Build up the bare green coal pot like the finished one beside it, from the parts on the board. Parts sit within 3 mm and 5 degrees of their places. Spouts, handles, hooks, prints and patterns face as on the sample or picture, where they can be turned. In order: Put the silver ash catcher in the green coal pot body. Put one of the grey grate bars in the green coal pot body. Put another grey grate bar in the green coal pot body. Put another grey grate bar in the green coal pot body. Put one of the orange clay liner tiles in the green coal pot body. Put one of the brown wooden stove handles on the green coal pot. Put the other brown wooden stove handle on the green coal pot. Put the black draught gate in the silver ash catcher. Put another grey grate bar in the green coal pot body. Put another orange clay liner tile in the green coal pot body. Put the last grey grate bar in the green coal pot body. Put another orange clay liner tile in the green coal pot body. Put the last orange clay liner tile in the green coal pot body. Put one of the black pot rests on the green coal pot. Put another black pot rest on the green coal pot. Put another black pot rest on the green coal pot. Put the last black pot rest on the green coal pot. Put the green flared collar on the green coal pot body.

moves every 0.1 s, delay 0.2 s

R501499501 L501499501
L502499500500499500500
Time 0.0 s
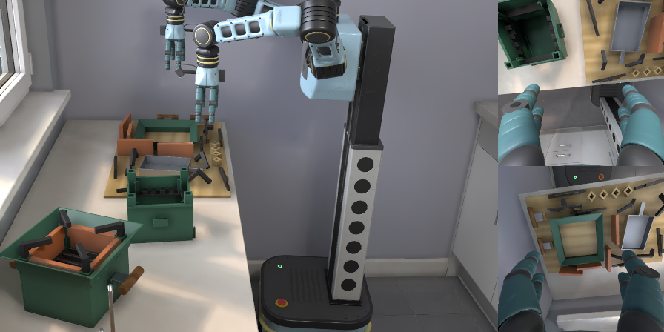C525 R441637753500600500498500400112t519434631i519566631m481566631r481434631e500594801 L476643644500600500502500600112t519566631i519434631m481434631r481566631e547571620

L502499498500496501500
R502500501 L504499493501490501500
L506499487502481502500e511507493
L509499481503472502500e516511489
L511501478505464503500e521516486
L513504476507457502500e524521484
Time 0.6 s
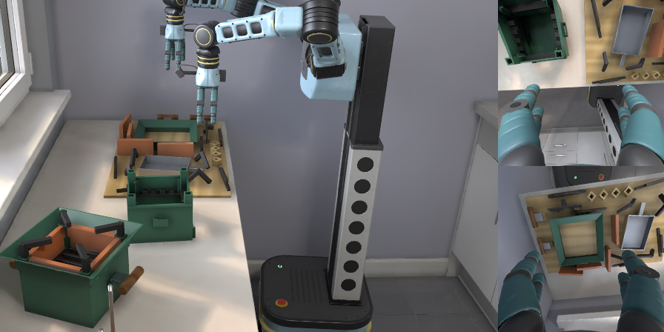C525 R441637753500600500498500400112t519434631i519566631m481566631r481434631e500594801 L476643642499600501493499600112t519566631i519434631m481434631r481566631e548572619

L513508477509450502500e525527483
L513513481512445500500e524534482
L512518489515441498500e521540482
L509523499517439495500e516545483
L504527511519439492500e508552484
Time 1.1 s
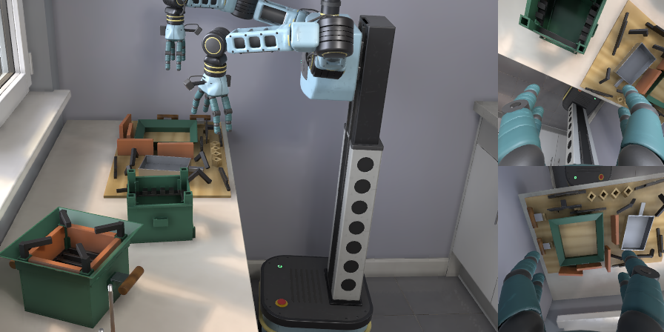C525 R441637752500600500498500400112t519434631i519566631m481566631r481434631e500594801 L480645633493599510439488579112t519566631i519434631m481434631r481566631e558581612

L498529524520440488500e498556486
L492528537520442485500e488558488
L486525549519445482500e475555493
L481519560516449481500e465550497
L479513567513452479500e455543502
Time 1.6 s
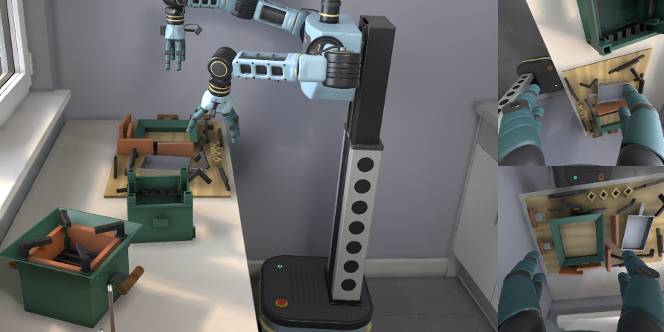C525 R441637752500600500498500400112t519434631i519566631m481566631r481434631e500594801 L481655637490595528401488505112t519566631i519434631m481434631r481566631e562600605

L480507571509455480500e450531507
L481501571504458480500e445516511
L484496568499461482500e443503515
L486493561494463485500e445493517
L489491553490464488500e448484519
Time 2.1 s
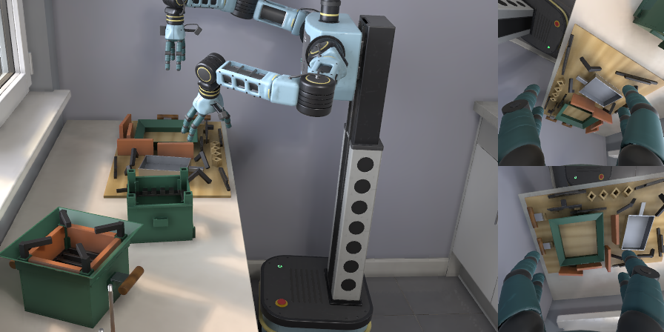C525 R441637753500600500498500400112t519434631i519566631m481566631r481434631e500593801 L474661663494593538419518444112t519566631i519434631m481434631r481566631e546615607

Re500500498 L491490544488465492500e454477521
L493490535487467496500e461473521
L494490526487469499500e468471520
L495490518487472501500e474470519
L495491511488475503500e480471517
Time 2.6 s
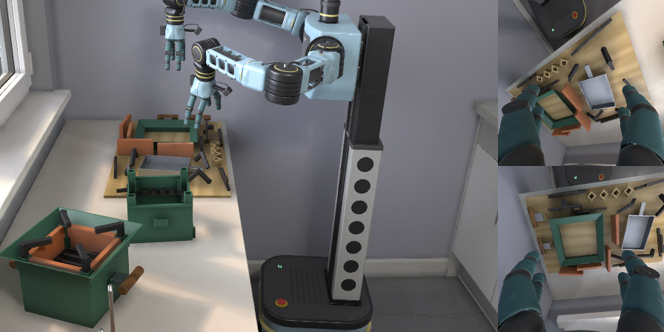C525 R441637753500600500498500400112t519434631i519566631m481566631r481434631e500593801 L470659683494597523458518411112t519566631i519434631m481434631r481566631e527610615

L495492507490479504500e485477514
L496493504493484504500e489482512
L498495502495489503500e493488508
hold
hold
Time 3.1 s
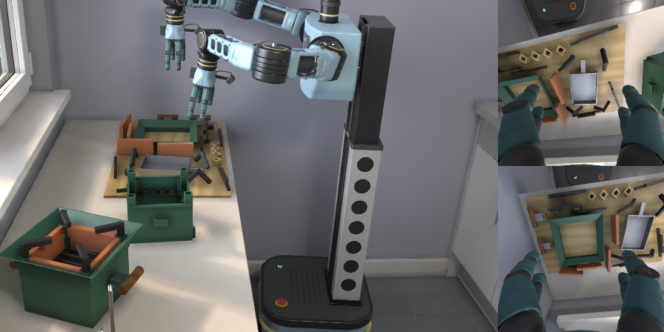C525 R441637753500600500498500400112t519434631i519566631m481566631r481434631e500593801 L468656687486599504490503401112t519566631i519434631m481434631r481566631e519600622

hold
L501499501
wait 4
L502499501
hold
hold
L502499501
hold
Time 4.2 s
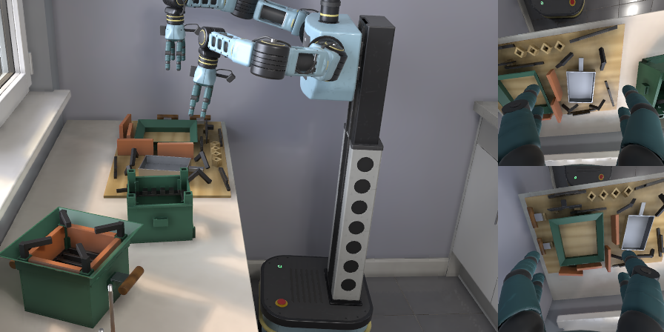C525 R441637753500600500498500400112t519434631i519566631m481566631r481434631e500593801 L468655688484599501495500400112t519566631i519434631m481434631r481566631e518598623

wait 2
L501493501
L501486501
L501477501
L501472501
L501473501
L501477501
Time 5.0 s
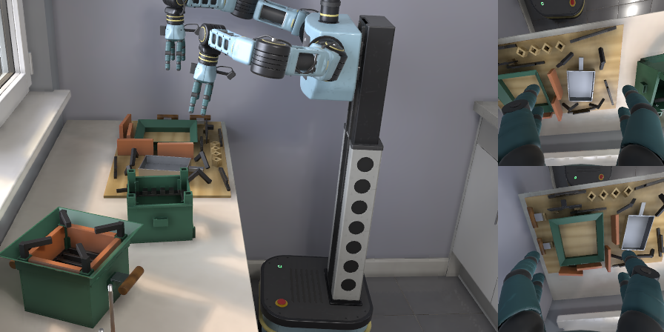C525 R441637753500600500498500400112t519434631i519566631m481566631r481434631e500593801 L468652688484599501495500400112t519566631i519434631m481434631r481566631e519597623

hold
L501492501
hold
hold
hold
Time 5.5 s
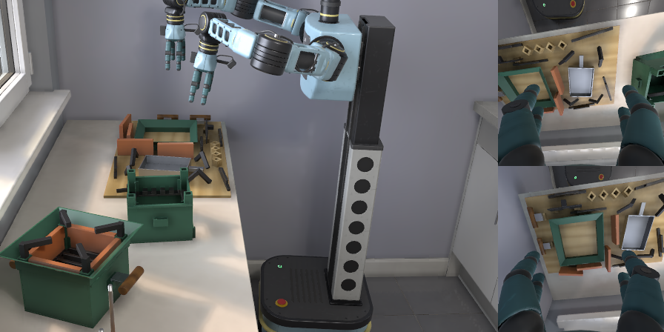C525 R441637753500600500498500400112t519434631i519566631m481566631r481434631e500593801 L468644688484599501495500400112t519566631i519434631m481434631r481566631e519594623

hold
L500500501e499496502
L497500501e500488504
L495499501e500486505
Le499488505
L498499501
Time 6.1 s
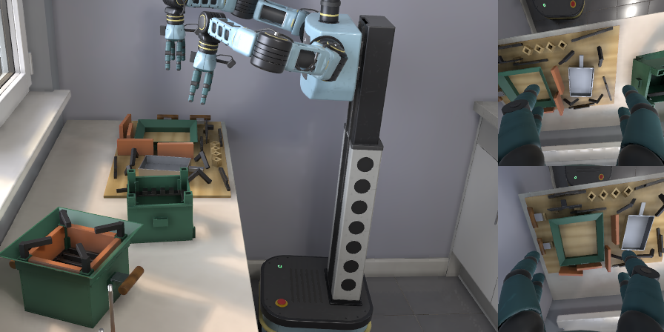C525 R441637753500600500498500400112t519434631i519566631m481566631r481434631e500593801 L467644688484599501495500400112t519566631i519434631m481434631r481566631e519593624

hold
hold
hold
L502508500t500497500i500504500m500504500r500496500
L502519501t500488500i500512500m500512500r500488500
L502536501t500488500i500512500m500512500r500488500
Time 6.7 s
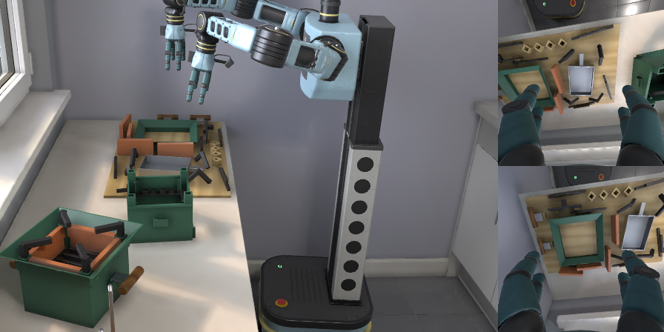C525 R441637753500600500498500400112t519434631i519566631m481566631r481434631e500593801 L466644688484599501495500400112t519566631i519434631m481434631r481566631e519590625

L503550501t500489500i500511500m500511500r500489500
L503563500t500489500i500511500m500511500r500489500
L504572500t500489500i500511500m500511500r500489500e491523502
L505577500t500489500i500511500m500511500r500489500e490525503
L505578501t500489500i500511500m500511500r500489500e487526507
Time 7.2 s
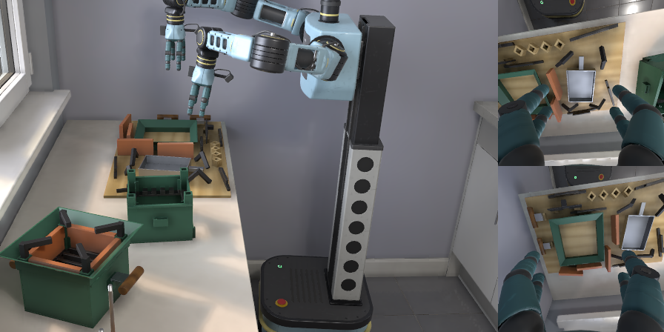C525 R441637753500600500498500400112t519434631i519566631m481566631r481434631e500593801 L466658688485599501495500400086t519550631i519449631m481449631r481551631e518595624

L505573501t500489500i500511500m500511500r500489500e487526508
L504566501t500489500i500511500m500511500r500489500
L504552500t500488500i500512500m500512500r500488500
L503538500t500488500i500512500m500512500r500488500
L503523500t500494500i500513500m500513500r500487500
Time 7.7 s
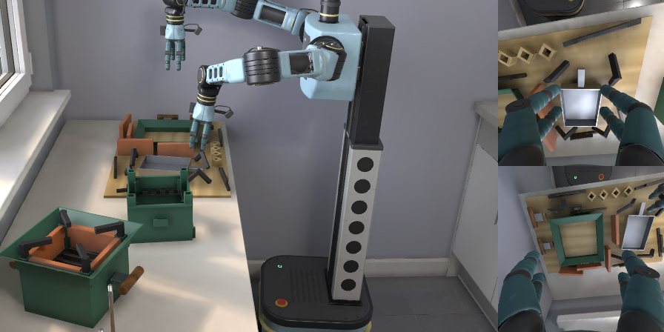C525 R441637753500600500498500400112t519434631i519566631m481566631r481434631e500593801 L467687688485599501495500400052t519533631i519465632m481465632r481535632e513605626

L502511501t500494499i500506499m500506499r500494499
Li500506499m500506499r500494499
Lt500493498i500509497m500509497r500491497
Lt500499500i500502500m500502500r500498500
Lt500495499i500509498m500509498r500491498
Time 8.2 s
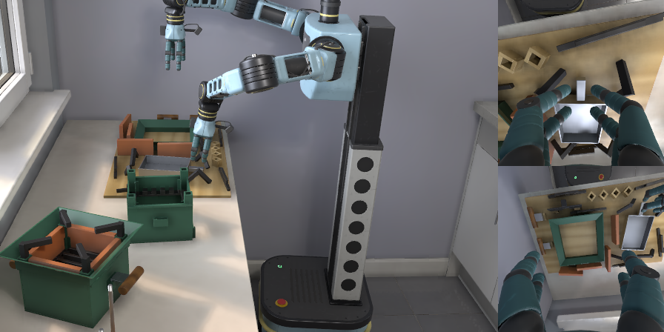C525 R441637753500600500498500400112t519434631i519566631m481566631r481434631e500593801 L468697688484599501495500400026t519520631i519478631m481478631r481522631e512609628

L501501500t500502501i500498501m500498501r500502501
L501507500
L501514500
L500522500
L498526500
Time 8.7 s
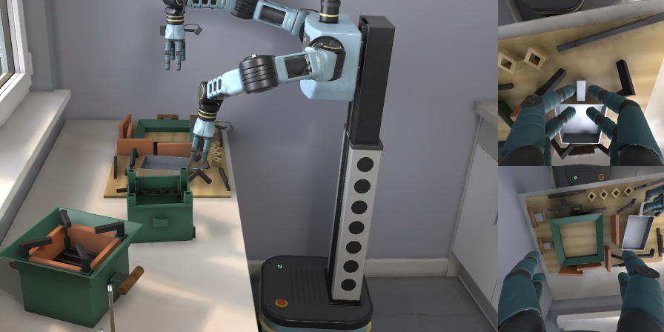C525 R441637753500600500498500400112t519434631i519566631m481566631r481434631e500593801 L468698688484599501495500400019t519518631i519483630m481483630r481517630e512610628

L498525500
L498521501
L499513501
hold
hold
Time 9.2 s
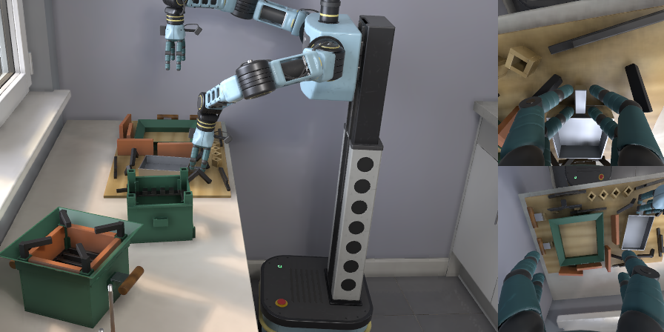C525 R441637753500600500498500400112t519434631i519566631m481566631r481434631e500593801 L467707688485599501495500400022t519519631i519481631m481481631r481519631e510614630

hold
hold
Lt500495500i500504500m500504500r500496500
hold
Lt500495500i500504500m500504500r500496500
Lt500499500i500502500m500499500r500496500
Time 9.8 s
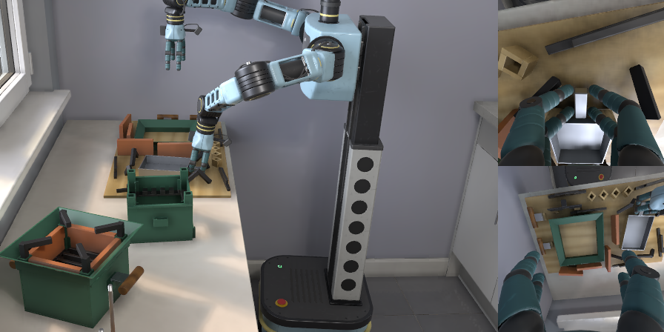C525 R441637753500600500498500400112t519434631i519566631m481566631r481434631e500593801 L467709688484599501495500400018t519517631i519483631m481483631r481517631e510615631

Lt500495498i500507498m500507498r500493498
Lt500484493i500524489m500524489r500477489
Lt500475487i500537477m500537477r500465478
Lt500473484i500539472m500539472r500462473
L501494500m500539473
L501484500t500474485i500538473e501490498
L501470498
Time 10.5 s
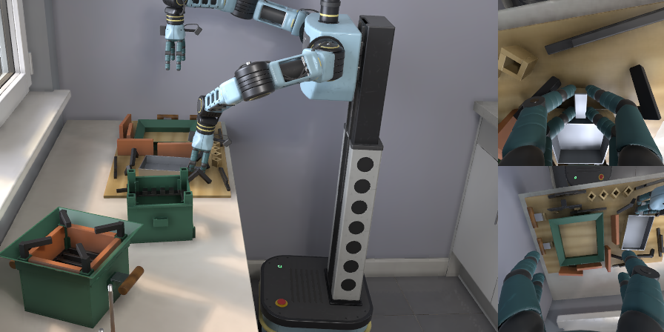C525 R441637753500600500498500400112t519434631i519566631m481566631r481434631e500593801 L467709688484599501495500400011t519513630i519486630m481486630r481513630e510615631

L502456494
L503443486500500500500
L505432475
R502499501 L507426465e538474471
L509425456500499500500
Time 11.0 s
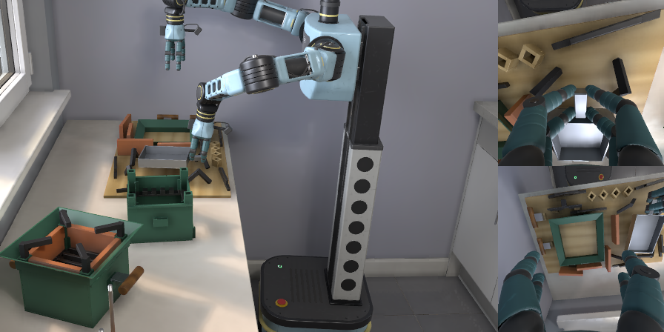C525 R441637753500600500498500400112t519434631i519566631m481566631r481434631e500593801 L467695685485599501495501400011t519513630i519486630m481486630r481513630e513609627

L511434447
L514451436500498500500
L518469427499498499500
L523484421499498499500
L529493419499498499500
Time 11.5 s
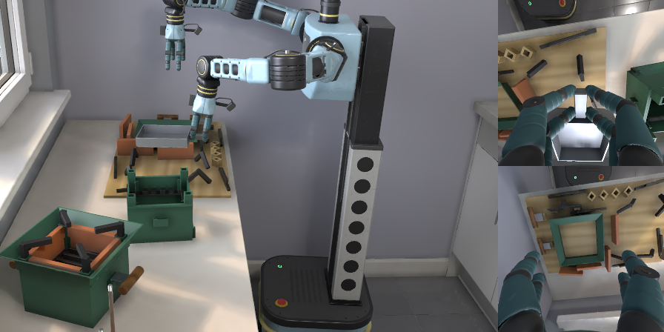C525 R441637753500600500498500400112t519434631i519566631m481566631r481434631e500593801 L470670665486599502496501400011t519513630i519486630m481486630r481513630e530603614

L536497419499497499500
L544499423
L553499429499497500500
L563499438499497499500e575534508
L572499448
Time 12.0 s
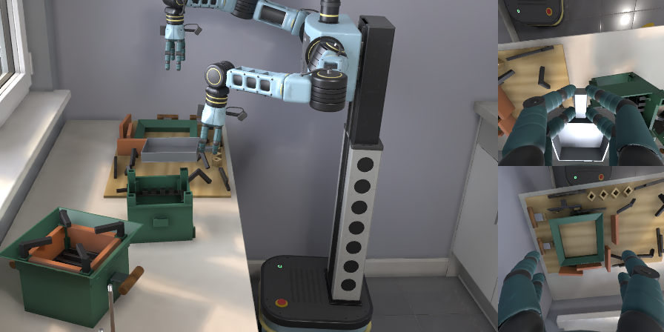C525 R441637752500600500498500400112t519434631i519566631m481566631r481434631e500593801 L480668634488599502499502400011t519513630i519486630m481486630r481513630e556611605

L580500462499498499500
L585501476499498499500e580530536
L582512487499497499500e576525543
L572530495e565518545
L553552499e549501535
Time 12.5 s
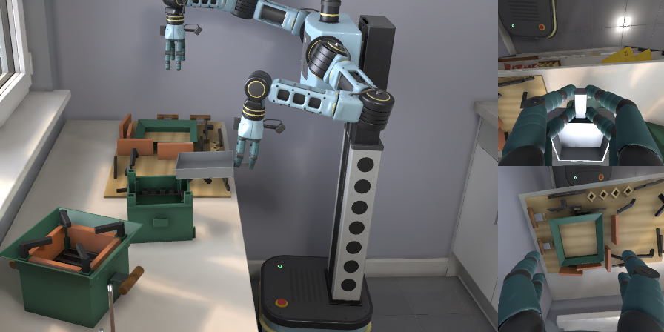C525 R441637752500600500498500400112t519434631i519566631m481566631r481434631e500593801 L508668615489599501502501400011t519513630i519486630m481486630r481513630e586624610

L532570500499499499500e526481515
L514576500t500475486e503471495
L503573499e486474483
L495560499e478485480
L489542498e475497482
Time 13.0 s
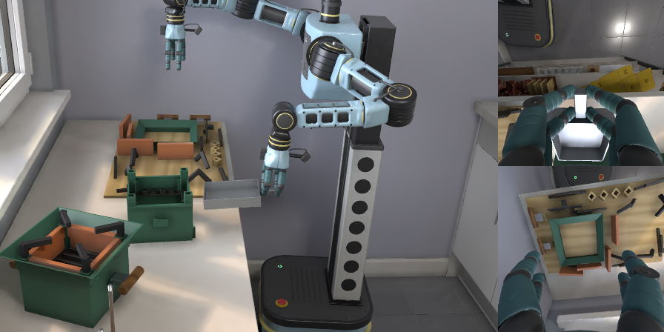C525 R441637753500600500498500400112t519434631i519566631m481566631r481434631e500593801 L523688613490600500504501400011t519513630i519486630m481486630r481513630e604624620

L488524498
L491510499
hold
hold
hold
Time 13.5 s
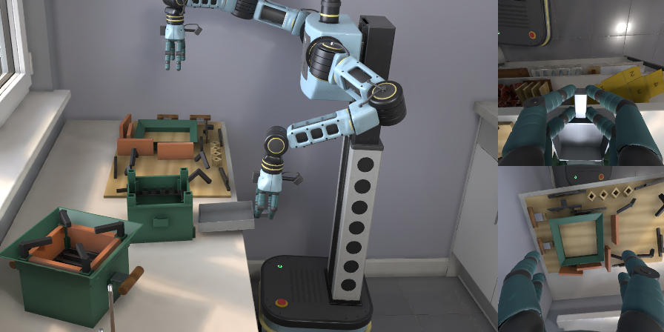C525 R441637752500600500498500400112t519434631i519566631m481566631r481434631e500593801 L520705612491600500504500400011t519513630i519486630m481486630r481513630e596621613

hold
hold
hold
L500498501500500502500
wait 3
L497501502500501503500
L493503502500501505500
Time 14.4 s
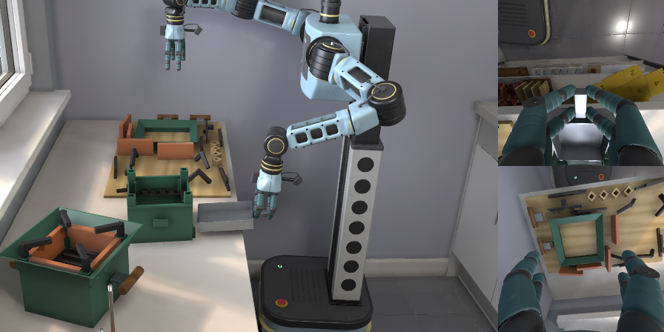C525 R441637753500600500498500400112t519434631i519566631m481566631r481434631e500593801 L519705612490599500504501400011t519513630i519486630m481486630r481513630e595621613

L490504501
L489502500
L490500498
L492498497
L495498498499499502500
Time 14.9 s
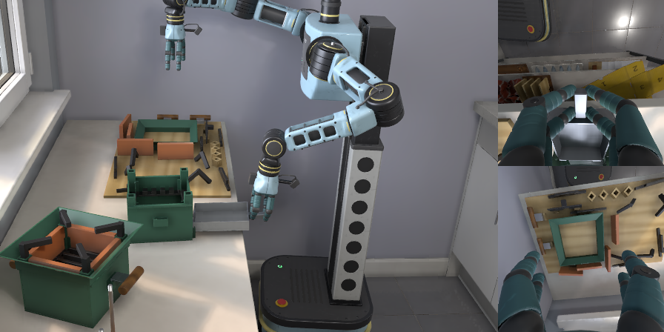C525 R441637753500600500498500400112t519434631i519566631m481566631r481434631e500593801 L516707612487599501503501400011t519513630i519486630m481486630r481513630e594621613

L496498501499497502500
L496498505500495502500t500476487i500538472r500462473e492495496
L494498509500493501500e489493494
L494498511500493501500e486491493
L492498512500492501500
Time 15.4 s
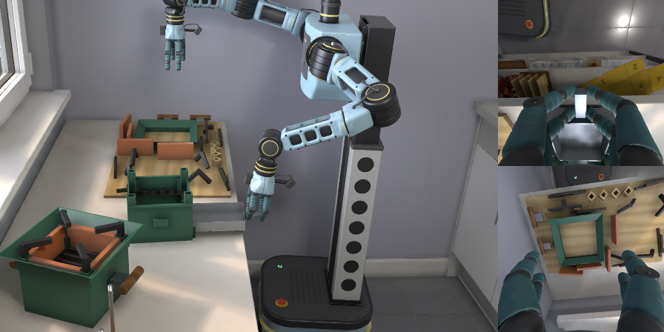C525 R441637753500600500498500400112t519434631i519566631m481566631r481434631e500593801 L513707612486599500506501400011t519513630i519486630m481486630r481513630e591621611

L490498511500493501500
L487498509500494501500e482494492
L483499505e474492490
L478499501e470490489
L471499497e464492489
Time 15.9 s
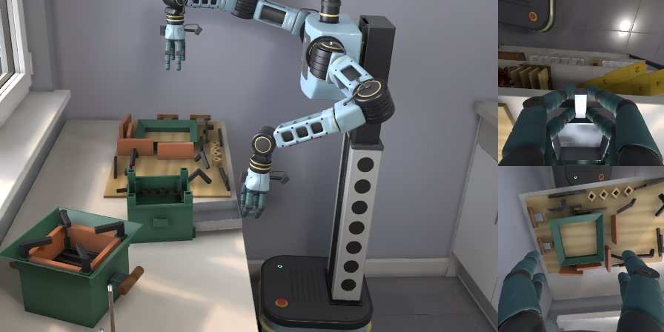C525 R441637753500600500498500400112t519434631i519566631m481566631r481434631e500593801 L509707616486599499516501401011t519513630i519486630m481486630r481513630e586618609

L466499494e458491489
L462499493e457496492
L461499493500500502500
L460500493499500503500
L461502493499500504500
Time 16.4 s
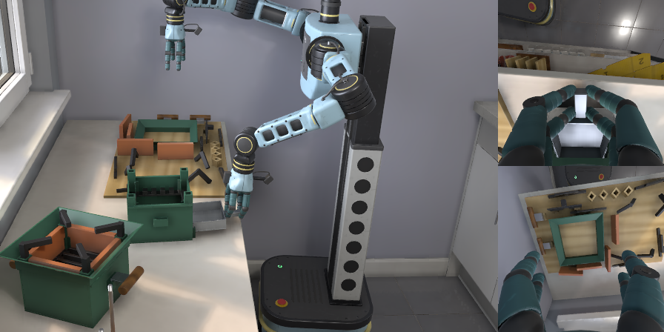C525 R441637752500600500498500400112t519434631i519566631m481566631r481434631e500593801 L497708615487599499517501401011t519513630i519486630m481486630r481513630e572614605

L462504492498500505500
L464504493499500506500
L470503494
L478501496
L487499498
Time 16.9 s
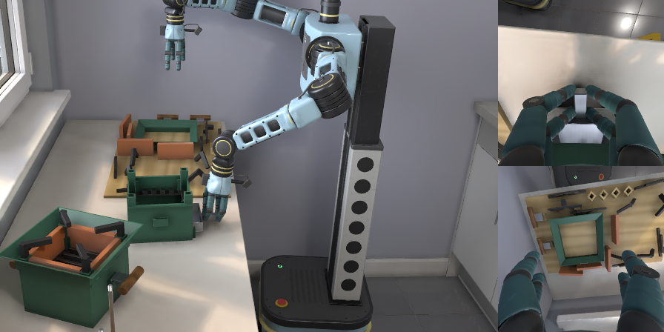C525 R441637753500600500498500400112t519434631i519566631m481566631r481434631e500593801 L481709612483598498517501401011t519513630i519486630m481486630r481513630e557614605

hold
hold
hold
hold
L501499501499500500500t500487495i500522489m500522489r500478489
Lt500499500i500499500m500501500r500501500
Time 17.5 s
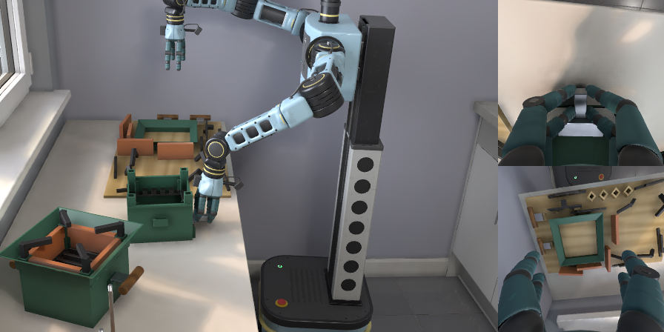C525 R441637753500600500498500400112t519434631i519566631m481566631r481434631e500593801 L476710611481598498517501401011t519513630i519486630m481486630r481513630e552614606

Lt500502500i500498500m500498500r500502500
Lt500504500i500496500m500496500r500504500
Lt500506500i500495500m500495500r500506500
Lt500506500i500495500m500495500r500506500
Lr500504500
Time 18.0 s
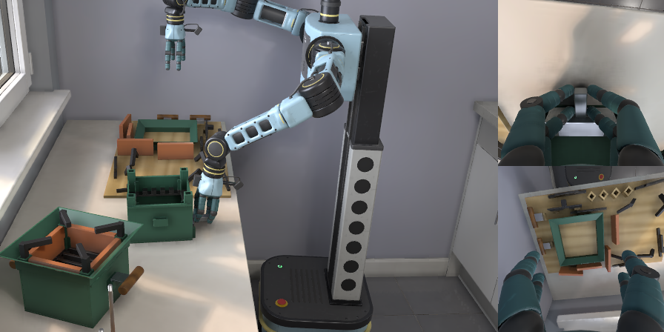C525 R441637753500600500498500400112t519434631i519566631m481566631r481434631e500593801 L476710611481598497517501401018t519517630i519482631m481483631r481517631e551614606

hold
L505499501500500499500
L512499503501500496500
L521498505501500492500t500500501
L528498507502500489500
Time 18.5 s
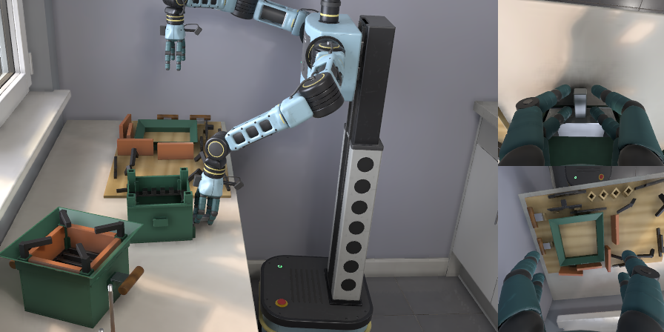C525 R441637753500600500498500400112t519434631i519566631m481566631r481434631e500593801 L477710611482598497517501401028t519522630i519478631m481478631r481522631e551614606

L530498509502500488500
L528499512502500488500
L520499515501500490500
L509500518
L500499517
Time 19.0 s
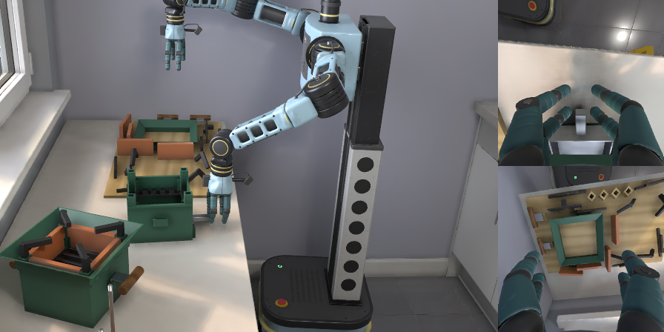C525 R441637753500600500498500400112t519434631i519566631m481566631r481434631e500593801 L487710614496600499517500401028t519522631i519478631m481478631r481522631e554614605

L493499512
L490499505
L489499501
L489499499
L489499499
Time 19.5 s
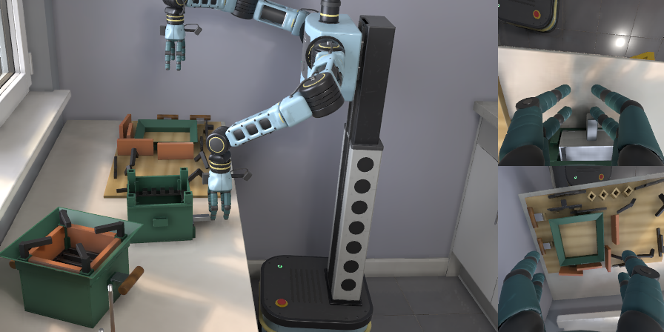C525 R441637753500600500498500400112t519434631i519566631m481566631r481434631e500593801 L487710618500600499517499401028t519522631i519478631m481478631r481522631e552614606

L491499499
hold
hold
hold
hold
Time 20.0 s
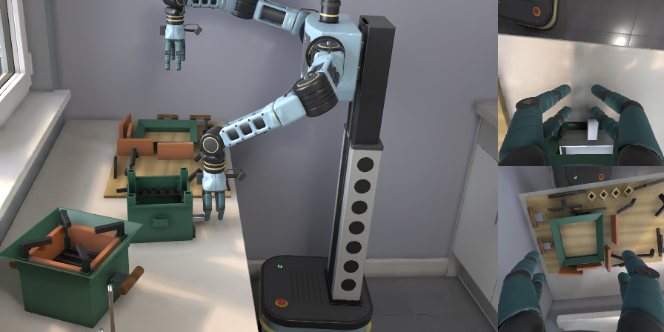C525 R441637753500600500498500400112t519434631i519566631m481566631r481434631e500593801 L483710618500600499517499401028t519522631i519478631m481478631r481522631e548615606

L505492502t500496500i500504500m500503500r500496500
L509485504501501500500t500493498i500509498m500510498r500490498
L512479513501507500500t500484494i500522492m500523491r500478491
L512478524501515500500t499500500i500501500m500501500r500500501
L509482535500524500500t500505502i500495502m500494502r500506502
L504487543500530500500i500490504r500510504
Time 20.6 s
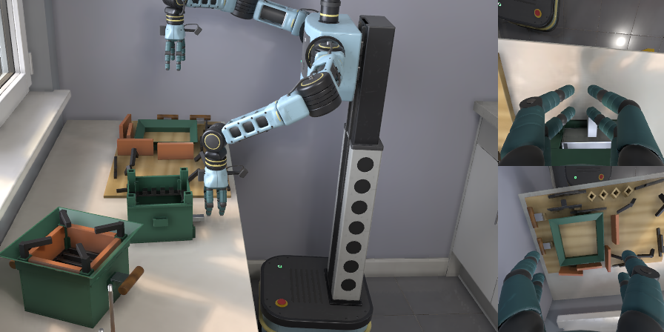C525 R441637753500600500498500400112t519434631i519566631m481566631r481434631e500593801 L485707619500600500515500401011t519514629i519487629m481488629r481513629e551614606

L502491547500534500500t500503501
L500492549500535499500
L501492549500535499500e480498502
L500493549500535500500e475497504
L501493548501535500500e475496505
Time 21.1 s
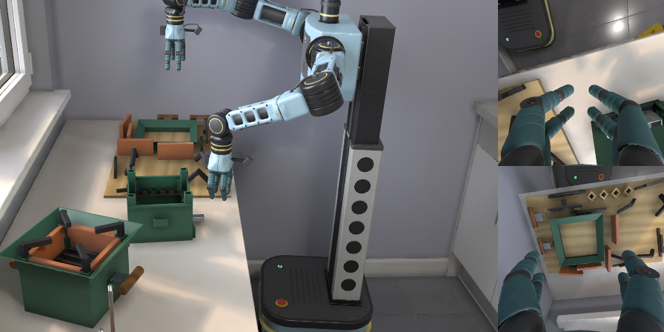C525 R441637753500600500498500400112t519434631i519566631m481566631r481434631e500593801 L487701634500600500477500403020t518518631i519482631m481482631r481518631e551614606

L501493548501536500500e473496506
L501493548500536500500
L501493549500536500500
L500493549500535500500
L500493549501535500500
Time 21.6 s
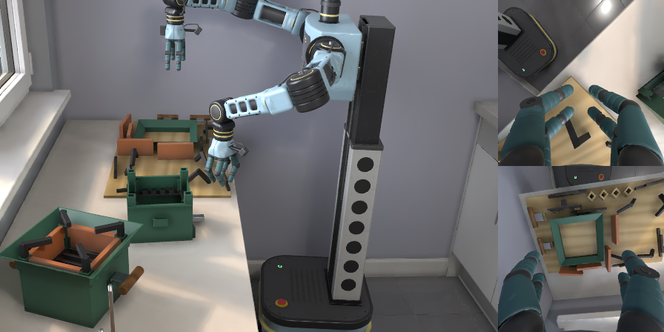C525 R441637753500600500498500400112t519434631i519566631m481566631r481434631e500593801 L488699653500600500435500424021t518518631i519482631m481482631r481518631e542612608

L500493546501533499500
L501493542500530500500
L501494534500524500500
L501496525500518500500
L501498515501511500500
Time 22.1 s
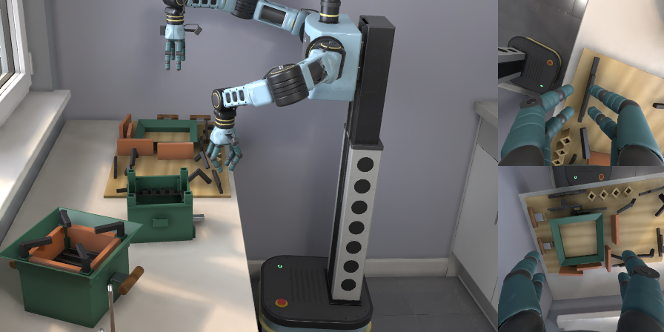C525 R441637753500600500498500400112t519434631i519566631m481566631r481434631e500593801 L488696671500600500408500462021t518518631i519482631m481482631r481518631e529611614

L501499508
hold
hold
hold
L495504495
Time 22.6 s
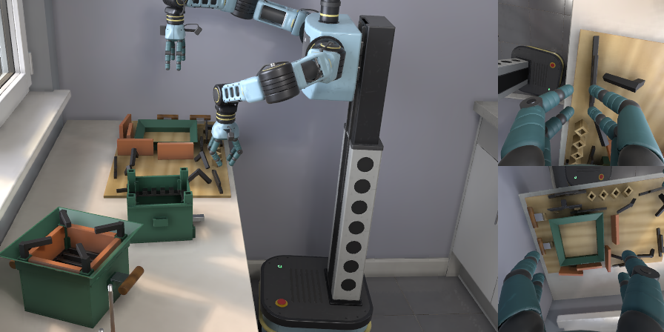C525 R441637753500600500498500400112t519434631i519566631m481566631r481434631e500593801 L489696677500600500403500477021t518518631i519482631m481482631r481518631e525611616

L490511489499500500500
L487520484e495502503
L487526484
L490526488
L495523494
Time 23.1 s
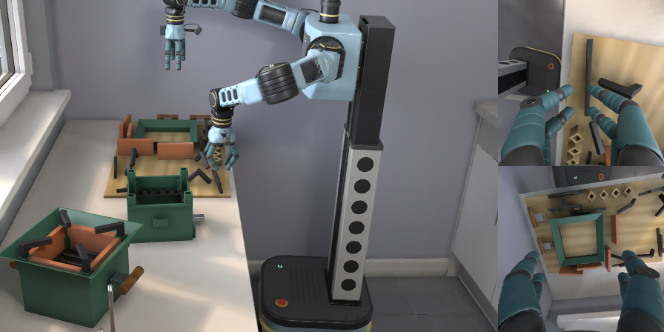C525 R441637753500600500498500400112t519434631i519566631m481566631r481434631e500593801 L486700674501600500403501478021t518518631i519482631m481482631r481518631e524612617

L499516498
hold
L501503501500501500500
hold
hold
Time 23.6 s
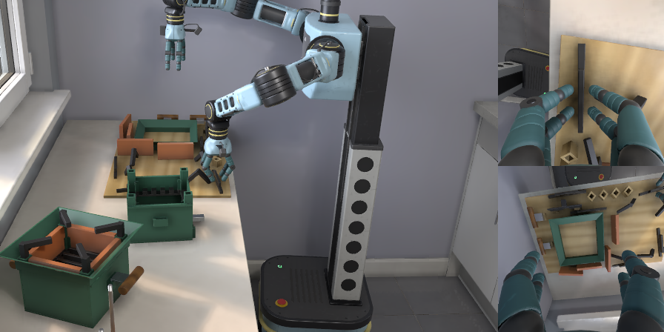C525 R441637753500600500498500400112t519434631i519566631m481566631r481434631e500593801 L484707672501600500403501478021t518518631i519482631m481482631r481518631e522614618

hold
Lt500495500i500505500m500504500r500495500
hold
Lt500495500i500505500m500504500r500495500
Lt500495500i500505500m500504500r500495500
Lt500495500i500505500m500504500r500495500
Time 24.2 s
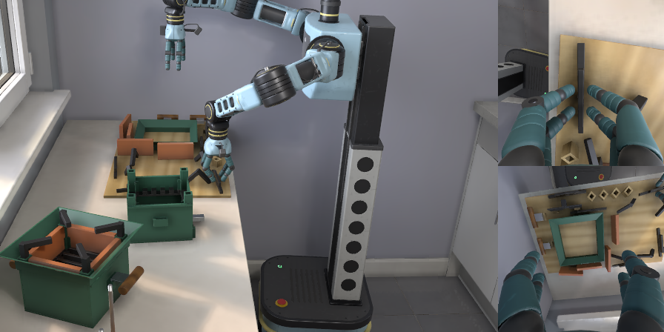C525 R441637753500600500498500400112t519434631i519566631m481566631r481434631e500593801 L483707672501600500402501478014t518515631i519485631m481484631r481515631e522614618

Lt500495500i500505500m500504500r500495500
Lt501500500i500501500m500504500r500495500
Lt500498499i500502499m500501500r500498499
Lt500488494i500518491m500516492r500483491
Lt500478488i500532480m500530481r500469480
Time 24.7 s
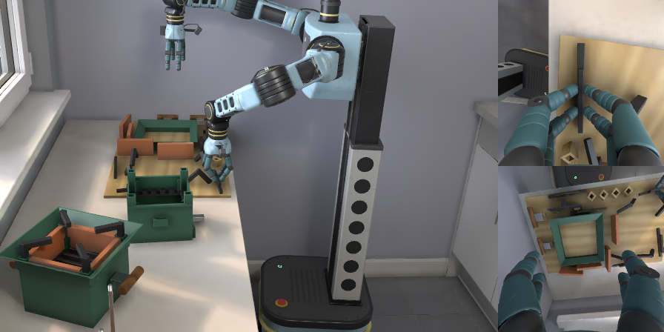C525 R441637753500600500498500400112t519434631i519566631m481566631r481434631e500593801 L483707672501600500402501478006t518510632i519489632m481489631r481510632e522614618

L501498501t500472482i500540470m500538471r500462470
L501490501t500474483r500463471
L501480501
L500467498
L499456494
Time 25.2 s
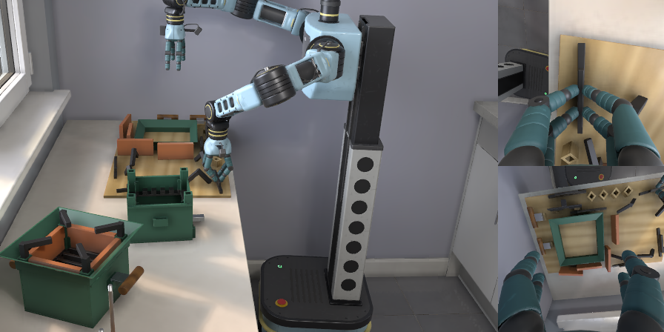C525 R441637753500600500498500400112t519434631i519566631m481566631r481434631e500593801 L483707672501600500402501478001t518508630i519491631m481490630r481508630e522614618

L494445485500502500500
L489438476500504499500
L486433468500506498500
L484432462499507498500
L481438455499508498500
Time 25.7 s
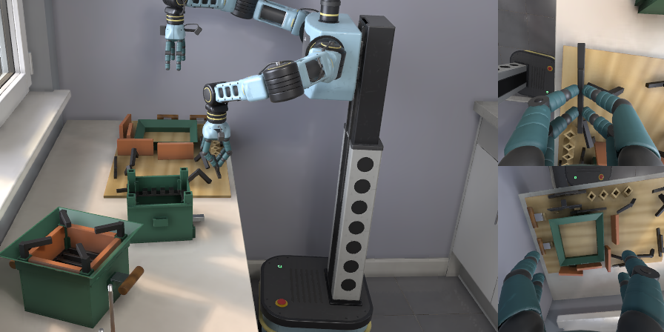C525 R441637753500600500498500400112t519434631i519566631m481566631r481434631e500593801 L481690668501600500402501480001t518508630i519491631m481490630r481508630e529609614

L477449447499509498500
L474465439500510498500e505491499
L471480434500511497500
L470491431500512497500
L470497429500512498500
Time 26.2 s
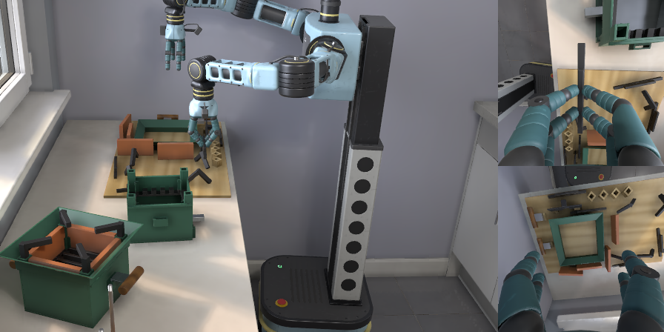C525 R441637753500600500498500400112t519434631i519566631m481566631r481434631e500593801 L472668651503600499400503491001t518508630i519491631m481490630r481508630e536605611

L470503429499512498500
L470508429499512498500
L473512436499511499500
L476514444499510499500
L482513457499508500500
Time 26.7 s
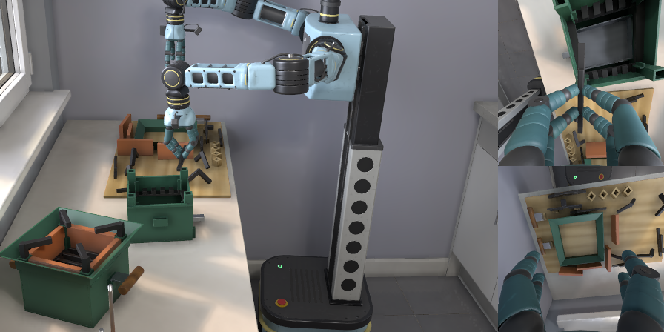C525 R441637752500600500498500400112t519434631i519566631m481566631r481434631e500593801 L459668624507600500400507507001t518508630i519491631m481490630r481508630e531604613

L487510469t500475485i500539470r500464472
L493505482499503500500
hold
hold
hold
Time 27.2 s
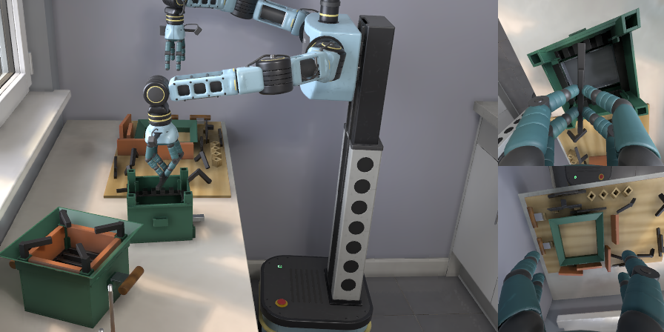C525 R441637752500600500498500400112t519434631i519566631m481566631r481434631e500593801 L450673607509600499402509516001t518508630i519491631m481490630r481508630e522607619

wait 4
L502498501
hold
hold
L503508502500500504500
L504518502500500508500
L504525502500498508500
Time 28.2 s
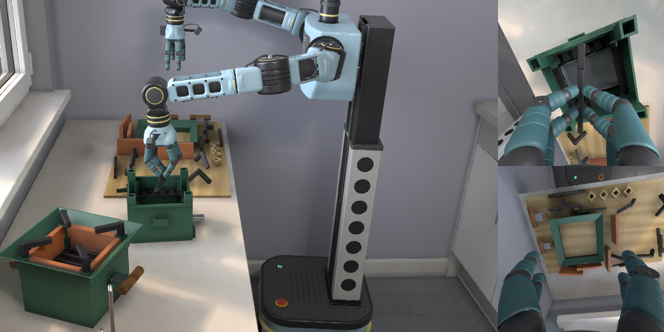C525 R441637753500600500498500400112t519434631i519566631m481566631r481434631e500593801 L450673606509600498402509517001t518508630i519491631m481490630r481508630e521607619

L504524502500496506500
L504518502500489503500
L505513502500483501500
L506509502500478500500
L506508502500476500500e500500500
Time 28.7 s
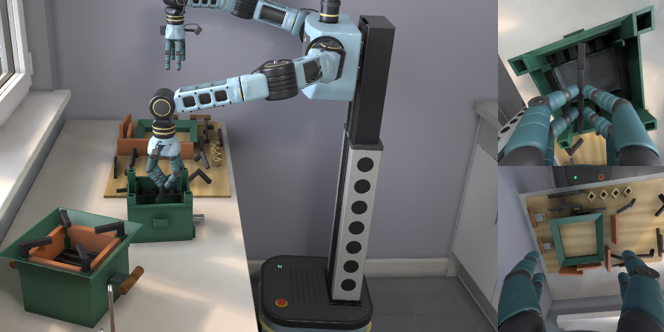C525 R441637752500600500498500400112t519434631i519566631m481566631r481434631e500593801 L451682606501600499401501513001t518508630i519491631m481490630r481508630e525610616

L506510502500480500500i500539469m500538471
L505511502500486500500
L503511502500492500500
L502509501
L501507501
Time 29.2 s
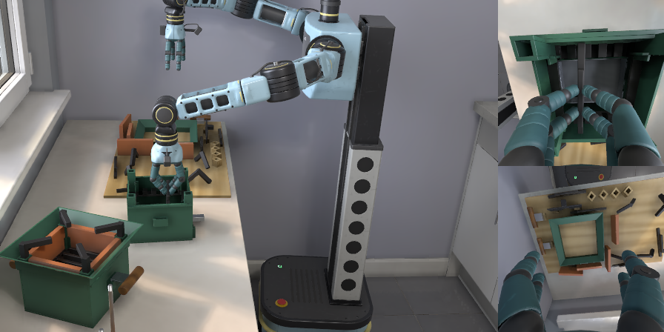C525 R441637752500600500498500400112t519434631i519566631m481566631r481434631e500593801 L452686606502600499401501486001t518508630i519491631m481491630r481508630e526610616

L502507501
L501506501
L501506502
hold
hold
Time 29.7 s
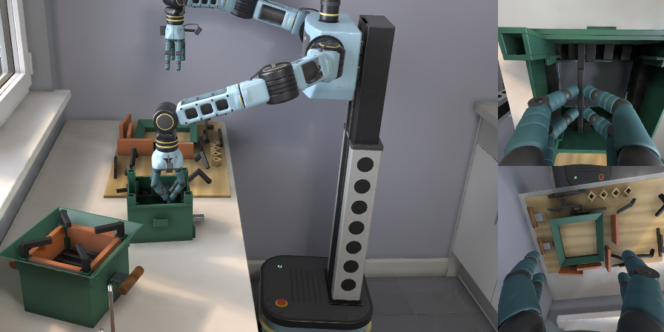C525 R441637753500600500498500400112t519434631i519566631m481566631r481434631e500593801 L453690606502600500402501482001t518508630i519491631m481491630r481508630e525612616

L502499501t500476486
hold
hold
L502499501t500487494i500522488m500522488r500479489
Lt500499500i500499500m500499500r500499500
Lt500502500i500498500m500498500r500502500
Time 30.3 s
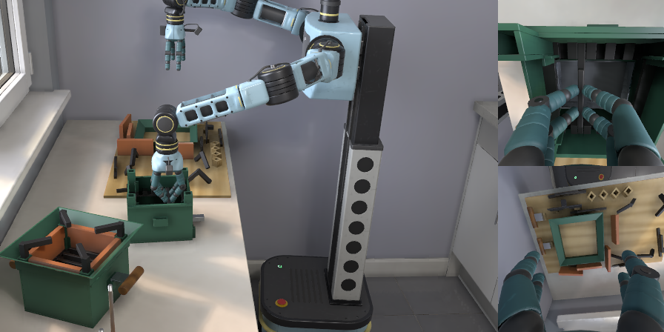C525 R441637753500600500498500400112t519434631i519566631m481566631r481434631e500593801 L452692606501600500402501482001t518508630i519491631m481491630r481508630e525612617

Lt500502500i500498500m500498500r500502500
Lr500501499
hold
L501494501t500500499r500500499
L500487501
L500476501
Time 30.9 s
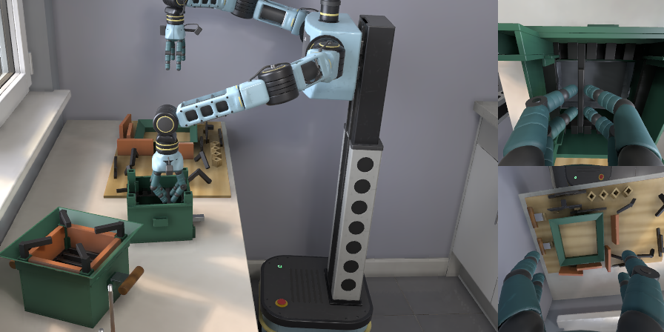C525 R441637753500600500498500400112t519434631i519566631m481566631r481434631e500593801 L453692606501600499402501482007t518511631i519488631m481488631r481511631e525612617

L499466501i500499500r500501500
L504460506500502500500t500502501r500502501
L515459514500506500500m500499500
L531461524500512500500t500502501i500499500r500502501
L545463534500517500500
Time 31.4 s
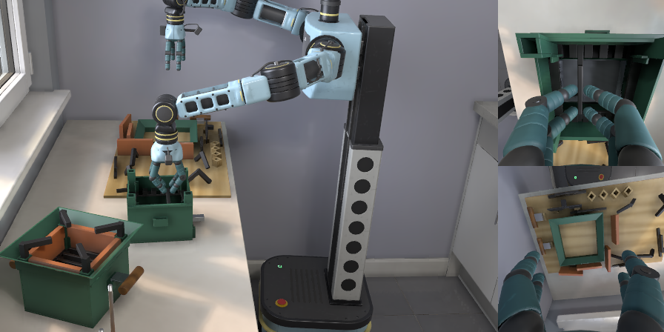C525 R441637753500600500498500400112t519434631i519566631m481566631r481434631e500593801 L452683607501600499402501483008t518511630i519487631m481488631r481512630e526610615

L556464541500520500500
L561464545500522500500t500501500
L562465547501522500500
L562466547501522500500
L559468544501521499500
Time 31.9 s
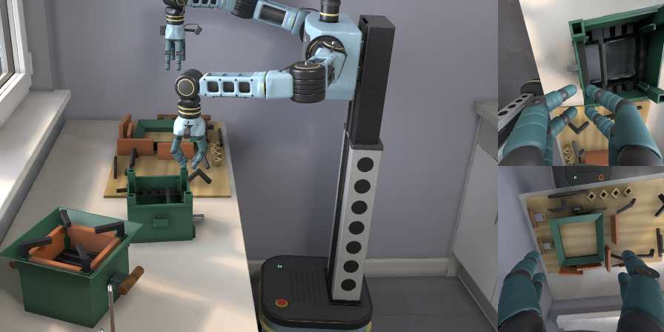C525 R441637753500600500498500400112t519434631i519566631m481566631r481434631e500593801 L469669618500600499400500503011t518513631i519486631m481487631r481513631e545608607

L554471540501520499500m500499500e534512500
L545476533501516499500e525511501
L535482526501513499500e517511502
L523488518
L513493511501505499500
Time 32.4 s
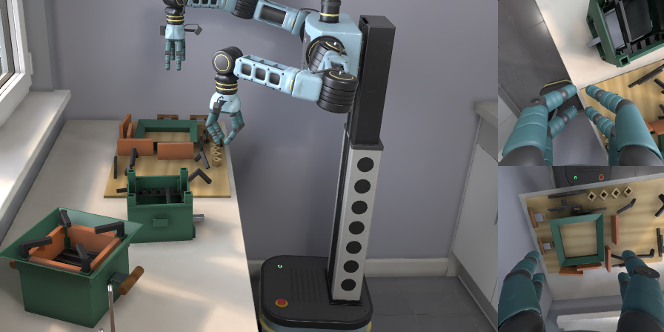C525 R441637753500600500498500400112t519434631i519566631m481566631r481434631e500593801 L491657633498600499405499530012t518514631i519486631m481486631r481513631e562612605

L506497505
L503499502500501499500
hold
hold
B500501501
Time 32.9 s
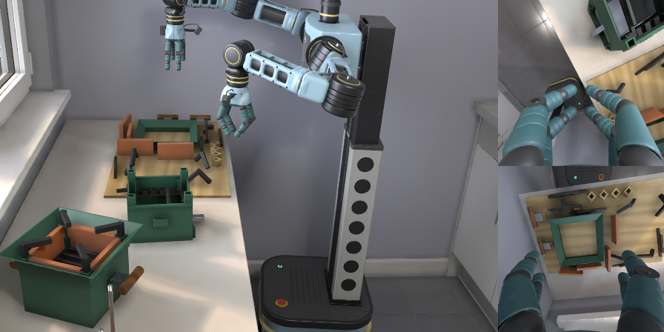C525 R441637753500600500498500400112t519434631i519566631m481566631r481434631e500593801 L497654637499600500407499537012t518514631i519486631m481486631r481513631e565614605

L501499502 B502504507
B505512518
B508522532
B510531545
B513538556
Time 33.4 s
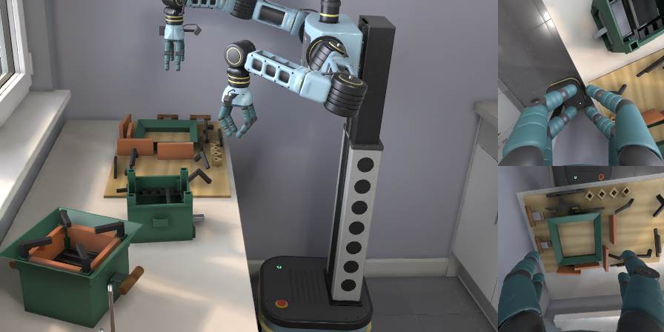C525 R440637749500600500500500400112t519434631i519566631m481566631r481434631e497593797 L498653634500600499406500535012t518514631i519486631m481486631r481513631e567614602

B515544565
B516549572
B516553577
B516554579
B516553578
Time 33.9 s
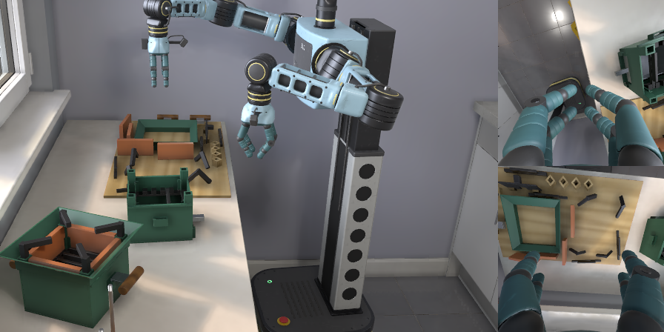C525 R433637697500600500521500402112t519434631i519566631m481566631r481434631e480593758 L514654598500600500401500515012t518514631i519486631m481486631r481513631e588614581

B516551575
B515547570
B514542562
B512535552
B509527540
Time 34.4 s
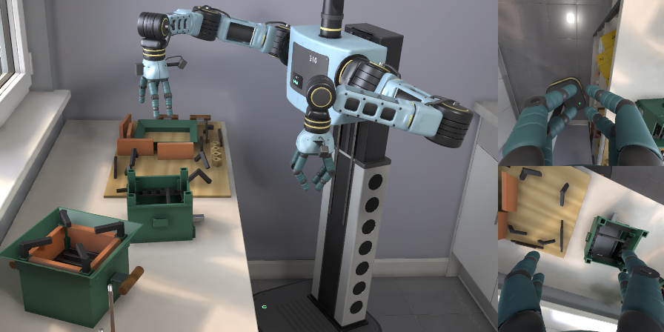C525 R442637630500600501547500412112t519434631i519566631m481566631r481434631e469593702 L546654556500600500401500487012t518514631i519486631m481486631r481513631e622614561

B506518527
B503509514
hold
hold
hold
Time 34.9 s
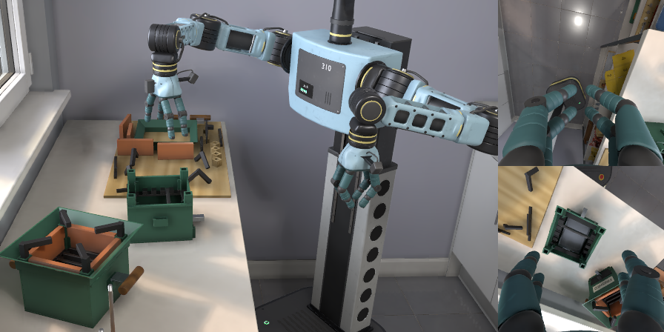C525 R452637600500600501558501418112t519434631i519566631m481566631r481434631e470593675 L566654540500600500403500474012t518514631i519486631m481486631r481513631e639614555

hold
hold
hold
hold
hold
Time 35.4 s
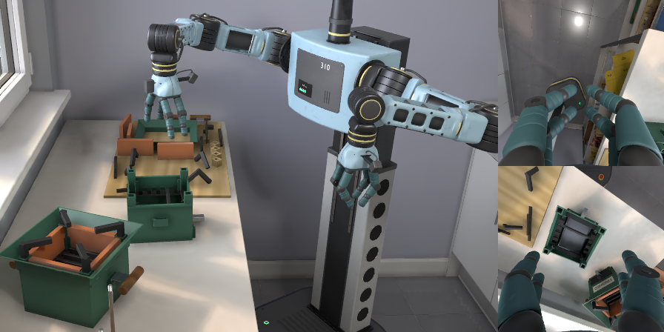C525 R452637601500600500558500418112t519434631i519566631m481566631r481434631e470593674 L565654541500600500403500474012t518514631i519486631m481486631r481513631e639614555

hold
hold
hold
R496504508500498500500t500508500i500492500m500492500r500508500
R491509516500495500500t500512500i500488500m500488500r500512500
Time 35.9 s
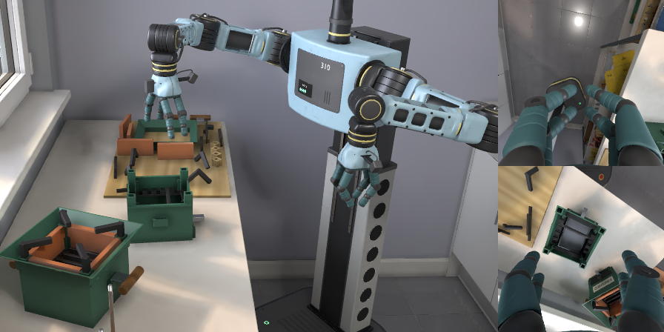C525 R452637601500600500558500418112t519434631i519566631m481566631r481434631e470593675 L565654541500600500403500474012t518514631i519486631m481486631r481513631e639614555

R482517529500490500500t500511500i500489500m500489500r500511500
R475524539500486500500t500511499i500489499m500489499r500511499
R468531549500482500500t500511500i500489500m500489500r500511500
R464536556500479500500t500511500i500489500m500489500r500511500
R461539561500478500500t500512500i500488500m500488500r500512500
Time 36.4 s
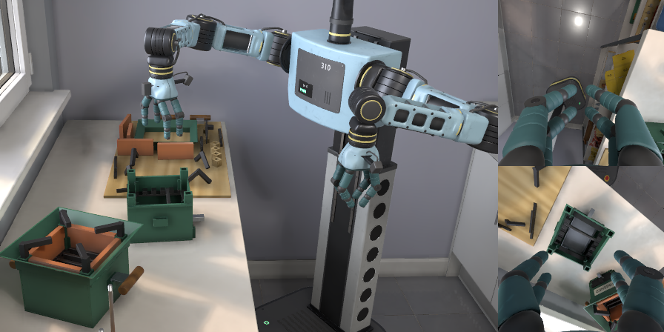C525 R448642607500600500565500424089t519448631i519553631m481553631r481447631e466595681 L565654541500600500403500474012t518514631i519486631m481486631r481513631e639614555

R460540562500477500500t500512500i500489500m500489500r500511500
R460540562500477500500t500512500i500489500m500489500r500511500
R461540562501477500500t500512500i500488500m500488500r500512500
R460540562501478500500t500512500i500488500m500488500r500512500
R460540562501477500500t500512500i500488500m500488500r500512500
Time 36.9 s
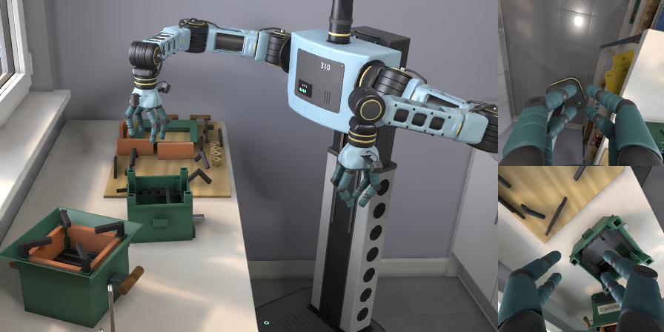C525 R434657630500600500584500446054t519466631i519537631m481537631r481463631e461603703 L565654541500600500403500474012t518514631i519486631m481486631r481513631e639614555

R460540561500478500500t500506500i500488500m500488500r500512500
R461539560500477500500t500504500i500494500m500494500r500506500
R461540561500477500500i500498499m500498499r500502499
R460540562500477501500t500506499i500493498m500493498r500507498
R459540562500477501500t500501500i500498500m500498500r500502500
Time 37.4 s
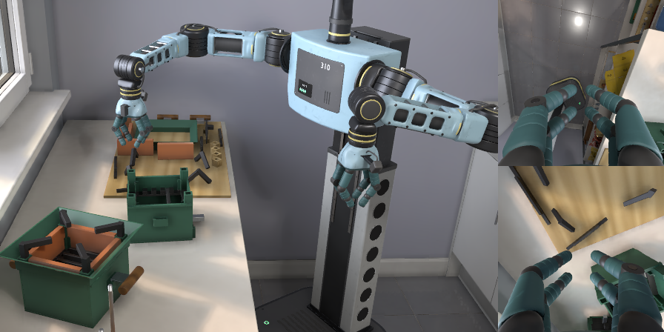C525 R419672654501600500596499474024t519480631i519521632m481521632r481479632e461610718 L565654541500600500403500474012t518514631i519486631m481486631r481513631e639614555

R460539561500477501500
R463536557500479501500
R468532550500482501500
R475525539500486501500t500499500
R482518528500489501500
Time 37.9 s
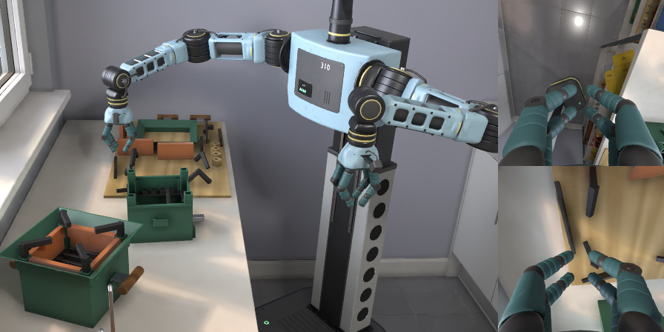C525 R405688679501600500600499504020t519482631i519518631m481518631r481482631e463616725 L565654541500600500403500474012t518514631i519486631m481486631r481513631e639614555

R490510517
hold
R499501503
hold
hold
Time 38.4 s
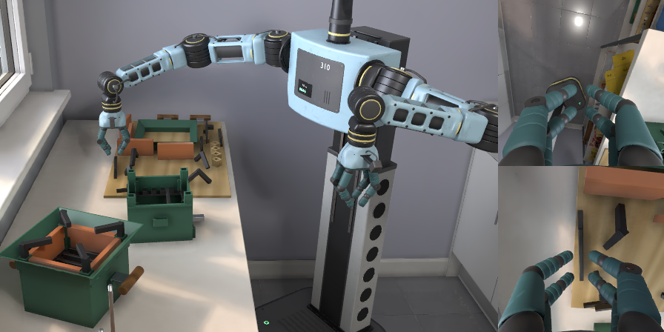C525 R398696690501600500598499519021t519481631i519519631m481519631r481481631e463619724 L565654541500600500403500474012t518514631i519486631m481486631r481513631e639614555

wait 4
R502499501
hold
hold
hold
R501506501
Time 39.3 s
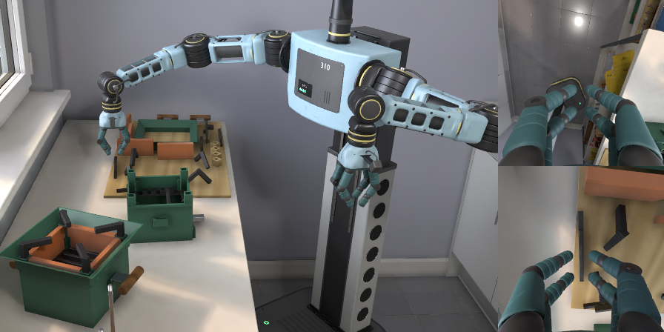C525 R398696691500600500598500519021t519481631i519519631m481519631r481481631e463619724 L565654541500600500403500474012t518514631i519486631m481486631r481513631e639614555

R501514501501499500500
R501523501e500507489
R501527500
R501526500500500501500
R501521501
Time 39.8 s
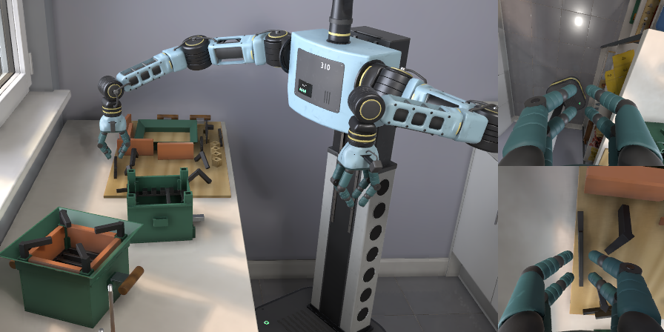C525 R398700691501600500598499520021t519481631i519519631m481519631r481481631e463621723 L565654541500600500403500474012t518514631i519486631m481486631r481513631e639614555

R501513501
hold
hold
hold
hold
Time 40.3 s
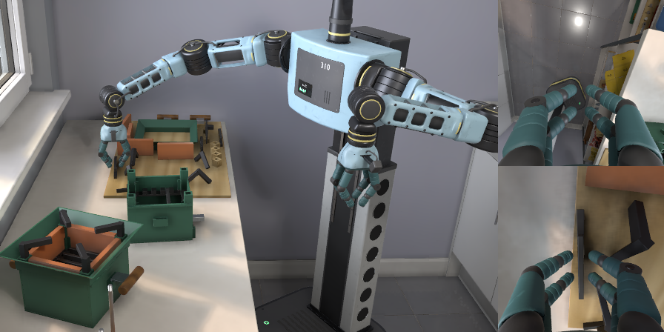C525 R398707691500600500598500519021t519481631i519519631m481519631r481481631e463624720 L565654541500600500403500474012t518514631i519486631m481486631r481513631e639614555

Rt500505500i500494500m500494500r500506500
hold
Rt500505500i500494500m500494500r500506500
Rt500505500i500494500m500494500r500506500
Rt500505500i500494500m500494500r500506500
Rt500506500i500494500m500494500r500506500
Rt500501499i500497499m500497499r500503499
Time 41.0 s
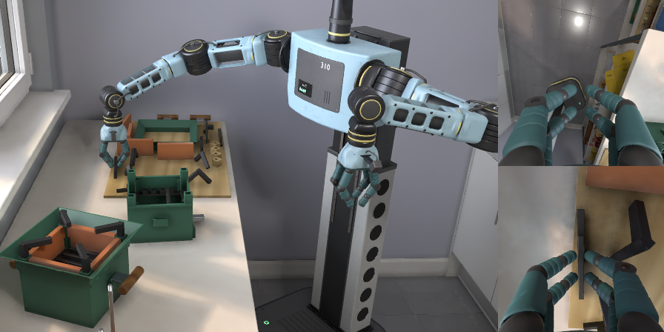C525 R398707691500600500598500519008t519487631i519512631m481512631r481488631e463624720 L565654541500600500403500474012t518514631i519486631m481486631r481513631e639614555

Rt500511494i500482490m500482490r500518490
Rt500521487i500468478m500468478r500532478
Rt500527482i500461469m500461469r500540468
R501494501t500526483i500462470r500539469
R501485501t500525484m500462470r500538470
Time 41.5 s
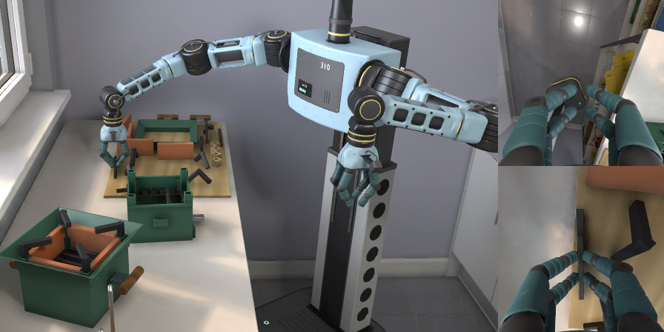C525 R398707691500600500598500519001t519491630i519509631m481509631r481491631e463624720 L565654541500600500403500474012t518514631i519486631m481486631r481513631e639614555

R502472498
R505459494500499500500
R510448485500498500500
R517440474500497500500
R524435464499496501500
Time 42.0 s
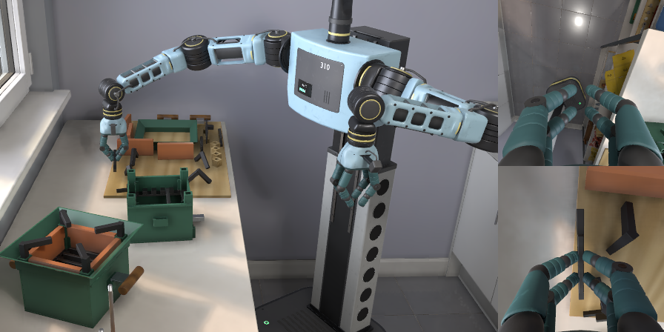C525 R398699690500600501598500520001t519491630i519509631m481509631r481491631e463621723 L565654541500600500403500474012t518514631i519486631m481486631r481513631e639614555

R527433457499495501500
R531437452499494501500
R534445445499493501500
R538459439499493501500e496484479
R540474434499492501500e494488469
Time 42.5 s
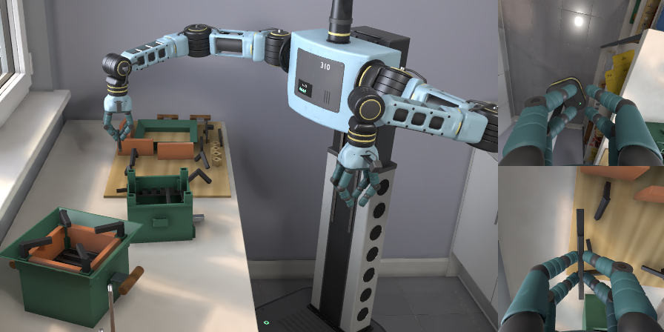C525 R406675674498600500597502526001t519491630i519509631m481509631r481491631e463612727 L565654541500600500403500474012t518514631i519486631m481486631r481513631e639614555

R543486431499492501500
R544494429499492501500
R544498429498492502500
R544500429498492502500
R544504430498491502500
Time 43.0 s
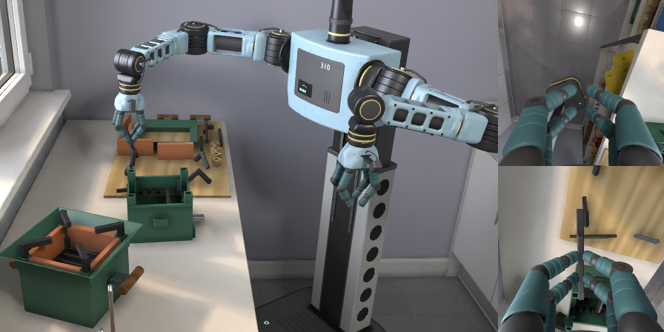C525 R420666647496600499593504535001t519491630i519508631m481509631r481491631e461607716 L565654541500600499403500474012t518514631i519486631m481486631r481513631e639614555

R544508430498491502500
R541512433499492502500
R538514439499493502500
R531513450499494501500
R524511463498495501500
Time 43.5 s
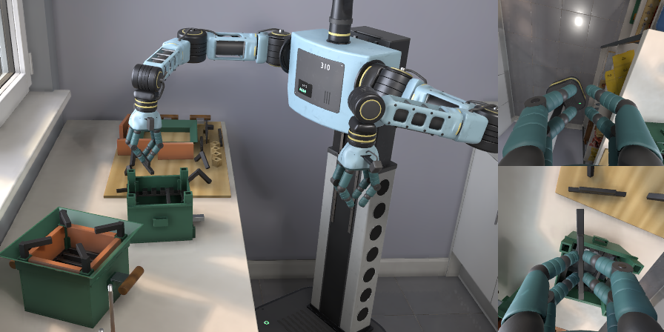C525 R435669619493600497589507546001t519491630i519508631m481509631r481491631e461608696 L565654541500600499403500474012t518514631i519486631m481486631r481513631e639614555

R516507476
hold
hold
Rt500524486
hold
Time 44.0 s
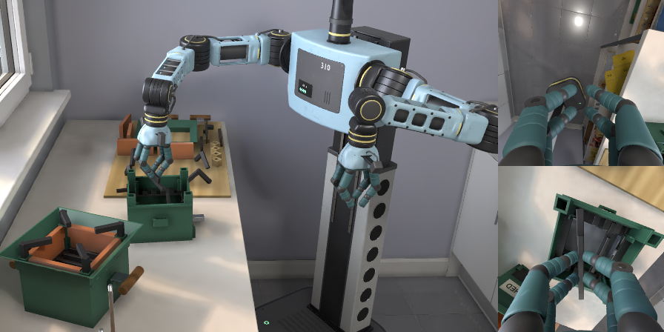C525 R442673605492600495586509550001t519491630i519508631m481509631r481491631e464611683 L565654541500600500403500474012t518514631i519486631m481486631r481513631e639614555

hold
hold
hold
R500499503
hold
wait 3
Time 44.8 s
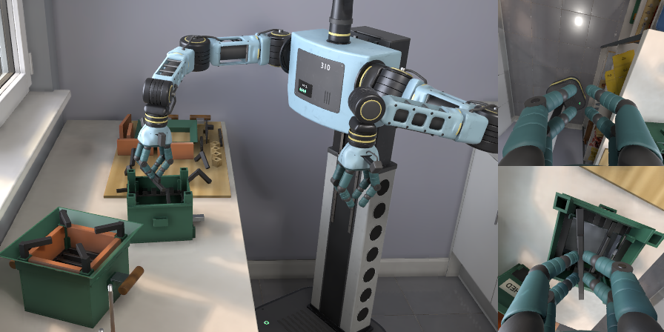C525 R442673605492600495586509550001t519491630i519508631m481509631r481491631e464611683 L565654541500600500403500474012t518514631i519486631m481486631r481513631e639614555

R501510499502500497500
R501522497503501495500
R501528497503502495500
R500526498502504497500
R498520500500510499500
R497514501500517500500
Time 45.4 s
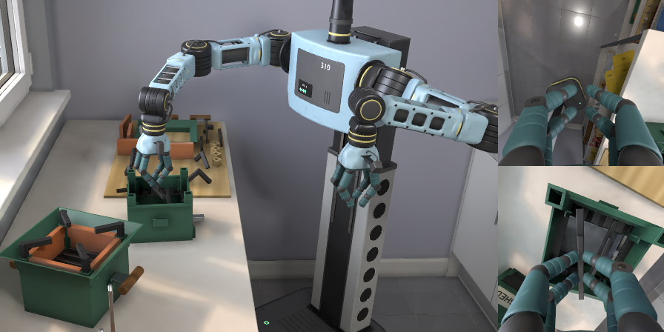C525 R443680604497600498587504549001t519491630i519508631m481509631r481491631e466614679 L565654541500600500403500474012t518514631i519486631m481486631r481513631e639614555

R496511501499523500500
R495509500500525500500
R496510499500520500500
R497512499500514501500
R499512499
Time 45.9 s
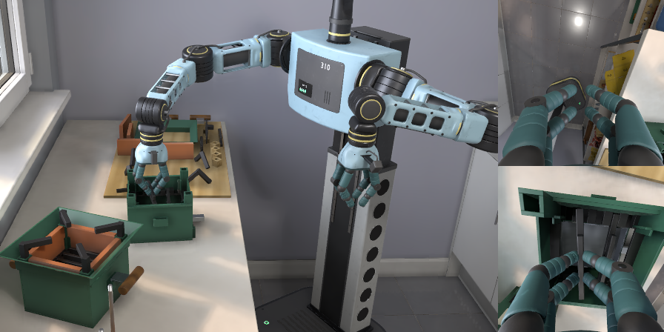C525 R441686604497600499596503527001t519491630i519508631m481509631r481491631e467617677 L565654541500600500403500474012t518514631i519486631m481486631r481513631e639614555

R500511500499504501500
R501509500
R501508501
R501508501
R501510501
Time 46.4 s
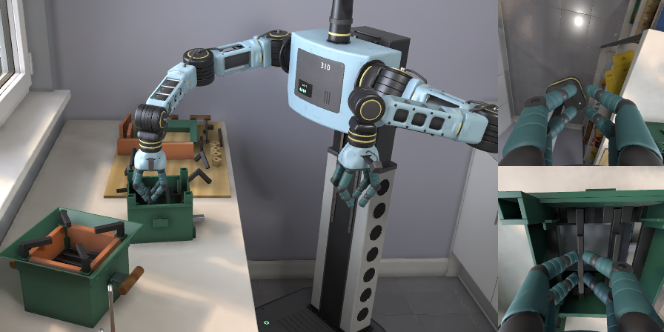C525 R440690604496600499598504517001t519491630i519508631m481509631r481491631e468619675 L565654541500600500403500474012t518514631i519486631m481486631r481513631e639614555

hold
hold
Rt500525484
hold
hold
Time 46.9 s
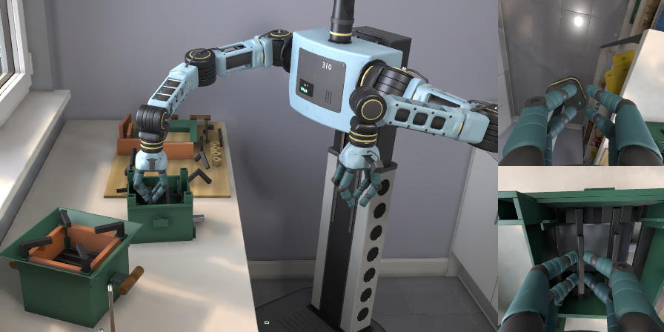C525 R441690604496600498598505517001t519492629i519509631m481509631r481492630e468620675 L566654541500600500403500474012t518514631i519486631m481486631r481513631e639614555

hold
R499499501
R500492502500500500500
R500491502
R501491502
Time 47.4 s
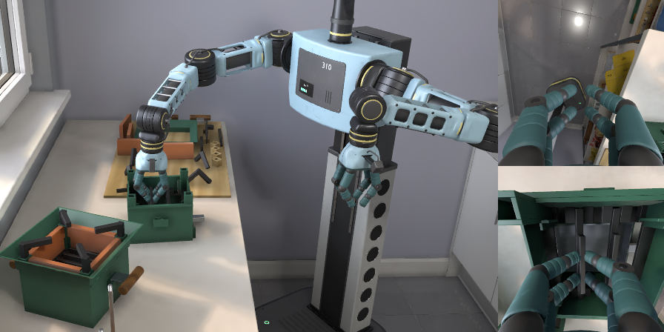C525 R441690604496600499598504517001t519493628i519510631m481510631r481493629e468620675 L566654541500600500403500474012t518514631i519486631m481486631r481513631e639614555

hold
hold
hold
hold
hold
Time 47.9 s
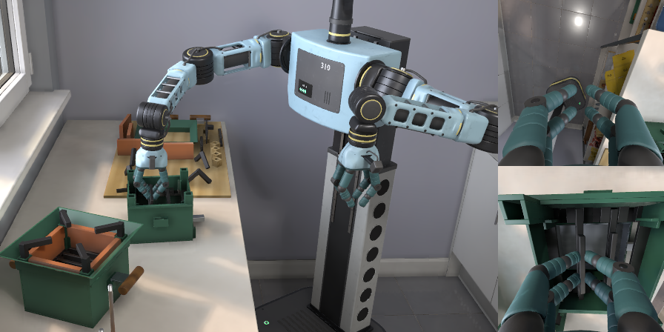C525 R441688604496600499598504517001t519493628i519510631m481510631r481493629e467619676 L566654541500600500403500474012t518514631i519486631m481486631r481513631e639614555

hold
R501493502
R501486502
R500480501
R500478501e499487499
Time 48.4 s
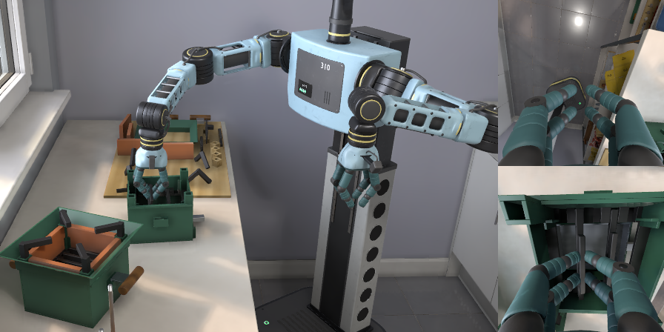C525 R441688604496600499598504517001t519493628i519510631m481510631r481493629e467618676 L565654541500600500403500474012t518514631i519486631m481486631r481513631e639614555

R501477501
R501476502
R501476502
R500476502
R500477502
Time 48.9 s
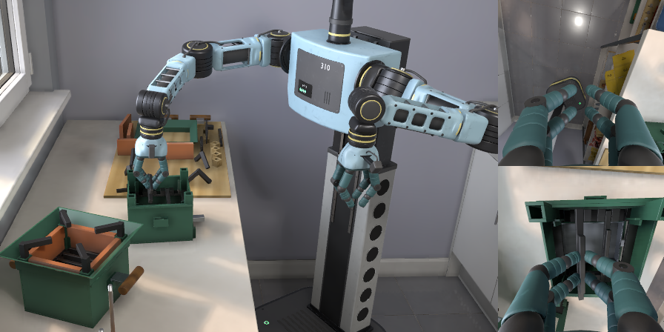C525 R441679604496600499598504517001t519493628i519510631m481510631r481493629e467614677 L565654541500600500403500474012t518514631i519486631m481486631r481513631e639614555

R500479502
R501485502
hold
hold
R500498501
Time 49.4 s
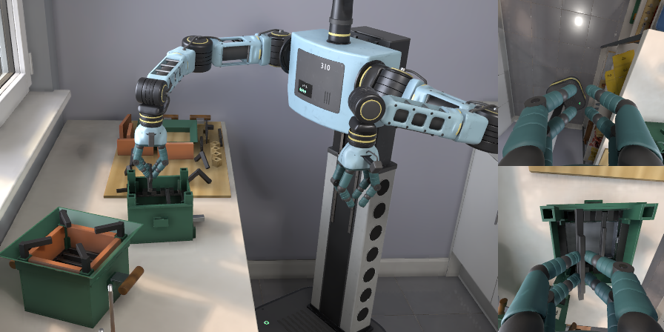C525 R441672604496600499598504517001t519493628i519510631m481510631r481493629e466610678 L565654541500600500403500474012t518514631i519486631m481486631r481513631e639614555

hold
hold
R501497511500503499500
R502494521499506498500
R502490538498511497500
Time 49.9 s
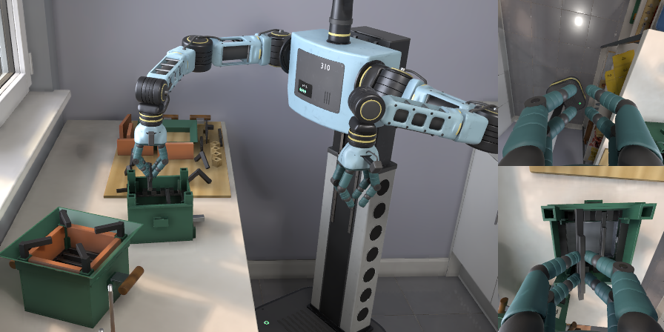C525 R441672604496600499598504517001t519493628i519510631m481510631r481493629e466610678 L565654541500600500403500474012t518514631i519486631m481486631r481513631e639614555

R503488553497515496500
R504487567497520494500
R505489577497523493500
R506492583498525492500
R507495585498526491500
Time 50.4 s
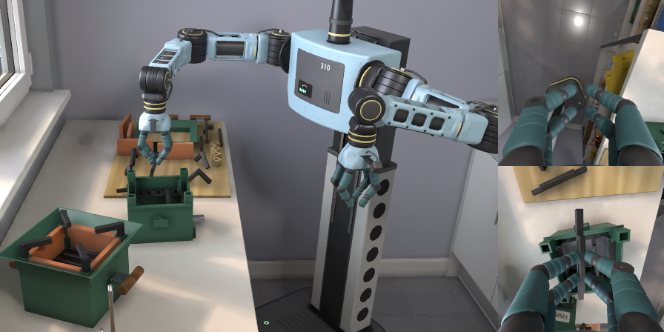C525 R442668620500600496600500500001t519493628i519510631m481510631r481493629e461608694 L565654541500600500403500474012t518514631i519486631m481486631r481513631e639614555

R507498585499526491500
R507502584499526491500
R506514581500525491500
R506529576500523491500
R505546567501520492500
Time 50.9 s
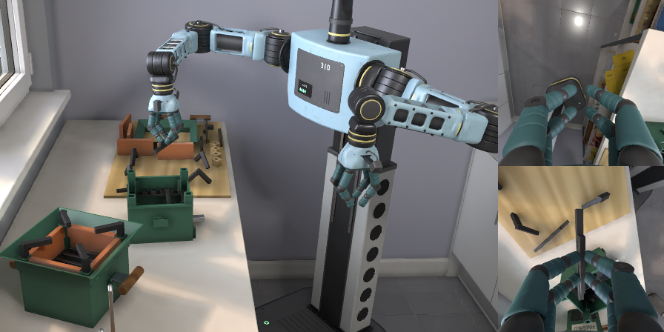C525 R446667652508599490593490466001t519493628i519510631m481510631r481493629e464609728 L565654541500600500403500474012t518514631i519486631m481486631r481513631e639614555

R505558558501517493500
R504560549501515494500
R504555541501512495500
R503543532501510497500
R503531524500507498500
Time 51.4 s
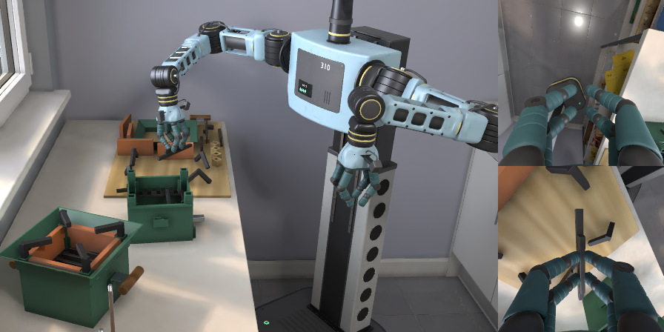C525 R449686676515598487580480444001t519493628i519510631m481510631r481493629e475613748 L565654541500600500403500474012t518514631i519486631m481486631r481513631e639614555

R502518515
hold
hold
hold
hold
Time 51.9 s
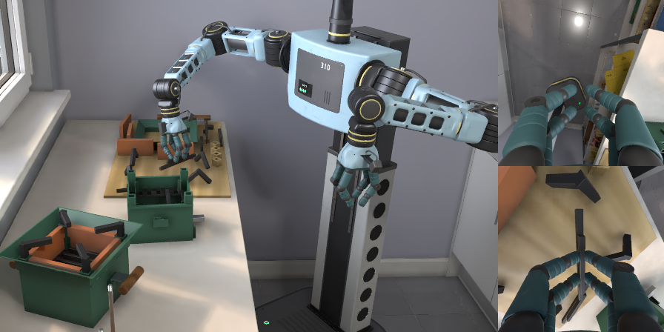C525 R450697683516598486575478438001t519493628i519510631m481510631r481493629e478615752 L565654541500600500403500474012t518514631i519486631m481486631r481513631e639614555

hold
hold
R501498499
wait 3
R501499500
hold
hold
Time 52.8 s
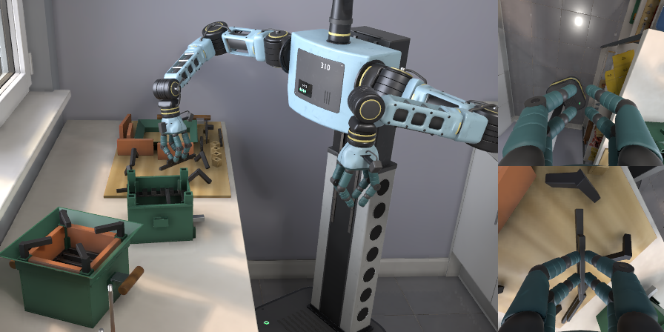C525 R450697683516598486575479438001t519493628i519510631m481510631r481493629e478615752 L565654541500600500403500474012t518514631i519486631m481486631r481513631e639614555

R502508501501500500500
R502517502
R502524502
R501526502
R501522502
R501517501e494501492
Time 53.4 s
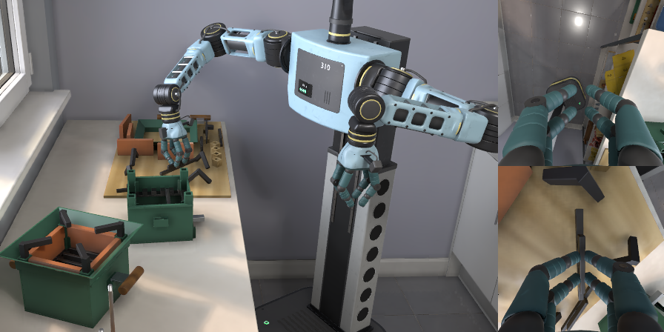C525 R451702683516598487575479437001t519493628i519510631m481510631r481493629e477616751 L565654541500600500403500474012t518514631i519486631m481486631r481513631e639614555

Re497499496
hold
hold
hold
hold
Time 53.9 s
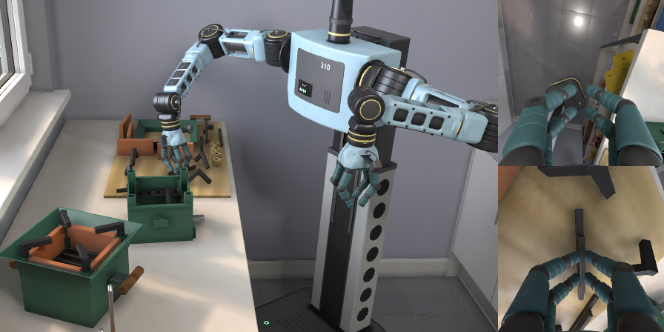C525 R450708683516598487575479437001t519493628i519510631m481510631r481493629e475617749 L565654541500600500403500474012t518514631i519486631m481486631r481513631e639614555

R501500501t500512494i500477488m500477488r500520489
Rt500501500i500501500m500499500r500499500
Rt500498500i500502500m500502500r500498500
Rt500496500i500504500m500504500r500496500
Rt500492500i500506499m500507499r500493500
Rt500491502i500506499m500507499r500491501
Rt500494502i500504499m500504499r500493501
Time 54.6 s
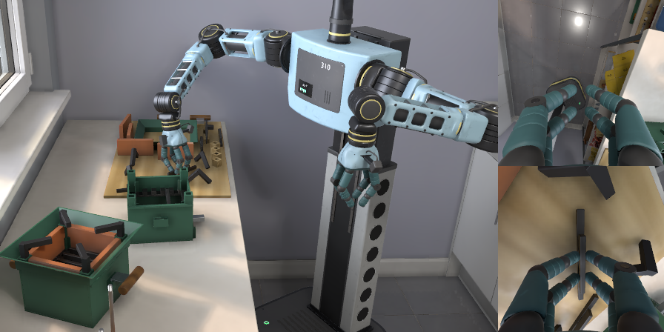C525 R451708684516598487575479437007t519491629i519514632m481514632r481490630e476617749 L565654541500600500403500474012t518514631i519486631m481486631r481513631e639614555

Rm500501500
R500495501
R498486502500500501500
R497476503500499501500t500499500
R495469504500495502500
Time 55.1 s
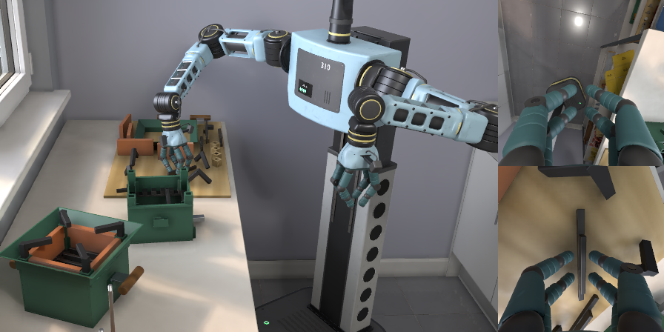C525 R451708684516598487575479437020t519482631i519519631m481519631r481482631e476617749 L565654541500600500403500474012t518514631i519486631m481486631r481513631e639614555

R496470504499488503500i500499500
R498479503498479504500
R499488501497471504500
R501495500497466505500
R501498500497464505500
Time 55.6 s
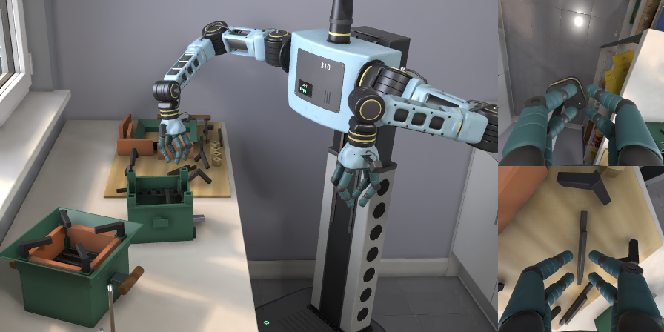C525 R449698685514598488582481446021t519481631i519518631m481519631r481482631e478615752 L565654541500600500403500474012t518514631i519486631m481486631r481513631e639614555

R502499500496463506500
R502499500496463506500
R502499500496463506500
R502499500497464505500
R502499500497464505500
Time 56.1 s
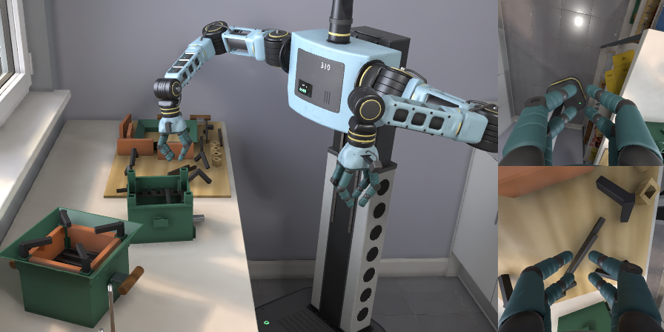C525 R449697685513599490599486490020t519481631i519518631m481519631r481482631e478615752 L565654541500600500403500474012t518514631i519486631m481486631r481513631e639614555

R502499499498463505500
R502499499498463505500
R502499500498463505500
R502499500498463504500
R502499500498463504500
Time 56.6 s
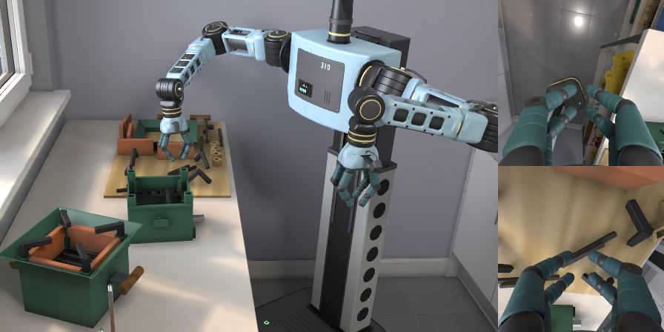C525 R450696684510599492592494539020t519481631i519518631m481519631r481482631e478615752 L565654541500600500403500474012t518514631i519486631m481486631r481513631e639614555

R502499499498463504500
R502499499498463504500
R502499500498463504500
R502499500498463504500
R502499500499463504500e498498499
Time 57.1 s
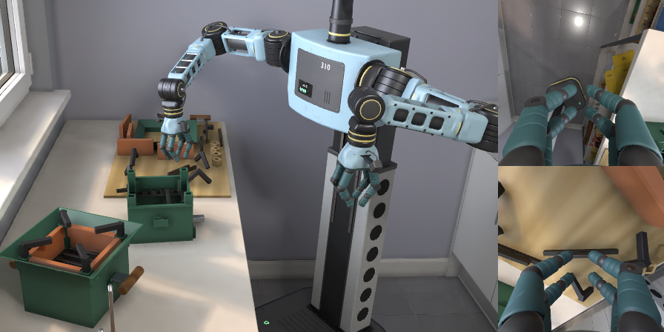C525 R450696684508600494561500579020t519481631i519518631m481519631r481482631e478615752 L565654541500600500403500474012t518514631i519486631m481486631r481513631e639614555

R502499500499463504500
R502499500500463503500
R501499500500463503500
R501499500500463503500
R501499500500463503500
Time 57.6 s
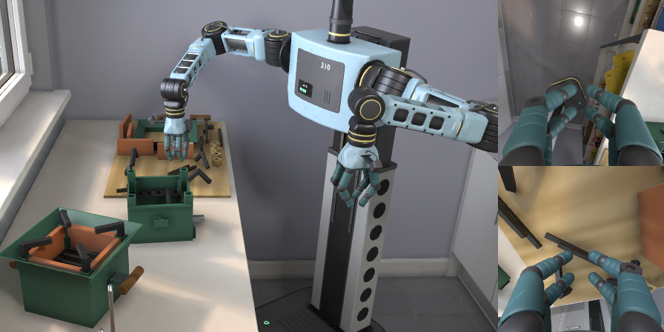C525 R450696684505600496515503599020t519481631i519518631m481519631r481482631e477615751 L565654541500600500403500474012t518514631i519486631m481486631r481513631e639614555

R502499500500463503500
R502499500500463502500
R502499500500463502500
R502499500500464502500
R502499500501466502500
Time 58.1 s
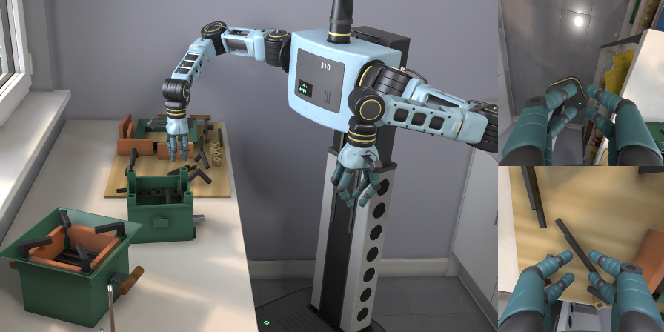C525 R451696684502600499465502594020t519481631i519518631m481519631r481482631e477615751 L565654541500600500403500474012t518514631i519486631m481486631r481513631e639614555

R502499500501470502500
R501500500501477502500
R501500500500484501500
hold
hold
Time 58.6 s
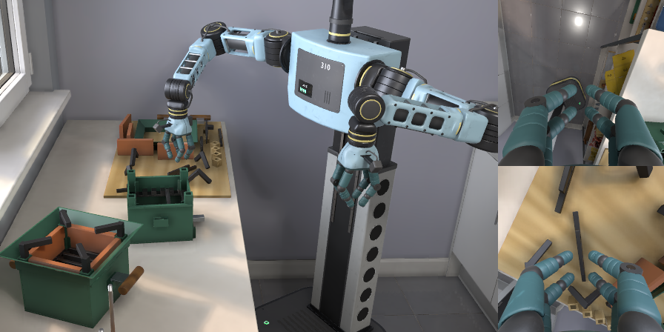C525 R451696683500600500428500570020t519481631i519518631m481519631r481482631e477615751 L565654541500600500403500474012t518514631i519486631m481486631r481513631e639614555

hold
hold
hold
R501507500
R501514500e496500496
R501522500e494501492
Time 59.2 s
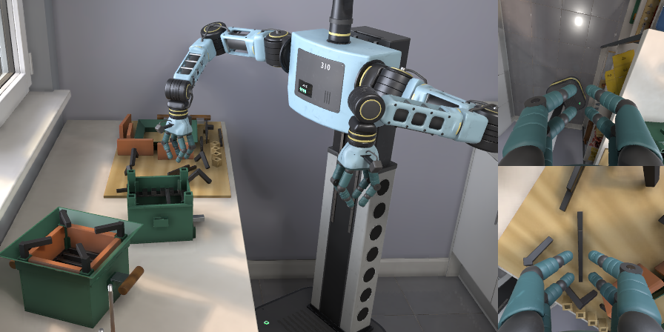C525 R451696683500600500423500564020t519481631i519518631m481519631r481482631e477615751 L565654541500600500403500474012t518514631i519486631m481486631r481513631e639614555

R500526500
R501525501
R501521501
R501513501
hold
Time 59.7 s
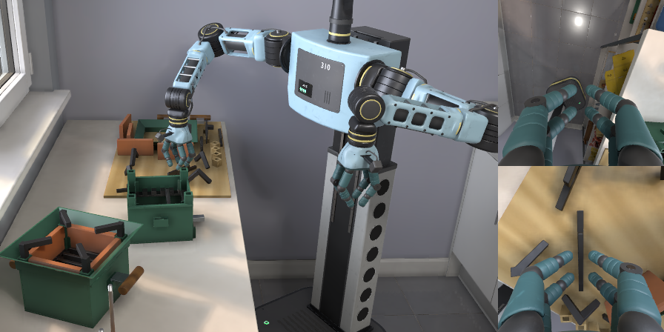C525 R451704683500600500423500564020t519481631i519518631m481519631r481482631e475616748 L565654541500600500403500474012t518514631i519486631m481486631r481513631e639614555

hold
hold
hold
Rt500504500i500496500m500494499r500504500
hold
Rt500504500m500495500r500504500
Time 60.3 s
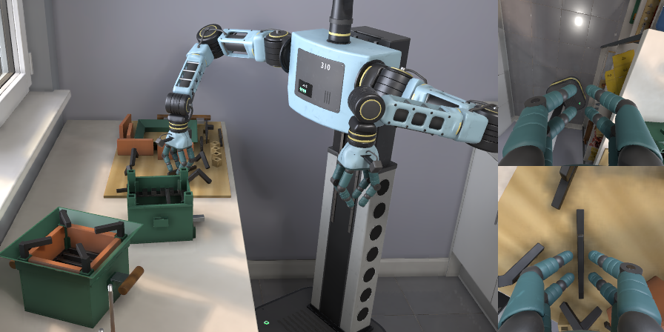C525 R451707683500600500423500564020t519481631i519518631m481519631r481482631e474617747 L565654541500600500403500474012t518514631i519486631m481486631r481513631e639614555

Rt500504500i500496500m500496500r500504500
Rt500504500i500496500m500496500r500504500
Rt500504500m500495500r500504500
Rt500504500i500496500m500496500r500504500
Rt500499500i500496500m500501500r500499500
Rt500501500i500499500m500498499r500501500
Rt500511495i500485493m500482492r500516493
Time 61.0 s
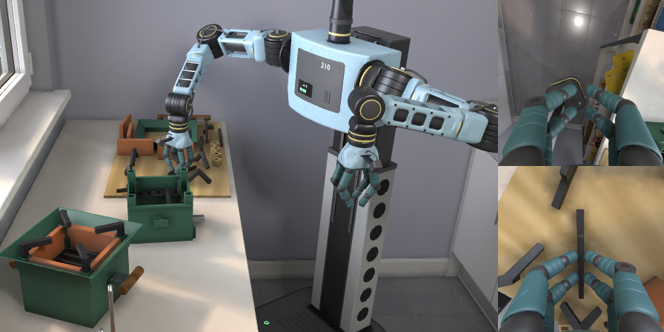C525 R451707683500600500423500564006t519489631i519511631m481511632r481489631e474617747 L565654541500600500403500474012t518514631i519486631m481486631r481513631e639614555

Rt500522488i500471481m500468480r500531481
Rt500527482i500463471m500461470r500539470
R501495500t500526484m500462471r500538471
R501486501i500464472
R501473499t500524485
R500460495500499500500
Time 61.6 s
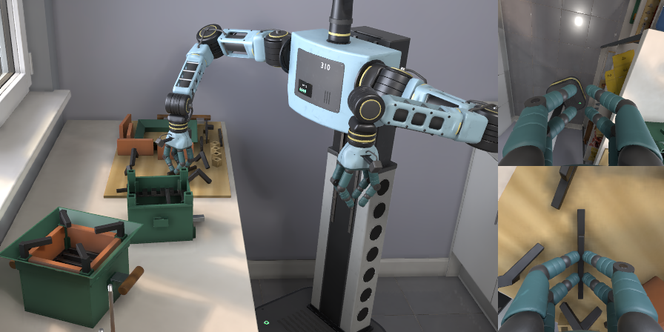C525 R451707683500600500423500564001t519492630i519509630m481508630r481491630e474617747 L565654541500600500403500474012t518514631i519486631m481486631r481513631e639614555

R500448486500497501500
R499439474500495501500
R499434464500493501500
R499431456500491501500
R498436449500490501500
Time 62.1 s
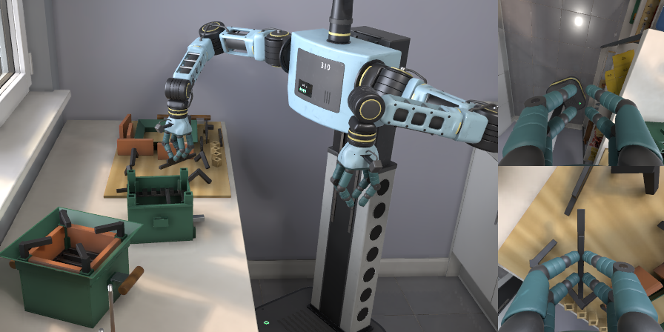C525 R451692680499600500422499563001t519492630i519509630m481508630r481491630e475614749 L565653541500600499403500474012t518514631i519486631m481486631r481513631e639614555

R498445441500488502500e476482449
R497461433501487502500
R497476426501486503500
R497489422501485503500
R497496420500484503500
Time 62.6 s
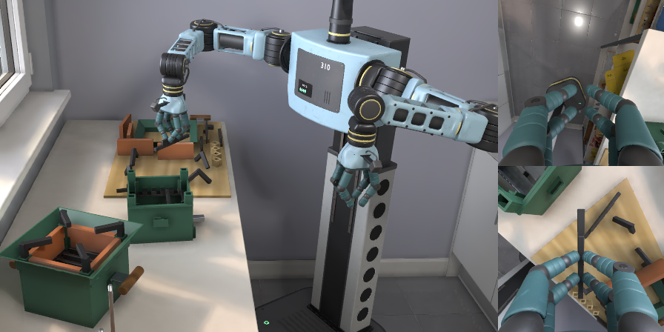C525 R448669659497600500414498551001t519492630i519509630m481508630r481491630e466609734 L565654541500600499403500474012t518514631i519486631m481486631r481513631e639614555

R498501419500484503500
R497506419500484503500
R498511423500485503500
R498515431500486503500
R498516444499489503500
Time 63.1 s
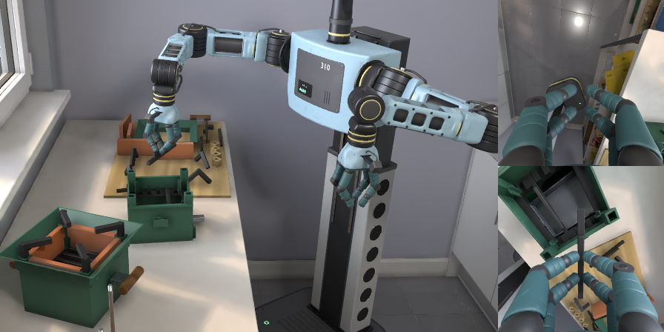C525 R445667628494600502406494532001t519492630i519509630m481508630r481491630e460607703 L565654541500600499403500474012t518514631i519486631m481486631r481513631e639614555

R498513458499491502500
R498509473499494502500
R499505486
hold
hold
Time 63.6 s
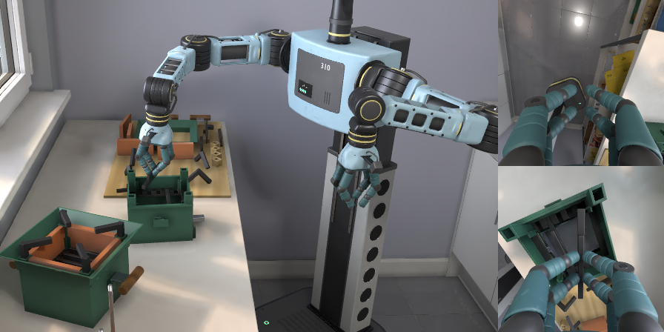C525 R443672607492600502402492518001t519492630i519509630m481508630r481491630e465610680 L565654541500600500403500474012t518514631i519486631m481486631r481513631e639614555

hold
hold
R500499502
hold
R499499503
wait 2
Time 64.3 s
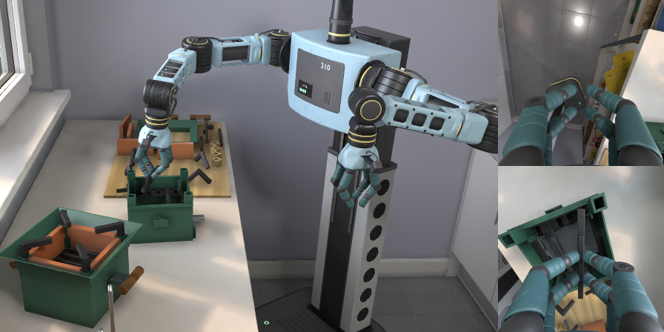C525 R443673604491600501402491516001t519492630i519509630m481508630r481491630e466611678 L565654541500600500403500474012t518514631i519486631m481486631r481513631e639614555

hold
hold
R500509502500499495500
R499519502499499491500
R499525501499497491500
R498524501499495494500
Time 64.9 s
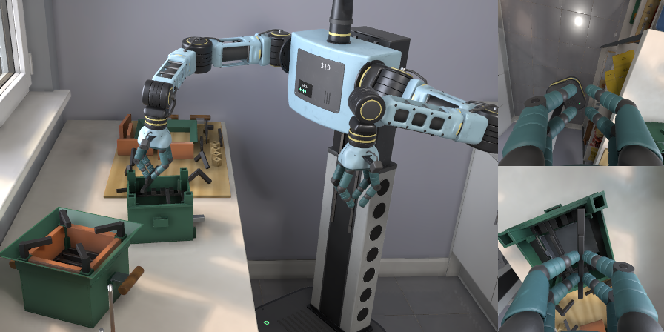C525 R442674605493600501402493516001t519492630i519509630m481508630r481491630e466611678 L565654541500600500403500474012t518514631i519486631m481486631r481513631e639614555

R498519501500489498500
R497514501500483500500
R497510501500478500500t500523486
R496509501500476500500
R497510501500480500500
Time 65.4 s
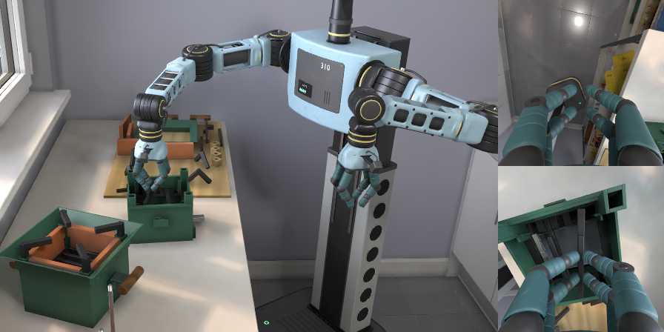C525 R441683604500600500400500503001t519492630i519509630m481508630r481491630e467616676 L565654541500600500403500474012t518514631i519486631m481486631r481513631e639614555

R497512501500486500500
R499512501499492500500
R500511501
R501509501
R500507502
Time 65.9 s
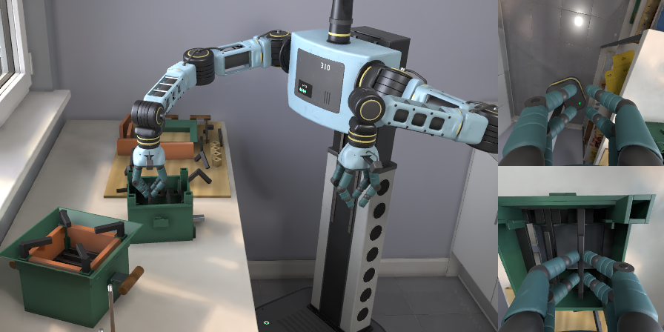C525 R440688604500600500402500481001t519492630i519509630m481508630r481491630e468619675 L565654541500600500403500474012t518514631i519486631m481486631r481513631e639614555

R500507502
R500506502
hold
R501502502
hold
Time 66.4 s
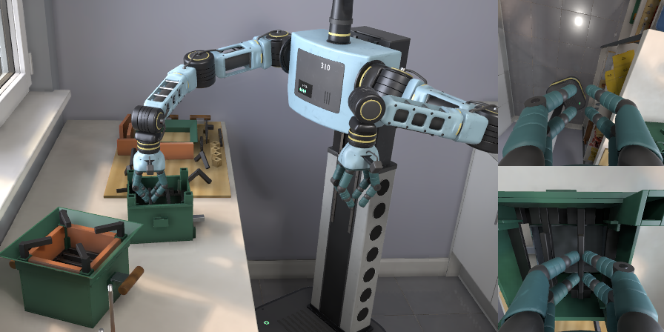C525 R440691604500600500402500481001t519492630i519509630m481508630r481491630e469621674 L565654541500600500403500474012t518514631i519486631m481486631r481513631e639614555

hold
hold
R500499501t500518491i500470480m500470480r500530480
Rt500506498i500489495m500489495r500511495
Rt500499500i500501500m500501500r500499500
Rt500498500i500502500m500502500r500498500
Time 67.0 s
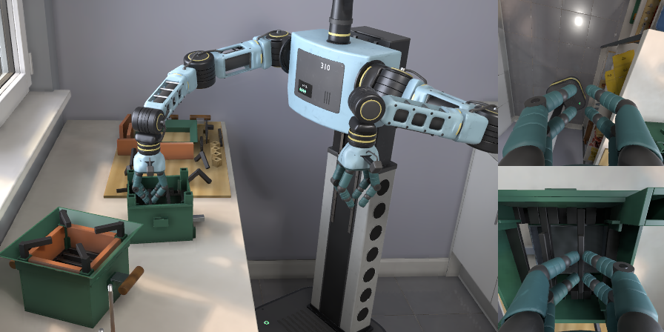C525 R440692604500600500402500481001t519491630i519509630m481508630r481491630e469621674 L565654541500600500403500474012t518514631i519486631m481486631r481513631e639614555

hold
Rt500500499
R501498502
R501491502
R501482502
R502469504500501500500
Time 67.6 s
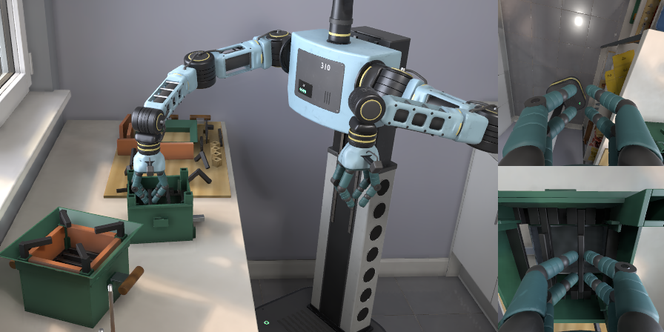C525 R440692604500600500402500481007t519489630i519512630m481511631r481488631e469621674 L565654541500600500403500474012t518514631i519486631m481486631r481513631e639614555

R502460507500504500500t500500501i500501500m500502500r500499500
R499460518500513500500t500498501
R493464531501523500500t500498501i500502500r500498500
R488473541500531500500i500502501
R485481546500535499500t500499501
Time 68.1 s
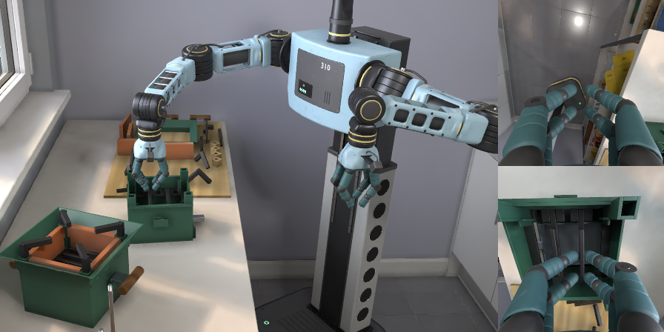C525 R441681605499600499401499485007t519488630i519512630m481512631r481488631e466616678 L565654541500600500403500474012t518514631i519486631m481486631r481513631e639614555

R484489548500537499500m500501500
R483494548500537499500t500499500
R483497547501537499500e492495540
R483499547501537499500e495495539
R484502547501537499500
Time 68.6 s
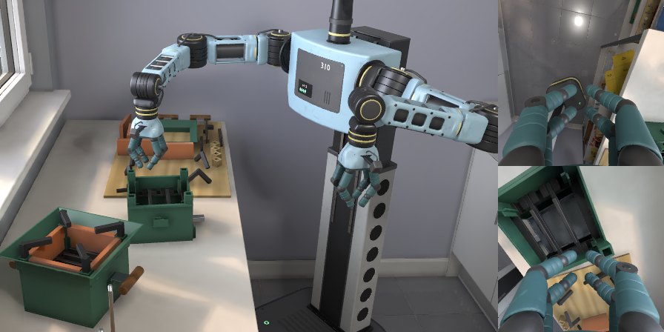C525 R436673622499600499404500529011t519487631i519514631m481513631r481486631e461612695 L565654541500600500403500474012t518514631i519486631m481486631r481513631e639614555

R484508548501537500500
R484522547500537500500
R485538545500535500500
R486549541500532500500
R488551535500527500500
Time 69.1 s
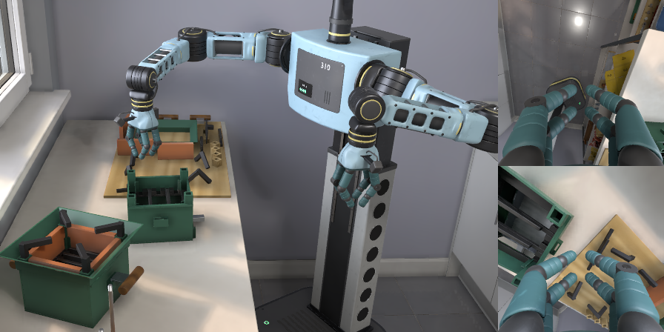C525 R430675641500600500431500572012t519486631i519514631m481514631r481486631e460611711 L565654541500600500403500474012t518514631i519486631m481486631r481513631e639614555

R491543528500521500500
R494533520500515500500
R497520513500509500500
hold
hold
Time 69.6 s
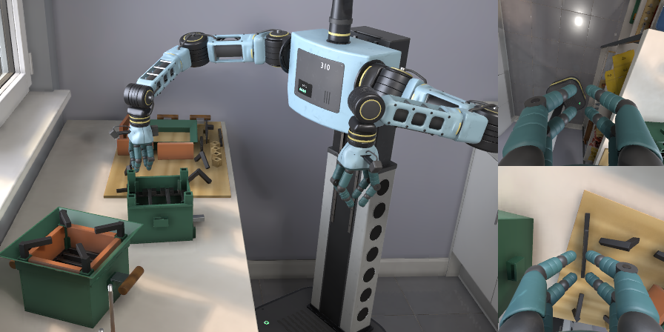C525 R426692653500600500459500591012t519486631i519514631m481514631r481486631e462617719 L565654541500600500403500474012t518514631i519486631m481486631r481513631e639614555

hold
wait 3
R501499500
R501499499
hold
hold
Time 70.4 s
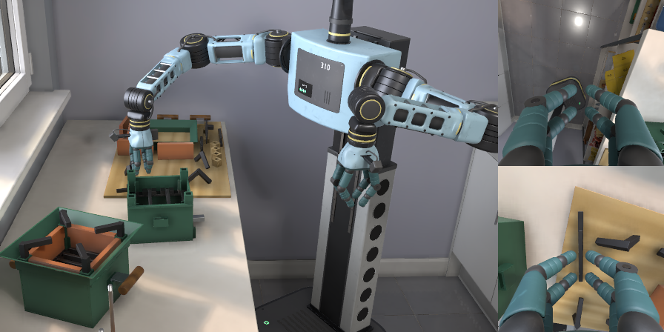C525 R426696655500600500464500593012t519486631i519514631m481514631r481486631e462618719 L565654541500600500403500474012t518514631i519486631m481486631r481513631e639614555

hold
hold
R501507502500501500500t500496500i500504499m500505500r500495500
R501515502i500504499
R501524502i500504500
R501528502
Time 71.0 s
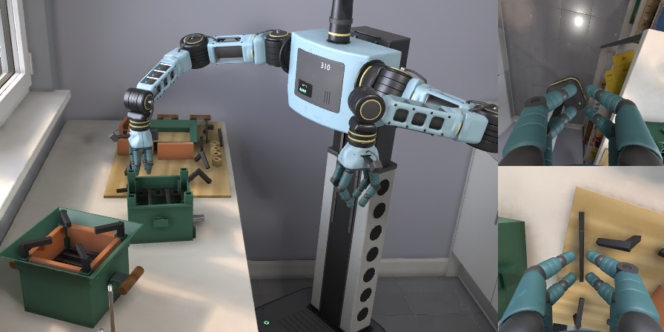C525 R426696655500600500464500593015t519484631i519515631m481516631r481484631e462618719 L565654541500600500403500474012t518514631i519486631m481486631r481513631e639614555

R501526502t500499500
R501521501
R501513501
hold
hold
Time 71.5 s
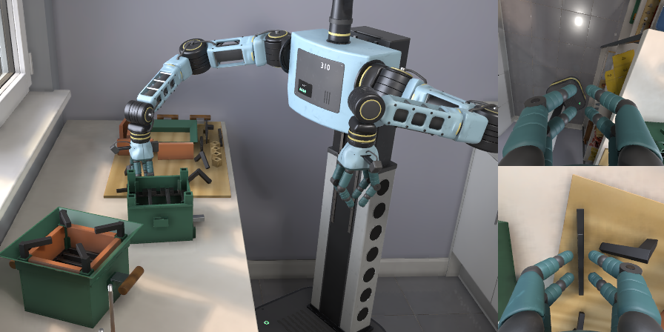C525 R426706655501600500465500594020t519482631i519518631m481519631r481481631e462622717 L565654541500600500403500474012t518514631i519486631m481486631r481513631e639614555

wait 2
Rt500504500i500495500m500495500r500504500
hold
Rt500505500i500495500
Rt500505500i500495500m500495500r500504500
Rt500505500i500495500m500495500r500504500
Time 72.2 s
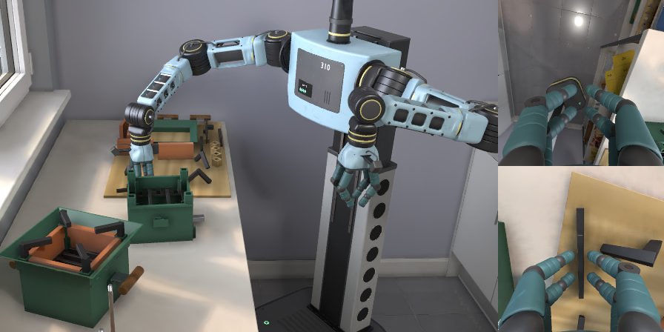C525 R426707655500600500465500594015t519484631i519515631m481516631r481484631e462623717 L565654541500600500403500474012t518514631i519486631m481486631r481513631e639614555

Rt500505500i500495500
Rt500499500i500495500m500495500r500504500
Rt500499500i500500499m500499500r500504501
Rt500502499i500497499m500499499r500501500
Rt500513494i500482491m500483491r500516492
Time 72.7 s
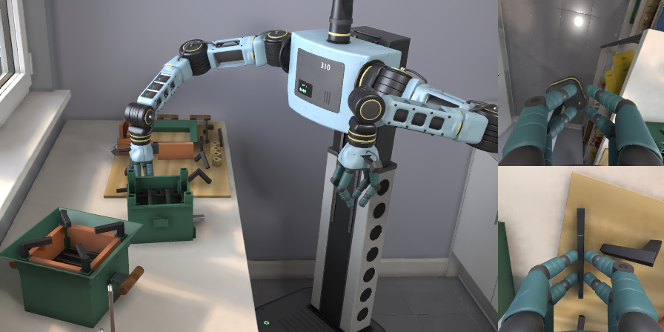C525 R426707655500600500465500594005t519489631i519510632m481510631r481488631e462623717 L565654541500600500403500474012t518514631i519486631m481486631r481513631e639614555

Rt500523488i500468480m500469480r500530481
Rt500528483i500460469m500461470r500537471
R501494501m500463471
R501486501t500526484r500536473
R501473499
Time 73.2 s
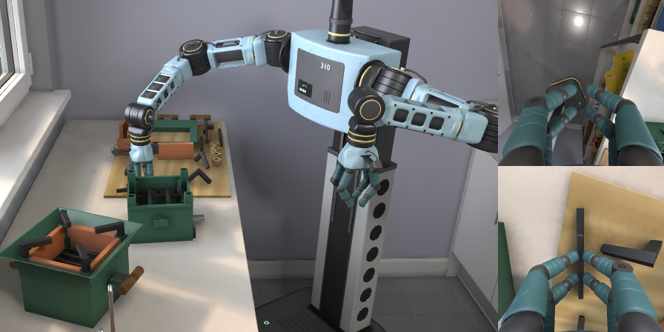C525 R426707655500600500465500594001t519491630i519508631m481508630r481491630e462623717 L565654541500600500403500474012t518514631i519486631m481486631r481513631e639614555

R502460497500498500500m500463472
R506447491500495500500
R510436484499490499500e497474499
R515429477499485498500e497474493
R517425472499482497500e496473485
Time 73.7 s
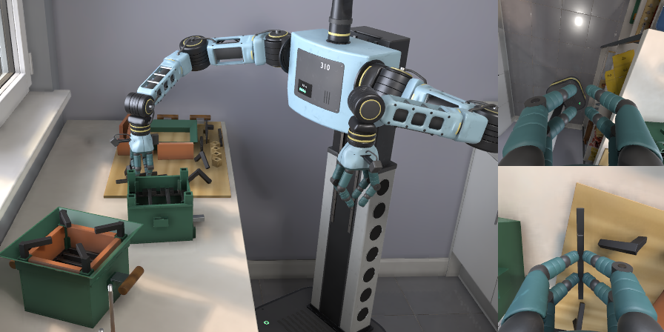C525 R426699655500600500464500593001t519491630i519508631m481508630r481491630e462619719 L565654541500600500403500474012t518514631i519486631m481486631r481513631e639614555

R521432465500478497500
R524446457499473497500
R529465450499468496500
R531481446498466496500
R532493444497465495500
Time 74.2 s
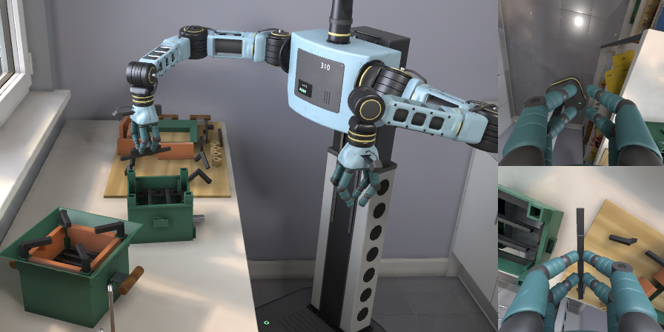C525 R432671643503600499442502581001t519491630i519508631m481508630r481491630e461610713 L565654541500600499403500474012t518514631i519486631m481486631r481513631e639614555

R532500444496464496500
R531507446496465496500
R530512449496467496500
R525515456496472497500
R520515466497478498500
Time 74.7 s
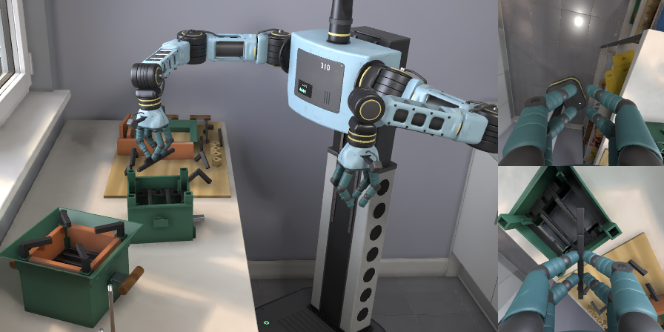C525 R443668620509600499411509545001t519491630i519508631m481508630r481491630e461610694 L565654541500600500403500474012t518514631i519486631m481486631r481513631e639614555

R513511478497486499500
R508506489498492499500
hold
hold
hold
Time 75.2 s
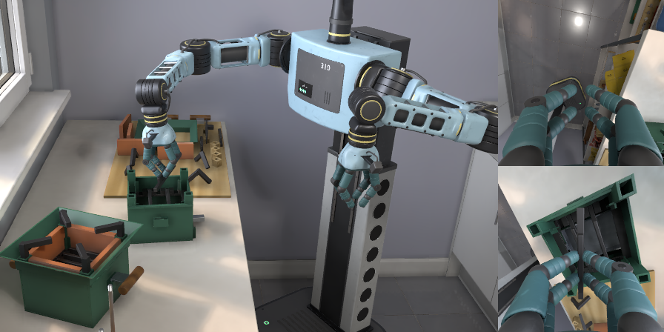C525 R450673606513599499402513518001t519491630i519508631m481508630r481491630e465613681 L565654541500600500403500474012t518514631i519486631m481486631r481513631e639614555

hold
R500509502500500505500
R500519503500500508500
R501526504500498508500
R504525504500496505500
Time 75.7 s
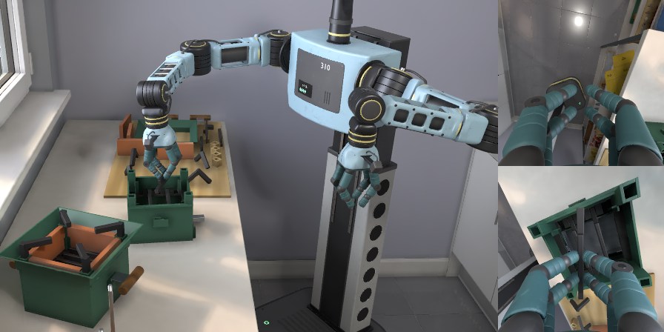C525 R450675606511599498402511517001t519491630i519508631m481508630r481491630e465614680 L565654541500600500403500474012t518514631i519486631m481486631r481513631e639614555

R509520505500489502500
R514514505500483501500i500461468r500535474
R518510505500477500500
R520509506500476500500
R516510505500480500500
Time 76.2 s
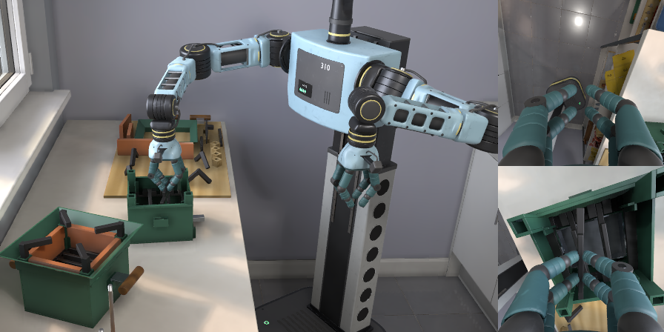C525 R452683607505600500400505508001t519491630i519508631m481508630r481491630e465617681 L565654541500600500403500474012t518514631i519486631m481486631r481513631e639614555

R512511504499486500500
R506511503
R503510502
R501509502
R500507501
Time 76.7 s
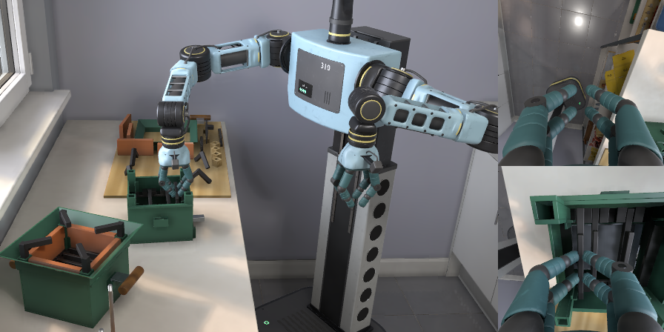C525 R458688607505600501402505483001t519491630i519508631m481508630r481491630e465619682 L565654541500600500403500474012t518514631i519486631m481486631r481513631e639614555

R500505501
hold
hold
R500501502501500500500
hold
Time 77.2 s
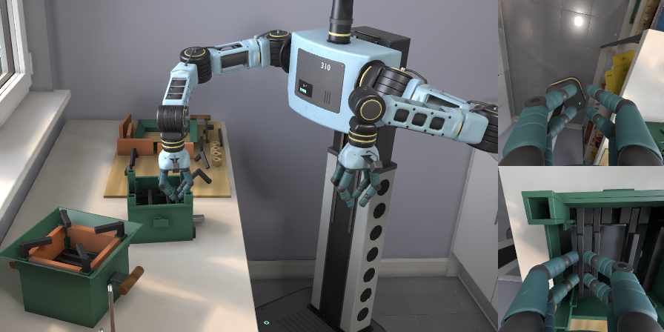C525 R458690607505600500402505482001t519491630i519508631m481508630r481491630e465620682 L566654541500600500403500474012t518514631i519486631m481486631r481513631e639614555

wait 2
Rt500514493i500477487m500479488r500520489
Rt500499500i500499500m500499500r500499500
Rt500498500i500502500m500502500r500498500
Rt500498500i500502500m500502500r500498500
R500500501
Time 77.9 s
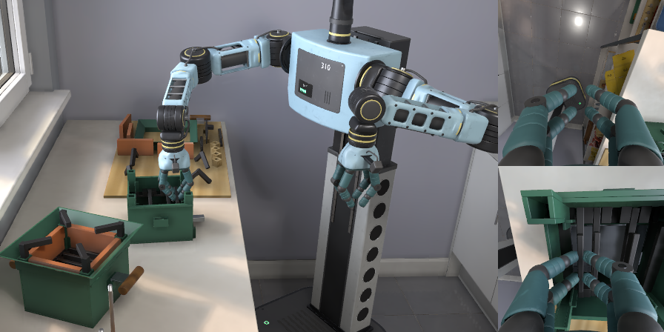C525 R458691608505600500402505482002t519490630i519509631m481509631r481489631e465620682 L565654541500600500403500474012t518514631i519486631m481486631r481513631e639614555

hold
R500495501i500501500
R499487501m500501500r500501499
R496475501
R493463502500501500500t500501499
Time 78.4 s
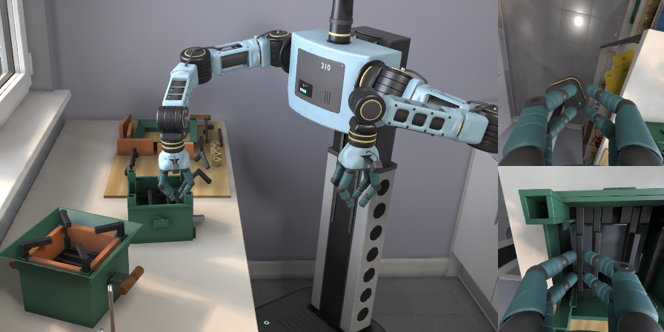C525 R458691608505600501402505482007t519487630i519510631m481510630r481487631e465620682 L565654541500600500403500474012t518514631i519486631m481486631r481513631e639614555

R488460512500508500500i500502500m500501500
R482464527501519500500t500500501m500502500r500499500e489479524
R477472542501529501500t500499501i500502500r500499501e486482539
R475479551502535501500t500498501m500502500r500498501
R474484556502537501500
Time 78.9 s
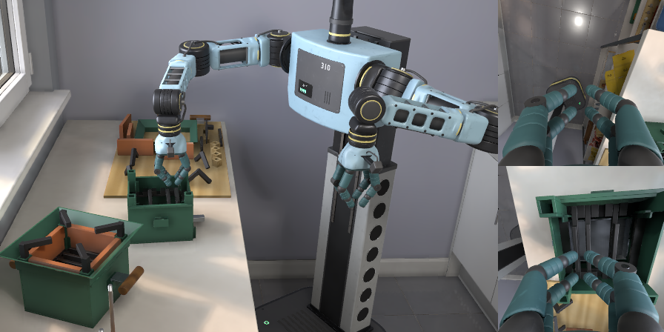C525 R455678610505600501401505489008t519488630i519512631m481512631r481488630e463614685 L565654541500600500403500474012t518514631i519486631m481486631r481513631e639614555

R475487557502538500500i500501500
R475488557502539500500
R475490557502539500500
R475492557502539501500
R475494557502538501500
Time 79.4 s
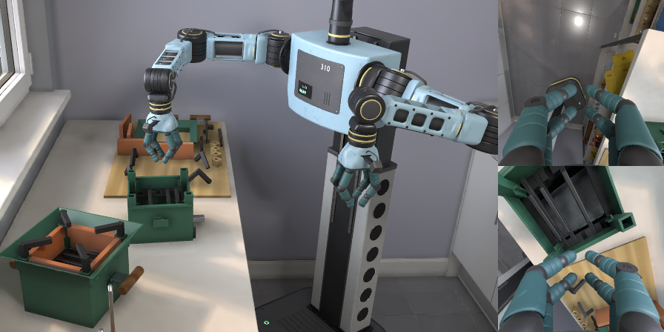C525 R446672631504600500407504537011t519486631i519514631m481513631r481486631e460610705 L565654541500600500403500474012t518514631i519486631m481486631r481513631e639615555

R475495557502538501500
R474497557502538501500
R474498557502539501500
R475499557502539501500
R475499557502539501500e513498536
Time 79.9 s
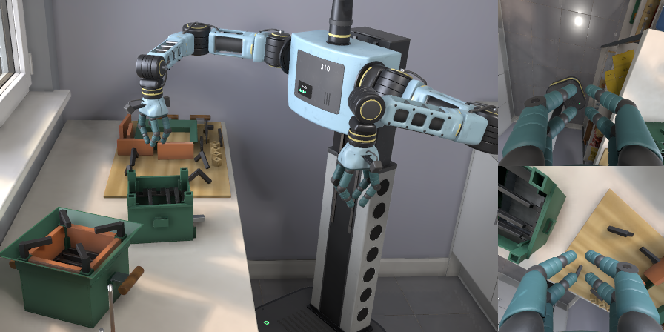C525 R436669653503600500438502579011t519486631i519514631m481514631r481486631e463609725 L565654541500600500403500474012t518514631i519486631m481486631r481513631e639615555

R475499557502538501500
R475499557502538501500
R475499556501538501500
R475499556501538501500
R475499556501538501500
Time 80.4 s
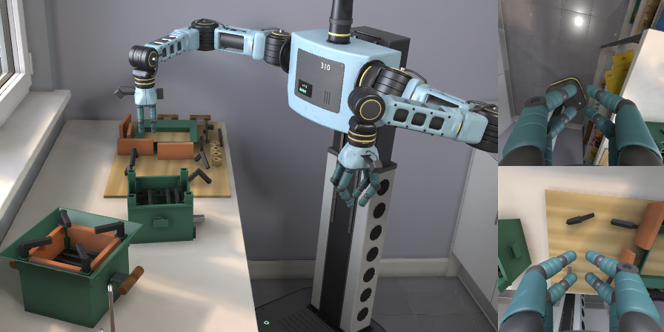C525 R427669676502600500486500599011t519486631i519514631m481514631r481486631e469609739 L565654541500600500403500474012t518514631i519486631m481486631r481513631e639614555

R475501557501538501500
R475503557501539501500
R475506556501539501500
R475510556501539501500
R475514556501538501500
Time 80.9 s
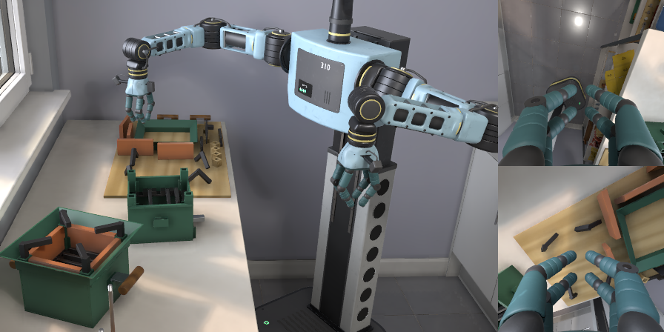C525 R418669698502600500538499593011t519486631i519514631m481514631r481486631e475610748 L565654541500600500403500474012t518514631i519486631m481486631r481513631e639614555

R475519557501538501500
R475522556501538502500
R476526556501538502500
R476527555501537502500
R477527553501536502500
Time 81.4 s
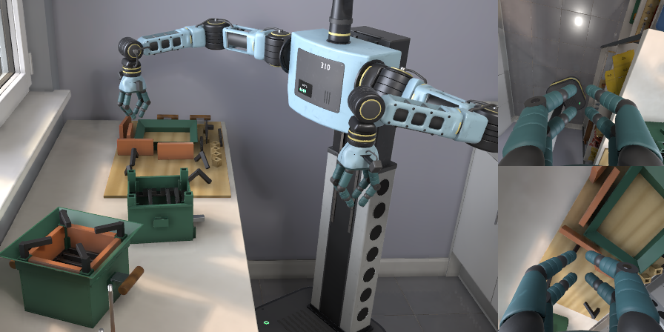C525 R409675721502600500579499561011t519486631i519514631m481514631r481486631e478611752 L565654541500600500403500474012t518514631i519486631m481486631r481513631e639614555

R480524546501531501500
R485519536501524501500
R490513523501516501500
R495507513501509501500
hold
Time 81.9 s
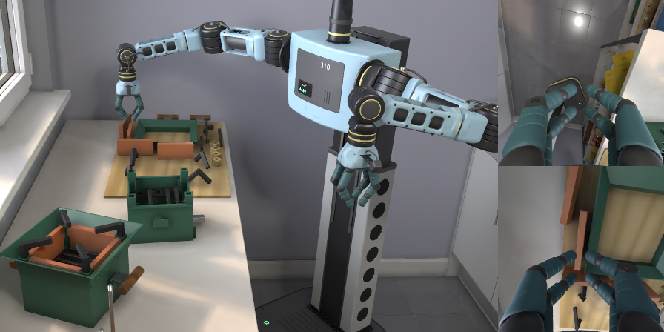C525 R401685741501600500598499519011t519486631i519514631m481514631r481486631e475614749 L565653541500600499403500474012t518514631i519486631m481486631r481513631e639614555

R500500502
hold
hold
hold
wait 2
R502499499
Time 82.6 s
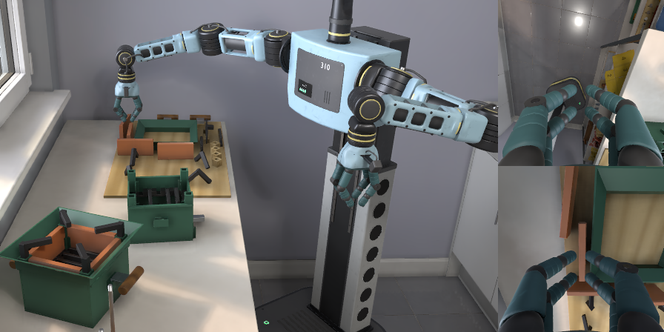C525 R400687744500600501599500511011t519486631i519514631m481514631r481486631e474615747 L565654541500600499403500474012t518514631i519486631m481486631r481513631e639614555

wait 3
Rt500493500i500506500m500507500r500493500
Rt500492500i500508500m500508500r500492500
hold
hold
R501500500
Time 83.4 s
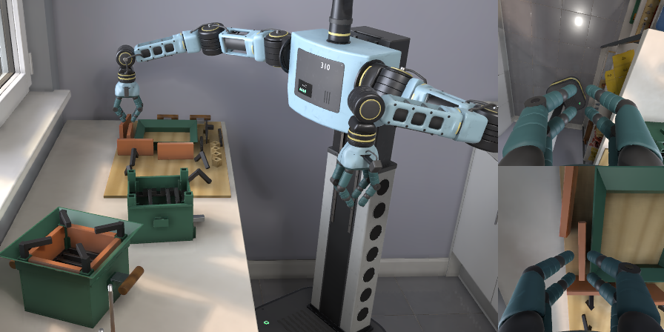C525 R400687744500600501599500511020t519481631i519518631m481518631r481482631e474615748 L565654541500600499403500474012t518514631i519486631m481486631r481513631e639614555

R502507500
R502515500499501501500
R502524501
R503528501e496505494
R502527501
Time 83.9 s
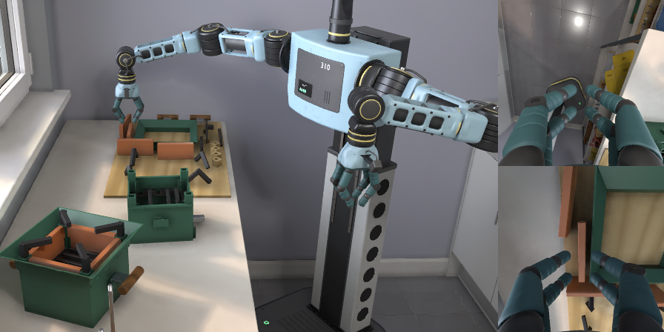C525 R400689743500600501599500511027t519478631i519522631m481521631r481478631e474615747 L565654541500600499403500474012t518514631i519486631m481486631r481513631e639614555

R502522501
R501514500
hold
R501502500
hold
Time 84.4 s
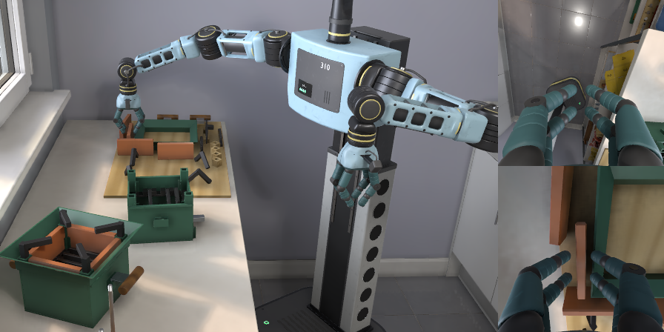C525 R400699744500600500599500510027t519478631i519522631m481521631r481478631e473617745 L565654541500600499403500474012t518514631i519486631m481486631r481513631e639614555

hold
Rt500505500i500496500m500496500r500505500
hold
Ri500496500
Rt500505500i500496500m500496500r500504500
Ri500496500m500496500r500504500
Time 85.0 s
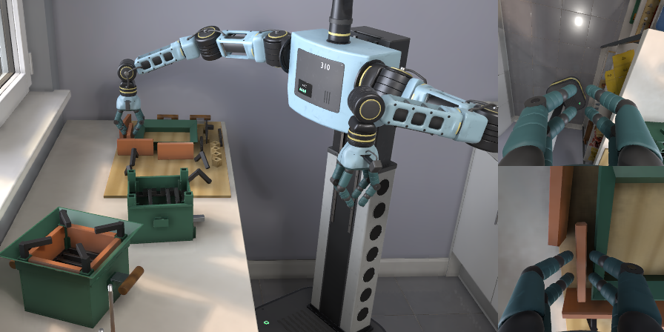C525 R400699744500600500599500510020t519482631i519519631m481519631r481482631e473618745 L565654541500600499403500474012t518514631i519486631m481486631r481513631e639614555

Rt500505500i500496500r500504500
Rt500505500i500496500m500496500r500504500
Rt500499500i500496500m500496500r500504500
Rt500505498i500492497m500493498r500507497
Rt500515492i500477488m500478489r500522488
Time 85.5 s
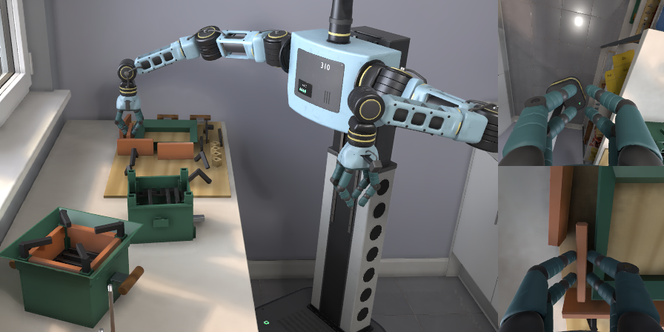C525 R400699744499600500599501510011t519488631i519515631m481515631r481487631e473618745 L565654541500600499403500474012t518514631i519486631m481486631r481513631e639614555

Rt500525486i500466478m500466478r500534477
Rt500526485i500463475m500464475r500536475
R501497500t500526485i500463474m500463474r500536474
R501489500i500462473r500536474
R502479499
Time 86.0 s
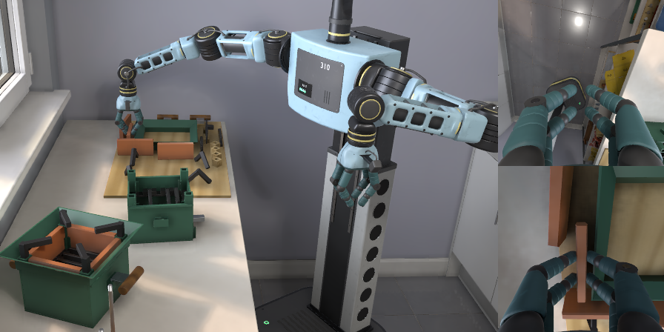C525 R400700744500600500599500510007t519489630i519513630m481512630r481489630e473618745 L565653541500600499403500474012t518514631i519486631m481486631r481513631e639614555

R503464497
R504451494
R508438487
R512429480
R518426470
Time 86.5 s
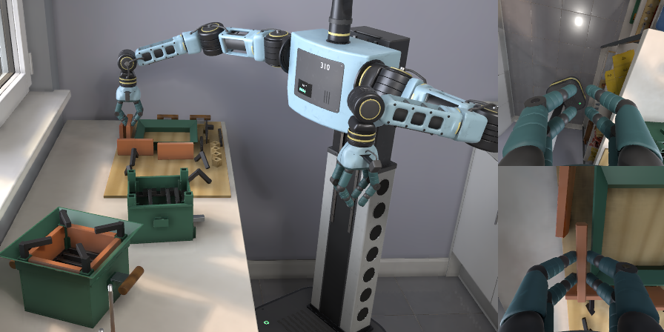C525 R401689743499600500599501510007t519489630i519513630m481512630r481489630e475615748 L565653541500600499403500474012t518514631i519486631m481486631r481513631e639614555

R523430460
R529443448500499499500
R535459438
R539476430
R541488426500499499500
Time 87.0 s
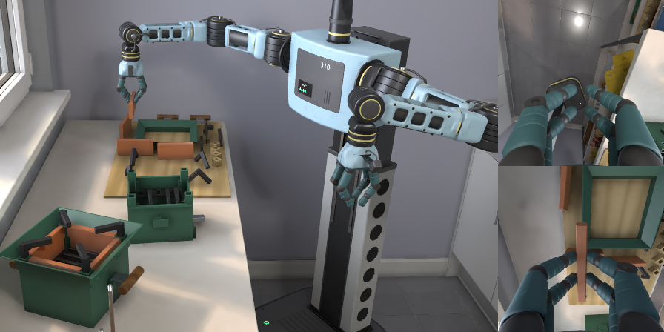C525 R407663728499600500599501511007t519489630i519513630m481512630r481489630e480610754 L565653541500600499403500474012t518514631i519486631m481486631r481513631e639614555

R542495424500498499500
R543498423e486496482
R544499422499498499500e483495476
R544500422e480493470
R544500422
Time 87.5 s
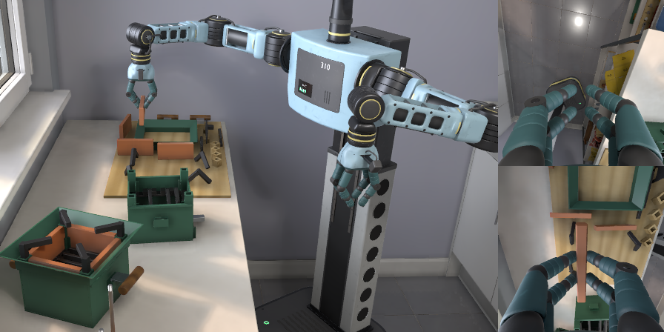C525 R421658699499600501599501512007t519489630i519513630m481512630r481489630e478609752 L565653541500600499403500474012t518514631i519486631m481486631r481513631e639614555

R543500422499499499500
R543500423499498499500
R543500423
R544500423t500525485m500463473
R544500422499499499500e483493435
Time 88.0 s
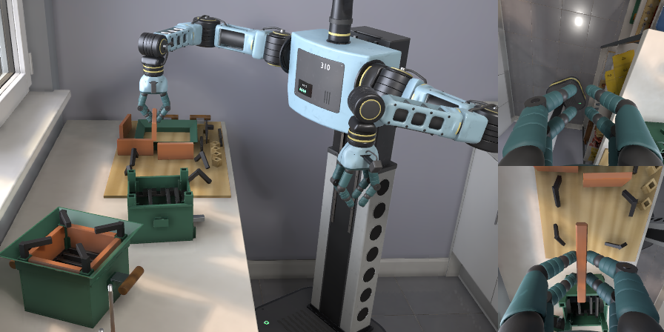C525 R435659668499600501599501514007t519489630i519513630m481512630r481489630e469607739 L565654541500600499403500474012t518514631i519486631m481486631r481513631e639614555

R544500422499498499500
R544500422
R543501423
R543503425499499500500
R539509431499499500500
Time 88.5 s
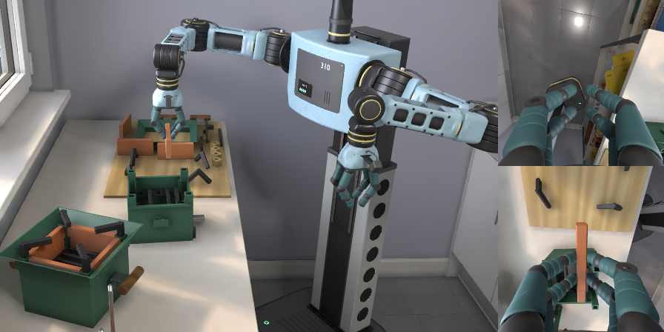C525 R450659637500600501599500516007t519489630i519513630m481512630r481489630e461605715 L565654541500600499403500474012t518514631i519486631m481486631r481513631e639614555

R535514440
R527515454499499500500
R520514467
R512509481
hold
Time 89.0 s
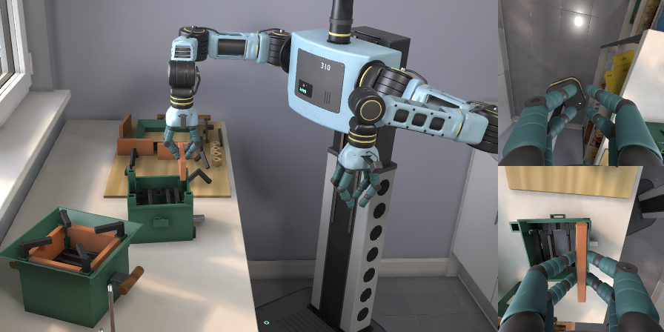C525 R462662612499600501599501517007t519489630i519513630m481512630r481489630e462606689 L565654541500600500403500474012t518514631i519486631m481486631r481513631e639614555

hold
hold
hold
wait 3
R500500503
hold
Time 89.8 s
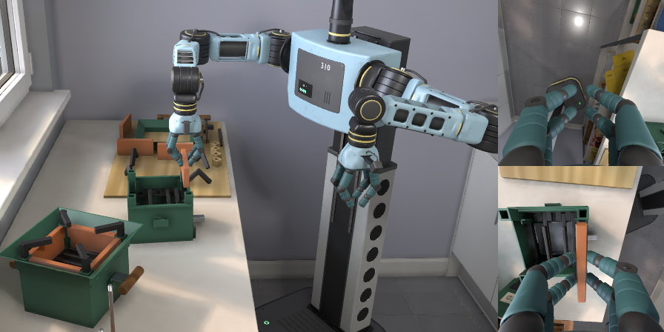C525 R464664608499600500598501518007t519489630i519513630m481512630r481489630e464607684 L565654541500600500403500474012t518514631i519486631m481486631r481513631e639614555

Rt500524486i500462472
hold
hold
R501505502500499498500
R502512503500498497500
R502519503
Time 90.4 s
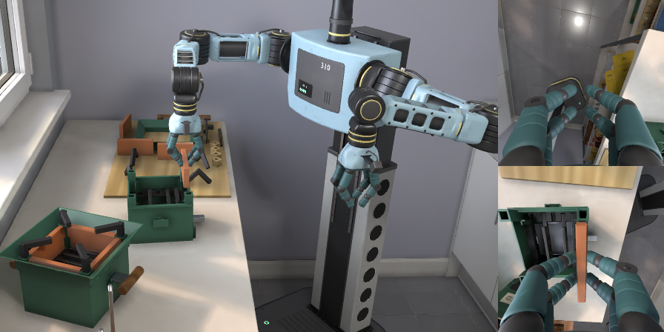C525 R464665608499600500598501518007t519489630i519512630m481512630r481489630e464607685 L565654541500600500403500474012t518514631i519486631m481486631r481513631e639614555

R502522503
R501519502
R501514502
R501510501
R501509501
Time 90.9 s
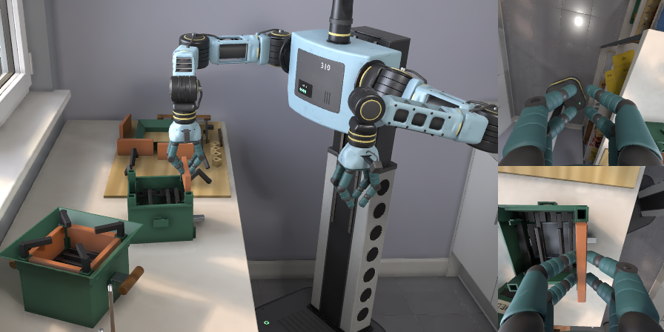C525 R464671608502600501598498519007t519489630i519512630m481512630r481489630e463610685 L565654541500600500403500474012t518514631i519486631m481486631r481513631e639614555

R500511501
R500513502
R500515502
R500516502
R501515502
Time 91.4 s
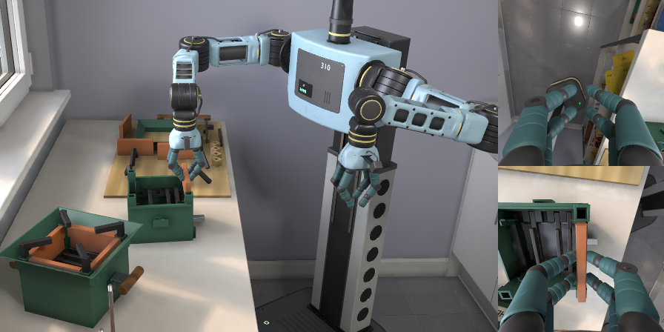C525 R464676608502600500598498519007t519489630i519512630m481512630r481489630e464612684 L565654541500600500403500474012t518514631i519486631m481486631r481513631e639614555

R501512502
hold
R500503501
hold
Rt500524487m500463472r500536475
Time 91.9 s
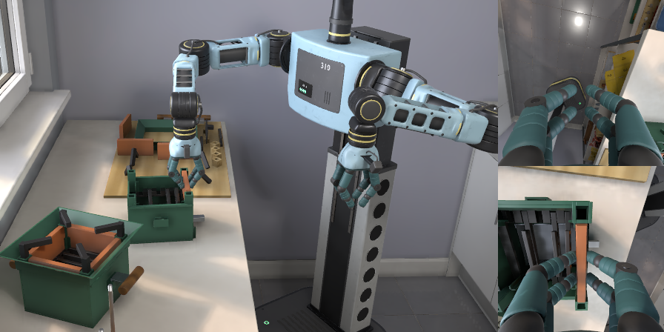C525 R464682608502600500598498519007t519489630i519513630m481512630r481489630e464615684 L565654541500600500403500474012t518514631i519486631m481486631r481513631e639614555

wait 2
R500500502t500513495i500478489m500479489r500520490
Rt500500499i500501500m500500501r500501500
Rt500498500i500502500m500502500r500498500
Rt500496500i500504500m500504500r500496500
Rt500493500i500506500m500506499r500493500
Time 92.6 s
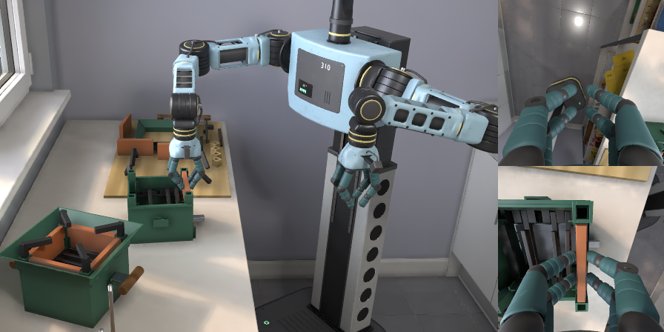C525 R464682608502600500598498519010t519488630i519514631m481514631r481488631e464615684 L565654541500600500403500474012t518514631i519486631m481486631r481513631e639614555

Rt500492500i500506500m500507500r500492500
Rt500495500i500504500m500504500r500495500
R501499501t500498501
R501495501
R500487501m500500501
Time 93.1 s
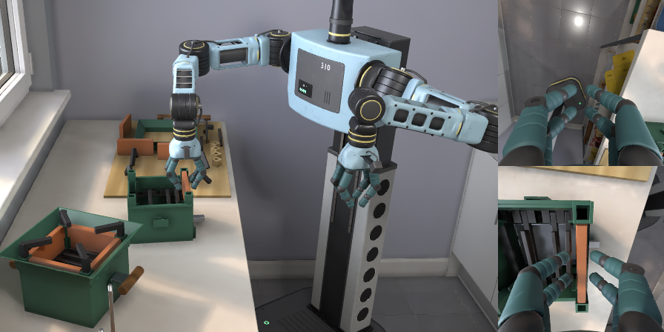C525 R464682608502600500598498519025t519479630i519521631m481521630r481480631e464615684 L565654541500600500403500474012t518514631i519486631m481486631r481513631e639614555

R500481501
R500477501
R500481502
R500487502r500499501
hold
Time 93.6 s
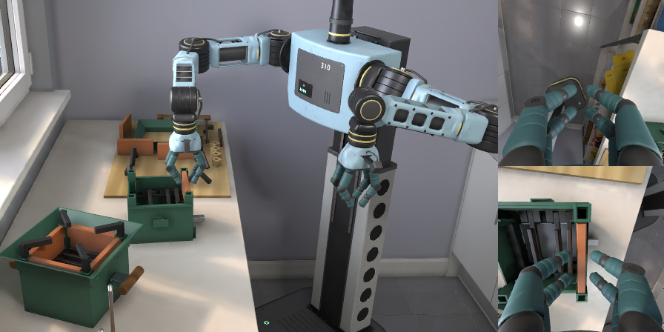C525 R464677608502600500598498519025t519479631i519521631m481521631r481480631e464613685 L565654541500600500403500474012t518514631i519486631m481486631r481513631e639614555

hold
R500499501
hold
hold
R498498510501500500500t500488500i500512501m500512500r500489500e497495505
R496496521t500476500i500524501m500524500r500477500
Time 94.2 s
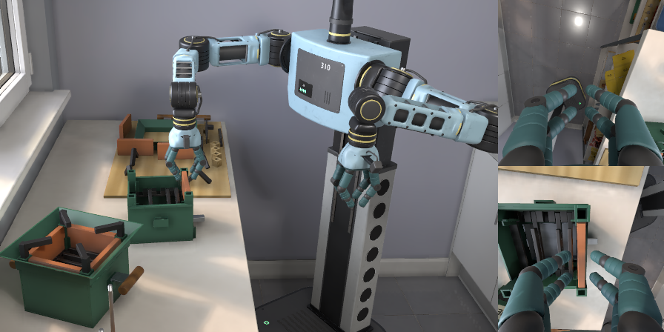C525 R464675608502600500598498519025t519479631i519521631m481521631r481478631e463612685 L565654541500600500403500474012t518514631i519486631m481486631r481513631e639614555

R492493537502501500500t500467500i500533500m500534500r500467500
R488490551503501500500m500526499r500474499
R484487564505501501500
R482485573506501501500
R481485579506501501500
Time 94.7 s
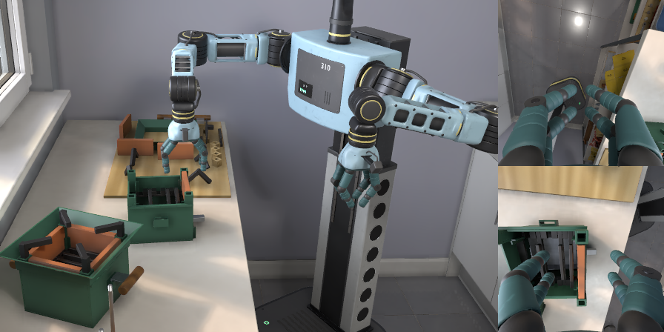C525 R462672619502600502598498518089t519446632i519552632m481552632r481448632e461610693 L565654541500600500403500474012t518514631i519486631m481486631r481513631e639614555

R481486582507501501500
R481488584507501501500
R481490584507501501500
R481492584507502501500
R481495585507502501500
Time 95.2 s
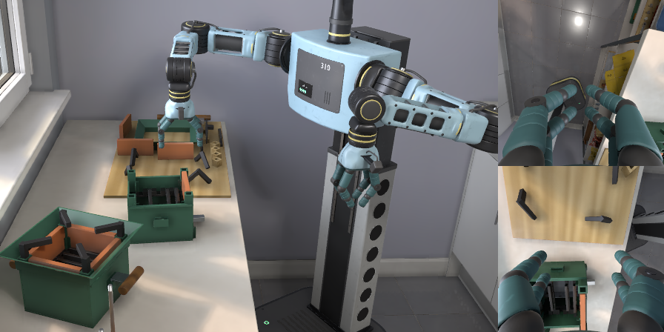C525 R456667650500600510599498517095t519444631i519555631m481556631r481444631e461607718 L565654541500600500403500474012t518514631i519486631m481486631r481513631e639614555

R480497585507502501500
R480499585507501501500
R480500585507501501500
R481500585508501501500
R481500585508501501500
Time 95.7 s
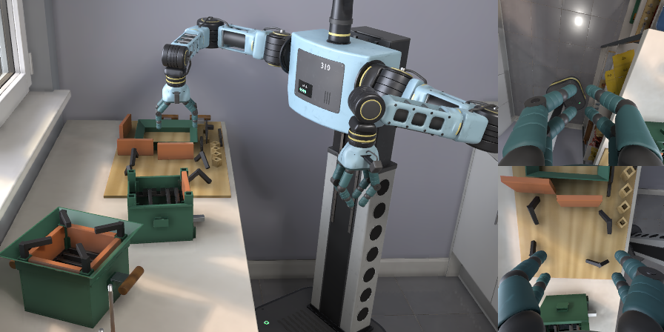C525 R450665683499598517599498515095t519444631i519555631m481556631r481444631e472609744 L565654541500600500403500474012t518514631i519486631m481486631r481513631e639614555

R481499584507501501500
R481499585507501502500
R480500585507501502500e540508530 Le500500501
R480501585507501502500e538508525
R480502585507502502500e534507520
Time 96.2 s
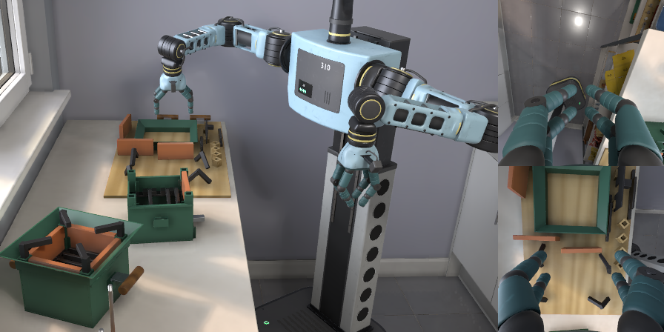C525 R443665716499597525599498513095t519444631i519555631m481556631r481444631e489611762 L565654541500600500403500474012t518514631i519486631m481486631r481513631e639614555

R481507584507502502500e532506517
R482512584507501502500
R482518582507501502500
R482524582507501502500
R482529580507501502500e510500504
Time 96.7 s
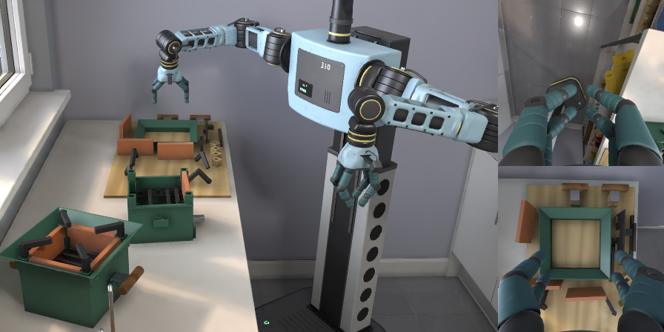C525 R437668749498594533599498511095t519444631i519555631m481556631r481444631e503614769 L565654541500600500403500474012t518514631i519486631m481486631r481513631e639614555

R482533579507501502500e506501502
R483535578507501502500e498503499
R484535576507500502500
R486534568506500502500
R488533559505500502500
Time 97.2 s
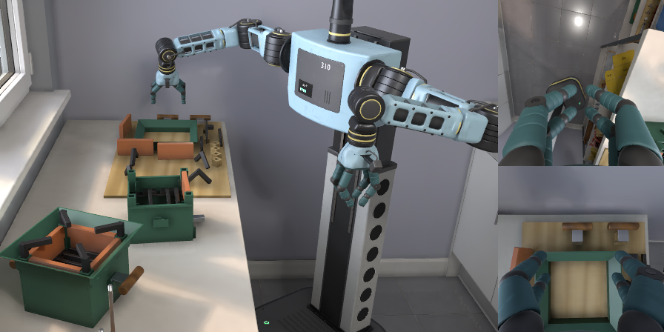C525 R431680779498592540600498509095t519444631i519556631m481556631r481444631e506614771 L565653541500600500403500474012t518514631i519486631m481486631r481513631e639614555

R492529543
R495524529
R497515516
hold
R500502503
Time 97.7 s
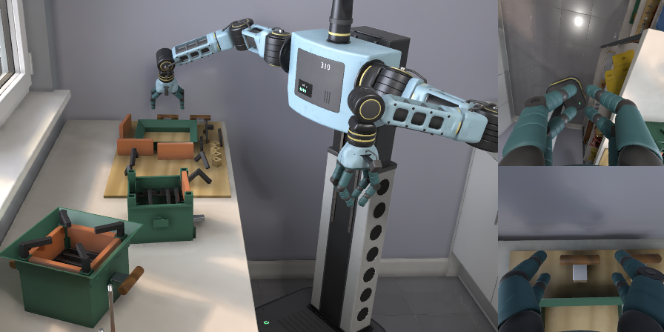C525 R428692799497590544600499509095t519444631i519556631m481556631r481444631e501614769 L565653541500600499403500474012t518514631i519486631m481486631r481513631e639614555

hold
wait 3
R502499499
hold
hold
R501500499
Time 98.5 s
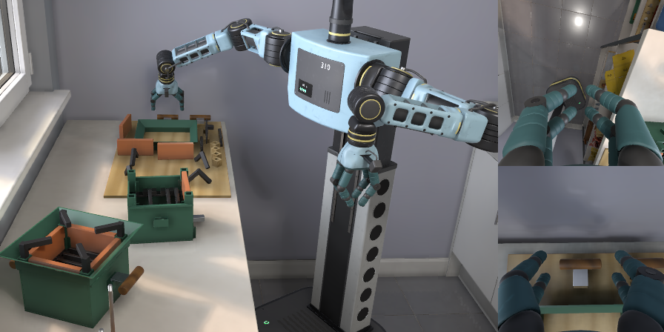C525 R428694800497589545600499509095t519444631i519556631m481556631r481444631e500614768 L565653541500600499403500474012t518514631i519486631m481486631r481513631e639614555

hold
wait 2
R500505503500500501500
R499512506
R499520509
R498524511
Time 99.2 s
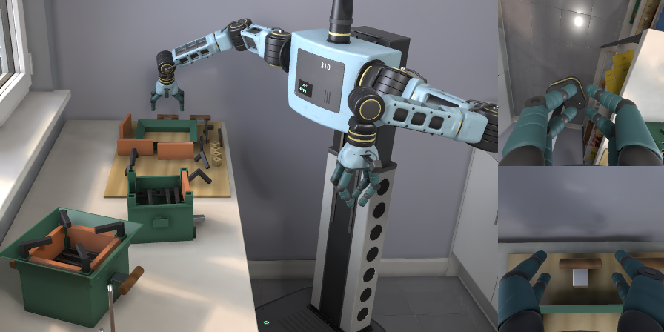C525 R428694800496589545600500509095t519444631i519556631m481556631r481444631e500614768 L565653541500600499403500474012t518514631i519486631m481486631r481513631e639614555

R498523511
R499518509
R500511506
hold
hold
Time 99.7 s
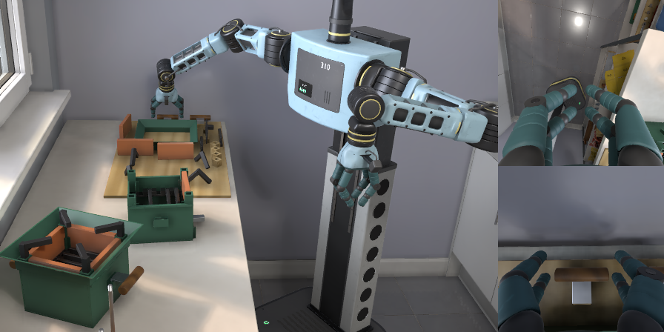C525 R427703804496589545600500509095t519444631i519556631m481556631r481444631e494615765 L565653541500600499403500474012t518514631i519486631m481486631r481513631e639614555

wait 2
Rt500511500i500488500m500488500r500512500
hold
Rt500511500i500488500m500488500r500512500
Rt499500500i500497501m500497501r500503501
Rt500508500i500484500m500481500r500519500
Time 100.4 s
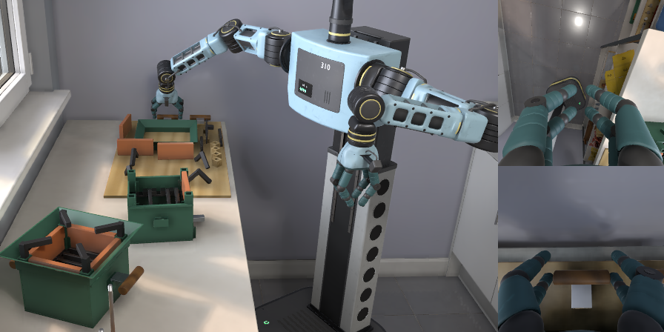C525 R427704804496589545600500509080t519452631i519548631m481549631r481451631e493615764 L565653541500600499403500474012t518514631i519486631m481486631r481513631e639614555

Rt500519499i500468496m500463496r500537496
Rt500528496i500457489m500451489r500549489
Rt500518497i500472492m500456491r500544491
R501495501t500486500i500524502m500493499r500507499
R501486501i500534506r500508499
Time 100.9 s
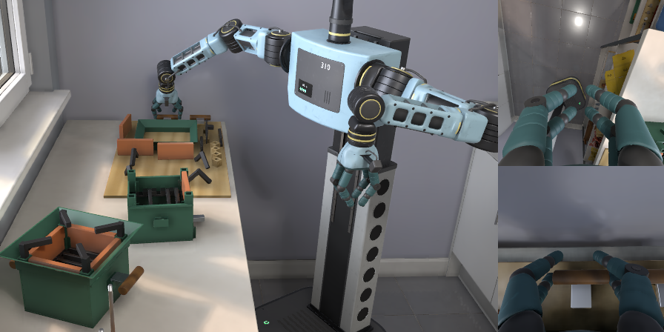C525 R427704804496589545600500509029t519473630i519517629m481547632r481453631e493615764 L565653541500600499403500474012t518514631i519486631m481486631r481513631e639614555

R501474501m500491499r500509499
R502460501m500489500r500511500
R507451496m500487500r500512500
R514447487t500500501m500486500r500514500
R523453477m500485500r500515500
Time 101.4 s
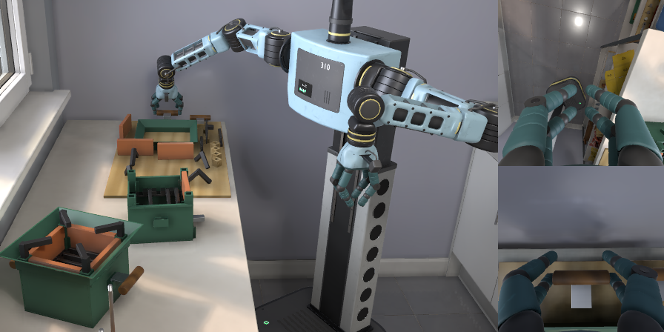C525 R427700804496589545600500509062t519460631i519538631m481548630r481452630e496614766 L565653541500600499403500474012t518514631i519486631m481486631r481513631e639614555

R530468468m500484500r500516500e536496515
R532484466m500482500r500517500e532497512
R527497470m500481500r500519500e522501507
R519503479m500480500r500520500e512500504
R511504488m500479499r500521499
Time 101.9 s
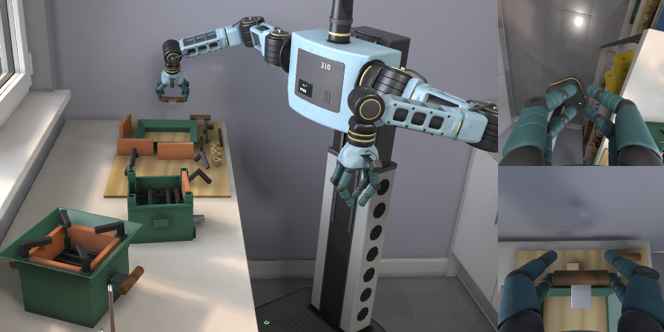C525 R434682795495589545600501509065t519459631i519541631m481547631r481453630e510612772 L565654541500600499403500474012t518514631i519486631m481486631r481513631e639614555

Rm500478499r500522499
Rm500477499r500523499
Rm500476499r500524499
Rm500475498r500526498
Rm500473498r500527498
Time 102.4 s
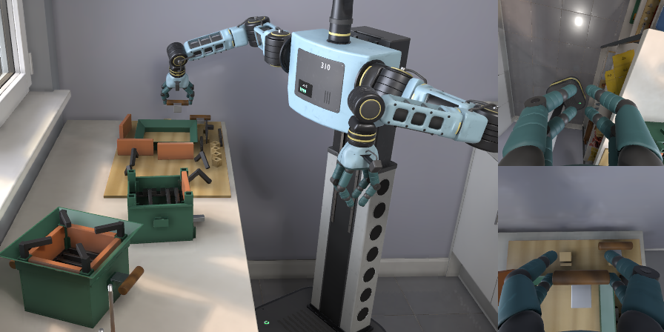C525 R439683790496589545600500509065t519459631i519541631m481547631r481453631e514612773 L565653541500600499403500474012t518514631i519486631m481486631r481513631e639614555

Rm500472498r500528498
Rm500471497r500529497 B501501499
Rm500470497r500530497 B502503497
Rm500469497r500531497 B503505495
Rm500468496r500532496 B503506493
Rm500467496r500533496 B504506492
Rm500466496r500534496 B504507491
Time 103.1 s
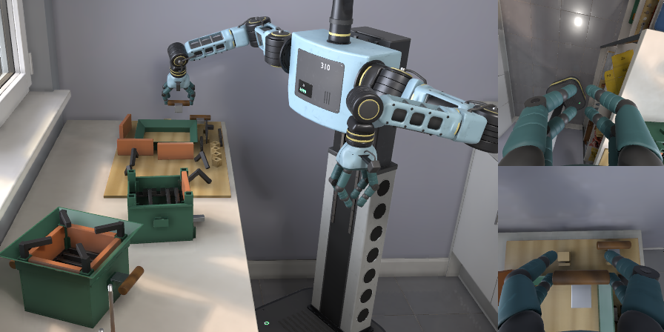C525 R440684790496589545600500508065t519459631i519541631m481547631r481453631e515612772 L564653540500600499403500475012t518514631i519486631m481486631r481513631e638614553

Rm500465495r500535495 B505508490
Rm500464495r500536495 B505509489
Rm500463494r500537494 B506509489
Rm500462494r500538494 B506509490
Rm500461494r500539494 B505509490
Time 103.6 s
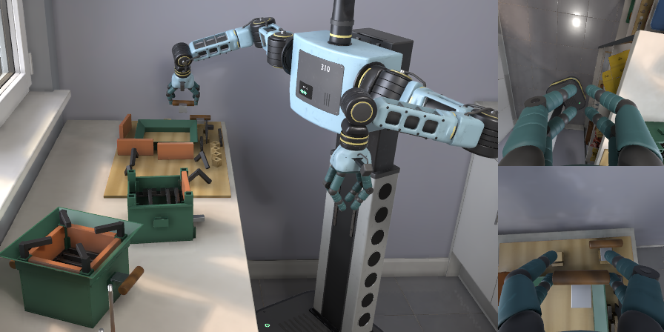C525 R445684790498589545600500504065t519459631i519541631m481547631r481453631e519612770 L560653536500600499402500479012t518514631i519486631m481486631r481513631e635614547

Rm500460493r500540493 B505509490
Rm500459493r500541493 B505508490
Rm500458492r500542492 B504506492
B503505493
Rm500457491r500543491 B503504495
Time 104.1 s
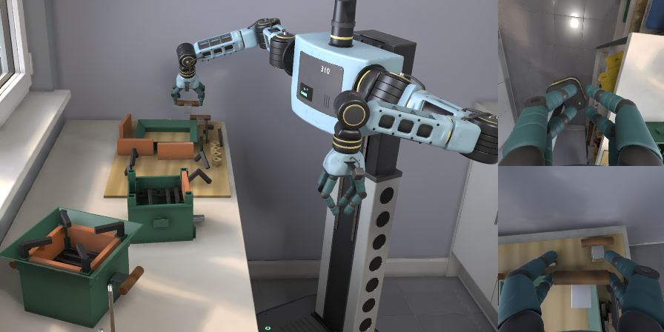C525 R450683789500589545600500501065t519459631i519541631m481547631r481453631e523612767 L555654531500600500402500482012t518514631i519486631m481486631r481513631e630614539

Rm500456491r500544491 B502503496
Rm500455491r500545491
Rm500455490r500545490 B500501499
Rm500454490r500546490 B501502499
B502503497
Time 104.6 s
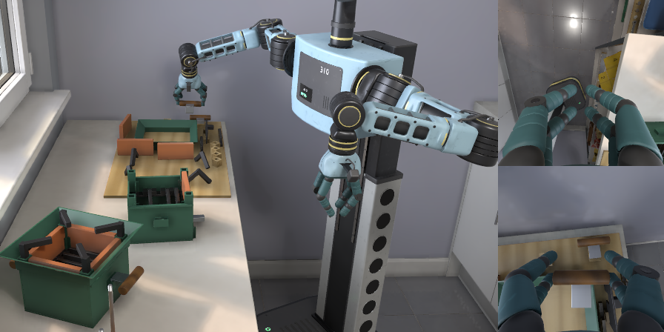C525 R452683789500589545600500499065t519459631i519541631m481547631r481453631e525612765 L553654529500600500401500484012t518514631i519486631m481486631r481513631e628614536

B503504495
B503506493
B504507492
B505508491
B505508490
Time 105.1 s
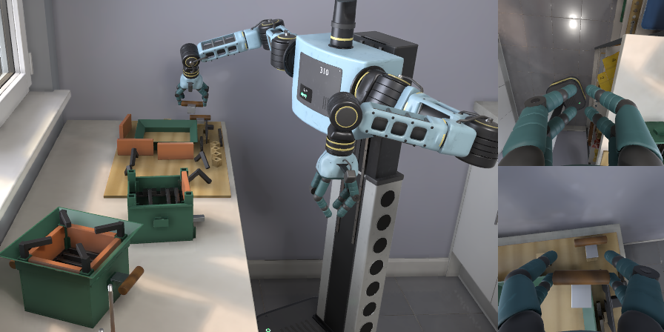C525 R454684789501589545600500498065t519459631i519541631m481547631r481454631e526612764 L551653528500600499401500485012t518514631i519486631m481486631r481513631e627614534

B505509489
B505509489
B506509489
B506509490
B505508490
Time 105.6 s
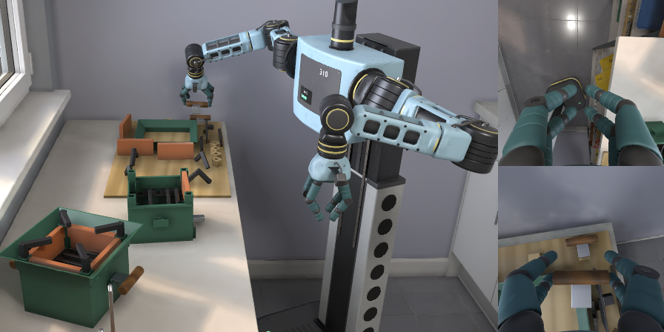C525 R459683788503589545600500494065t519459631i519541631m481547631r481454631e530612761 L547653523500600499401500489012t518514631i519486631m481486631r481513631e622614527

B504507491
B504507492
B504506494
B503504495
B501502497
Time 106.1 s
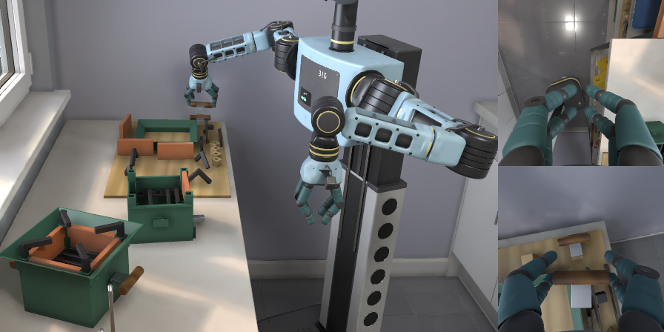C525 R463684787504589545600500491065t519459631i519541631m481547631r481454631e534612757 L542653520500600499400500492012t518514631i519486631m481486631r481513631e617614521

hold
B500501499
B502502497
B503504495
B503506493
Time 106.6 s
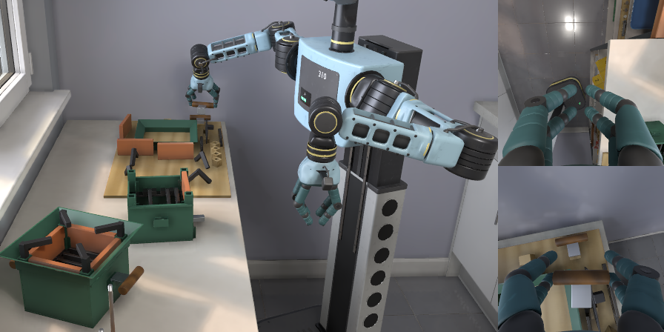C525 R464684787505589545599500490065t519459631i519541631m481547631r481454631e535612756 L541653519500600499400500493012t518514631i519486631m481486631r481513631e616614519

B504507492
B505508491
B505509490
B505509489
B505509489
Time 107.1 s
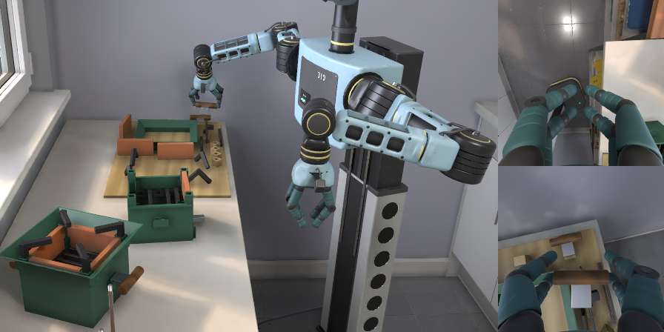C525 R468683786506589545599500487065t519459631i519541631m481547631r481454631e537612754 L537653516500600499400500496012t518514631i519486631m481486631r481513631e612614514

B505508491
B505507492
B504505493
B502504495
B501502497
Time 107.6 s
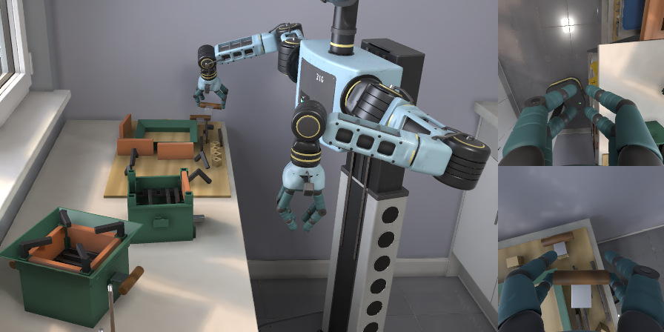C525 R472683785507589545599500484065t519459631i519541631m481547631r481454631e540612750 L532654513500600500400500500012t518514631i519486631m481486631r481513631e607614508

hold
hold
hold
hold
hold
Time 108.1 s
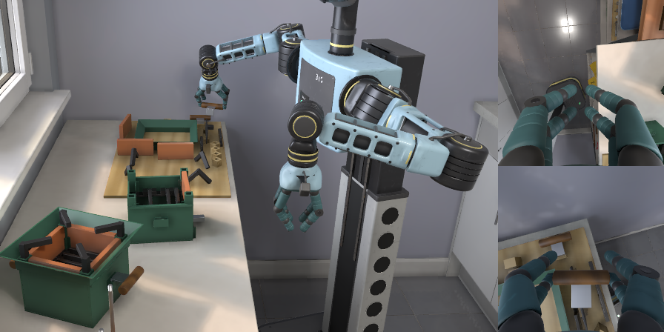C525 R473683785508589544599500483065t519459631i519541631m481547631r481454631e541612749 L531653512500600499400500500012t518514631i519486631m481486631r481513631e606614507

R499499491500499500500
R496499480
R491498463500497500500
R488497449500496500500
R484497435500495500500e484501499
R482497425500495500500e476503498
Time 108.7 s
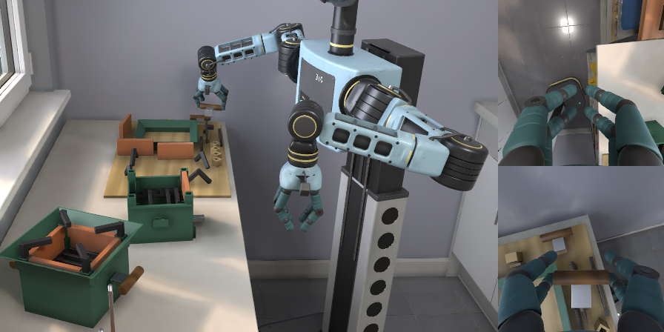C525 R472683780507589545599500484065t519459631i519541631m481547631r481454631e541612749 L531653512500600499400500500012t518514631i519486631m481486631r481513631e606614507

R480496419500494500500e469503497
R480496416501494500500e460503494
R480496415501494500500
R480496415500494500500
R480496415500494500500
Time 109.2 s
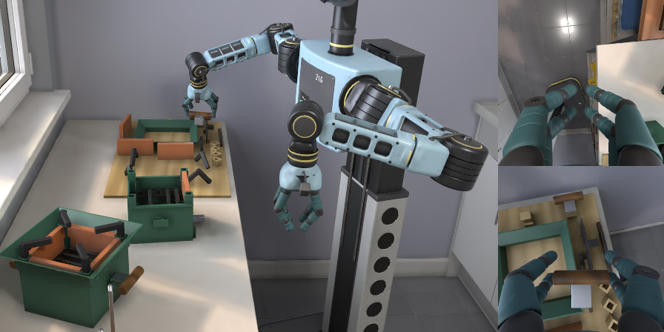C525 R463682753504589546600500491065t519459631i519541631m481547631r481454631e531612749 L531653512500600499400500500012t518514631i519486631m481486631r481513631e606614507

R480496415500494500500
R480497415500494500500
R480497416500494500500
R480496416500494500500e438500454
R480496415500494500500e441497448
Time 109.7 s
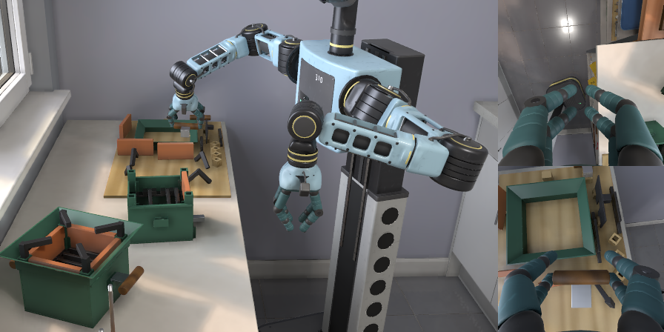C525 R453681720500588547600500499065t519459631i519541631m481547631r481454631e509613743 L531654512500600499400500500012t518514631i519486631m481486631r481513631e606614507

R480496416501494501500
R480496416501494501500
R480496416501494501500
R480496416500494500500
R480496416500493500500
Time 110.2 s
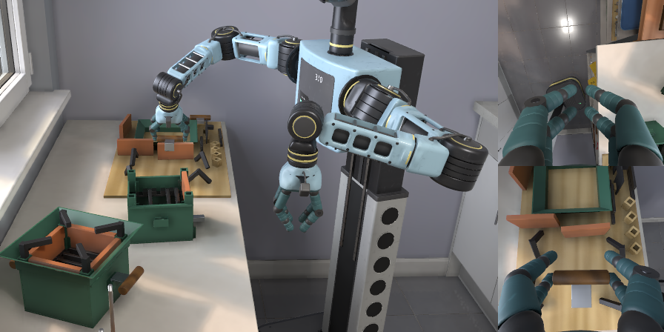C525 R443680688496587549600500507065t519459631i519541631m481547631r481454631e485612723 L531654512500600499400500500012t518514631i519486631m481486631r481513631e606614507

R481496417500493500500
R484500424500494501500
R488504434500495501500
R493510452
R498514468
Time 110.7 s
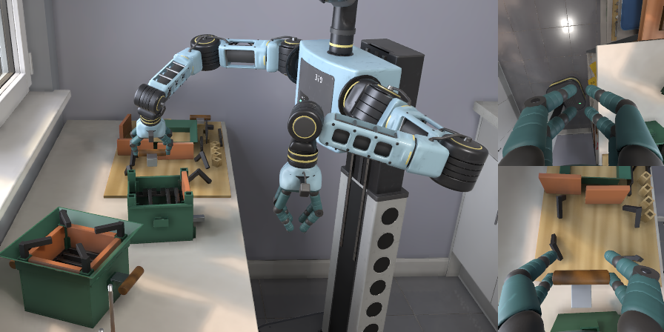C525 R433679655493586550599500515065t519459631i519541631m481547631r481454631e471614695 L531654512500600499400500500012t518514631i519486631m481486631r481513631e606614507

R500512484
R501508494
hold
hold
hold
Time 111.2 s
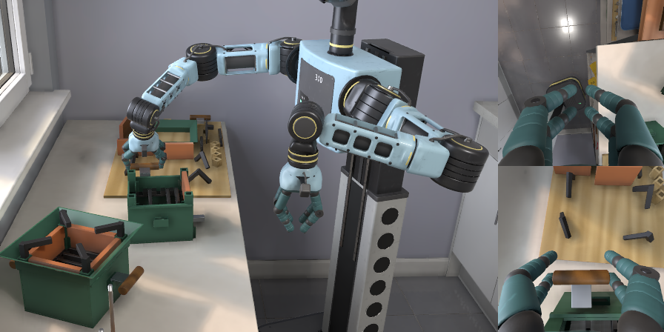C525 R430683642491586550598500518065t519459631i519541631m481547631r481454631e470617681 L531654512500600500400500500012t518514631i519486631m481486631r481513631e606614507

hold
hold
hold
R500499503
hold
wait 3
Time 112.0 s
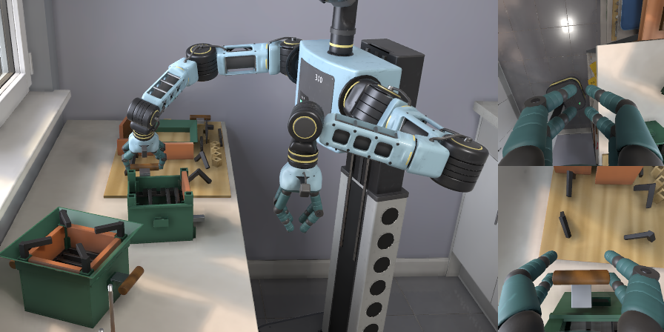C525 R430683642491586549598500518065t519459631i519541631m481547631r481454631e470617681 L531654512500600500400500500012t518514631i519486631m481486631r481513631e606614507

R509500501
R518500502
R526501502
R528502502
R522503502500501499500
R514505501
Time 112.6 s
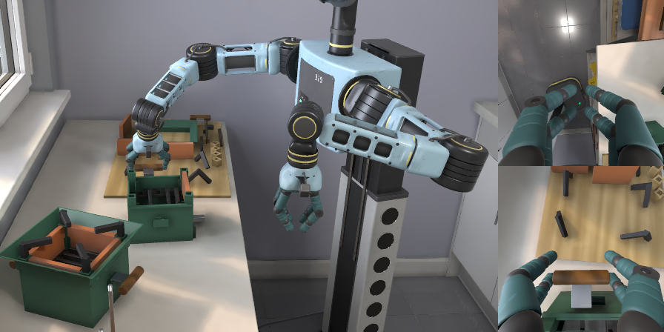C525 R434683642490586549598501518065t519459631i519541631m481547631r481454631e470617683 L531654512500600500400500500012t518514631i519486631m481486631r481513631e606614507

R507506501
R503508501
R501508501
R501508501
R501509500
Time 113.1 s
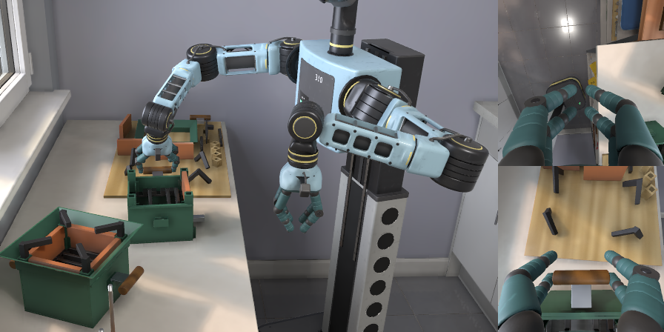C525 R440685642491586550598500518065t519459631i519541631m481547631r481454631e470618684 L531654512500600500400500500012t518514631i519486631m481486631r481513631e606614507

R501511501
R500512501
R500512501
hold
R501504501
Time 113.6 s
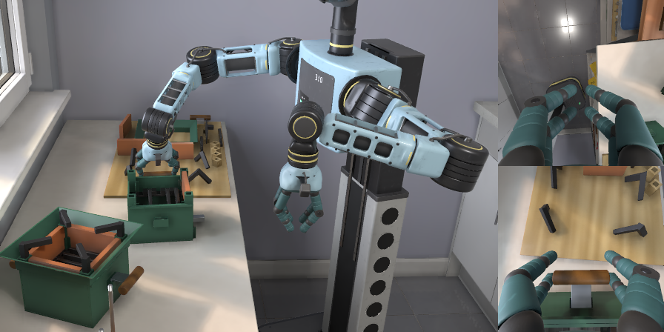C525 R440690642492586550598500517065t519459631i519541631m481547631r481454631e470620683 L531654512500600500400500500012t518514631i519486631m481486631r481513631e606614507

hold
hold
hold
Rt500492500i500508500m500460494r500540494
Rt500480500i500520500m500471502r500529502
Rt500481500i500519500m500474504r500526504
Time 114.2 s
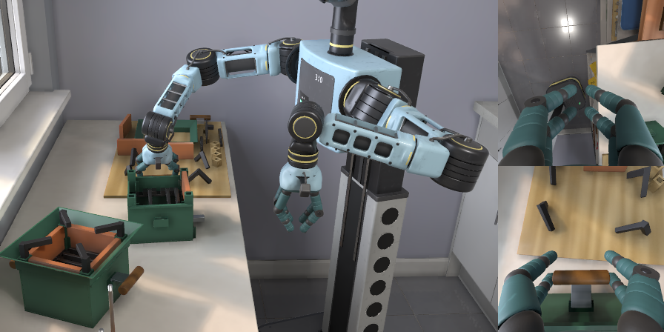C525 R440692642491586550598500518065t519459631i519541631m481547631r481454631e471621683 L531654512500600500400500500012t518514631i519486631m481486631r481513631e606614507

Rt500488499m500477504r500523504
Rm500479503r500520503
Rm500482502r500518502
Rm500485502r500515502
Ri500501500m500488501r500512501
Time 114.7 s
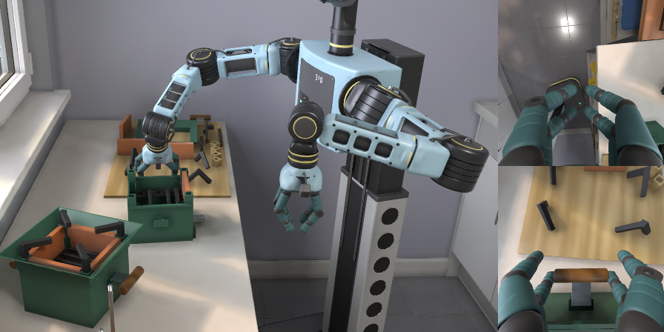C525 R440692641491587549598500518105t519439631i519560631m481547635r481453635e471621683 L531654512500600500400500500012t518514631i519486631m481486631r481513631e606614507

Rm500491500r500509500
Rm500493500r500507500
Rm500496499r500504499
Rm500499499r500501499
Rm500501499r500499499
Rm500503499r500497499
Rm500505499r500495499
Rm500509498r500491498
Rm500510498r500490498
Rm500508498r500492498
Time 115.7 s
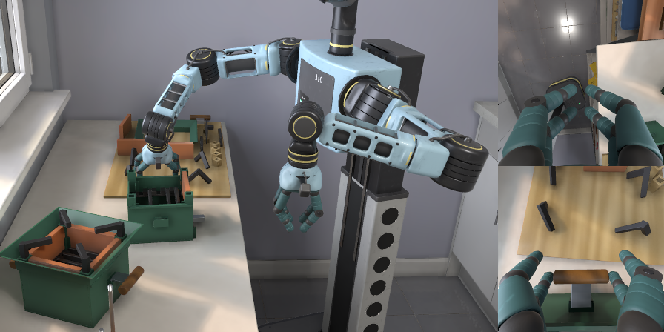C525 R440692642491586550598500517107t519439631i519562631m481552634r481448634e471621683 L531654512500600500400500500012t518514631i519486631m481486631r481513631e606614507

hold
hold
R501492497
R503484494
R504476498
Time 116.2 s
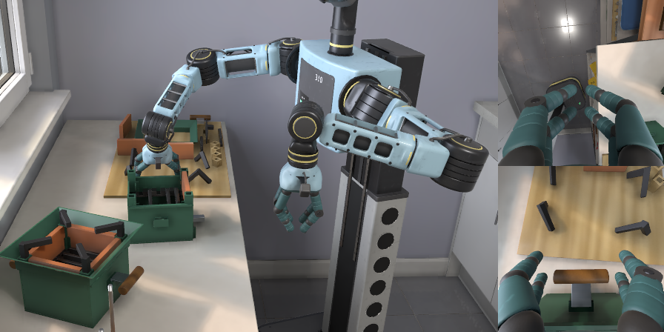C525 R440692642491586550598500517107t519439631i519562631m481561632r481439632e471621683 L531654512500600500400500500012t518514631i519486631m481486631r481513631e606614507

R505475509499500500500
R506482534499501500500
R506491558
R506498576
R506501585499501500500e518492574
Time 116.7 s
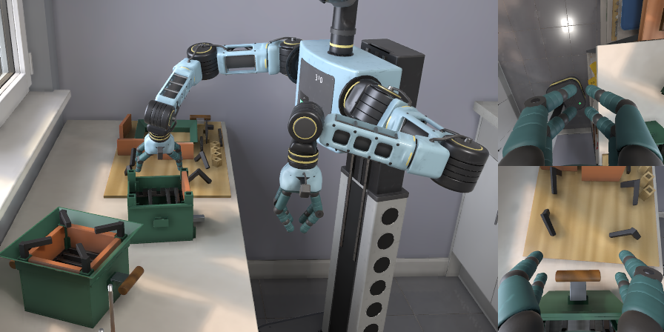C525 R442684645491587549598500517107t519439631i519562631m481561631r481439631e470618687 L531654512500600500400500500012t518514631i519486631m481486631r481513631e606614507

R507502588e526490576
R507503589499502499500
R507503589
R507503589500502499500
R507503588
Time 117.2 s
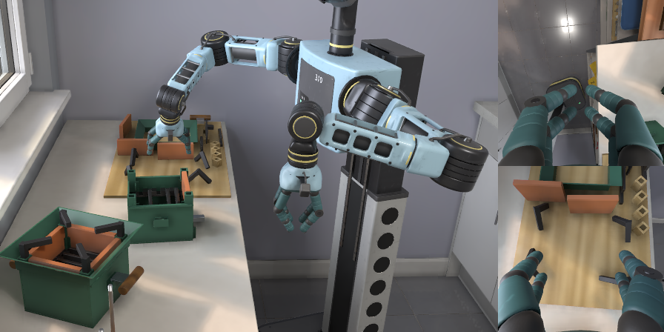C525 R445684677491588547599501516107t519439631i519562631m481561631r481439631e479614715 L531654512500600500400500500012t518514631i519486631m481486631r481513631e606614507

R507503588500502500500
R508503588
R507503588500502500500
R507502588
R507502588500501500500
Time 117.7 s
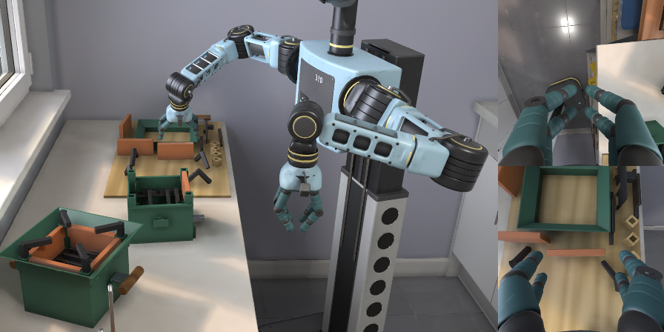C525 R449686711493588546599500514107t519439631i519562631m481561631r481439631e500614738 L531654512500600500400500500012t518514631i519486631m481486631r481513631e606614507

R507502588500501500500
R507502588500501500500e545498515
R507502588500501500500e538500510
R507502588500501500500e532501508
R507502588e524501505
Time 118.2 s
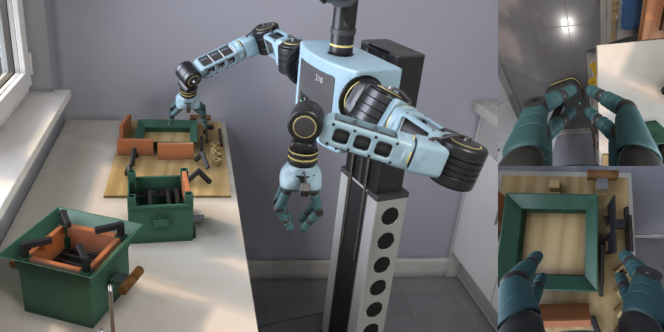C525 R453687746494589546599500512107t519439631i519562631m481561631r481439631e521612747 L531654512500600500400500500012t518514631i519486631m481486631r481513631e606614507

R507503588500502501500
R506502587
R506503585500502501500
R505505578
R504509567
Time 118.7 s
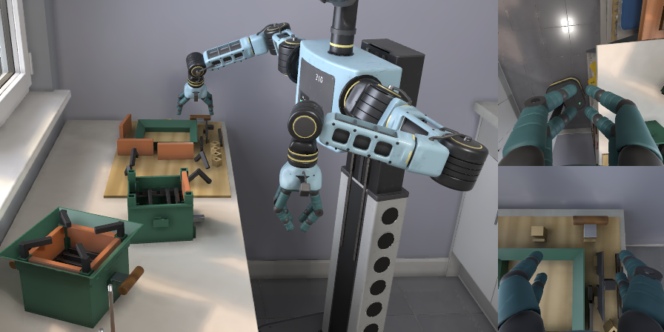C525 R457688780495589545599500510107t519439631i519562631m481561631r481439631e531612749 L531654512500600500400500500012t518514631i519486631m481486631r481513631e606614507

R502514549500500501500
R500516531
R499513515
hold
hold
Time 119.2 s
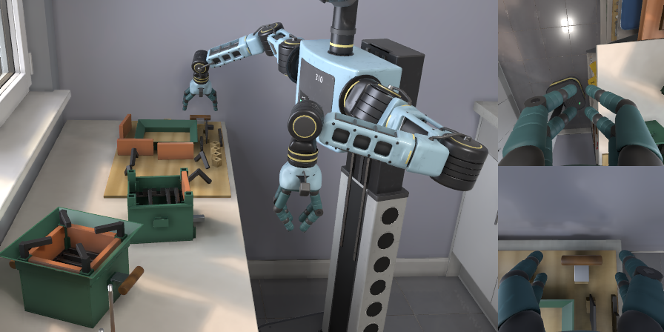C525 R460693802495590544600500510107t519439631i519562631m481561631r481439631e526613748 L531653512500600500400500500012t518514631i519486631m481486631r481513631e606614507

R500500500
hold
hold
R501505503501501500500t500505500i500496500m500496500r500504500
R502512506501501499500
R502518509i500496500
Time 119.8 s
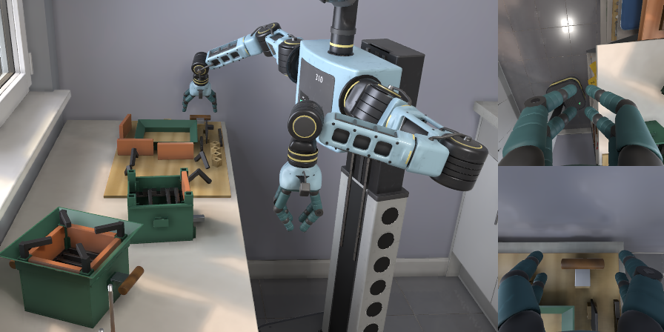C525 R459695803495590544600501510106t519439631i519561631m481561631r481439631e524613748 L531653512500600499400500500012t518514631i519486631m481486631r481513631e606614507

R501522510t500503501i500495501m500496501r500504501
R500520510t500510501i500485502m500485502r500515502
R500516509t500503501i500497501m500497501r500503501
R500509506t500507501i500490501m500490501r500510501
Rt500494499i500507498m500506498r500493498
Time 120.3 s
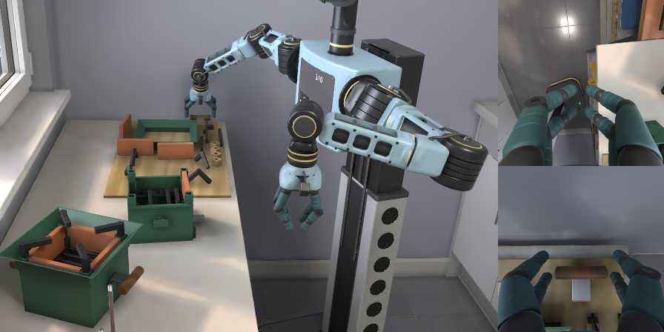C525 R460702806497589545600499509085t519449632i519550633m481551633r481449633e518614746 L531653512500600499400500500012t518514631i519486631m481486631r481513631e606614507

R501501501m500506498r500494498
Rm500507498r500493498
hold
hold
hold
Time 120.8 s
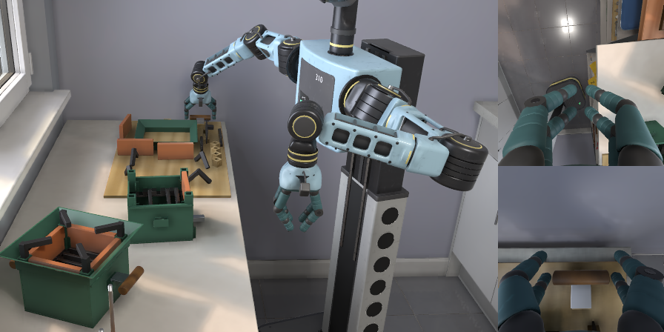C525 R459704807496589545600499509095t519444631i519555631m481555631r481445631e515615745 L531653512500600499400500500012t518514631i519486631m481486631r481513631e606614507

R501499499
R501499498
hold
R502499498
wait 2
R501499500
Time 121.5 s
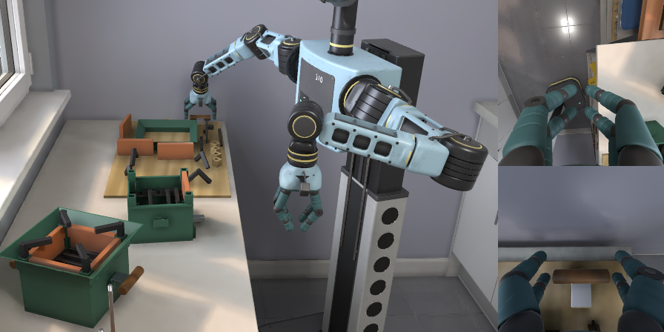C525 R459704807496589545600499509096t519444631i519556631m481556631r481444631e515615745 L531653512500600499400500500012t518514631i519486631m481486631r481513631e606614507

hold
Rt500506500i500494500m500494500r500506500
Rt500512500i500488500m500488500r500512500
Rt500512500i500488500m500488500r500512500
Rt500501500i500498500m500498500r500502500
Rt500505501i500489501m500488501r500512501
Rt500516499i500473498m500470498r500530498
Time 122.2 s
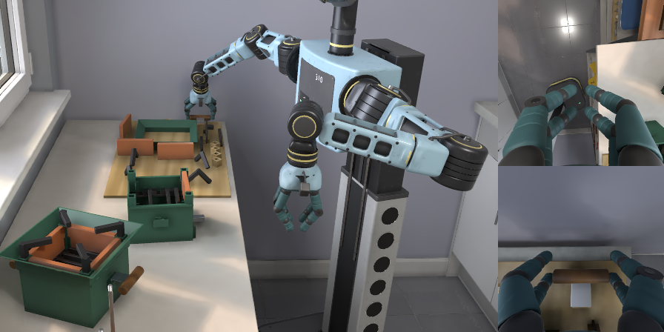C525 R459704807496589545600499509077t519454631i519547631m481548631r481452631e515615745 L531653512500600499400500500012t518514631i519486631m481486631r481513631e606614507

Rt500529496i500456491m500453491r500546491
Rt500525494i500461488m500451488r500549488
Rt500489501i500518501m500493500r500507500
Rt500480503m500493499r500508499
Rm500491499r500509499
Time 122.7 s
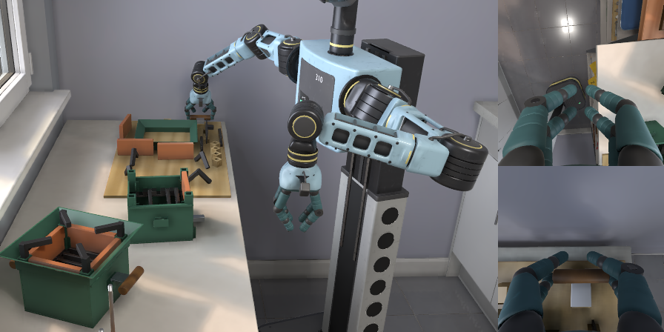C525 R460704807496589545600499509014t519479628i519510626m481546632r481453631e515615745 L531653512500600499400500500012t518514631i519486631m481486631r481513631e606614507

Rm500489500r500511500
R501497500m500487500r500512500
R501489500m500486500r500514500
R501478500m500485500r500515500
R501463498499500500500m500484500r500516500
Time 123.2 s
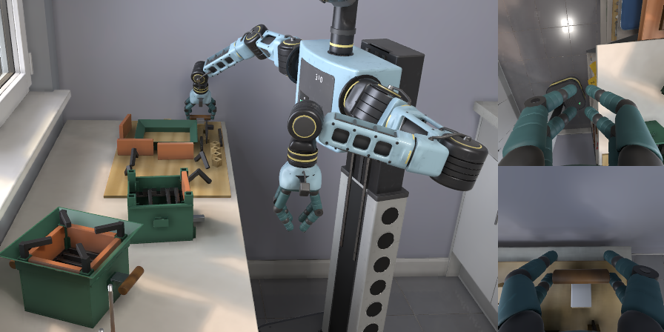C525 R459704807496589545600499509064t519459631i519540631m481548631r481452631e515615745 L531653512500600499400500500012t518514631i519486631m481486631r481513631e606614507

R502450495499498499500m500483500r500517500
R502435488499496498500m500481499r500519499
R502424482499493497500m500480499r500520499e535492509
R502417477498492496500m500479499r500521499e533494507
R503414475498491495500m500478499r500522499
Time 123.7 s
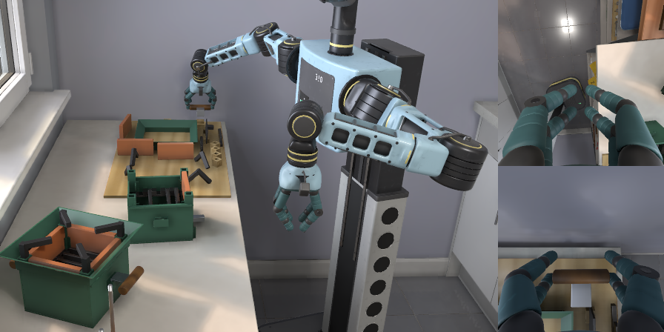C525 R459690805497590544599499511065t519459631i519541631m481547631r481453631e524612748 L531653512500600499400500500012t518514631i519486631m481486631r481513631e606614507

R503413474498491495500m500477499r500523499
R503414472497490495500m500476498r500524498
R503417466497488494500m500475498r500526498e502494500
R504423458496485494500m500474498r500527498
R505438444495479493500m500472498r500528498
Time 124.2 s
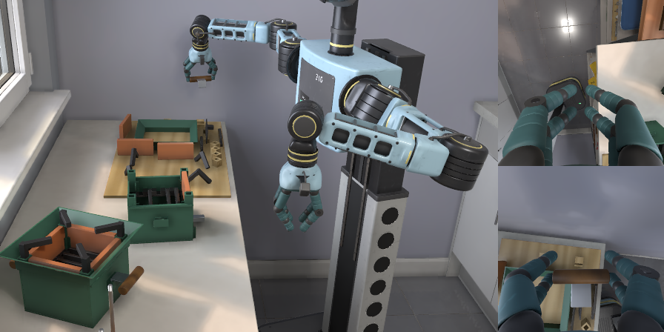C525 R459658796496591541597494522065t519459631i519541631m481547631r481453631e534609749 L531653512500600499400500500012t518514631i519486631m481486631r481513631e606614507

R506454431493474492500m500471497r500529497
R507472421492470491500m500470497r500530497e507489500
R507485415492467491500m500469497r500531497e508479499
R507494412491466491500m500468496r500532496e508473498
R507499410491466491500m500467496r500533496e503474497
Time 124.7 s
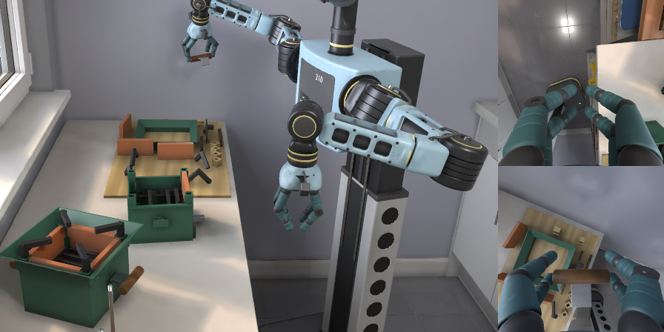C525 R460634774494594533587489549065t519459631i519541631m481547631r481453631e535607749 L531653512500600499400500500012t518514631i519486631m481486631r481513631e606614507

R507500409490466491500m500466496r500534496e495481497
R507501409490466491500m500465495r500535495e486489497
R507501409489466491500m500464495r500536495e477498497
R507501410489465491500m500463495r500537495
R506501410489465491500m500462494r500538494
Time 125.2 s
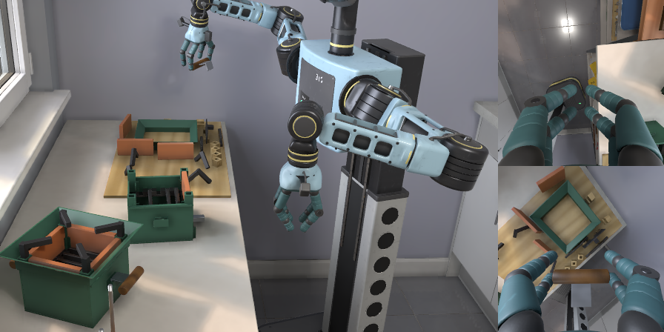C525 R460633740492598520555488583065t519459631i519541631m481547631r481453631e536599748 L531654512500600499400500500012t518514631i519486631m481486631r481513631e606614507

R506501410490465492500m500461494r500539494
R506501410490466493500m500460493r500540493
R507500410490466494500m500459493r500541493
R508500410490466496500m500458492r500542492
R508500410490465498500r500543492e438526464
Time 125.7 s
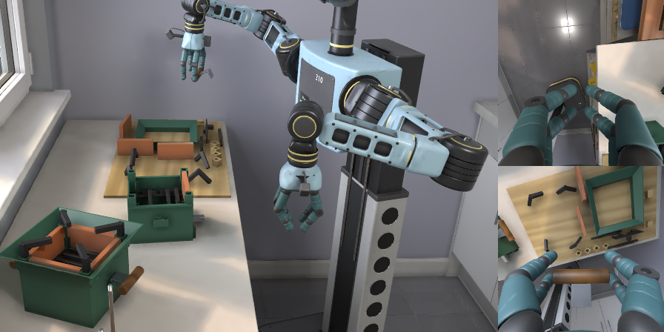C525 R460633705497600505511496599065t519459631i519541631m481547631r481453631e519603746 L531654512500600499400500500012t518514631i519486631m481486631r481513631e606614507

R508500410489465501500m500457491r500544491e443522460
R508500410489465503500m500456491
R508499410488466505500m500455491r500545491e452513452
R508499410488466505500m500454490r500546490e456507448
R508499410488466506500
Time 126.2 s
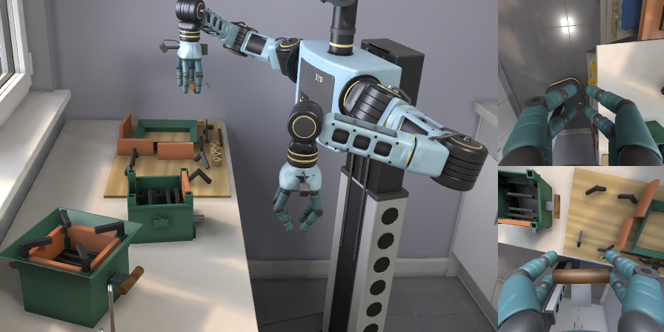C525 R460633670499600491466508594065t519459631i519541631m481547631r481453631e495613734 L531654512500600499400500500012t518514631i519486631m481486631r481513631e606614507

R508500410488466506500
R508500410487466506500
R508500410487466506500
R508500410487466506500
R508501410488466507500
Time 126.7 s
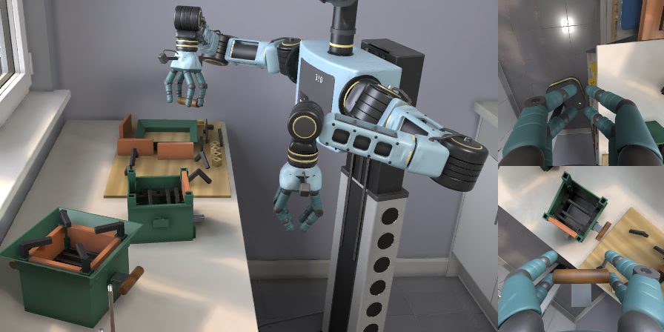C525 R460633635498597477428515567065t519459631i519541631m481547631r481453631e478616713 L531654512500600499400500500012t518514631i519486631m481486631r481513631e606614507

R508504411488466507500
R508510413488467507500
R507524418488469507500
R507540426489472507500
R506557438490477507500
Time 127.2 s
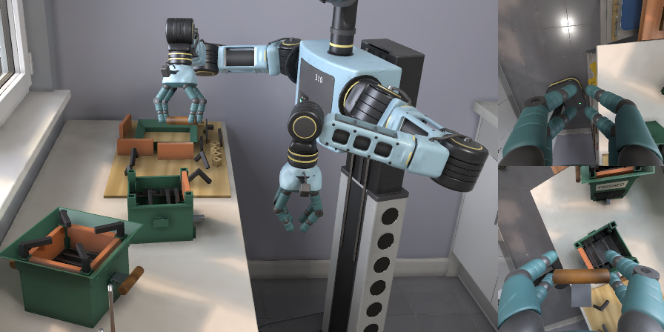C525 R461634600504593463405514526065t519459631i519541631m481547631r481453631e470618687 L531654512500600499400500500012t518514631i519486631m481486631r481513631e606614507

R505569449491481507500
R505577458492485506500
R504580464492487506500
R504576471494489506500
R503569479495491505500
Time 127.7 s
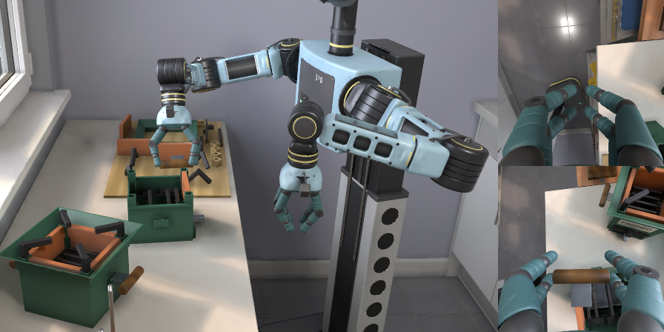C525 R461655575508589455400506494065t519459631i519541631m481547631r481453631e472627672 L531654512500600500400500500012t518514631i519486631m481486631r481513631e606614507

R502554492496494503500
R500539503
R500523508
hold
hold
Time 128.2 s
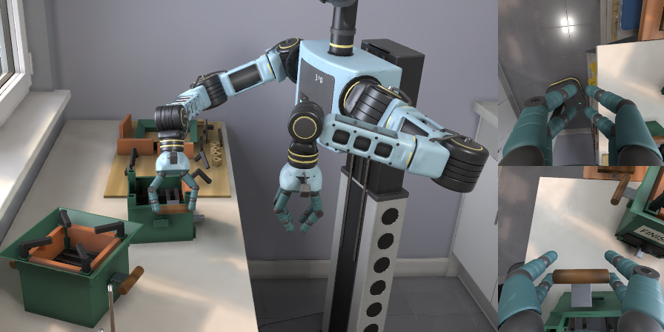C525 R461679567509586450401500483065t519459631i519541631m481547631r481453631e476637668 L531654512500600500400500500012t518514631i519486631m481486631r481513631e606614507

R501501501
hold
hold
hold
hold
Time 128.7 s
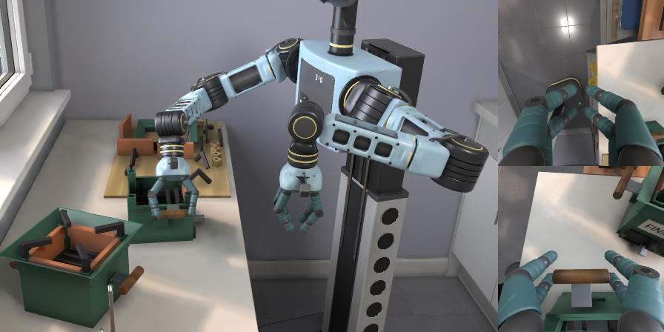C525 R461682568509586450402500483065t519459631i519541631m481547631r481453631e477638670 L531654512500600500400500500012t518514631i519486631m481486631r481513631e606614507

R500499503
hold
R500499503
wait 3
R493500502
R485502502
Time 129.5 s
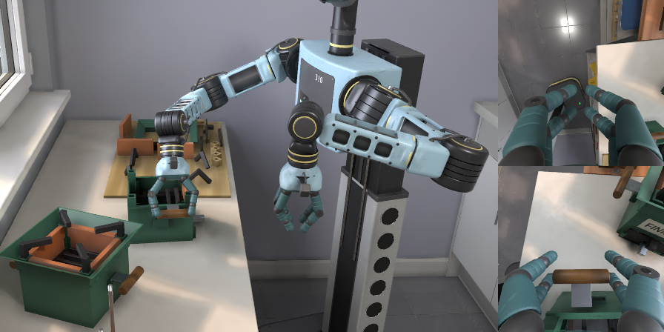C525 R461682568509586450402500483065t519459631i519541631m481547631r481453631e477638670 L531654512500600500400500500012t518514631i519486631m481486631r481513631e606614507

R479503502499499501500
R478504502
R484505501
R491506501
R497506501
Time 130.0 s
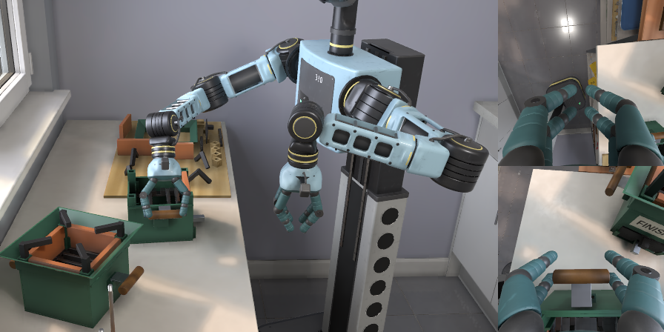C525 R455684569509586449402500482065t519459631i519541631m481547631r481453631e477638669 L531654512500600500400500500012t518514631i519486631m481486631r481513631e606614507

R500506502
R500507502
R500508502
R500510502
R500511502
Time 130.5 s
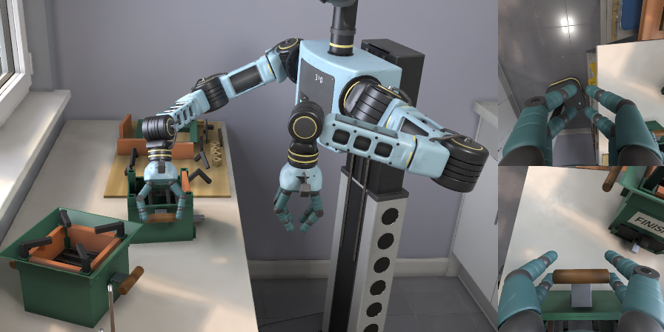C525 R453687569509586449402499482065t519459631i519541631m481547631r481453631e477639668 L531654512500600500400500500012t518514631i519486631m481486631r481513631e606614507

R500511502
R500510502
R501507502
hold
hold
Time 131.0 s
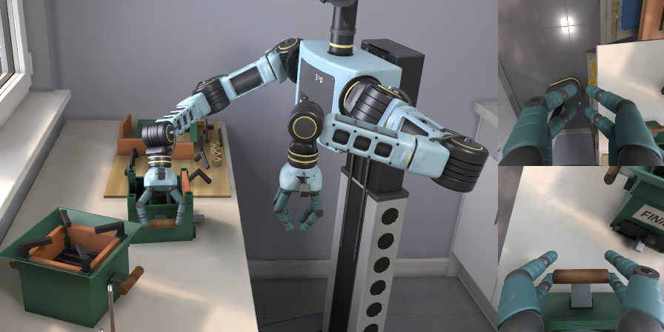C525 R453691569509586449402499482065t519459631i519541631m481547631r481453631e478640668 L531654512500600500400500500012t518514631i519486631m481486631r481513631e606614507

hold
hold
Rt500492500i500508500m500460494r500540494
Rt500485500i500515500m500466499r500533499
Ri500513500m500468500r500532500
R500499501m500469500r500531500
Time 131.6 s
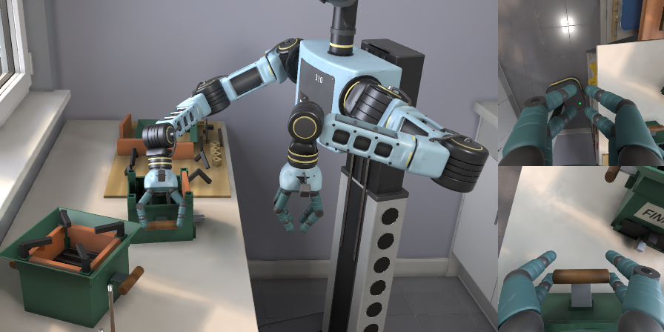C525 R453692569509586449402499482073t519455632i519545631m481547631r481453631e478641668 L531654512500600500400500500012t518514631i519486631m481486631r481513631e606614507

Rm500471500r500529500
Rm500473499r500528499
Rm500474499r500526499
Rm500476499r500524499
Rm500478499r500523499
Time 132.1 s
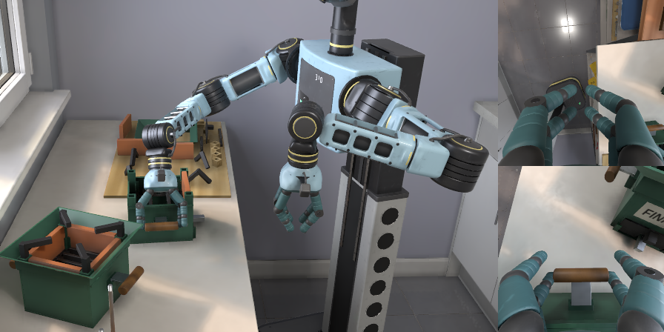C525 R453692569509586449402499482094t519445631i519555631m481547634r481453633e478641668 L531654512500600500400500500012t518514631i519486631m481486631r481513631e606614507

Rm500480499r500521499
Rm500481499r500519499
Rm500483499r500518499
Rm500485500r500516500
Rm500486500r500515500
Rm500488500r500513500
Rm500489500r500512500
Rm500491500r500510500
Rm500492500r500509500
Rm500494500r500507500
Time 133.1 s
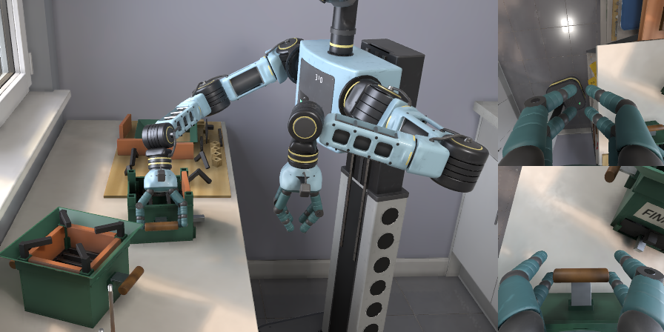C525 R453692569509586449402499482094t519445631i519555631m481548633r481452633e478641668 L531654512500600500400500500012t518514631i519486631m481486631r481513631e606614507

Rm500495500r500506500
Rm500497500r500504500
Rm500498500r500503500
Rm500499499r500501500
Rm500501499r500500499
Rm500502499r500499499
Rm500503500r500498500
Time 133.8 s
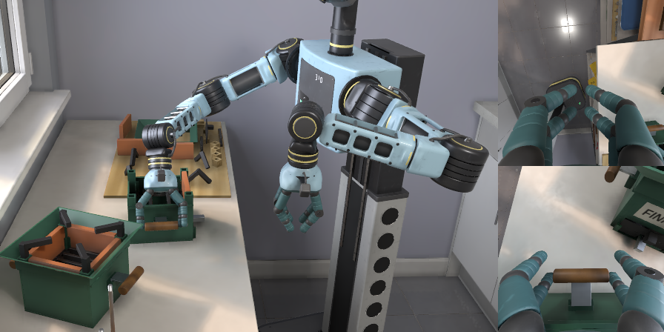C525 R453692569509586449402499482094t519445631i519555631m481549632r481451632e478641668 L531654512500600500400500500012t518514631i519486631m481486631r481513631e606614507

Rm500504500r500497500
Rm500505500r500495500
hold
hold
Rr500498500
hold
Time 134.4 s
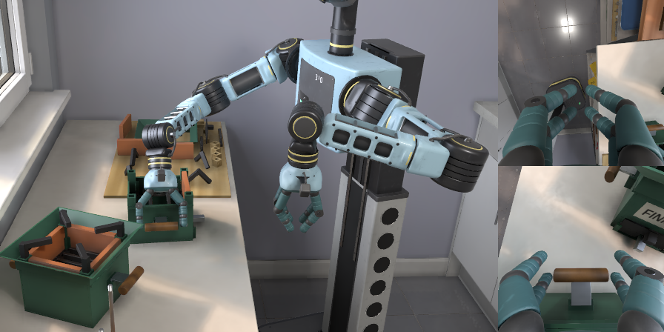C525 R453692569509586449402499482094t519445631i519555631m481555631r481446632e478641668 L531654512500600500400500500012t518514631i519486631m481486631r481513631e606614507

R501498502
R500490507
R499482512
R498476515
R498475515
R498481512
hold
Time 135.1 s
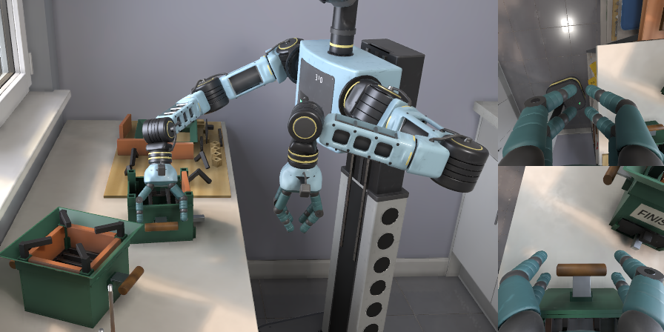C525 R453688572508586449402499482094t519445631i519555631m481555631r481445632e477639671 L531654512500600500400500500012t518514631i519486631m481486631r481513631e606614507

hold
hold
hold
hold
R501490502t500511500i500489500m500489500r500510500
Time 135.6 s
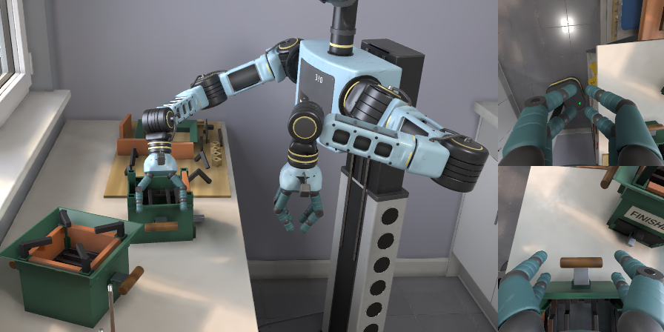C525 R452683574509586449402499482094t519445631i519555631m481555631r481445632e476638674 L531654512500600500400500500012t518514631i519486631m481486631r481513631e606614507

R501480503
R500465508500501499500t500511500i500489500m500489500r500510500
R498457518501503499500t500511499i500489499m500490499r500510499
R496464539503507497500t500511500i500489500m500489500r500510500
R493476560505511496500t500511500i500488500m500489500r500511500
R492489576506514495500t500512500i500488500m500488500r500512500e501498562
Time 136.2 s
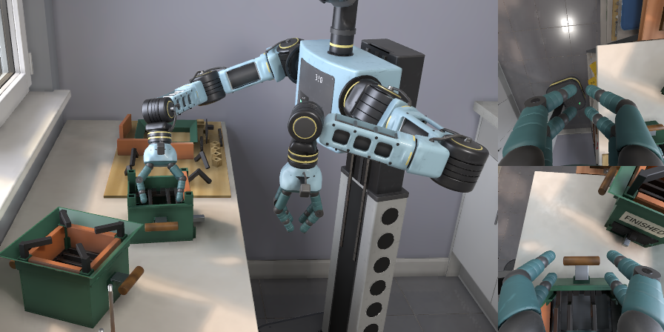C525 R452675576508586449401500483068t519458631i519543631m481543631r481456631e474635676 L531654512500600500400500500012t518514631i519486631m481486631r481513631e606614507

R491496584506515495500t500510500i500488500m500488500r500512500
R491499587507515494500t500505500i500495500m500495500r500510500
R492500587507515494500t500503500i500495500m500495500r500506500
R493500587508516494500t500503499i500496499m500496499r500504499
R495500587508517494500t500508498i500489497m500489497r500509497
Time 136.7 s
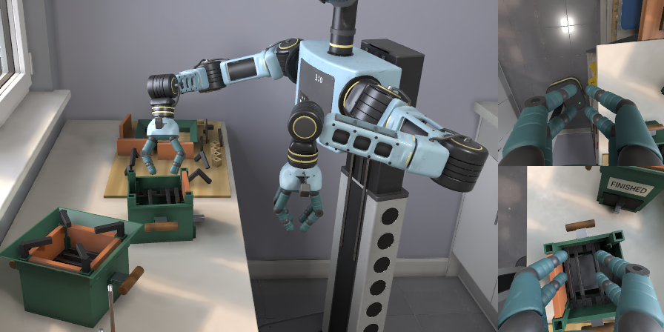C525 R450669603505588454400506500036t519474631i519527631m481527631r481472632e476632699 L531654512500600500400500500012t518514631i519486631m481486631r481513631e606614507

R497500588508518495500t500501500i500499500m500499500r500501500
R499500588508519495500t500498501
R501500588508519495500
R502500588508520495500
R503500587508521495500
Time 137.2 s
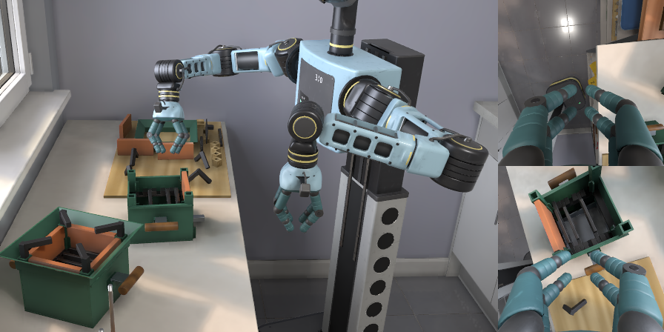C525 R449669637502592461404512524028t519477631i519522631m481523631r481477631e487626724 L531654512500600500400500500012t518514631i519486631m481486631r481513631e606614507

R503500587508521495500
R503500587507521496500
R503500587507522496500
R504500588507523497500
R506499587507523497500
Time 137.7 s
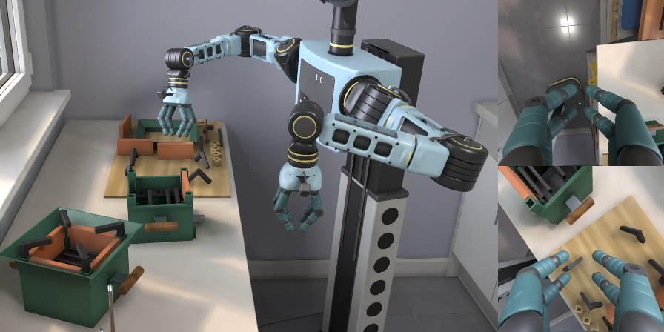C525 R451669667498595469413514548032t519476631i519524631m481524631r481476631e506612741 L531654512500600500400500500012t518514631i519486631m481486631r481513631e606614507

R508499587507522498500e547468511
R510499586507522498500e544472507
R512499586507522499500
R514500585506522499500
R517502585506522500500
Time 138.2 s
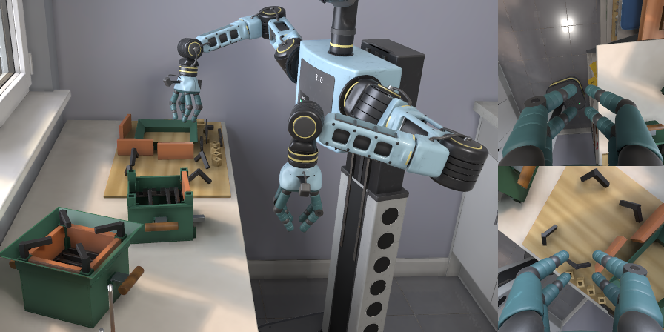C525 R455669704494598479435512575032t519476631i519524631m481524631r481476631e526597747 L531654512500600500400500500012t518514631i519486631m481486631r481513631e606614507

R520506583506522500500
R523514581506522500500
R526523577505521500500
R528533573505520501500
R530540567504518501500
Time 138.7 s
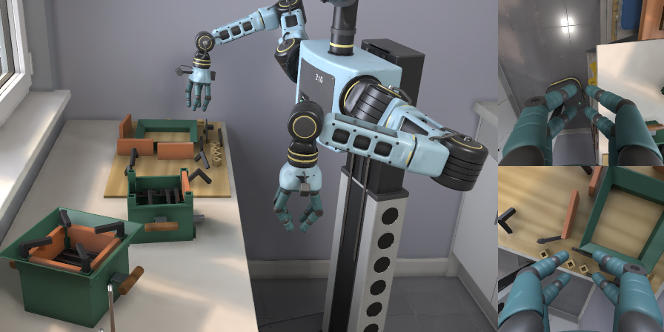C525 R463671737490599488460507591032t519476631i519524631m481524631r481476631e540589746 L531654512500600500400500500012t518514631i519486631m481486631r481513631e606614507

R530542559504516501500e507507502
R527540550504514501500e504510503
R522533538503511501500
R516525527503508501500
R510515516
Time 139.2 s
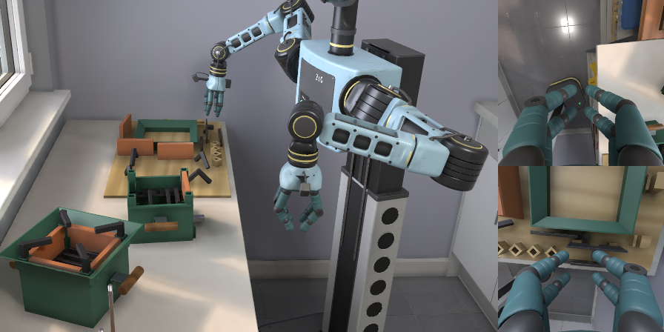C525 R475685762487599495484502599032t519476631i519524631m481524631r481476631e544590746 L531653512500600500400500500012t518514631i519486631m481486631r481513631e606614507

hold
hold
hold
hold
hold
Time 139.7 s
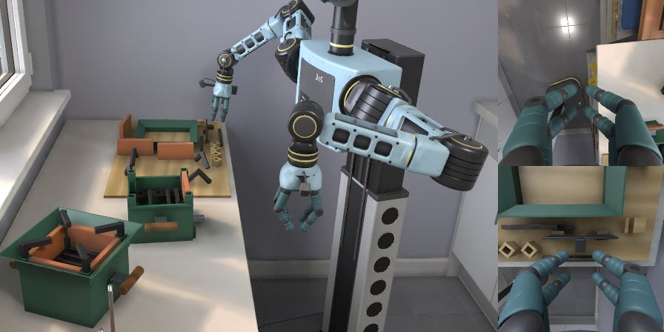C525 R479692769486599499490500600032t519476631i519524631m481524631r481476631e544592747 L531653512500600500400500500012t518514631i519486631m481486631r481513631e606614507

hold
R501500498
hold
R500500498
hold
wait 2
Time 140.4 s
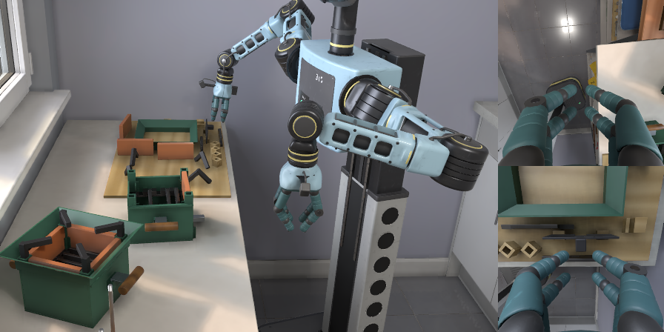C525 R479692769486599499491500600032t519476631i519524631m481524631r481476631e544592747 L531653512500600499400500500012t518514631i519486631m481486631r481513631e606614507

hold
R500506500
R499514500499501499500
R498522500
R497526499
R497524499500500500500
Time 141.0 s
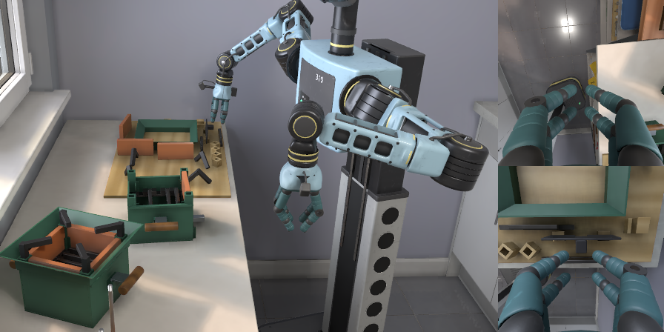C525 R479694769486599498491500600032t519476631i519524631m481524631r481476631e543593747 L531653512500600500400500500012t518514631i519486631m481486631r481513631e606614507

R498520499
R499512499
R500506500
hold
hold
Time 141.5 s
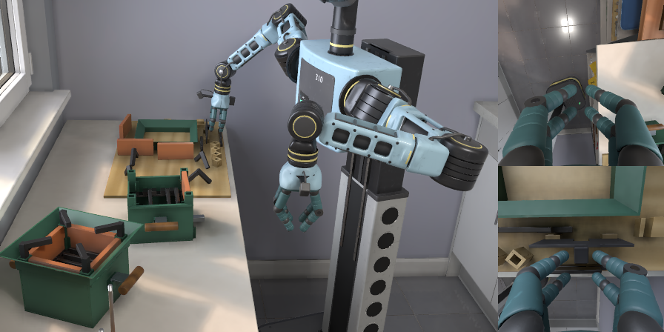C525 R477702769487599498491501600032t519476631i519524631m481524631r481476631e538597748 L531653512500600500400500500012t518514631i519486631m481486631r481513631e606614507

hold
Rt500507500i500494500m500494500r500506500
Rt500505499i500496499m500495499r500505499
Rt500512496i500482494m500481494r500519494
Rt500505500i500495500m500495500r500505500
Ri500501501m500498501r500503501
Rt500497501i500504501m500501502r500500502
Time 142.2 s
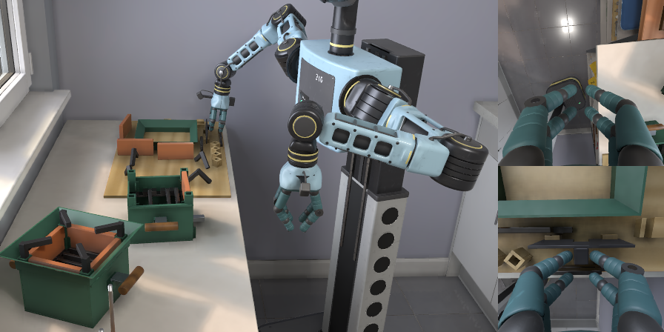C525 R477703769487599498491501600019t519483630i519518630m481517630r481483630e538597748 L531653512500600499400500500012t518514631i519486631m481486631r481513631e606614507

Rt500506497i500489496m500492497r500509497
Rt500517492i500473487m500475487r500524487
Rt500527485i500461475m500464475r500535475
Rt500527485i500462475m500470478
R501498500m500472479r500528479
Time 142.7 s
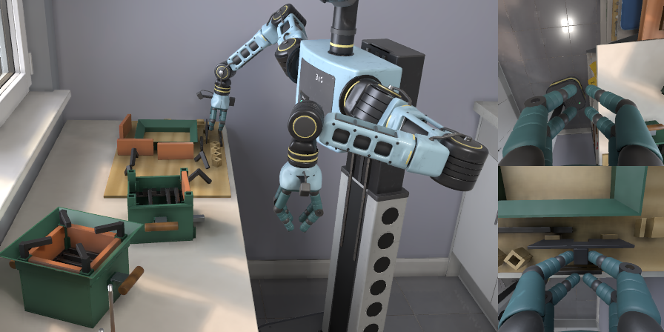C525 R477703769487599498491501600014t519485630i519515630m481507627r481494628e538597748 L531653512500600499400500500012t518514631i519486631m481486631r481513631e606614507

R502490500t500526486
R502480500
R501465497
R498452493
R493439484e521478494
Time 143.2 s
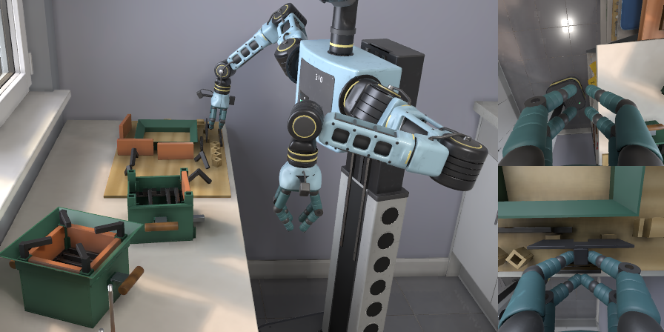C525 R477701769487599498491501600013t519486629i519515630m481505627r481495627e539596748 L531653512500600499400500500012t518514631i519486631m481486631r481513631e606614507

R487431476e519478493
R482427468
R479428461500499500500
R475436451
R472448441
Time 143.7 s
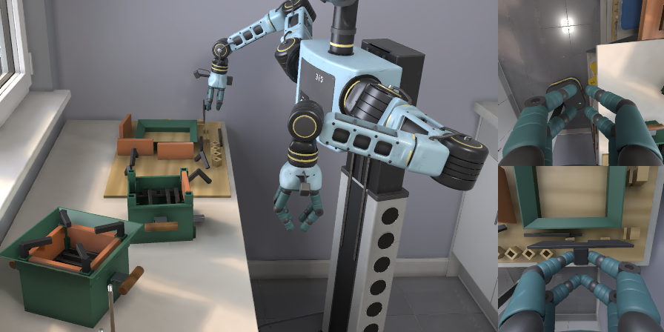C525 R474681764487599499491500600013t519486629i519515630m481505627r481495627e546588745 L531653512500600499400500500012t518514631i519486631m481486631r481513631e606614507

R470464432499499500500
R469479425
R470490421499498501500
R472496419
R475498418e455522502
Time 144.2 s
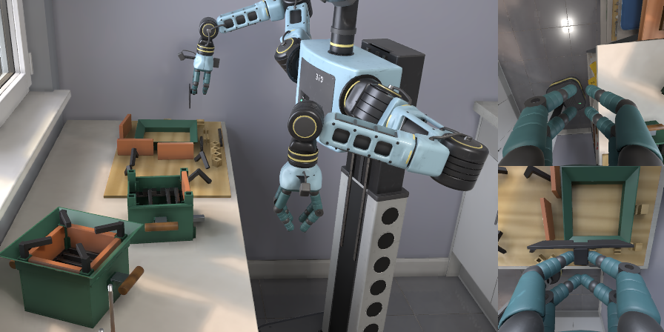C525 R462659741487599499490500599013t519486629i519515630m481505627r481495627e542583744 L531654512500600499400500500012t518514631i519486631m481486631r481513631e606614507

R479499416499499501500
R483499415499499501500
R487499414
R491499415499499501500
R496499415499499502500
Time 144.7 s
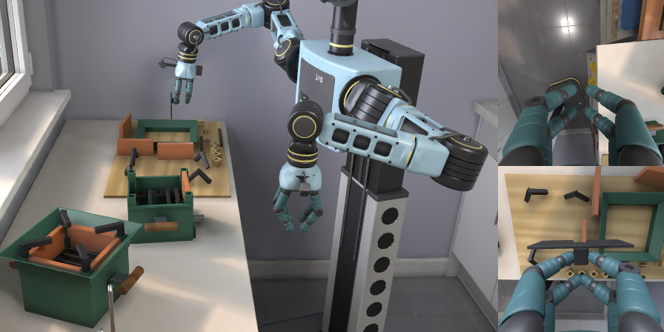C525 R450659709487599499488500599013t519486629i519515630m481505627r481495627e524591745 L531654512500600499400500500012t518514631i519486631m481486631r481513631e606614507

R502499415499499502500e440586462
R508499414e443576448
R514498414499499501500e448553443
R520498414499498501500e452528441
R528498417e458508446
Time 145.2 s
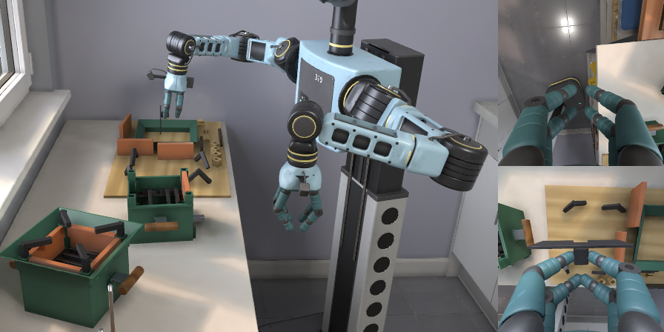C525 R446659676486599498487500599013t519486629i519515630m481505627r481495627e499622736 L531653512500600499400500500012t518514631i519486631m481486631r481513631e606614507

R535498420499497501500e462492448
R544498426e466483449
R551500431t500525487i500462474e470479449
R556505437499498500500e475482448
R559513442e480486447
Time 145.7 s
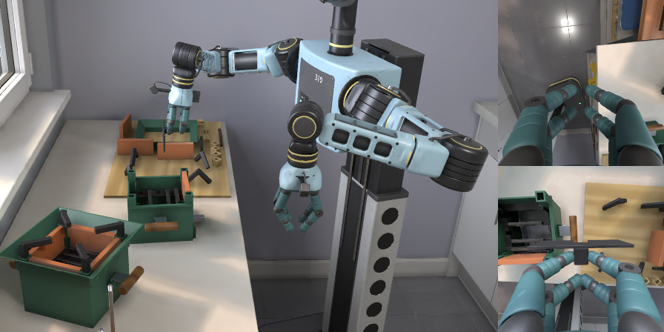C525 R455659643485599498485500599013t519486629i519515630m481505627r481495627e481627715 L531654512500600499400500500012t518514631i519486631m481486631r481513631e606614507

R558528451e487498450
R555544460499499500500
R548559471
R540568480
R525566487499499499500
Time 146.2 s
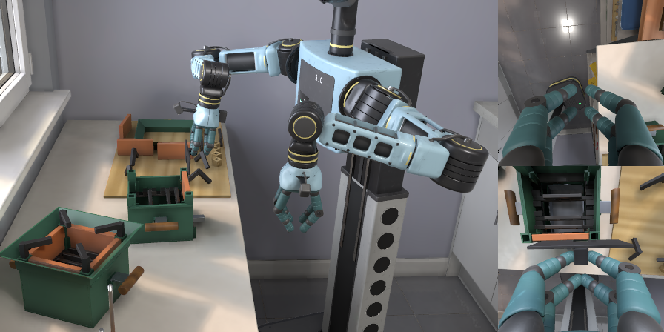C525 R475665619484599498483499599013t519486629i519515630m481505627r481495627e472623695 L531654512500600500400500500012t518514631i519486631m481486631r481513631e606614507

R511559490
R497544493
R488529495
R488516498
hold
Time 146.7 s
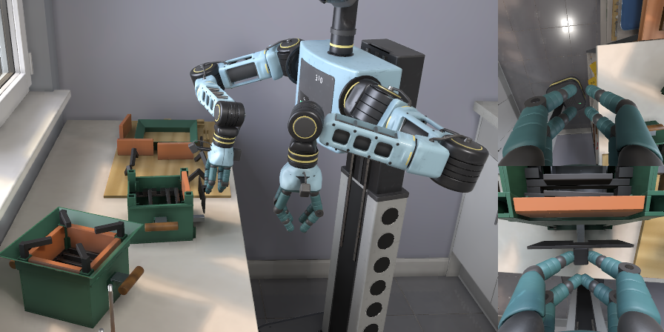C525 R483689612485599498482499598013t519486629i519515630m481505627r481495627e474634687 L531654512500600500400500500012t518514631i519486631m481486631r481513631e606614507

hold
hold
hold
hold
hold
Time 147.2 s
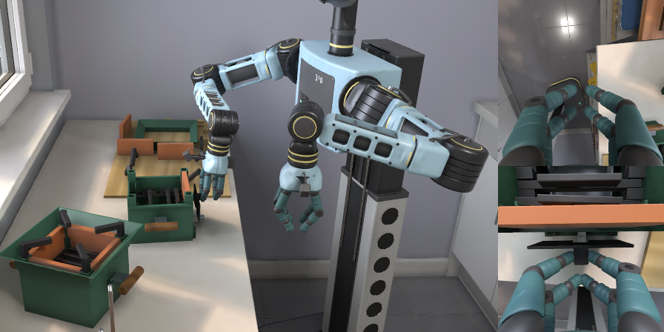C525 R480693611485599497482500598013t519486629i519515630m481505627r481495627e475635688 L531654512500600500400500500012t518514631i519486631m481486631r481513631e606614507

hold
R501499502
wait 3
R497502501500500502500
R494505500500500503500
R492508500500501504500
R491508499500501504500
R493508499
R496507500500500503500
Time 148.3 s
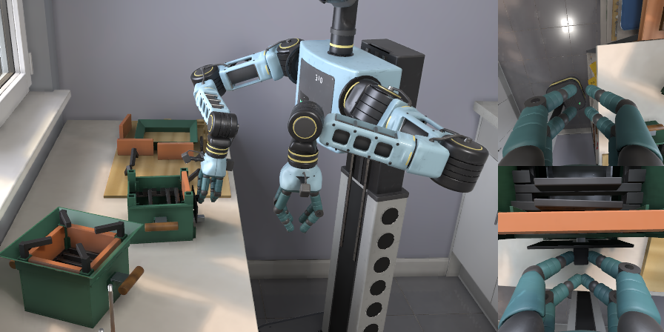C525 R478695611483598498482499598013t519486629i519515630m481505627r481495627e475635688 L531654512500600500400500500012t518514631i519486631m481486631r481513631e606614507

R498508501
R500508501500500500500
R499510501500500497500
R499512501500500495500
R498514501501500495500
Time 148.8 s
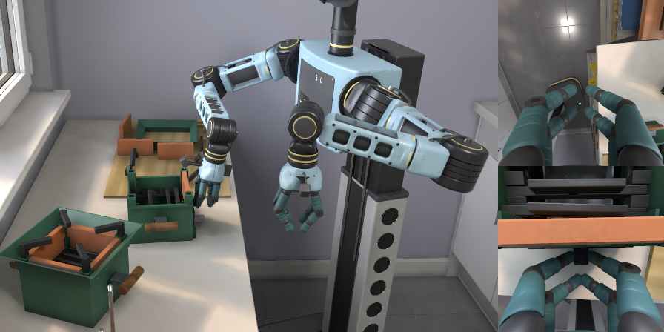C525 R477699611481598498483498598013t519485629i519515630m481505627r481495627e475636687 L531654512500600500400500500012t518514631i519486631m481486631r481513631e606614507

R499512501500500496500
R500508501
R501504501500500499500
hold
hold
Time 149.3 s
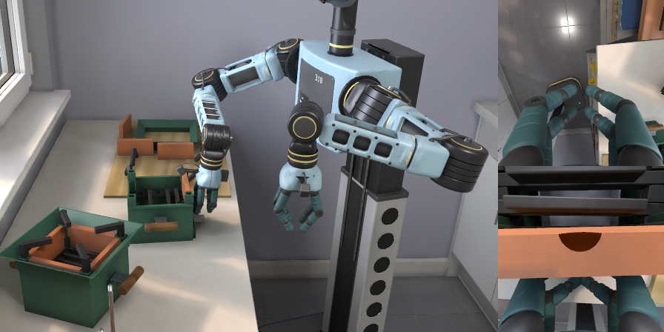C525 R476704611486599499483499598013t519486629i519515630m481505627r481495627e476638687 L531654512500600500400500500012t518514631i519486631m481486631r481513631e606614507

hold
Rt500519492i500469482m500478486r500522486
Rt500507498i500488496m500492496r500508496
Rt500499500i500501500m500501500r500499500
Rt500497500i500503500m500503500r500497500
Rt500495500i500505500m500505500r500495500
Rt500486500i500514500m500517502r500482502
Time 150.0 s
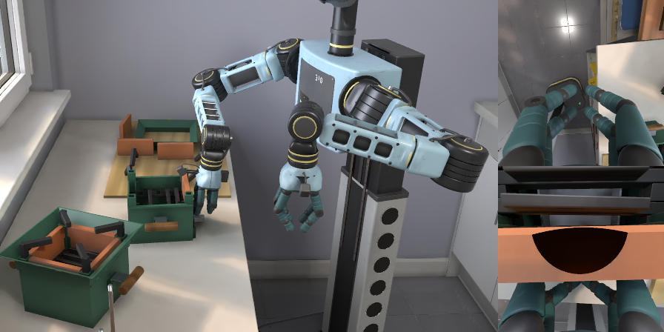C525 R476704611486599499483499598015t518484630i519516630m481506627r481494627e476638687 L531654512500600500400500500012t518514631i519486631m481486631r481513631e606614507

Rt500488501i500512500m500519503r500481503
Rt500492501m500516503r500484503
Rm500510502r500490502
Ri500501501
hold
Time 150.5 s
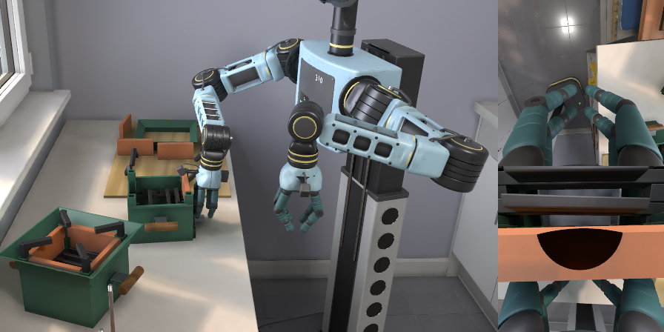C525 R476704611486599499483499598043t519470631i519529630m481525630r481475630e476638687 L531654512500600500400500500012t518514631i519486631m481486631r481513631e606614507

Rm500502500
Rr500499500
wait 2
R502490501
R503479502
R505464502
R507452502
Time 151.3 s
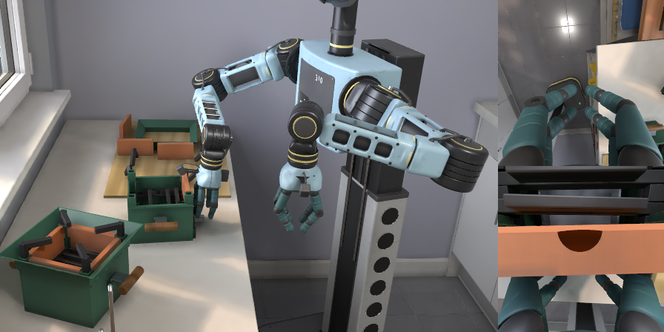C525 R477702611486599499483499598044t518470631i519530631m481530631r481471631e476638687 L531654512500600500400500500012t518514631i519486631m481486631r481513631e606614507

R508442502
R507437501
R499440498501500498500
R487449492501500497500
R471465485501500495500
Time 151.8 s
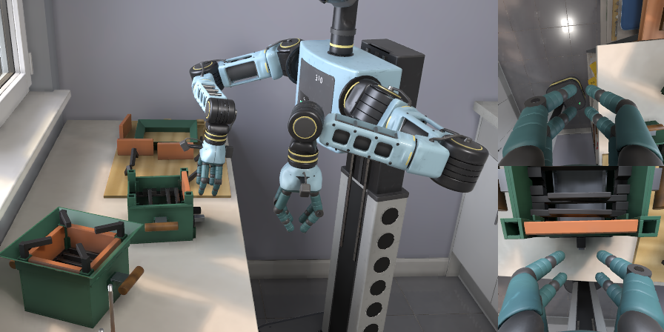C525 R479683611486599498483499598044t518470631i519530631m481530631r481471631e473632687 L531654512500600500400500500012t518514631i519486631m481486631r481513631e606614507

R457481480501500494500
R448492476501500493500
R445498475501500493500
R447504476500500493500
R454510479500500494500
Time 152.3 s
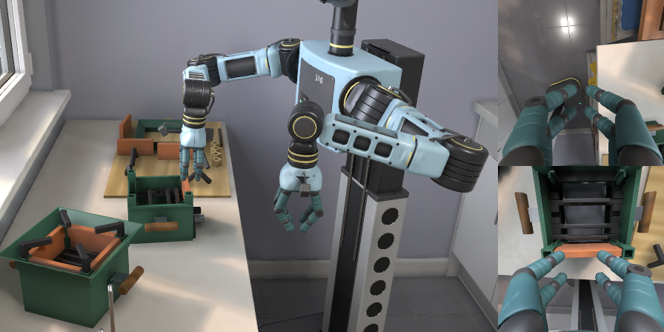C525 R465672605494600500483499598044t518470631i519530631m481530631r481471631e471625682 L531654512500600500400500500012t518514631i519486631m481486631r481513631e606614507

R468520486
R483528493
R494531499
R500528501
R502520502
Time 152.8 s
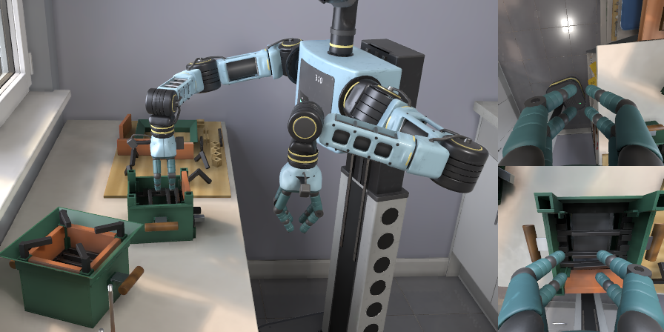C525 R451678598501600501483500598044t518470631i519530631m481530631r481470631e472625672 L531654512500600500400500500012t518514631i519486631m481486631r481513631e606614507

hold
hold
hold
hold
hold
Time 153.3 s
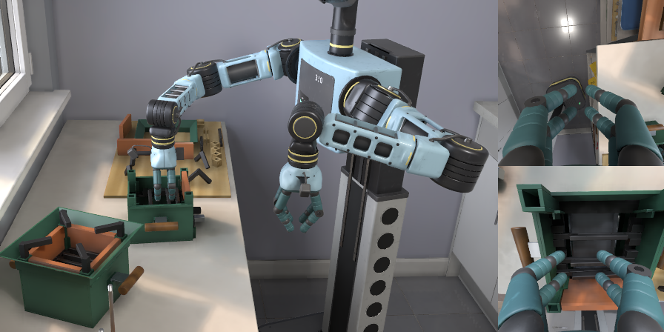C525 R451684598500600500483500598044t518470631i519530631m481530631r481471631e473628672 L531654512500600500400500500012t518514631i519486631m481486631r481513631e606614507

Rt500512500i500487500m500488500r500512500
hold
Rt500512500i500487500m500488500r500512500
Rt500504499i500493498m500494499r500506499
Rt500513495i500480492m500481493r500519492
Rt500504499i500494498m500495498r500506498
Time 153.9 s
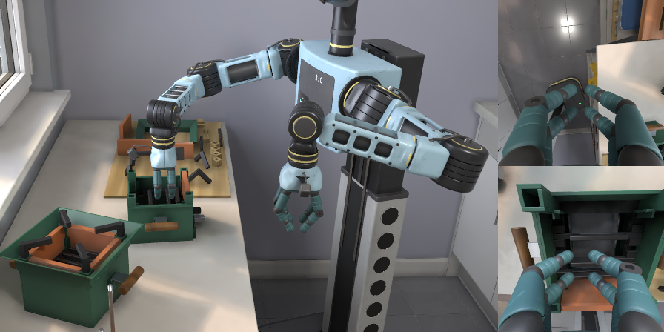C525 R451684598500600500483500598018t518483631i519517631m481518631r481482631e473628672 L531654512500600500400500500012t518514631i519486631m481486631r481513631e606614507

Rt500510497i500485494m500486494r500515494
Rt500495503i500508504m500507504r500493504
R500501502m500507504
R501503504499499500500
R501506504
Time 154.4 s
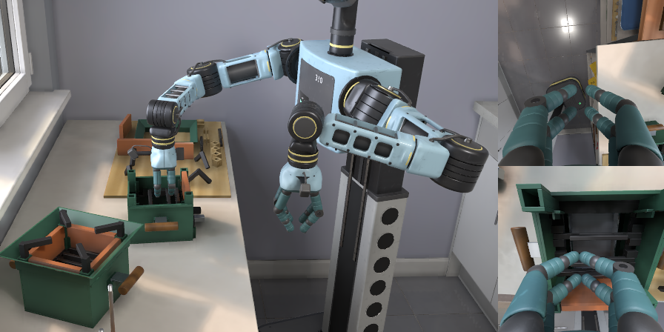C525 R451684598500600500483500598003t518489630i519508629m481510629r481491629e473628672 L531654512500600500400500500012t518514631i519486631m481486631r481513631e606614507

R502509504i500502500
R502510503r500499500
R502510502
R502508502
hold
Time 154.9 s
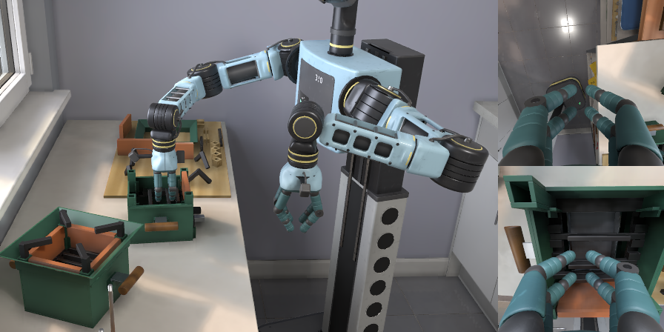C525 R451687599500600500482501598013t518485631i519515631m481515631r481485631e473629673 L531654512500600500400500500012t518514631i519486631m481486631r481513631e606614507

R502503502
R502501502
R503501502
hold
R503500502
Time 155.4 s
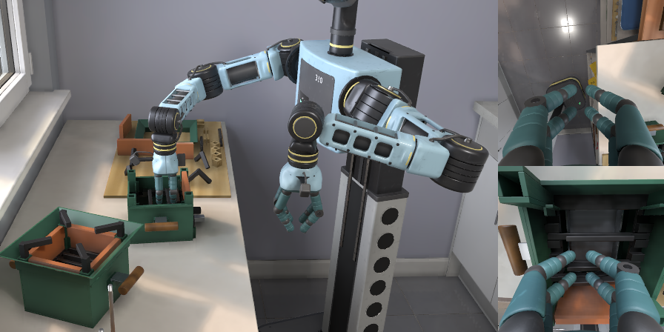C525 R452689599500600500482500598014t518485631i519515631m481515631r481485631e473630673 L531654512500600500400500500012t518514631i519486631m481486631r481513631e606614507

hold
hold
hold
R500499501
R499497500
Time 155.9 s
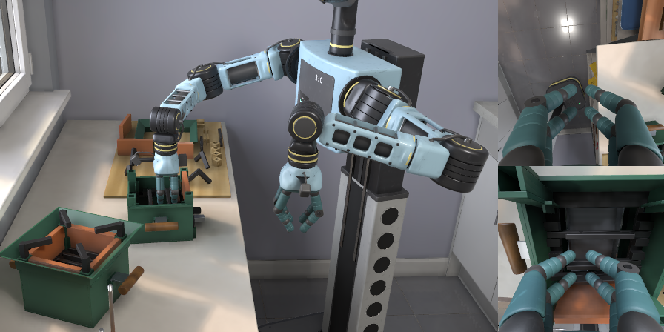C525 R452689600500600500482500598014t518485631i519515631m481515631r481485631e473630674 L531654512500600500400500500012t518514631i519486631m481486631r481513631e606614507

R498494500
R497490500
R497487501
R497485501
R498486501
hold
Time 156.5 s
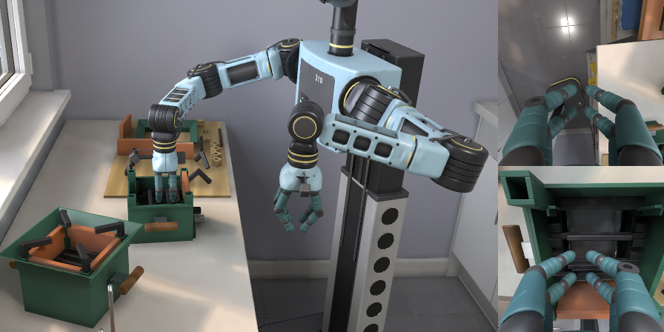C525 R451687599500600500482501598014t518485631i519515631m481515631r481485631e473629673 L531654512500600500400500500012t518514631i519486631m481486631r481513631e606614507

hold
hold
hold
R501499507499500500500t500495500i500506500m500506500r500494500
R501499512497501500500t500483500i500518500m500518500r500483500
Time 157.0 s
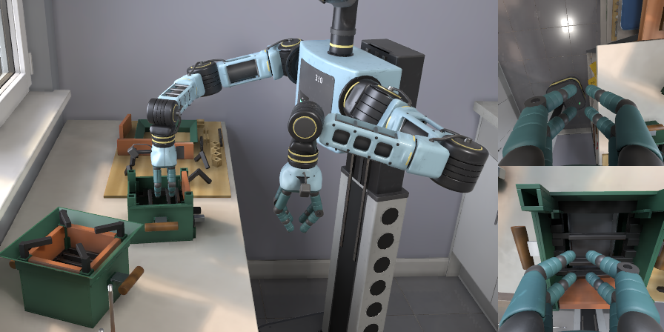C525 R451684599500600500482500598014t518485631i519515631m481515631r481485631e472628673 L531654512500600500400500500012t518514631i519486631m481486631r481513631e606614507

R501499517496501499500t500472500i500529500m500529500r500472500
R501499519495501499500t500465500i500536500m500536500r500464500
R502500518496501499500t500473499i500529499m500529499r500471499
R504501516496501499500i500518499
R507502511
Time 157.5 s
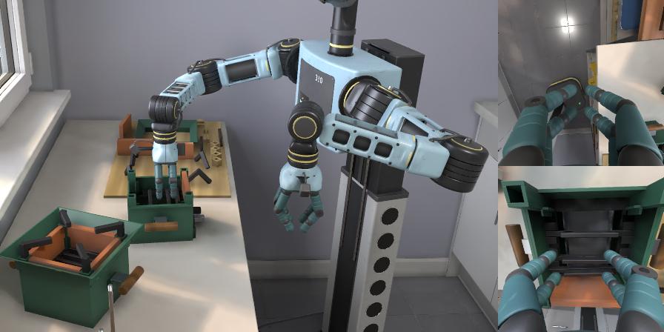C525 R451683604501600495483505598077t518452632i519546632m481546632r481455632e472629679 L531654512500600500400500500012t518514631i519486631m481486631r481513631e606614507

R508503508
hold
R504501503r500499500
hold
hold
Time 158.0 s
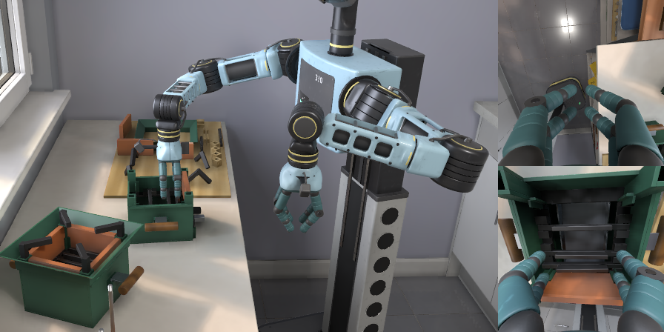C525 R453684607501600492483508598099t518442631i519558631m481558631r481443631e473630685 L531654512500600500400500500012t518514631i519486631m481486631r481513631e606614507

hold
R501504501
R501509501
R501513501
R501514501
R501513501
R501510501
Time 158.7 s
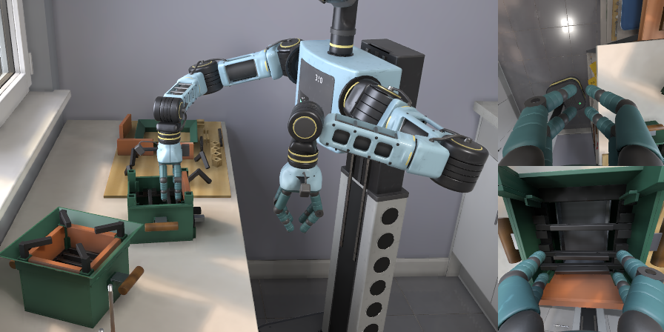C525 R454687607501600493483507598099t518442631i519558631m481557631r481442631e473631685 L531654512500600500400500500012t518514631i519486631m481486631r481513631e606614507

hold
R501503501
hold
hold
R501500502m500502500
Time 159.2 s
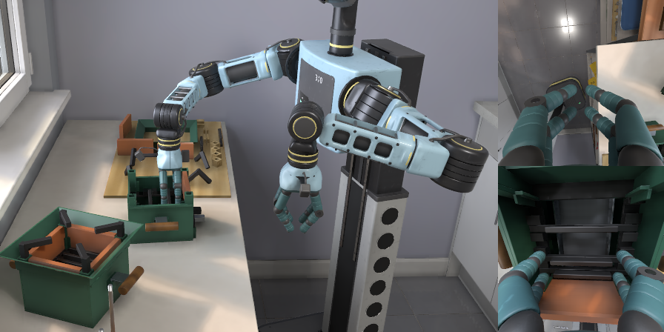C525 R454690607502600493483507598099t518442631i519558631m481557631r481442631e473632685 L531654512500600500400500500012t518514631i519486631m481486631r481513631e606614507

hold
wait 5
Rm500501499
Rt500505500i500495500m500492499r500506500
Rm500496500
Rt500505500i500495500m500495500r500506500
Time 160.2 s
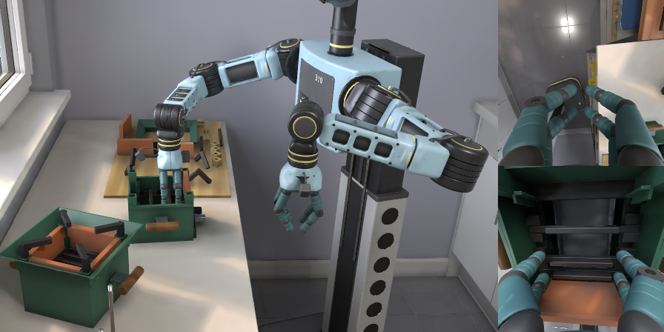C525 R454691607501600493483507598099t518442631i519558631m481558631r481442631e473632685 L531654512500600500400500500012t518514631i519486631m481486631r481513631e606614507

Rt500505500i500495500m500501500r500505500
Rt500506501i500492501m500491501r500509501
Rt500515501i500477501m500475501r500523501
Rt500524499i500464497m500460497r500537497
Rt500497499i500504499m500497500r500497500
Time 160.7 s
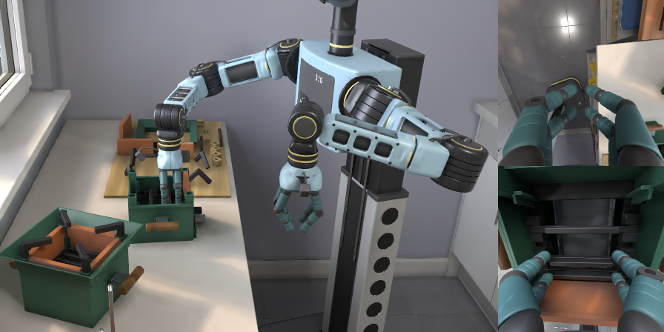C525 R454691607501600493483508598083t518450631i519550631m481554631r481449631e473632685 L531654512500600500400500500012t518514631i519486631m481486631r481513631e606614507

Rt500488499r500495499
Rm500497500
Rm500496500r500495499
Rm500495500
Rm500494500
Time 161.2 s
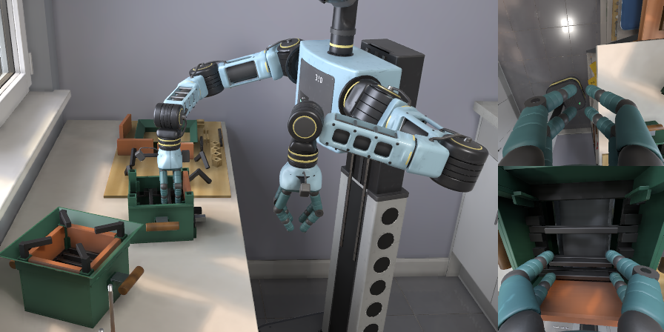C525 R454691607501600492483508598076t518453631i519545631m481552631r481452631e473632685 L531654512500600500400500500012t518514631i519486631m481486631r481513631e606614507

R501499501
R501498501m500493500
hold
R501498501500499500500m500493500r500500501
Rm500492501r500501501
Rr500502500
Rr500502500
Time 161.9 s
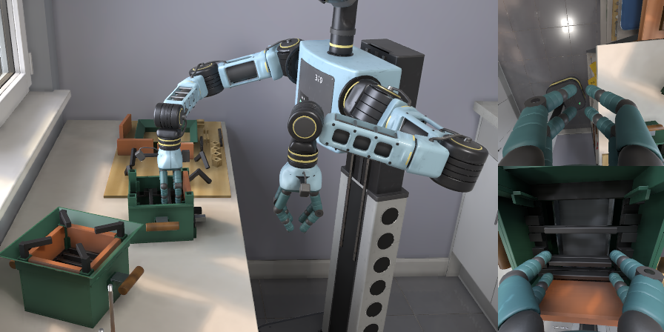C525 R454690607501600493483508598081t518451631i519548631m481551630r481449631e473632685 L531654512500600500400500500012t518514631i519486631m481486631r481513631e606614507

Rm500492501
hold
Rm500492501
Rt500495500i500506500m500497502r500496500
Rm500498502
Rm500499502
R501500500i500502500
R500497500m500498500
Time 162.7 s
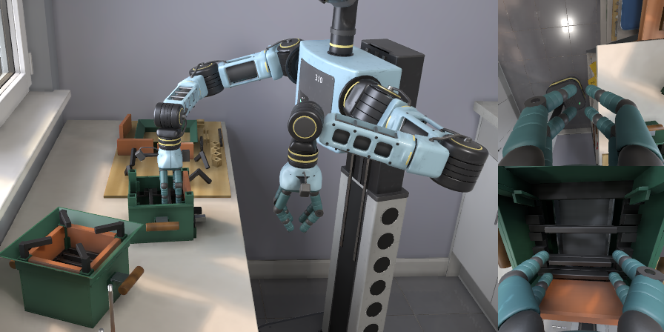C525 R454690607502600493482507598090t518447631i519553631m481551632r481447631e473632685 L531654512500600500400500500012t518514631i519486631m481486631r481513631e606614507

R499490500m500498500
R495480499m500499500
R491469499
R487463499m500501499
R487464499m500502499
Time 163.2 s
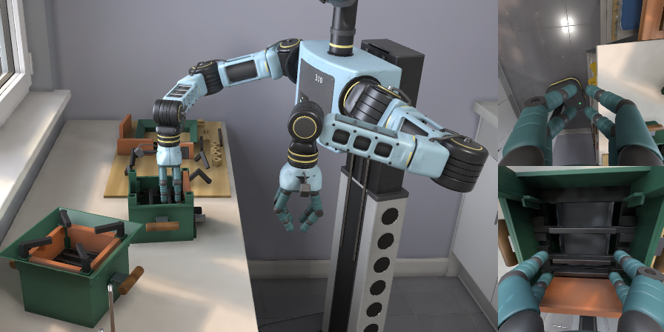C525 R453687607502600492482508598091t518446631i519554631m481551632r481447631e473631685 L531654512500600500400500500012t518514631i519486631m481486631r481513631e606614507

R489470499
R494481500m500502500
hold
Rm500501500
hold
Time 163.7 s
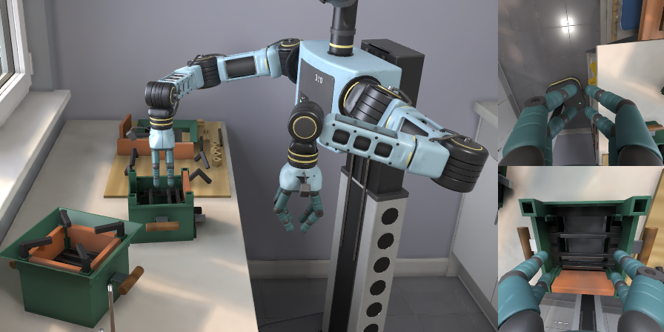C525 R449676606502600493482508598091t518446631i519554631m481553631r481447631e471626683 L531654512500600500400500500012t518514631i519486631m481486631r481513631e606614507

hold
R501497510500503500500t500504500i500496500m500497500r500504500
R503495520500506499500t500513500i500488500m500489500r500512500
R505492536500510499500i500488500m500489500r500512500
R508489550501514499500t500512500i500488500m500489500r500512500
R510486563501518499500t500512500i500488500m500489500r500512500
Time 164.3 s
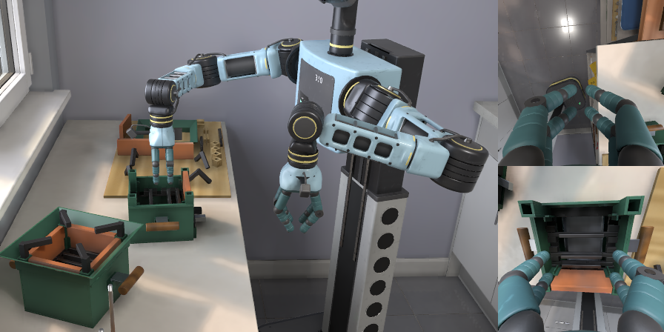C525 R449674608501600493485508599083t518451631i519550631m481551631r481450631e471625685 L531654512500600500400500500012t518514631i519486631m481486631r481513631e606614507

R512484573502521498500t500512500i500488500m500489500r500512500
R513484579502523498500t500512500i500488500m500489500r500512500
R514485583502524498500t500512500i500488500m500488500r500512500
R514488584502524498500t500511500i500488500m500488500r500512500
R515491584502524498500t500505500i500489500m500487500r500507500
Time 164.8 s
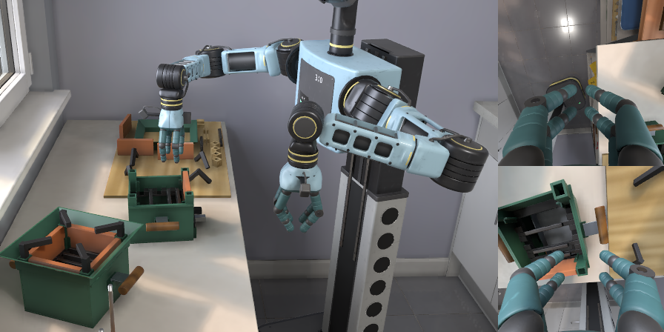C525 R453669631501600493508507599045t518471631i519532631m481534631r481468631e476623707 L531654512500600500400500500012t518514631i519486631m481486631r481513631e606614507

R515494584502524498500t500504500i500494500m500494500r500505500
R515497585503525498500t500501500i500499500r500501500
R514498585503525498500t500506499i500493498m500493498r500508498
R515499585503525498500t500501500i500499500m500498500r500501500
R515499584502524498500t500504499i500492498m500491498r500508498
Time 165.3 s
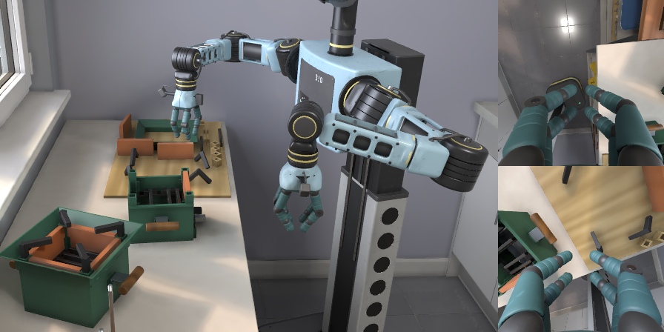C525 R460666663500600494540505592023t518481631i519520631m481521632r481479631e495616734 L531654512500600500400500500012t518514631i519486631m481486631r481513631e606614507

R515500584502524498500t500498500i500501500m500501500r500499500
R514500584502525499500m500501500e571471520
R514500584502525499500i500503501r500497501e568476513
R514503583502525499500
R514508583502524499500
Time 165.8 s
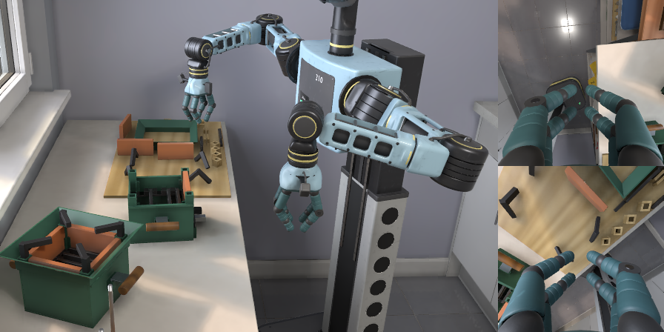C525 R467666696501600496568502573017t518483631i519516630m481517631r481483630e524603747 L531654512500600500400500500012t518514631i519486631m481486631r481513631e606614507

R514516581502524500500
R514524579502523500500e535492498
R513533576502522500500
R513540573502521500500
R512545571502520500500
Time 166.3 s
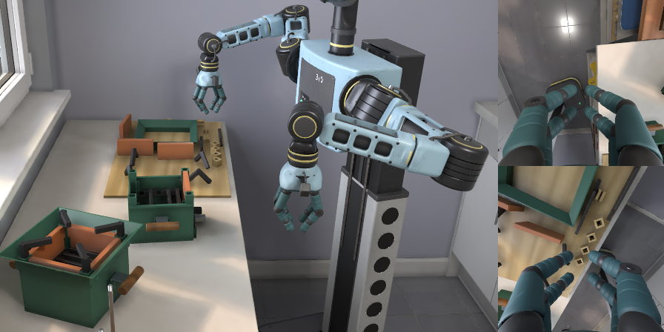C525 R473670727501600497588501547020t518482631i519518631m481518631r481481631e545596748 L531654512500600500400500500012t518514631i519486631m481486631r481513631e606614507

R512547568502519500500
R511545562503518500500
R510540554503516500500
R507531542502512500500e492510502
R505522530502509500500e493510502
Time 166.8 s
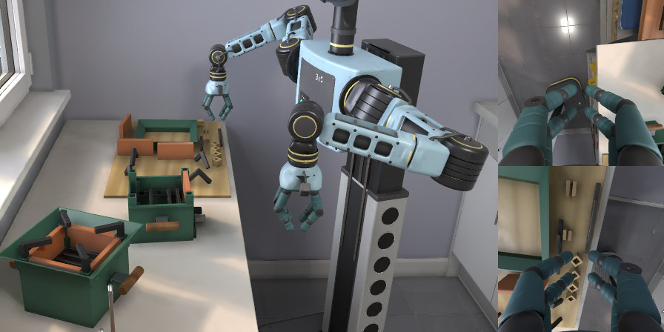C525 R479687754501600498598500522020t519482631i519518631m481518631r481481631e547597748 L531653512500600500400500500012t518514631i519486631m481486631r481513631e606614507

R503513518
R502507509
hold
hold
hold
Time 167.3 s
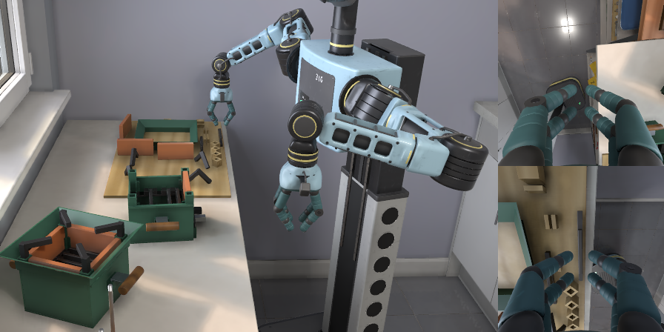C525 R482695766501600499600499510020t518482631i519518631m481518631r481481631e544601748 L531653512500600500400500500012t518514631i519486631m481486631r481513631e606614507

hold
hold
R500499499
R500499498
hold
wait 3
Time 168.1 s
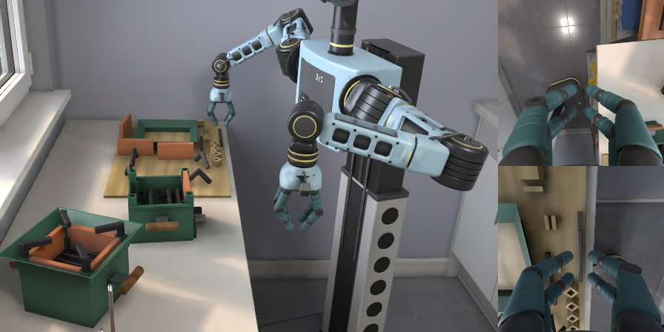C525 R482696766501600500600499510020t518482631i519518631m481518631r481481631e544601748 L531653512500600499400500500012t518514631i519486631m481486631r481513631e606614507

R501507500
R501515500
R501523500
R500526500
R500525499
R501521500
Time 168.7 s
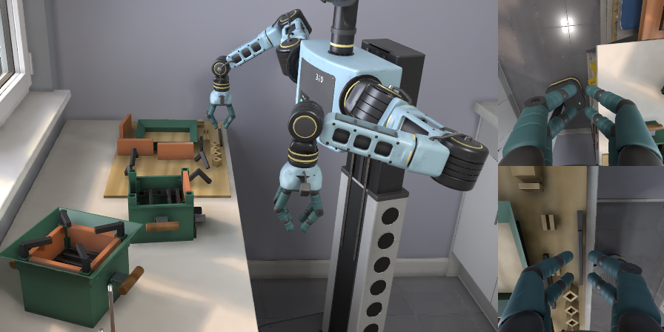C525 R482699766501600500600499510020t518482631i519518631m481518631r481481631e542601749 L531653512500600500400500500012t518514631i519486631m481486631r481513631e606614507

R501513500500500501500
R501506500
hold
hold
hold
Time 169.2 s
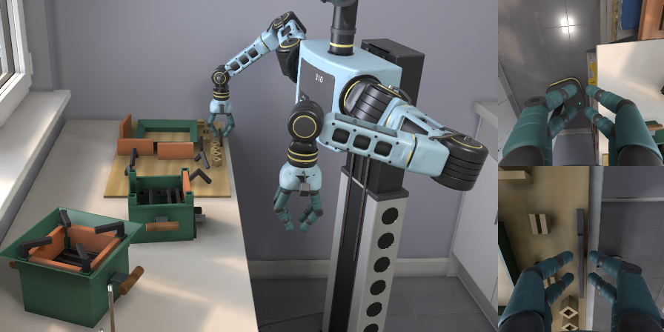C525 R482707766500600500600500510020t518482631i519518631m481518631r481481631e538604749 L531653512500600500400500500012t518514631i519486631m481486631r481513631e606614507

hold
Rt500504500i500495500m500496500r500505500
hold
Rt500504500i500495500m500496500r500505500
Rt500504500i500495500m500496500r500505500
Rt500504500i500495500m500496500r500505500
Rt500504500i500495500m500496500r500505500
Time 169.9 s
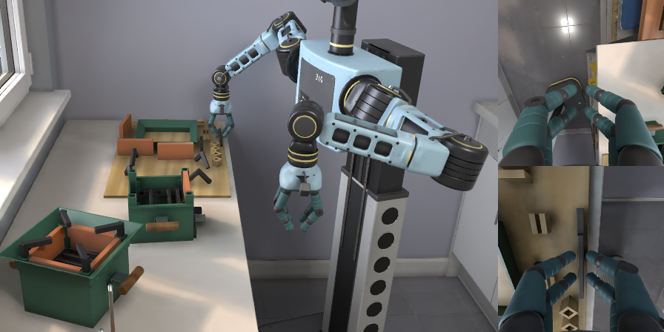C525 R482707766500600500600500510012t518485631i519514631m481514631r481486631e538604749 L531653512500600499400500500012t518514631i519486631m481486631r481513631e606614507

Rt500504500i500495500m500496500r500505500
Rt500499501i500500499m500498501r500500499
R501500500t500510496i500484492m500485493r500516492
Rt500520489i500469481m500471482r500530481
Rt500527482i500461470m500463470r500539470
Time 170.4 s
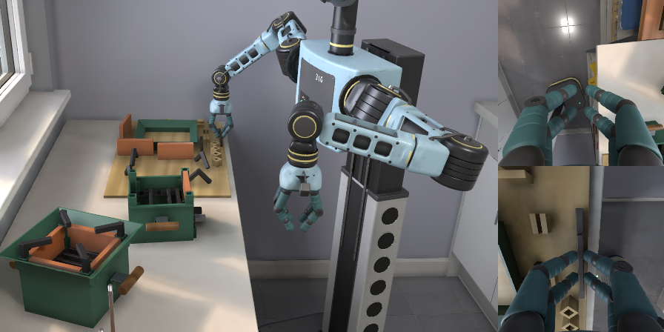C525 R482707766500600500600500510005t518489631i519510632m481511631r481489632e539604749 L531654512500600500400500500012t518514631i519486631m481486631r481513631e606614507

Rt500526483m500464472
R501494500t500525484r500538471
R500485500
R499473497e513495500
R496461491
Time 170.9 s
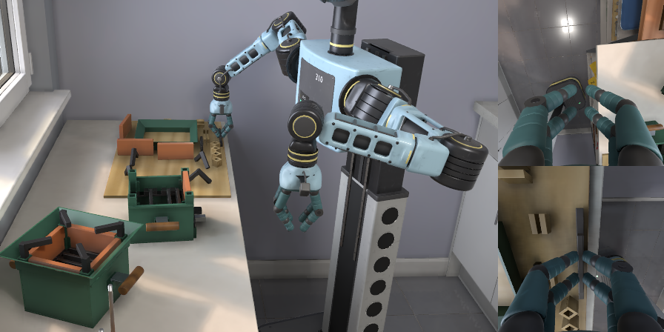C525 R482707766500600500600500510001t518491630i519508631m481508630r481491630e539604749 L531653512500600499400500500012t518514631i519486631m481486631r481513631e606614507

R489451479500501501500
R480447464500502501500
R473445451500503501500
R469445444500503501500e494495499
R467446441500503501500e489500500
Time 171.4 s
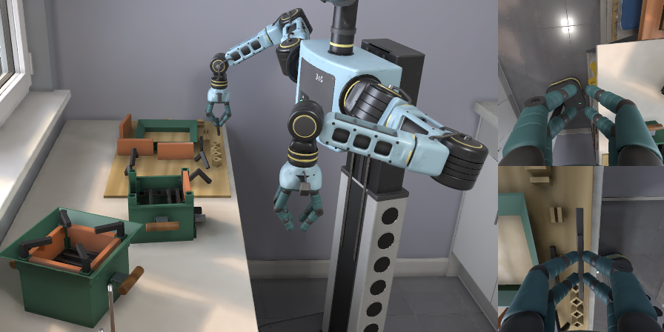C525 R479693761499600500600501509001t518491630i519508631m481508630r481491630e544600748 L531653512500600499400500500012t518514631i519486631m481486631r481513631e606614507

R467446440500503502500
R467449438500503502500
R469454434499503502500
R472465428499504502500
R475478422499504502500
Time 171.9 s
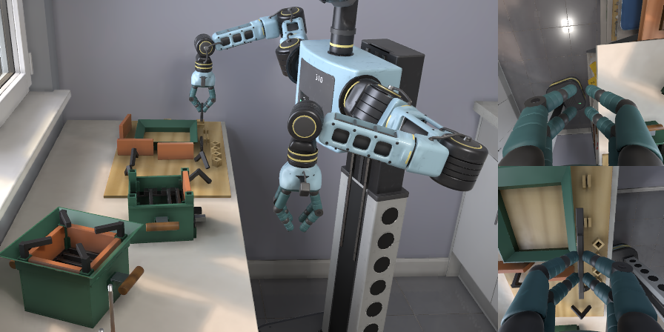C525 R464672739498600501600502505001t518491630i519508631m481508630r481491630e539599748 L531653512500600499400500500012t518514631i519486631m481486631r481513631e606614507

R479489418500504502500
R483495417500504502500
R487497417499504503500
R489498416499505503500
R490499415499505503500
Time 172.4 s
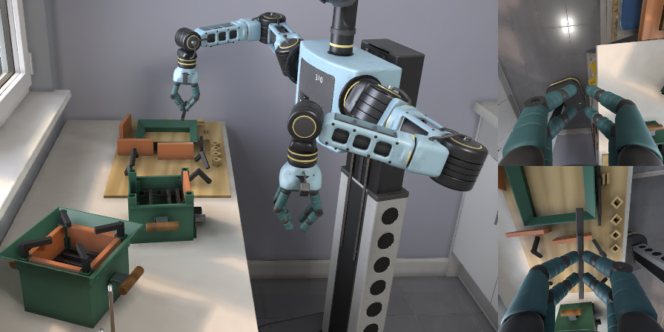C525 R453663710496600502600504499001t518491630i519508631m481508630r481491630e521604747 L531654512500600499400500500012t518514631i519486631m481486631r481513631e606614507

R491499414499505503500e439527461
R491499414499504503500
R492499414499504503500
R495500413499504503500
R498504413499504502500
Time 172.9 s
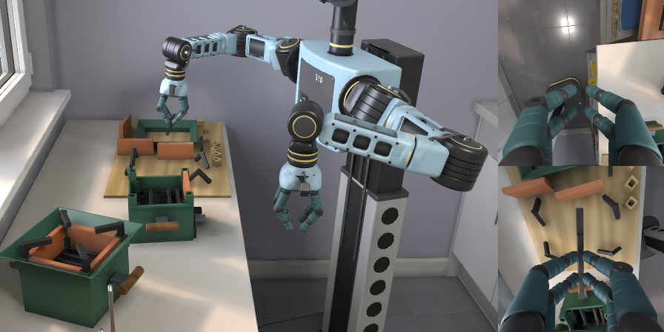C525 R446663677492600502599508493001t518491630i519508631m481508630r481491630e498615736 L531654512500600499400500500012t518514631i519486631m481486631r481513631e606614507

R501508414499504502500
R503512414499503502500
R505515415499503503500
R507516416499503503500
R507516420499503503500
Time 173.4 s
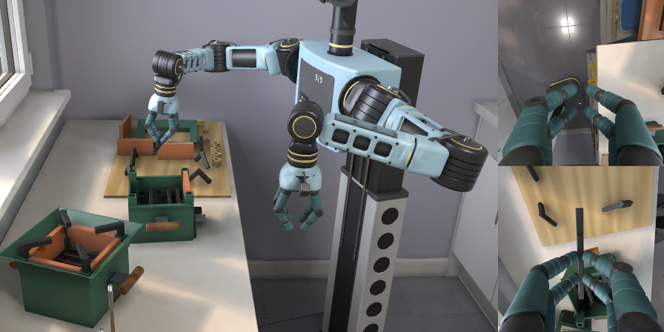C525 R443665643490599502599510487001t518491630i519508631m481508630r481491630e478623711 L531654512500600499400500500012t518514631i519486631m481486631r481513631e606614507

R507514427499503502500t500524485m500464471r500537472
R505512439499502502500
R504509455
R503506471499501501500
R501503486
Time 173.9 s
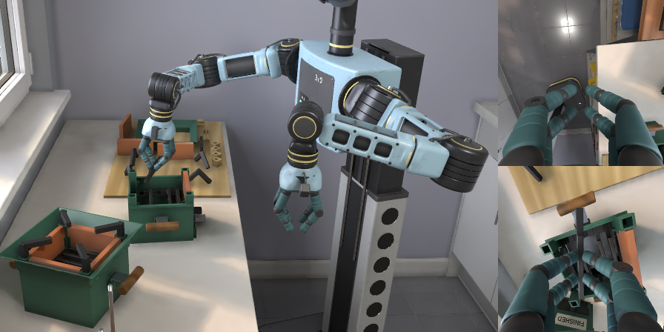C525 R443672612488599503598513483001t518491630i519508631m481508630r481491630e472626684 L531654512500600500400500500012t518514631i519486631m481486631r481513631e606614507

hold
hold
hold
hold
hold
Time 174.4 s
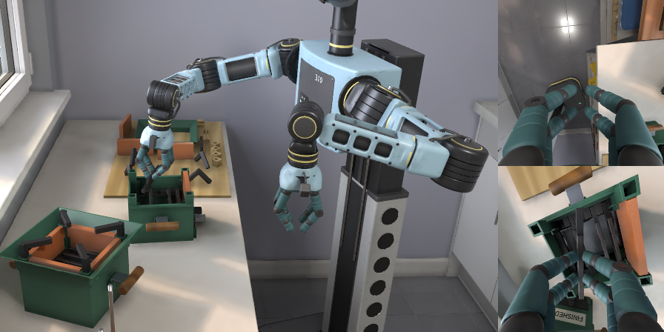C525 R443673604487599502598513482001t518491630i519508631m481508630r481491630e472627676 L531654512500600500400500500012t518514631i519486631m481486631r481513631e606614507

hold
R501498503
hold
hold
R501499502
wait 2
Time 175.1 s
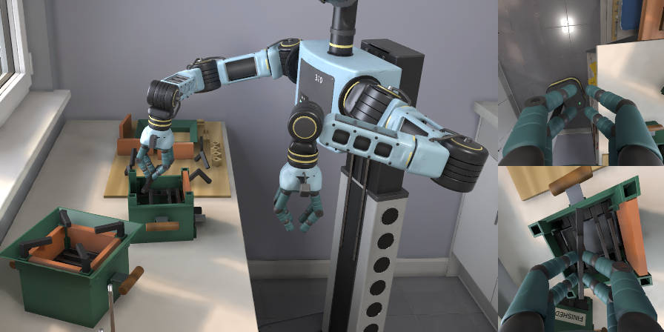C525 R443673605487599502598513482001t518491630i519508631m481508630r481491630e472627677 L531654512500600500400500500012t518514631i519486631m481486631r481513631e606614507

R501509502500500497500
R500518501499500494500
R499525501499499494500
R497524500499496496500
R493519500500489499500
R488514499500483500500
R483510498500477501500
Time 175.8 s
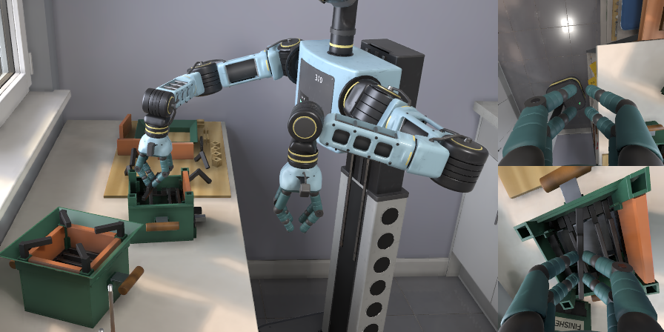C525 R443680604492600501598508483001t518491630i519508631m481508630r481491630e472629676 L531654512500600500400500500012t518514631i519486631m481486631r481513631e606614507

R481508497500476500500
R484509498500480501500
R490509499500486501500
R495509500
R498507501
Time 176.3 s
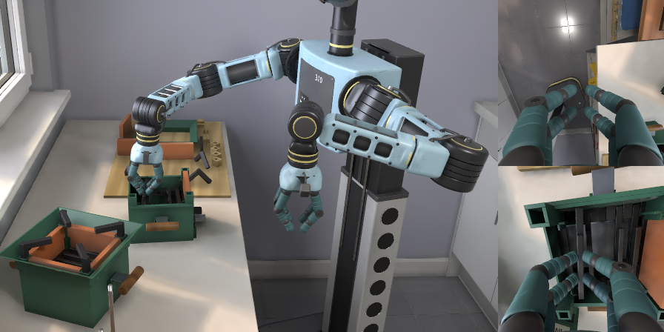C525 R437685603493600500599507510001t518491630i519508631m481508630r481491630e473630674 L531654512500600500400500500012t518514631i519486631m481486631r481513631e606614507

R500504501499499500500
hold
hold
hold
hold
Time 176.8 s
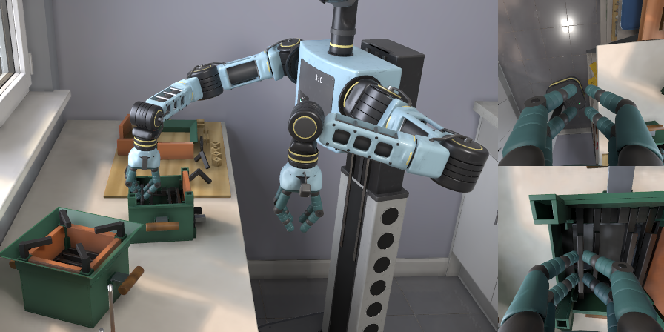C525 R435688603492600499598508517001t518491630i519508631m481508630r481491630e473630673 L531654512500600500400500500012t518514631i519486631m481486631r481513631e606614507

R500500501
R500502501500499499500
R500503501
R500504501
R501504501
R501503502
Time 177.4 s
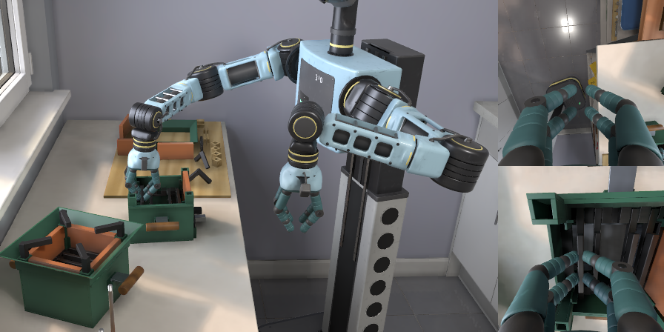C525 R435689603493600499598507517001t518491630i519508631m481508630r481491630e473631673 L531654512500600500400500500012t518514631i519486631m481486631r481513631e606614507

hold
hold
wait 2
R500500501t500513494i500479488m500479488r500521489
Rt500501500i500501500m500499500r500500501
Rt500498500i500502500m500502500r500498500
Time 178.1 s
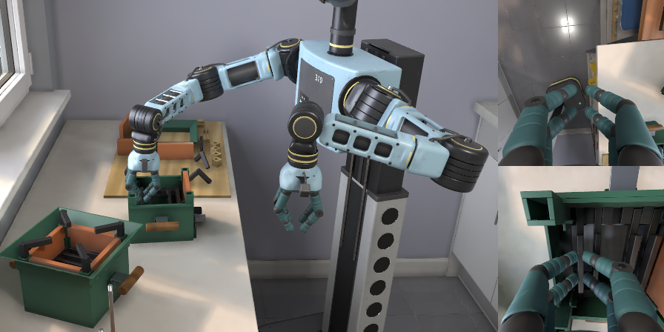C525 R435691603493600499598507517001t518491630i519508631m481508630r481491630e473631673 L531654512500600500400500500012t518514631i519486631m481486631r481513631e606614507

R501499501t500498500i500502500m500502500
Rr500499499
hold
R501495502
R502486502
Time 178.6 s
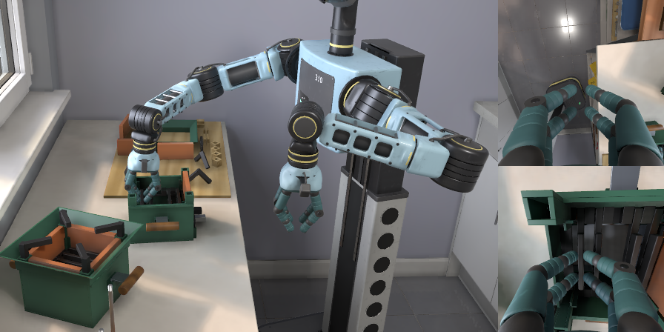C525 R435691603493600499598507517006t518488630i519511631m481511631r481488631e473631672 L531654512500600500400500500012t518514631i519486631m481486631r481513631e606614507

R504474503i500502500m500501500r500499500
R506462506500499500500t500499500m500502500
R503458519500494500500i500502500r500498500
R495461539501486499500t500498500
R486467560502479499500m500501500
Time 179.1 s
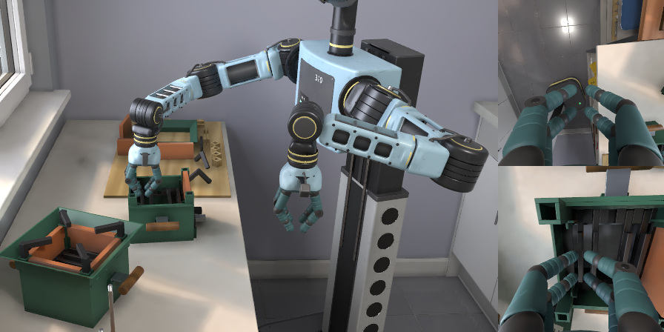C525 R436685604493600499598507518008t518488630i519512631m481512631r481488631e473629674 L531654512500600500400500500012t518514631i519486631m481486631r481513631e606614507

R479474575502473499500
R476479582502470499500t500500501
R475485585502469499500
R474489586503469499500
R475494585503469499500
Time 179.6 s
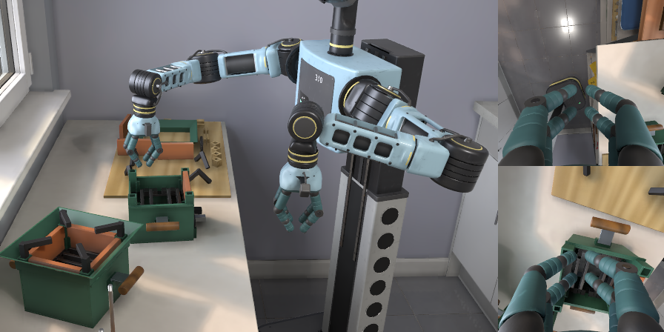C525 R432672625494600498590506543011t518486631i519513631m481513631r481486631e472624693 L531654512500600500400500500012t518514631i519486631m481486631r481513631e606614507

R474497585502469499500
R475499585502468498500
R474499585502468499500
R475500584502468499500
R475505584502469499500
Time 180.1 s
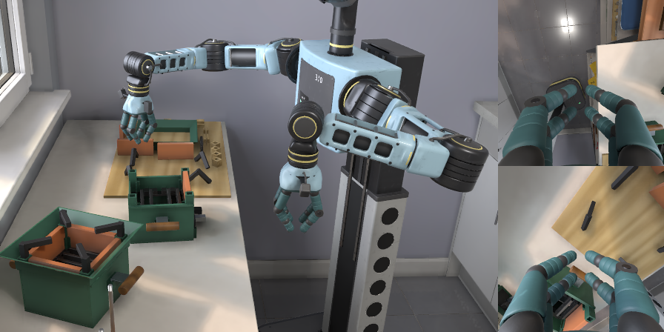C525 R423669658496600499565503576010t518487631i519513631m481513631r481486631e479620714 L531654512500600500400500500012t518514631i519486631m481486631r481513631e606614507

R475511583502469499500
R476521582502470499500
R476530579501470500500
R478536574501472500500
R480537566501475500500
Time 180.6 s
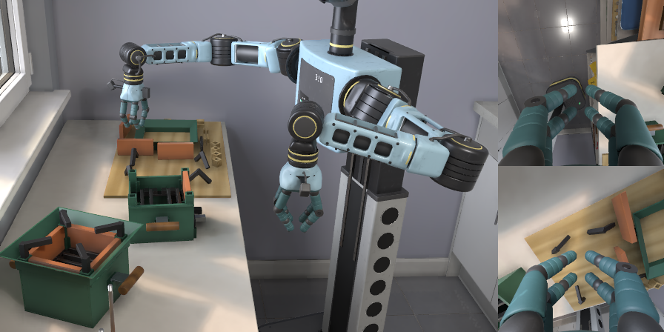C525 R415672691499600499528501596010t518487631i519513631m481513631r481486631e485619723 L531654512500600500400500500012t518514631i519486631m481486631r481513631e606614507

R484533554501479500500
R489526541501484500500
R493518527501489501500
hold
hold
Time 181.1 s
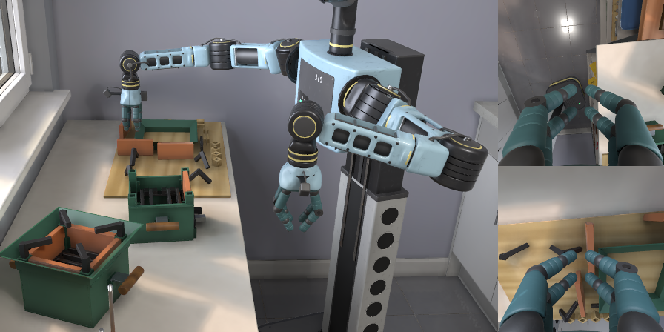C525 R408685716501600499496501600010t518487631i519513631m481513631r481486631e484622721 L531654512500600500400500500012t518514631i519486631m481486631r481513631e606614507

hold
R501500500
hold
hold
hold
hold
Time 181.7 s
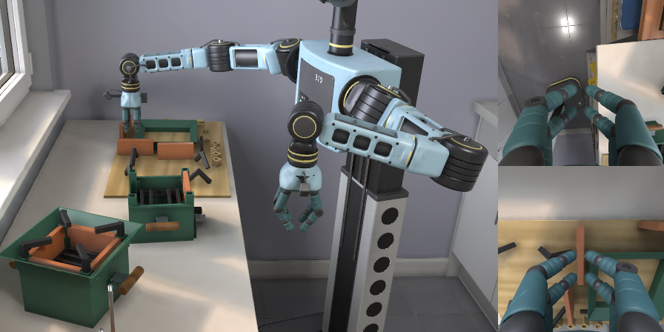C525 R407688720500600500491500600010t518487631i519513631m481513631r481486631e484623720 L531654512500600500400500500012t518514631i519486631m481486631r481513631e606614507

R501499499
R501499498
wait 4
Rt500492499i500508500m500508500r500492500
Rt500492499
Rt500493500
hold
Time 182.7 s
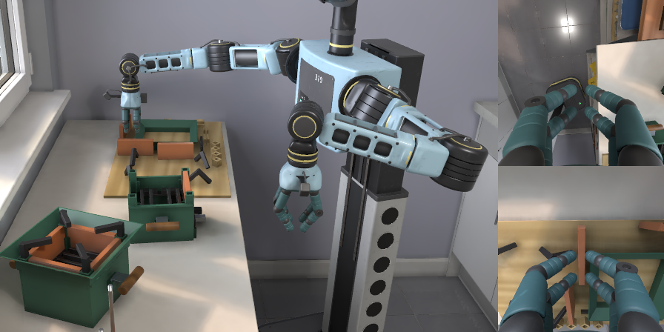C525 R407688719500600500491500600011t518486631i519514631m481514631r481486631e484623720 L531654512500600500400500500012t518514631i519486631m481486631r481513631e606614507

R502503501
R501510501
R501518501
R501525501500501499500
R501526501
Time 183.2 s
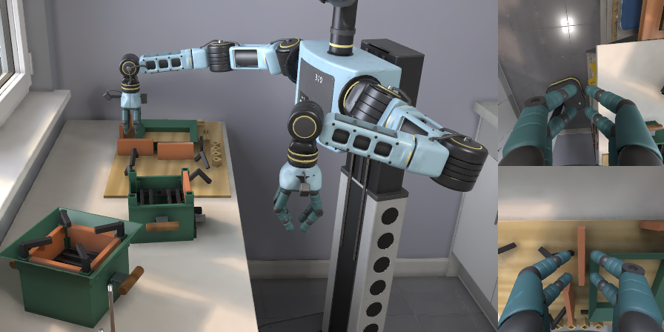C525 R407688720500600500491500600027t518478631i519521631m481521631r481479631e484623720 L531654512500600500400500500012t518514631i519486631m481486631r481513631e606614507

R501523501
R502517501
hold
hold
R501501500
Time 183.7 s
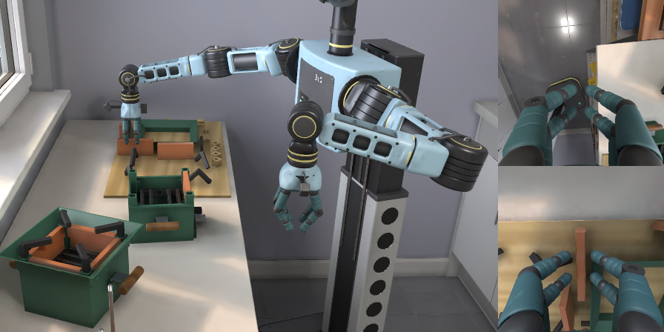C525 R407698720501600500491500600027t518478631i519521631m481521631r481478631e482627716 L531654512500600500400500500012t518514631i519486631m481486631r481513631e606614507

hold
hold
R501499500
Rt500505500i500495500m500496500r500504500
hold
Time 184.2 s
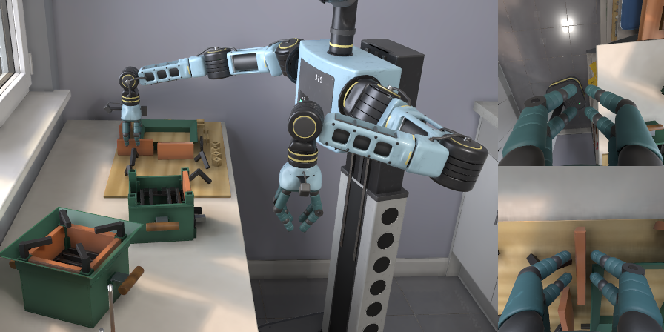C525 R407699720501600500491500600027t518478631i519521631m481521631r481478631e482627716 L531654512500600500400500500012t518514631i519486631m481486631r481513631e606614507

Rt500505500i500495500m500496500
Rt500505500i500495500m500496500r500504500
Rt500505500i500495500m500496500
Rt500505500i500495500m500496500r500504500
Rt500501500i500498500m500496500r500504500
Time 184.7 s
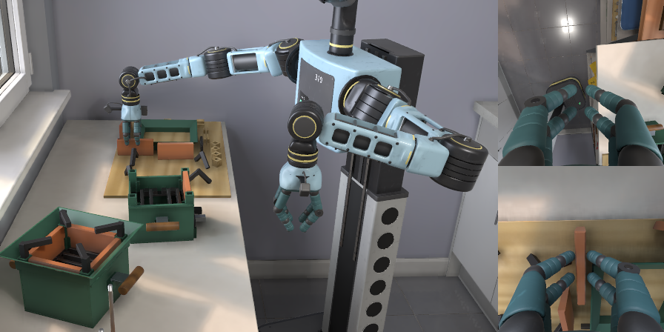C525 R407699720501600500491500600015t518484631i519516631m481517631r481482631e482627716 L531654512500600500400500500012t518514631i519486631m481486631r481513631e606614507

Ri500500499m500496501
Ri500500499m500501500r500501500
Rt500512495i500483493m500485493r500514494
Rt500522489i500468483m500471483r500529484
Rt500528483i500460472m500461472r500538473
R501494500
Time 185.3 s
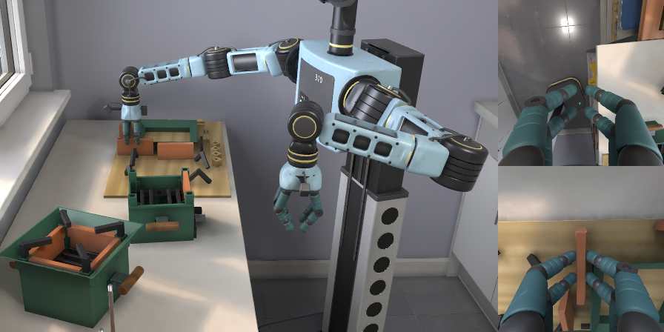C525 R407699720501600500491500600010t518487631i519513631m481513631r481487631e482627716 L531654512500600500400500500012t518514631i519486631m481486631r481513631e606614507

R501486500
R502473497500499500500r500536474
R503461493500497500500i500461472
R506451482500492500500
R510446467500487500500
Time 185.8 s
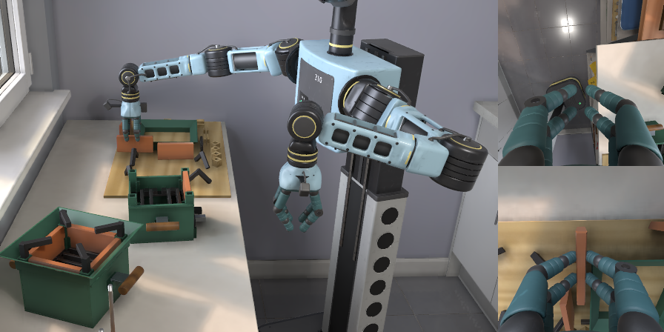C525 R407695720501600500491500600007t518489630i519512630m481512630r481488630e482626717 L531654512500600500400500500012t518514631i519486631m481486631r481513631e606614507

R513443454500482500500
R515441446500479500500
R516443441500476500500e496483498
R517447436500474500500e493484492
R518456432500472499500
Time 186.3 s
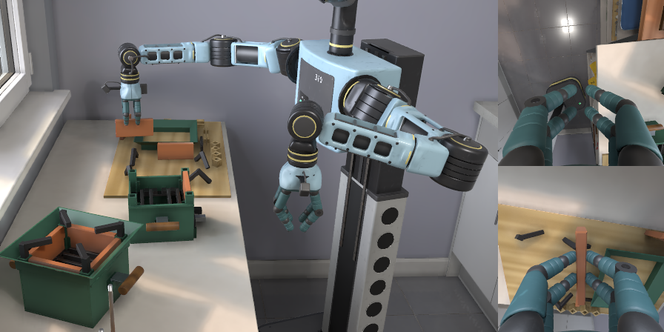C525 R410674705500600500472499596007t518489630i519512630m481512630r481488630e485619723 L531654512500600499400500500012t518514631i519486631m481486631r481513631e606614507

R519466427500471499500
R520478424500469499500
R520488421499468499500
R521494421499468499500
R521498420499468499500
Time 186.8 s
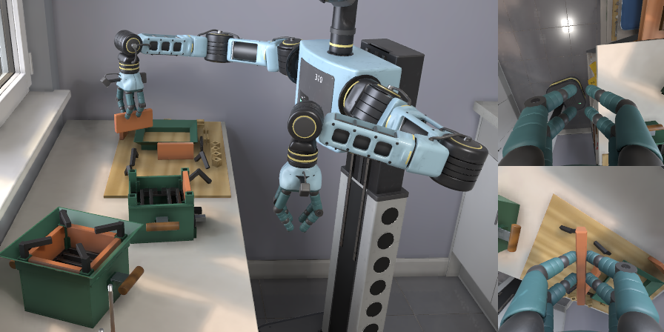C525 R415660677500600501438499578007t518489630i519512630m481512630r481488630e481615718 L531654512500600499400500500012t518514631i519486631m481486631r481513631e606614507

R521499420500468500500
R521500421500468500500
R520501422499468500500
R520503422499468500500
R521506421499468500500
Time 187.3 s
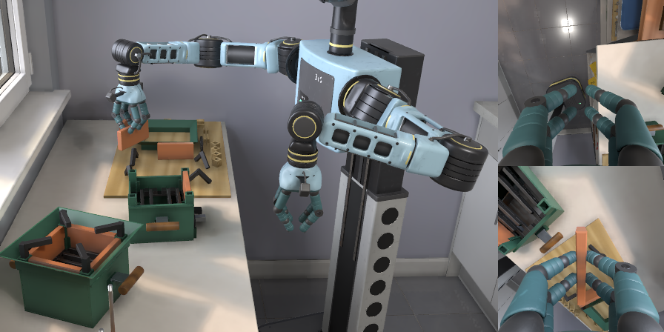C525 R421659646500600501410500544007t518489630i519512630m481512630r481488630e473615703 L531654512500600499400500500012t518514631i519486631m481486631r481513631e606614507

R521509421499468500500
R520510425499470500500
R518510433500473500500
R515509445500477501500t500526485m500462472
R511507459499483501500
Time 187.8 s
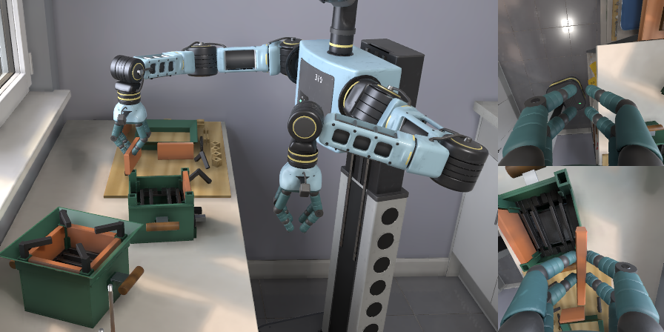C525 R427663615501600501400501503007t518489630i519512630m481512630r481488630e470616679 L531654512500600500400500500012t518514631i519486631m481486631r481513631e606614507

R508505474499488501500
R504502487
hold
hold
R501499501
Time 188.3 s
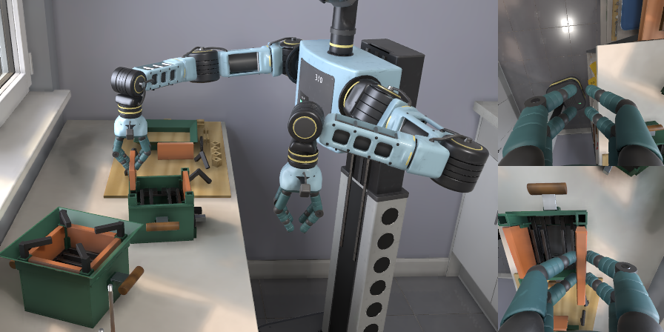C525 R430665600500600501401500483007t518489630i519512630m481512630r481488630e472615664 L531654512500600500400500500012t518514631i519486631m481486631r481513631e606614507

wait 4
R501499503
R501499504
hold
hold
hold
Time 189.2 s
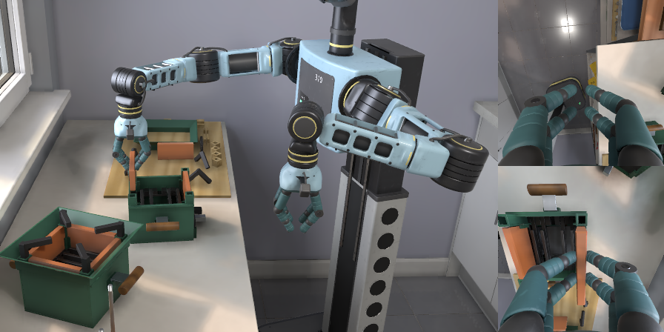C525 R430665600500600501402500483007t518489630i519512630m481512630r481488630e472615664 L531654512500600500400500500012t518514631i519486631m481486631r481513631e606614507

hold
R500506501
R500512501500499501500
R500519501
R501520501
R501517501
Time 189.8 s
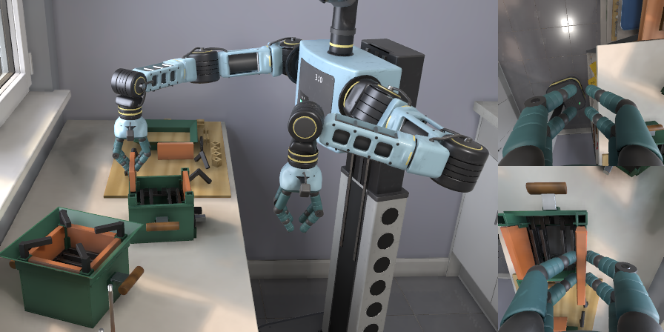C525 R430667600500600501402500483007t518489630i519512630m481512630r481488630e472616664 L531654512500600500400500500012t518514631i519486631m481486631r481513631e606614507

R501512502
R501509502
R501508502
R501511502
R501513501
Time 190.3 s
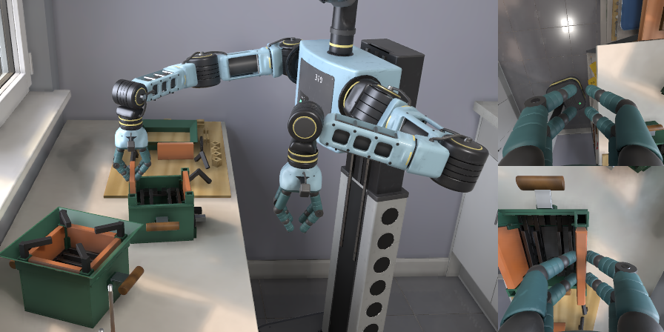C525 R430673600499600501402499482007t518489630i519512630m481512630r481488630e472619664 L531654512500600500400500500012t518514631i519486631m481486631r481513631e606614507

R501515501
R501515501t500525486m500462471r500536473
R501514502
R501511502
R501507502
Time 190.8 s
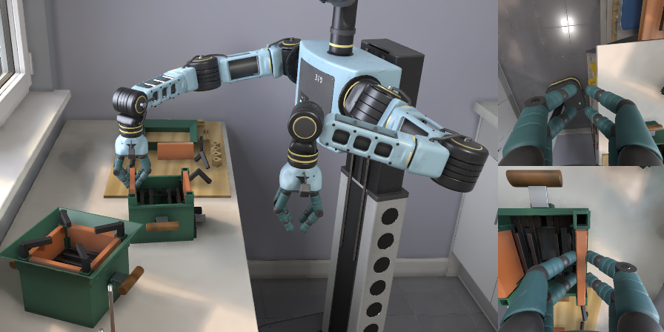C525 R430678600499600501402499482007t518489630i519512630m481512630r481488630e473621664 L531654512500600500400500500012t518514631i519486631m481486631r481513631e606614507

hold
hold
hold
R501500502t500520490i500469481m500469480r500529481
Rt500507497i500489495m500488495r500511495
Rt500499500i500501500m500501500r500499500
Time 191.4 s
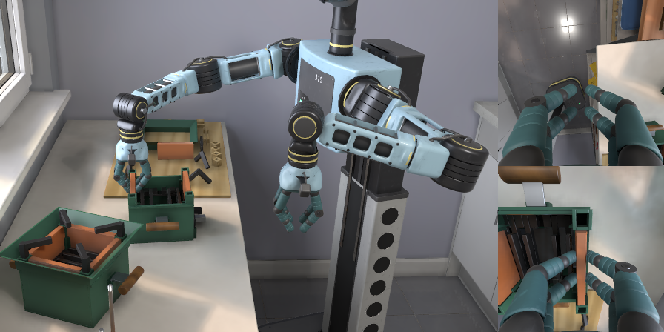C525 R430682600499600501402499482007t518489630i519512630m481512630r481488630e473623664 L531654512500600500400500500012t518514631i519486631m481486631r481513631e606614507

Rt500497500i500503500m500503500r500497500
Rt500495500i500505500m500505500r500495500
Rt500492500i500507500m500507500r500492500
Rr500494501
hold
R501497501i500501500
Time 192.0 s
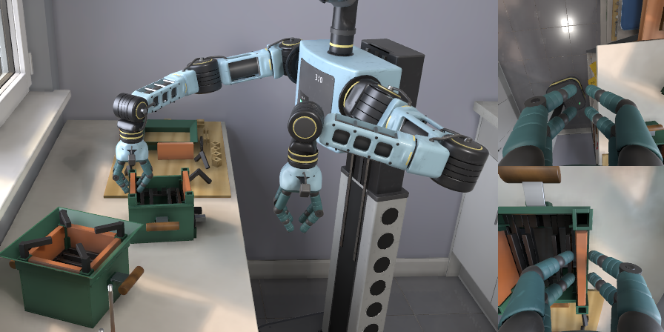C525 R430682600499600501402499482021t518481630i519519631m481518631r481481630e473623664 L531654512500600500400500500012t518514631i519486631m481486631r481513631e606614507

R501489501
R500480504500501500500
R499475519499509500500
R498474538499517500500
R496477557499527500500
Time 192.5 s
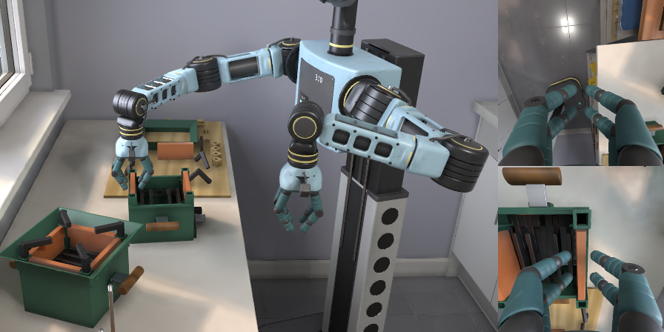C525 R430679601499600501402499483026t518479630i519521631m481521631r481479631e473622664 L531654512500600500400500500012t518514631i519486631m481486631r481513631e606614507

R494481571500533500500
R493486578500537499500
R494489580500539499500
R494491581500539499500
R494493581500539499500
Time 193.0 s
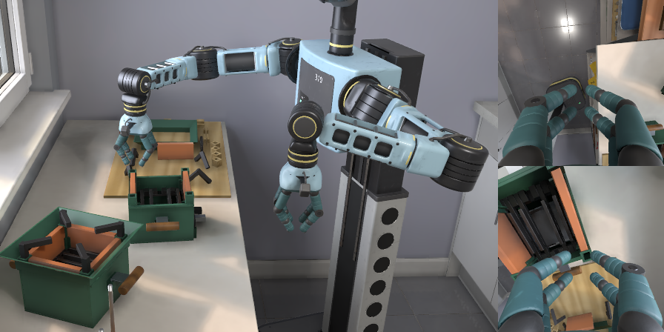C525 R428671623498600500402499520026t518479630i519521631m481521631r481479631e471620685 L531654512500600500400500500012t518514631i519486631m481486631r481513631e606614507

R494495582500539499500
R494497582500539499500
R494499582500539500500
R494500581500539500500
R493500581500539500500
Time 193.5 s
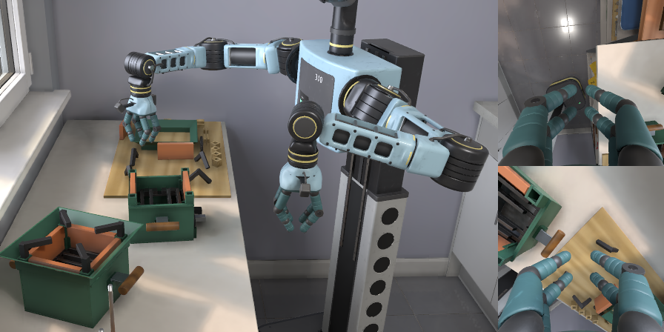C525 R427669655499600500426500567026t518479630i519521631m481521631r481479631e477619711 L531654512500600500400500500012t518514631i519486631m481486631r481513631e606614507

R494500580500539499500
R494500580500539499500
R494502580501539499500
R494506580501539500500
R494512579501538500500
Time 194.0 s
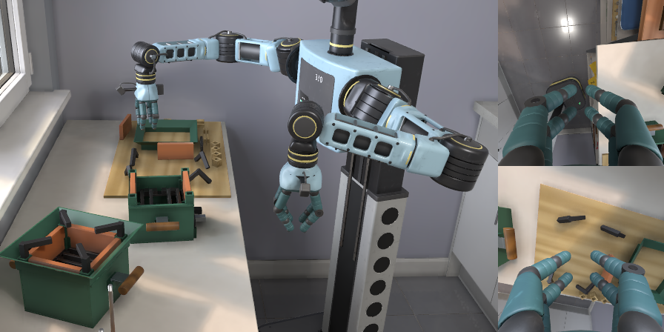C525 R426669686500600499470501595026t518479630i519521631m481521631r481479631e489617728 L531654512500600500400500500012t518514631i519486631m481486631r481513631e606614507

R494522579500538500500
R494530578500537500500
R494539576500537500500
R494545574501536500500
R495546568501533500500
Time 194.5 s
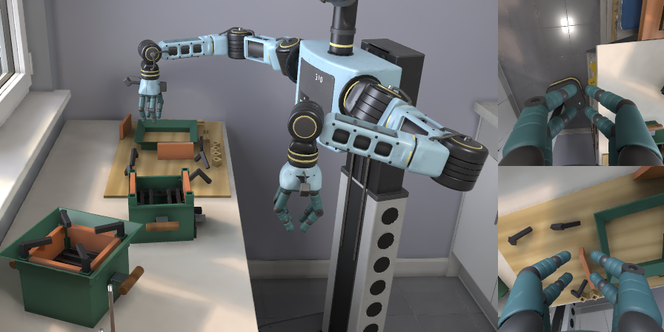C525 R425676717500600499521501598026t518479630i519521631m481521631r481479631e498615736 L531654512500600500400500500012t518514631i519486631m481486631r481513631e606614507

R496542560501529500500
R497534547501522501500
R498524534501516501500
R499514519501510501500
R500507509
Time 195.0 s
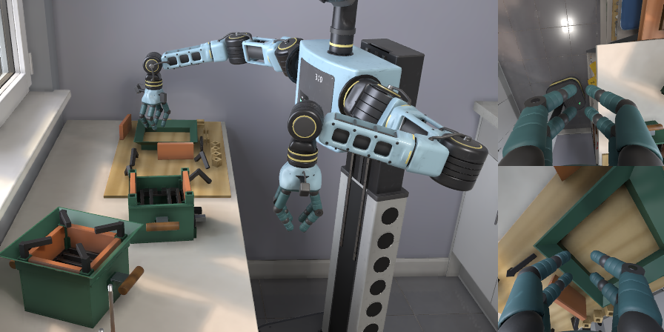C525 R424692742501600499559501581026t519479630i519521631m481521631r481479631e498619736 L531653512500600500400500500012t518514631i519486631m481486631r481513631e606614507

hold
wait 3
R501499500
R501499499
R501499498
hold
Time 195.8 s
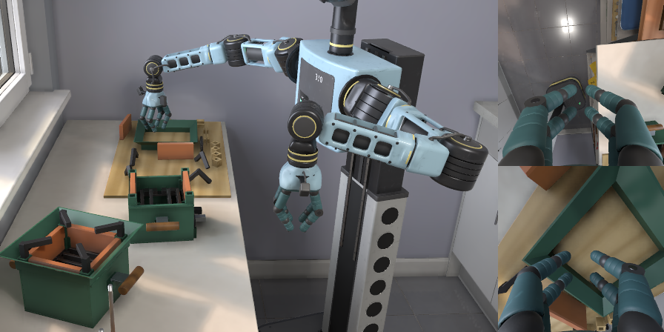C525 R424695745500600500564500577026t519479630i519521631m481521631r481479631e497620735 L531654512500600500400500500012t518514631i519486631m481486631r481513631e606614507

hold
hold
hold
R501508500t500502500i500496499m500496499r500504499
R502517501t500511497i500482494m500482494r500518494
R502526500t500503499i500494498m500494498r500507498
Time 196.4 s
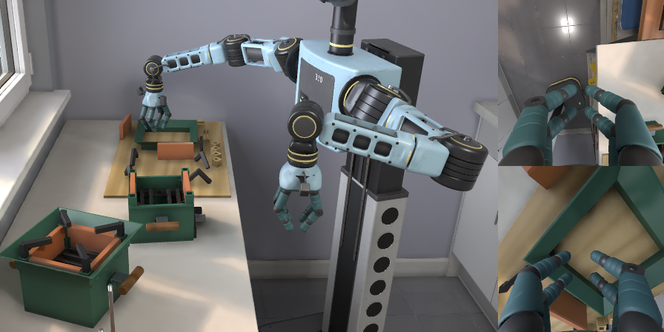C525 R424695745500600500564500577026t519479630i519521631m481521631r481479631e497620735 L531654512500600500400500500012t518514631i519486631m481486631r481513631e606614507

R501529500t500512495i500481492m500481492r500519492
R500529498t500497502i500507503m500507503r500492503
R499525497501500500500
R495517493501501500500r500489504
R492509490i500506502
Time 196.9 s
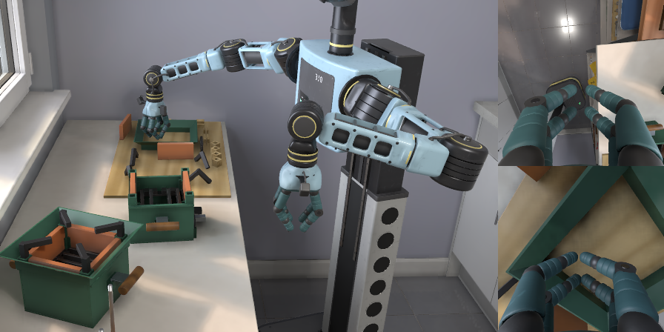C525 R423705744500600499564500577006t519487629i519509628m481510628r481490628e495624732 L531654512500600500400500500012t518514631i519486631m481486631r481513631e606614507

R489503488500502500500
R489500487500502501500
R488499486500502501500
R488499486501502501500
R489498487501502500500t500497501
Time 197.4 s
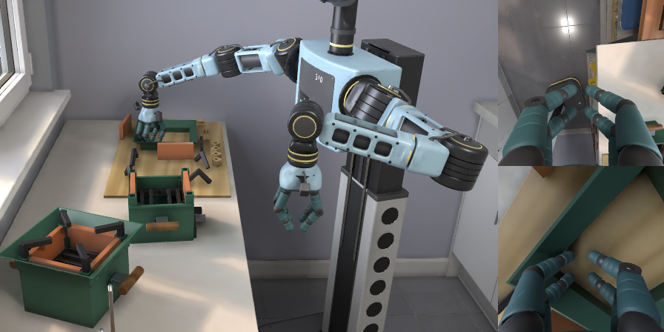C525 R420709741500600500565500576017t518484630i519517631m481518631r481483631e491627727 L531653512500600499400500500012t518514631i519486631m481486631r481513631e606614507

R491496489500502500500r500498501
R496489495t500496501
R501481501
R506471507r500498501
R509465511
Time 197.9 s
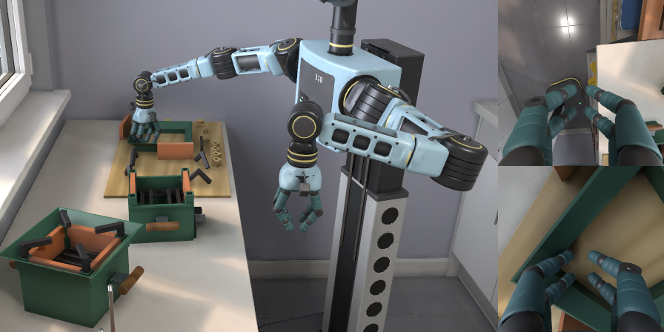C525 R416707737500600500567500574019t518482631i519517631m481518631r481482631e487628723 L531654512500600500400500500012t518514631i519486631m481486631r481513631e606614507

R509465511t500501500r500500499
R508470510r500501499
R506479506
hold
hold
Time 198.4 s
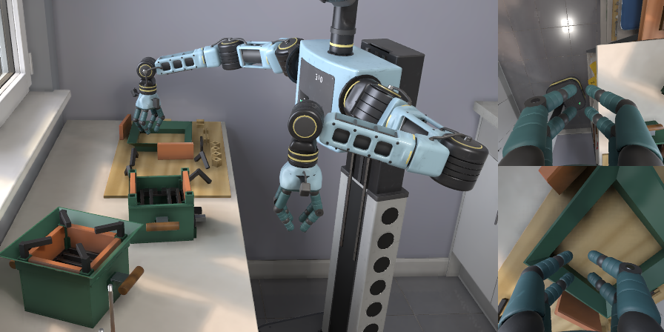C525 R419695741500600500567500574020t518481631i519518631m481518631r481482631e492622730 L531653512500600499400500500012t518514631i519486631m481486631r481513631e606614507

hold
hold
R501509500
R501518500500499500500
R501529500500498500500
R501533499500497500500
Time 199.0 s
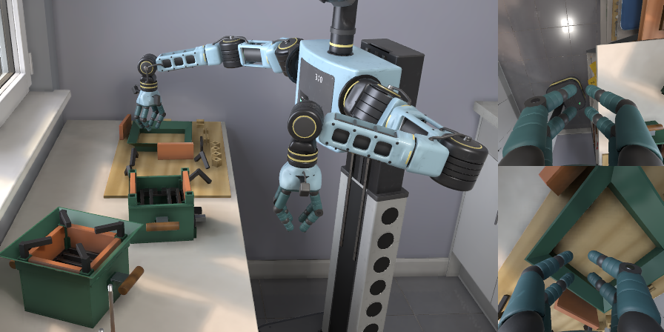C525 R419694741500600500567500574020t518482631i519518631m481518631r481482631e493621731 L531654512500600500400500500012t518514631i519486631m481486631r481513631e606614507

R501533499
R500529498
R498520496
R496512493501501500500
R494505491501502501500
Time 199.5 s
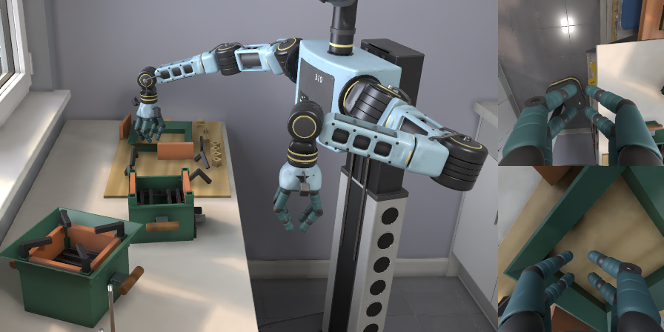C525 R419706741500600500565500576020t518482631i519518631m481518631r481482631e490626727 L531654512500600500400500500012t518514631i519486631m481486631r481513631e606614507

R492502489
R492500490500503501500
R493499490
R495499493
hold
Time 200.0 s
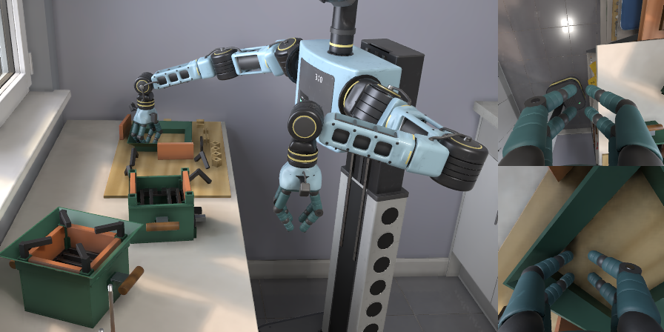C525 R416709738500600500567500575019t518483631i519518631m481518631r481482631e487629723 L531654512500600500400500500012t518514631i519486631m481486631r481513631e606614507

Rr500498501
hold
Rt501498500
Rr500498501
Rt501498500r500498501
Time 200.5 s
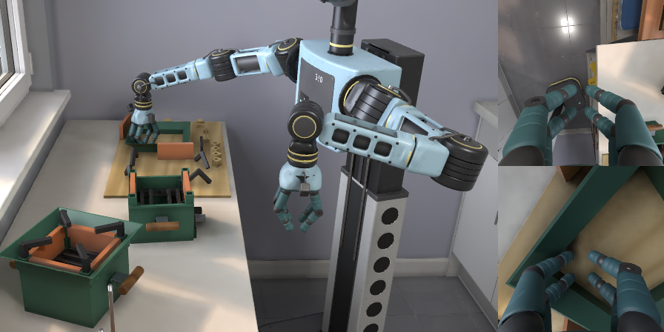C525 R415709736500600500568500574018t518483631i519518631m481518631r481483631e486629721 L531654512500600500400500500012t518514631i519486631m481486631r481513631e606614507

R502499500t500499500i500499500r500500501
R504493503t500505498i500491497m500491497r500509497
R507485507t500512496i500483493m500483493r500518492e505488515
R511474513t500514495i500480491m500480491r500521490
R517465518500501500500t500497502i500506502m500506502r500494502
R528462520500506500500i500512505
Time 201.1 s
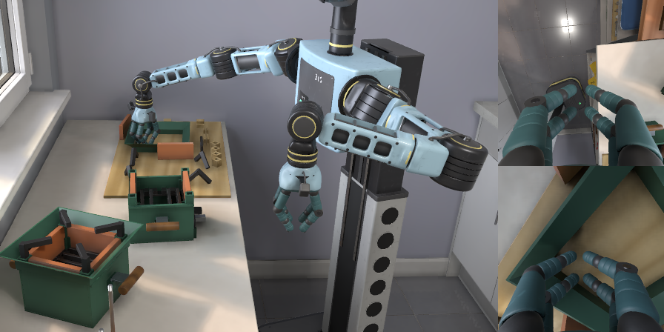C525 R415706737500600500568500574001t519490628i519507627m481507627r481493627e487628723 L531654512500600500400500500012t518514631i519486631m481486631r481513631e606614507

R539463519500512500500m500509504
R554471515500521500500m500505502
R567481510499529499500
R576490506499534499500
R580496504499537499500
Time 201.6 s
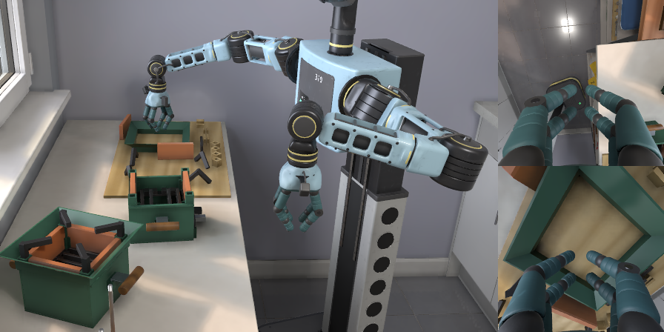C525 R429694744499600501577500564015t519484631i519516631m481516631r481484631e500617737 L531654512500600500400500500012t518514631i519486631m481486631r481513631e606614507

R577502503499536499500
R570507502499533499500e548472513
R556510502499526499500
R541510502499520499500
R525507501
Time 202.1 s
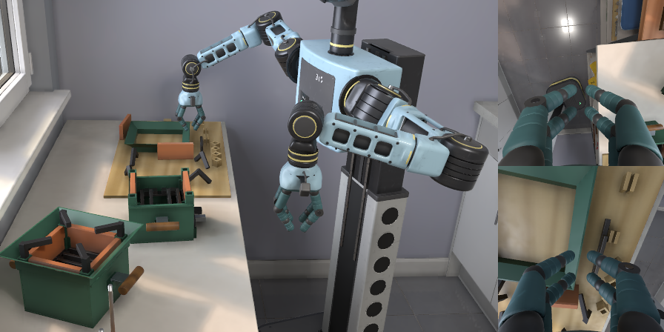C525 R457693744499600501597501522016t519484631i519516631m481516631r481484631e524603747 L531654512500600500400500500012t518514631i519486631m481486631r481513631e606614507

R513503500499506499500
hold
R502500500
hold
hold
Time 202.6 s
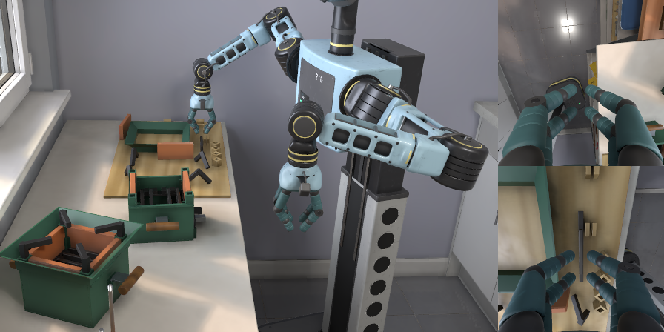C525 R466695744500600501600500509016t519484631i519516631m481516631r481484631e530600748 L531654512500600500400500500012t518514631i519486631m481486631r481513631e606614507

hold
R501507501
R501515501
R501523501500500501500
R501527501
R500525501
R501521500
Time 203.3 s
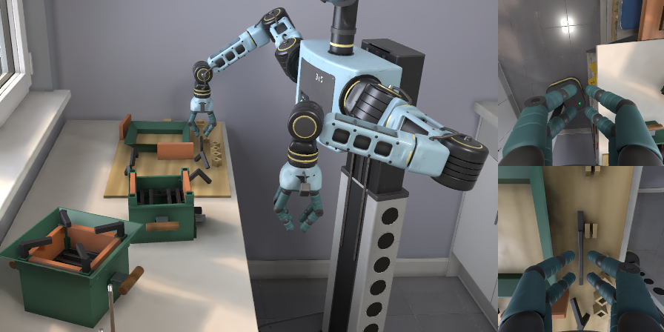C525 R466699744500600500600500509016t519484631i519516631m481516631r481484631e528601748 L531654512500600500400500500012t518514631i519486631m481486631r481513631e606614507

R501513500
hold
hold
hold
hold
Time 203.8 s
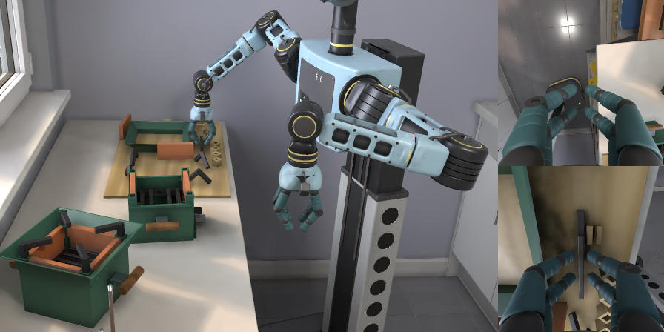C525 R466707744500600500600500509016t519484631i519516631m481516631r481484631e525603748 L531654512500600500400500500012t518514631i519486631m481486631r481513631e606614507

Rt500505500i500495500m500496500r500504500
hold
Rm500496500r500504500
Rt500505500i500495500m500496500r500504500
R501500500i500495500m500496500r500504500
Rt499500500i500500501m500496500r500505500
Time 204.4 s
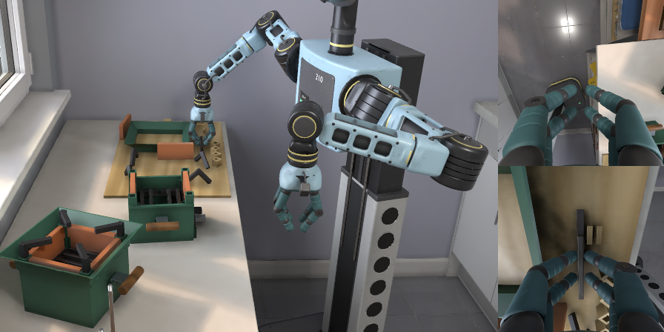C525 R466707744499600500600501509007t519488631i519512631m481513631r481487631e525603748 L531654512500600500400500500012t518514631i519486631m481486631r481513631e606614507

R501500500t499502499i500498499m500499499r500501499
Rt500512494i500482491m500484492r500516492
Rt500523487i500468479m500470481r500530480
Rt500528482i500461469m500462471r500538471
R501494500i500461470m500463472r500537472
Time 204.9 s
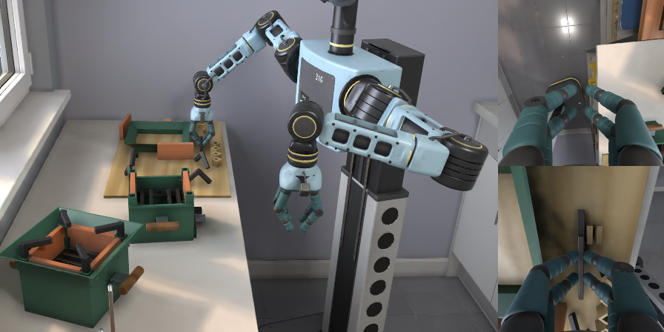C525 R466707744499600500600501509002t519491631i519510631m481509630r481490630e525603748 L531654512500600500400500500012t518514631i519486631m481486631r481513631e606614507

R501485500t500526484
R501472497r500536473
R501460492499501500500
R499450479e519489502
R498444464500502500500
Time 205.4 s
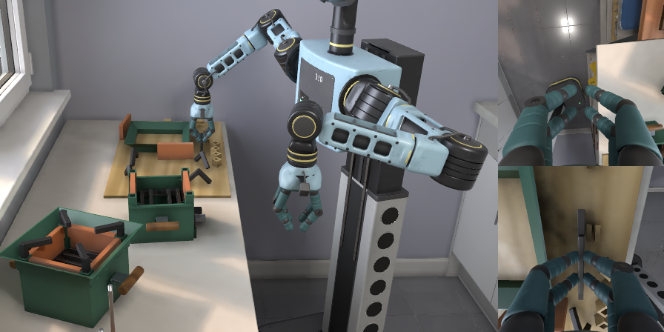C525 R465703744499600500600501509001t519492630i519509631m481509630r481491630e526602748 L531653512500600499400500500012t518514631i519486631m481486631r481513631e606614507

R496440450500503500500
R496439443500503500500
R496440438500504500500
R496443435500504499500
R496450430500504499500
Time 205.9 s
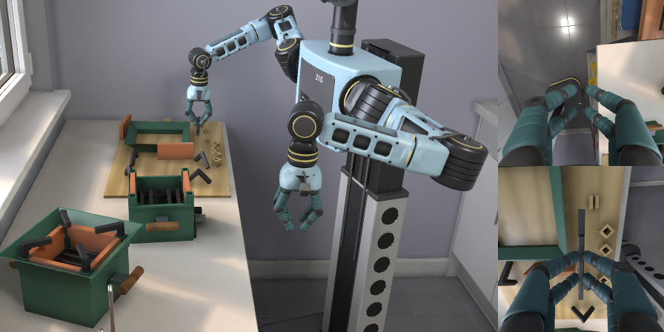C525 R463681728499600500600501506001t519492630i519509631m481509630r481491630e532598748 L531654512500600499400500500012t518514631i519486631m481486631r481513631e606614507

R495460425499504499500
R494471420499504500500
R494482417499504500500
R494490415499504500500
R494495414499505500500
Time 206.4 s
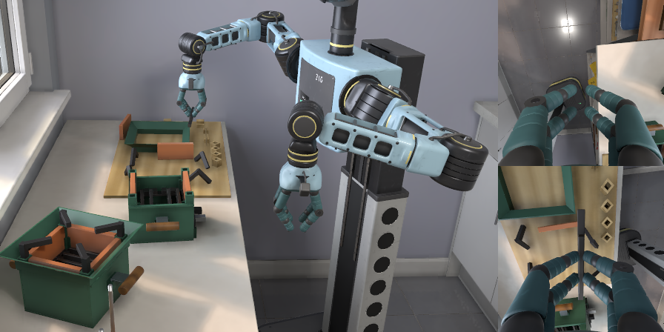C525 R459664700500600501600500500001t519492630i519509631m481509630r481491630e522602747 L531654512500600499400500500012t518514631i519486631m481486631r481513631e606614507

R494497413499505500500e433538454
R494498413499505500500
R495499413500504501500
R495500414500504501500
R495503414500504501500
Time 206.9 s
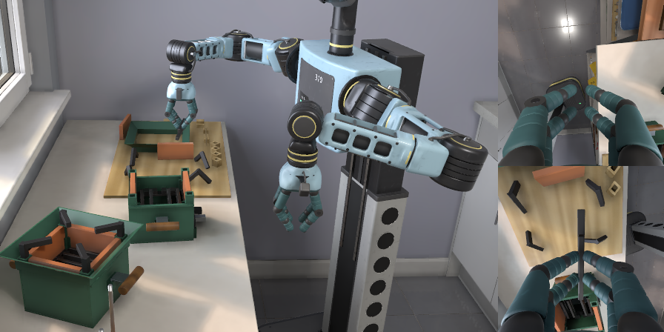C525 R455663667500600500600500494001t519492630i519509631m481509630r481491630e496617734 L531654512500600499400500500012t518514631i519486631m481486631r481513631e606614507

R495507414499505500500
R495511415499505500500
R495516416499505501500
R495518421499504501500
R496518429499503501500
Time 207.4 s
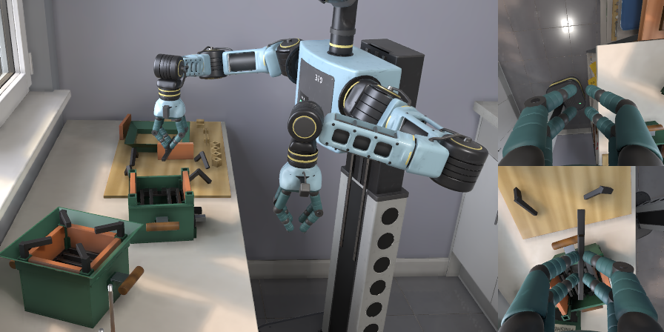C525 R450665633501600501599499487001t519492630i519509631m481509630r481491630e476625706 L531654512500600499400500500012t518514631i519486631m481486631r481513631e606614507

R496515441499503501500
R497512456
R498508472
R499505486
hold
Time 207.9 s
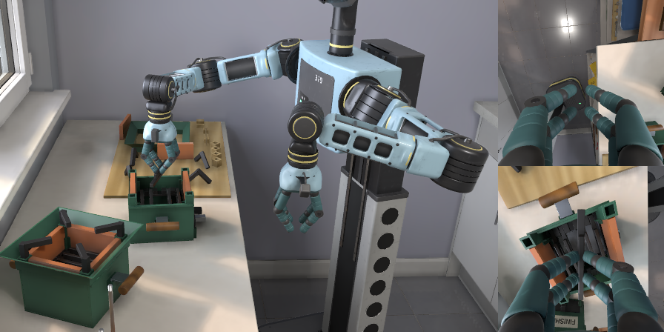C525 R447671608501600501599500483001t519492630i519509631m481509630r481491630e472628680 L531654512500600500400500500012t518514631i519486631m481486631r481513631e606614507

R500500500
hold
hold
Rt501525485i499461469m499464472r499536473
hold
R500499503
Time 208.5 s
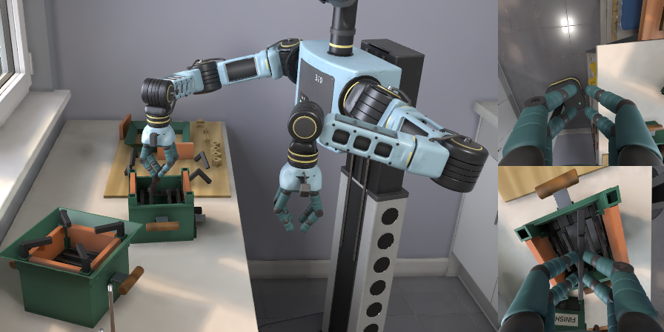C525 R447673605500600501598500483001t519492630i519509631m481509630r481491630e472628677 L531654512500600500400500500012t518514631i519486631m481486631r481513631e606614507

hold
hold
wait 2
R501511501500500499500
R502522501499499498500
R502528501499497497500
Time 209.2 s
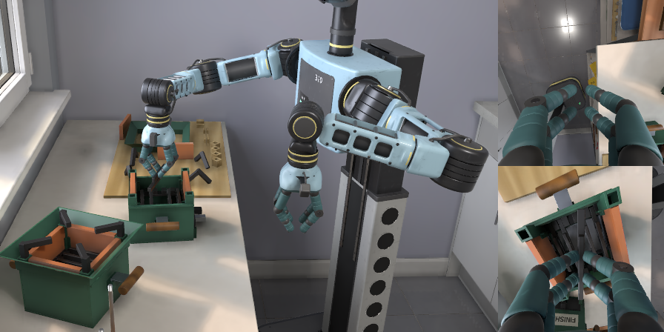C525 R447673606500600501599500483001t519492630i519509631m481509630r481491630e472628677 L531654512500600500400500500012t518514631i519486631m481486631r481513631e606614507

R501527502499495498500
R501520502500489499500
R501515502500483500500
R501510501500477501500
R501509501500476501500
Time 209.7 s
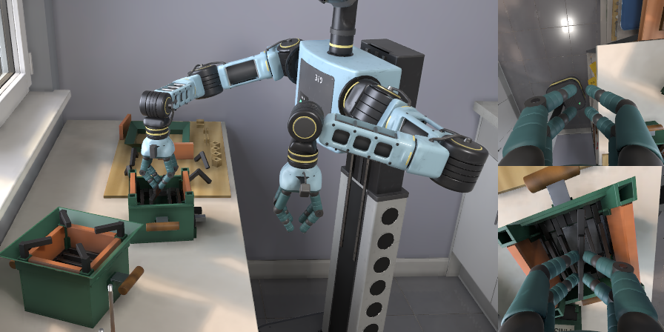C525 R447682606503600500599497488001t519492630i519509631m481509630r481491630e473631677 L531654512500600500400500500012t518514631i519486631m481486631r481513631e606614507

R501509501500480500500
R501510501500486500500
R500509501499492500500
R500507501
hold
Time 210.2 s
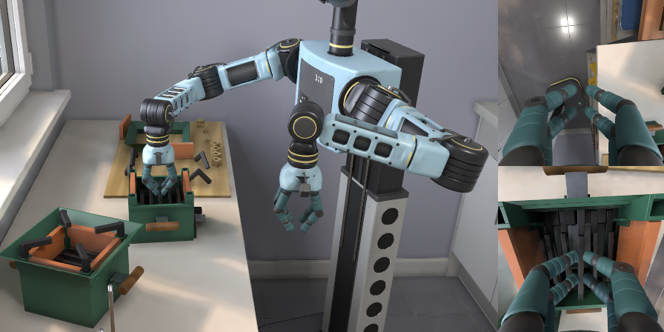C525 R447686605502600501599497515001t519492630i519509631m481509630r481491630e473632677 L531654512500600500400500500012t518514631i519486631m481486631r481513631e606614507

hold
R501500501
hold
hold
R501501502
R501502502
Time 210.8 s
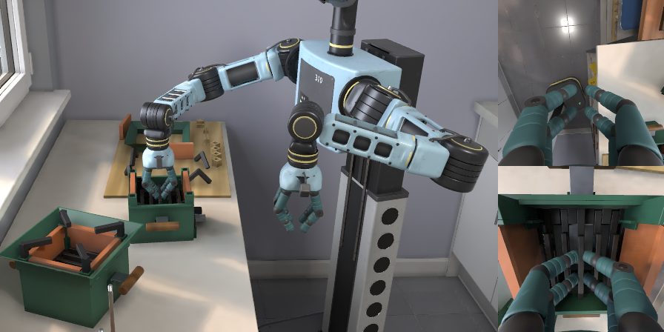C525 R447689605502600500598498518001t519492630i519509631m481509630r481491630e474633677 L531654512500600500400500500012t518514631i519486631m481486631r481513631e606614507

R501504502
R501504502
R501505502
R501504501
hold
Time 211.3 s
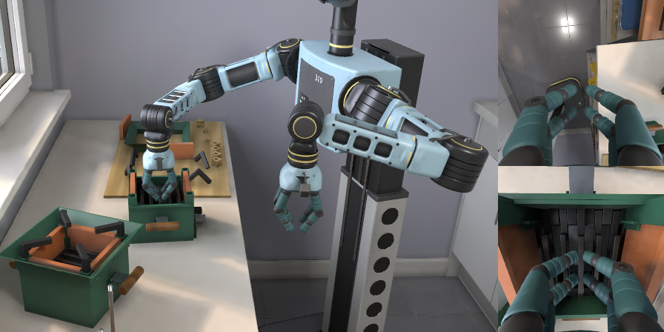C525 R447690605502600500598498518001t519492630i519509631m481509630r481491630e474634677 L531654512500600500400500500012t518514631i519486631m481486631r481513631e606614507

hold
hold
Rt500524486i499461468
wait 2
R501500502t500513494i500477487m500479488r500520489
Rt501500500i500501500m500501500r500501500
Rt500498500i500502500m500502500r500498500
Rt500498500i500502500m500502500r500498500
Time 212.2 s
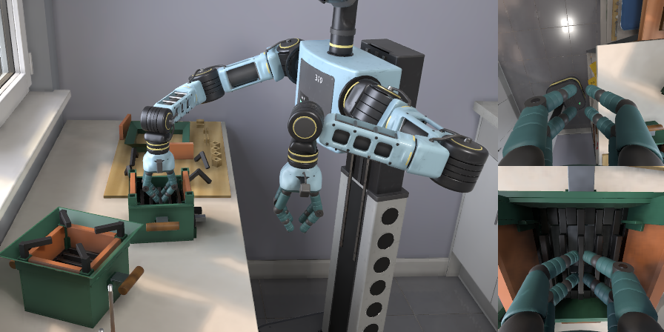C525 R447691605502600500598498518001t519492630i519509631m481509630r481491630e474634677 L531654512500600500400500500012t518514631i519486631m481486631r481513631e606614507

hold
hold
R500495501
R500487501t500500499r500500499
R501476501
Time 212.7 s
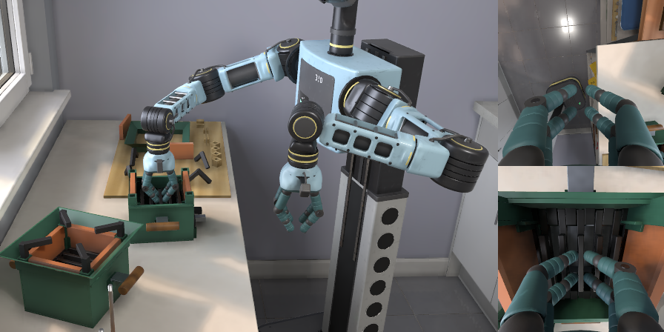C525 R447691606502600500598498518007t519489630i519512631m481511630r481488630e474634677 L531654512500600500400500500012t518514631i519486631m481486631r481513631e606614507

R501465501t500499500i500501500
R501458501m500501500r500499501
R500452501t500498501i500502500m500502500r500498501
R501454502m500502501
R500460502
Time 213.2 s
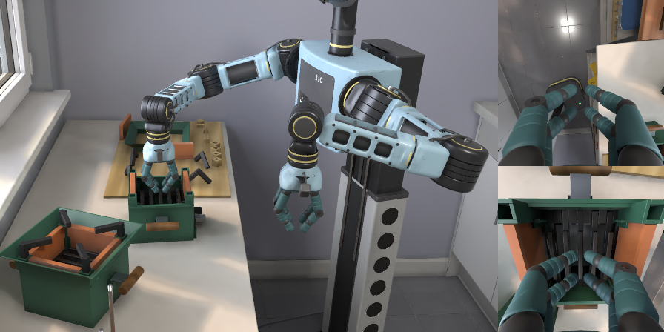C525 R447682605502600500598498519008t519488630i519512631m481512630r481488630e473631677 L531654512500600500400500500012t518514631i519486631m481486631r481513631e606614507

R501471501
hold
hold
hold
hold
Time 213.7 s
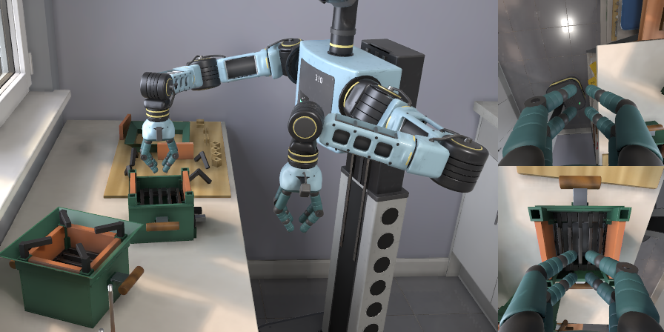C525 R447668605502600500598498518011t519487631i519514631m481514631r481487630e471625677 L531654512500600500400500500012t518514631i519486631m481486631r481513631e606614507

hold
B499498503
B494491510
B488481522
B481470534
B476461545
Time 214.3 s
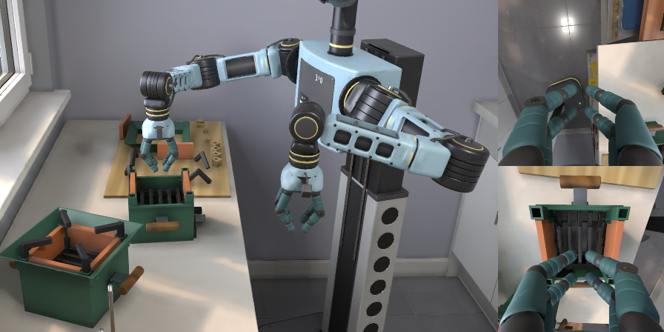C525 R447668605502600501598498520011t519487631i519514631m481514631r481487630e471625677 L532654512500600500400500499012t518514631i519486631m481486631r481513631e608614509

R501498505500500500500 B471453553
B468448559
B466444564
B466442567
R500500501 B466441567
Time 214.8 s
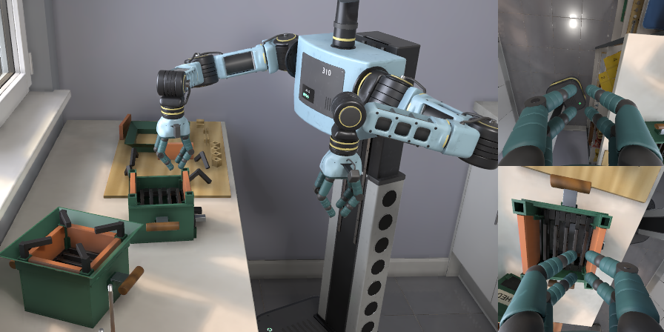C525 R458667609502600501593498535011t519487631i519514631m481514631r481487630e469625684 L557654532500600500401500483012t518514631i519486631m481486631r481513631e631614540

B467443564
B469447559
B472454553
B476462545
B482471534
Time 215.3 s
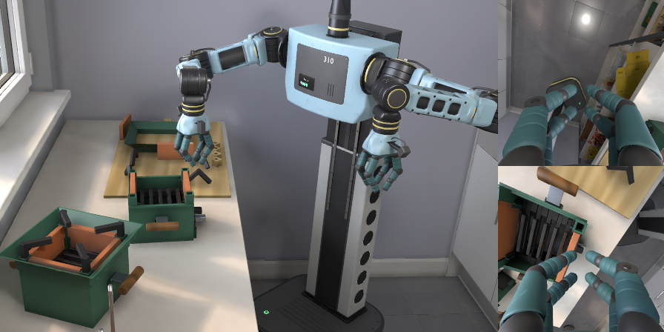C525 R470667617502600502583498556011t519487631i519514631m481514631r481487630e464624691 L585653565500600499408500460012t518514631i519486631m481486631r481513631e655614589

B488480523
B494491511
hold
hold
hold
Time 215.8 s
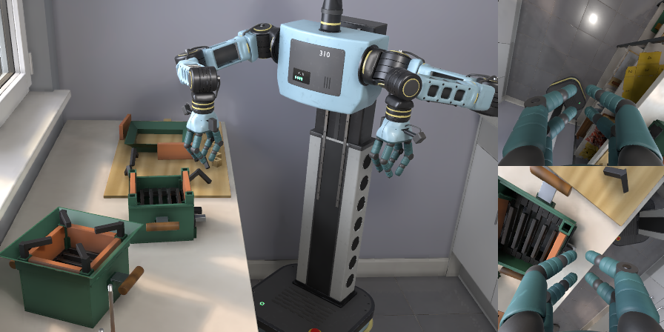C525 R475667621502600502576498565011t519487631i519514631m481514631r481487630e461624694 L595653582500600499413500450012t518514631i519486631m481486631r481513631e662614614

hold
hold
hold
hold
hold
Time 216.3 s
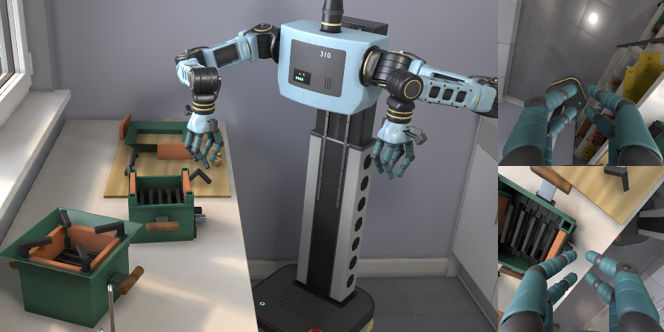C525 R476668620502600502576498565011t519487631i519514631m481514631r481487630e461624694 L595654581500600500413500450012t518514631i519486631m481486631r481513631e663614614

hold
hold
hold
hold
hold
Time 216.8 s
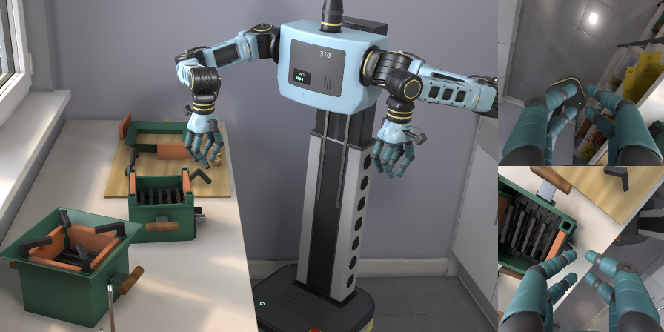C525 R476668620502600502576498565011t519487631i519514631m481514631r481487630e461624694 L595654581500600500413500450012t518514631i519486631m481486631r481513631e663614614

R495501510500501500500t499491501i500508500m500508500r500492501
R489502520500503500500
R479504535500505500500
R470506548500507500500t500498500
R462508561500509500500r500498500
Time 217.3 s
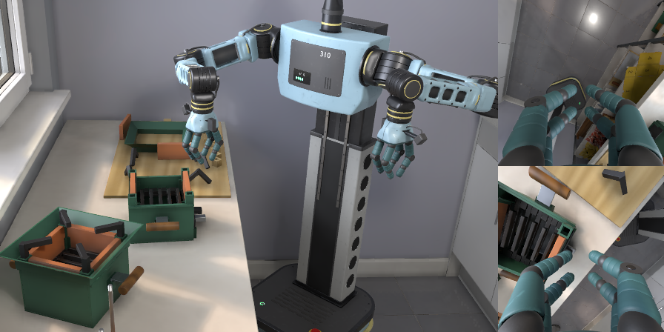C525 R474668623502600502577498564024t518479632i519520631m481520631r481481631e460625696 L595654581500600500413500450012t518514631i519486631m481486631r481513631e663614614

R457510570500511500500
R454510575500511500500
R453510577501512500500
R453510577501512501500
R453510578501512501500
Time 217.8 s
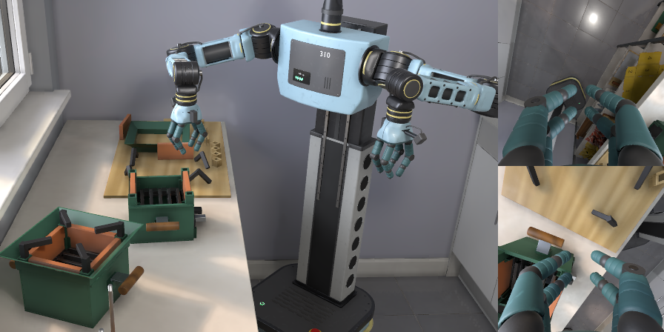C525 R460671648502600500584499554027t518479631i519522631m481522631r481478631e451627720 L595654581500600500413500450012t518514631i519486631m481486631r481513631e662614614

R453511578501512500500
R452511578501512500500
R453511577501511500500
R453510577500511501500
R453509577500511501500
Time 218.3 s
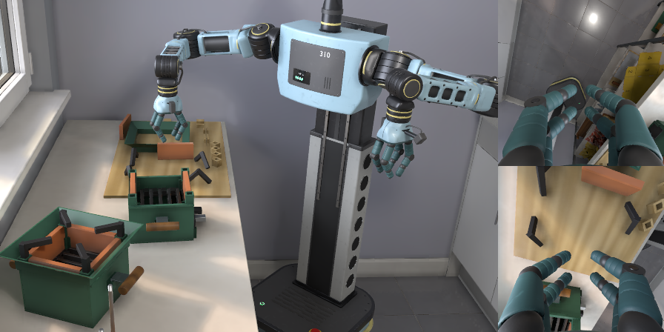C525 R443676679501600500592498539027t518479631i519522631m481522631r481478631e452621752 L595654581500600500413500450012t518514631i519486631m481486631r481513631e662614614

R453509577500512501500
R453509577501512501500
R453510576501512501500
R453510576501512501500
R453510576500512501500e515486517
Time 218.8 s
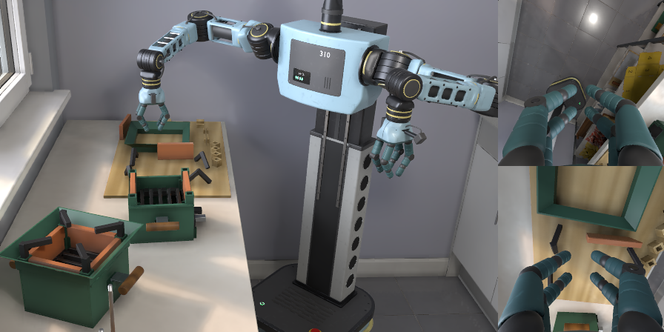C525 R426680709501600500597499524027t518479631i519522631m481522631r481478631e462609773 L595654581500600500413500450012t518514631i519486631m481486631r481513631e662614614

R453510577500512501500e512491513
R453510577500512501500e507498508
R454510577500512501500
R455510575500511501500
R458509570501510501500
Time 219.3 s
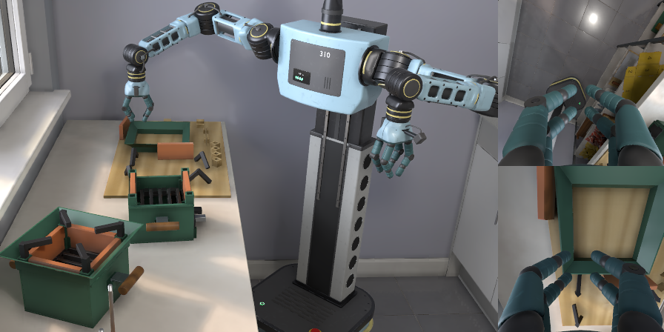C525 R408684740501600499600499508027t518479631i519522631m481522631r481478631e468604779 L595653581500600500413500450012t518514631i519486631m481486631r481513631e662614614

R462508562501509501500
R470506549501508501500
R479505536
R488503521501504501500
hold
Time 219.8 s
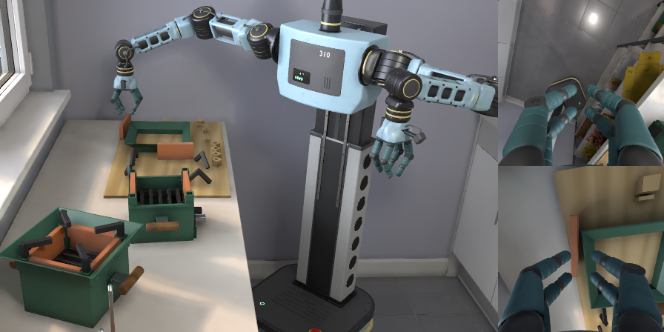C525 R394688766501600499600499495027t518479631i519522631m481522631r481478631e466607777 L595653581500600500413500450012t518514631i519486631m481486631r481513631e662614614

R499500503
R501499501500500501500
R501499500
hold
R501500500
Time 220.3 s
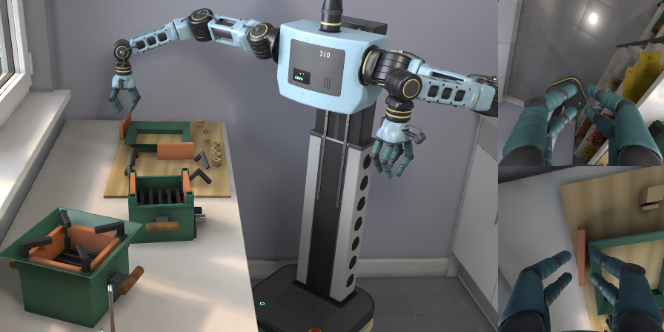C525 R392688770500600500600500493027t518479631i519522631m481522631r481478631e464609775 L595654581500600500413500450012t518514631i519486631m481486631r481513631e662614614

R501506499
R501514499
R502521499
R502525500
R502524500
R501520500
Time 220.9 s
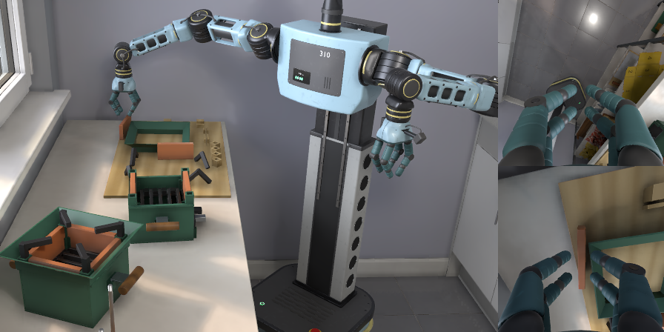C525 R392692769500600500600500493027t518479631i519522631m481522631r481478631e463610774 L595654581500600500413500450012t518514631i519486631m481486631r481513631e662614614

R501513500
hold
hold
hold
hold
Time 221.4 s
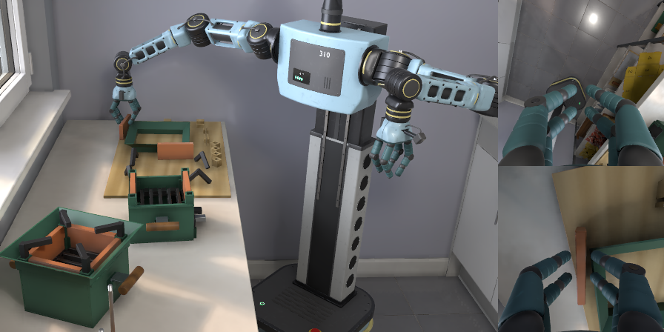C525 R392699769500600500600500493027t518479631i519522631m481522631r481478631e462613772 L595654581500600500413500450012t518514631i519486631m481486631r481513631e662614614

hold
hold
R502499500
hold
R502499500
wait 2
Rt500506500i500495500m500495500r500506500
hold
Rt500506500m500495500r500506500
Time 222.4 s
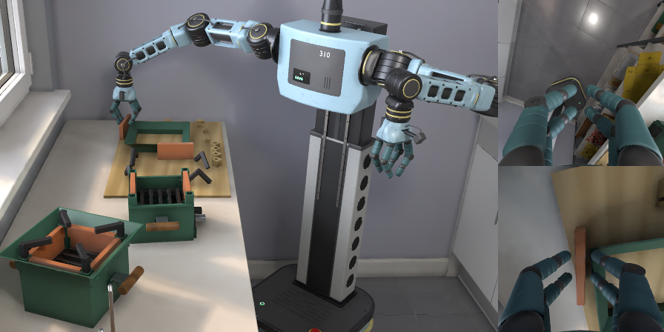C525 R392700769500600500600500493027t518479631i519522631m481522631r481478631e462613772 L595654581500600500413500450012t518514631i519486631m481486631r481513631e662614614

Rt500506499i500495500m500500499r500506499
Rt500506499i500495500m500500499r500506499
Rt500505500i500495500r500505500
Rt500504499i500493498m500492498r500506498
Rt500514493i500477488m500475490r500521489
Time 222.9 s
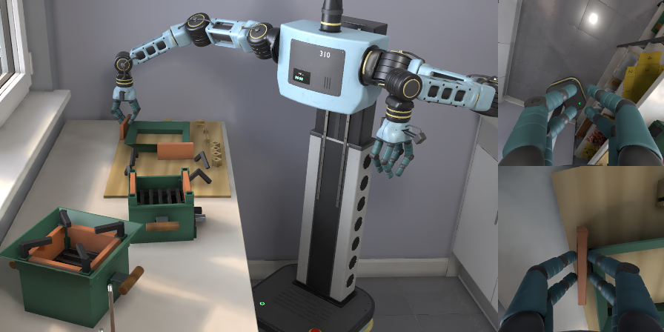C525 R392699769500600500600500493012t518487631i519515631m481520631r481487631e462613772 L595654581500600500413500450012t518514631i519486631m481486631r481513631e662614614

Rt500523486i500463476m500463479r500533478
Rt500524485i500461473m500465478r500533476
R500495500r500533476
R501488500t500524485i500461472m500465477r500534475
R501478500m500464476
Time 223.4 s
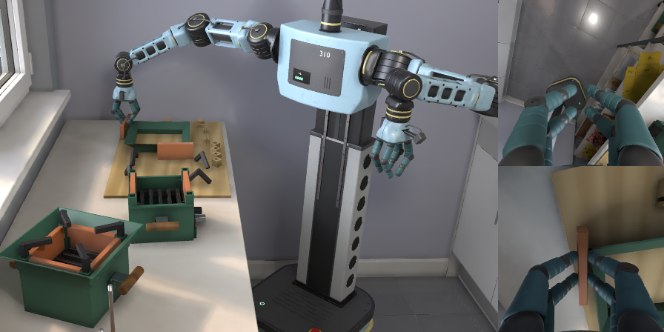C525 R392700769500600500600500493007t518491630i519514631m481514630r481491630e462613772 L595654581500600500413500450012t518514631i519486631m481486631r481513631e662614614

R501468501
R502461501
R502457500
R502459500
R501466500
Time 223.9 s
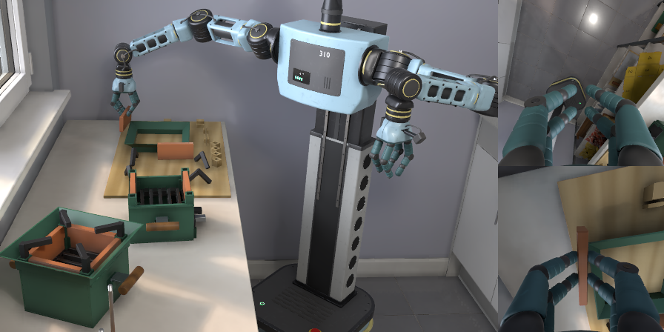C525 R392690769500600500600500493007t518491630i519514631m481514630r481491630e464609775 L595653582500600499413500450012t518514631i519486631m481486631r481513631e662614614

R501476500
R501486501
hold
hold
R501498500
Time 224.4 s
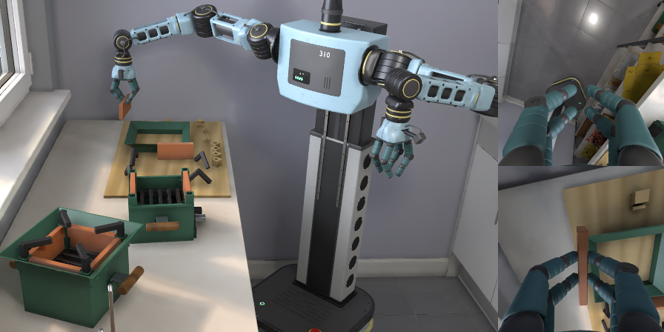C525 R392679769500600500600500493007t518491630i519514631m481514630r481491630e466606777 L595654581500600499413500450012t518514631i519486631m481486631r481513631e662614614

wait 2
B503503500
B511512500
B522524499
Ri500460471 B530534499
B534538499
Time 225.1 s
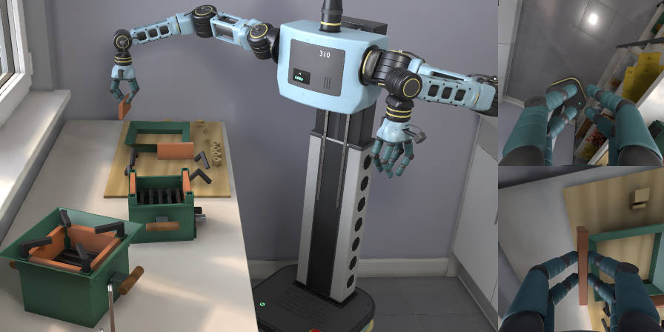C525 R392679768500600499600500493007t518491630i519514631m481514630r481491630e467606775 L595653581500600499413500450012t518514631i519486631m481486631r481513631e663614612

B531535499
B523526499
B511513500
hold
hold
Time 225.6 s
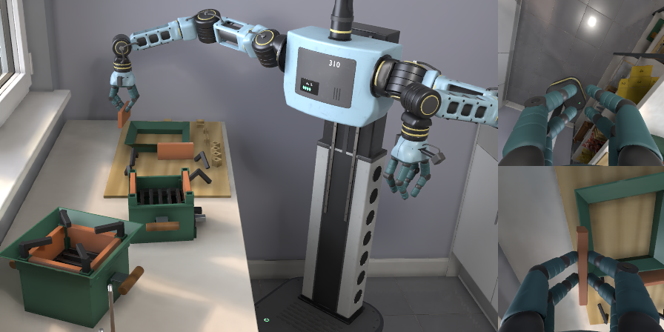C525 R397678743500600501600500493007t518491630i519514631m481514630r481491630e470606753 L598655554500600500413500451012t518514631i519486631m481486631r481513631e666614589

hold
hold
hold
hold
hold
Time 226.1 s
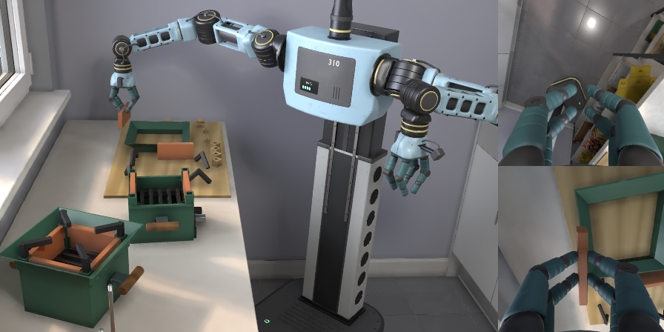C525 R396679745500600499600500493007t518491630i519514631m481514630r481491630e470606752 L598653557500600499413500451012t518514631i519486631m481486631r481513631e666614588

hold
hold
hold
hold
hold
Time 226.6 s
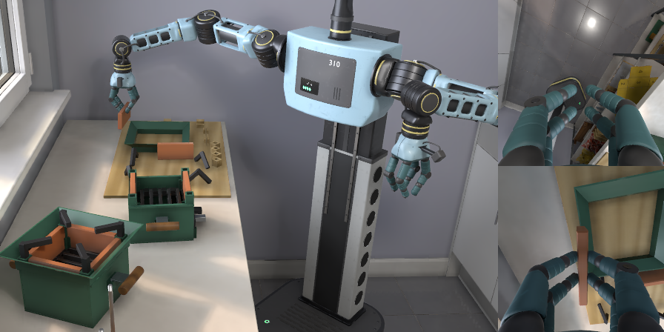C525 R396679744500600500600500493007t518491630i519514631m481514630r481491630e470605752 L598653556500600499413500451012t518514631i519486631m481486631r481513631e666614588

hold
R504493494500497500500
R508487486500493500500t500523486i500460470m500464475r500533476
R514477472500488500500
R519469461500483500500
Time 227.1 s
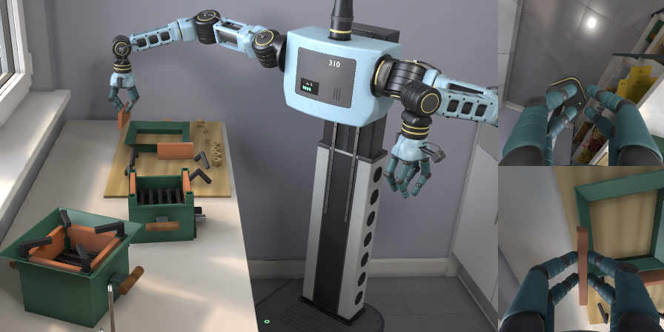C525 R396679743500600500600500493007t518491630i519514631m481514630r481491630e470605752 L598653556500600499413500451012t518514631i519486631m481486631r481513631e666614588

R524461450500478500500
R527457442500474500500
R530458435500471500500
R532462431499469500500
R534471428499467499500
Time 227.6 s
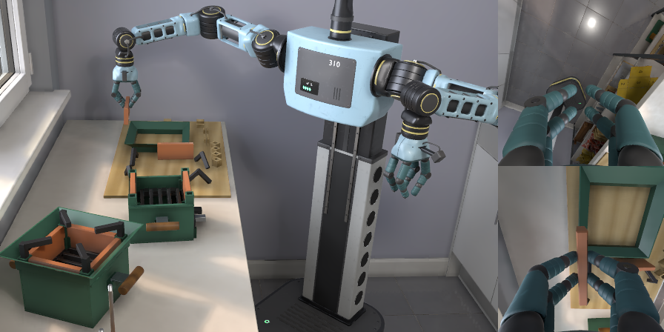C525 R402667728500600500599500516007t518490630i519513630m481514630r481491630e473601754 L598653556500600499413500451012t518514631i519486631m481486631r481513631e666614588

R535480426499466499500
R535489424500466499500
R535495423500466500500
R536498423499465500500
R536499423499465500500
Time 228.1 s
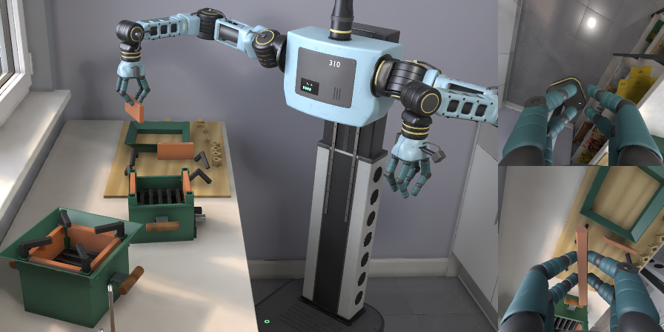C525 R413657699500600500583500556007t518490630i519513630m481514630r481491630e470604751 L598654556500600499413500451012t518514631i519486631m481486631r481513631e666614588

R536499423499465499500e475529452
R535500424499466499500e477529444
R535502424500466500500e481527441
R535506424499466500500e485525436
R535510423499466500500e490522433
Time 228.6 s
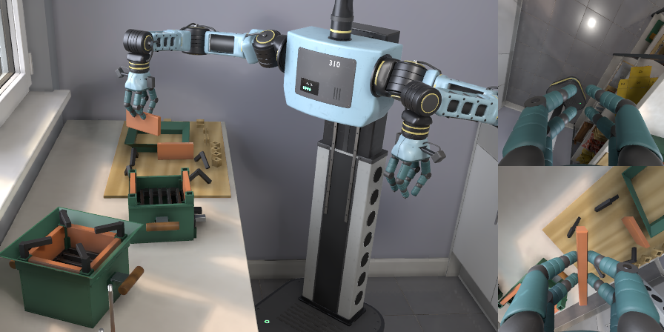C525 R425657668500600500548500588007t518490630i519513630m481514630r481491630e459615735 L598654556500600499413500451012t518514631i519486631m481486631r481513631e666614588

R535514425499466500500
R533515431499469500500
R529515439499473500500
R523512453499479500500
R516509466499484500500
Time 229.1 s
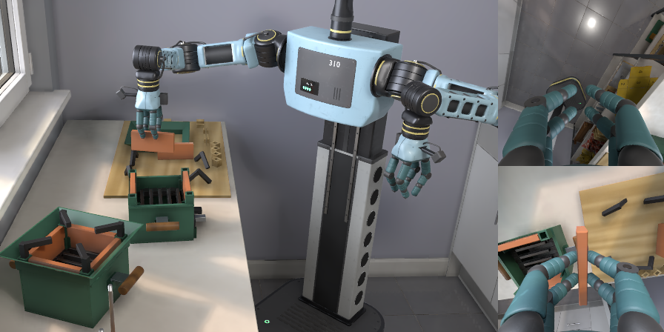C525 R437661638500600501504499600007t518490630i519513630m481514630r481491630e454624710 L598654555500600499413500451012t518514631i519486631m481486631r481513631e666614588

R510505481
hold
hold
hold
hold
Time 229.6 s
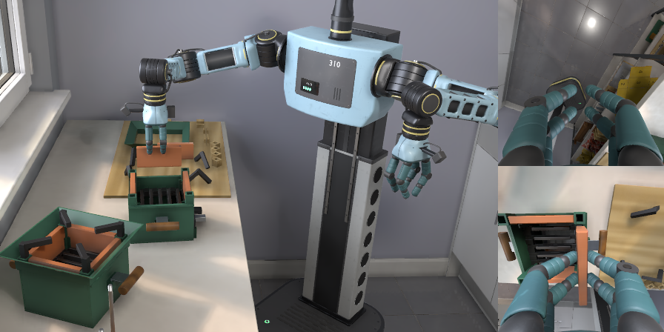C525 R442665623501600500483500599007t518490630i519513630m481514630r481491630e455626697 L598654555500600500413500451012t518514631i519486631m481486631r481513631e666614588

hold
hold
R499500502
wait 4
R501505500502500501500
R501511498504501501500
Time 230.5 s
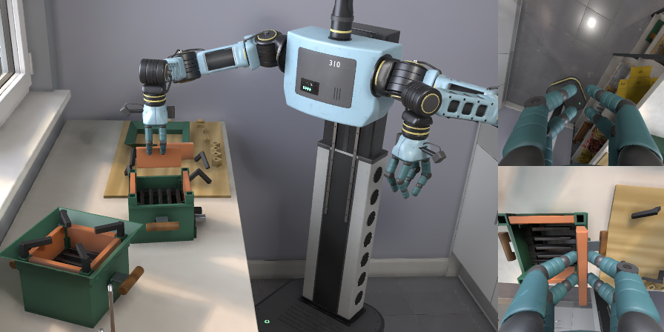C525 R442665623500600500483500599007t518490630i519513630m481514630r481491630e455626697 L598654555500600500413500451012t518514631i519486631m481486631r481513631e666614588

R501518498
R501521499
R501519500
R501515501
R501511501i500460469r500533477
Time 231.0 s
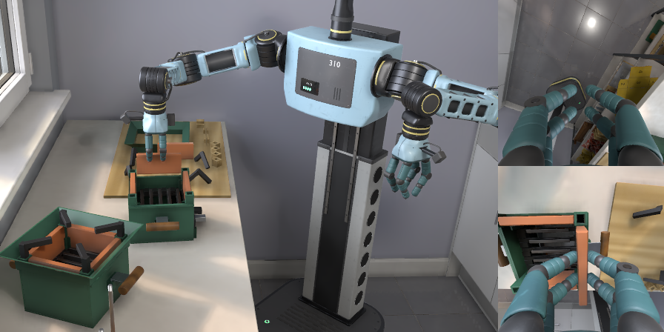C525 R442670623500600504484496599007t518490630i519513630m481514630r481491630e455628695 L598654555500600500413500451012t518514631i519486631m481486631r481513631e666614588

R500510502
R500511501
R500513501
R500515501
R501516502
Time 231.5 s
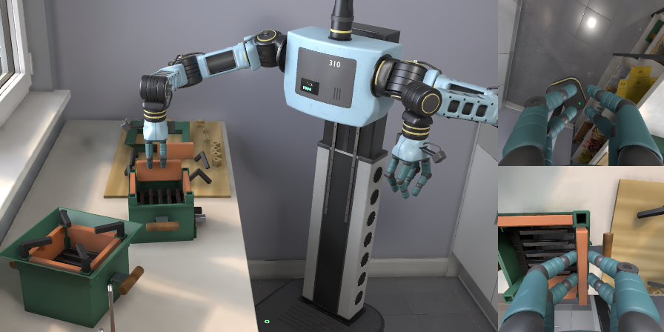C525 R442676623500600504484496599007t518490630i519513630m481514630r481491630e456629696 L598654555500600500413500451012t518514631i519486631m481486631r481513631e666614588

R501515502
R501512501
R500508501
hold
hold
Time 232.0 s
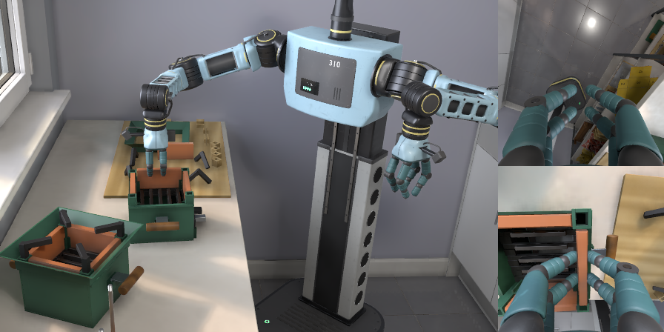C525 R442682623500600504484496599007t518490630i519513630m481514630r481491630e456631696 L598654555500600500413500451012t518514631i519486631m481486631r481513631e666614588

hold
Rt500518490i500468479m500471483r500526484
Rt500506498i500488495m500489496r500509496
Rt500499500i500501500m500501500r500499500
Rt500497500i500503500m500503500r500497500
Rt500496500i500505500m500505500r500496500
Rt500491500i500507500m500508500r500491500
Ri500505501m500507501r500492501
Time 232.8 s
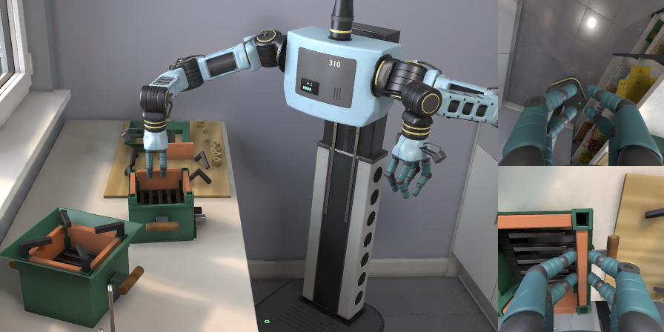C525 R442682623500600504484497599012t518488630i519516631m481516630r481488630e456632696 L598654555500600500413500451012t518514631i519486631m481486631r481513631e666614588

Rt500495501i500502501m500501501
R501498501m500499501
R501491501
R500482503
R500475515
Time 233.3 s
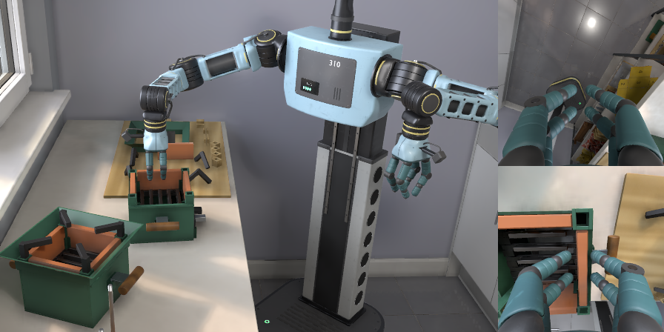C525 R442682623500600504484496599026t518479631i519521631m481522631r481480631e456632696 L598654555500600500413500451012t518514631i519486631m481486631r481513631e666614588

R500472531
R499474552
R499478568
R498484579500501500500
R498488584
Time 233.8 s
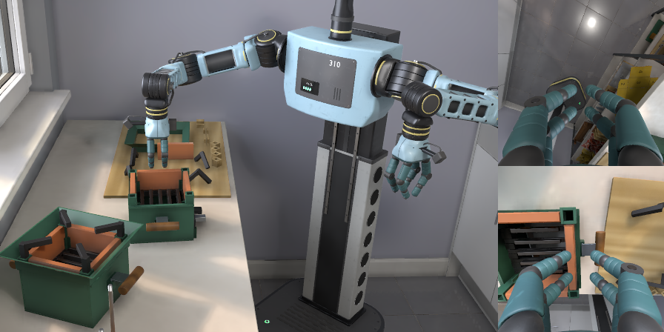C525 R443674629499600503484497599025t518479631i519521632m481521631r481479631e455629703 L598654555500600500413500451012t518514631i519486631m481486631r481513631e666614588

R499493585500501499500
R499496584500500499500
R499498583500500499500
R499500583
R500505583500501499500
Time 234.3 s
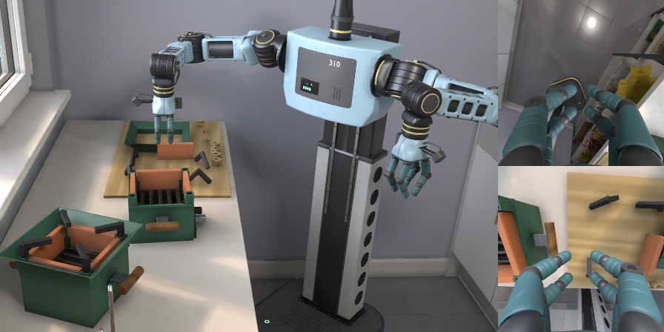C525 R443669661499600502485498599025t518479631i519521632m481521631r481479631e459618735 L598654556500600500413500451012t518514631i519486631m481486631r481513631e666614588

R500512582e551448551
R499523579
R499533573
R500539565499501500500
R500538556
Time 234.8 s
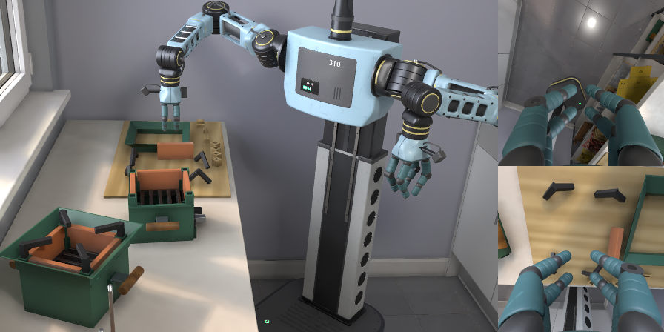C525 R444673692499600501485499599025t518479631i519521632m481521631r481479631e478597757 L598654556500600500413500451012t518514631i519486631m481486631r481513631e666614588

R500531543
R500522531
R500513519
hold
hold
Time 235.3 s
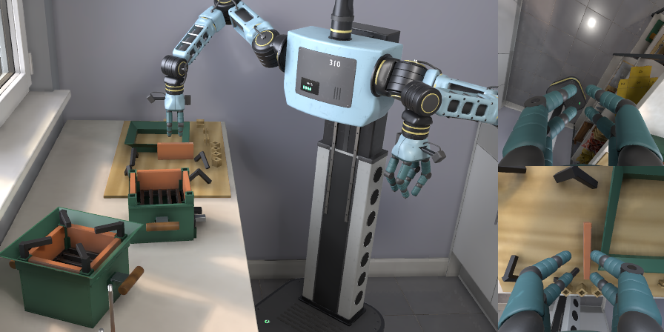C525 R445686713500600500486500599025t518479631i519521632m481521631r481479631e487590762 L598654556500600500413500451012t518514631i519486631m481486631r481513631e666614588

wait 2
R501500500
hold
R501504500t500499500i500501500r500499500
R501511500500500499500
R501519500
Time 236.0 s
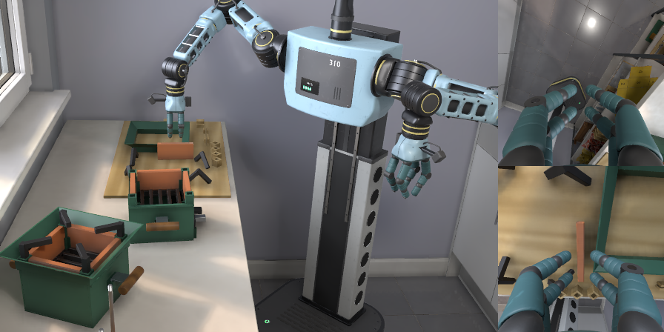C525 R445688715499600500486500599025t518479631i519521632m481521631r481479631e487589762 L598654556500600500413500451012t518514631i519486631m481486631r481513631e666614588

R501525500
R501526500
R500523500
R501517501
R501510501
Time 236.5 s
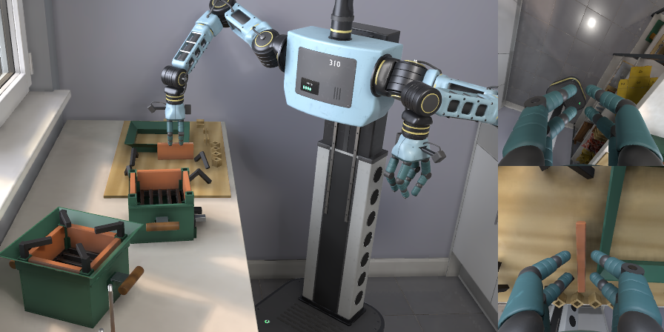C525 R445696715501600500486500599027t518478631i519522632m481521631r481479631e483592760 L598654556500600500413500451012t518514631i519486631m481486631r481513631e666614588

hold
hold
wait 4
R501499499
hold
hold
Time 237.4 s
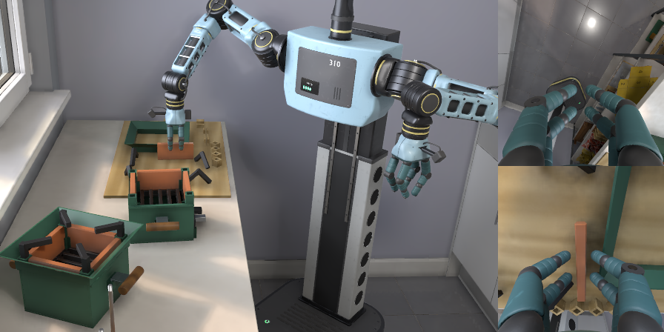C525 R445699715500600500486500599027t518478631i519522632m481521631r481479631e481594759 L598654556500600500413500451012t518514631i519486631m481486631r481513631e666614588

hold
hold
Rt500506500i500494500m500495500r500505500
R500500501
Rt500506500i500494500m500495500
Rt500506500i500494500m500495500r500505500
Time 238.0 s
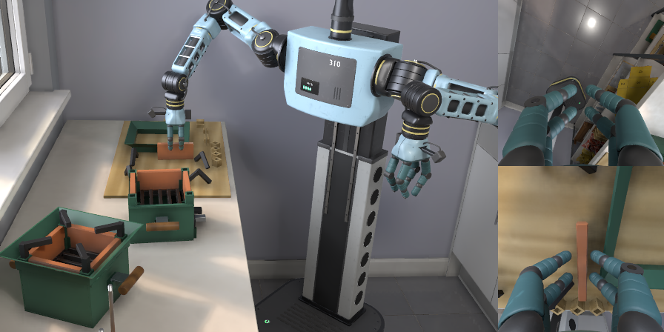C525 R445699715500600500486500599022t518481631i519519632m481519631r481481631e481594759 L598654556500600500413500451012t518514631i519486631m481486631r481513631e666614588

Rt500506500i500494500m500495500r500505500
Rt500505500i500494499m500495500r500505500
Rt500500499i500499499m500499500r500505500
Rt500507497i500489496m500491497r500508497
Rt500516492i500475487m500477488r500521489
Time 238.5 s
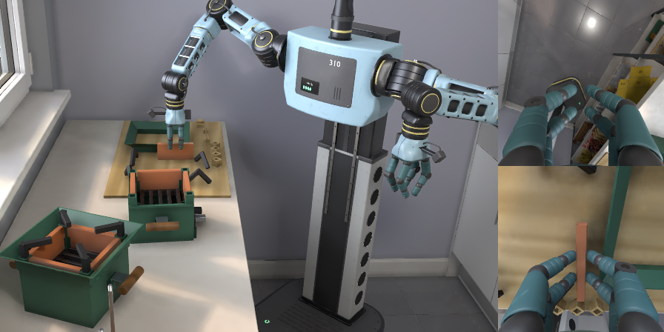C525 R445699715500600500486500599011t518487632i519514632m481514632r481486631e481594759 L598654556500600500413500451012t518514631i519486631m481486631r481513631e666614588

Rt500523488i500465479m500467480r500530481
R501494500i500467480r500529482
R501485500m500469481
R501473497i500467480e513494508
R502461492i500466479m500468480r500529482e516491509
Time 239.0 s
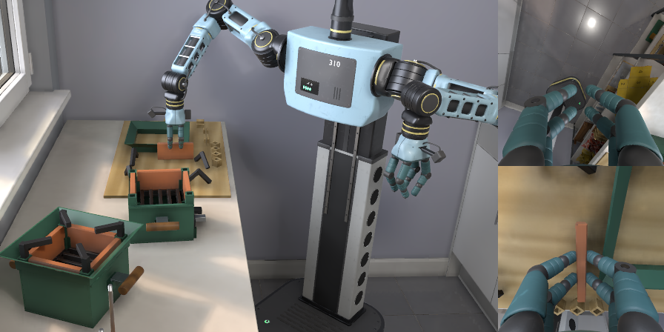C525 R445699715500600500486500599007t518489630i519513631m481512631r481489630e481594759 L598654556500600500413500451012t518514631i519486631m481486631r481513631e666614588

R503451479
R504445464
R505443450
R506442442
R507444437500499500500
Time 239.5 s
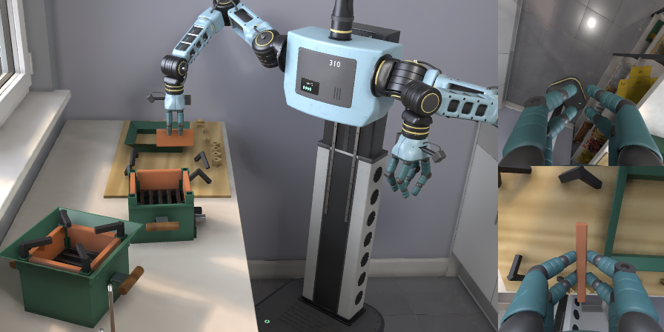C525 R445682707500600500486500599007t518489630i519512631m481512631r481489630e486591761 L598653556500600499413500451012t518514631i519486631m481486631r481513631e666614588

R507448432
R508458427
R508469422
R508480419499500499500
R509489417e457562422
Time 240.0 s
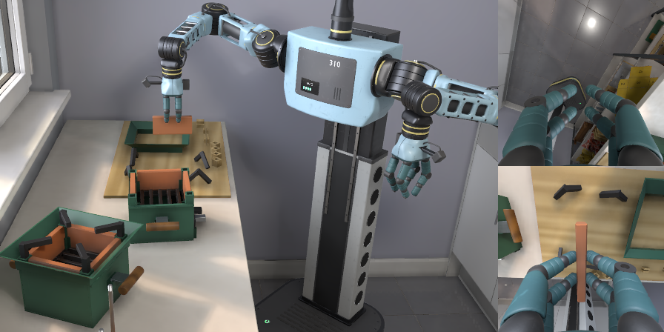C525 R446662682500600501485499599007t518489630i519512631m481512631r481489630e474599755 L598654556500600499413500451012t518514631i519486631m481486631r481513631e666614588

R510495416e467553414
R510498415
R511499414499499501500e486526410
R511500415e493509413
R510501416e500498416
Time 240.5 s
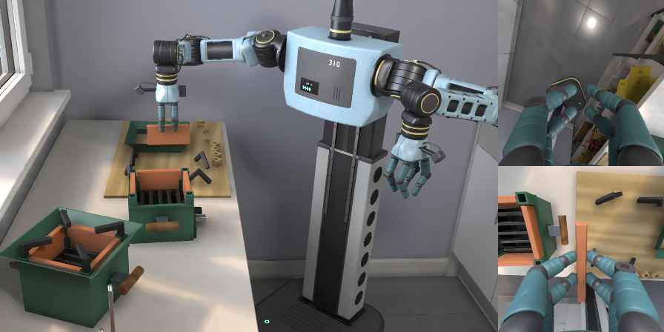C525 R447659649501600500485500599007t518489630i519512631m481512631r481489630e456621726 L598654555500600499413500451012t518514631i519486631m481486631r481513631e666614588

R509503416499499501500e507493418
R509505415
R509508415499499501500
R509510419
R508511427
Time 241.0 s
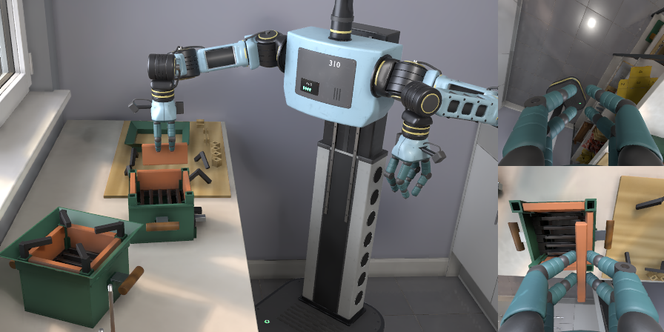C525 R449660616502600501484499599007t518489630i519512631m481512631r481489630e455623693 L598654555500600499413500451012t518514631i519486631m481486631r481513631e666614588

R507510440
R505508455
R503505471
R501503485
hold
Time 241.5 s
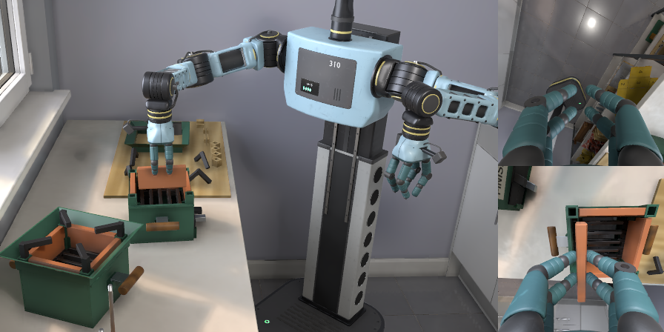C525 R451664590502600501483499599007t518489630i519512631m481512631r481489630e466619665 L599654555500600500413500451012t518514631i519486631m481486631r481513631e666614588

hold
hold
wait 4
R499499503
hold
hold
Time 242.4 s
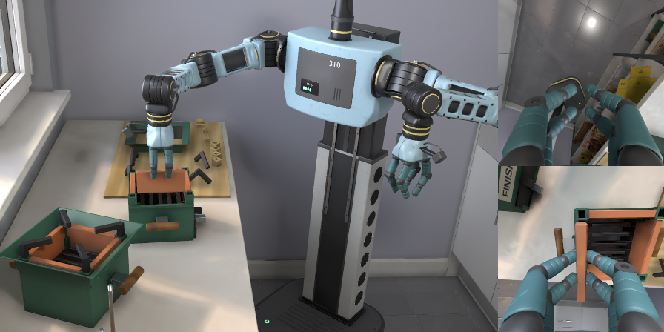C525 R451665587501600500483500599007t518489630i519512631m481512631r481489630e469618661 L598654555500600500413500451012t518514631i519486631m481486631r481513631e666614588

R500499502
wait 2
R501505502501499501500
R501512503502499501500t500521490m500468479
R501519503
R500522502
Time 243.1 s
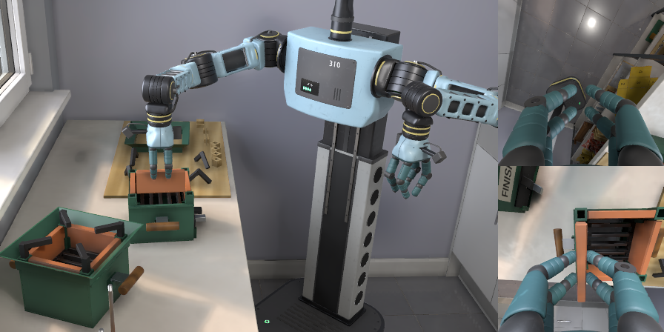C525 R450665587500600501483499598007t518489630i519512631m481512631r481489630e469618661 L598654555500600500413500451012t518514631i519486631m481486631r481513631e666614588

R500519502
R502517502
R501512502
R501509502
R501511502t500521489r500530481
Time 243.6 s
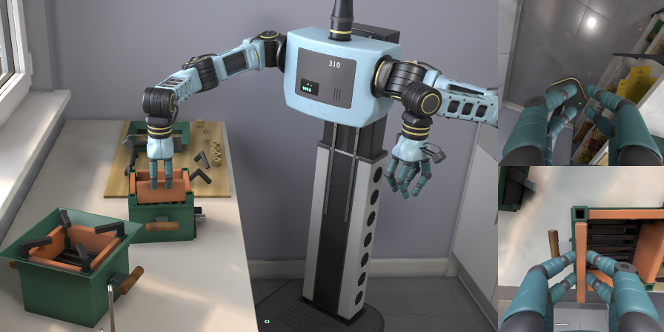C525 R450673587500600502482498598007t518489631i519512631m481512630r481488630e470621660 L598654555500600500413500451012t518514631i519486631m481486631r481513631e666614588

R501513502
R501515502
R501515502
R501514502t500522489i500466478m500467480r500531481
R500512502
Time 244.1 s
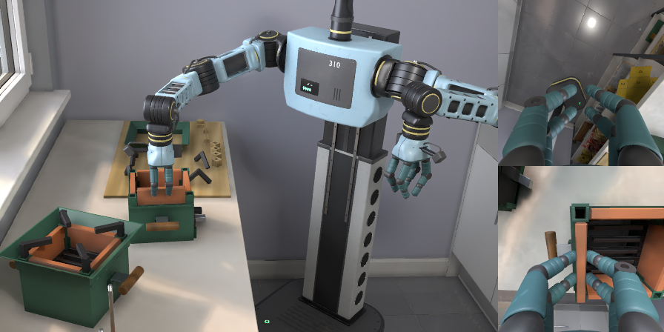C525 R450678587500600502482498598007t519489631i519512631m481512630r481488630e471623661 L598654555500600500413500451012t518514631i519486631m481486631r481513631e666614588

hold
hold
R501501502
hold
hold
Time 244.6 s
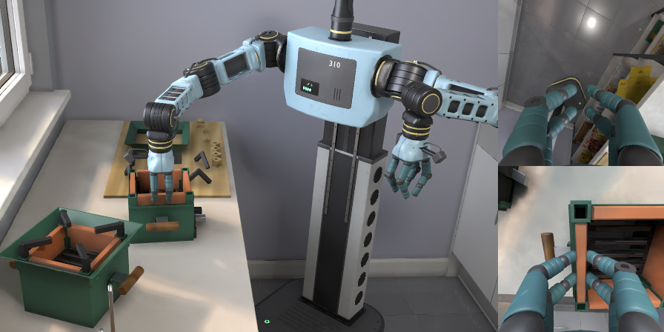C525 R450682587500600502482498598007t519489631i519512631m481512631r481488630e471625660 L598654555500600500413500451012t518514631i519486631m481486631r481513631e666614588

R500499502t500521490i500467479m500468480r500530482
Rt500516492i500474485m500475486r500523487
Rt500506498i500490496m500491496r500508496
Rt500499500i500501500m500501500r500499500
Rt500497500i500503500m500503500r500497500
R500500502t500495500i500505500m500505500r500496500
Rt500491500i500508499m500508500r500492500
Rt500493500i500506499m500506500r500494500
Rt500496500
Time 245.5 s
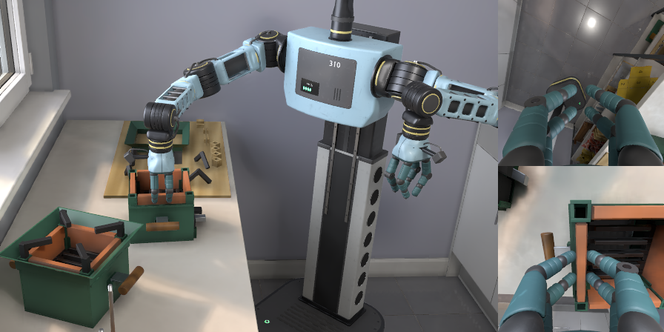C525 R451682587500600502482498598014t519485631i519516632m481515631r481485630e471625660 L599654555500600500413500451012t518514631i519486631m481486631r481513631e666614588

R500498502i500501500m500501500
R500490502
R500480503500501500500
R500474509501509498500
R499473517502519496500
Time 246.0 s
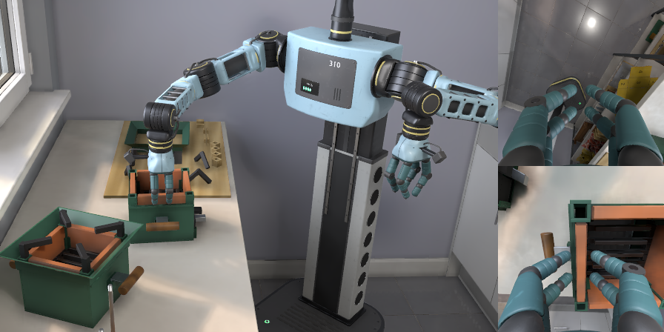C525 R451681587500600502482498598026t519479631i519521631m481521631r481479631e471625660 L598654555500600500413500451012t518514631i519486631m481486631r481513631e666614588

R498477526504528495500r500500501
R497482531504534494500
R497486533505537493500
R497488534505538493500
R497489534506538493500
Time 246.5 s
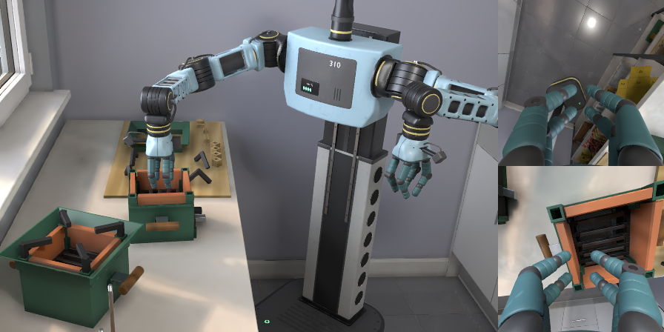C525 R451672593505600504507496600026t519479631i519521631m481521631r481479631e466623666 L598654555500600500413500451012t518514631i519486631m481486631r481513631e666614588

R497491534507537493500
R497492535508537493500
R498494534508537493500e487502526
R498496535509537493500e486497528
R498497534510537493500e487495528
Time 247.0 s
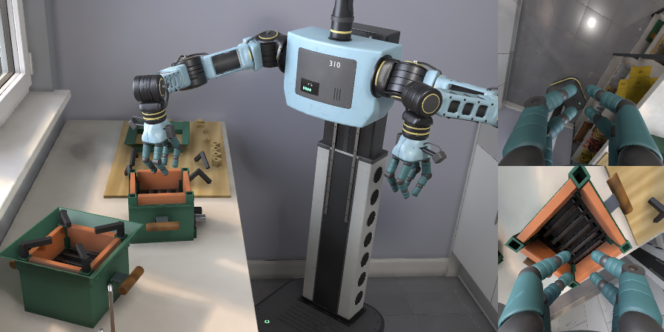C525 R450669605515599505549488586026t519479631i519521631m481521631r481479631e460625677 L598654555500600500413500451012t518514631i519486631m481486631r481513631e666614588

R497498534511537493500
R497499534512537494500
R497500534513537494500
R497500534514536494500
R498500534514536494500
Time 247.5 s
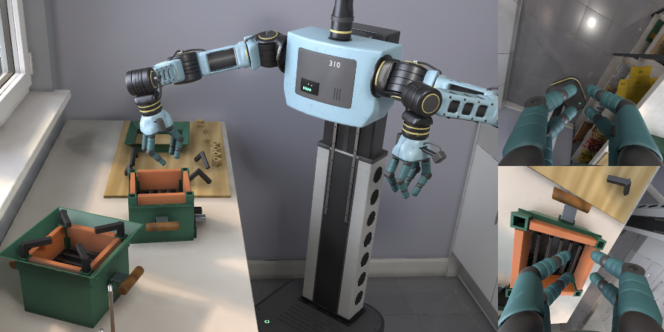C525 R450667619528596506585472545026t519479631i519521631m481521631r481479631e456624689 L598654555500600500413500451012t518514631i519486631m481486631r481513631e666614588

R498500534515535494500
R498500534516535494500
R498501533517534494500
R497501533518534494500
R498503533518533495500
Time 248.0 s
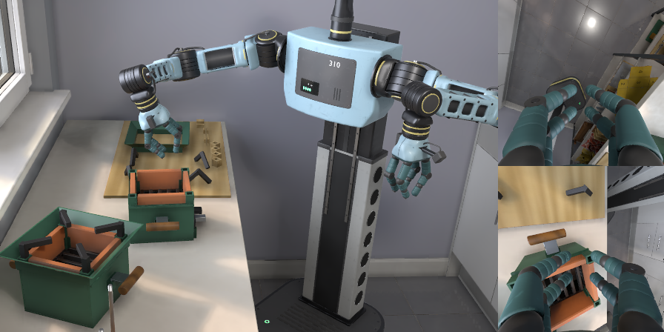C525 R450667632540592507592461494026t519479631i519521631m481521631r481479631e454625700 L598654555500600500413500451012t518514631i519486631m481486631r481513631e666614588

R497506534519533495500
R498511534519533495500
R498517534520532495500
R498524533521532495500
R498531533523531495500
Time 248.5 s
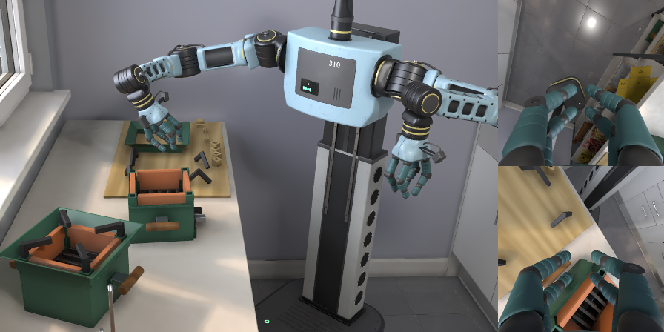C525 R450669645550586507574461446026t519479631i519521631m481521631r481479631e454625710 L598654555500600500413500451012t518514631i519486631m481486631r481513631e666614588

R498537533523531495500
R498540533524530496500
R498542533523529496500
R500542532522527496500
R504541529520524497500
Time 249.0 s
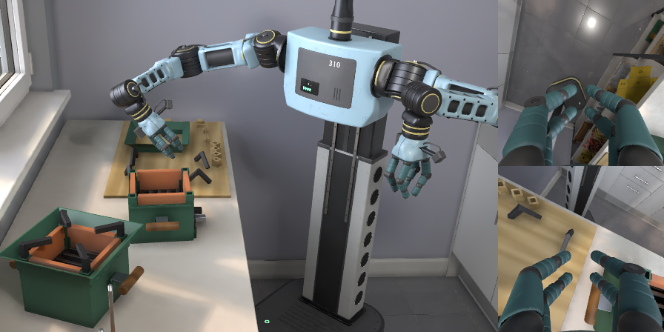C525 R450681657561579508540478411026t519479631i519521631m481521631r481479631e456627718 L598654555500600500413500451012t518514631i519486631m481486631r481513631e666614588

R509535521514517498500
R513528514508510499500
R512517507
hold
hold
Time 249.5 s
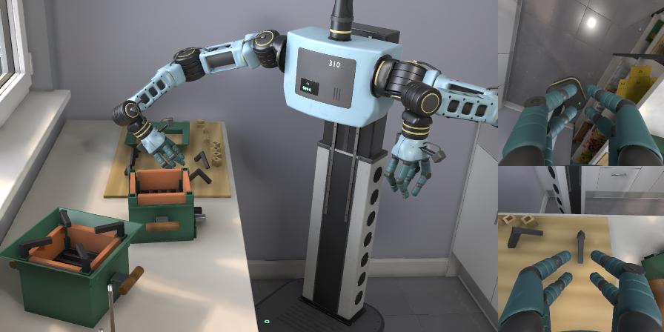C525 R452696667567573508511500401026t519479631i519521631m481521631r481479631e457631722 L598654556500600500413500451012t518514631i519486631m481486631r481513631e666614588

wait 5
R501500500
hold
hold
R506505501t500502499i500497499m500497499r500505498
R511510501t500506499i500491498m500491498r500510497
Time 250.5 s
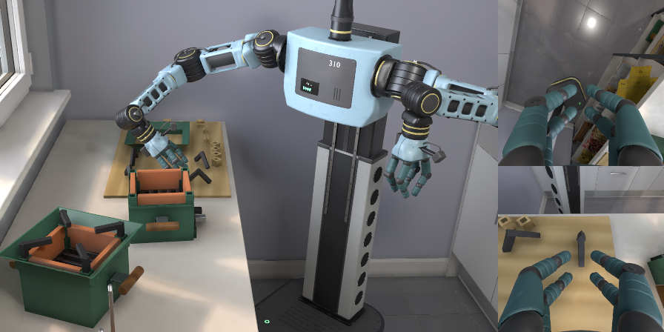C525 R454698667568573507510500401026t519479631i519521631m481521631r481479631e458631723 L598654555500600500413500451012t518514631i519486631m481486631r481513631e666614588

R517517502t500502500i500497499m500497499r500504499
R520520503t500505499i500493498m500493498r500507498
R519519503t500498500i500504501m500504501r500495501
R516516503t500497501
Rr500494502
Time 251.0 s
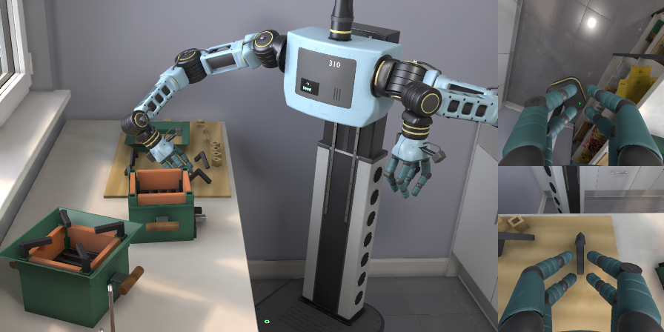C525 R459703667568573507510501401015t519483630i519515629m481515629r481486629e458632723 L598654555500600500413500451012t518514631i519486631m481486631r481513631e666614588

hold
hold
R501500501
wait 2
Rt500506500i500496500m500496500r500505500
hold
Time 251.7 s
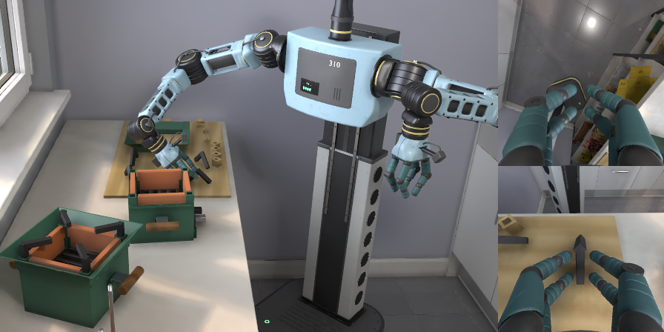C525 R462706668568573507510500401024t519480631i519520631m481520631r481480631e459633724 L598654555500600500413500451012t518514631i519486631m481486631r481513631e666614588

Rt500506500r500505500
Rt500506500i500496501m500496501r500505500
Rt500506500i500496501m500496501r500505500
Rt500506500i500495500m500495500r500505500
Rt500501500i500499500m500494500r500506500
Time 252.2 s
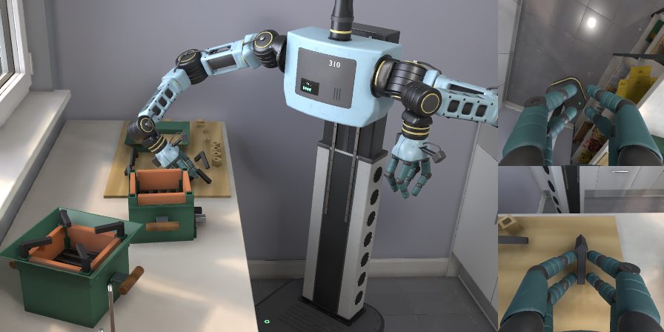C525 R462706668568573507510500401011t519488631i519515631m481515631r481487631e459633724 L598654555500600500413500451012t518514631i519486631m481486631r481513631e666614588

Rt500507497i500489496m500490496r500509496
Rt500517490i500473486m500475486r500525486
Rt500526483i500461473m500463473r500537473
R500498501t500527482i500460470m500461470r500538470
R500490501t500526483m500461471r500538471
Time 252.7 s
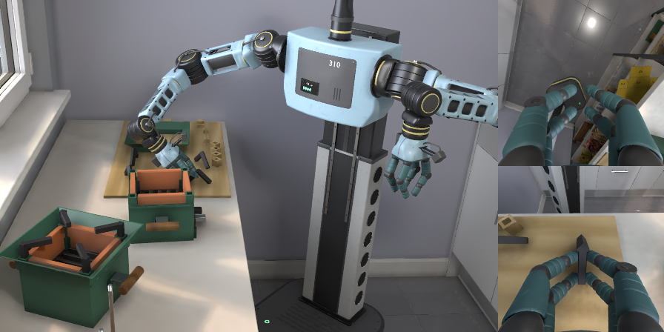C525 R462706668568573507510500401006t519491631i519513631m481512631r481490631e459633724 L598654555500600500413500451012t518514631i519486631m481486631r481513631e666614588

R500480500i500460471
R500465498498498500500
R498452495495494501500
R494439489489487503500
R491431482484480505500
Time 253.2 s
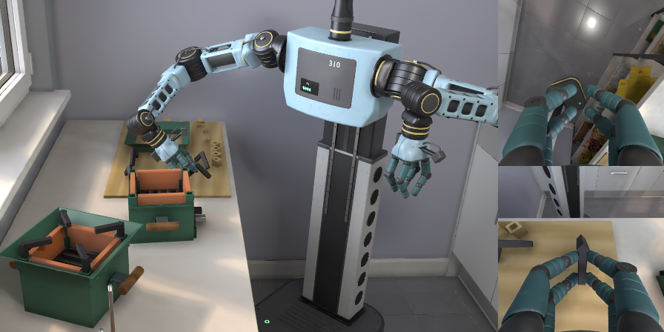C525 R462700667567574507511499401005t519492630i519513631m481512631r481490631e459631726 L598654555500600500413500451012t518514631i519486631m481486631r481513631e666614588

R489425477480475506500
R488424475478472506500
R488430474478471506500
R488440474478471506500
R488456474479470507500
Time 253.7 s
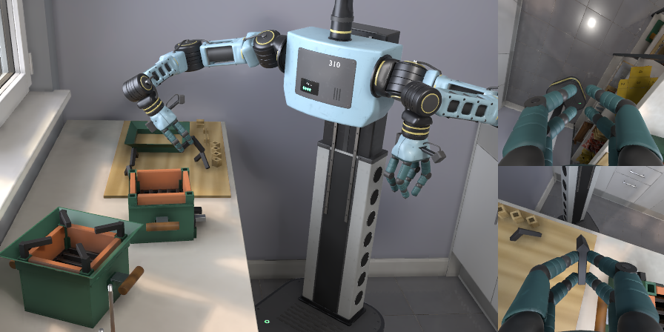C525 R457673660558581507539480410005t519492630i519513631m481512631r481490631e457624726 L598654555500600500413500451012t518514631i519486631m481486631r481513631e666614588

R487471474480470507500
R487484474481469507500
R487492474482468508500e497497475
R488496474483468508500e497493476
R488498474484468509500e498492479
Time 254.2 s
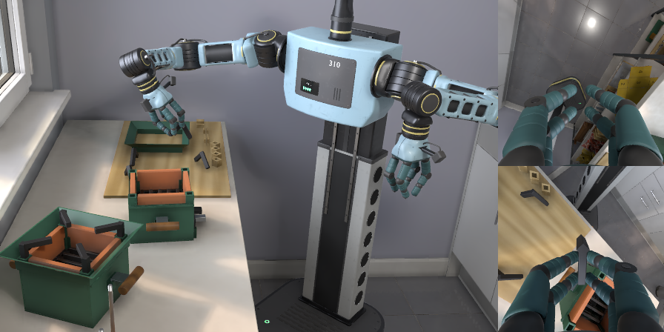C525 R451659650547588506573465442005t519492630i519513631m481512631r481490631e454623717 L598654555500600500413500451012t518514631i519486631m481486631r481513631e666614588

R488499474485467508500t500525484e499495477
R487499474485467509500e499495476
R487499474486466509500
R487500474487466509500
R488501474488466509500
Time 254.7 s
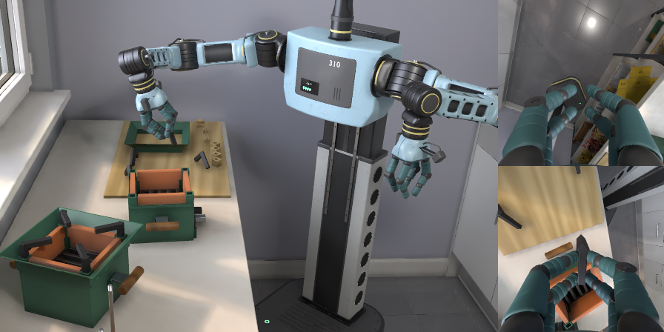C525 R445658639533594505594468487005t519492630i519513631m481512631r481490631e453620708 L598654555500600499413500451012t518514631i519486631m481486631r481513631e666614588

R488502475490466509500
R488503474491465510500
R488504474491465510500
R488506474492465510500
R487508475493465510500
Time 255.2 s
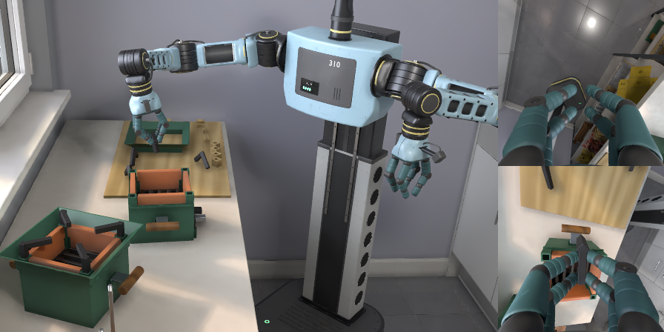C525 R440659630521598504593479531005t519492630i519513631m481512631r481490631e453619699 L598654555500600500413500451012t518514631i519486631m481486631r481513631e666614588

R488509476494467510500
R489509478495469509500
R492507482496475508500
R493505487497481506500
R496503493498489504500
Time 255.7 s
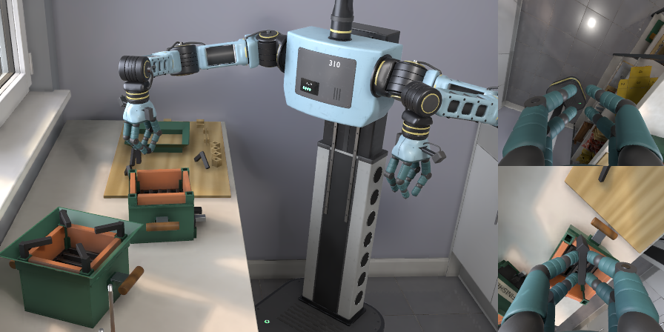C525 R433662619505600501568495573005t519492630i519513631m481512631r481490631e454619691 L598654555500600500413500451012t518514631i519486631m481486631r481513631e666614588

R498501497498494502500
hold
hold
hold
Rt500525485i500460470m500461470
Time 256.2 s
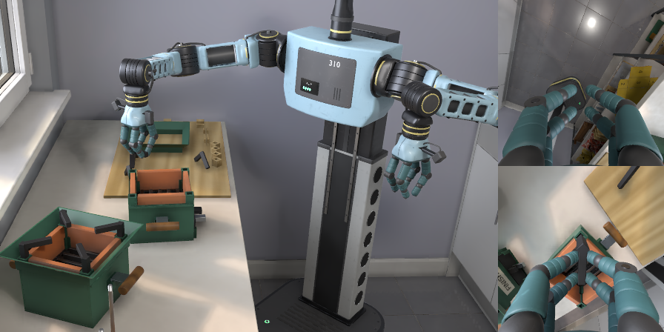C525 R432663616501600499557500582005t519492630i519513631m481512631r481490631e455619689 L598654555500600500413500451012t518514631i519486631m481486631r481513631e666614588

hold
R500502501502499499500
R500504500503498498500
R500506500
R500506500
R501508501501499500500
R501510501
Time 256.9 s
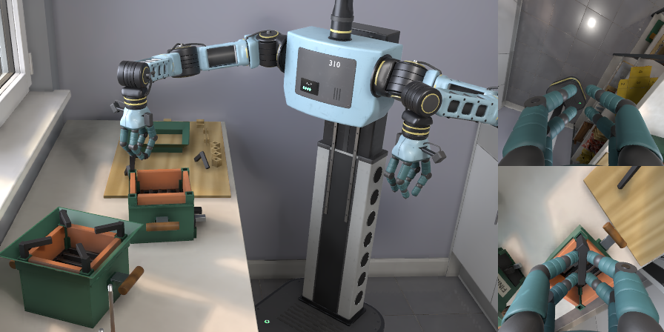C525 R431665616503600502556497583005t519492630i519513631m481512631r481490631e455619687 L598654555500600500413500451012t518514631i519486631m481486631r481513631e666614588

R501513502
R500515501
R500514501
R500513501
hold
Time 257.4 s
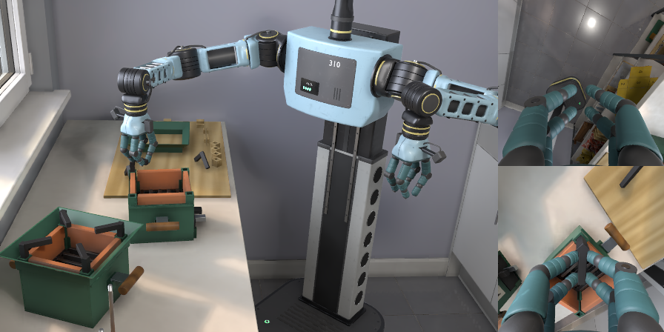C525 R432670616503600502555496583005t519492630i519513631m481512631r481490631e456621687 L598654555500600500413500451012t518514631i519486631m481486631r481513631e666614588

hold
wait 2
R501500502t500519490i500468480m500468480r500530480
Rt500507497i500488495m500488495r500511495
Rt500499500i500501500m500501500r500499500
Rt500497500i500503500m500503500r500497500
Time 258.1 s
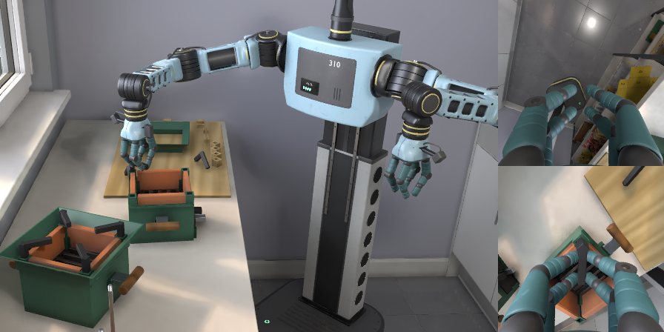C525 R432673616503600502555497583005t519491630i519513631m481512631r481490631e456622687 L598654555500600500413500451012t518514631i519486631m481486631r481513631e666614588

Rt500496500i500505500m500505500r500496500
R500499501t500485499i500514499m500514499r500485499
Rt500486500i500511500m500512500r500487500
Rt500490500i500506500m500508500
Rm500502500
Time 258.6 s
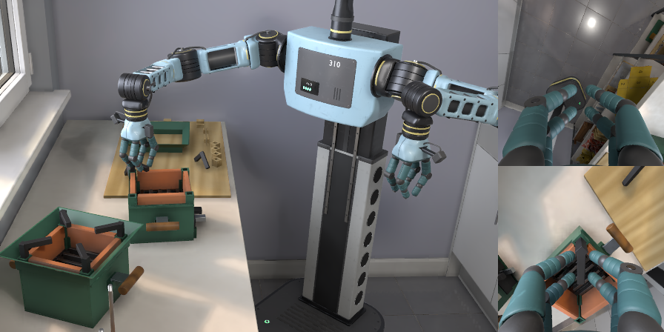C525 R432673616503600502555497583025t519481630i519522631m481521631r481481631e456622687 L598654555500600500413500451012t518514631i519486631m481486631r481513631e666614588

Rr500499500
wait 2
R500490501
R500482503499501499500
R501476510498509498500
R503477520498518496500
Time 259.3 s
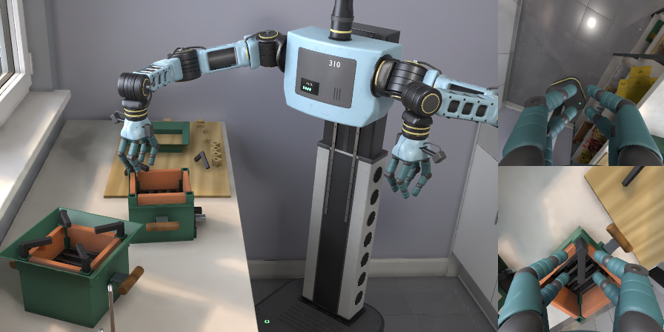C525 R432672616503600502555497583035t519474631i519525631m481526631r481475631e456622687 L598654555500600500413500451012t518514631i519486631m481486631r481513631e666614588

R504482530497527494500
R505488536497532493500
R506493539497535492500
R506495540497536491500
R507496541497536490500
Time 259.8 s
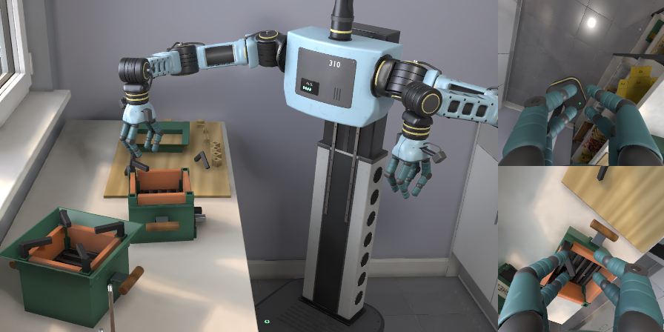C525 R433664624508600496576496565035t519474631i519525631m481526631r481475631e454620696 L598654555500600500413500451012t518514631i519486631m481486631r481513631e666614588

R507497541498536490500
R508497541498536489500
R507497540499536489500
R507498540500536488500
R507498540500536487500
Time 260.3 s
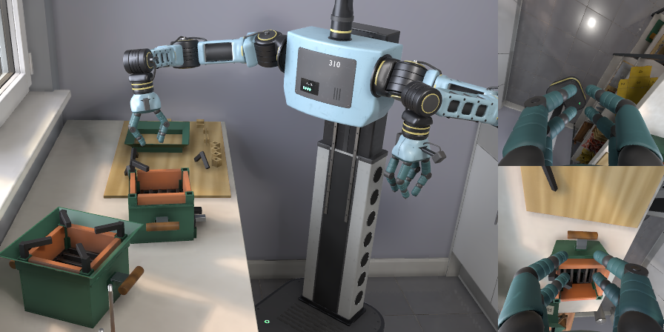C525 R437663639516598486597488522035t519474631i519525631m481526631r481475631e454620716 L598654555500600500413500451012t518514631i519486631m481486631r481513631e666614588

R507499541501535486500
R507500541501535486500
R507500541501535485500
R508500540502535484500
R508500540502534484500
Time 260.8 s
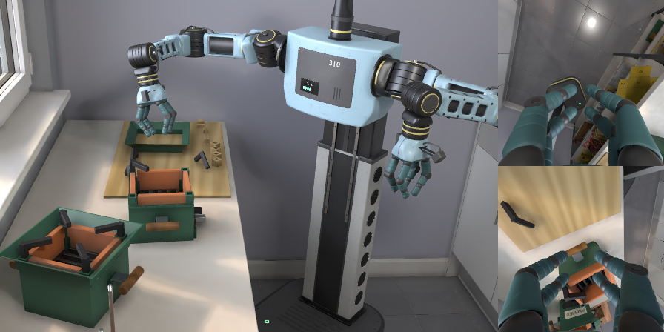C525 R440662654523594476593471475035t519474631i519525631m481526631r481475631e459616735 L598654556500600500413500451012t518514631i519486631m481486631r481513631e666614588

R507500540503533483500
R507500540504533482500
R507500540504532482500
R507500540505532481500e525481525
R507500540505531481500
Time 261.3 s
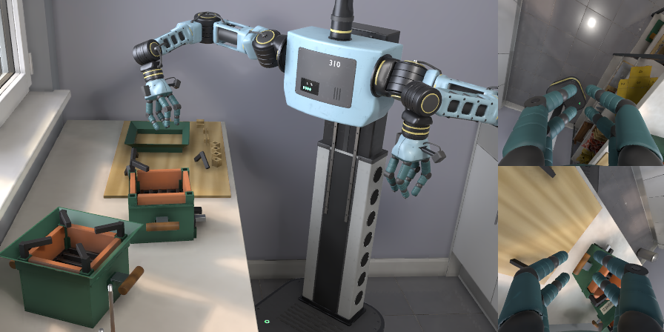C525 R444662669530589465563454437035t519474631i519525631m481526631r481475631e469606750 L598654556500600500413500451012t518514631i519486631m481486631r481513631e666614588

R507501539505531480500
R508502539506531479500
R508505539506530478500
R507509540507530478500
R507514540507529478500
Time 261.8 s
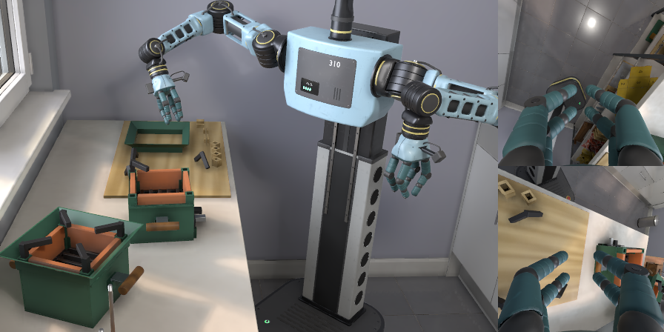C525 R448663684536582456518447417035t519474631i519525631m481526631r481475631e480598759 L598654556500600500413500451012t518514631i519486631m481486631r481513631e666614588

R507520540508528478500
R508528539508527477500e507497504
R508535539509526476500e500503501
R508541539510526475500
R507546539510525474500
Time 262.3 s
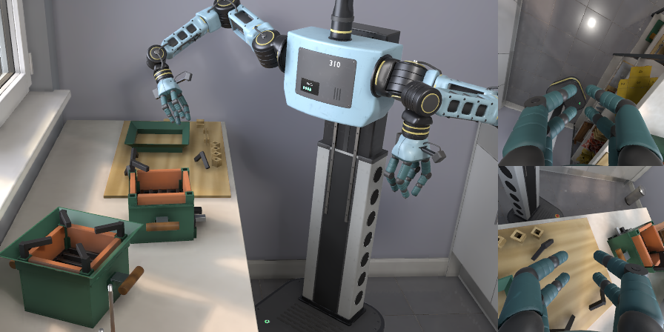C525 R451670699541574447469457416035t519474631i519525631m481526631r481475631e486593762 L598654556500600500413500451012t518514631i519486631m481486631r481513631e666614588

R508548539510525474500
R508549538510524475500
R510548534510523477500
R511545527509520480500
R512537513506514486500
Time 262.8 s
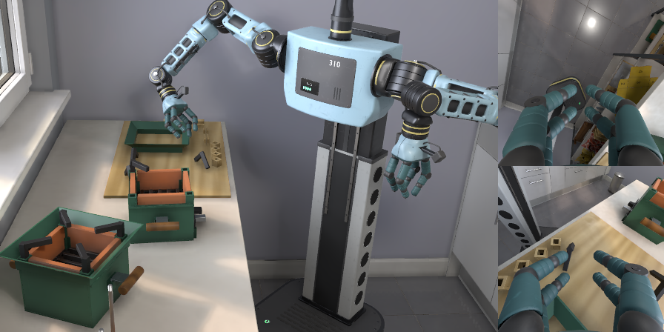C525 R455688713547564439430484430035t519474631i519525631m481526631r481475631e482597761 L598654556500600500413500451012t518514631i519486631m481486631r481513631e666614588

R512527501
R510516495502503497500
hold
hold
hold
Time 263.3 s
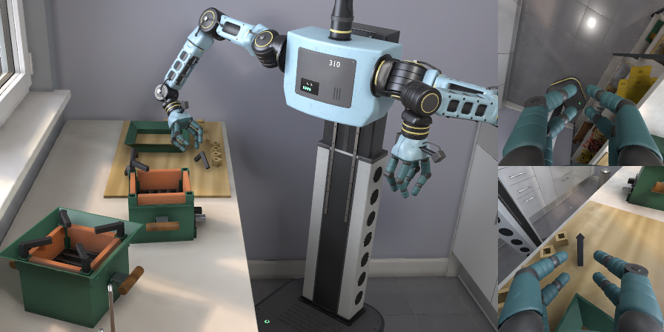C525 R459700717547560435419500441035t519474631i519525631m481526631r481475631e476604757 L598653556500600499413500451012t518514631i519486631m481486631r481513631e666614588

hold
R504503496t500504501i500495500m500495500r500505500
R509507491500501501500
R513512486t500504500m500495500r500505500
R515514484t500504499i500494499m500494499r500505499
R514514485t500509497i500486496m500486496r500513496
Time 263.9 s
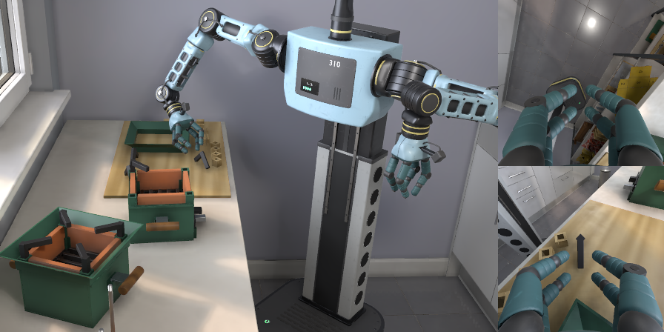C525 R460701715547560435419500441029t519477631i519522631m481523631r481478631e476604757 L598653556500600499413500451012t518514631i519486631m481486631r481513631e666614588

R512511487t500501500i500499500m500499500r500500501
R508507492i500503501m500503501r500497501
hold
R502501499i500504501m500504501
hold
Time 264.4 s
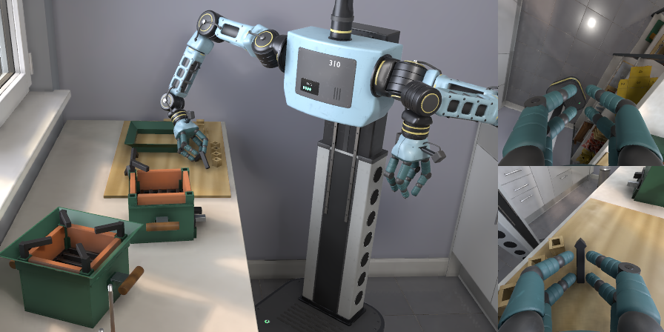C525 R465706709546560435419499442018t519482630i519516630m481516630r481483631e474606756 L598654556500600500413500451012t518514631i519486631m481486631r481513631e666614588

hold
Rt500505500i500495500m500495500r500505500
hold
Ri500495500m500495500
Rt500505500i500495500m500495500r500505500
Ri500495500m500495500r500505500
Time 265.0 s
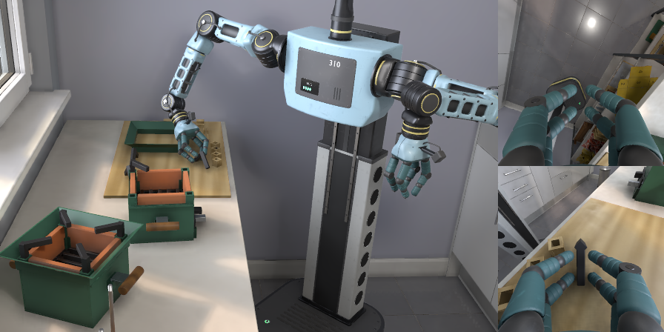C525 R465707709546560435419499442016t519484631i519517631m481517631r481483631e474606756 L598654556500600500413500451012t518514631i519486631m481486631r481513631e666614588

Rt500505500i500495500m500495500
Rt500501499i500498499m500498499r500501499
Rt500511495i500483492m500483492r500517492
Rt500521488i500468480m500469480r500531481
Rt500527484i500461471m500461471r500539472
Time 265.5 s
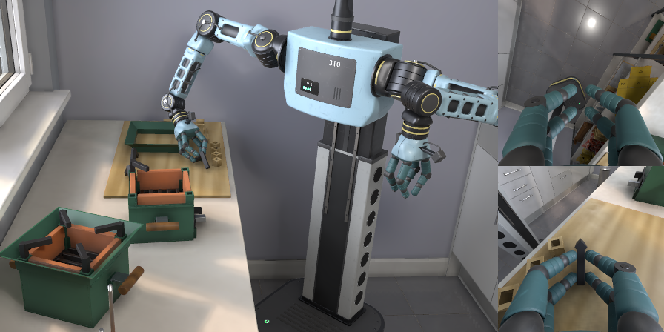C525 R465707709546560435419499442009t519488631i519513632m481513632r481487631e474606756 L598654556500600500413500451012t518514631i519486631m481486631r481513631e666614588

R501494500
R501485500t500525485r500537473e509492508
R500472498498498502500e516484513
R500459494497495505500
R498450488494490511500
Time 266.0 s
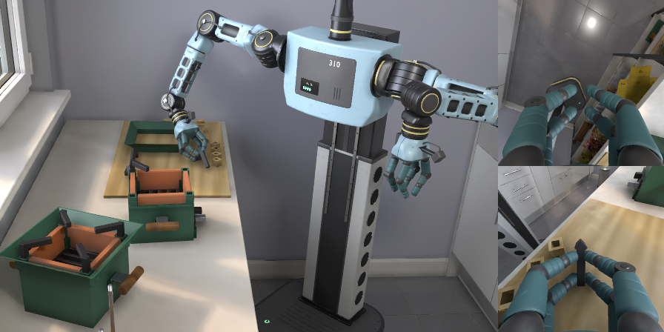C525 R465705709546560435418500442005t519490630i519511631m481511630r481489630e475605756 L598654556500600500413500451012t518514631i519486631m481486631r481513631e666614588

R497446480491483517500
R496447475489479522500
R496448471488476524500
R495448470487475525500e518489509
R495448470487475525500
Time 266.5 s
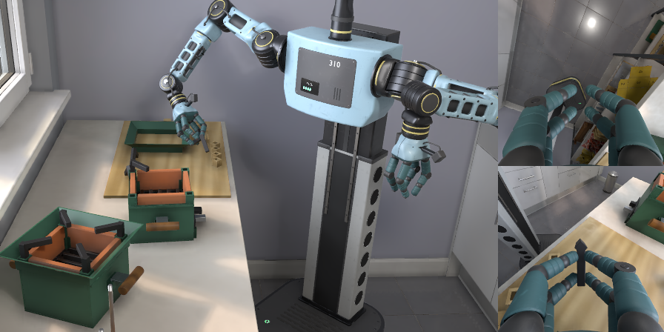C525 R464688704545563437429483431005t519490630i519511631m481511630r481489630e484596761 L598653556500600499413500451012t518514631i519486631m481486631r481513631e666614588

R495448470487475526500
R495449470487475526500
R495451470487474526500
R495454470487474525500
R496460470487473524500e496509501
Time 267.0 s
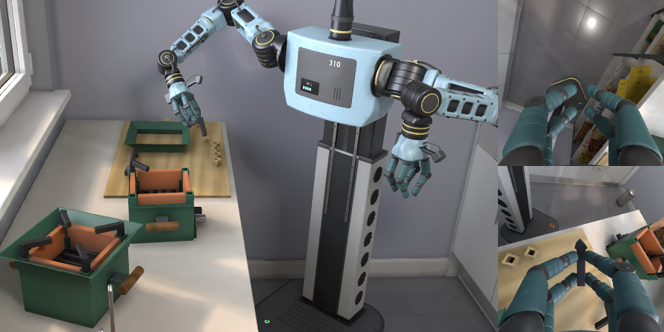C525 R461668692542571443468453418005t519490630i519511631m481511630r481489630e490591764 L598654556500600499413500451012t518514631i519486631m481486631r481513631e666614588

R495466469488473524500e490512498
R495472469488472524500e485514495
R495478469489472523500e480515491
R495483470490471523500
R495487470490471522500
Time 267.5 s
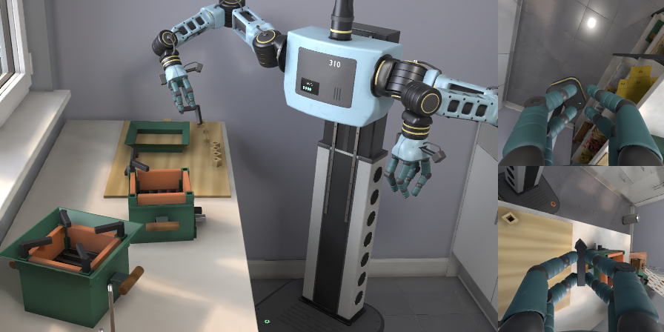C525 R458652680537576447517438423005t519490630i519511631m481511630r481489630e488594764 L598654556500600499413500451012t518514631i519486631m481486631r481513631e666614588

R495490470491471522500
R495493469491471522500
R495496469491470522500
R496497469491470522500
R496498470492469522500
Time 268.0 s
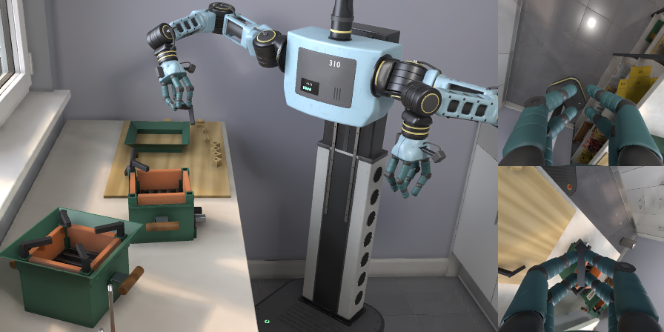C525 R455648668533581452563443447005t519490630i519511631m481511630r481489630e479600759 L598654555500600499413500451012t518514631i519486631m481486631r481513631e666614588

R495498470492469522500
R495499470493469521500
R496499469493469520500
R496499469494468520500
R496498469494468520500
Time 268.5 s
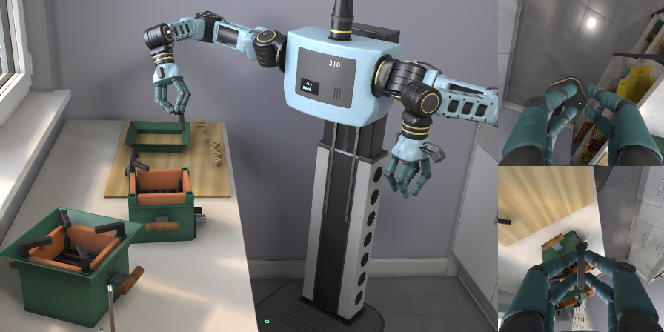C525 R452647656527586457592464485005t519490630i519511631m481511630r481489630e468606749 L598654556500600499413500451012t518514631i519486631m481486631r481513631e666614588

R495499470495468519500
R495499470495467519500
R495499470496467519500
R496498470496467518500e487509461
R496499470497467518500
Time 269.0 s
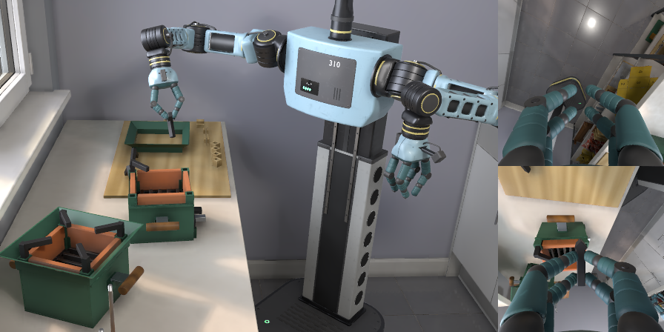C525 R449647644521590462595489529005t519490630i519511631m481511630r481489630e460614736 L598654555500600499413500451012t518514631i519486631m481486631r481513631e666614588

R496499470497466518500
R496500470497466518500
R496501470498465517500t500524486i500462471
R496503470498465516500
R495504469499465516500
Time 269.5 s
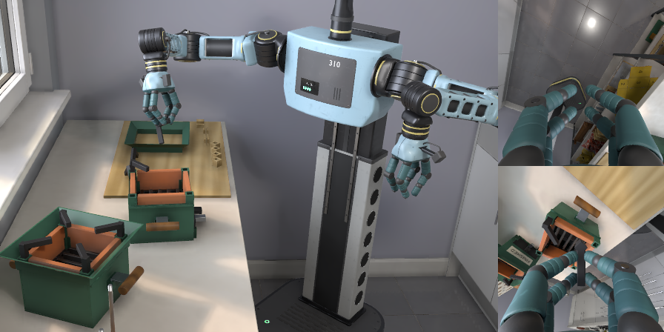C525 R446647632515594468572512568005t519490630i519511631m481511630r481489630e454617721 L598654555500600499413500451012t518514631i519486631m481486631r481513631e666614588

R495505470499465516500
R495506470499465515500
R495508470500465515500
R495509470501465514500
R495511470501464514500
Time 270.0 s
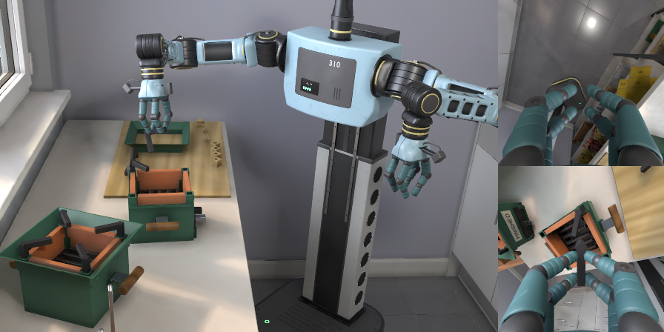C525 R443649620509596474528523593005t519490630i519511630m481511630r481489630e453619706 L598654555500600499413500451012t518514631i519486631m481486631r481513631e666614588

R495512470502464514500
R496514470502464513500
R496515470503464513500
R495515470503464513500
R495515470503464513500
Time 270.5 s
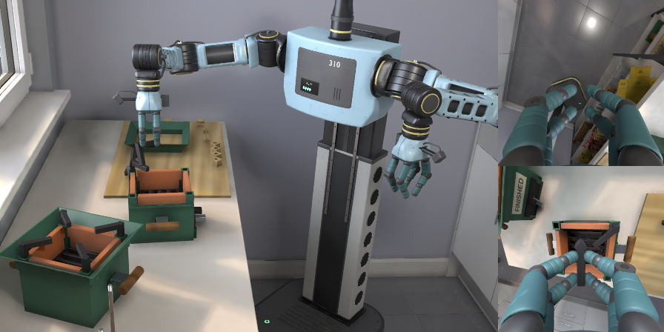C525 R440653609504598479482521596005t519490630i519511630m481511630r481489630e454618692 L598654555500600499413500451012t518514631i519486631m481486631r481513631e666614588

R495515472503465512500
R495514473502467512500
R496512477502471510500
R497509482501477508500
R498506489501485506500
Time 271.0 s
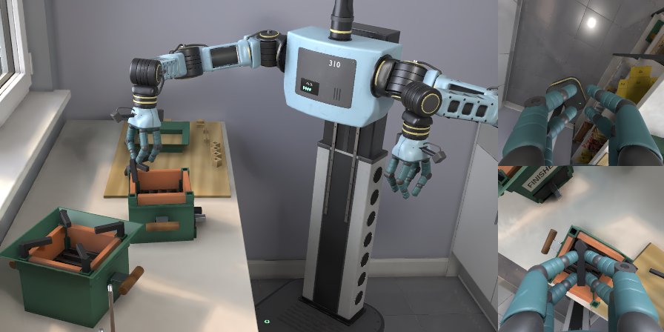C525 R437660596495599485433508574005t519490630i519511630m481511630r481489630e459617678 L598654555500600500413500451012t518514631i519486631m481486631r481513631e666614588

R499503495500492504500
R499501499
hold
hold
hold
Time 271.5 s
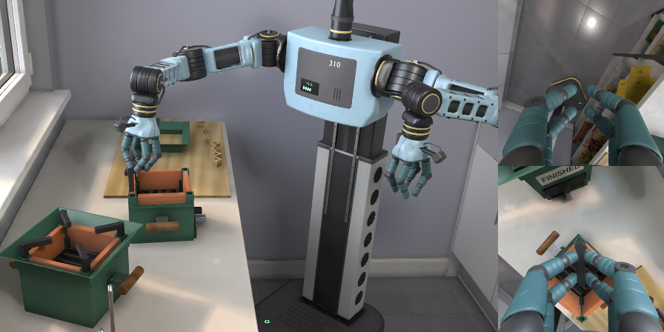C525 R436663591491599486419501558005t519490630i519511630m481511630r481489630e461617672 L598654555500600500413500451012t518514631i519486631m481486631r481513631e666614588

hold
hold
hold
hold
R500499503
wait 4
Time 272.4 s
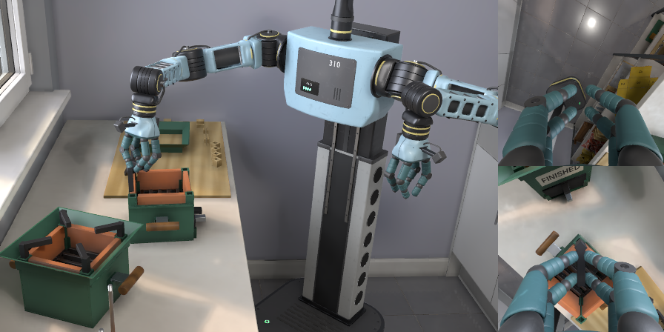C525 R436663591491599486418501558005t519490630i519511630m481511630r481489630e461617672 L598654555500600500413500451012t518514631i519486631m481486631r481513631e666614588

R502503501501500501500
R504506500502500502500
R504508500
R503508500
R501508501
R501510502
R500513502
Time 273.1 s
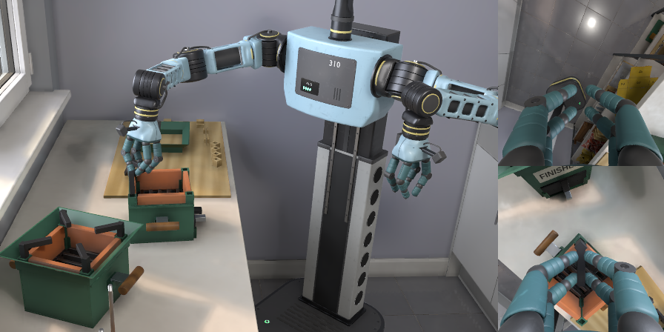C525 R437665590489599488418498558005t519490630i519511630m481511630r481489630e462618672 L598654555500600500413500451012t518514631i519486631m481486631r481513631e666614588

R500515502t500523487i500462470m500462471
R500515502
R501512502
R501508502
hold
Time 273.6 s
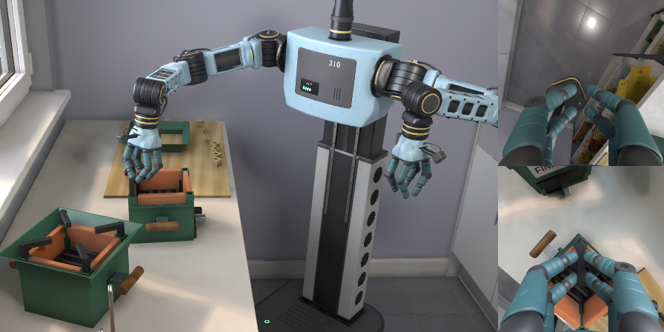C525 R437670590489599488418498558005t519489630i519511630m481511630r481489630e462620672 L598654555500600500413500451012t518514631i519486631m481486631r481513631e666614588

hold
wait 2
Rt500518491i500469480m500469480r500530481
Rt500506497i500488495m500489495r500511495
Rt500499500i500501500m500501500r500499500
Rt500497500i500503500m500503500r500497500
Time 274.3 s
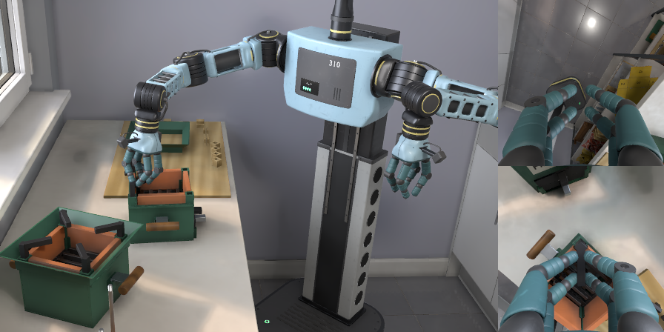C525 R437673590489599488419498558005t519489630i519511630m481511630r481489630e462621672 L598654555500600500413500451012t518514631i519486631m481486631r481513631e666614588

Rt500496500i500505500m500505500r500495500
Rt500494500i500506500m500507500r500494500
Rt500495501i500506500
Ri500503500
R500498501m500501500
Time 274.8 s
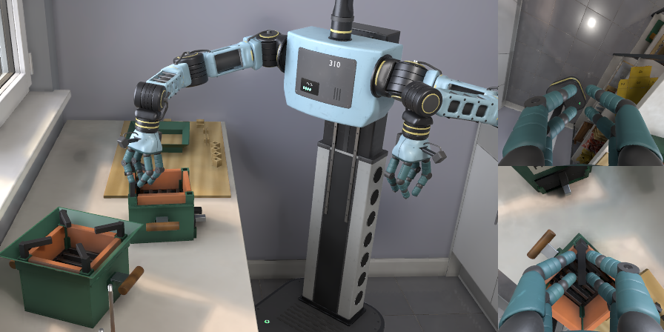C525 R437672590489599488418498558016t519484630i519516631m481516631r481484631e462621672 L598654555500600500413500451012t518514631i519486631m481486631r481513631e666614588

R501490503
R501481507
R497475522500498500500
R492474539499495500500
R486477559499492500500
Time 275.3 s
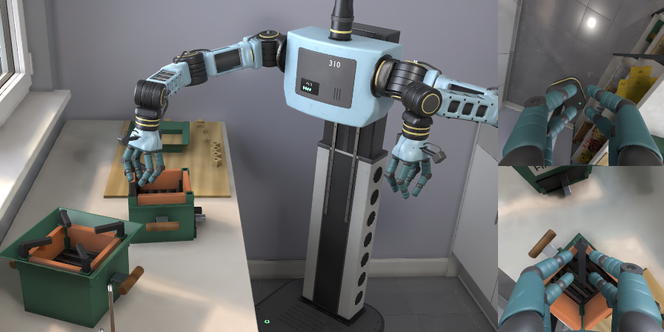C525 R437670591489599488418498558022t519481631i519519631m481519631r481481631e462620672 L598654555500600500413500451012t518514631i519486631m481486631r481513631e666614588

R481481574498490500500
R478485584498488499500
R477489588498487499500
R477493588499487499500
R478496586499488499500
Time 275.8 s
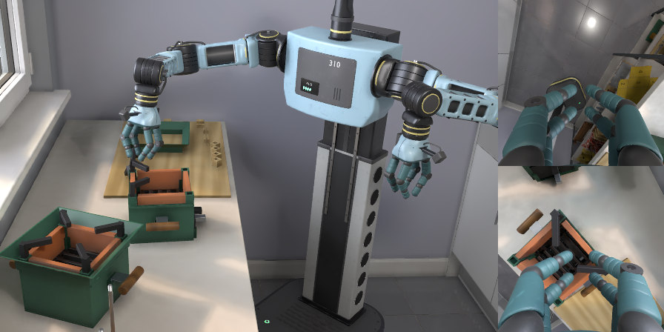C525 R434662608489598485414499551022t519481631i519519631m481519631r481481631e454618695 L598654555500600500413500451012t518514631i519486631m481486631r481513631e666614588

R477497586499488499500
R477499587498488499500
R477499587498487500500
R477501586498487500500
R478506585498487500500
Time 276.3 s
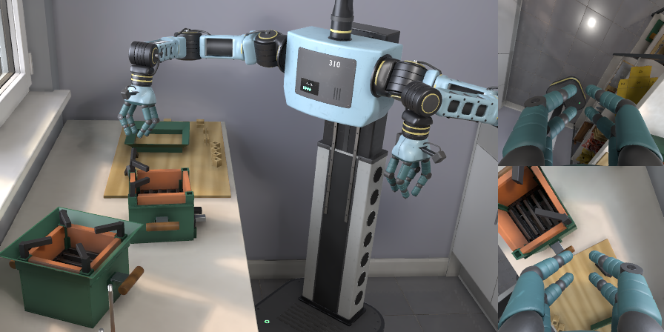C525 R426660642492598480407500536022t519481631i519519631m481519631r481481631e456615728 L598654555500600500413500451012t518514631i519486631m481486631r481513631e666614588

R478514583498488500500
R479528579498489500500
R480541574498490501500e526489532
R482553568498491501500
R484559563498492501500
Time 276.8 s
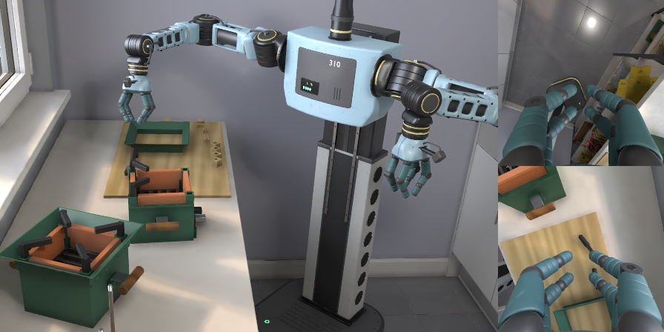C525 R419662675496597476402501520022t519481631i519519631m481519631r481481631e469607751 L598654556500600500413500451012t518514631i519486631m481486631r481513631e666614588

R486559556499492501500
R488553550499493501500
R491541539
R493530529499496501500
R496518517
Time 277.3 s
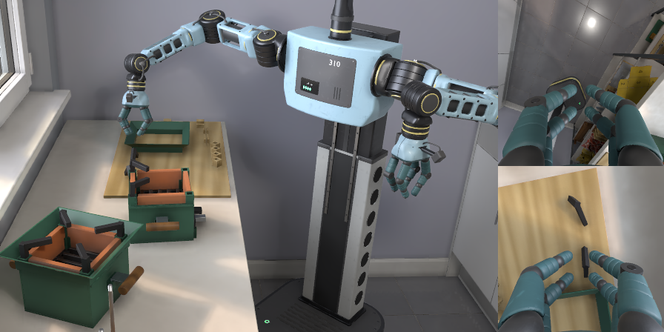C525 R413685702499596472400501506022t519481631i519519631m481519631r481481631e474606756 L598654556500600500413500451012t518514631i519486631m481486631r481513631e666614588

R499508509500499501500
hold
R501500501
hold
hold
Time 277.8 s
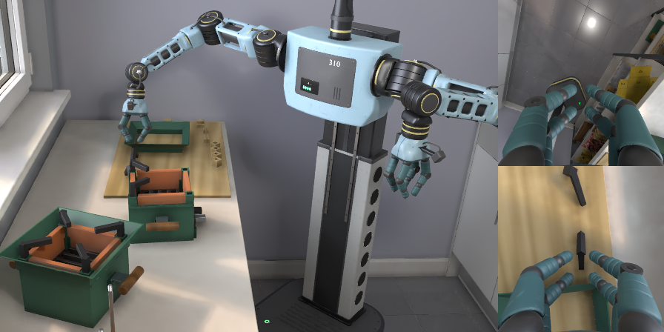C525 R411693710499596471400500503022t519481631i519519631m481519631r481481631e474607755 L598654556500600500413500451012t518514631i519486631m481486631r481513631e666614588

hold
hold
R502499500
R502499499
hold
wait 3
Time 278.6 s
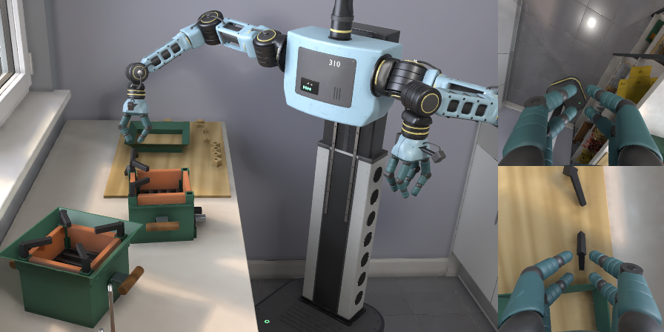C525 R411693709499596472400500503022t519481631i519519631m481519631r481481631e474607755 L598654556500600500413500451012t518514631i519486631m481486631r481513631e666614588

R500507499t500496500i500504500m500504500r500496500
R500514498501499500500
R500522496m500503500
R501526495
R500525494
R501520495
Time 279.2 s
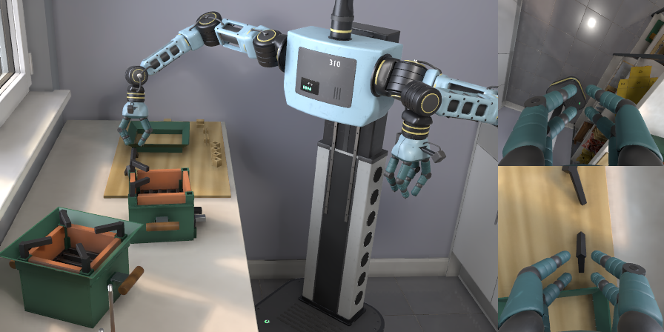C525 R411697709499596472400500503029t519477631i519522631m481523631r481477631e472608754 L598654556500600499413500451012t518514631i519486631m481486631r481513631e666614588

R501513497
R501506499500500501500
hold
hold
hold
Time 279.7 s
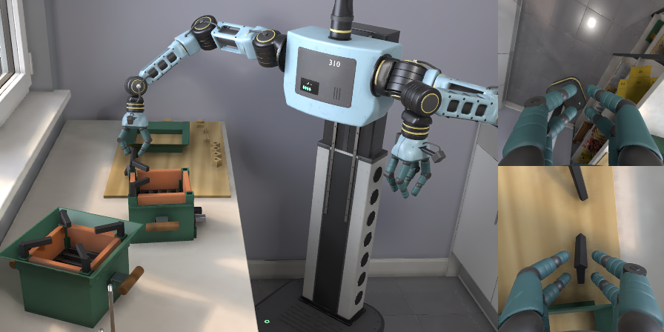C525 R411704707499596472400500502030t519477631i519523631m481523631r481477631e469610751 L598654556500600500413500451012t518514631i519486631m481486631r481513631e666614588

Rt500505500i500495500m500495500r500504500
hold
Rt500505500m500495500r500504500
Rt500505500i500495500m500495500r500504500
Rt500505500i500496500m500495500r500504500
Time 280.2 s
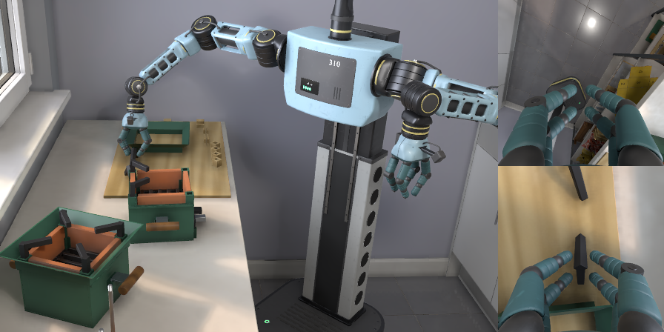C525 R411705707499596473400500502022t519481631i519519631m481519631r481480631e469610751 L598654556500600500413500451012t518514631i519486631m481486631r481513631e666614588

Rt500505500i500495500m500495500r500504500
Rt500499500i500501500m500495500r500504500
Rt500499500m500495500r500504500
Rm500495500r500504501
Rt500501500i500499500m500499500r500500501
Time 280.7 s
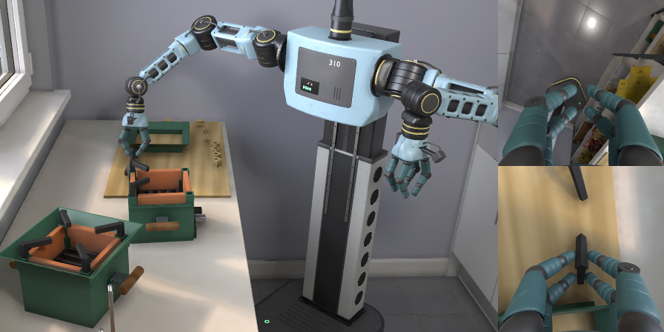C525 R411705707499596473400500502016t519484631i519517631m481513631r481485631e469610751 L598654556500600500413500451012t518514631i519486631m481486631r481513631e666614588

Rt500512495i500483493m500484492r500515493
Rt500522489i500468483m500470481r500530482
R501498501t500528484i500460473m500461471r500539472
R501489501t500526485
R502478500r500537473
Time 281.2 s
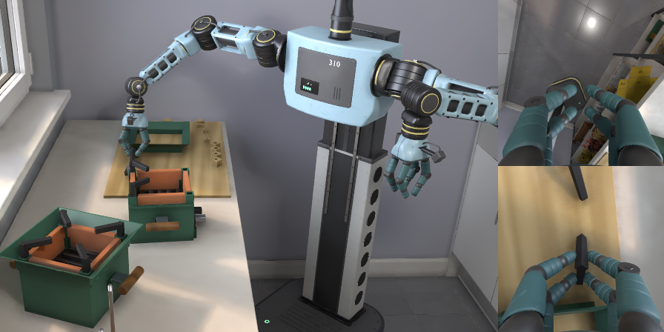C525 R411705707499596473400500502011t519487630i519515630m481510630r481488630e469610751 L598654556500600500413500451012t518514631i519486631m481486631r481513631e666614588

R504464495501498501500
R507452488502497502500m500463472
R514442475503494504500
R521436464505492505500
R526433455506490507500e506496506
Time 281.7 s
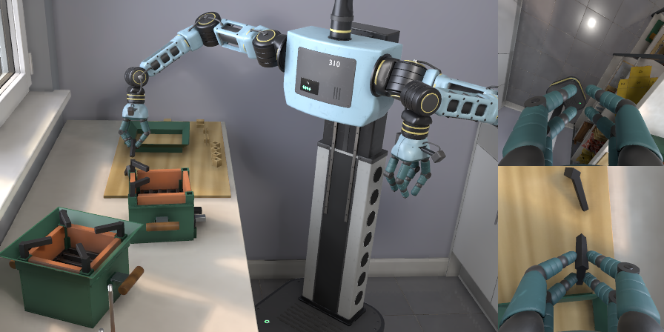C525 R412694705498596474400498500011t518487630i519515630m481509630r481488630e472608754 L598653556500600499413500451012t518514631i519486631m481486631r481513631e666614588

R528432451507488507500
R530434447508487508500
R532439444508486508500
R535450437509485509500
R538463432510484509500
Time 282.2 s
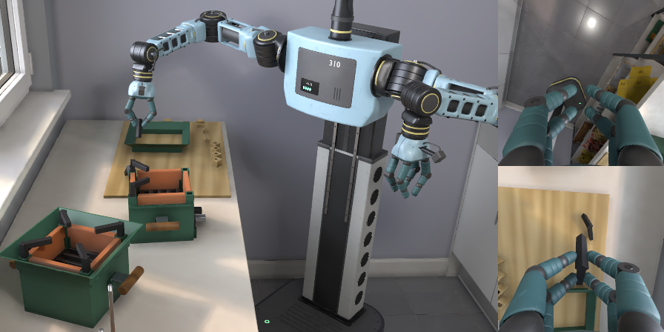C525 R421668686493598482402490485011t518487630i519515630m481509630r481488630e474606755 L598654556500600499413500451012t518514631i519486631m481486631r481513631e666614588

R541477428511483509500
R542488426512483509500
R543495424512482509500e468522417
R544497423513482508500
R544498423513482508500
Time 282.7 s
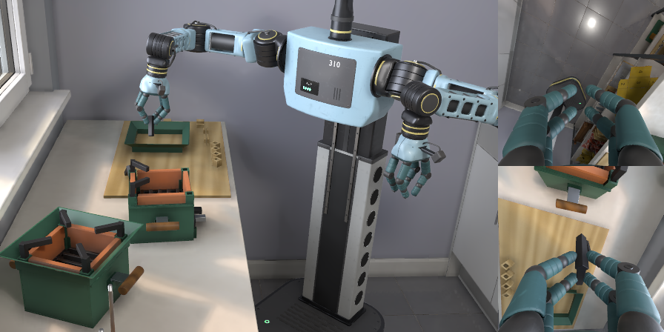C525 R434657659485599496409484462011t518488630i519515630m481509630r481488630e461612738 L598654555500600499413500451012t518514631i519486631m481486631r481513631e666614588

R545500424513482507500e495502401
R545503424514482507500e505486402
R545506424514482507500e516471403 Le499501499
R544510424515482506500e529464403
R542513426514483506500e541470406
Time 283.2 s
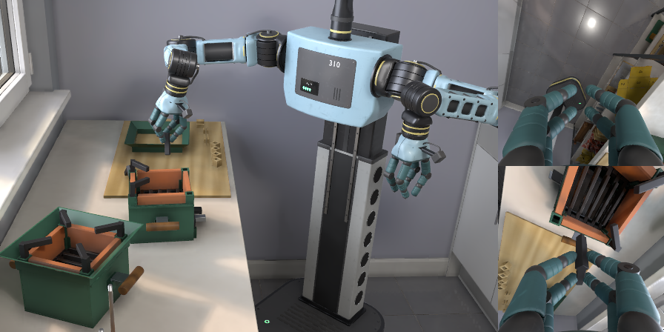C525 R449658628476597510422487438011t518488630i519515630m481509630r481488630e453616702 L598654555500600499413500451012t518514631i519486631m481486631r481513631e666614588

R538515431513484505500e549485415
R534515439511486504500
R527512453509489503500t500524486i500461472m500463471r500537474
R520510466506491502500
R512506481
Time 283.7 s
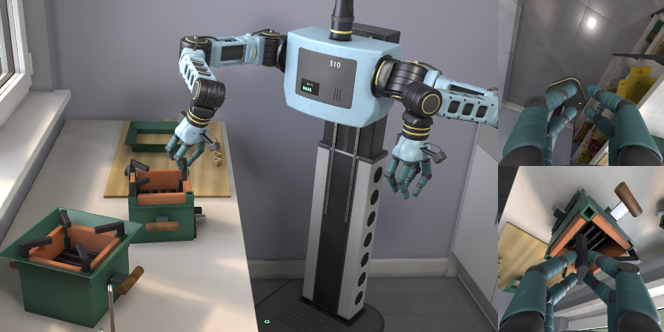C525 R463663599466591523438497422011t518488630i519515630m481509630r481488630e466607665 L599654555500600500413500451012t518514631i519486631m481486631r481513631e666615588

hold
hold
hold
hold
hold
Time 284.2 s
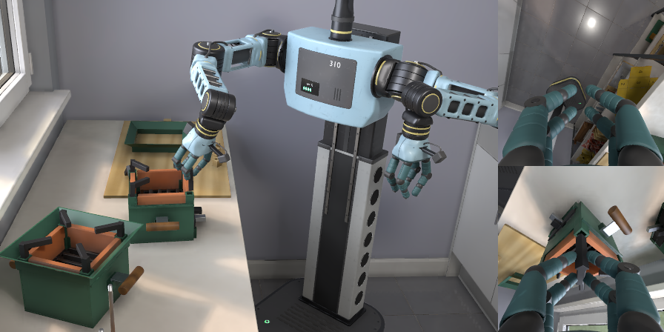C525 R466665592464590525443500418011t518487630i519515630m481509630r481488630e475609655 L598654555500600500413500451012t518514631i519486631m481486631r481513631e666615588

hold
hold
R499500503
hold
hold
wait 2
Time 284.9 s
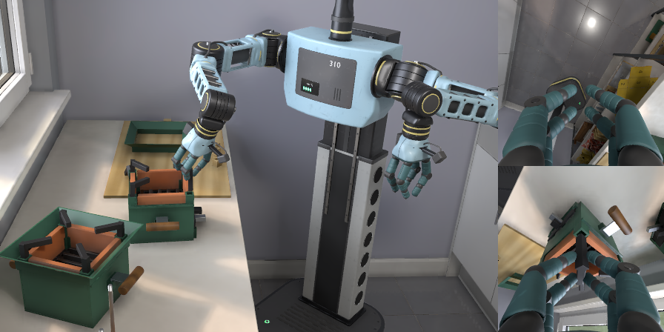C525 R466665592464590524443499418011t518487630i519515630m481509630r481488630e475609655 L598654555500600500413500451012t518514631i519486631m481486631r481513631e666615588

R500502501501498501500
R499504501502496502500
R499506501
R500507502501497502500
R500508502
R500510502
R500513502
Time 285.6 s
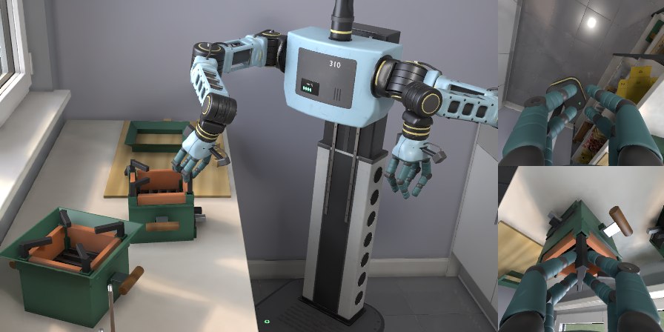C525 R466667592461589525446500416011t518487630i519515630m481509630r481488630e475609654 L598654555500600500413500451012t518514631i519486631m481486631r481513631e666615588

R500515502
R500515502
R500513502
hold
R500504502
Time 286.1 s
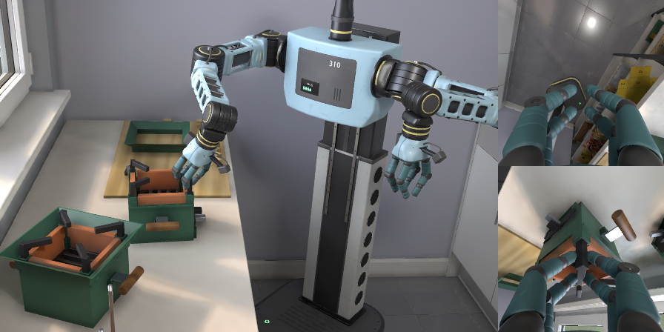C525 R466672593461588525446500416011t518487630i519515630m481509630r481488630e476612654 L598654555500600500413500451012t518514631i519486631m481486631r481513631e666615588

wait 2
Rt501524487i500460471
hold
Rt500518491i500468480m500470480r500529482
Rt500506498i500488495m500489495r500511496
Rt499499500i500501500m500501500r500499500
Rt500497500i500503500m500503500r500497500
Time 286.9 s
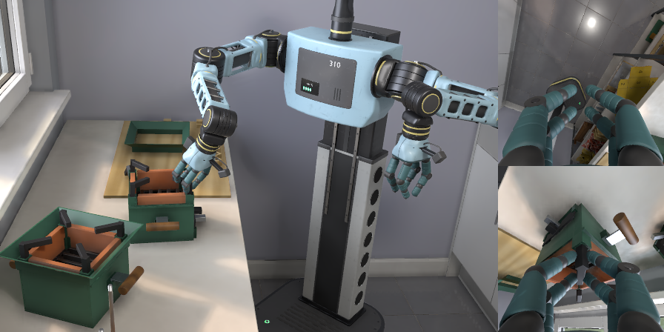C525 R466674593461589525446500416011t519487630i519515630m481509630r481488630e476613654 L598654555500600500413500451012t518514631i519486631m481486631r481513631e666615588

Rt500496500i500505500m500505500r500495500
R500500501t500485500i500514500m500518500r500485500
Rt500487501
Rt500492501i500507500m500512500r500490500
Rr500496500
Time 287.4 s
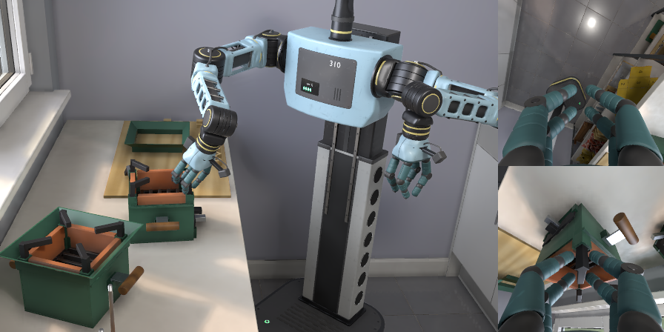C525 R466674593461589525446500416025t518480630i519521631m481517631r481481631e476613654 L598654555500600500413500451012t518514631i519486631m481486631r481513631e666615588

hold
hold
Rt500499500
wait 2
R504491500
R506482499499502500500
R506472502495509501500
R501467506490517501500
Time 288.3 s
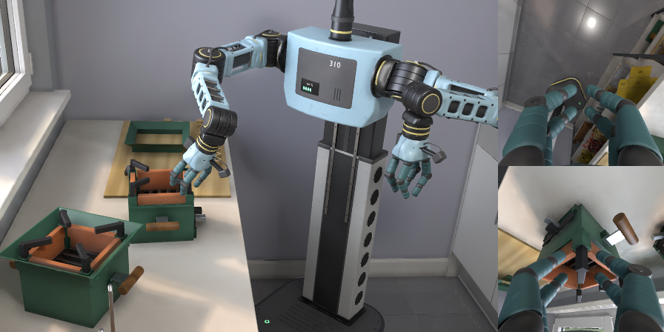C525 R466674592461589525446500416041t518471631i519529631m481529631r481472631e476613654 L598654555500600500413500451012t518514631i519486631m481486631r481513631e666615588

R495466512486525502500
R490469516484529502500e479483521
R488474519484532502500e480483520
R487478520484534502500e481485520
R487483519486536501500e483490521
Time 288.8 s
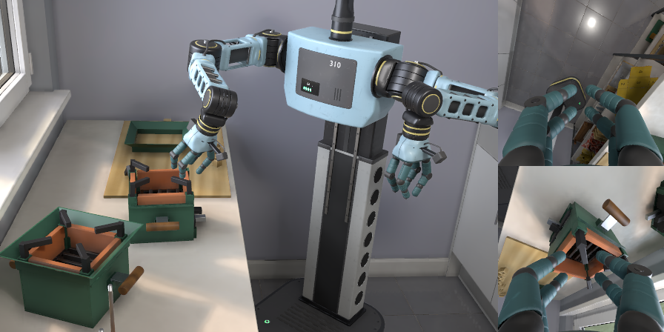C525 R466663594464591522429488430041t518471631i519529631m481529631r481472631e472607658 L599654555500600500413500451012t518514631i519486631m481486631r481513631e666615588

R486488519488536501500
R486492519490537500500
R486496519491537499500
R486498519492537498500
R486499519492537498500
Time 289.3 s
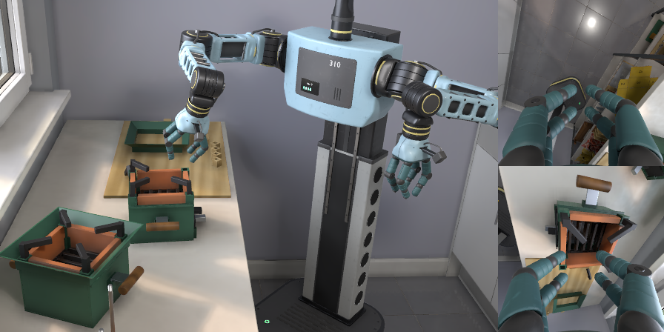C525 R462656601471594520407476474041t518471631i519529631m481529631r481472631e465603666 L599654555500600500413500451012t518514631i519486631m481486631r481513631e666614588

R486499519492537498500
R486500520492537499500
R486500520492537499500
R486500520492537498500
R486500519492537498500
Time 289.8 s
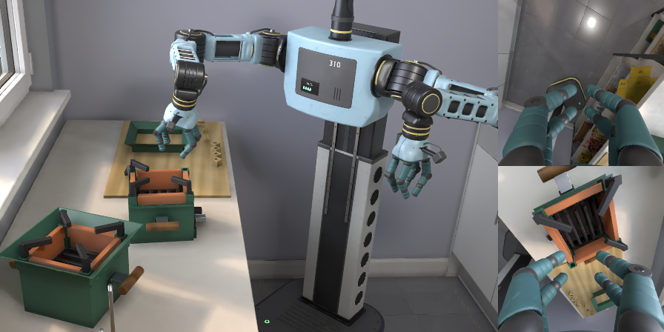C525 R457656609483596521406478525041t518471631i519529631m481529631r481472631e460605674 L598654555500600500413500451012t518514631i519486631m481486631r481513631e666614588

R487499519492537498500
R487499519492537498500
R487499520492537498500
R486500520492537498500
R486500520492537498500
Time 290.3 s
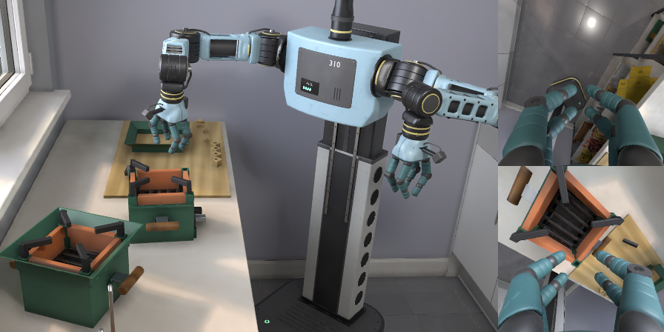C525 R452656616494599515430485570041t518471631i519529631m481529631r481472631e456606684 L598654555500600500413500451012t518514631i519486631m481486631r481513631e666614588

R487500520492537498500
R487499520492537498500
R487499520492537498500
R487500519492537498500
R487500519492537498500
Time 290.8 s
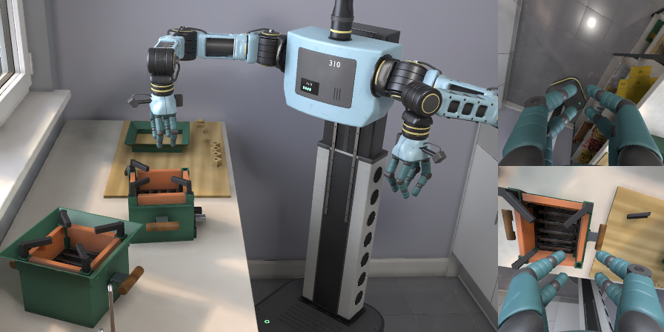C525 R447656623501600505472496596041t518471631i519529631m481529631r481472631e453608697 L598654555500600500413500451012t518514631i519486631m481486631r481513631e666614588

R488500519492537498500
R487500520493538498500
R487499520494538497500
R487499520494538496500
R488500519495537496500
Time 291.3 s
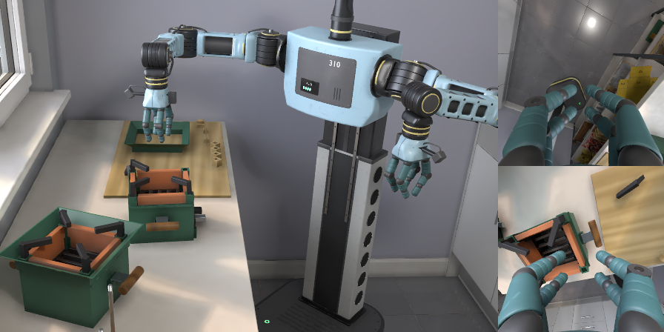C525 R443656630503600493523507597041t518471631i519529631m481529631r481472631e452609710 L598654555500600500413500451012t518514631i519486631m481486631r481513631e666614588

R487500519497537495500
R488500518498535494500
R491499514499526495500
hold
hold
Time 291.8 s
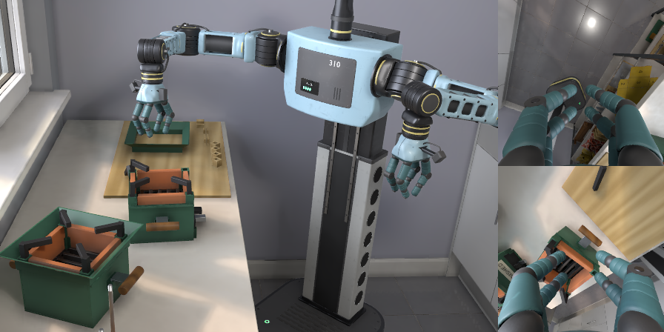C525 R438656637502599485568510573041t518471631i519529631m481529631r481472631e454610720 L598654555500600500413500451012t518514631i519486631m481486631r481513631e666614588

hold
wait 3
R501500501
R501500500
R502500500
hold
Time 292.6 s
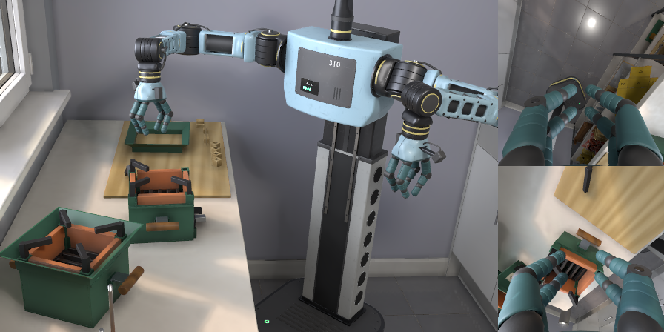C525 R437656639503599484577508564041t518471631i519529631m481529631r481472631e454610722 L598654555500600500413500451012t518514631i519486631m481486631r481513631e666614588

hold
hold
R496499507500511497500
R492499512500522494500
R488500517500532491500
R487500519501535490500
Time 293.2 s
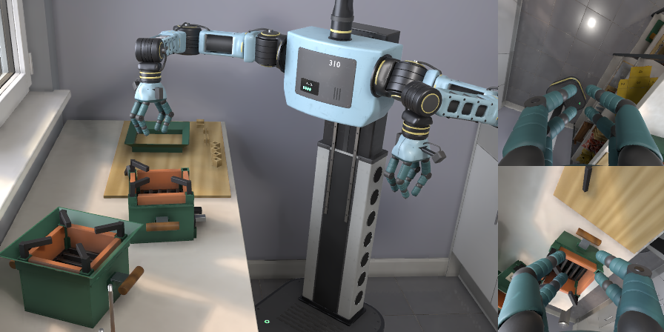C525 R437656639503599484578508562041t518471631i519529631m481529631r481472631e454610722 L598654555500600500413500451012t518514631i519486631m481486631r481513631e666614588

R487500519502536489500
R487499519503536487500
R487499518504535486500
R487500518504535485500
R487500518504534485500
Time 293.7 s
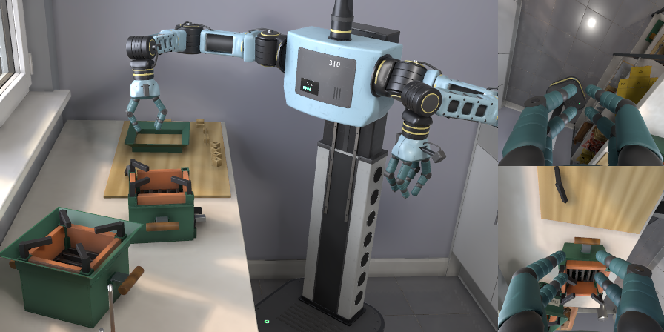C525 R432656646509598482597495522041t518471631i519529631m481529631r481472631e456611727 L598654556500600500413500451012t518514631i519486631m481486631r481513631e666614588

R487500519504534485500
R487500519504534485500
R487500519504534485500
R487500519504535484500
R487500519504535484500
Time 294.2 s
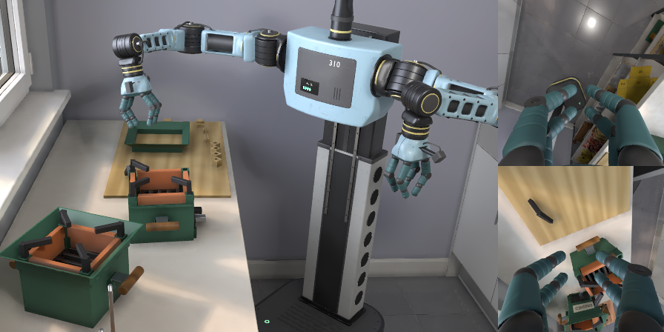C525 R428656653520596480593475475041t518471631i519529631m481529631r481472631e457611730 L598654555500600500413500451012t518514631i519486631m481486631r481513631e666614588

R487500519504534484500
R487500519504534485500
R487500519504534485500
R488500519504534485500
R488499519504534485500
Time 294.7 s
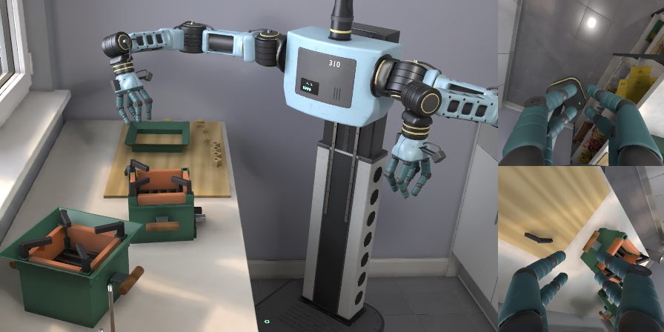C525 R423656661530591472564459435041t518471631i519529631m481529631r481472631e458611733 L598654556500600500413500451012t518514631i519486631m481486631r481513631e666614588

R488499519504534485500
R488500519504534485500
R488501519504535484500
R488502519504535484500
R488504519504534484500
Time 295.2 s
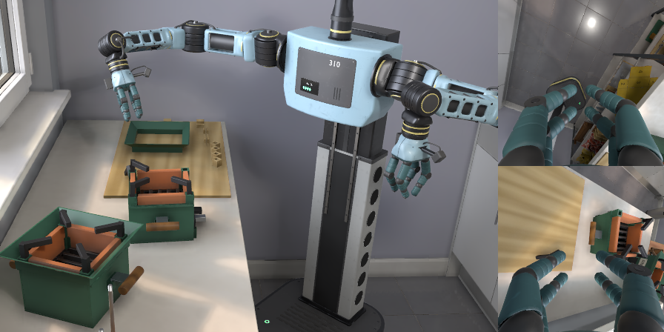C525 R418656668532586461519453414041t518471631i519529631m481529631r481472631e460611737 L598654556500600500413500451012t518514631i519486631m481486631r481513631e666614588

R488507519504534484500
R488511519505533484500
R488516519505533483500
R489523519505533482500
R489534519505532481500
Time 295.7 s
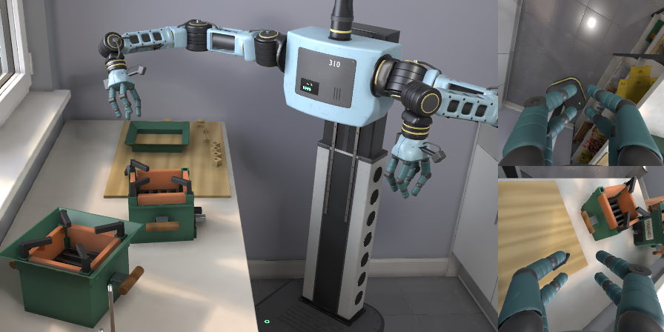C525 R413658675530581450468459415041t518471631i519529631m481529631r481472631e463611742 L598654556500600500413500451012t518514631i519486631m481486631r481513631e666614588

R488545518506531480500
R488559518506530479500
R489569517507528478500
R491572513506524480500e488521469
R495567508505520483500
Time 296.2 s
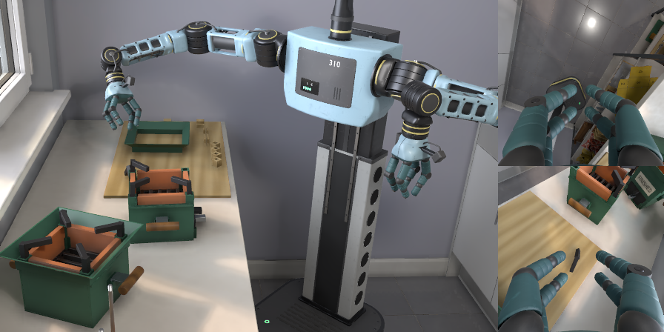C525 R409672682528576442426479436041t518471631i519529631m481529631r481472631e463613742 L598653556500600499413500451012t518514631i519486631m481486631r481513631e666614588

R499551500504513490500
R504535494
R505519493501503499500
hold
hold
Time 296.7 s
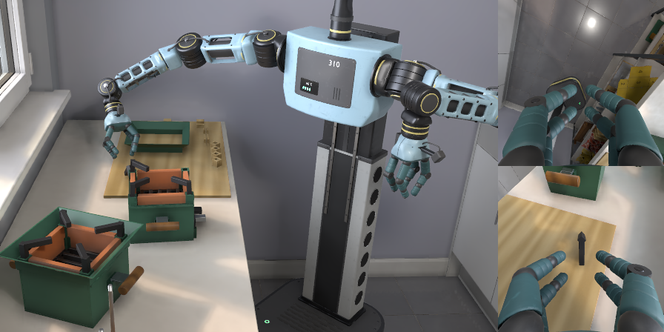C525 R407696684530573438410500456041t518471631i519529631m481529631r481472631e458622731 L598654556500600499413500451012t518514631i519486631m481486631r481513631e666614588

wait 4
R501499500
hold
hold
R501499500t500505500i500496500m500495500r500505500
hold
Rt500505500i500496500m500495500r500505500
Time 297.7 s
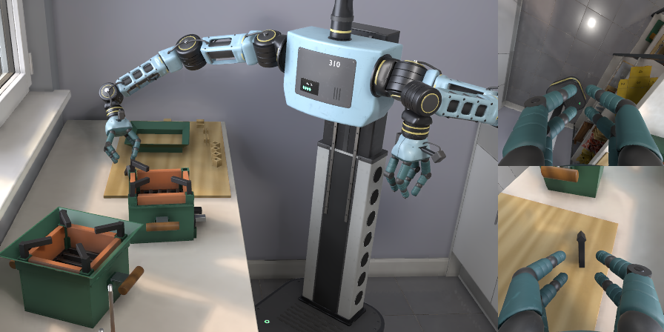C525 R408699683529573438410500457041t518471631i519529631m481529631r481472631e458623730 L598654556500600500413500451012t518514631i519486631m481486631r481513631e666614588

Rt500505500i500496500m500495500r500505500
Rt500504500i500496500m500496500r500504500
Ri500496500m500497500
Rt500505498i500493498m500493498r500507498
Rt500501500i500498500m500499500r500501500
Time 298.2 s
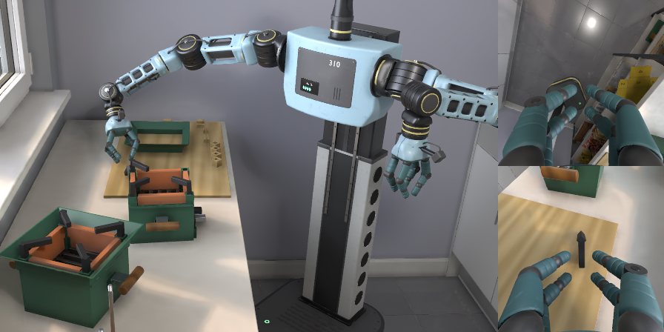C525 R408698683529573438410500457028t518479631i519523631m481522631r481479631e458622730 L598654556500600500413500451012t518514631i519486631m481486631r481513631e666614588

R502502498
R504506493t500498501
R507512488
R509517485
R509518485
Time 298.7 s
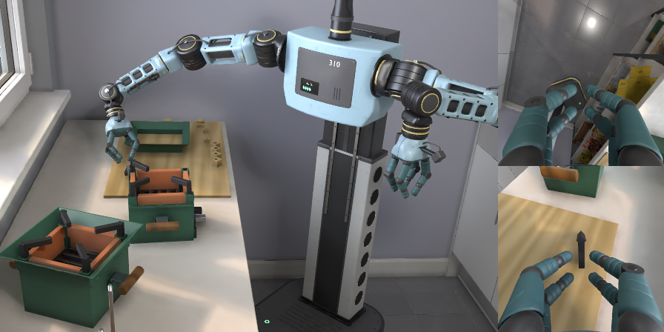C525 R408699682529573438410500457023t518481631i519520630m481519631r481481631e458623730 L598654556500600499413500451012t518514631i519486631m481486631r481513631e666614588

R508516486
R506512490501500500500
hold
hold
hold
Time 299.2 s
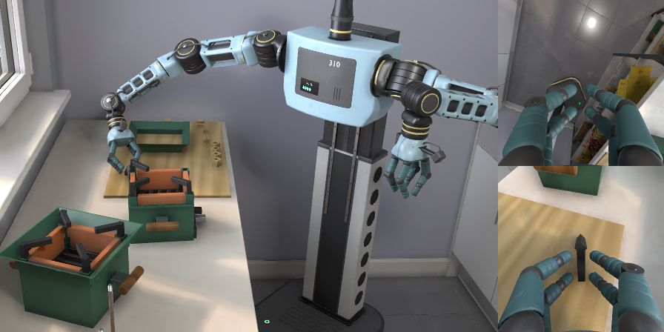C525 R410706676529573438410500457023t518480631i519520631m481520631r481481631e458625727 L598654556500600500413500451012t518514631i519486631m481486631r481513631e666614588

hold
Rt500505500i500496500m500495500r500504500
hold
Rt500505500r500504500
Rt500505500i500496500m500495500r500504500
Rt500505500i500496500m500495500r500504500
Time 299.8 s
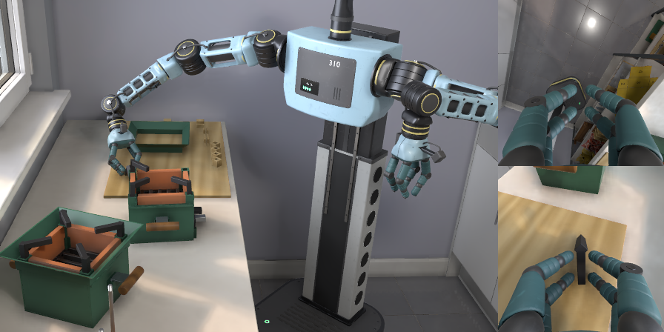C525 R411706676529573439410501457020t518482631i519518631m481518631r481482631e457626727 L598654556500600500413500451012t518514631i519486631m481486631r481513631e666614588

Rt500505500r500504500
Rt500501500i500496500m500498500r500504500
Rt500506497i500492497m500491496r500509497
Rt500516491i500476487m500475486r500524487
Rt500526484i500464476m500463474r500535475
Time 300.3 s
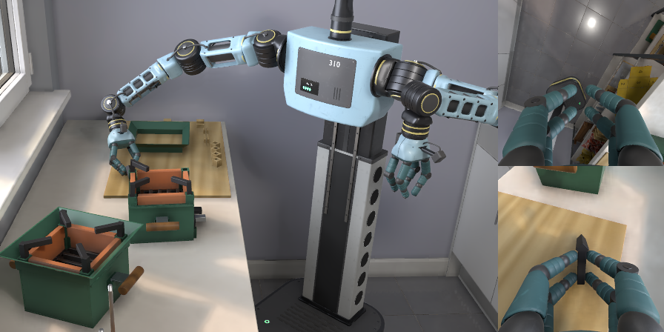C525 R411706676529573439410501457009t518489632i519514631m481513631r481487631e457626727 L598654556500600500413500451012t518514631i519486631m481486631r481513631e666614588

R501498500t500526484i500462473m500461472r500537472
R501490500m500462472r500536473
R501480500499499501500
R503465499499498502500
R506453496500495504500
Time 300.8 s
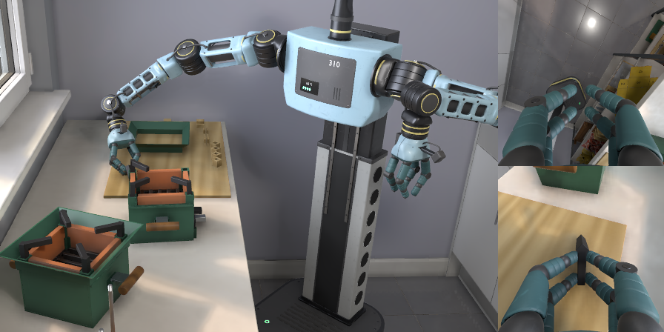C525 R411706675529574439410501457005t518491630i519512630m481511630r481490630e457625727 L598654556500600500413500451012t518514631i519486631m481486631r481513631e666614588

R513440489500489509500
R519431482500483514500
R524425477500479518500
R526424475500477521500
R528428474500475522500
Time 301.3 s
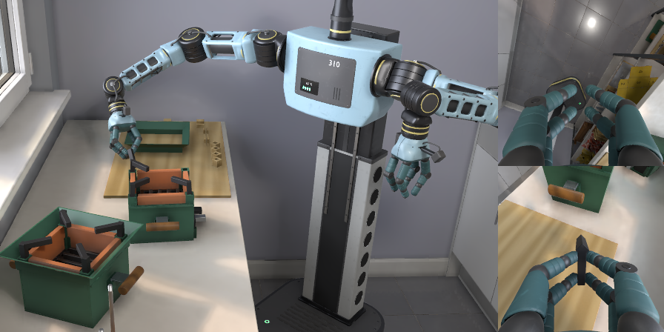C525 R413688673529576442414494449005t518491630i519512630m481511630r481490630e460616737 L598653556500600499413500451012t518514631i519486631m481486631r481513631e666614588

R528437473500474522500
R529452471501472521500
R529468470502471520500
R530482470503470519500
R530491469503469519500
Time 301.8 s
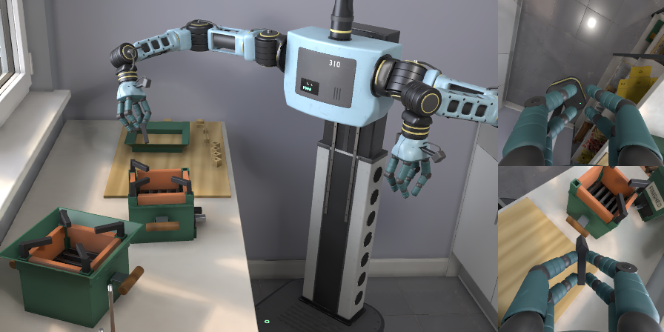C525 R423662662523585453441474424005t518491630i519512630m481511630r481490630e463611743 L598654556500600500413500451012t518514631i519486631m481486631r481513631e666614588

R530496470503468518500
R530498470503468517500
R530498470504468516500
R530498470504468516500e489497468 Le501500500
R530499470505467515500e489496464
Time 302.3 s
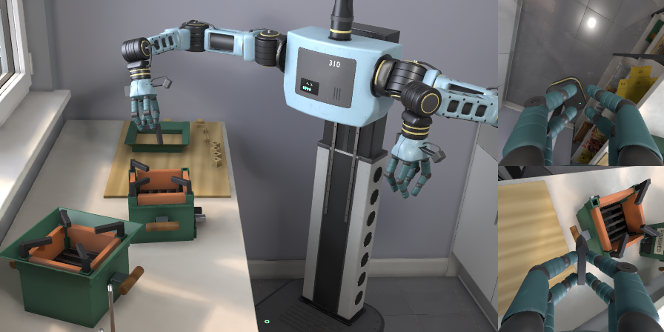C525 R433658649517593467485469406005t518491630i519512630m481511630r481490630e459611736 L598654555500600500413500451012t518514631i519486631m481486631r481513631e666614588

R530500470506467514500e490495461
R530502470506466513500
R530503470507466512500
R530506470507466511500
R530508471508467510500
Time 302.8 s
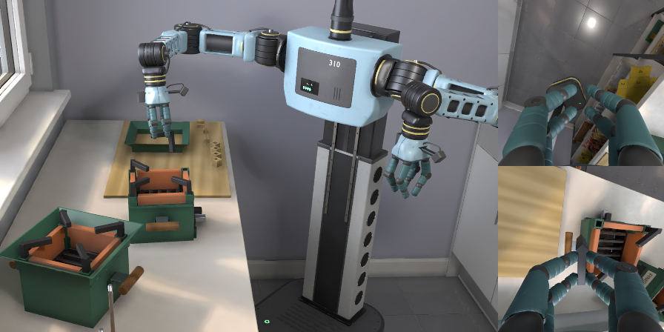C525 R444659637510598481533479408005t518491630i519512630m481511630r481490630e454610722 L598654555500600499413500451012t518514631i519486631m481486631r481513631e666614588

R528508472508468509500
R526508474508471508500
R521507480506476506500
R516505485504482504500t500524486i500462472
R510503492
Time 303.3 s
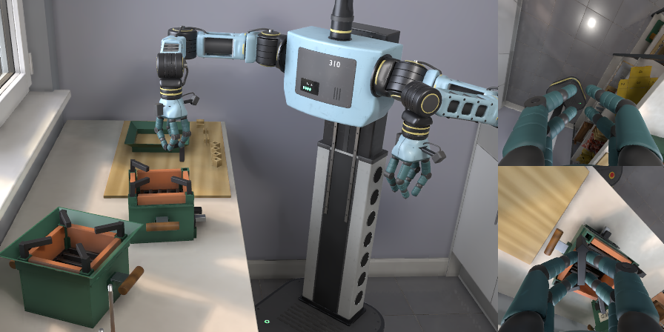C525 R454662625502600495571495430005t518491630i519512630m481511630r481490630e452610704 L598654555500600500413500451012t518514631i519486631m481486631r481513631e666614588

R505501497501495501500
hold
hold
hold
hold
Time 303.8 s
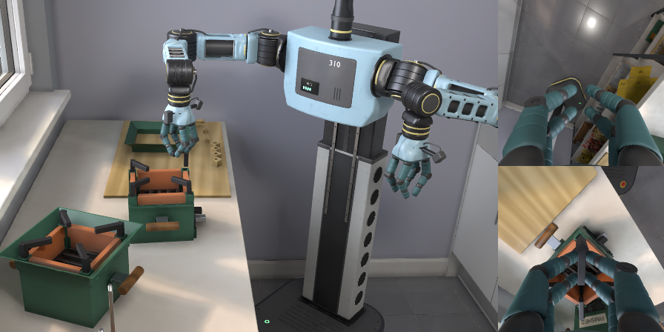C525 R458664621499600500582500442005t518491630i519512630m481511630r481490630e453610698 L598654555500600500413500451012t518514631i519486631m481486631r481513631e666614588

hold
hold
R499499502
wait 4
R499503501499499499500
R498506501499498498500
R498508501499498498500
R499508501
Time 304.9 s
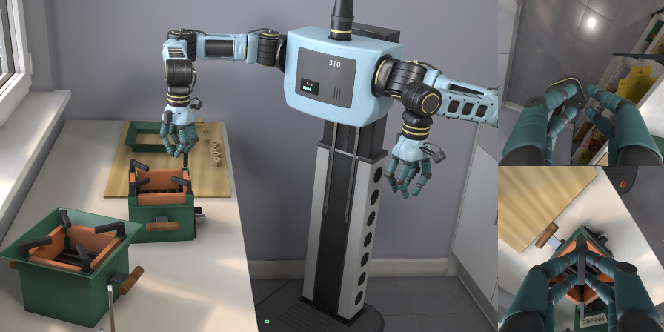C525 R458664621499600499582500442005t518491630i519512630m481511630r481490630e453610698 L598654555500600500413500451012t518514631i519486631m481486631r481513631e666614588

R500509501
R500510501
R500512501
R500514501
R500515502
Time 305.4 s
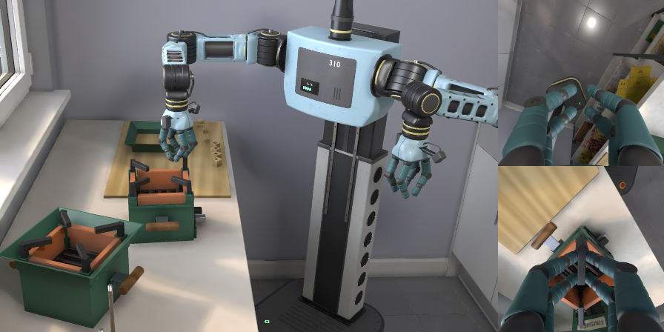C525 R457667621501600499583498444005t518491630i519512630m481511630r481490630e453611698 L598654555500600500413500451012t518514631i519486631m481486631r481513631e666614588

R500513502
R500508501
R500504501
hold
hold
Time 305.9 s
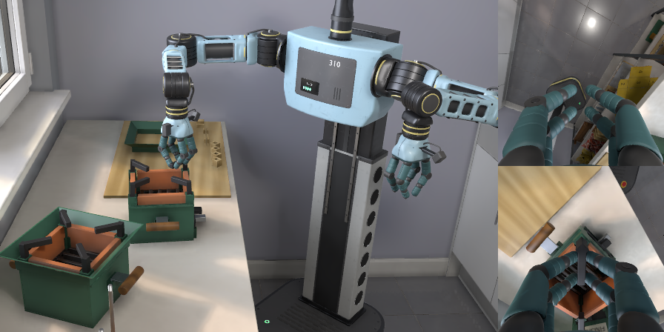C525 R457673621501600499583498444005t518491630i519512630m481511630r481490630e453613698 L598654555500600500413500451012t518514631i519486631m481486631r481513631e666614588

hold
Rt500512494i500478488m500478488r500520489
Rt500501500i500501500m500500501r500499500
Rt500498500i500502500m500502500r500498500
Rt500496500i500504500m500504500r500497500
Rt500493500i500505500m500506499r500495500
Rt500492500i500506500m500506499r500494500
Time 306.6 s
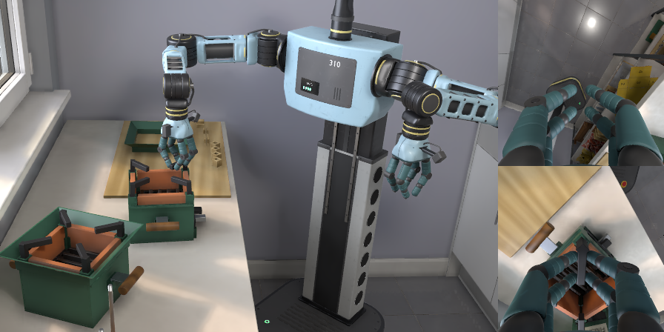C525 R457673621501600499583498444010t518489630i519515631m481513631r481487631e453614698 L598654555500600500413500451012t518514631i519486631m481486631r481513631e666614588

Ri500503500m500504500
Rt500498501
R501496501
R500489502
R500480502i500500501
R500472502
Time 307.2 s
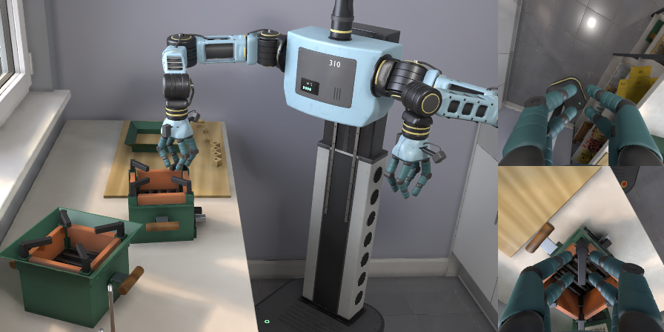C525 R457673621501600499583498444023t518481631i519520631m481519631r481481631e453613698 L598654555500600500413500451012t518514631i519486631m481486631r481513631e666614588

R500470501
R500472501e500487499 Le500499499
R500479501
hold
hold
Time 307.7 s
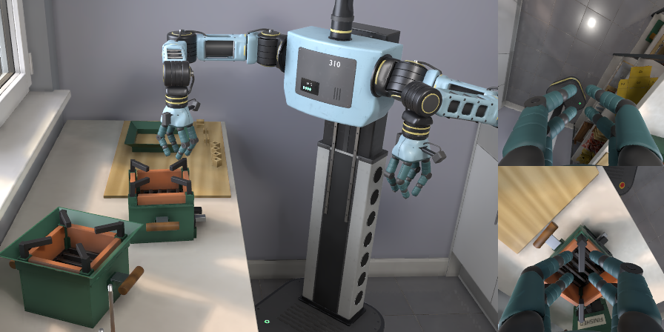C525 R457664621501600498583498444022t518481631i519520631m481519631r481481631e453610699 L598654555500600500413500451012t518514631i519486631m481486631r481513631e666614588

hold
hold
B500500499
B500500491
B500500476
B501499459
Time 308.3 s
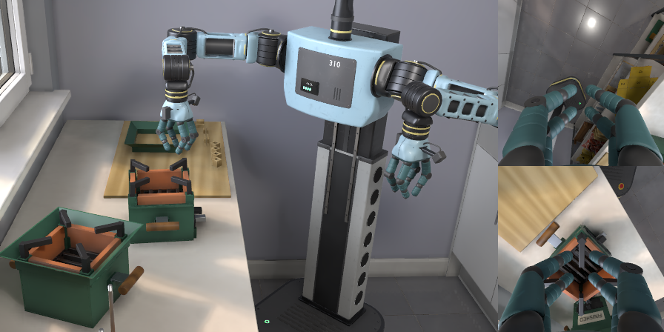C525 R457661621501600499583498444022t518481631i519520631m481519631r481481631e453608698 L598654555500600500413500451012t518514631i519486631m481486631r481513631e666614588

B501499445
B502499435
B501499430
B501499430
B501499434
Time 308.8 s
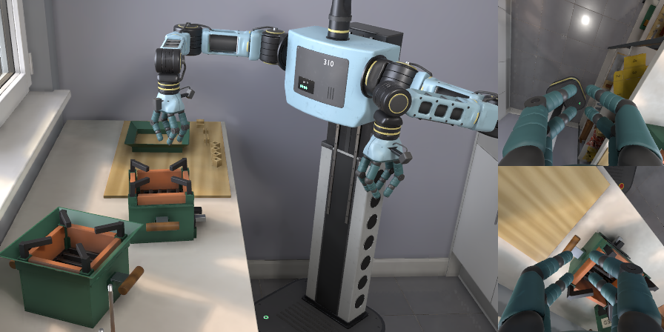C525 R449661640501600499573498432022t518481631i519520631m481519631r481481631e456608717 L578654554500600500406500465012t518514631i519486631m481486631r481513631e650614575

B502499443
B501499457
B500500474
B500500488
R503498500500500500500 B503500487
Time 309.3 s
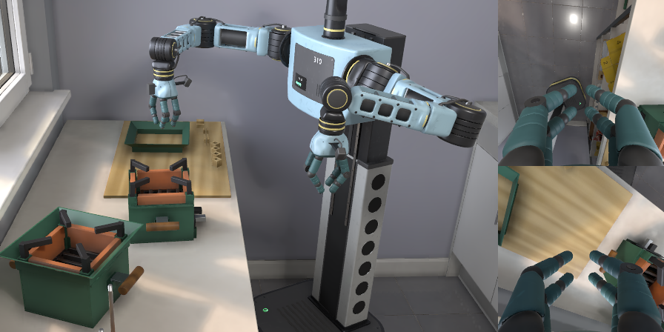C525 R442661669501600498556498417022t518481631i519520631m481519631r481481631e466608743 L549654557500600500401500486012t518514631i519486631m481486631r481513631e624614562

R502499500 B506499474
B510498456
B513496443
B515496434
B515496430
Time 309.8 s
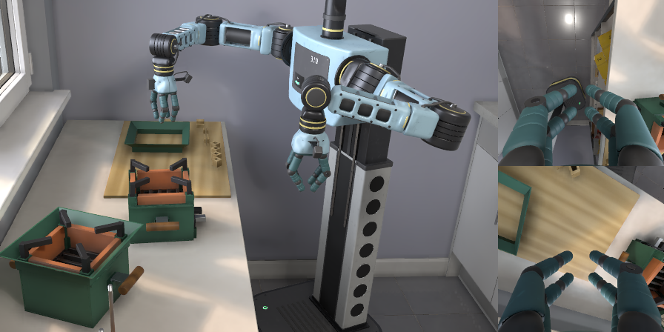C525 R440660680500600498549498413022t518481631i519520631m481519631r481481631e470608751 L537654558500600500400500495012t518514631i519486631m481486631r481513631e612614558

B515496430
B514496436
B511497446
B508498460
B505499477
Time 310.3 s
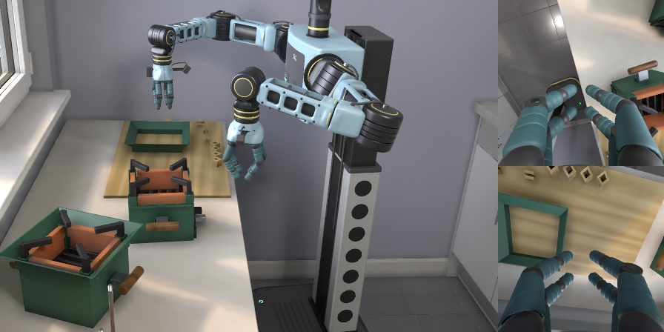C525 R436661712500600498527498404022t518481631i519520631m481519631r481481631e482608774 L500654571500600500402500519012t518514631i519486631m481486631r481513631e573614552

hold
hold
hold
hold
hold
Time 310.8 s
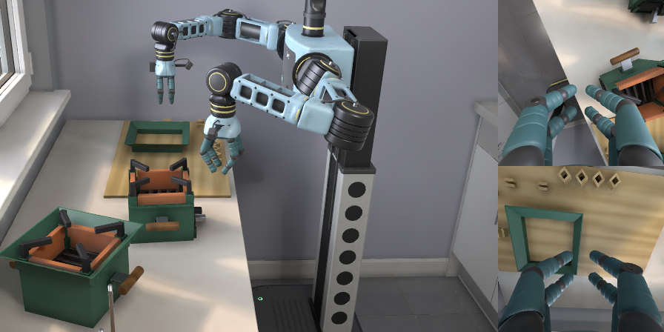C525 R436661722500600498519498402022t518481631i519520631m481519631r481481631e488608781 L490654576500600500404500527012t518514631i519486631m481486631r481513631e561614552

hold
hold
hold
R500504508498501502500t500501499i500498499r500499500 L497501504500505501500t500504500i500496500m500496500r500505500
R498510518495502503500t500504499i500493498m500495499r500504499 L491502509500511502500
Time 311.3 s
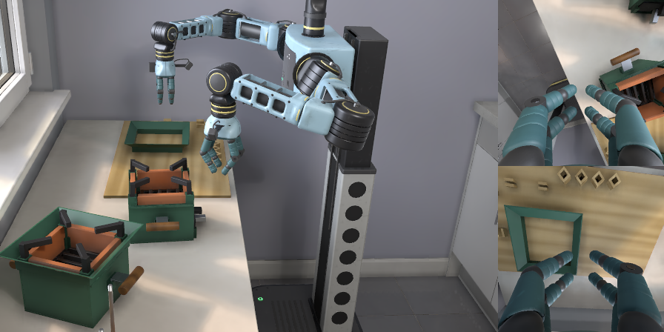C525 R436661722500600498519498402022t518481631i519520631m481519631r481481631e487608780 L489654576500600500404500526012t518514631i519486631m481486631r481513631e561614552

R496519533491504505500t500501500i500499500m500499501r500501501 L483505516500519503500
R494527547488505507500t500503499i500495499m500496499r500504499 L476506522501526504500i500498500
R492533558485506509500t500499501i500502501m500501501r500500501 L471508526501532505500
R491538566483507511500 L468509529501535506500
R490541571482508512500 L466510529501537506500
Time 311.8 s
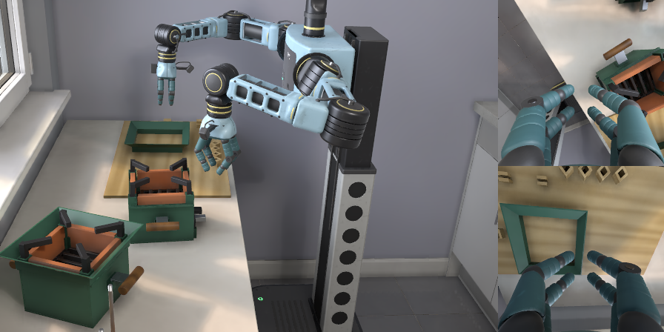C525 R435666730495599491516492402017t518483631i519516631m481517631r481482631e494611787 L485655580498600500409498542019t518518631i519483631m481482631r481518631e557612551

R490542573481508512500t500499500m500501500 L466510529501538507500
R490543573481508511500 L465510529501538507500
R490542572481508511500 L465509530502538507500
R490539568482508510500 L467509531501538507500e466488505
R491535562484507509500 L469507532501538507500
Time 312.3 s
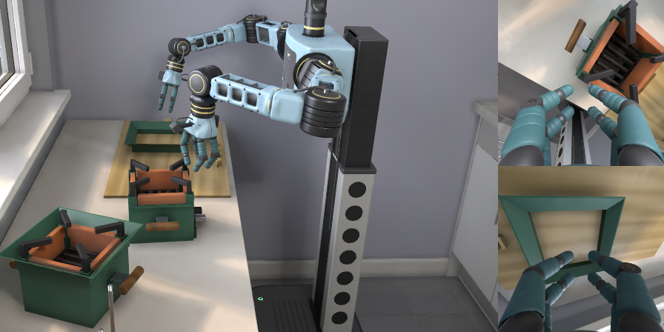C525 R432681756479592468510470405019t518482631i519518631m481518631r481482631e514616800 L472659592492600505440491580020t518518631i519482631m481482631r481518631e544607551

R493527550487506508500 L473505534500538508500
R495520536491504506500 L476503536499538509500
R497511521 L480502538499538510500
R499505510498501502500 L483501539498537510500
R500501503 L485500540498537510500
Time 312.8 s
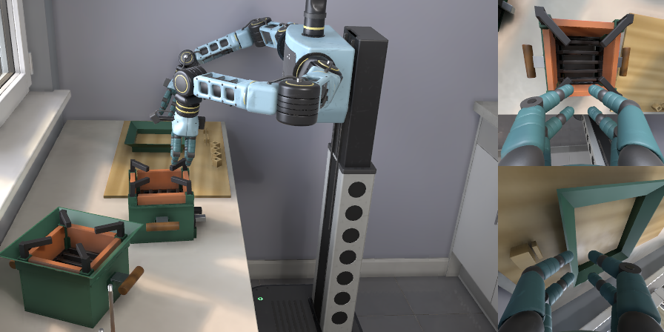C525 R429695778465581453507452413019t518482631i519518631m481518631r481482631e519619802 L461662605487599511488487598020t518518631i519482631m481482631r481518631e530603555

L486499540498537511500e474492512
L488499541497537511500e475494512
L489499541497537511500e476495512
L491500541496536512500e476497513
L491500541496536512500
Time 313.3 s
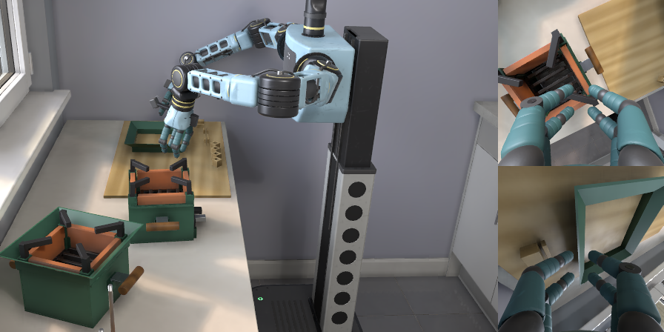C525 R428696781463579452507450414019t518482631i519518631m481518631r481482631e518619801 L455662622481597517539492592020t518518631i519482631m481482631r481518631e520601559

L492500541495536512500
L492500541495536512500
L493500541494536513500
L493499541494536514500
L492499542494535514500
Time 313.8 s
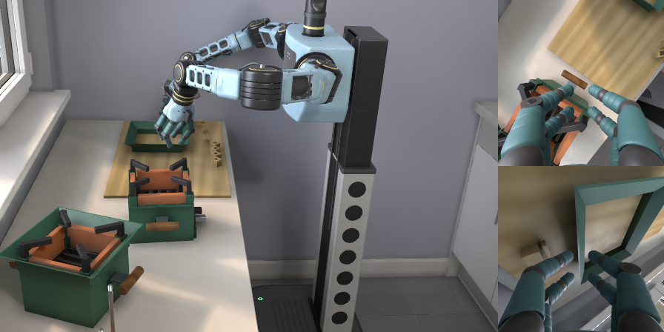C525 R429696781463579452507450413019t518482631i519518631m481518631r481482631e518619801 L451662638476594522578506562020t518518631i519482631m481482631r481518631e511600566

L492500542494535514500e476496523
L491500543493535514500
L490500543492535515500
L490502544492534515500
L489506546491534516500
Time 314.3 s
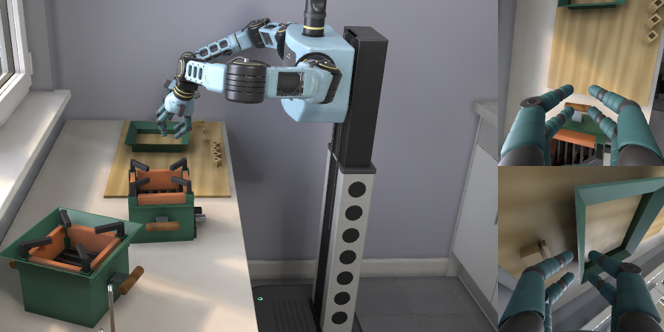C525 R429696781463579452507450413019t518482631i519518631m481518631r481482631e518619801 L448662655470591528595526518020t518518631i519482631m481482631r481518631e502599574

L488514549491533516500
L486521552490533517500
L486530555489532517500
L485536557489532518500
L484540558489532518500
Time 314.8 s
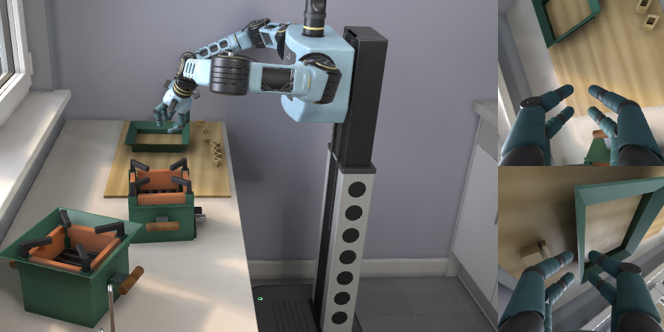C525 R429696781463579452507450413019t518482631i519518631m481518631r481482631e518619801 L444666674465588532585544471020t518518631i519482631m481482631r481518631e492600588

L484541558489532518500
L484541558489532518500
L484541558489532518500
L485540555489530518500
L486536551490528517500
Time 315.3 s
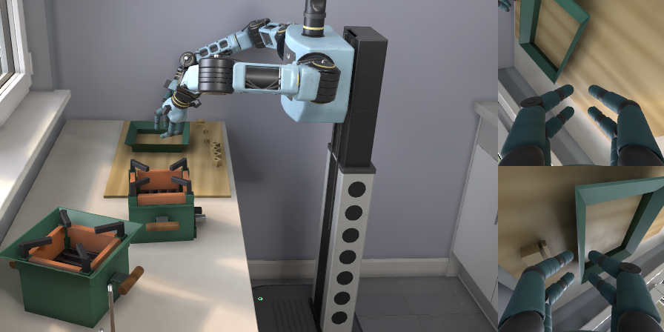C525 R428696781463579452507450413019t518482631i519518631m481518631r481482631e518619802 L438681698459584536551554433020t518518631i519482631m481482631r481518631e484607610

L489529541492523514500
L492521531494517511500
L495512518496510507500
L498506508
hold
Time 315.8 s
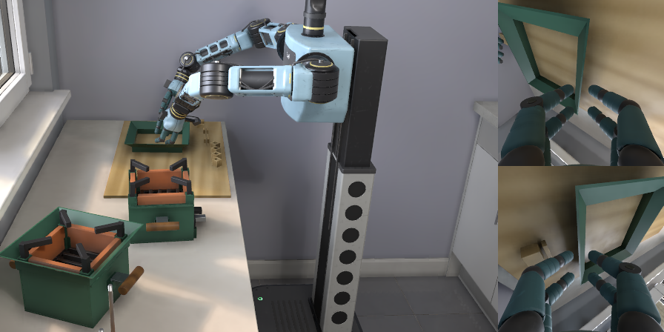C525 R428696781463579452507450413019t518482631i519518631m481518631r481482631e518619802 L434694717457580542512551415020t518518631i519482631m481482631r481518631e484617630

hold
hold
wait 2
L501499498
R502499497 L501500496
hold
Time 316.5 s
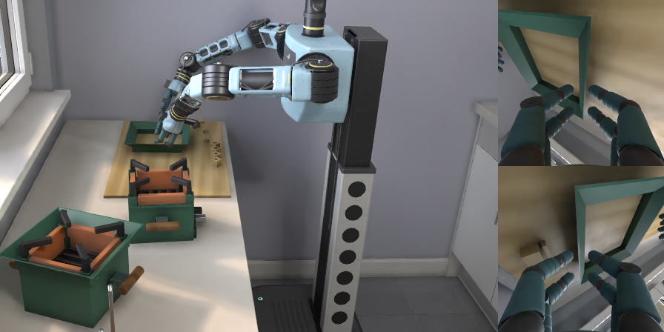C525 R428696781463579452507450414019t518482631i519518631m481518631r481482631e518619802 L433696720456579542507550413020t518518631i519482631m481482631r481518631e485618633

hold
hold
hold
R498505495 L499505503
R494511491 L496512506
R492516488499500500500 L494516508
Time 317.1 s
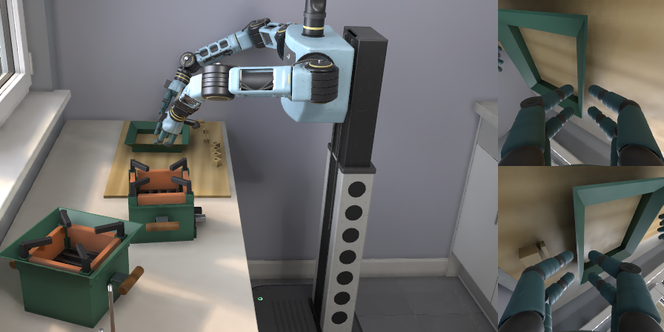C525 R429696780463579452507450413019t518482631i519518631m481518631r481482631e518619802 L433696719456579542507550413020t518518631i519482631m481482631r481518631e485618633

R491517488 L493518508500500499500e507516522
R493516489 L494518507e508508525
R495513490 L494514507e508500530
R497509492 Le506496522
L497501502501500501500
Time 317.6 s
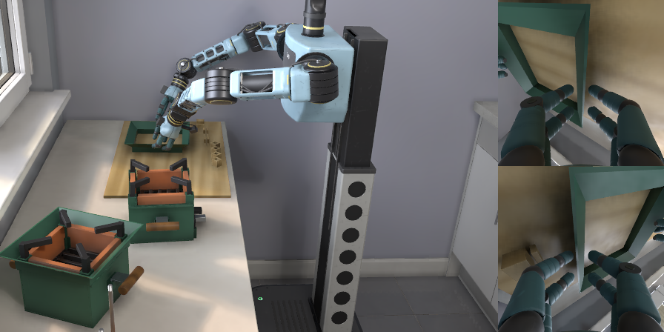C525 R425702777463579451507449414019t518482631i519518631m481518631r481482631e514622799 L430702722457580542507549413020t518518631i519482631m481482631r481518631e487623639

hold
hold
L501499499
hold
hold
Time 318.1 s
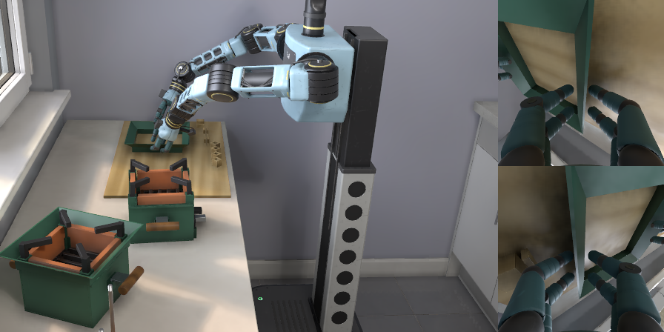C525 R424704775463579451507449414019t518482631i519518631m481518631r481482631e512624798 L429704724456579543507550414020t518518631i519482631m481482631r481518631e488622644

Rt500505500i500494500m500495500r500506500 Lt500496500i500505500m500504500r500495500
hold
Rt500505500i500494500m500495500r500506500 Lt500496500i500505500m500504500r500495500
Rt500505500i500494500m500495500r500506500 Lt500496500i500505500m500504500r500495500
Rt500505500i500494500m500495500r500506500 Lt500496500i500505500m500504500r500495500
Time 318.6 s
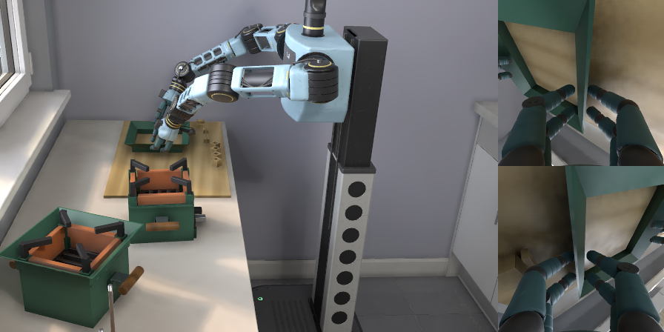C525 R424704775463579451507449414012t518485631i519514631m481515631r481486631e512624798 L429704724456579543507550414014t518515631i519485631m481484631r481515631e489622644

Rt500505500i500494500m500495500r500501500 Lt500496500i500505500m500504500r500495500
Rt500505500i500499499m500495500r500500499 Lt500496500i500505500m500504500r500499500
Rt500505500m500495500 Lt500496500i500500499m500504500
Rt500505498i500490496m500493497r500511496 Lt500496500i500500499m500504500
Rt500514491i500473485m500479487r500527486 Lt500496500m500504500
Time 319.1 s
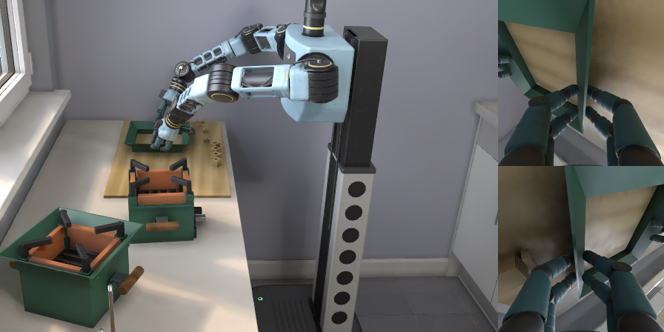C525 R424704775463579451507449414001t518492631i519509632m481508631r481488632e512624798 L429704724456579543507550414003t518509631i519490632m481490631r481511632e489622644

Rt500523484i500461473m500468475r500538474 Lt500499500i500503499m500501500r500497499
Rt500525482i500459467m500467472r500540469 Lt500490494i500519491m500515492r500481491
Rt500524483i500460468m500468474 Lt500481488i500533480m500528481r500468480
R502498500501500501500i500461469m500469475 Lt500475483i500540470m500535472r500461470
R502497500 L503497498i500538470m500533473
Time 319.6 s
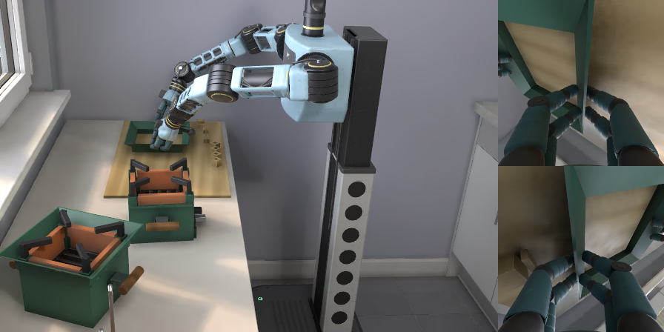C525 R424704775463579451506449414000t519495630i519507631m481503629r481491631e512624798 L429705724456579543507550414000t518505631i519490631m481495630r481510631e489622644

R502490500 L503490498m500532474
R502480500 L503481498i500537471m500531475e496494492
R501469499 L502469498e494491486
R501461499 L502462498e494486484
R501462499 L502462498e495484487
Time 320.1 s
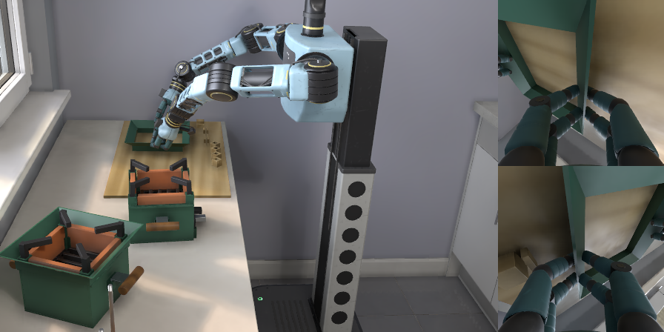C525 R424703775463579451506449414000t519495630i519507631m481503629r481491631e513623799 L429703724456579543507550414000t519504630i519492630m481497629r481508631e488621643

R502467499 L502467498e496485492
R502478500 L503478498
L503487499
R501494500
Rm500470476
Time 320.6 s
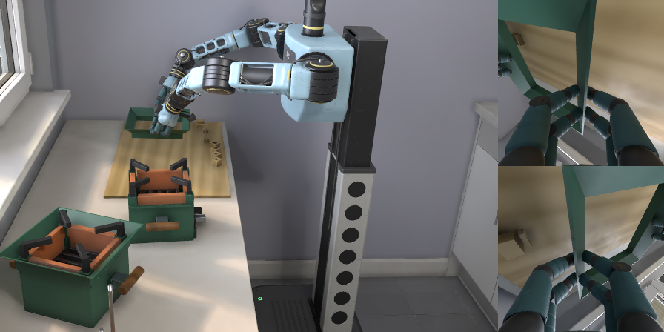C525 R424690775463579451506449414000t519495630i519507631m481503629r481491631e517618801 L429691724456579543507550414000t519504630i519492630m481497629r481508631e486615638

L502498498
hold
R502497498 L502497497
R503491494502499500500 L504493493500500499500
R505484488502499499500 L506487487501500499500
R508476477502498499500 L511479476501499499500
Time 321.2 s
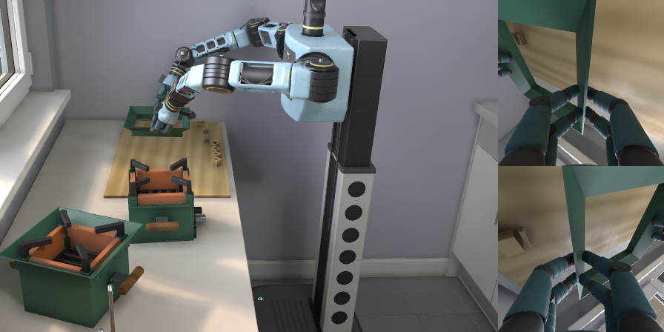C525 R424689775463579451506449414000t519495630i519507631m481503629r481491631e517618801 L429689724456579543507550414000t519504630i519492630m481497629r481508631e486614638

R511471466502498500500 L515472466
R514466457501497500500 L518467457500498500500
R516464452501497501500 L520464452500498500500
R516462450500496501500 L521463450500497500500
R516463449m500470477 L521463449
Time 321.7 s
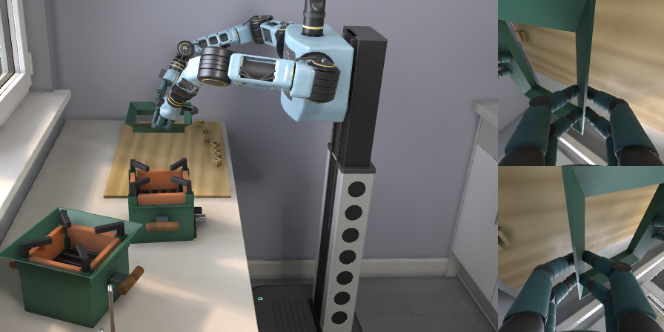C525 R427680764465580451507450413000t519495630i519507631m481503629r481491631e519616802 L432681713456579543509551415000t519504630i519492630m481497629r481508631e484605627

R516463449500496500500 L521463449499497500500t500476483m500531476r500462469
R516463449 L521463450
R516464451501496500500 L521464452499497500500
R515467455 L519466455
R513472462500497501500 L516472463
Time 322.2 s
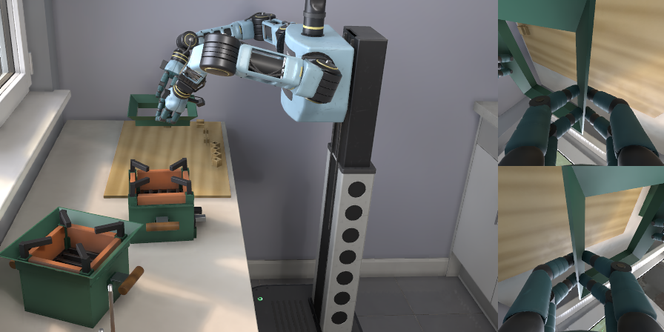C525 R431667744466580450510450414000t519495630i519507631m481503629r481491631e520614803 L438667693454579541512552415000t519504630i519492630m481497629r481508631e487592607

R510479471e490496497 L512479472499499499500
R507486482e493496498 L508487482
hold
R503497497501499500500i500461468m500471478r500540468
R502498499 L502498499500500500500
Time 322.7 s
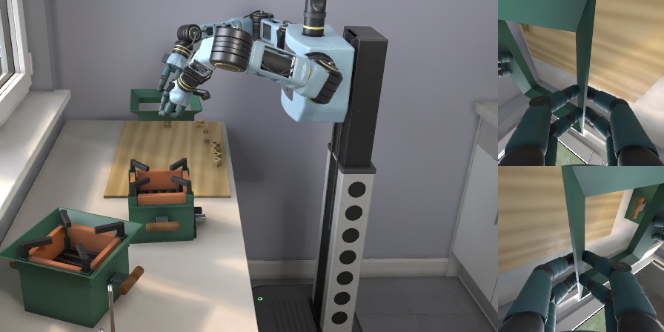C525 R434658732467579449512450414000t519495630i519507631m481503629r481491631e517612802 L443658681453579540514551415000t519504630i519492630m481497629r481508631e493585593

hold
hold
Lm500530477
hold
B500505500
B500514500
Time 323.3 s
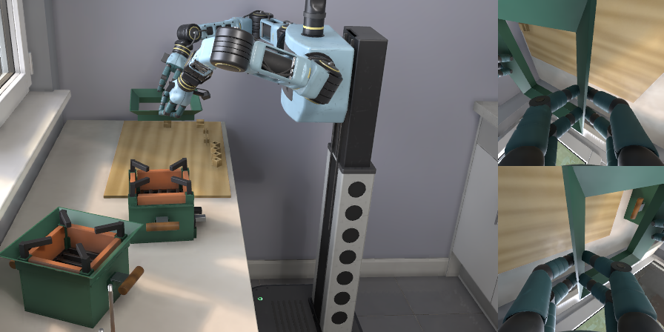C525 R434658731467580449512450414000t519495630i519507631m481503629r481491631e517612802 L443658681453579540514551415000t519504630i519493630m481497629r481508631e494585592

B500525500
B500535501
B499544501
Rm500471479 B499552501
B499559501
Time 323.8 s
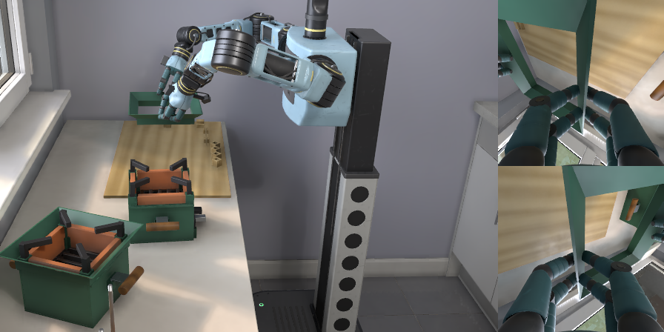C525 R435658720467580449513450414000t519495630i519507631m481503629r481491631e517612792 L444658670453579540514551415000t519504630i519493630m481497629r481508631e495585583

B500564501
B500568501
B500571502
B499572502
B499570502
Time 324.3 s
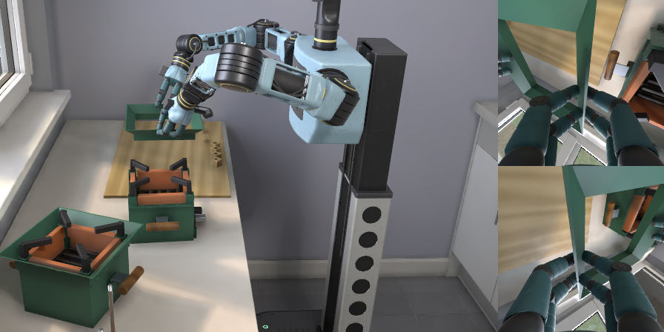C525 R439658687468580449513450414000t519495630i519507631m481503629r481491631e520612761 L447658637453579540515551415000t519504630i519493630m481497629r481508631e499585552

B499567501
B500564501
Rm500472480 B500559501
B500552501
B499543501
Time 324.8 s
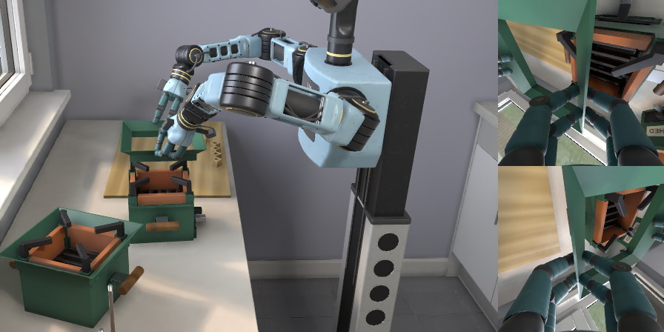C525 R442657651468580449513450414000t519495630i519507631m481503629r481491631e524612725 L451658600453579540515551415000t519504630i519493630m481497629r481508631e503585516

Li500537470m500529478 B499534500
B500525500
B500515500
hold
hold
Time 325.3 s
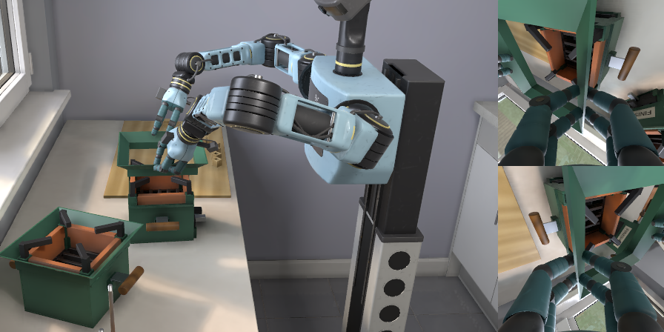C525 R444657631468580449513450414000t519495630i519507631m481503629r481491631e526612704 L453658581453579540515552416000t519504630i519493630m481497629r481508631e505585495

hold
hold
hold
hold
R501504497500500500500 L501504496
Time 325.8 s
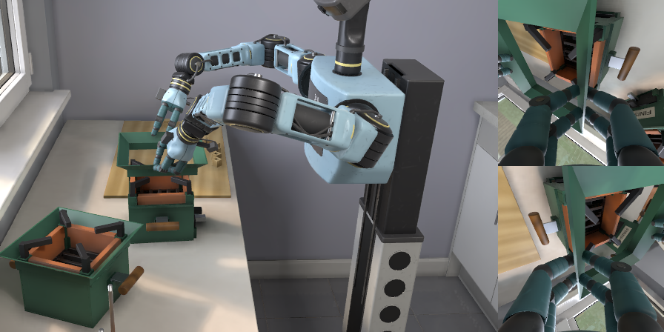C525 R444658632468580448513450414000t519495630i519507631m481503629r481491631e526612703 L453658582453579539515551415000t519504630i519493630m481497629r481508631e506585493

R500510497 L500510496
R499517496 L500517496t499476483m501529479r501461468
R499520495501499501500 L500520495
R500522496t500525483m500472481r500540467 L501523495
R501523497 L502524497
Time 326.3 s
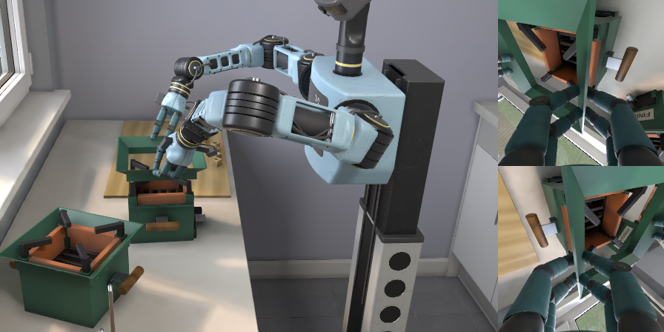C525 R444661631468579448513449415000t519495630i519507631m481503629r481491631e525613702 L453661580453579539515551416000t518504630i519493630m481497629r481508631e505587493

R502522499 L502523498
R502519499 L502520499
R502514500 L502515499
R502510499 L502510499
R502507499 L502507499
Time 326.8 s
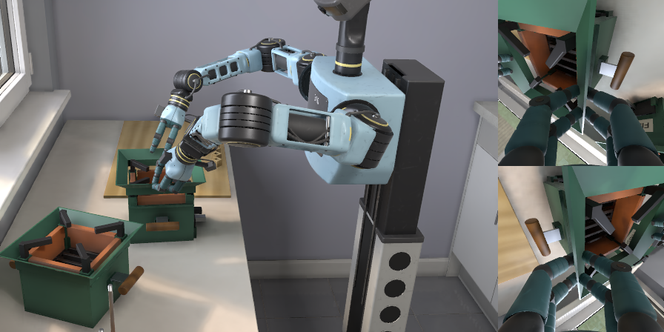C525 R443670630468579448513450415000t519495630i519507631m481503629r481491631e524615702 L452671580453579539515551416000t518504630i519493630m481497629r481508631e503592493

R502506499 L502506499
hold
hold
hold
hold
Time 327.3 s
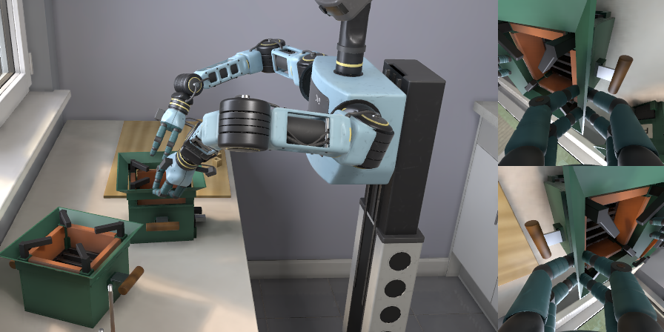C525 R443672630467579448514450415000t519495630i519507631m481503629r481492631e523615702 L453673579453579540515552416000t518504630i519492630m481497629r481508631e502595494

hold
R501501500499499499500 L501496500498500500500
R501499500498500500500 L502493500497500499500
R501500500498500500500 L502494500
R501501500 L502498500
R502503499 L502502499498501500500
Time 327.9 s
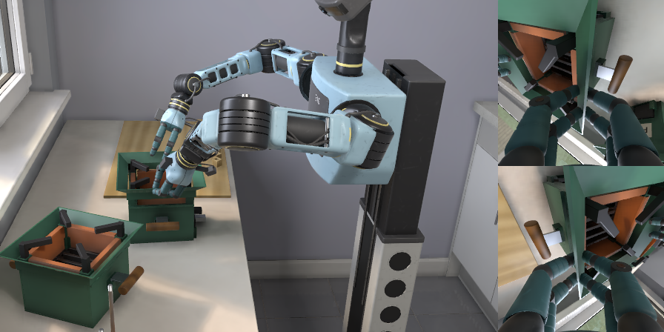C525 R443672630468578447513448415000t519495630i519507631m481503629r481492631e523615702 L453673579453579538516551415000t518504630i519492630m481497629r481508631e502594494

R502504499500499500500 L502503499m500528480r500461467
L501503499
hold
R501505500
hold
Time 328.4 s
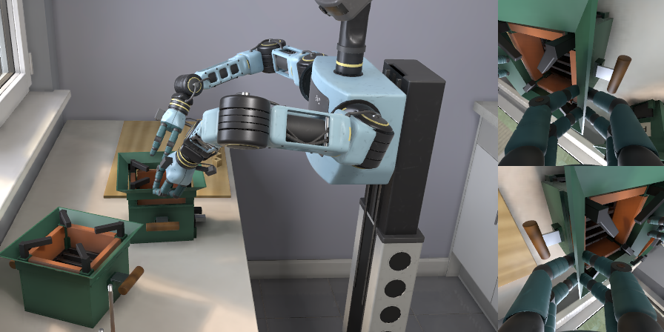C525 R443672630467577446514447416000t519495630i519507631m481503629r481492631e524615702 L453673579453580538516550415000t518504629i519492630m481497629r481508631e502594495

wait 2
R501501500499500500500 L501496500498501500500
R501498501498500500500 L501493500497501500500
R500499501498500500500 L500494501
R500500501 L500497501
R501500501 L501499500
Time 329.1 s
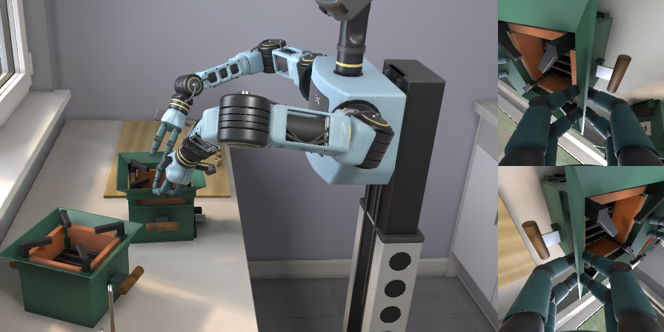C525 R443672630467576444514446417000t519495630i519507631m481503629r481492631e524615702 L453673579453580537516549414000t518504629i519492630m481497629r481508631e502594495

R503500500 L503500500
R504500499 L504500499
R504501498 L504500498
R502501497 L503500497
L502500497
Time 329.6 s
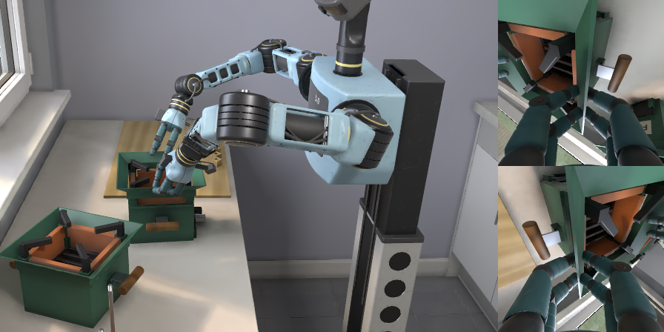C525 R443672631467576444514445418000t519495630i519507631m481503629r481492631e525615702 L453673580453581536516548414000t518504629i519492630m481497629r481508631e502593496

L501500497
R500501499 L501500498
R500503499 L501502499t500477484m500527481r500461466
R501504500 L501503500
hold
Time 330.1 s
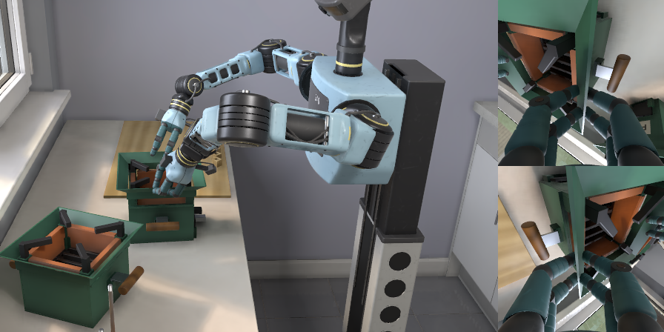C525 R443672630467576444514445418000t519495630i519507631m481504629r481492631e525615702 L453673579453581536516548414000t518504629i519492630m481497629r481508631e502593495

hold
hold
hold
R500501501499500500500 L501496500498500500500
R500499501498499500500t499524483m501471479r501539467 L501494500497500500500
L500494501
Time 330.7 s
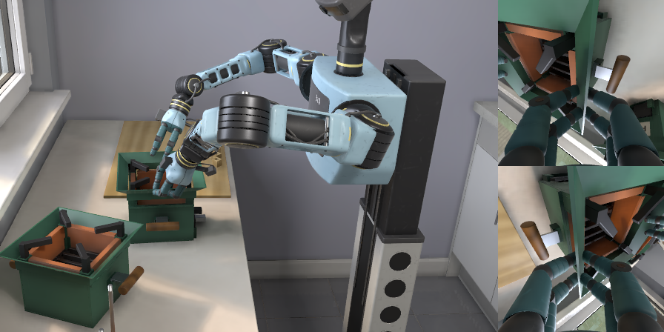C525 R443672630467576444514445418000t519496630i519507631m481504630r481492631e525615702 L453674579453581537516548414000t518504629i519492630m481497629r481509631e502594496

R499500501 L500497501
R500500501500500500500 L501499500498501500500
R502500500 L503500500
R503501499 L504500499
R504501499 L504500498
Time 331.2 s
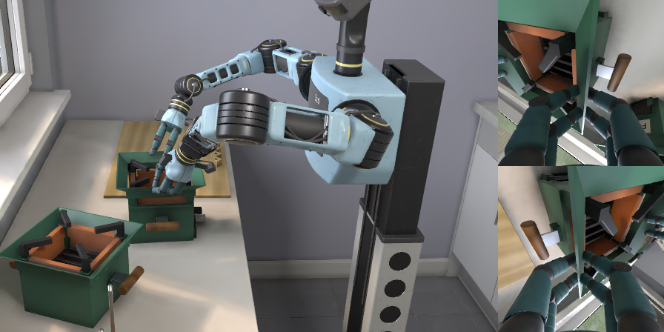C525 R443672631467574442514443419000t518495630i519507631m481504630r481492631e525616702 L452672580454581535517547413000t518504629i519492630m481497629r481508631e502593496

R503501498 L503500497
R502501498 L502500497
R501501498 L501500497
R500502499 L501500498
R500503500 L501502499m500527482r500460465
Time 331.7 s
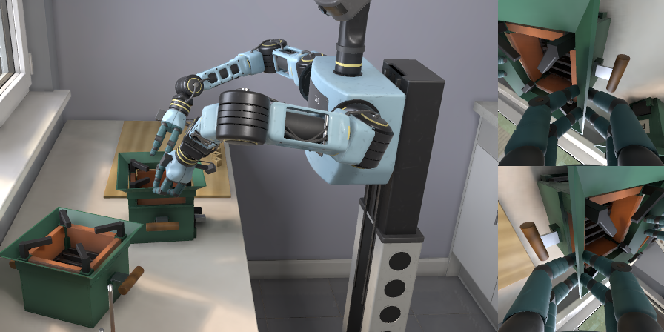C525 R444672630467574442514443419000t518495630i519507631m481504630r481492631e525616702 L453673580454582535517547413000t518504629i519492630m481497629r481508631e502592496

R500504500 L501503499
hold
R501505500
hold
Rt500523484i501460467m501469478 L501500500
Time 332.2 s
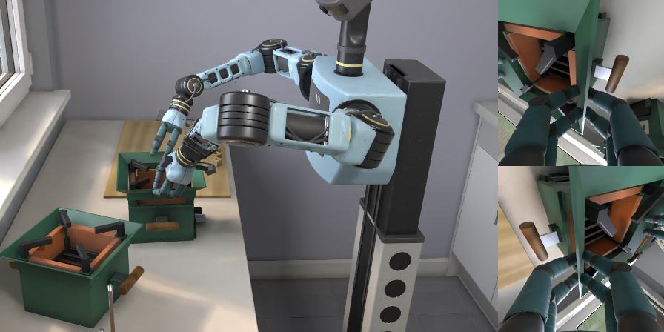C525 R443672630467574442514443419000t518496629i519507631m481504630r481493630e525616702 L453673579454581535517547413000t518504629i519492630m481497629r481508631e501593496

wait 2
R500501501499500500500 L501496500498501500500
R500499501498500500500 L500494500497501500500
R500499502 L500494501e500491506
R500500502 L500497501
L501499501498500500500
R502500500500499500500 L503500500
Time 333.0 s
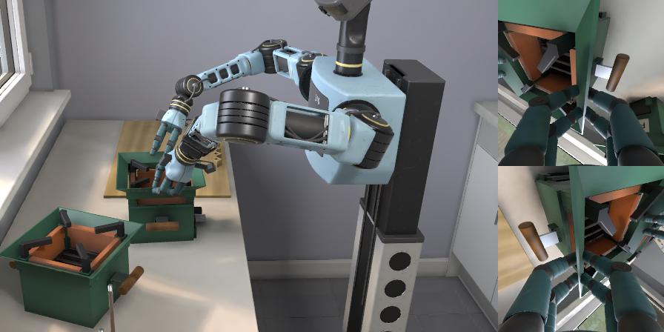C525 R443672630467573440513441420000t518496629i519507631m481504630r481493630e525616702 L452673580454582534517546413000t518504629i519492630m481497629r481508631e501592497

R503501499 L504500499
L504500498
R502500497 L503500497
L501500496
hold
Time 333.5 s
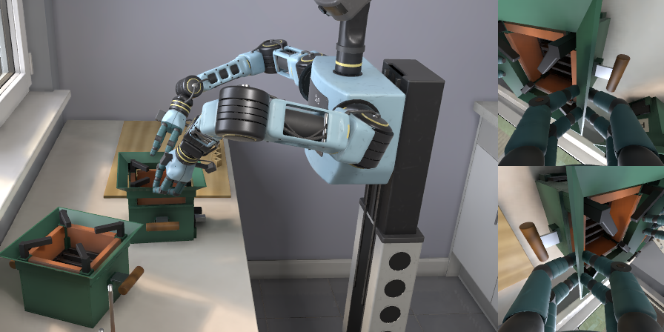C525 R443673631467573440514440421000t518495629i519507631m481504630r481493630e526616702 L453673580454582533517545412000t518504630i519492630m481497629r481508631e501591498

R500500498 L500500497
R501501498 L500501497
R501503499 L501502498
L501502498
Li500538469m500526483
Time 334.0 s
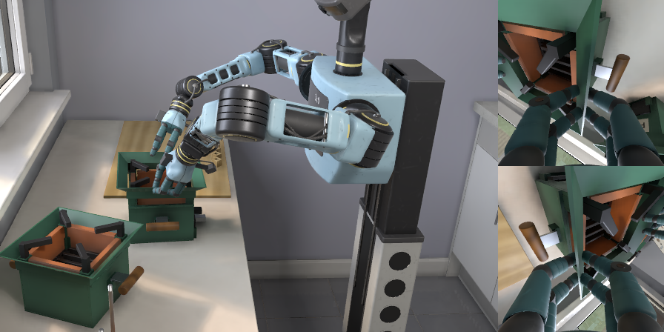C525 R443673631467572440514440421000t518495630i519506630m481504630r481493630e525616702 L453673580453582533517545412000t518504630i519492630m481497629r481508631e501591498

hold
hold
R501498499501500500500 L501498498
R502496498 L502496498500501500500
R502495498
L503496498
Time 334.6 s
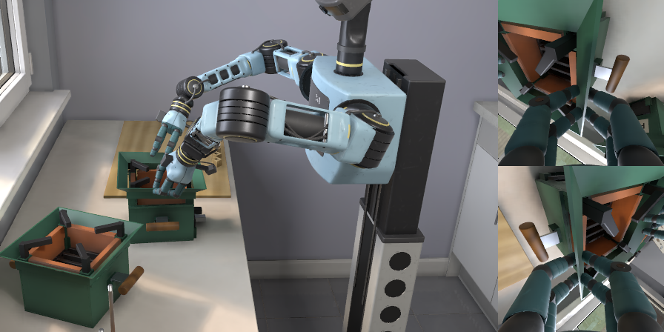C525 R443673631466572439514440421000t518495630i519506630m481504630r481493630e526616702 L453674580453582533517545412000t518504630i519492630m481497629r481508630e501592498

hold
hold
hold
hold
R501498499 L501499499
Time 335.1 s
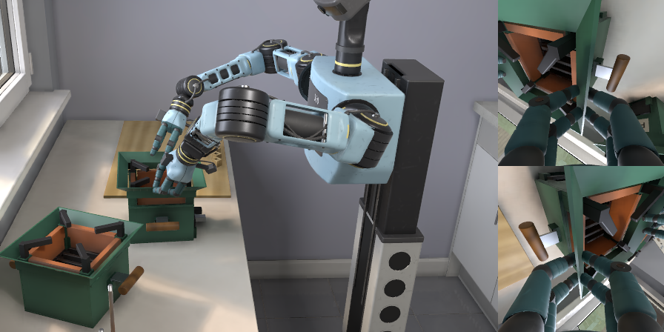C525 R443672631466572440514441421000t518495630i519506630m481504630r481493630e526616703 L453673580453582533517546413000t518504629i519492630m481497629r481508630e502591497

R501498500 L500499499
hold
hold
hold
hold
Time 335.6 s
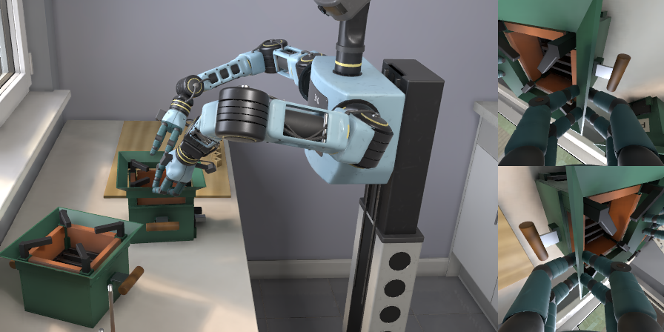C525 R443672631466572440514441421000t518495630i519507631m481504630r481493630e526616703 L452673580453582534517546413000t518504630i519492630m481497629r481508630e501592497

hold
R502499500
hold
hold
L502499499
R501498500
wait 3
R502499500 L502500499499501499500
R501501501501499499500 L502502499
R501503501501499498500 L502503500499501498500m500526484r500460464
R500503501 L501503500499500498500
R501502500
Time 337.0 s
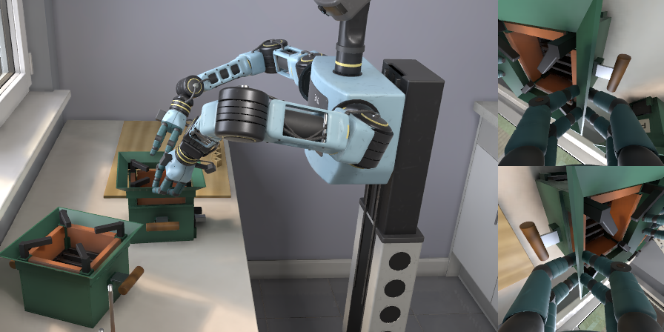C525 R443673631467573440514441421000t518495629i519507631m481504630r481493630e526616703 L452673580454582534517545413000t518504629i519492630m481497629r481508630e501592498

hold
hold
hold
R502503499501499500500 L503504498
R502508499 L503509498500501499500
R502512499 L503513498
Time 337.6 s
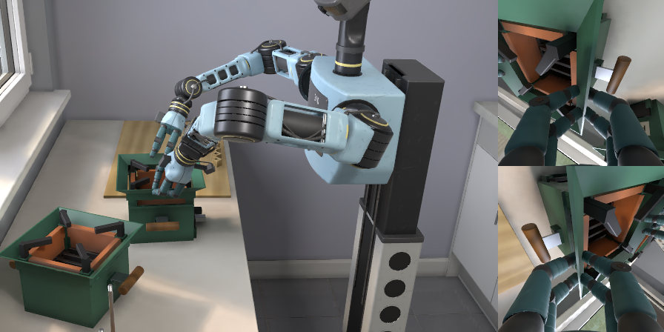C525 R443674631468573440513440421000t518495629i519507631m481504630r481493630e525616702 L452674580455583533519545413000t518504630i519492630m481497629r481508630e501592499

R501511499501499500500 L503512498
hold
hold
R502499500m500469477r500538468
hold
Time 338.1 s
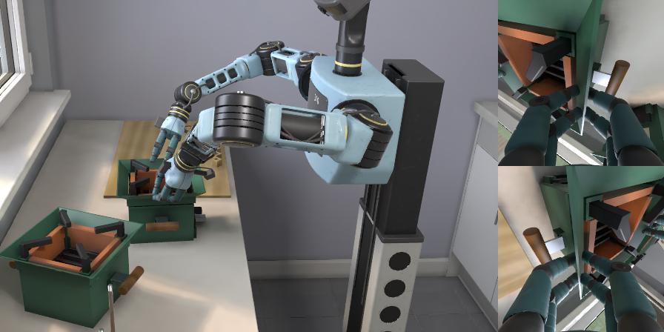C525 R443678631469573440513440421000t518495629i519507631m481504630r481493630e524617702 L452678580456583534519545413000t518504630i519492630m481497629r481508630e500595499

hold
R502499500500500500500t500518489i500468478m500475484r500531478 L502500499t500482489i500531479m500520489r500467475
Rt500507497i500488494m500491496r500512494 Lt500494497i500512495m500507497r500487494
Rt500499500i500501500m500501500r500499500 Lt500501500i500499500m500499500r500501500
Rt500497500i500503500m500503500r500497500 Lt500503500i500497500m500497500r500503500
Rt500496500i500505500m500505500r500496500 Lt500504500i500495500m500495500r500504500
Rt500491500i500509499m500511500r500492499 L501501499500500500500t500510500i500491500m500489500r500508499
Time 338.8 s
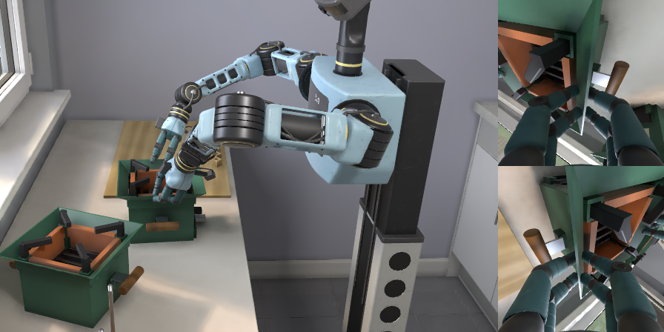C525 R443678631469573440512440421000t518493630i519508631m481506630r481491631e524617702 L453678580455583533519545413000t519506630i519490631m481495630r481510631e500595499

Ri500508500m500510501r500493500 L501500499t500509501i500491500m500488501r500506500
Rt500494501i500505500m500507501r500496500 Li500495500m500492501
R501498500 L502498499m500497501
R503493505 L505492497i500498501
R506486511 L509484494i500498501
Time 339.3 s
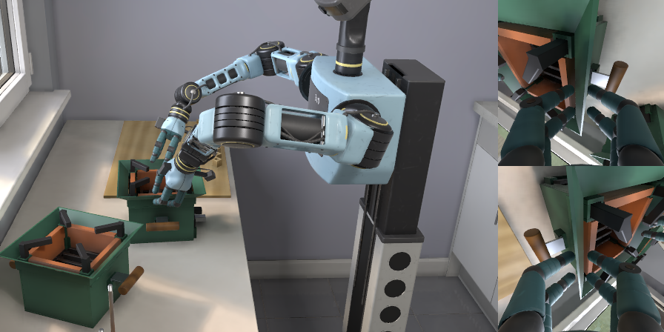C525 R443678631469574440513440421017t518484630i519517631m481516631r481483631e524617702 L453679580456583533519545413017t519516631i519483630m481484630r481517631e500595499

R509478517 L514475490i500500501
R511471520 L518468487i500501500
R511464523 L519461485
R508457523 L517456483i500501500
R505453523 L514452482
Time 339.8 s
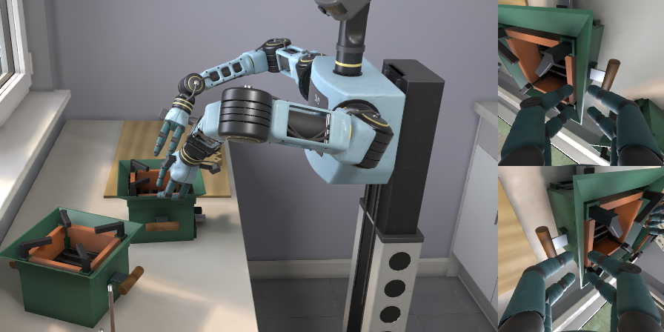C525 R445673636469574440512440421018t518483631i519517631m481517631r481483631e529615704 L456673578455583533518545413019t519517631i519482631m481483631r481517631e503591495

R502451522 L512451481
R501458518 L509457483e524479483
R501466513 L507466487
R501479508 L505479491
L503489495
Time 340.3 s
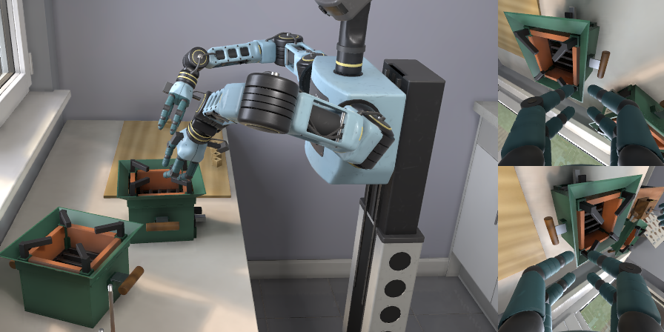C525 R448654645469574440512440421018t518483631i519517631m481517631r481483631e536611706 L461654570455583534518545413018t519517631i519483631m481483631r481517631e512582486

hold
hold
hold
hold
hold
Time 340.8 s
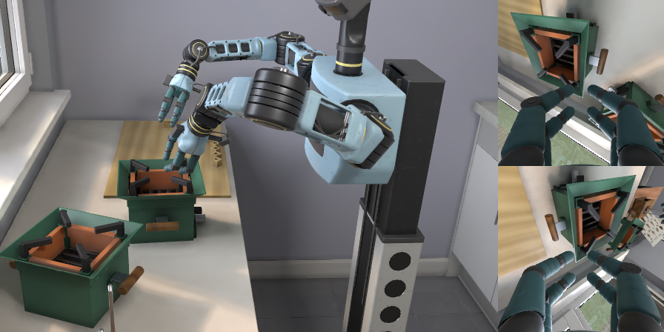C525 R447651647469574440513440421018t518483631i519517631m481517631r481483631e537610706 L461650569456583533519545413018t519517631i519483631m481483631r481517631e515579484

hold
hold
hold
hold
hold
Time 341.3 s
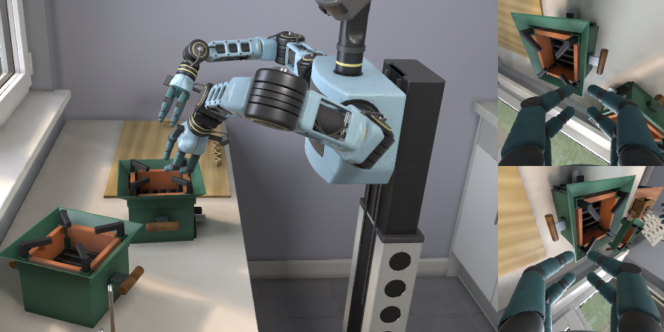C525 R448651647469574440513440421018t518483631i519517631m481517631r481483631e537610706 L462650569456583533519545413018t519517631i519483631m481483631r481517631e515579484

done
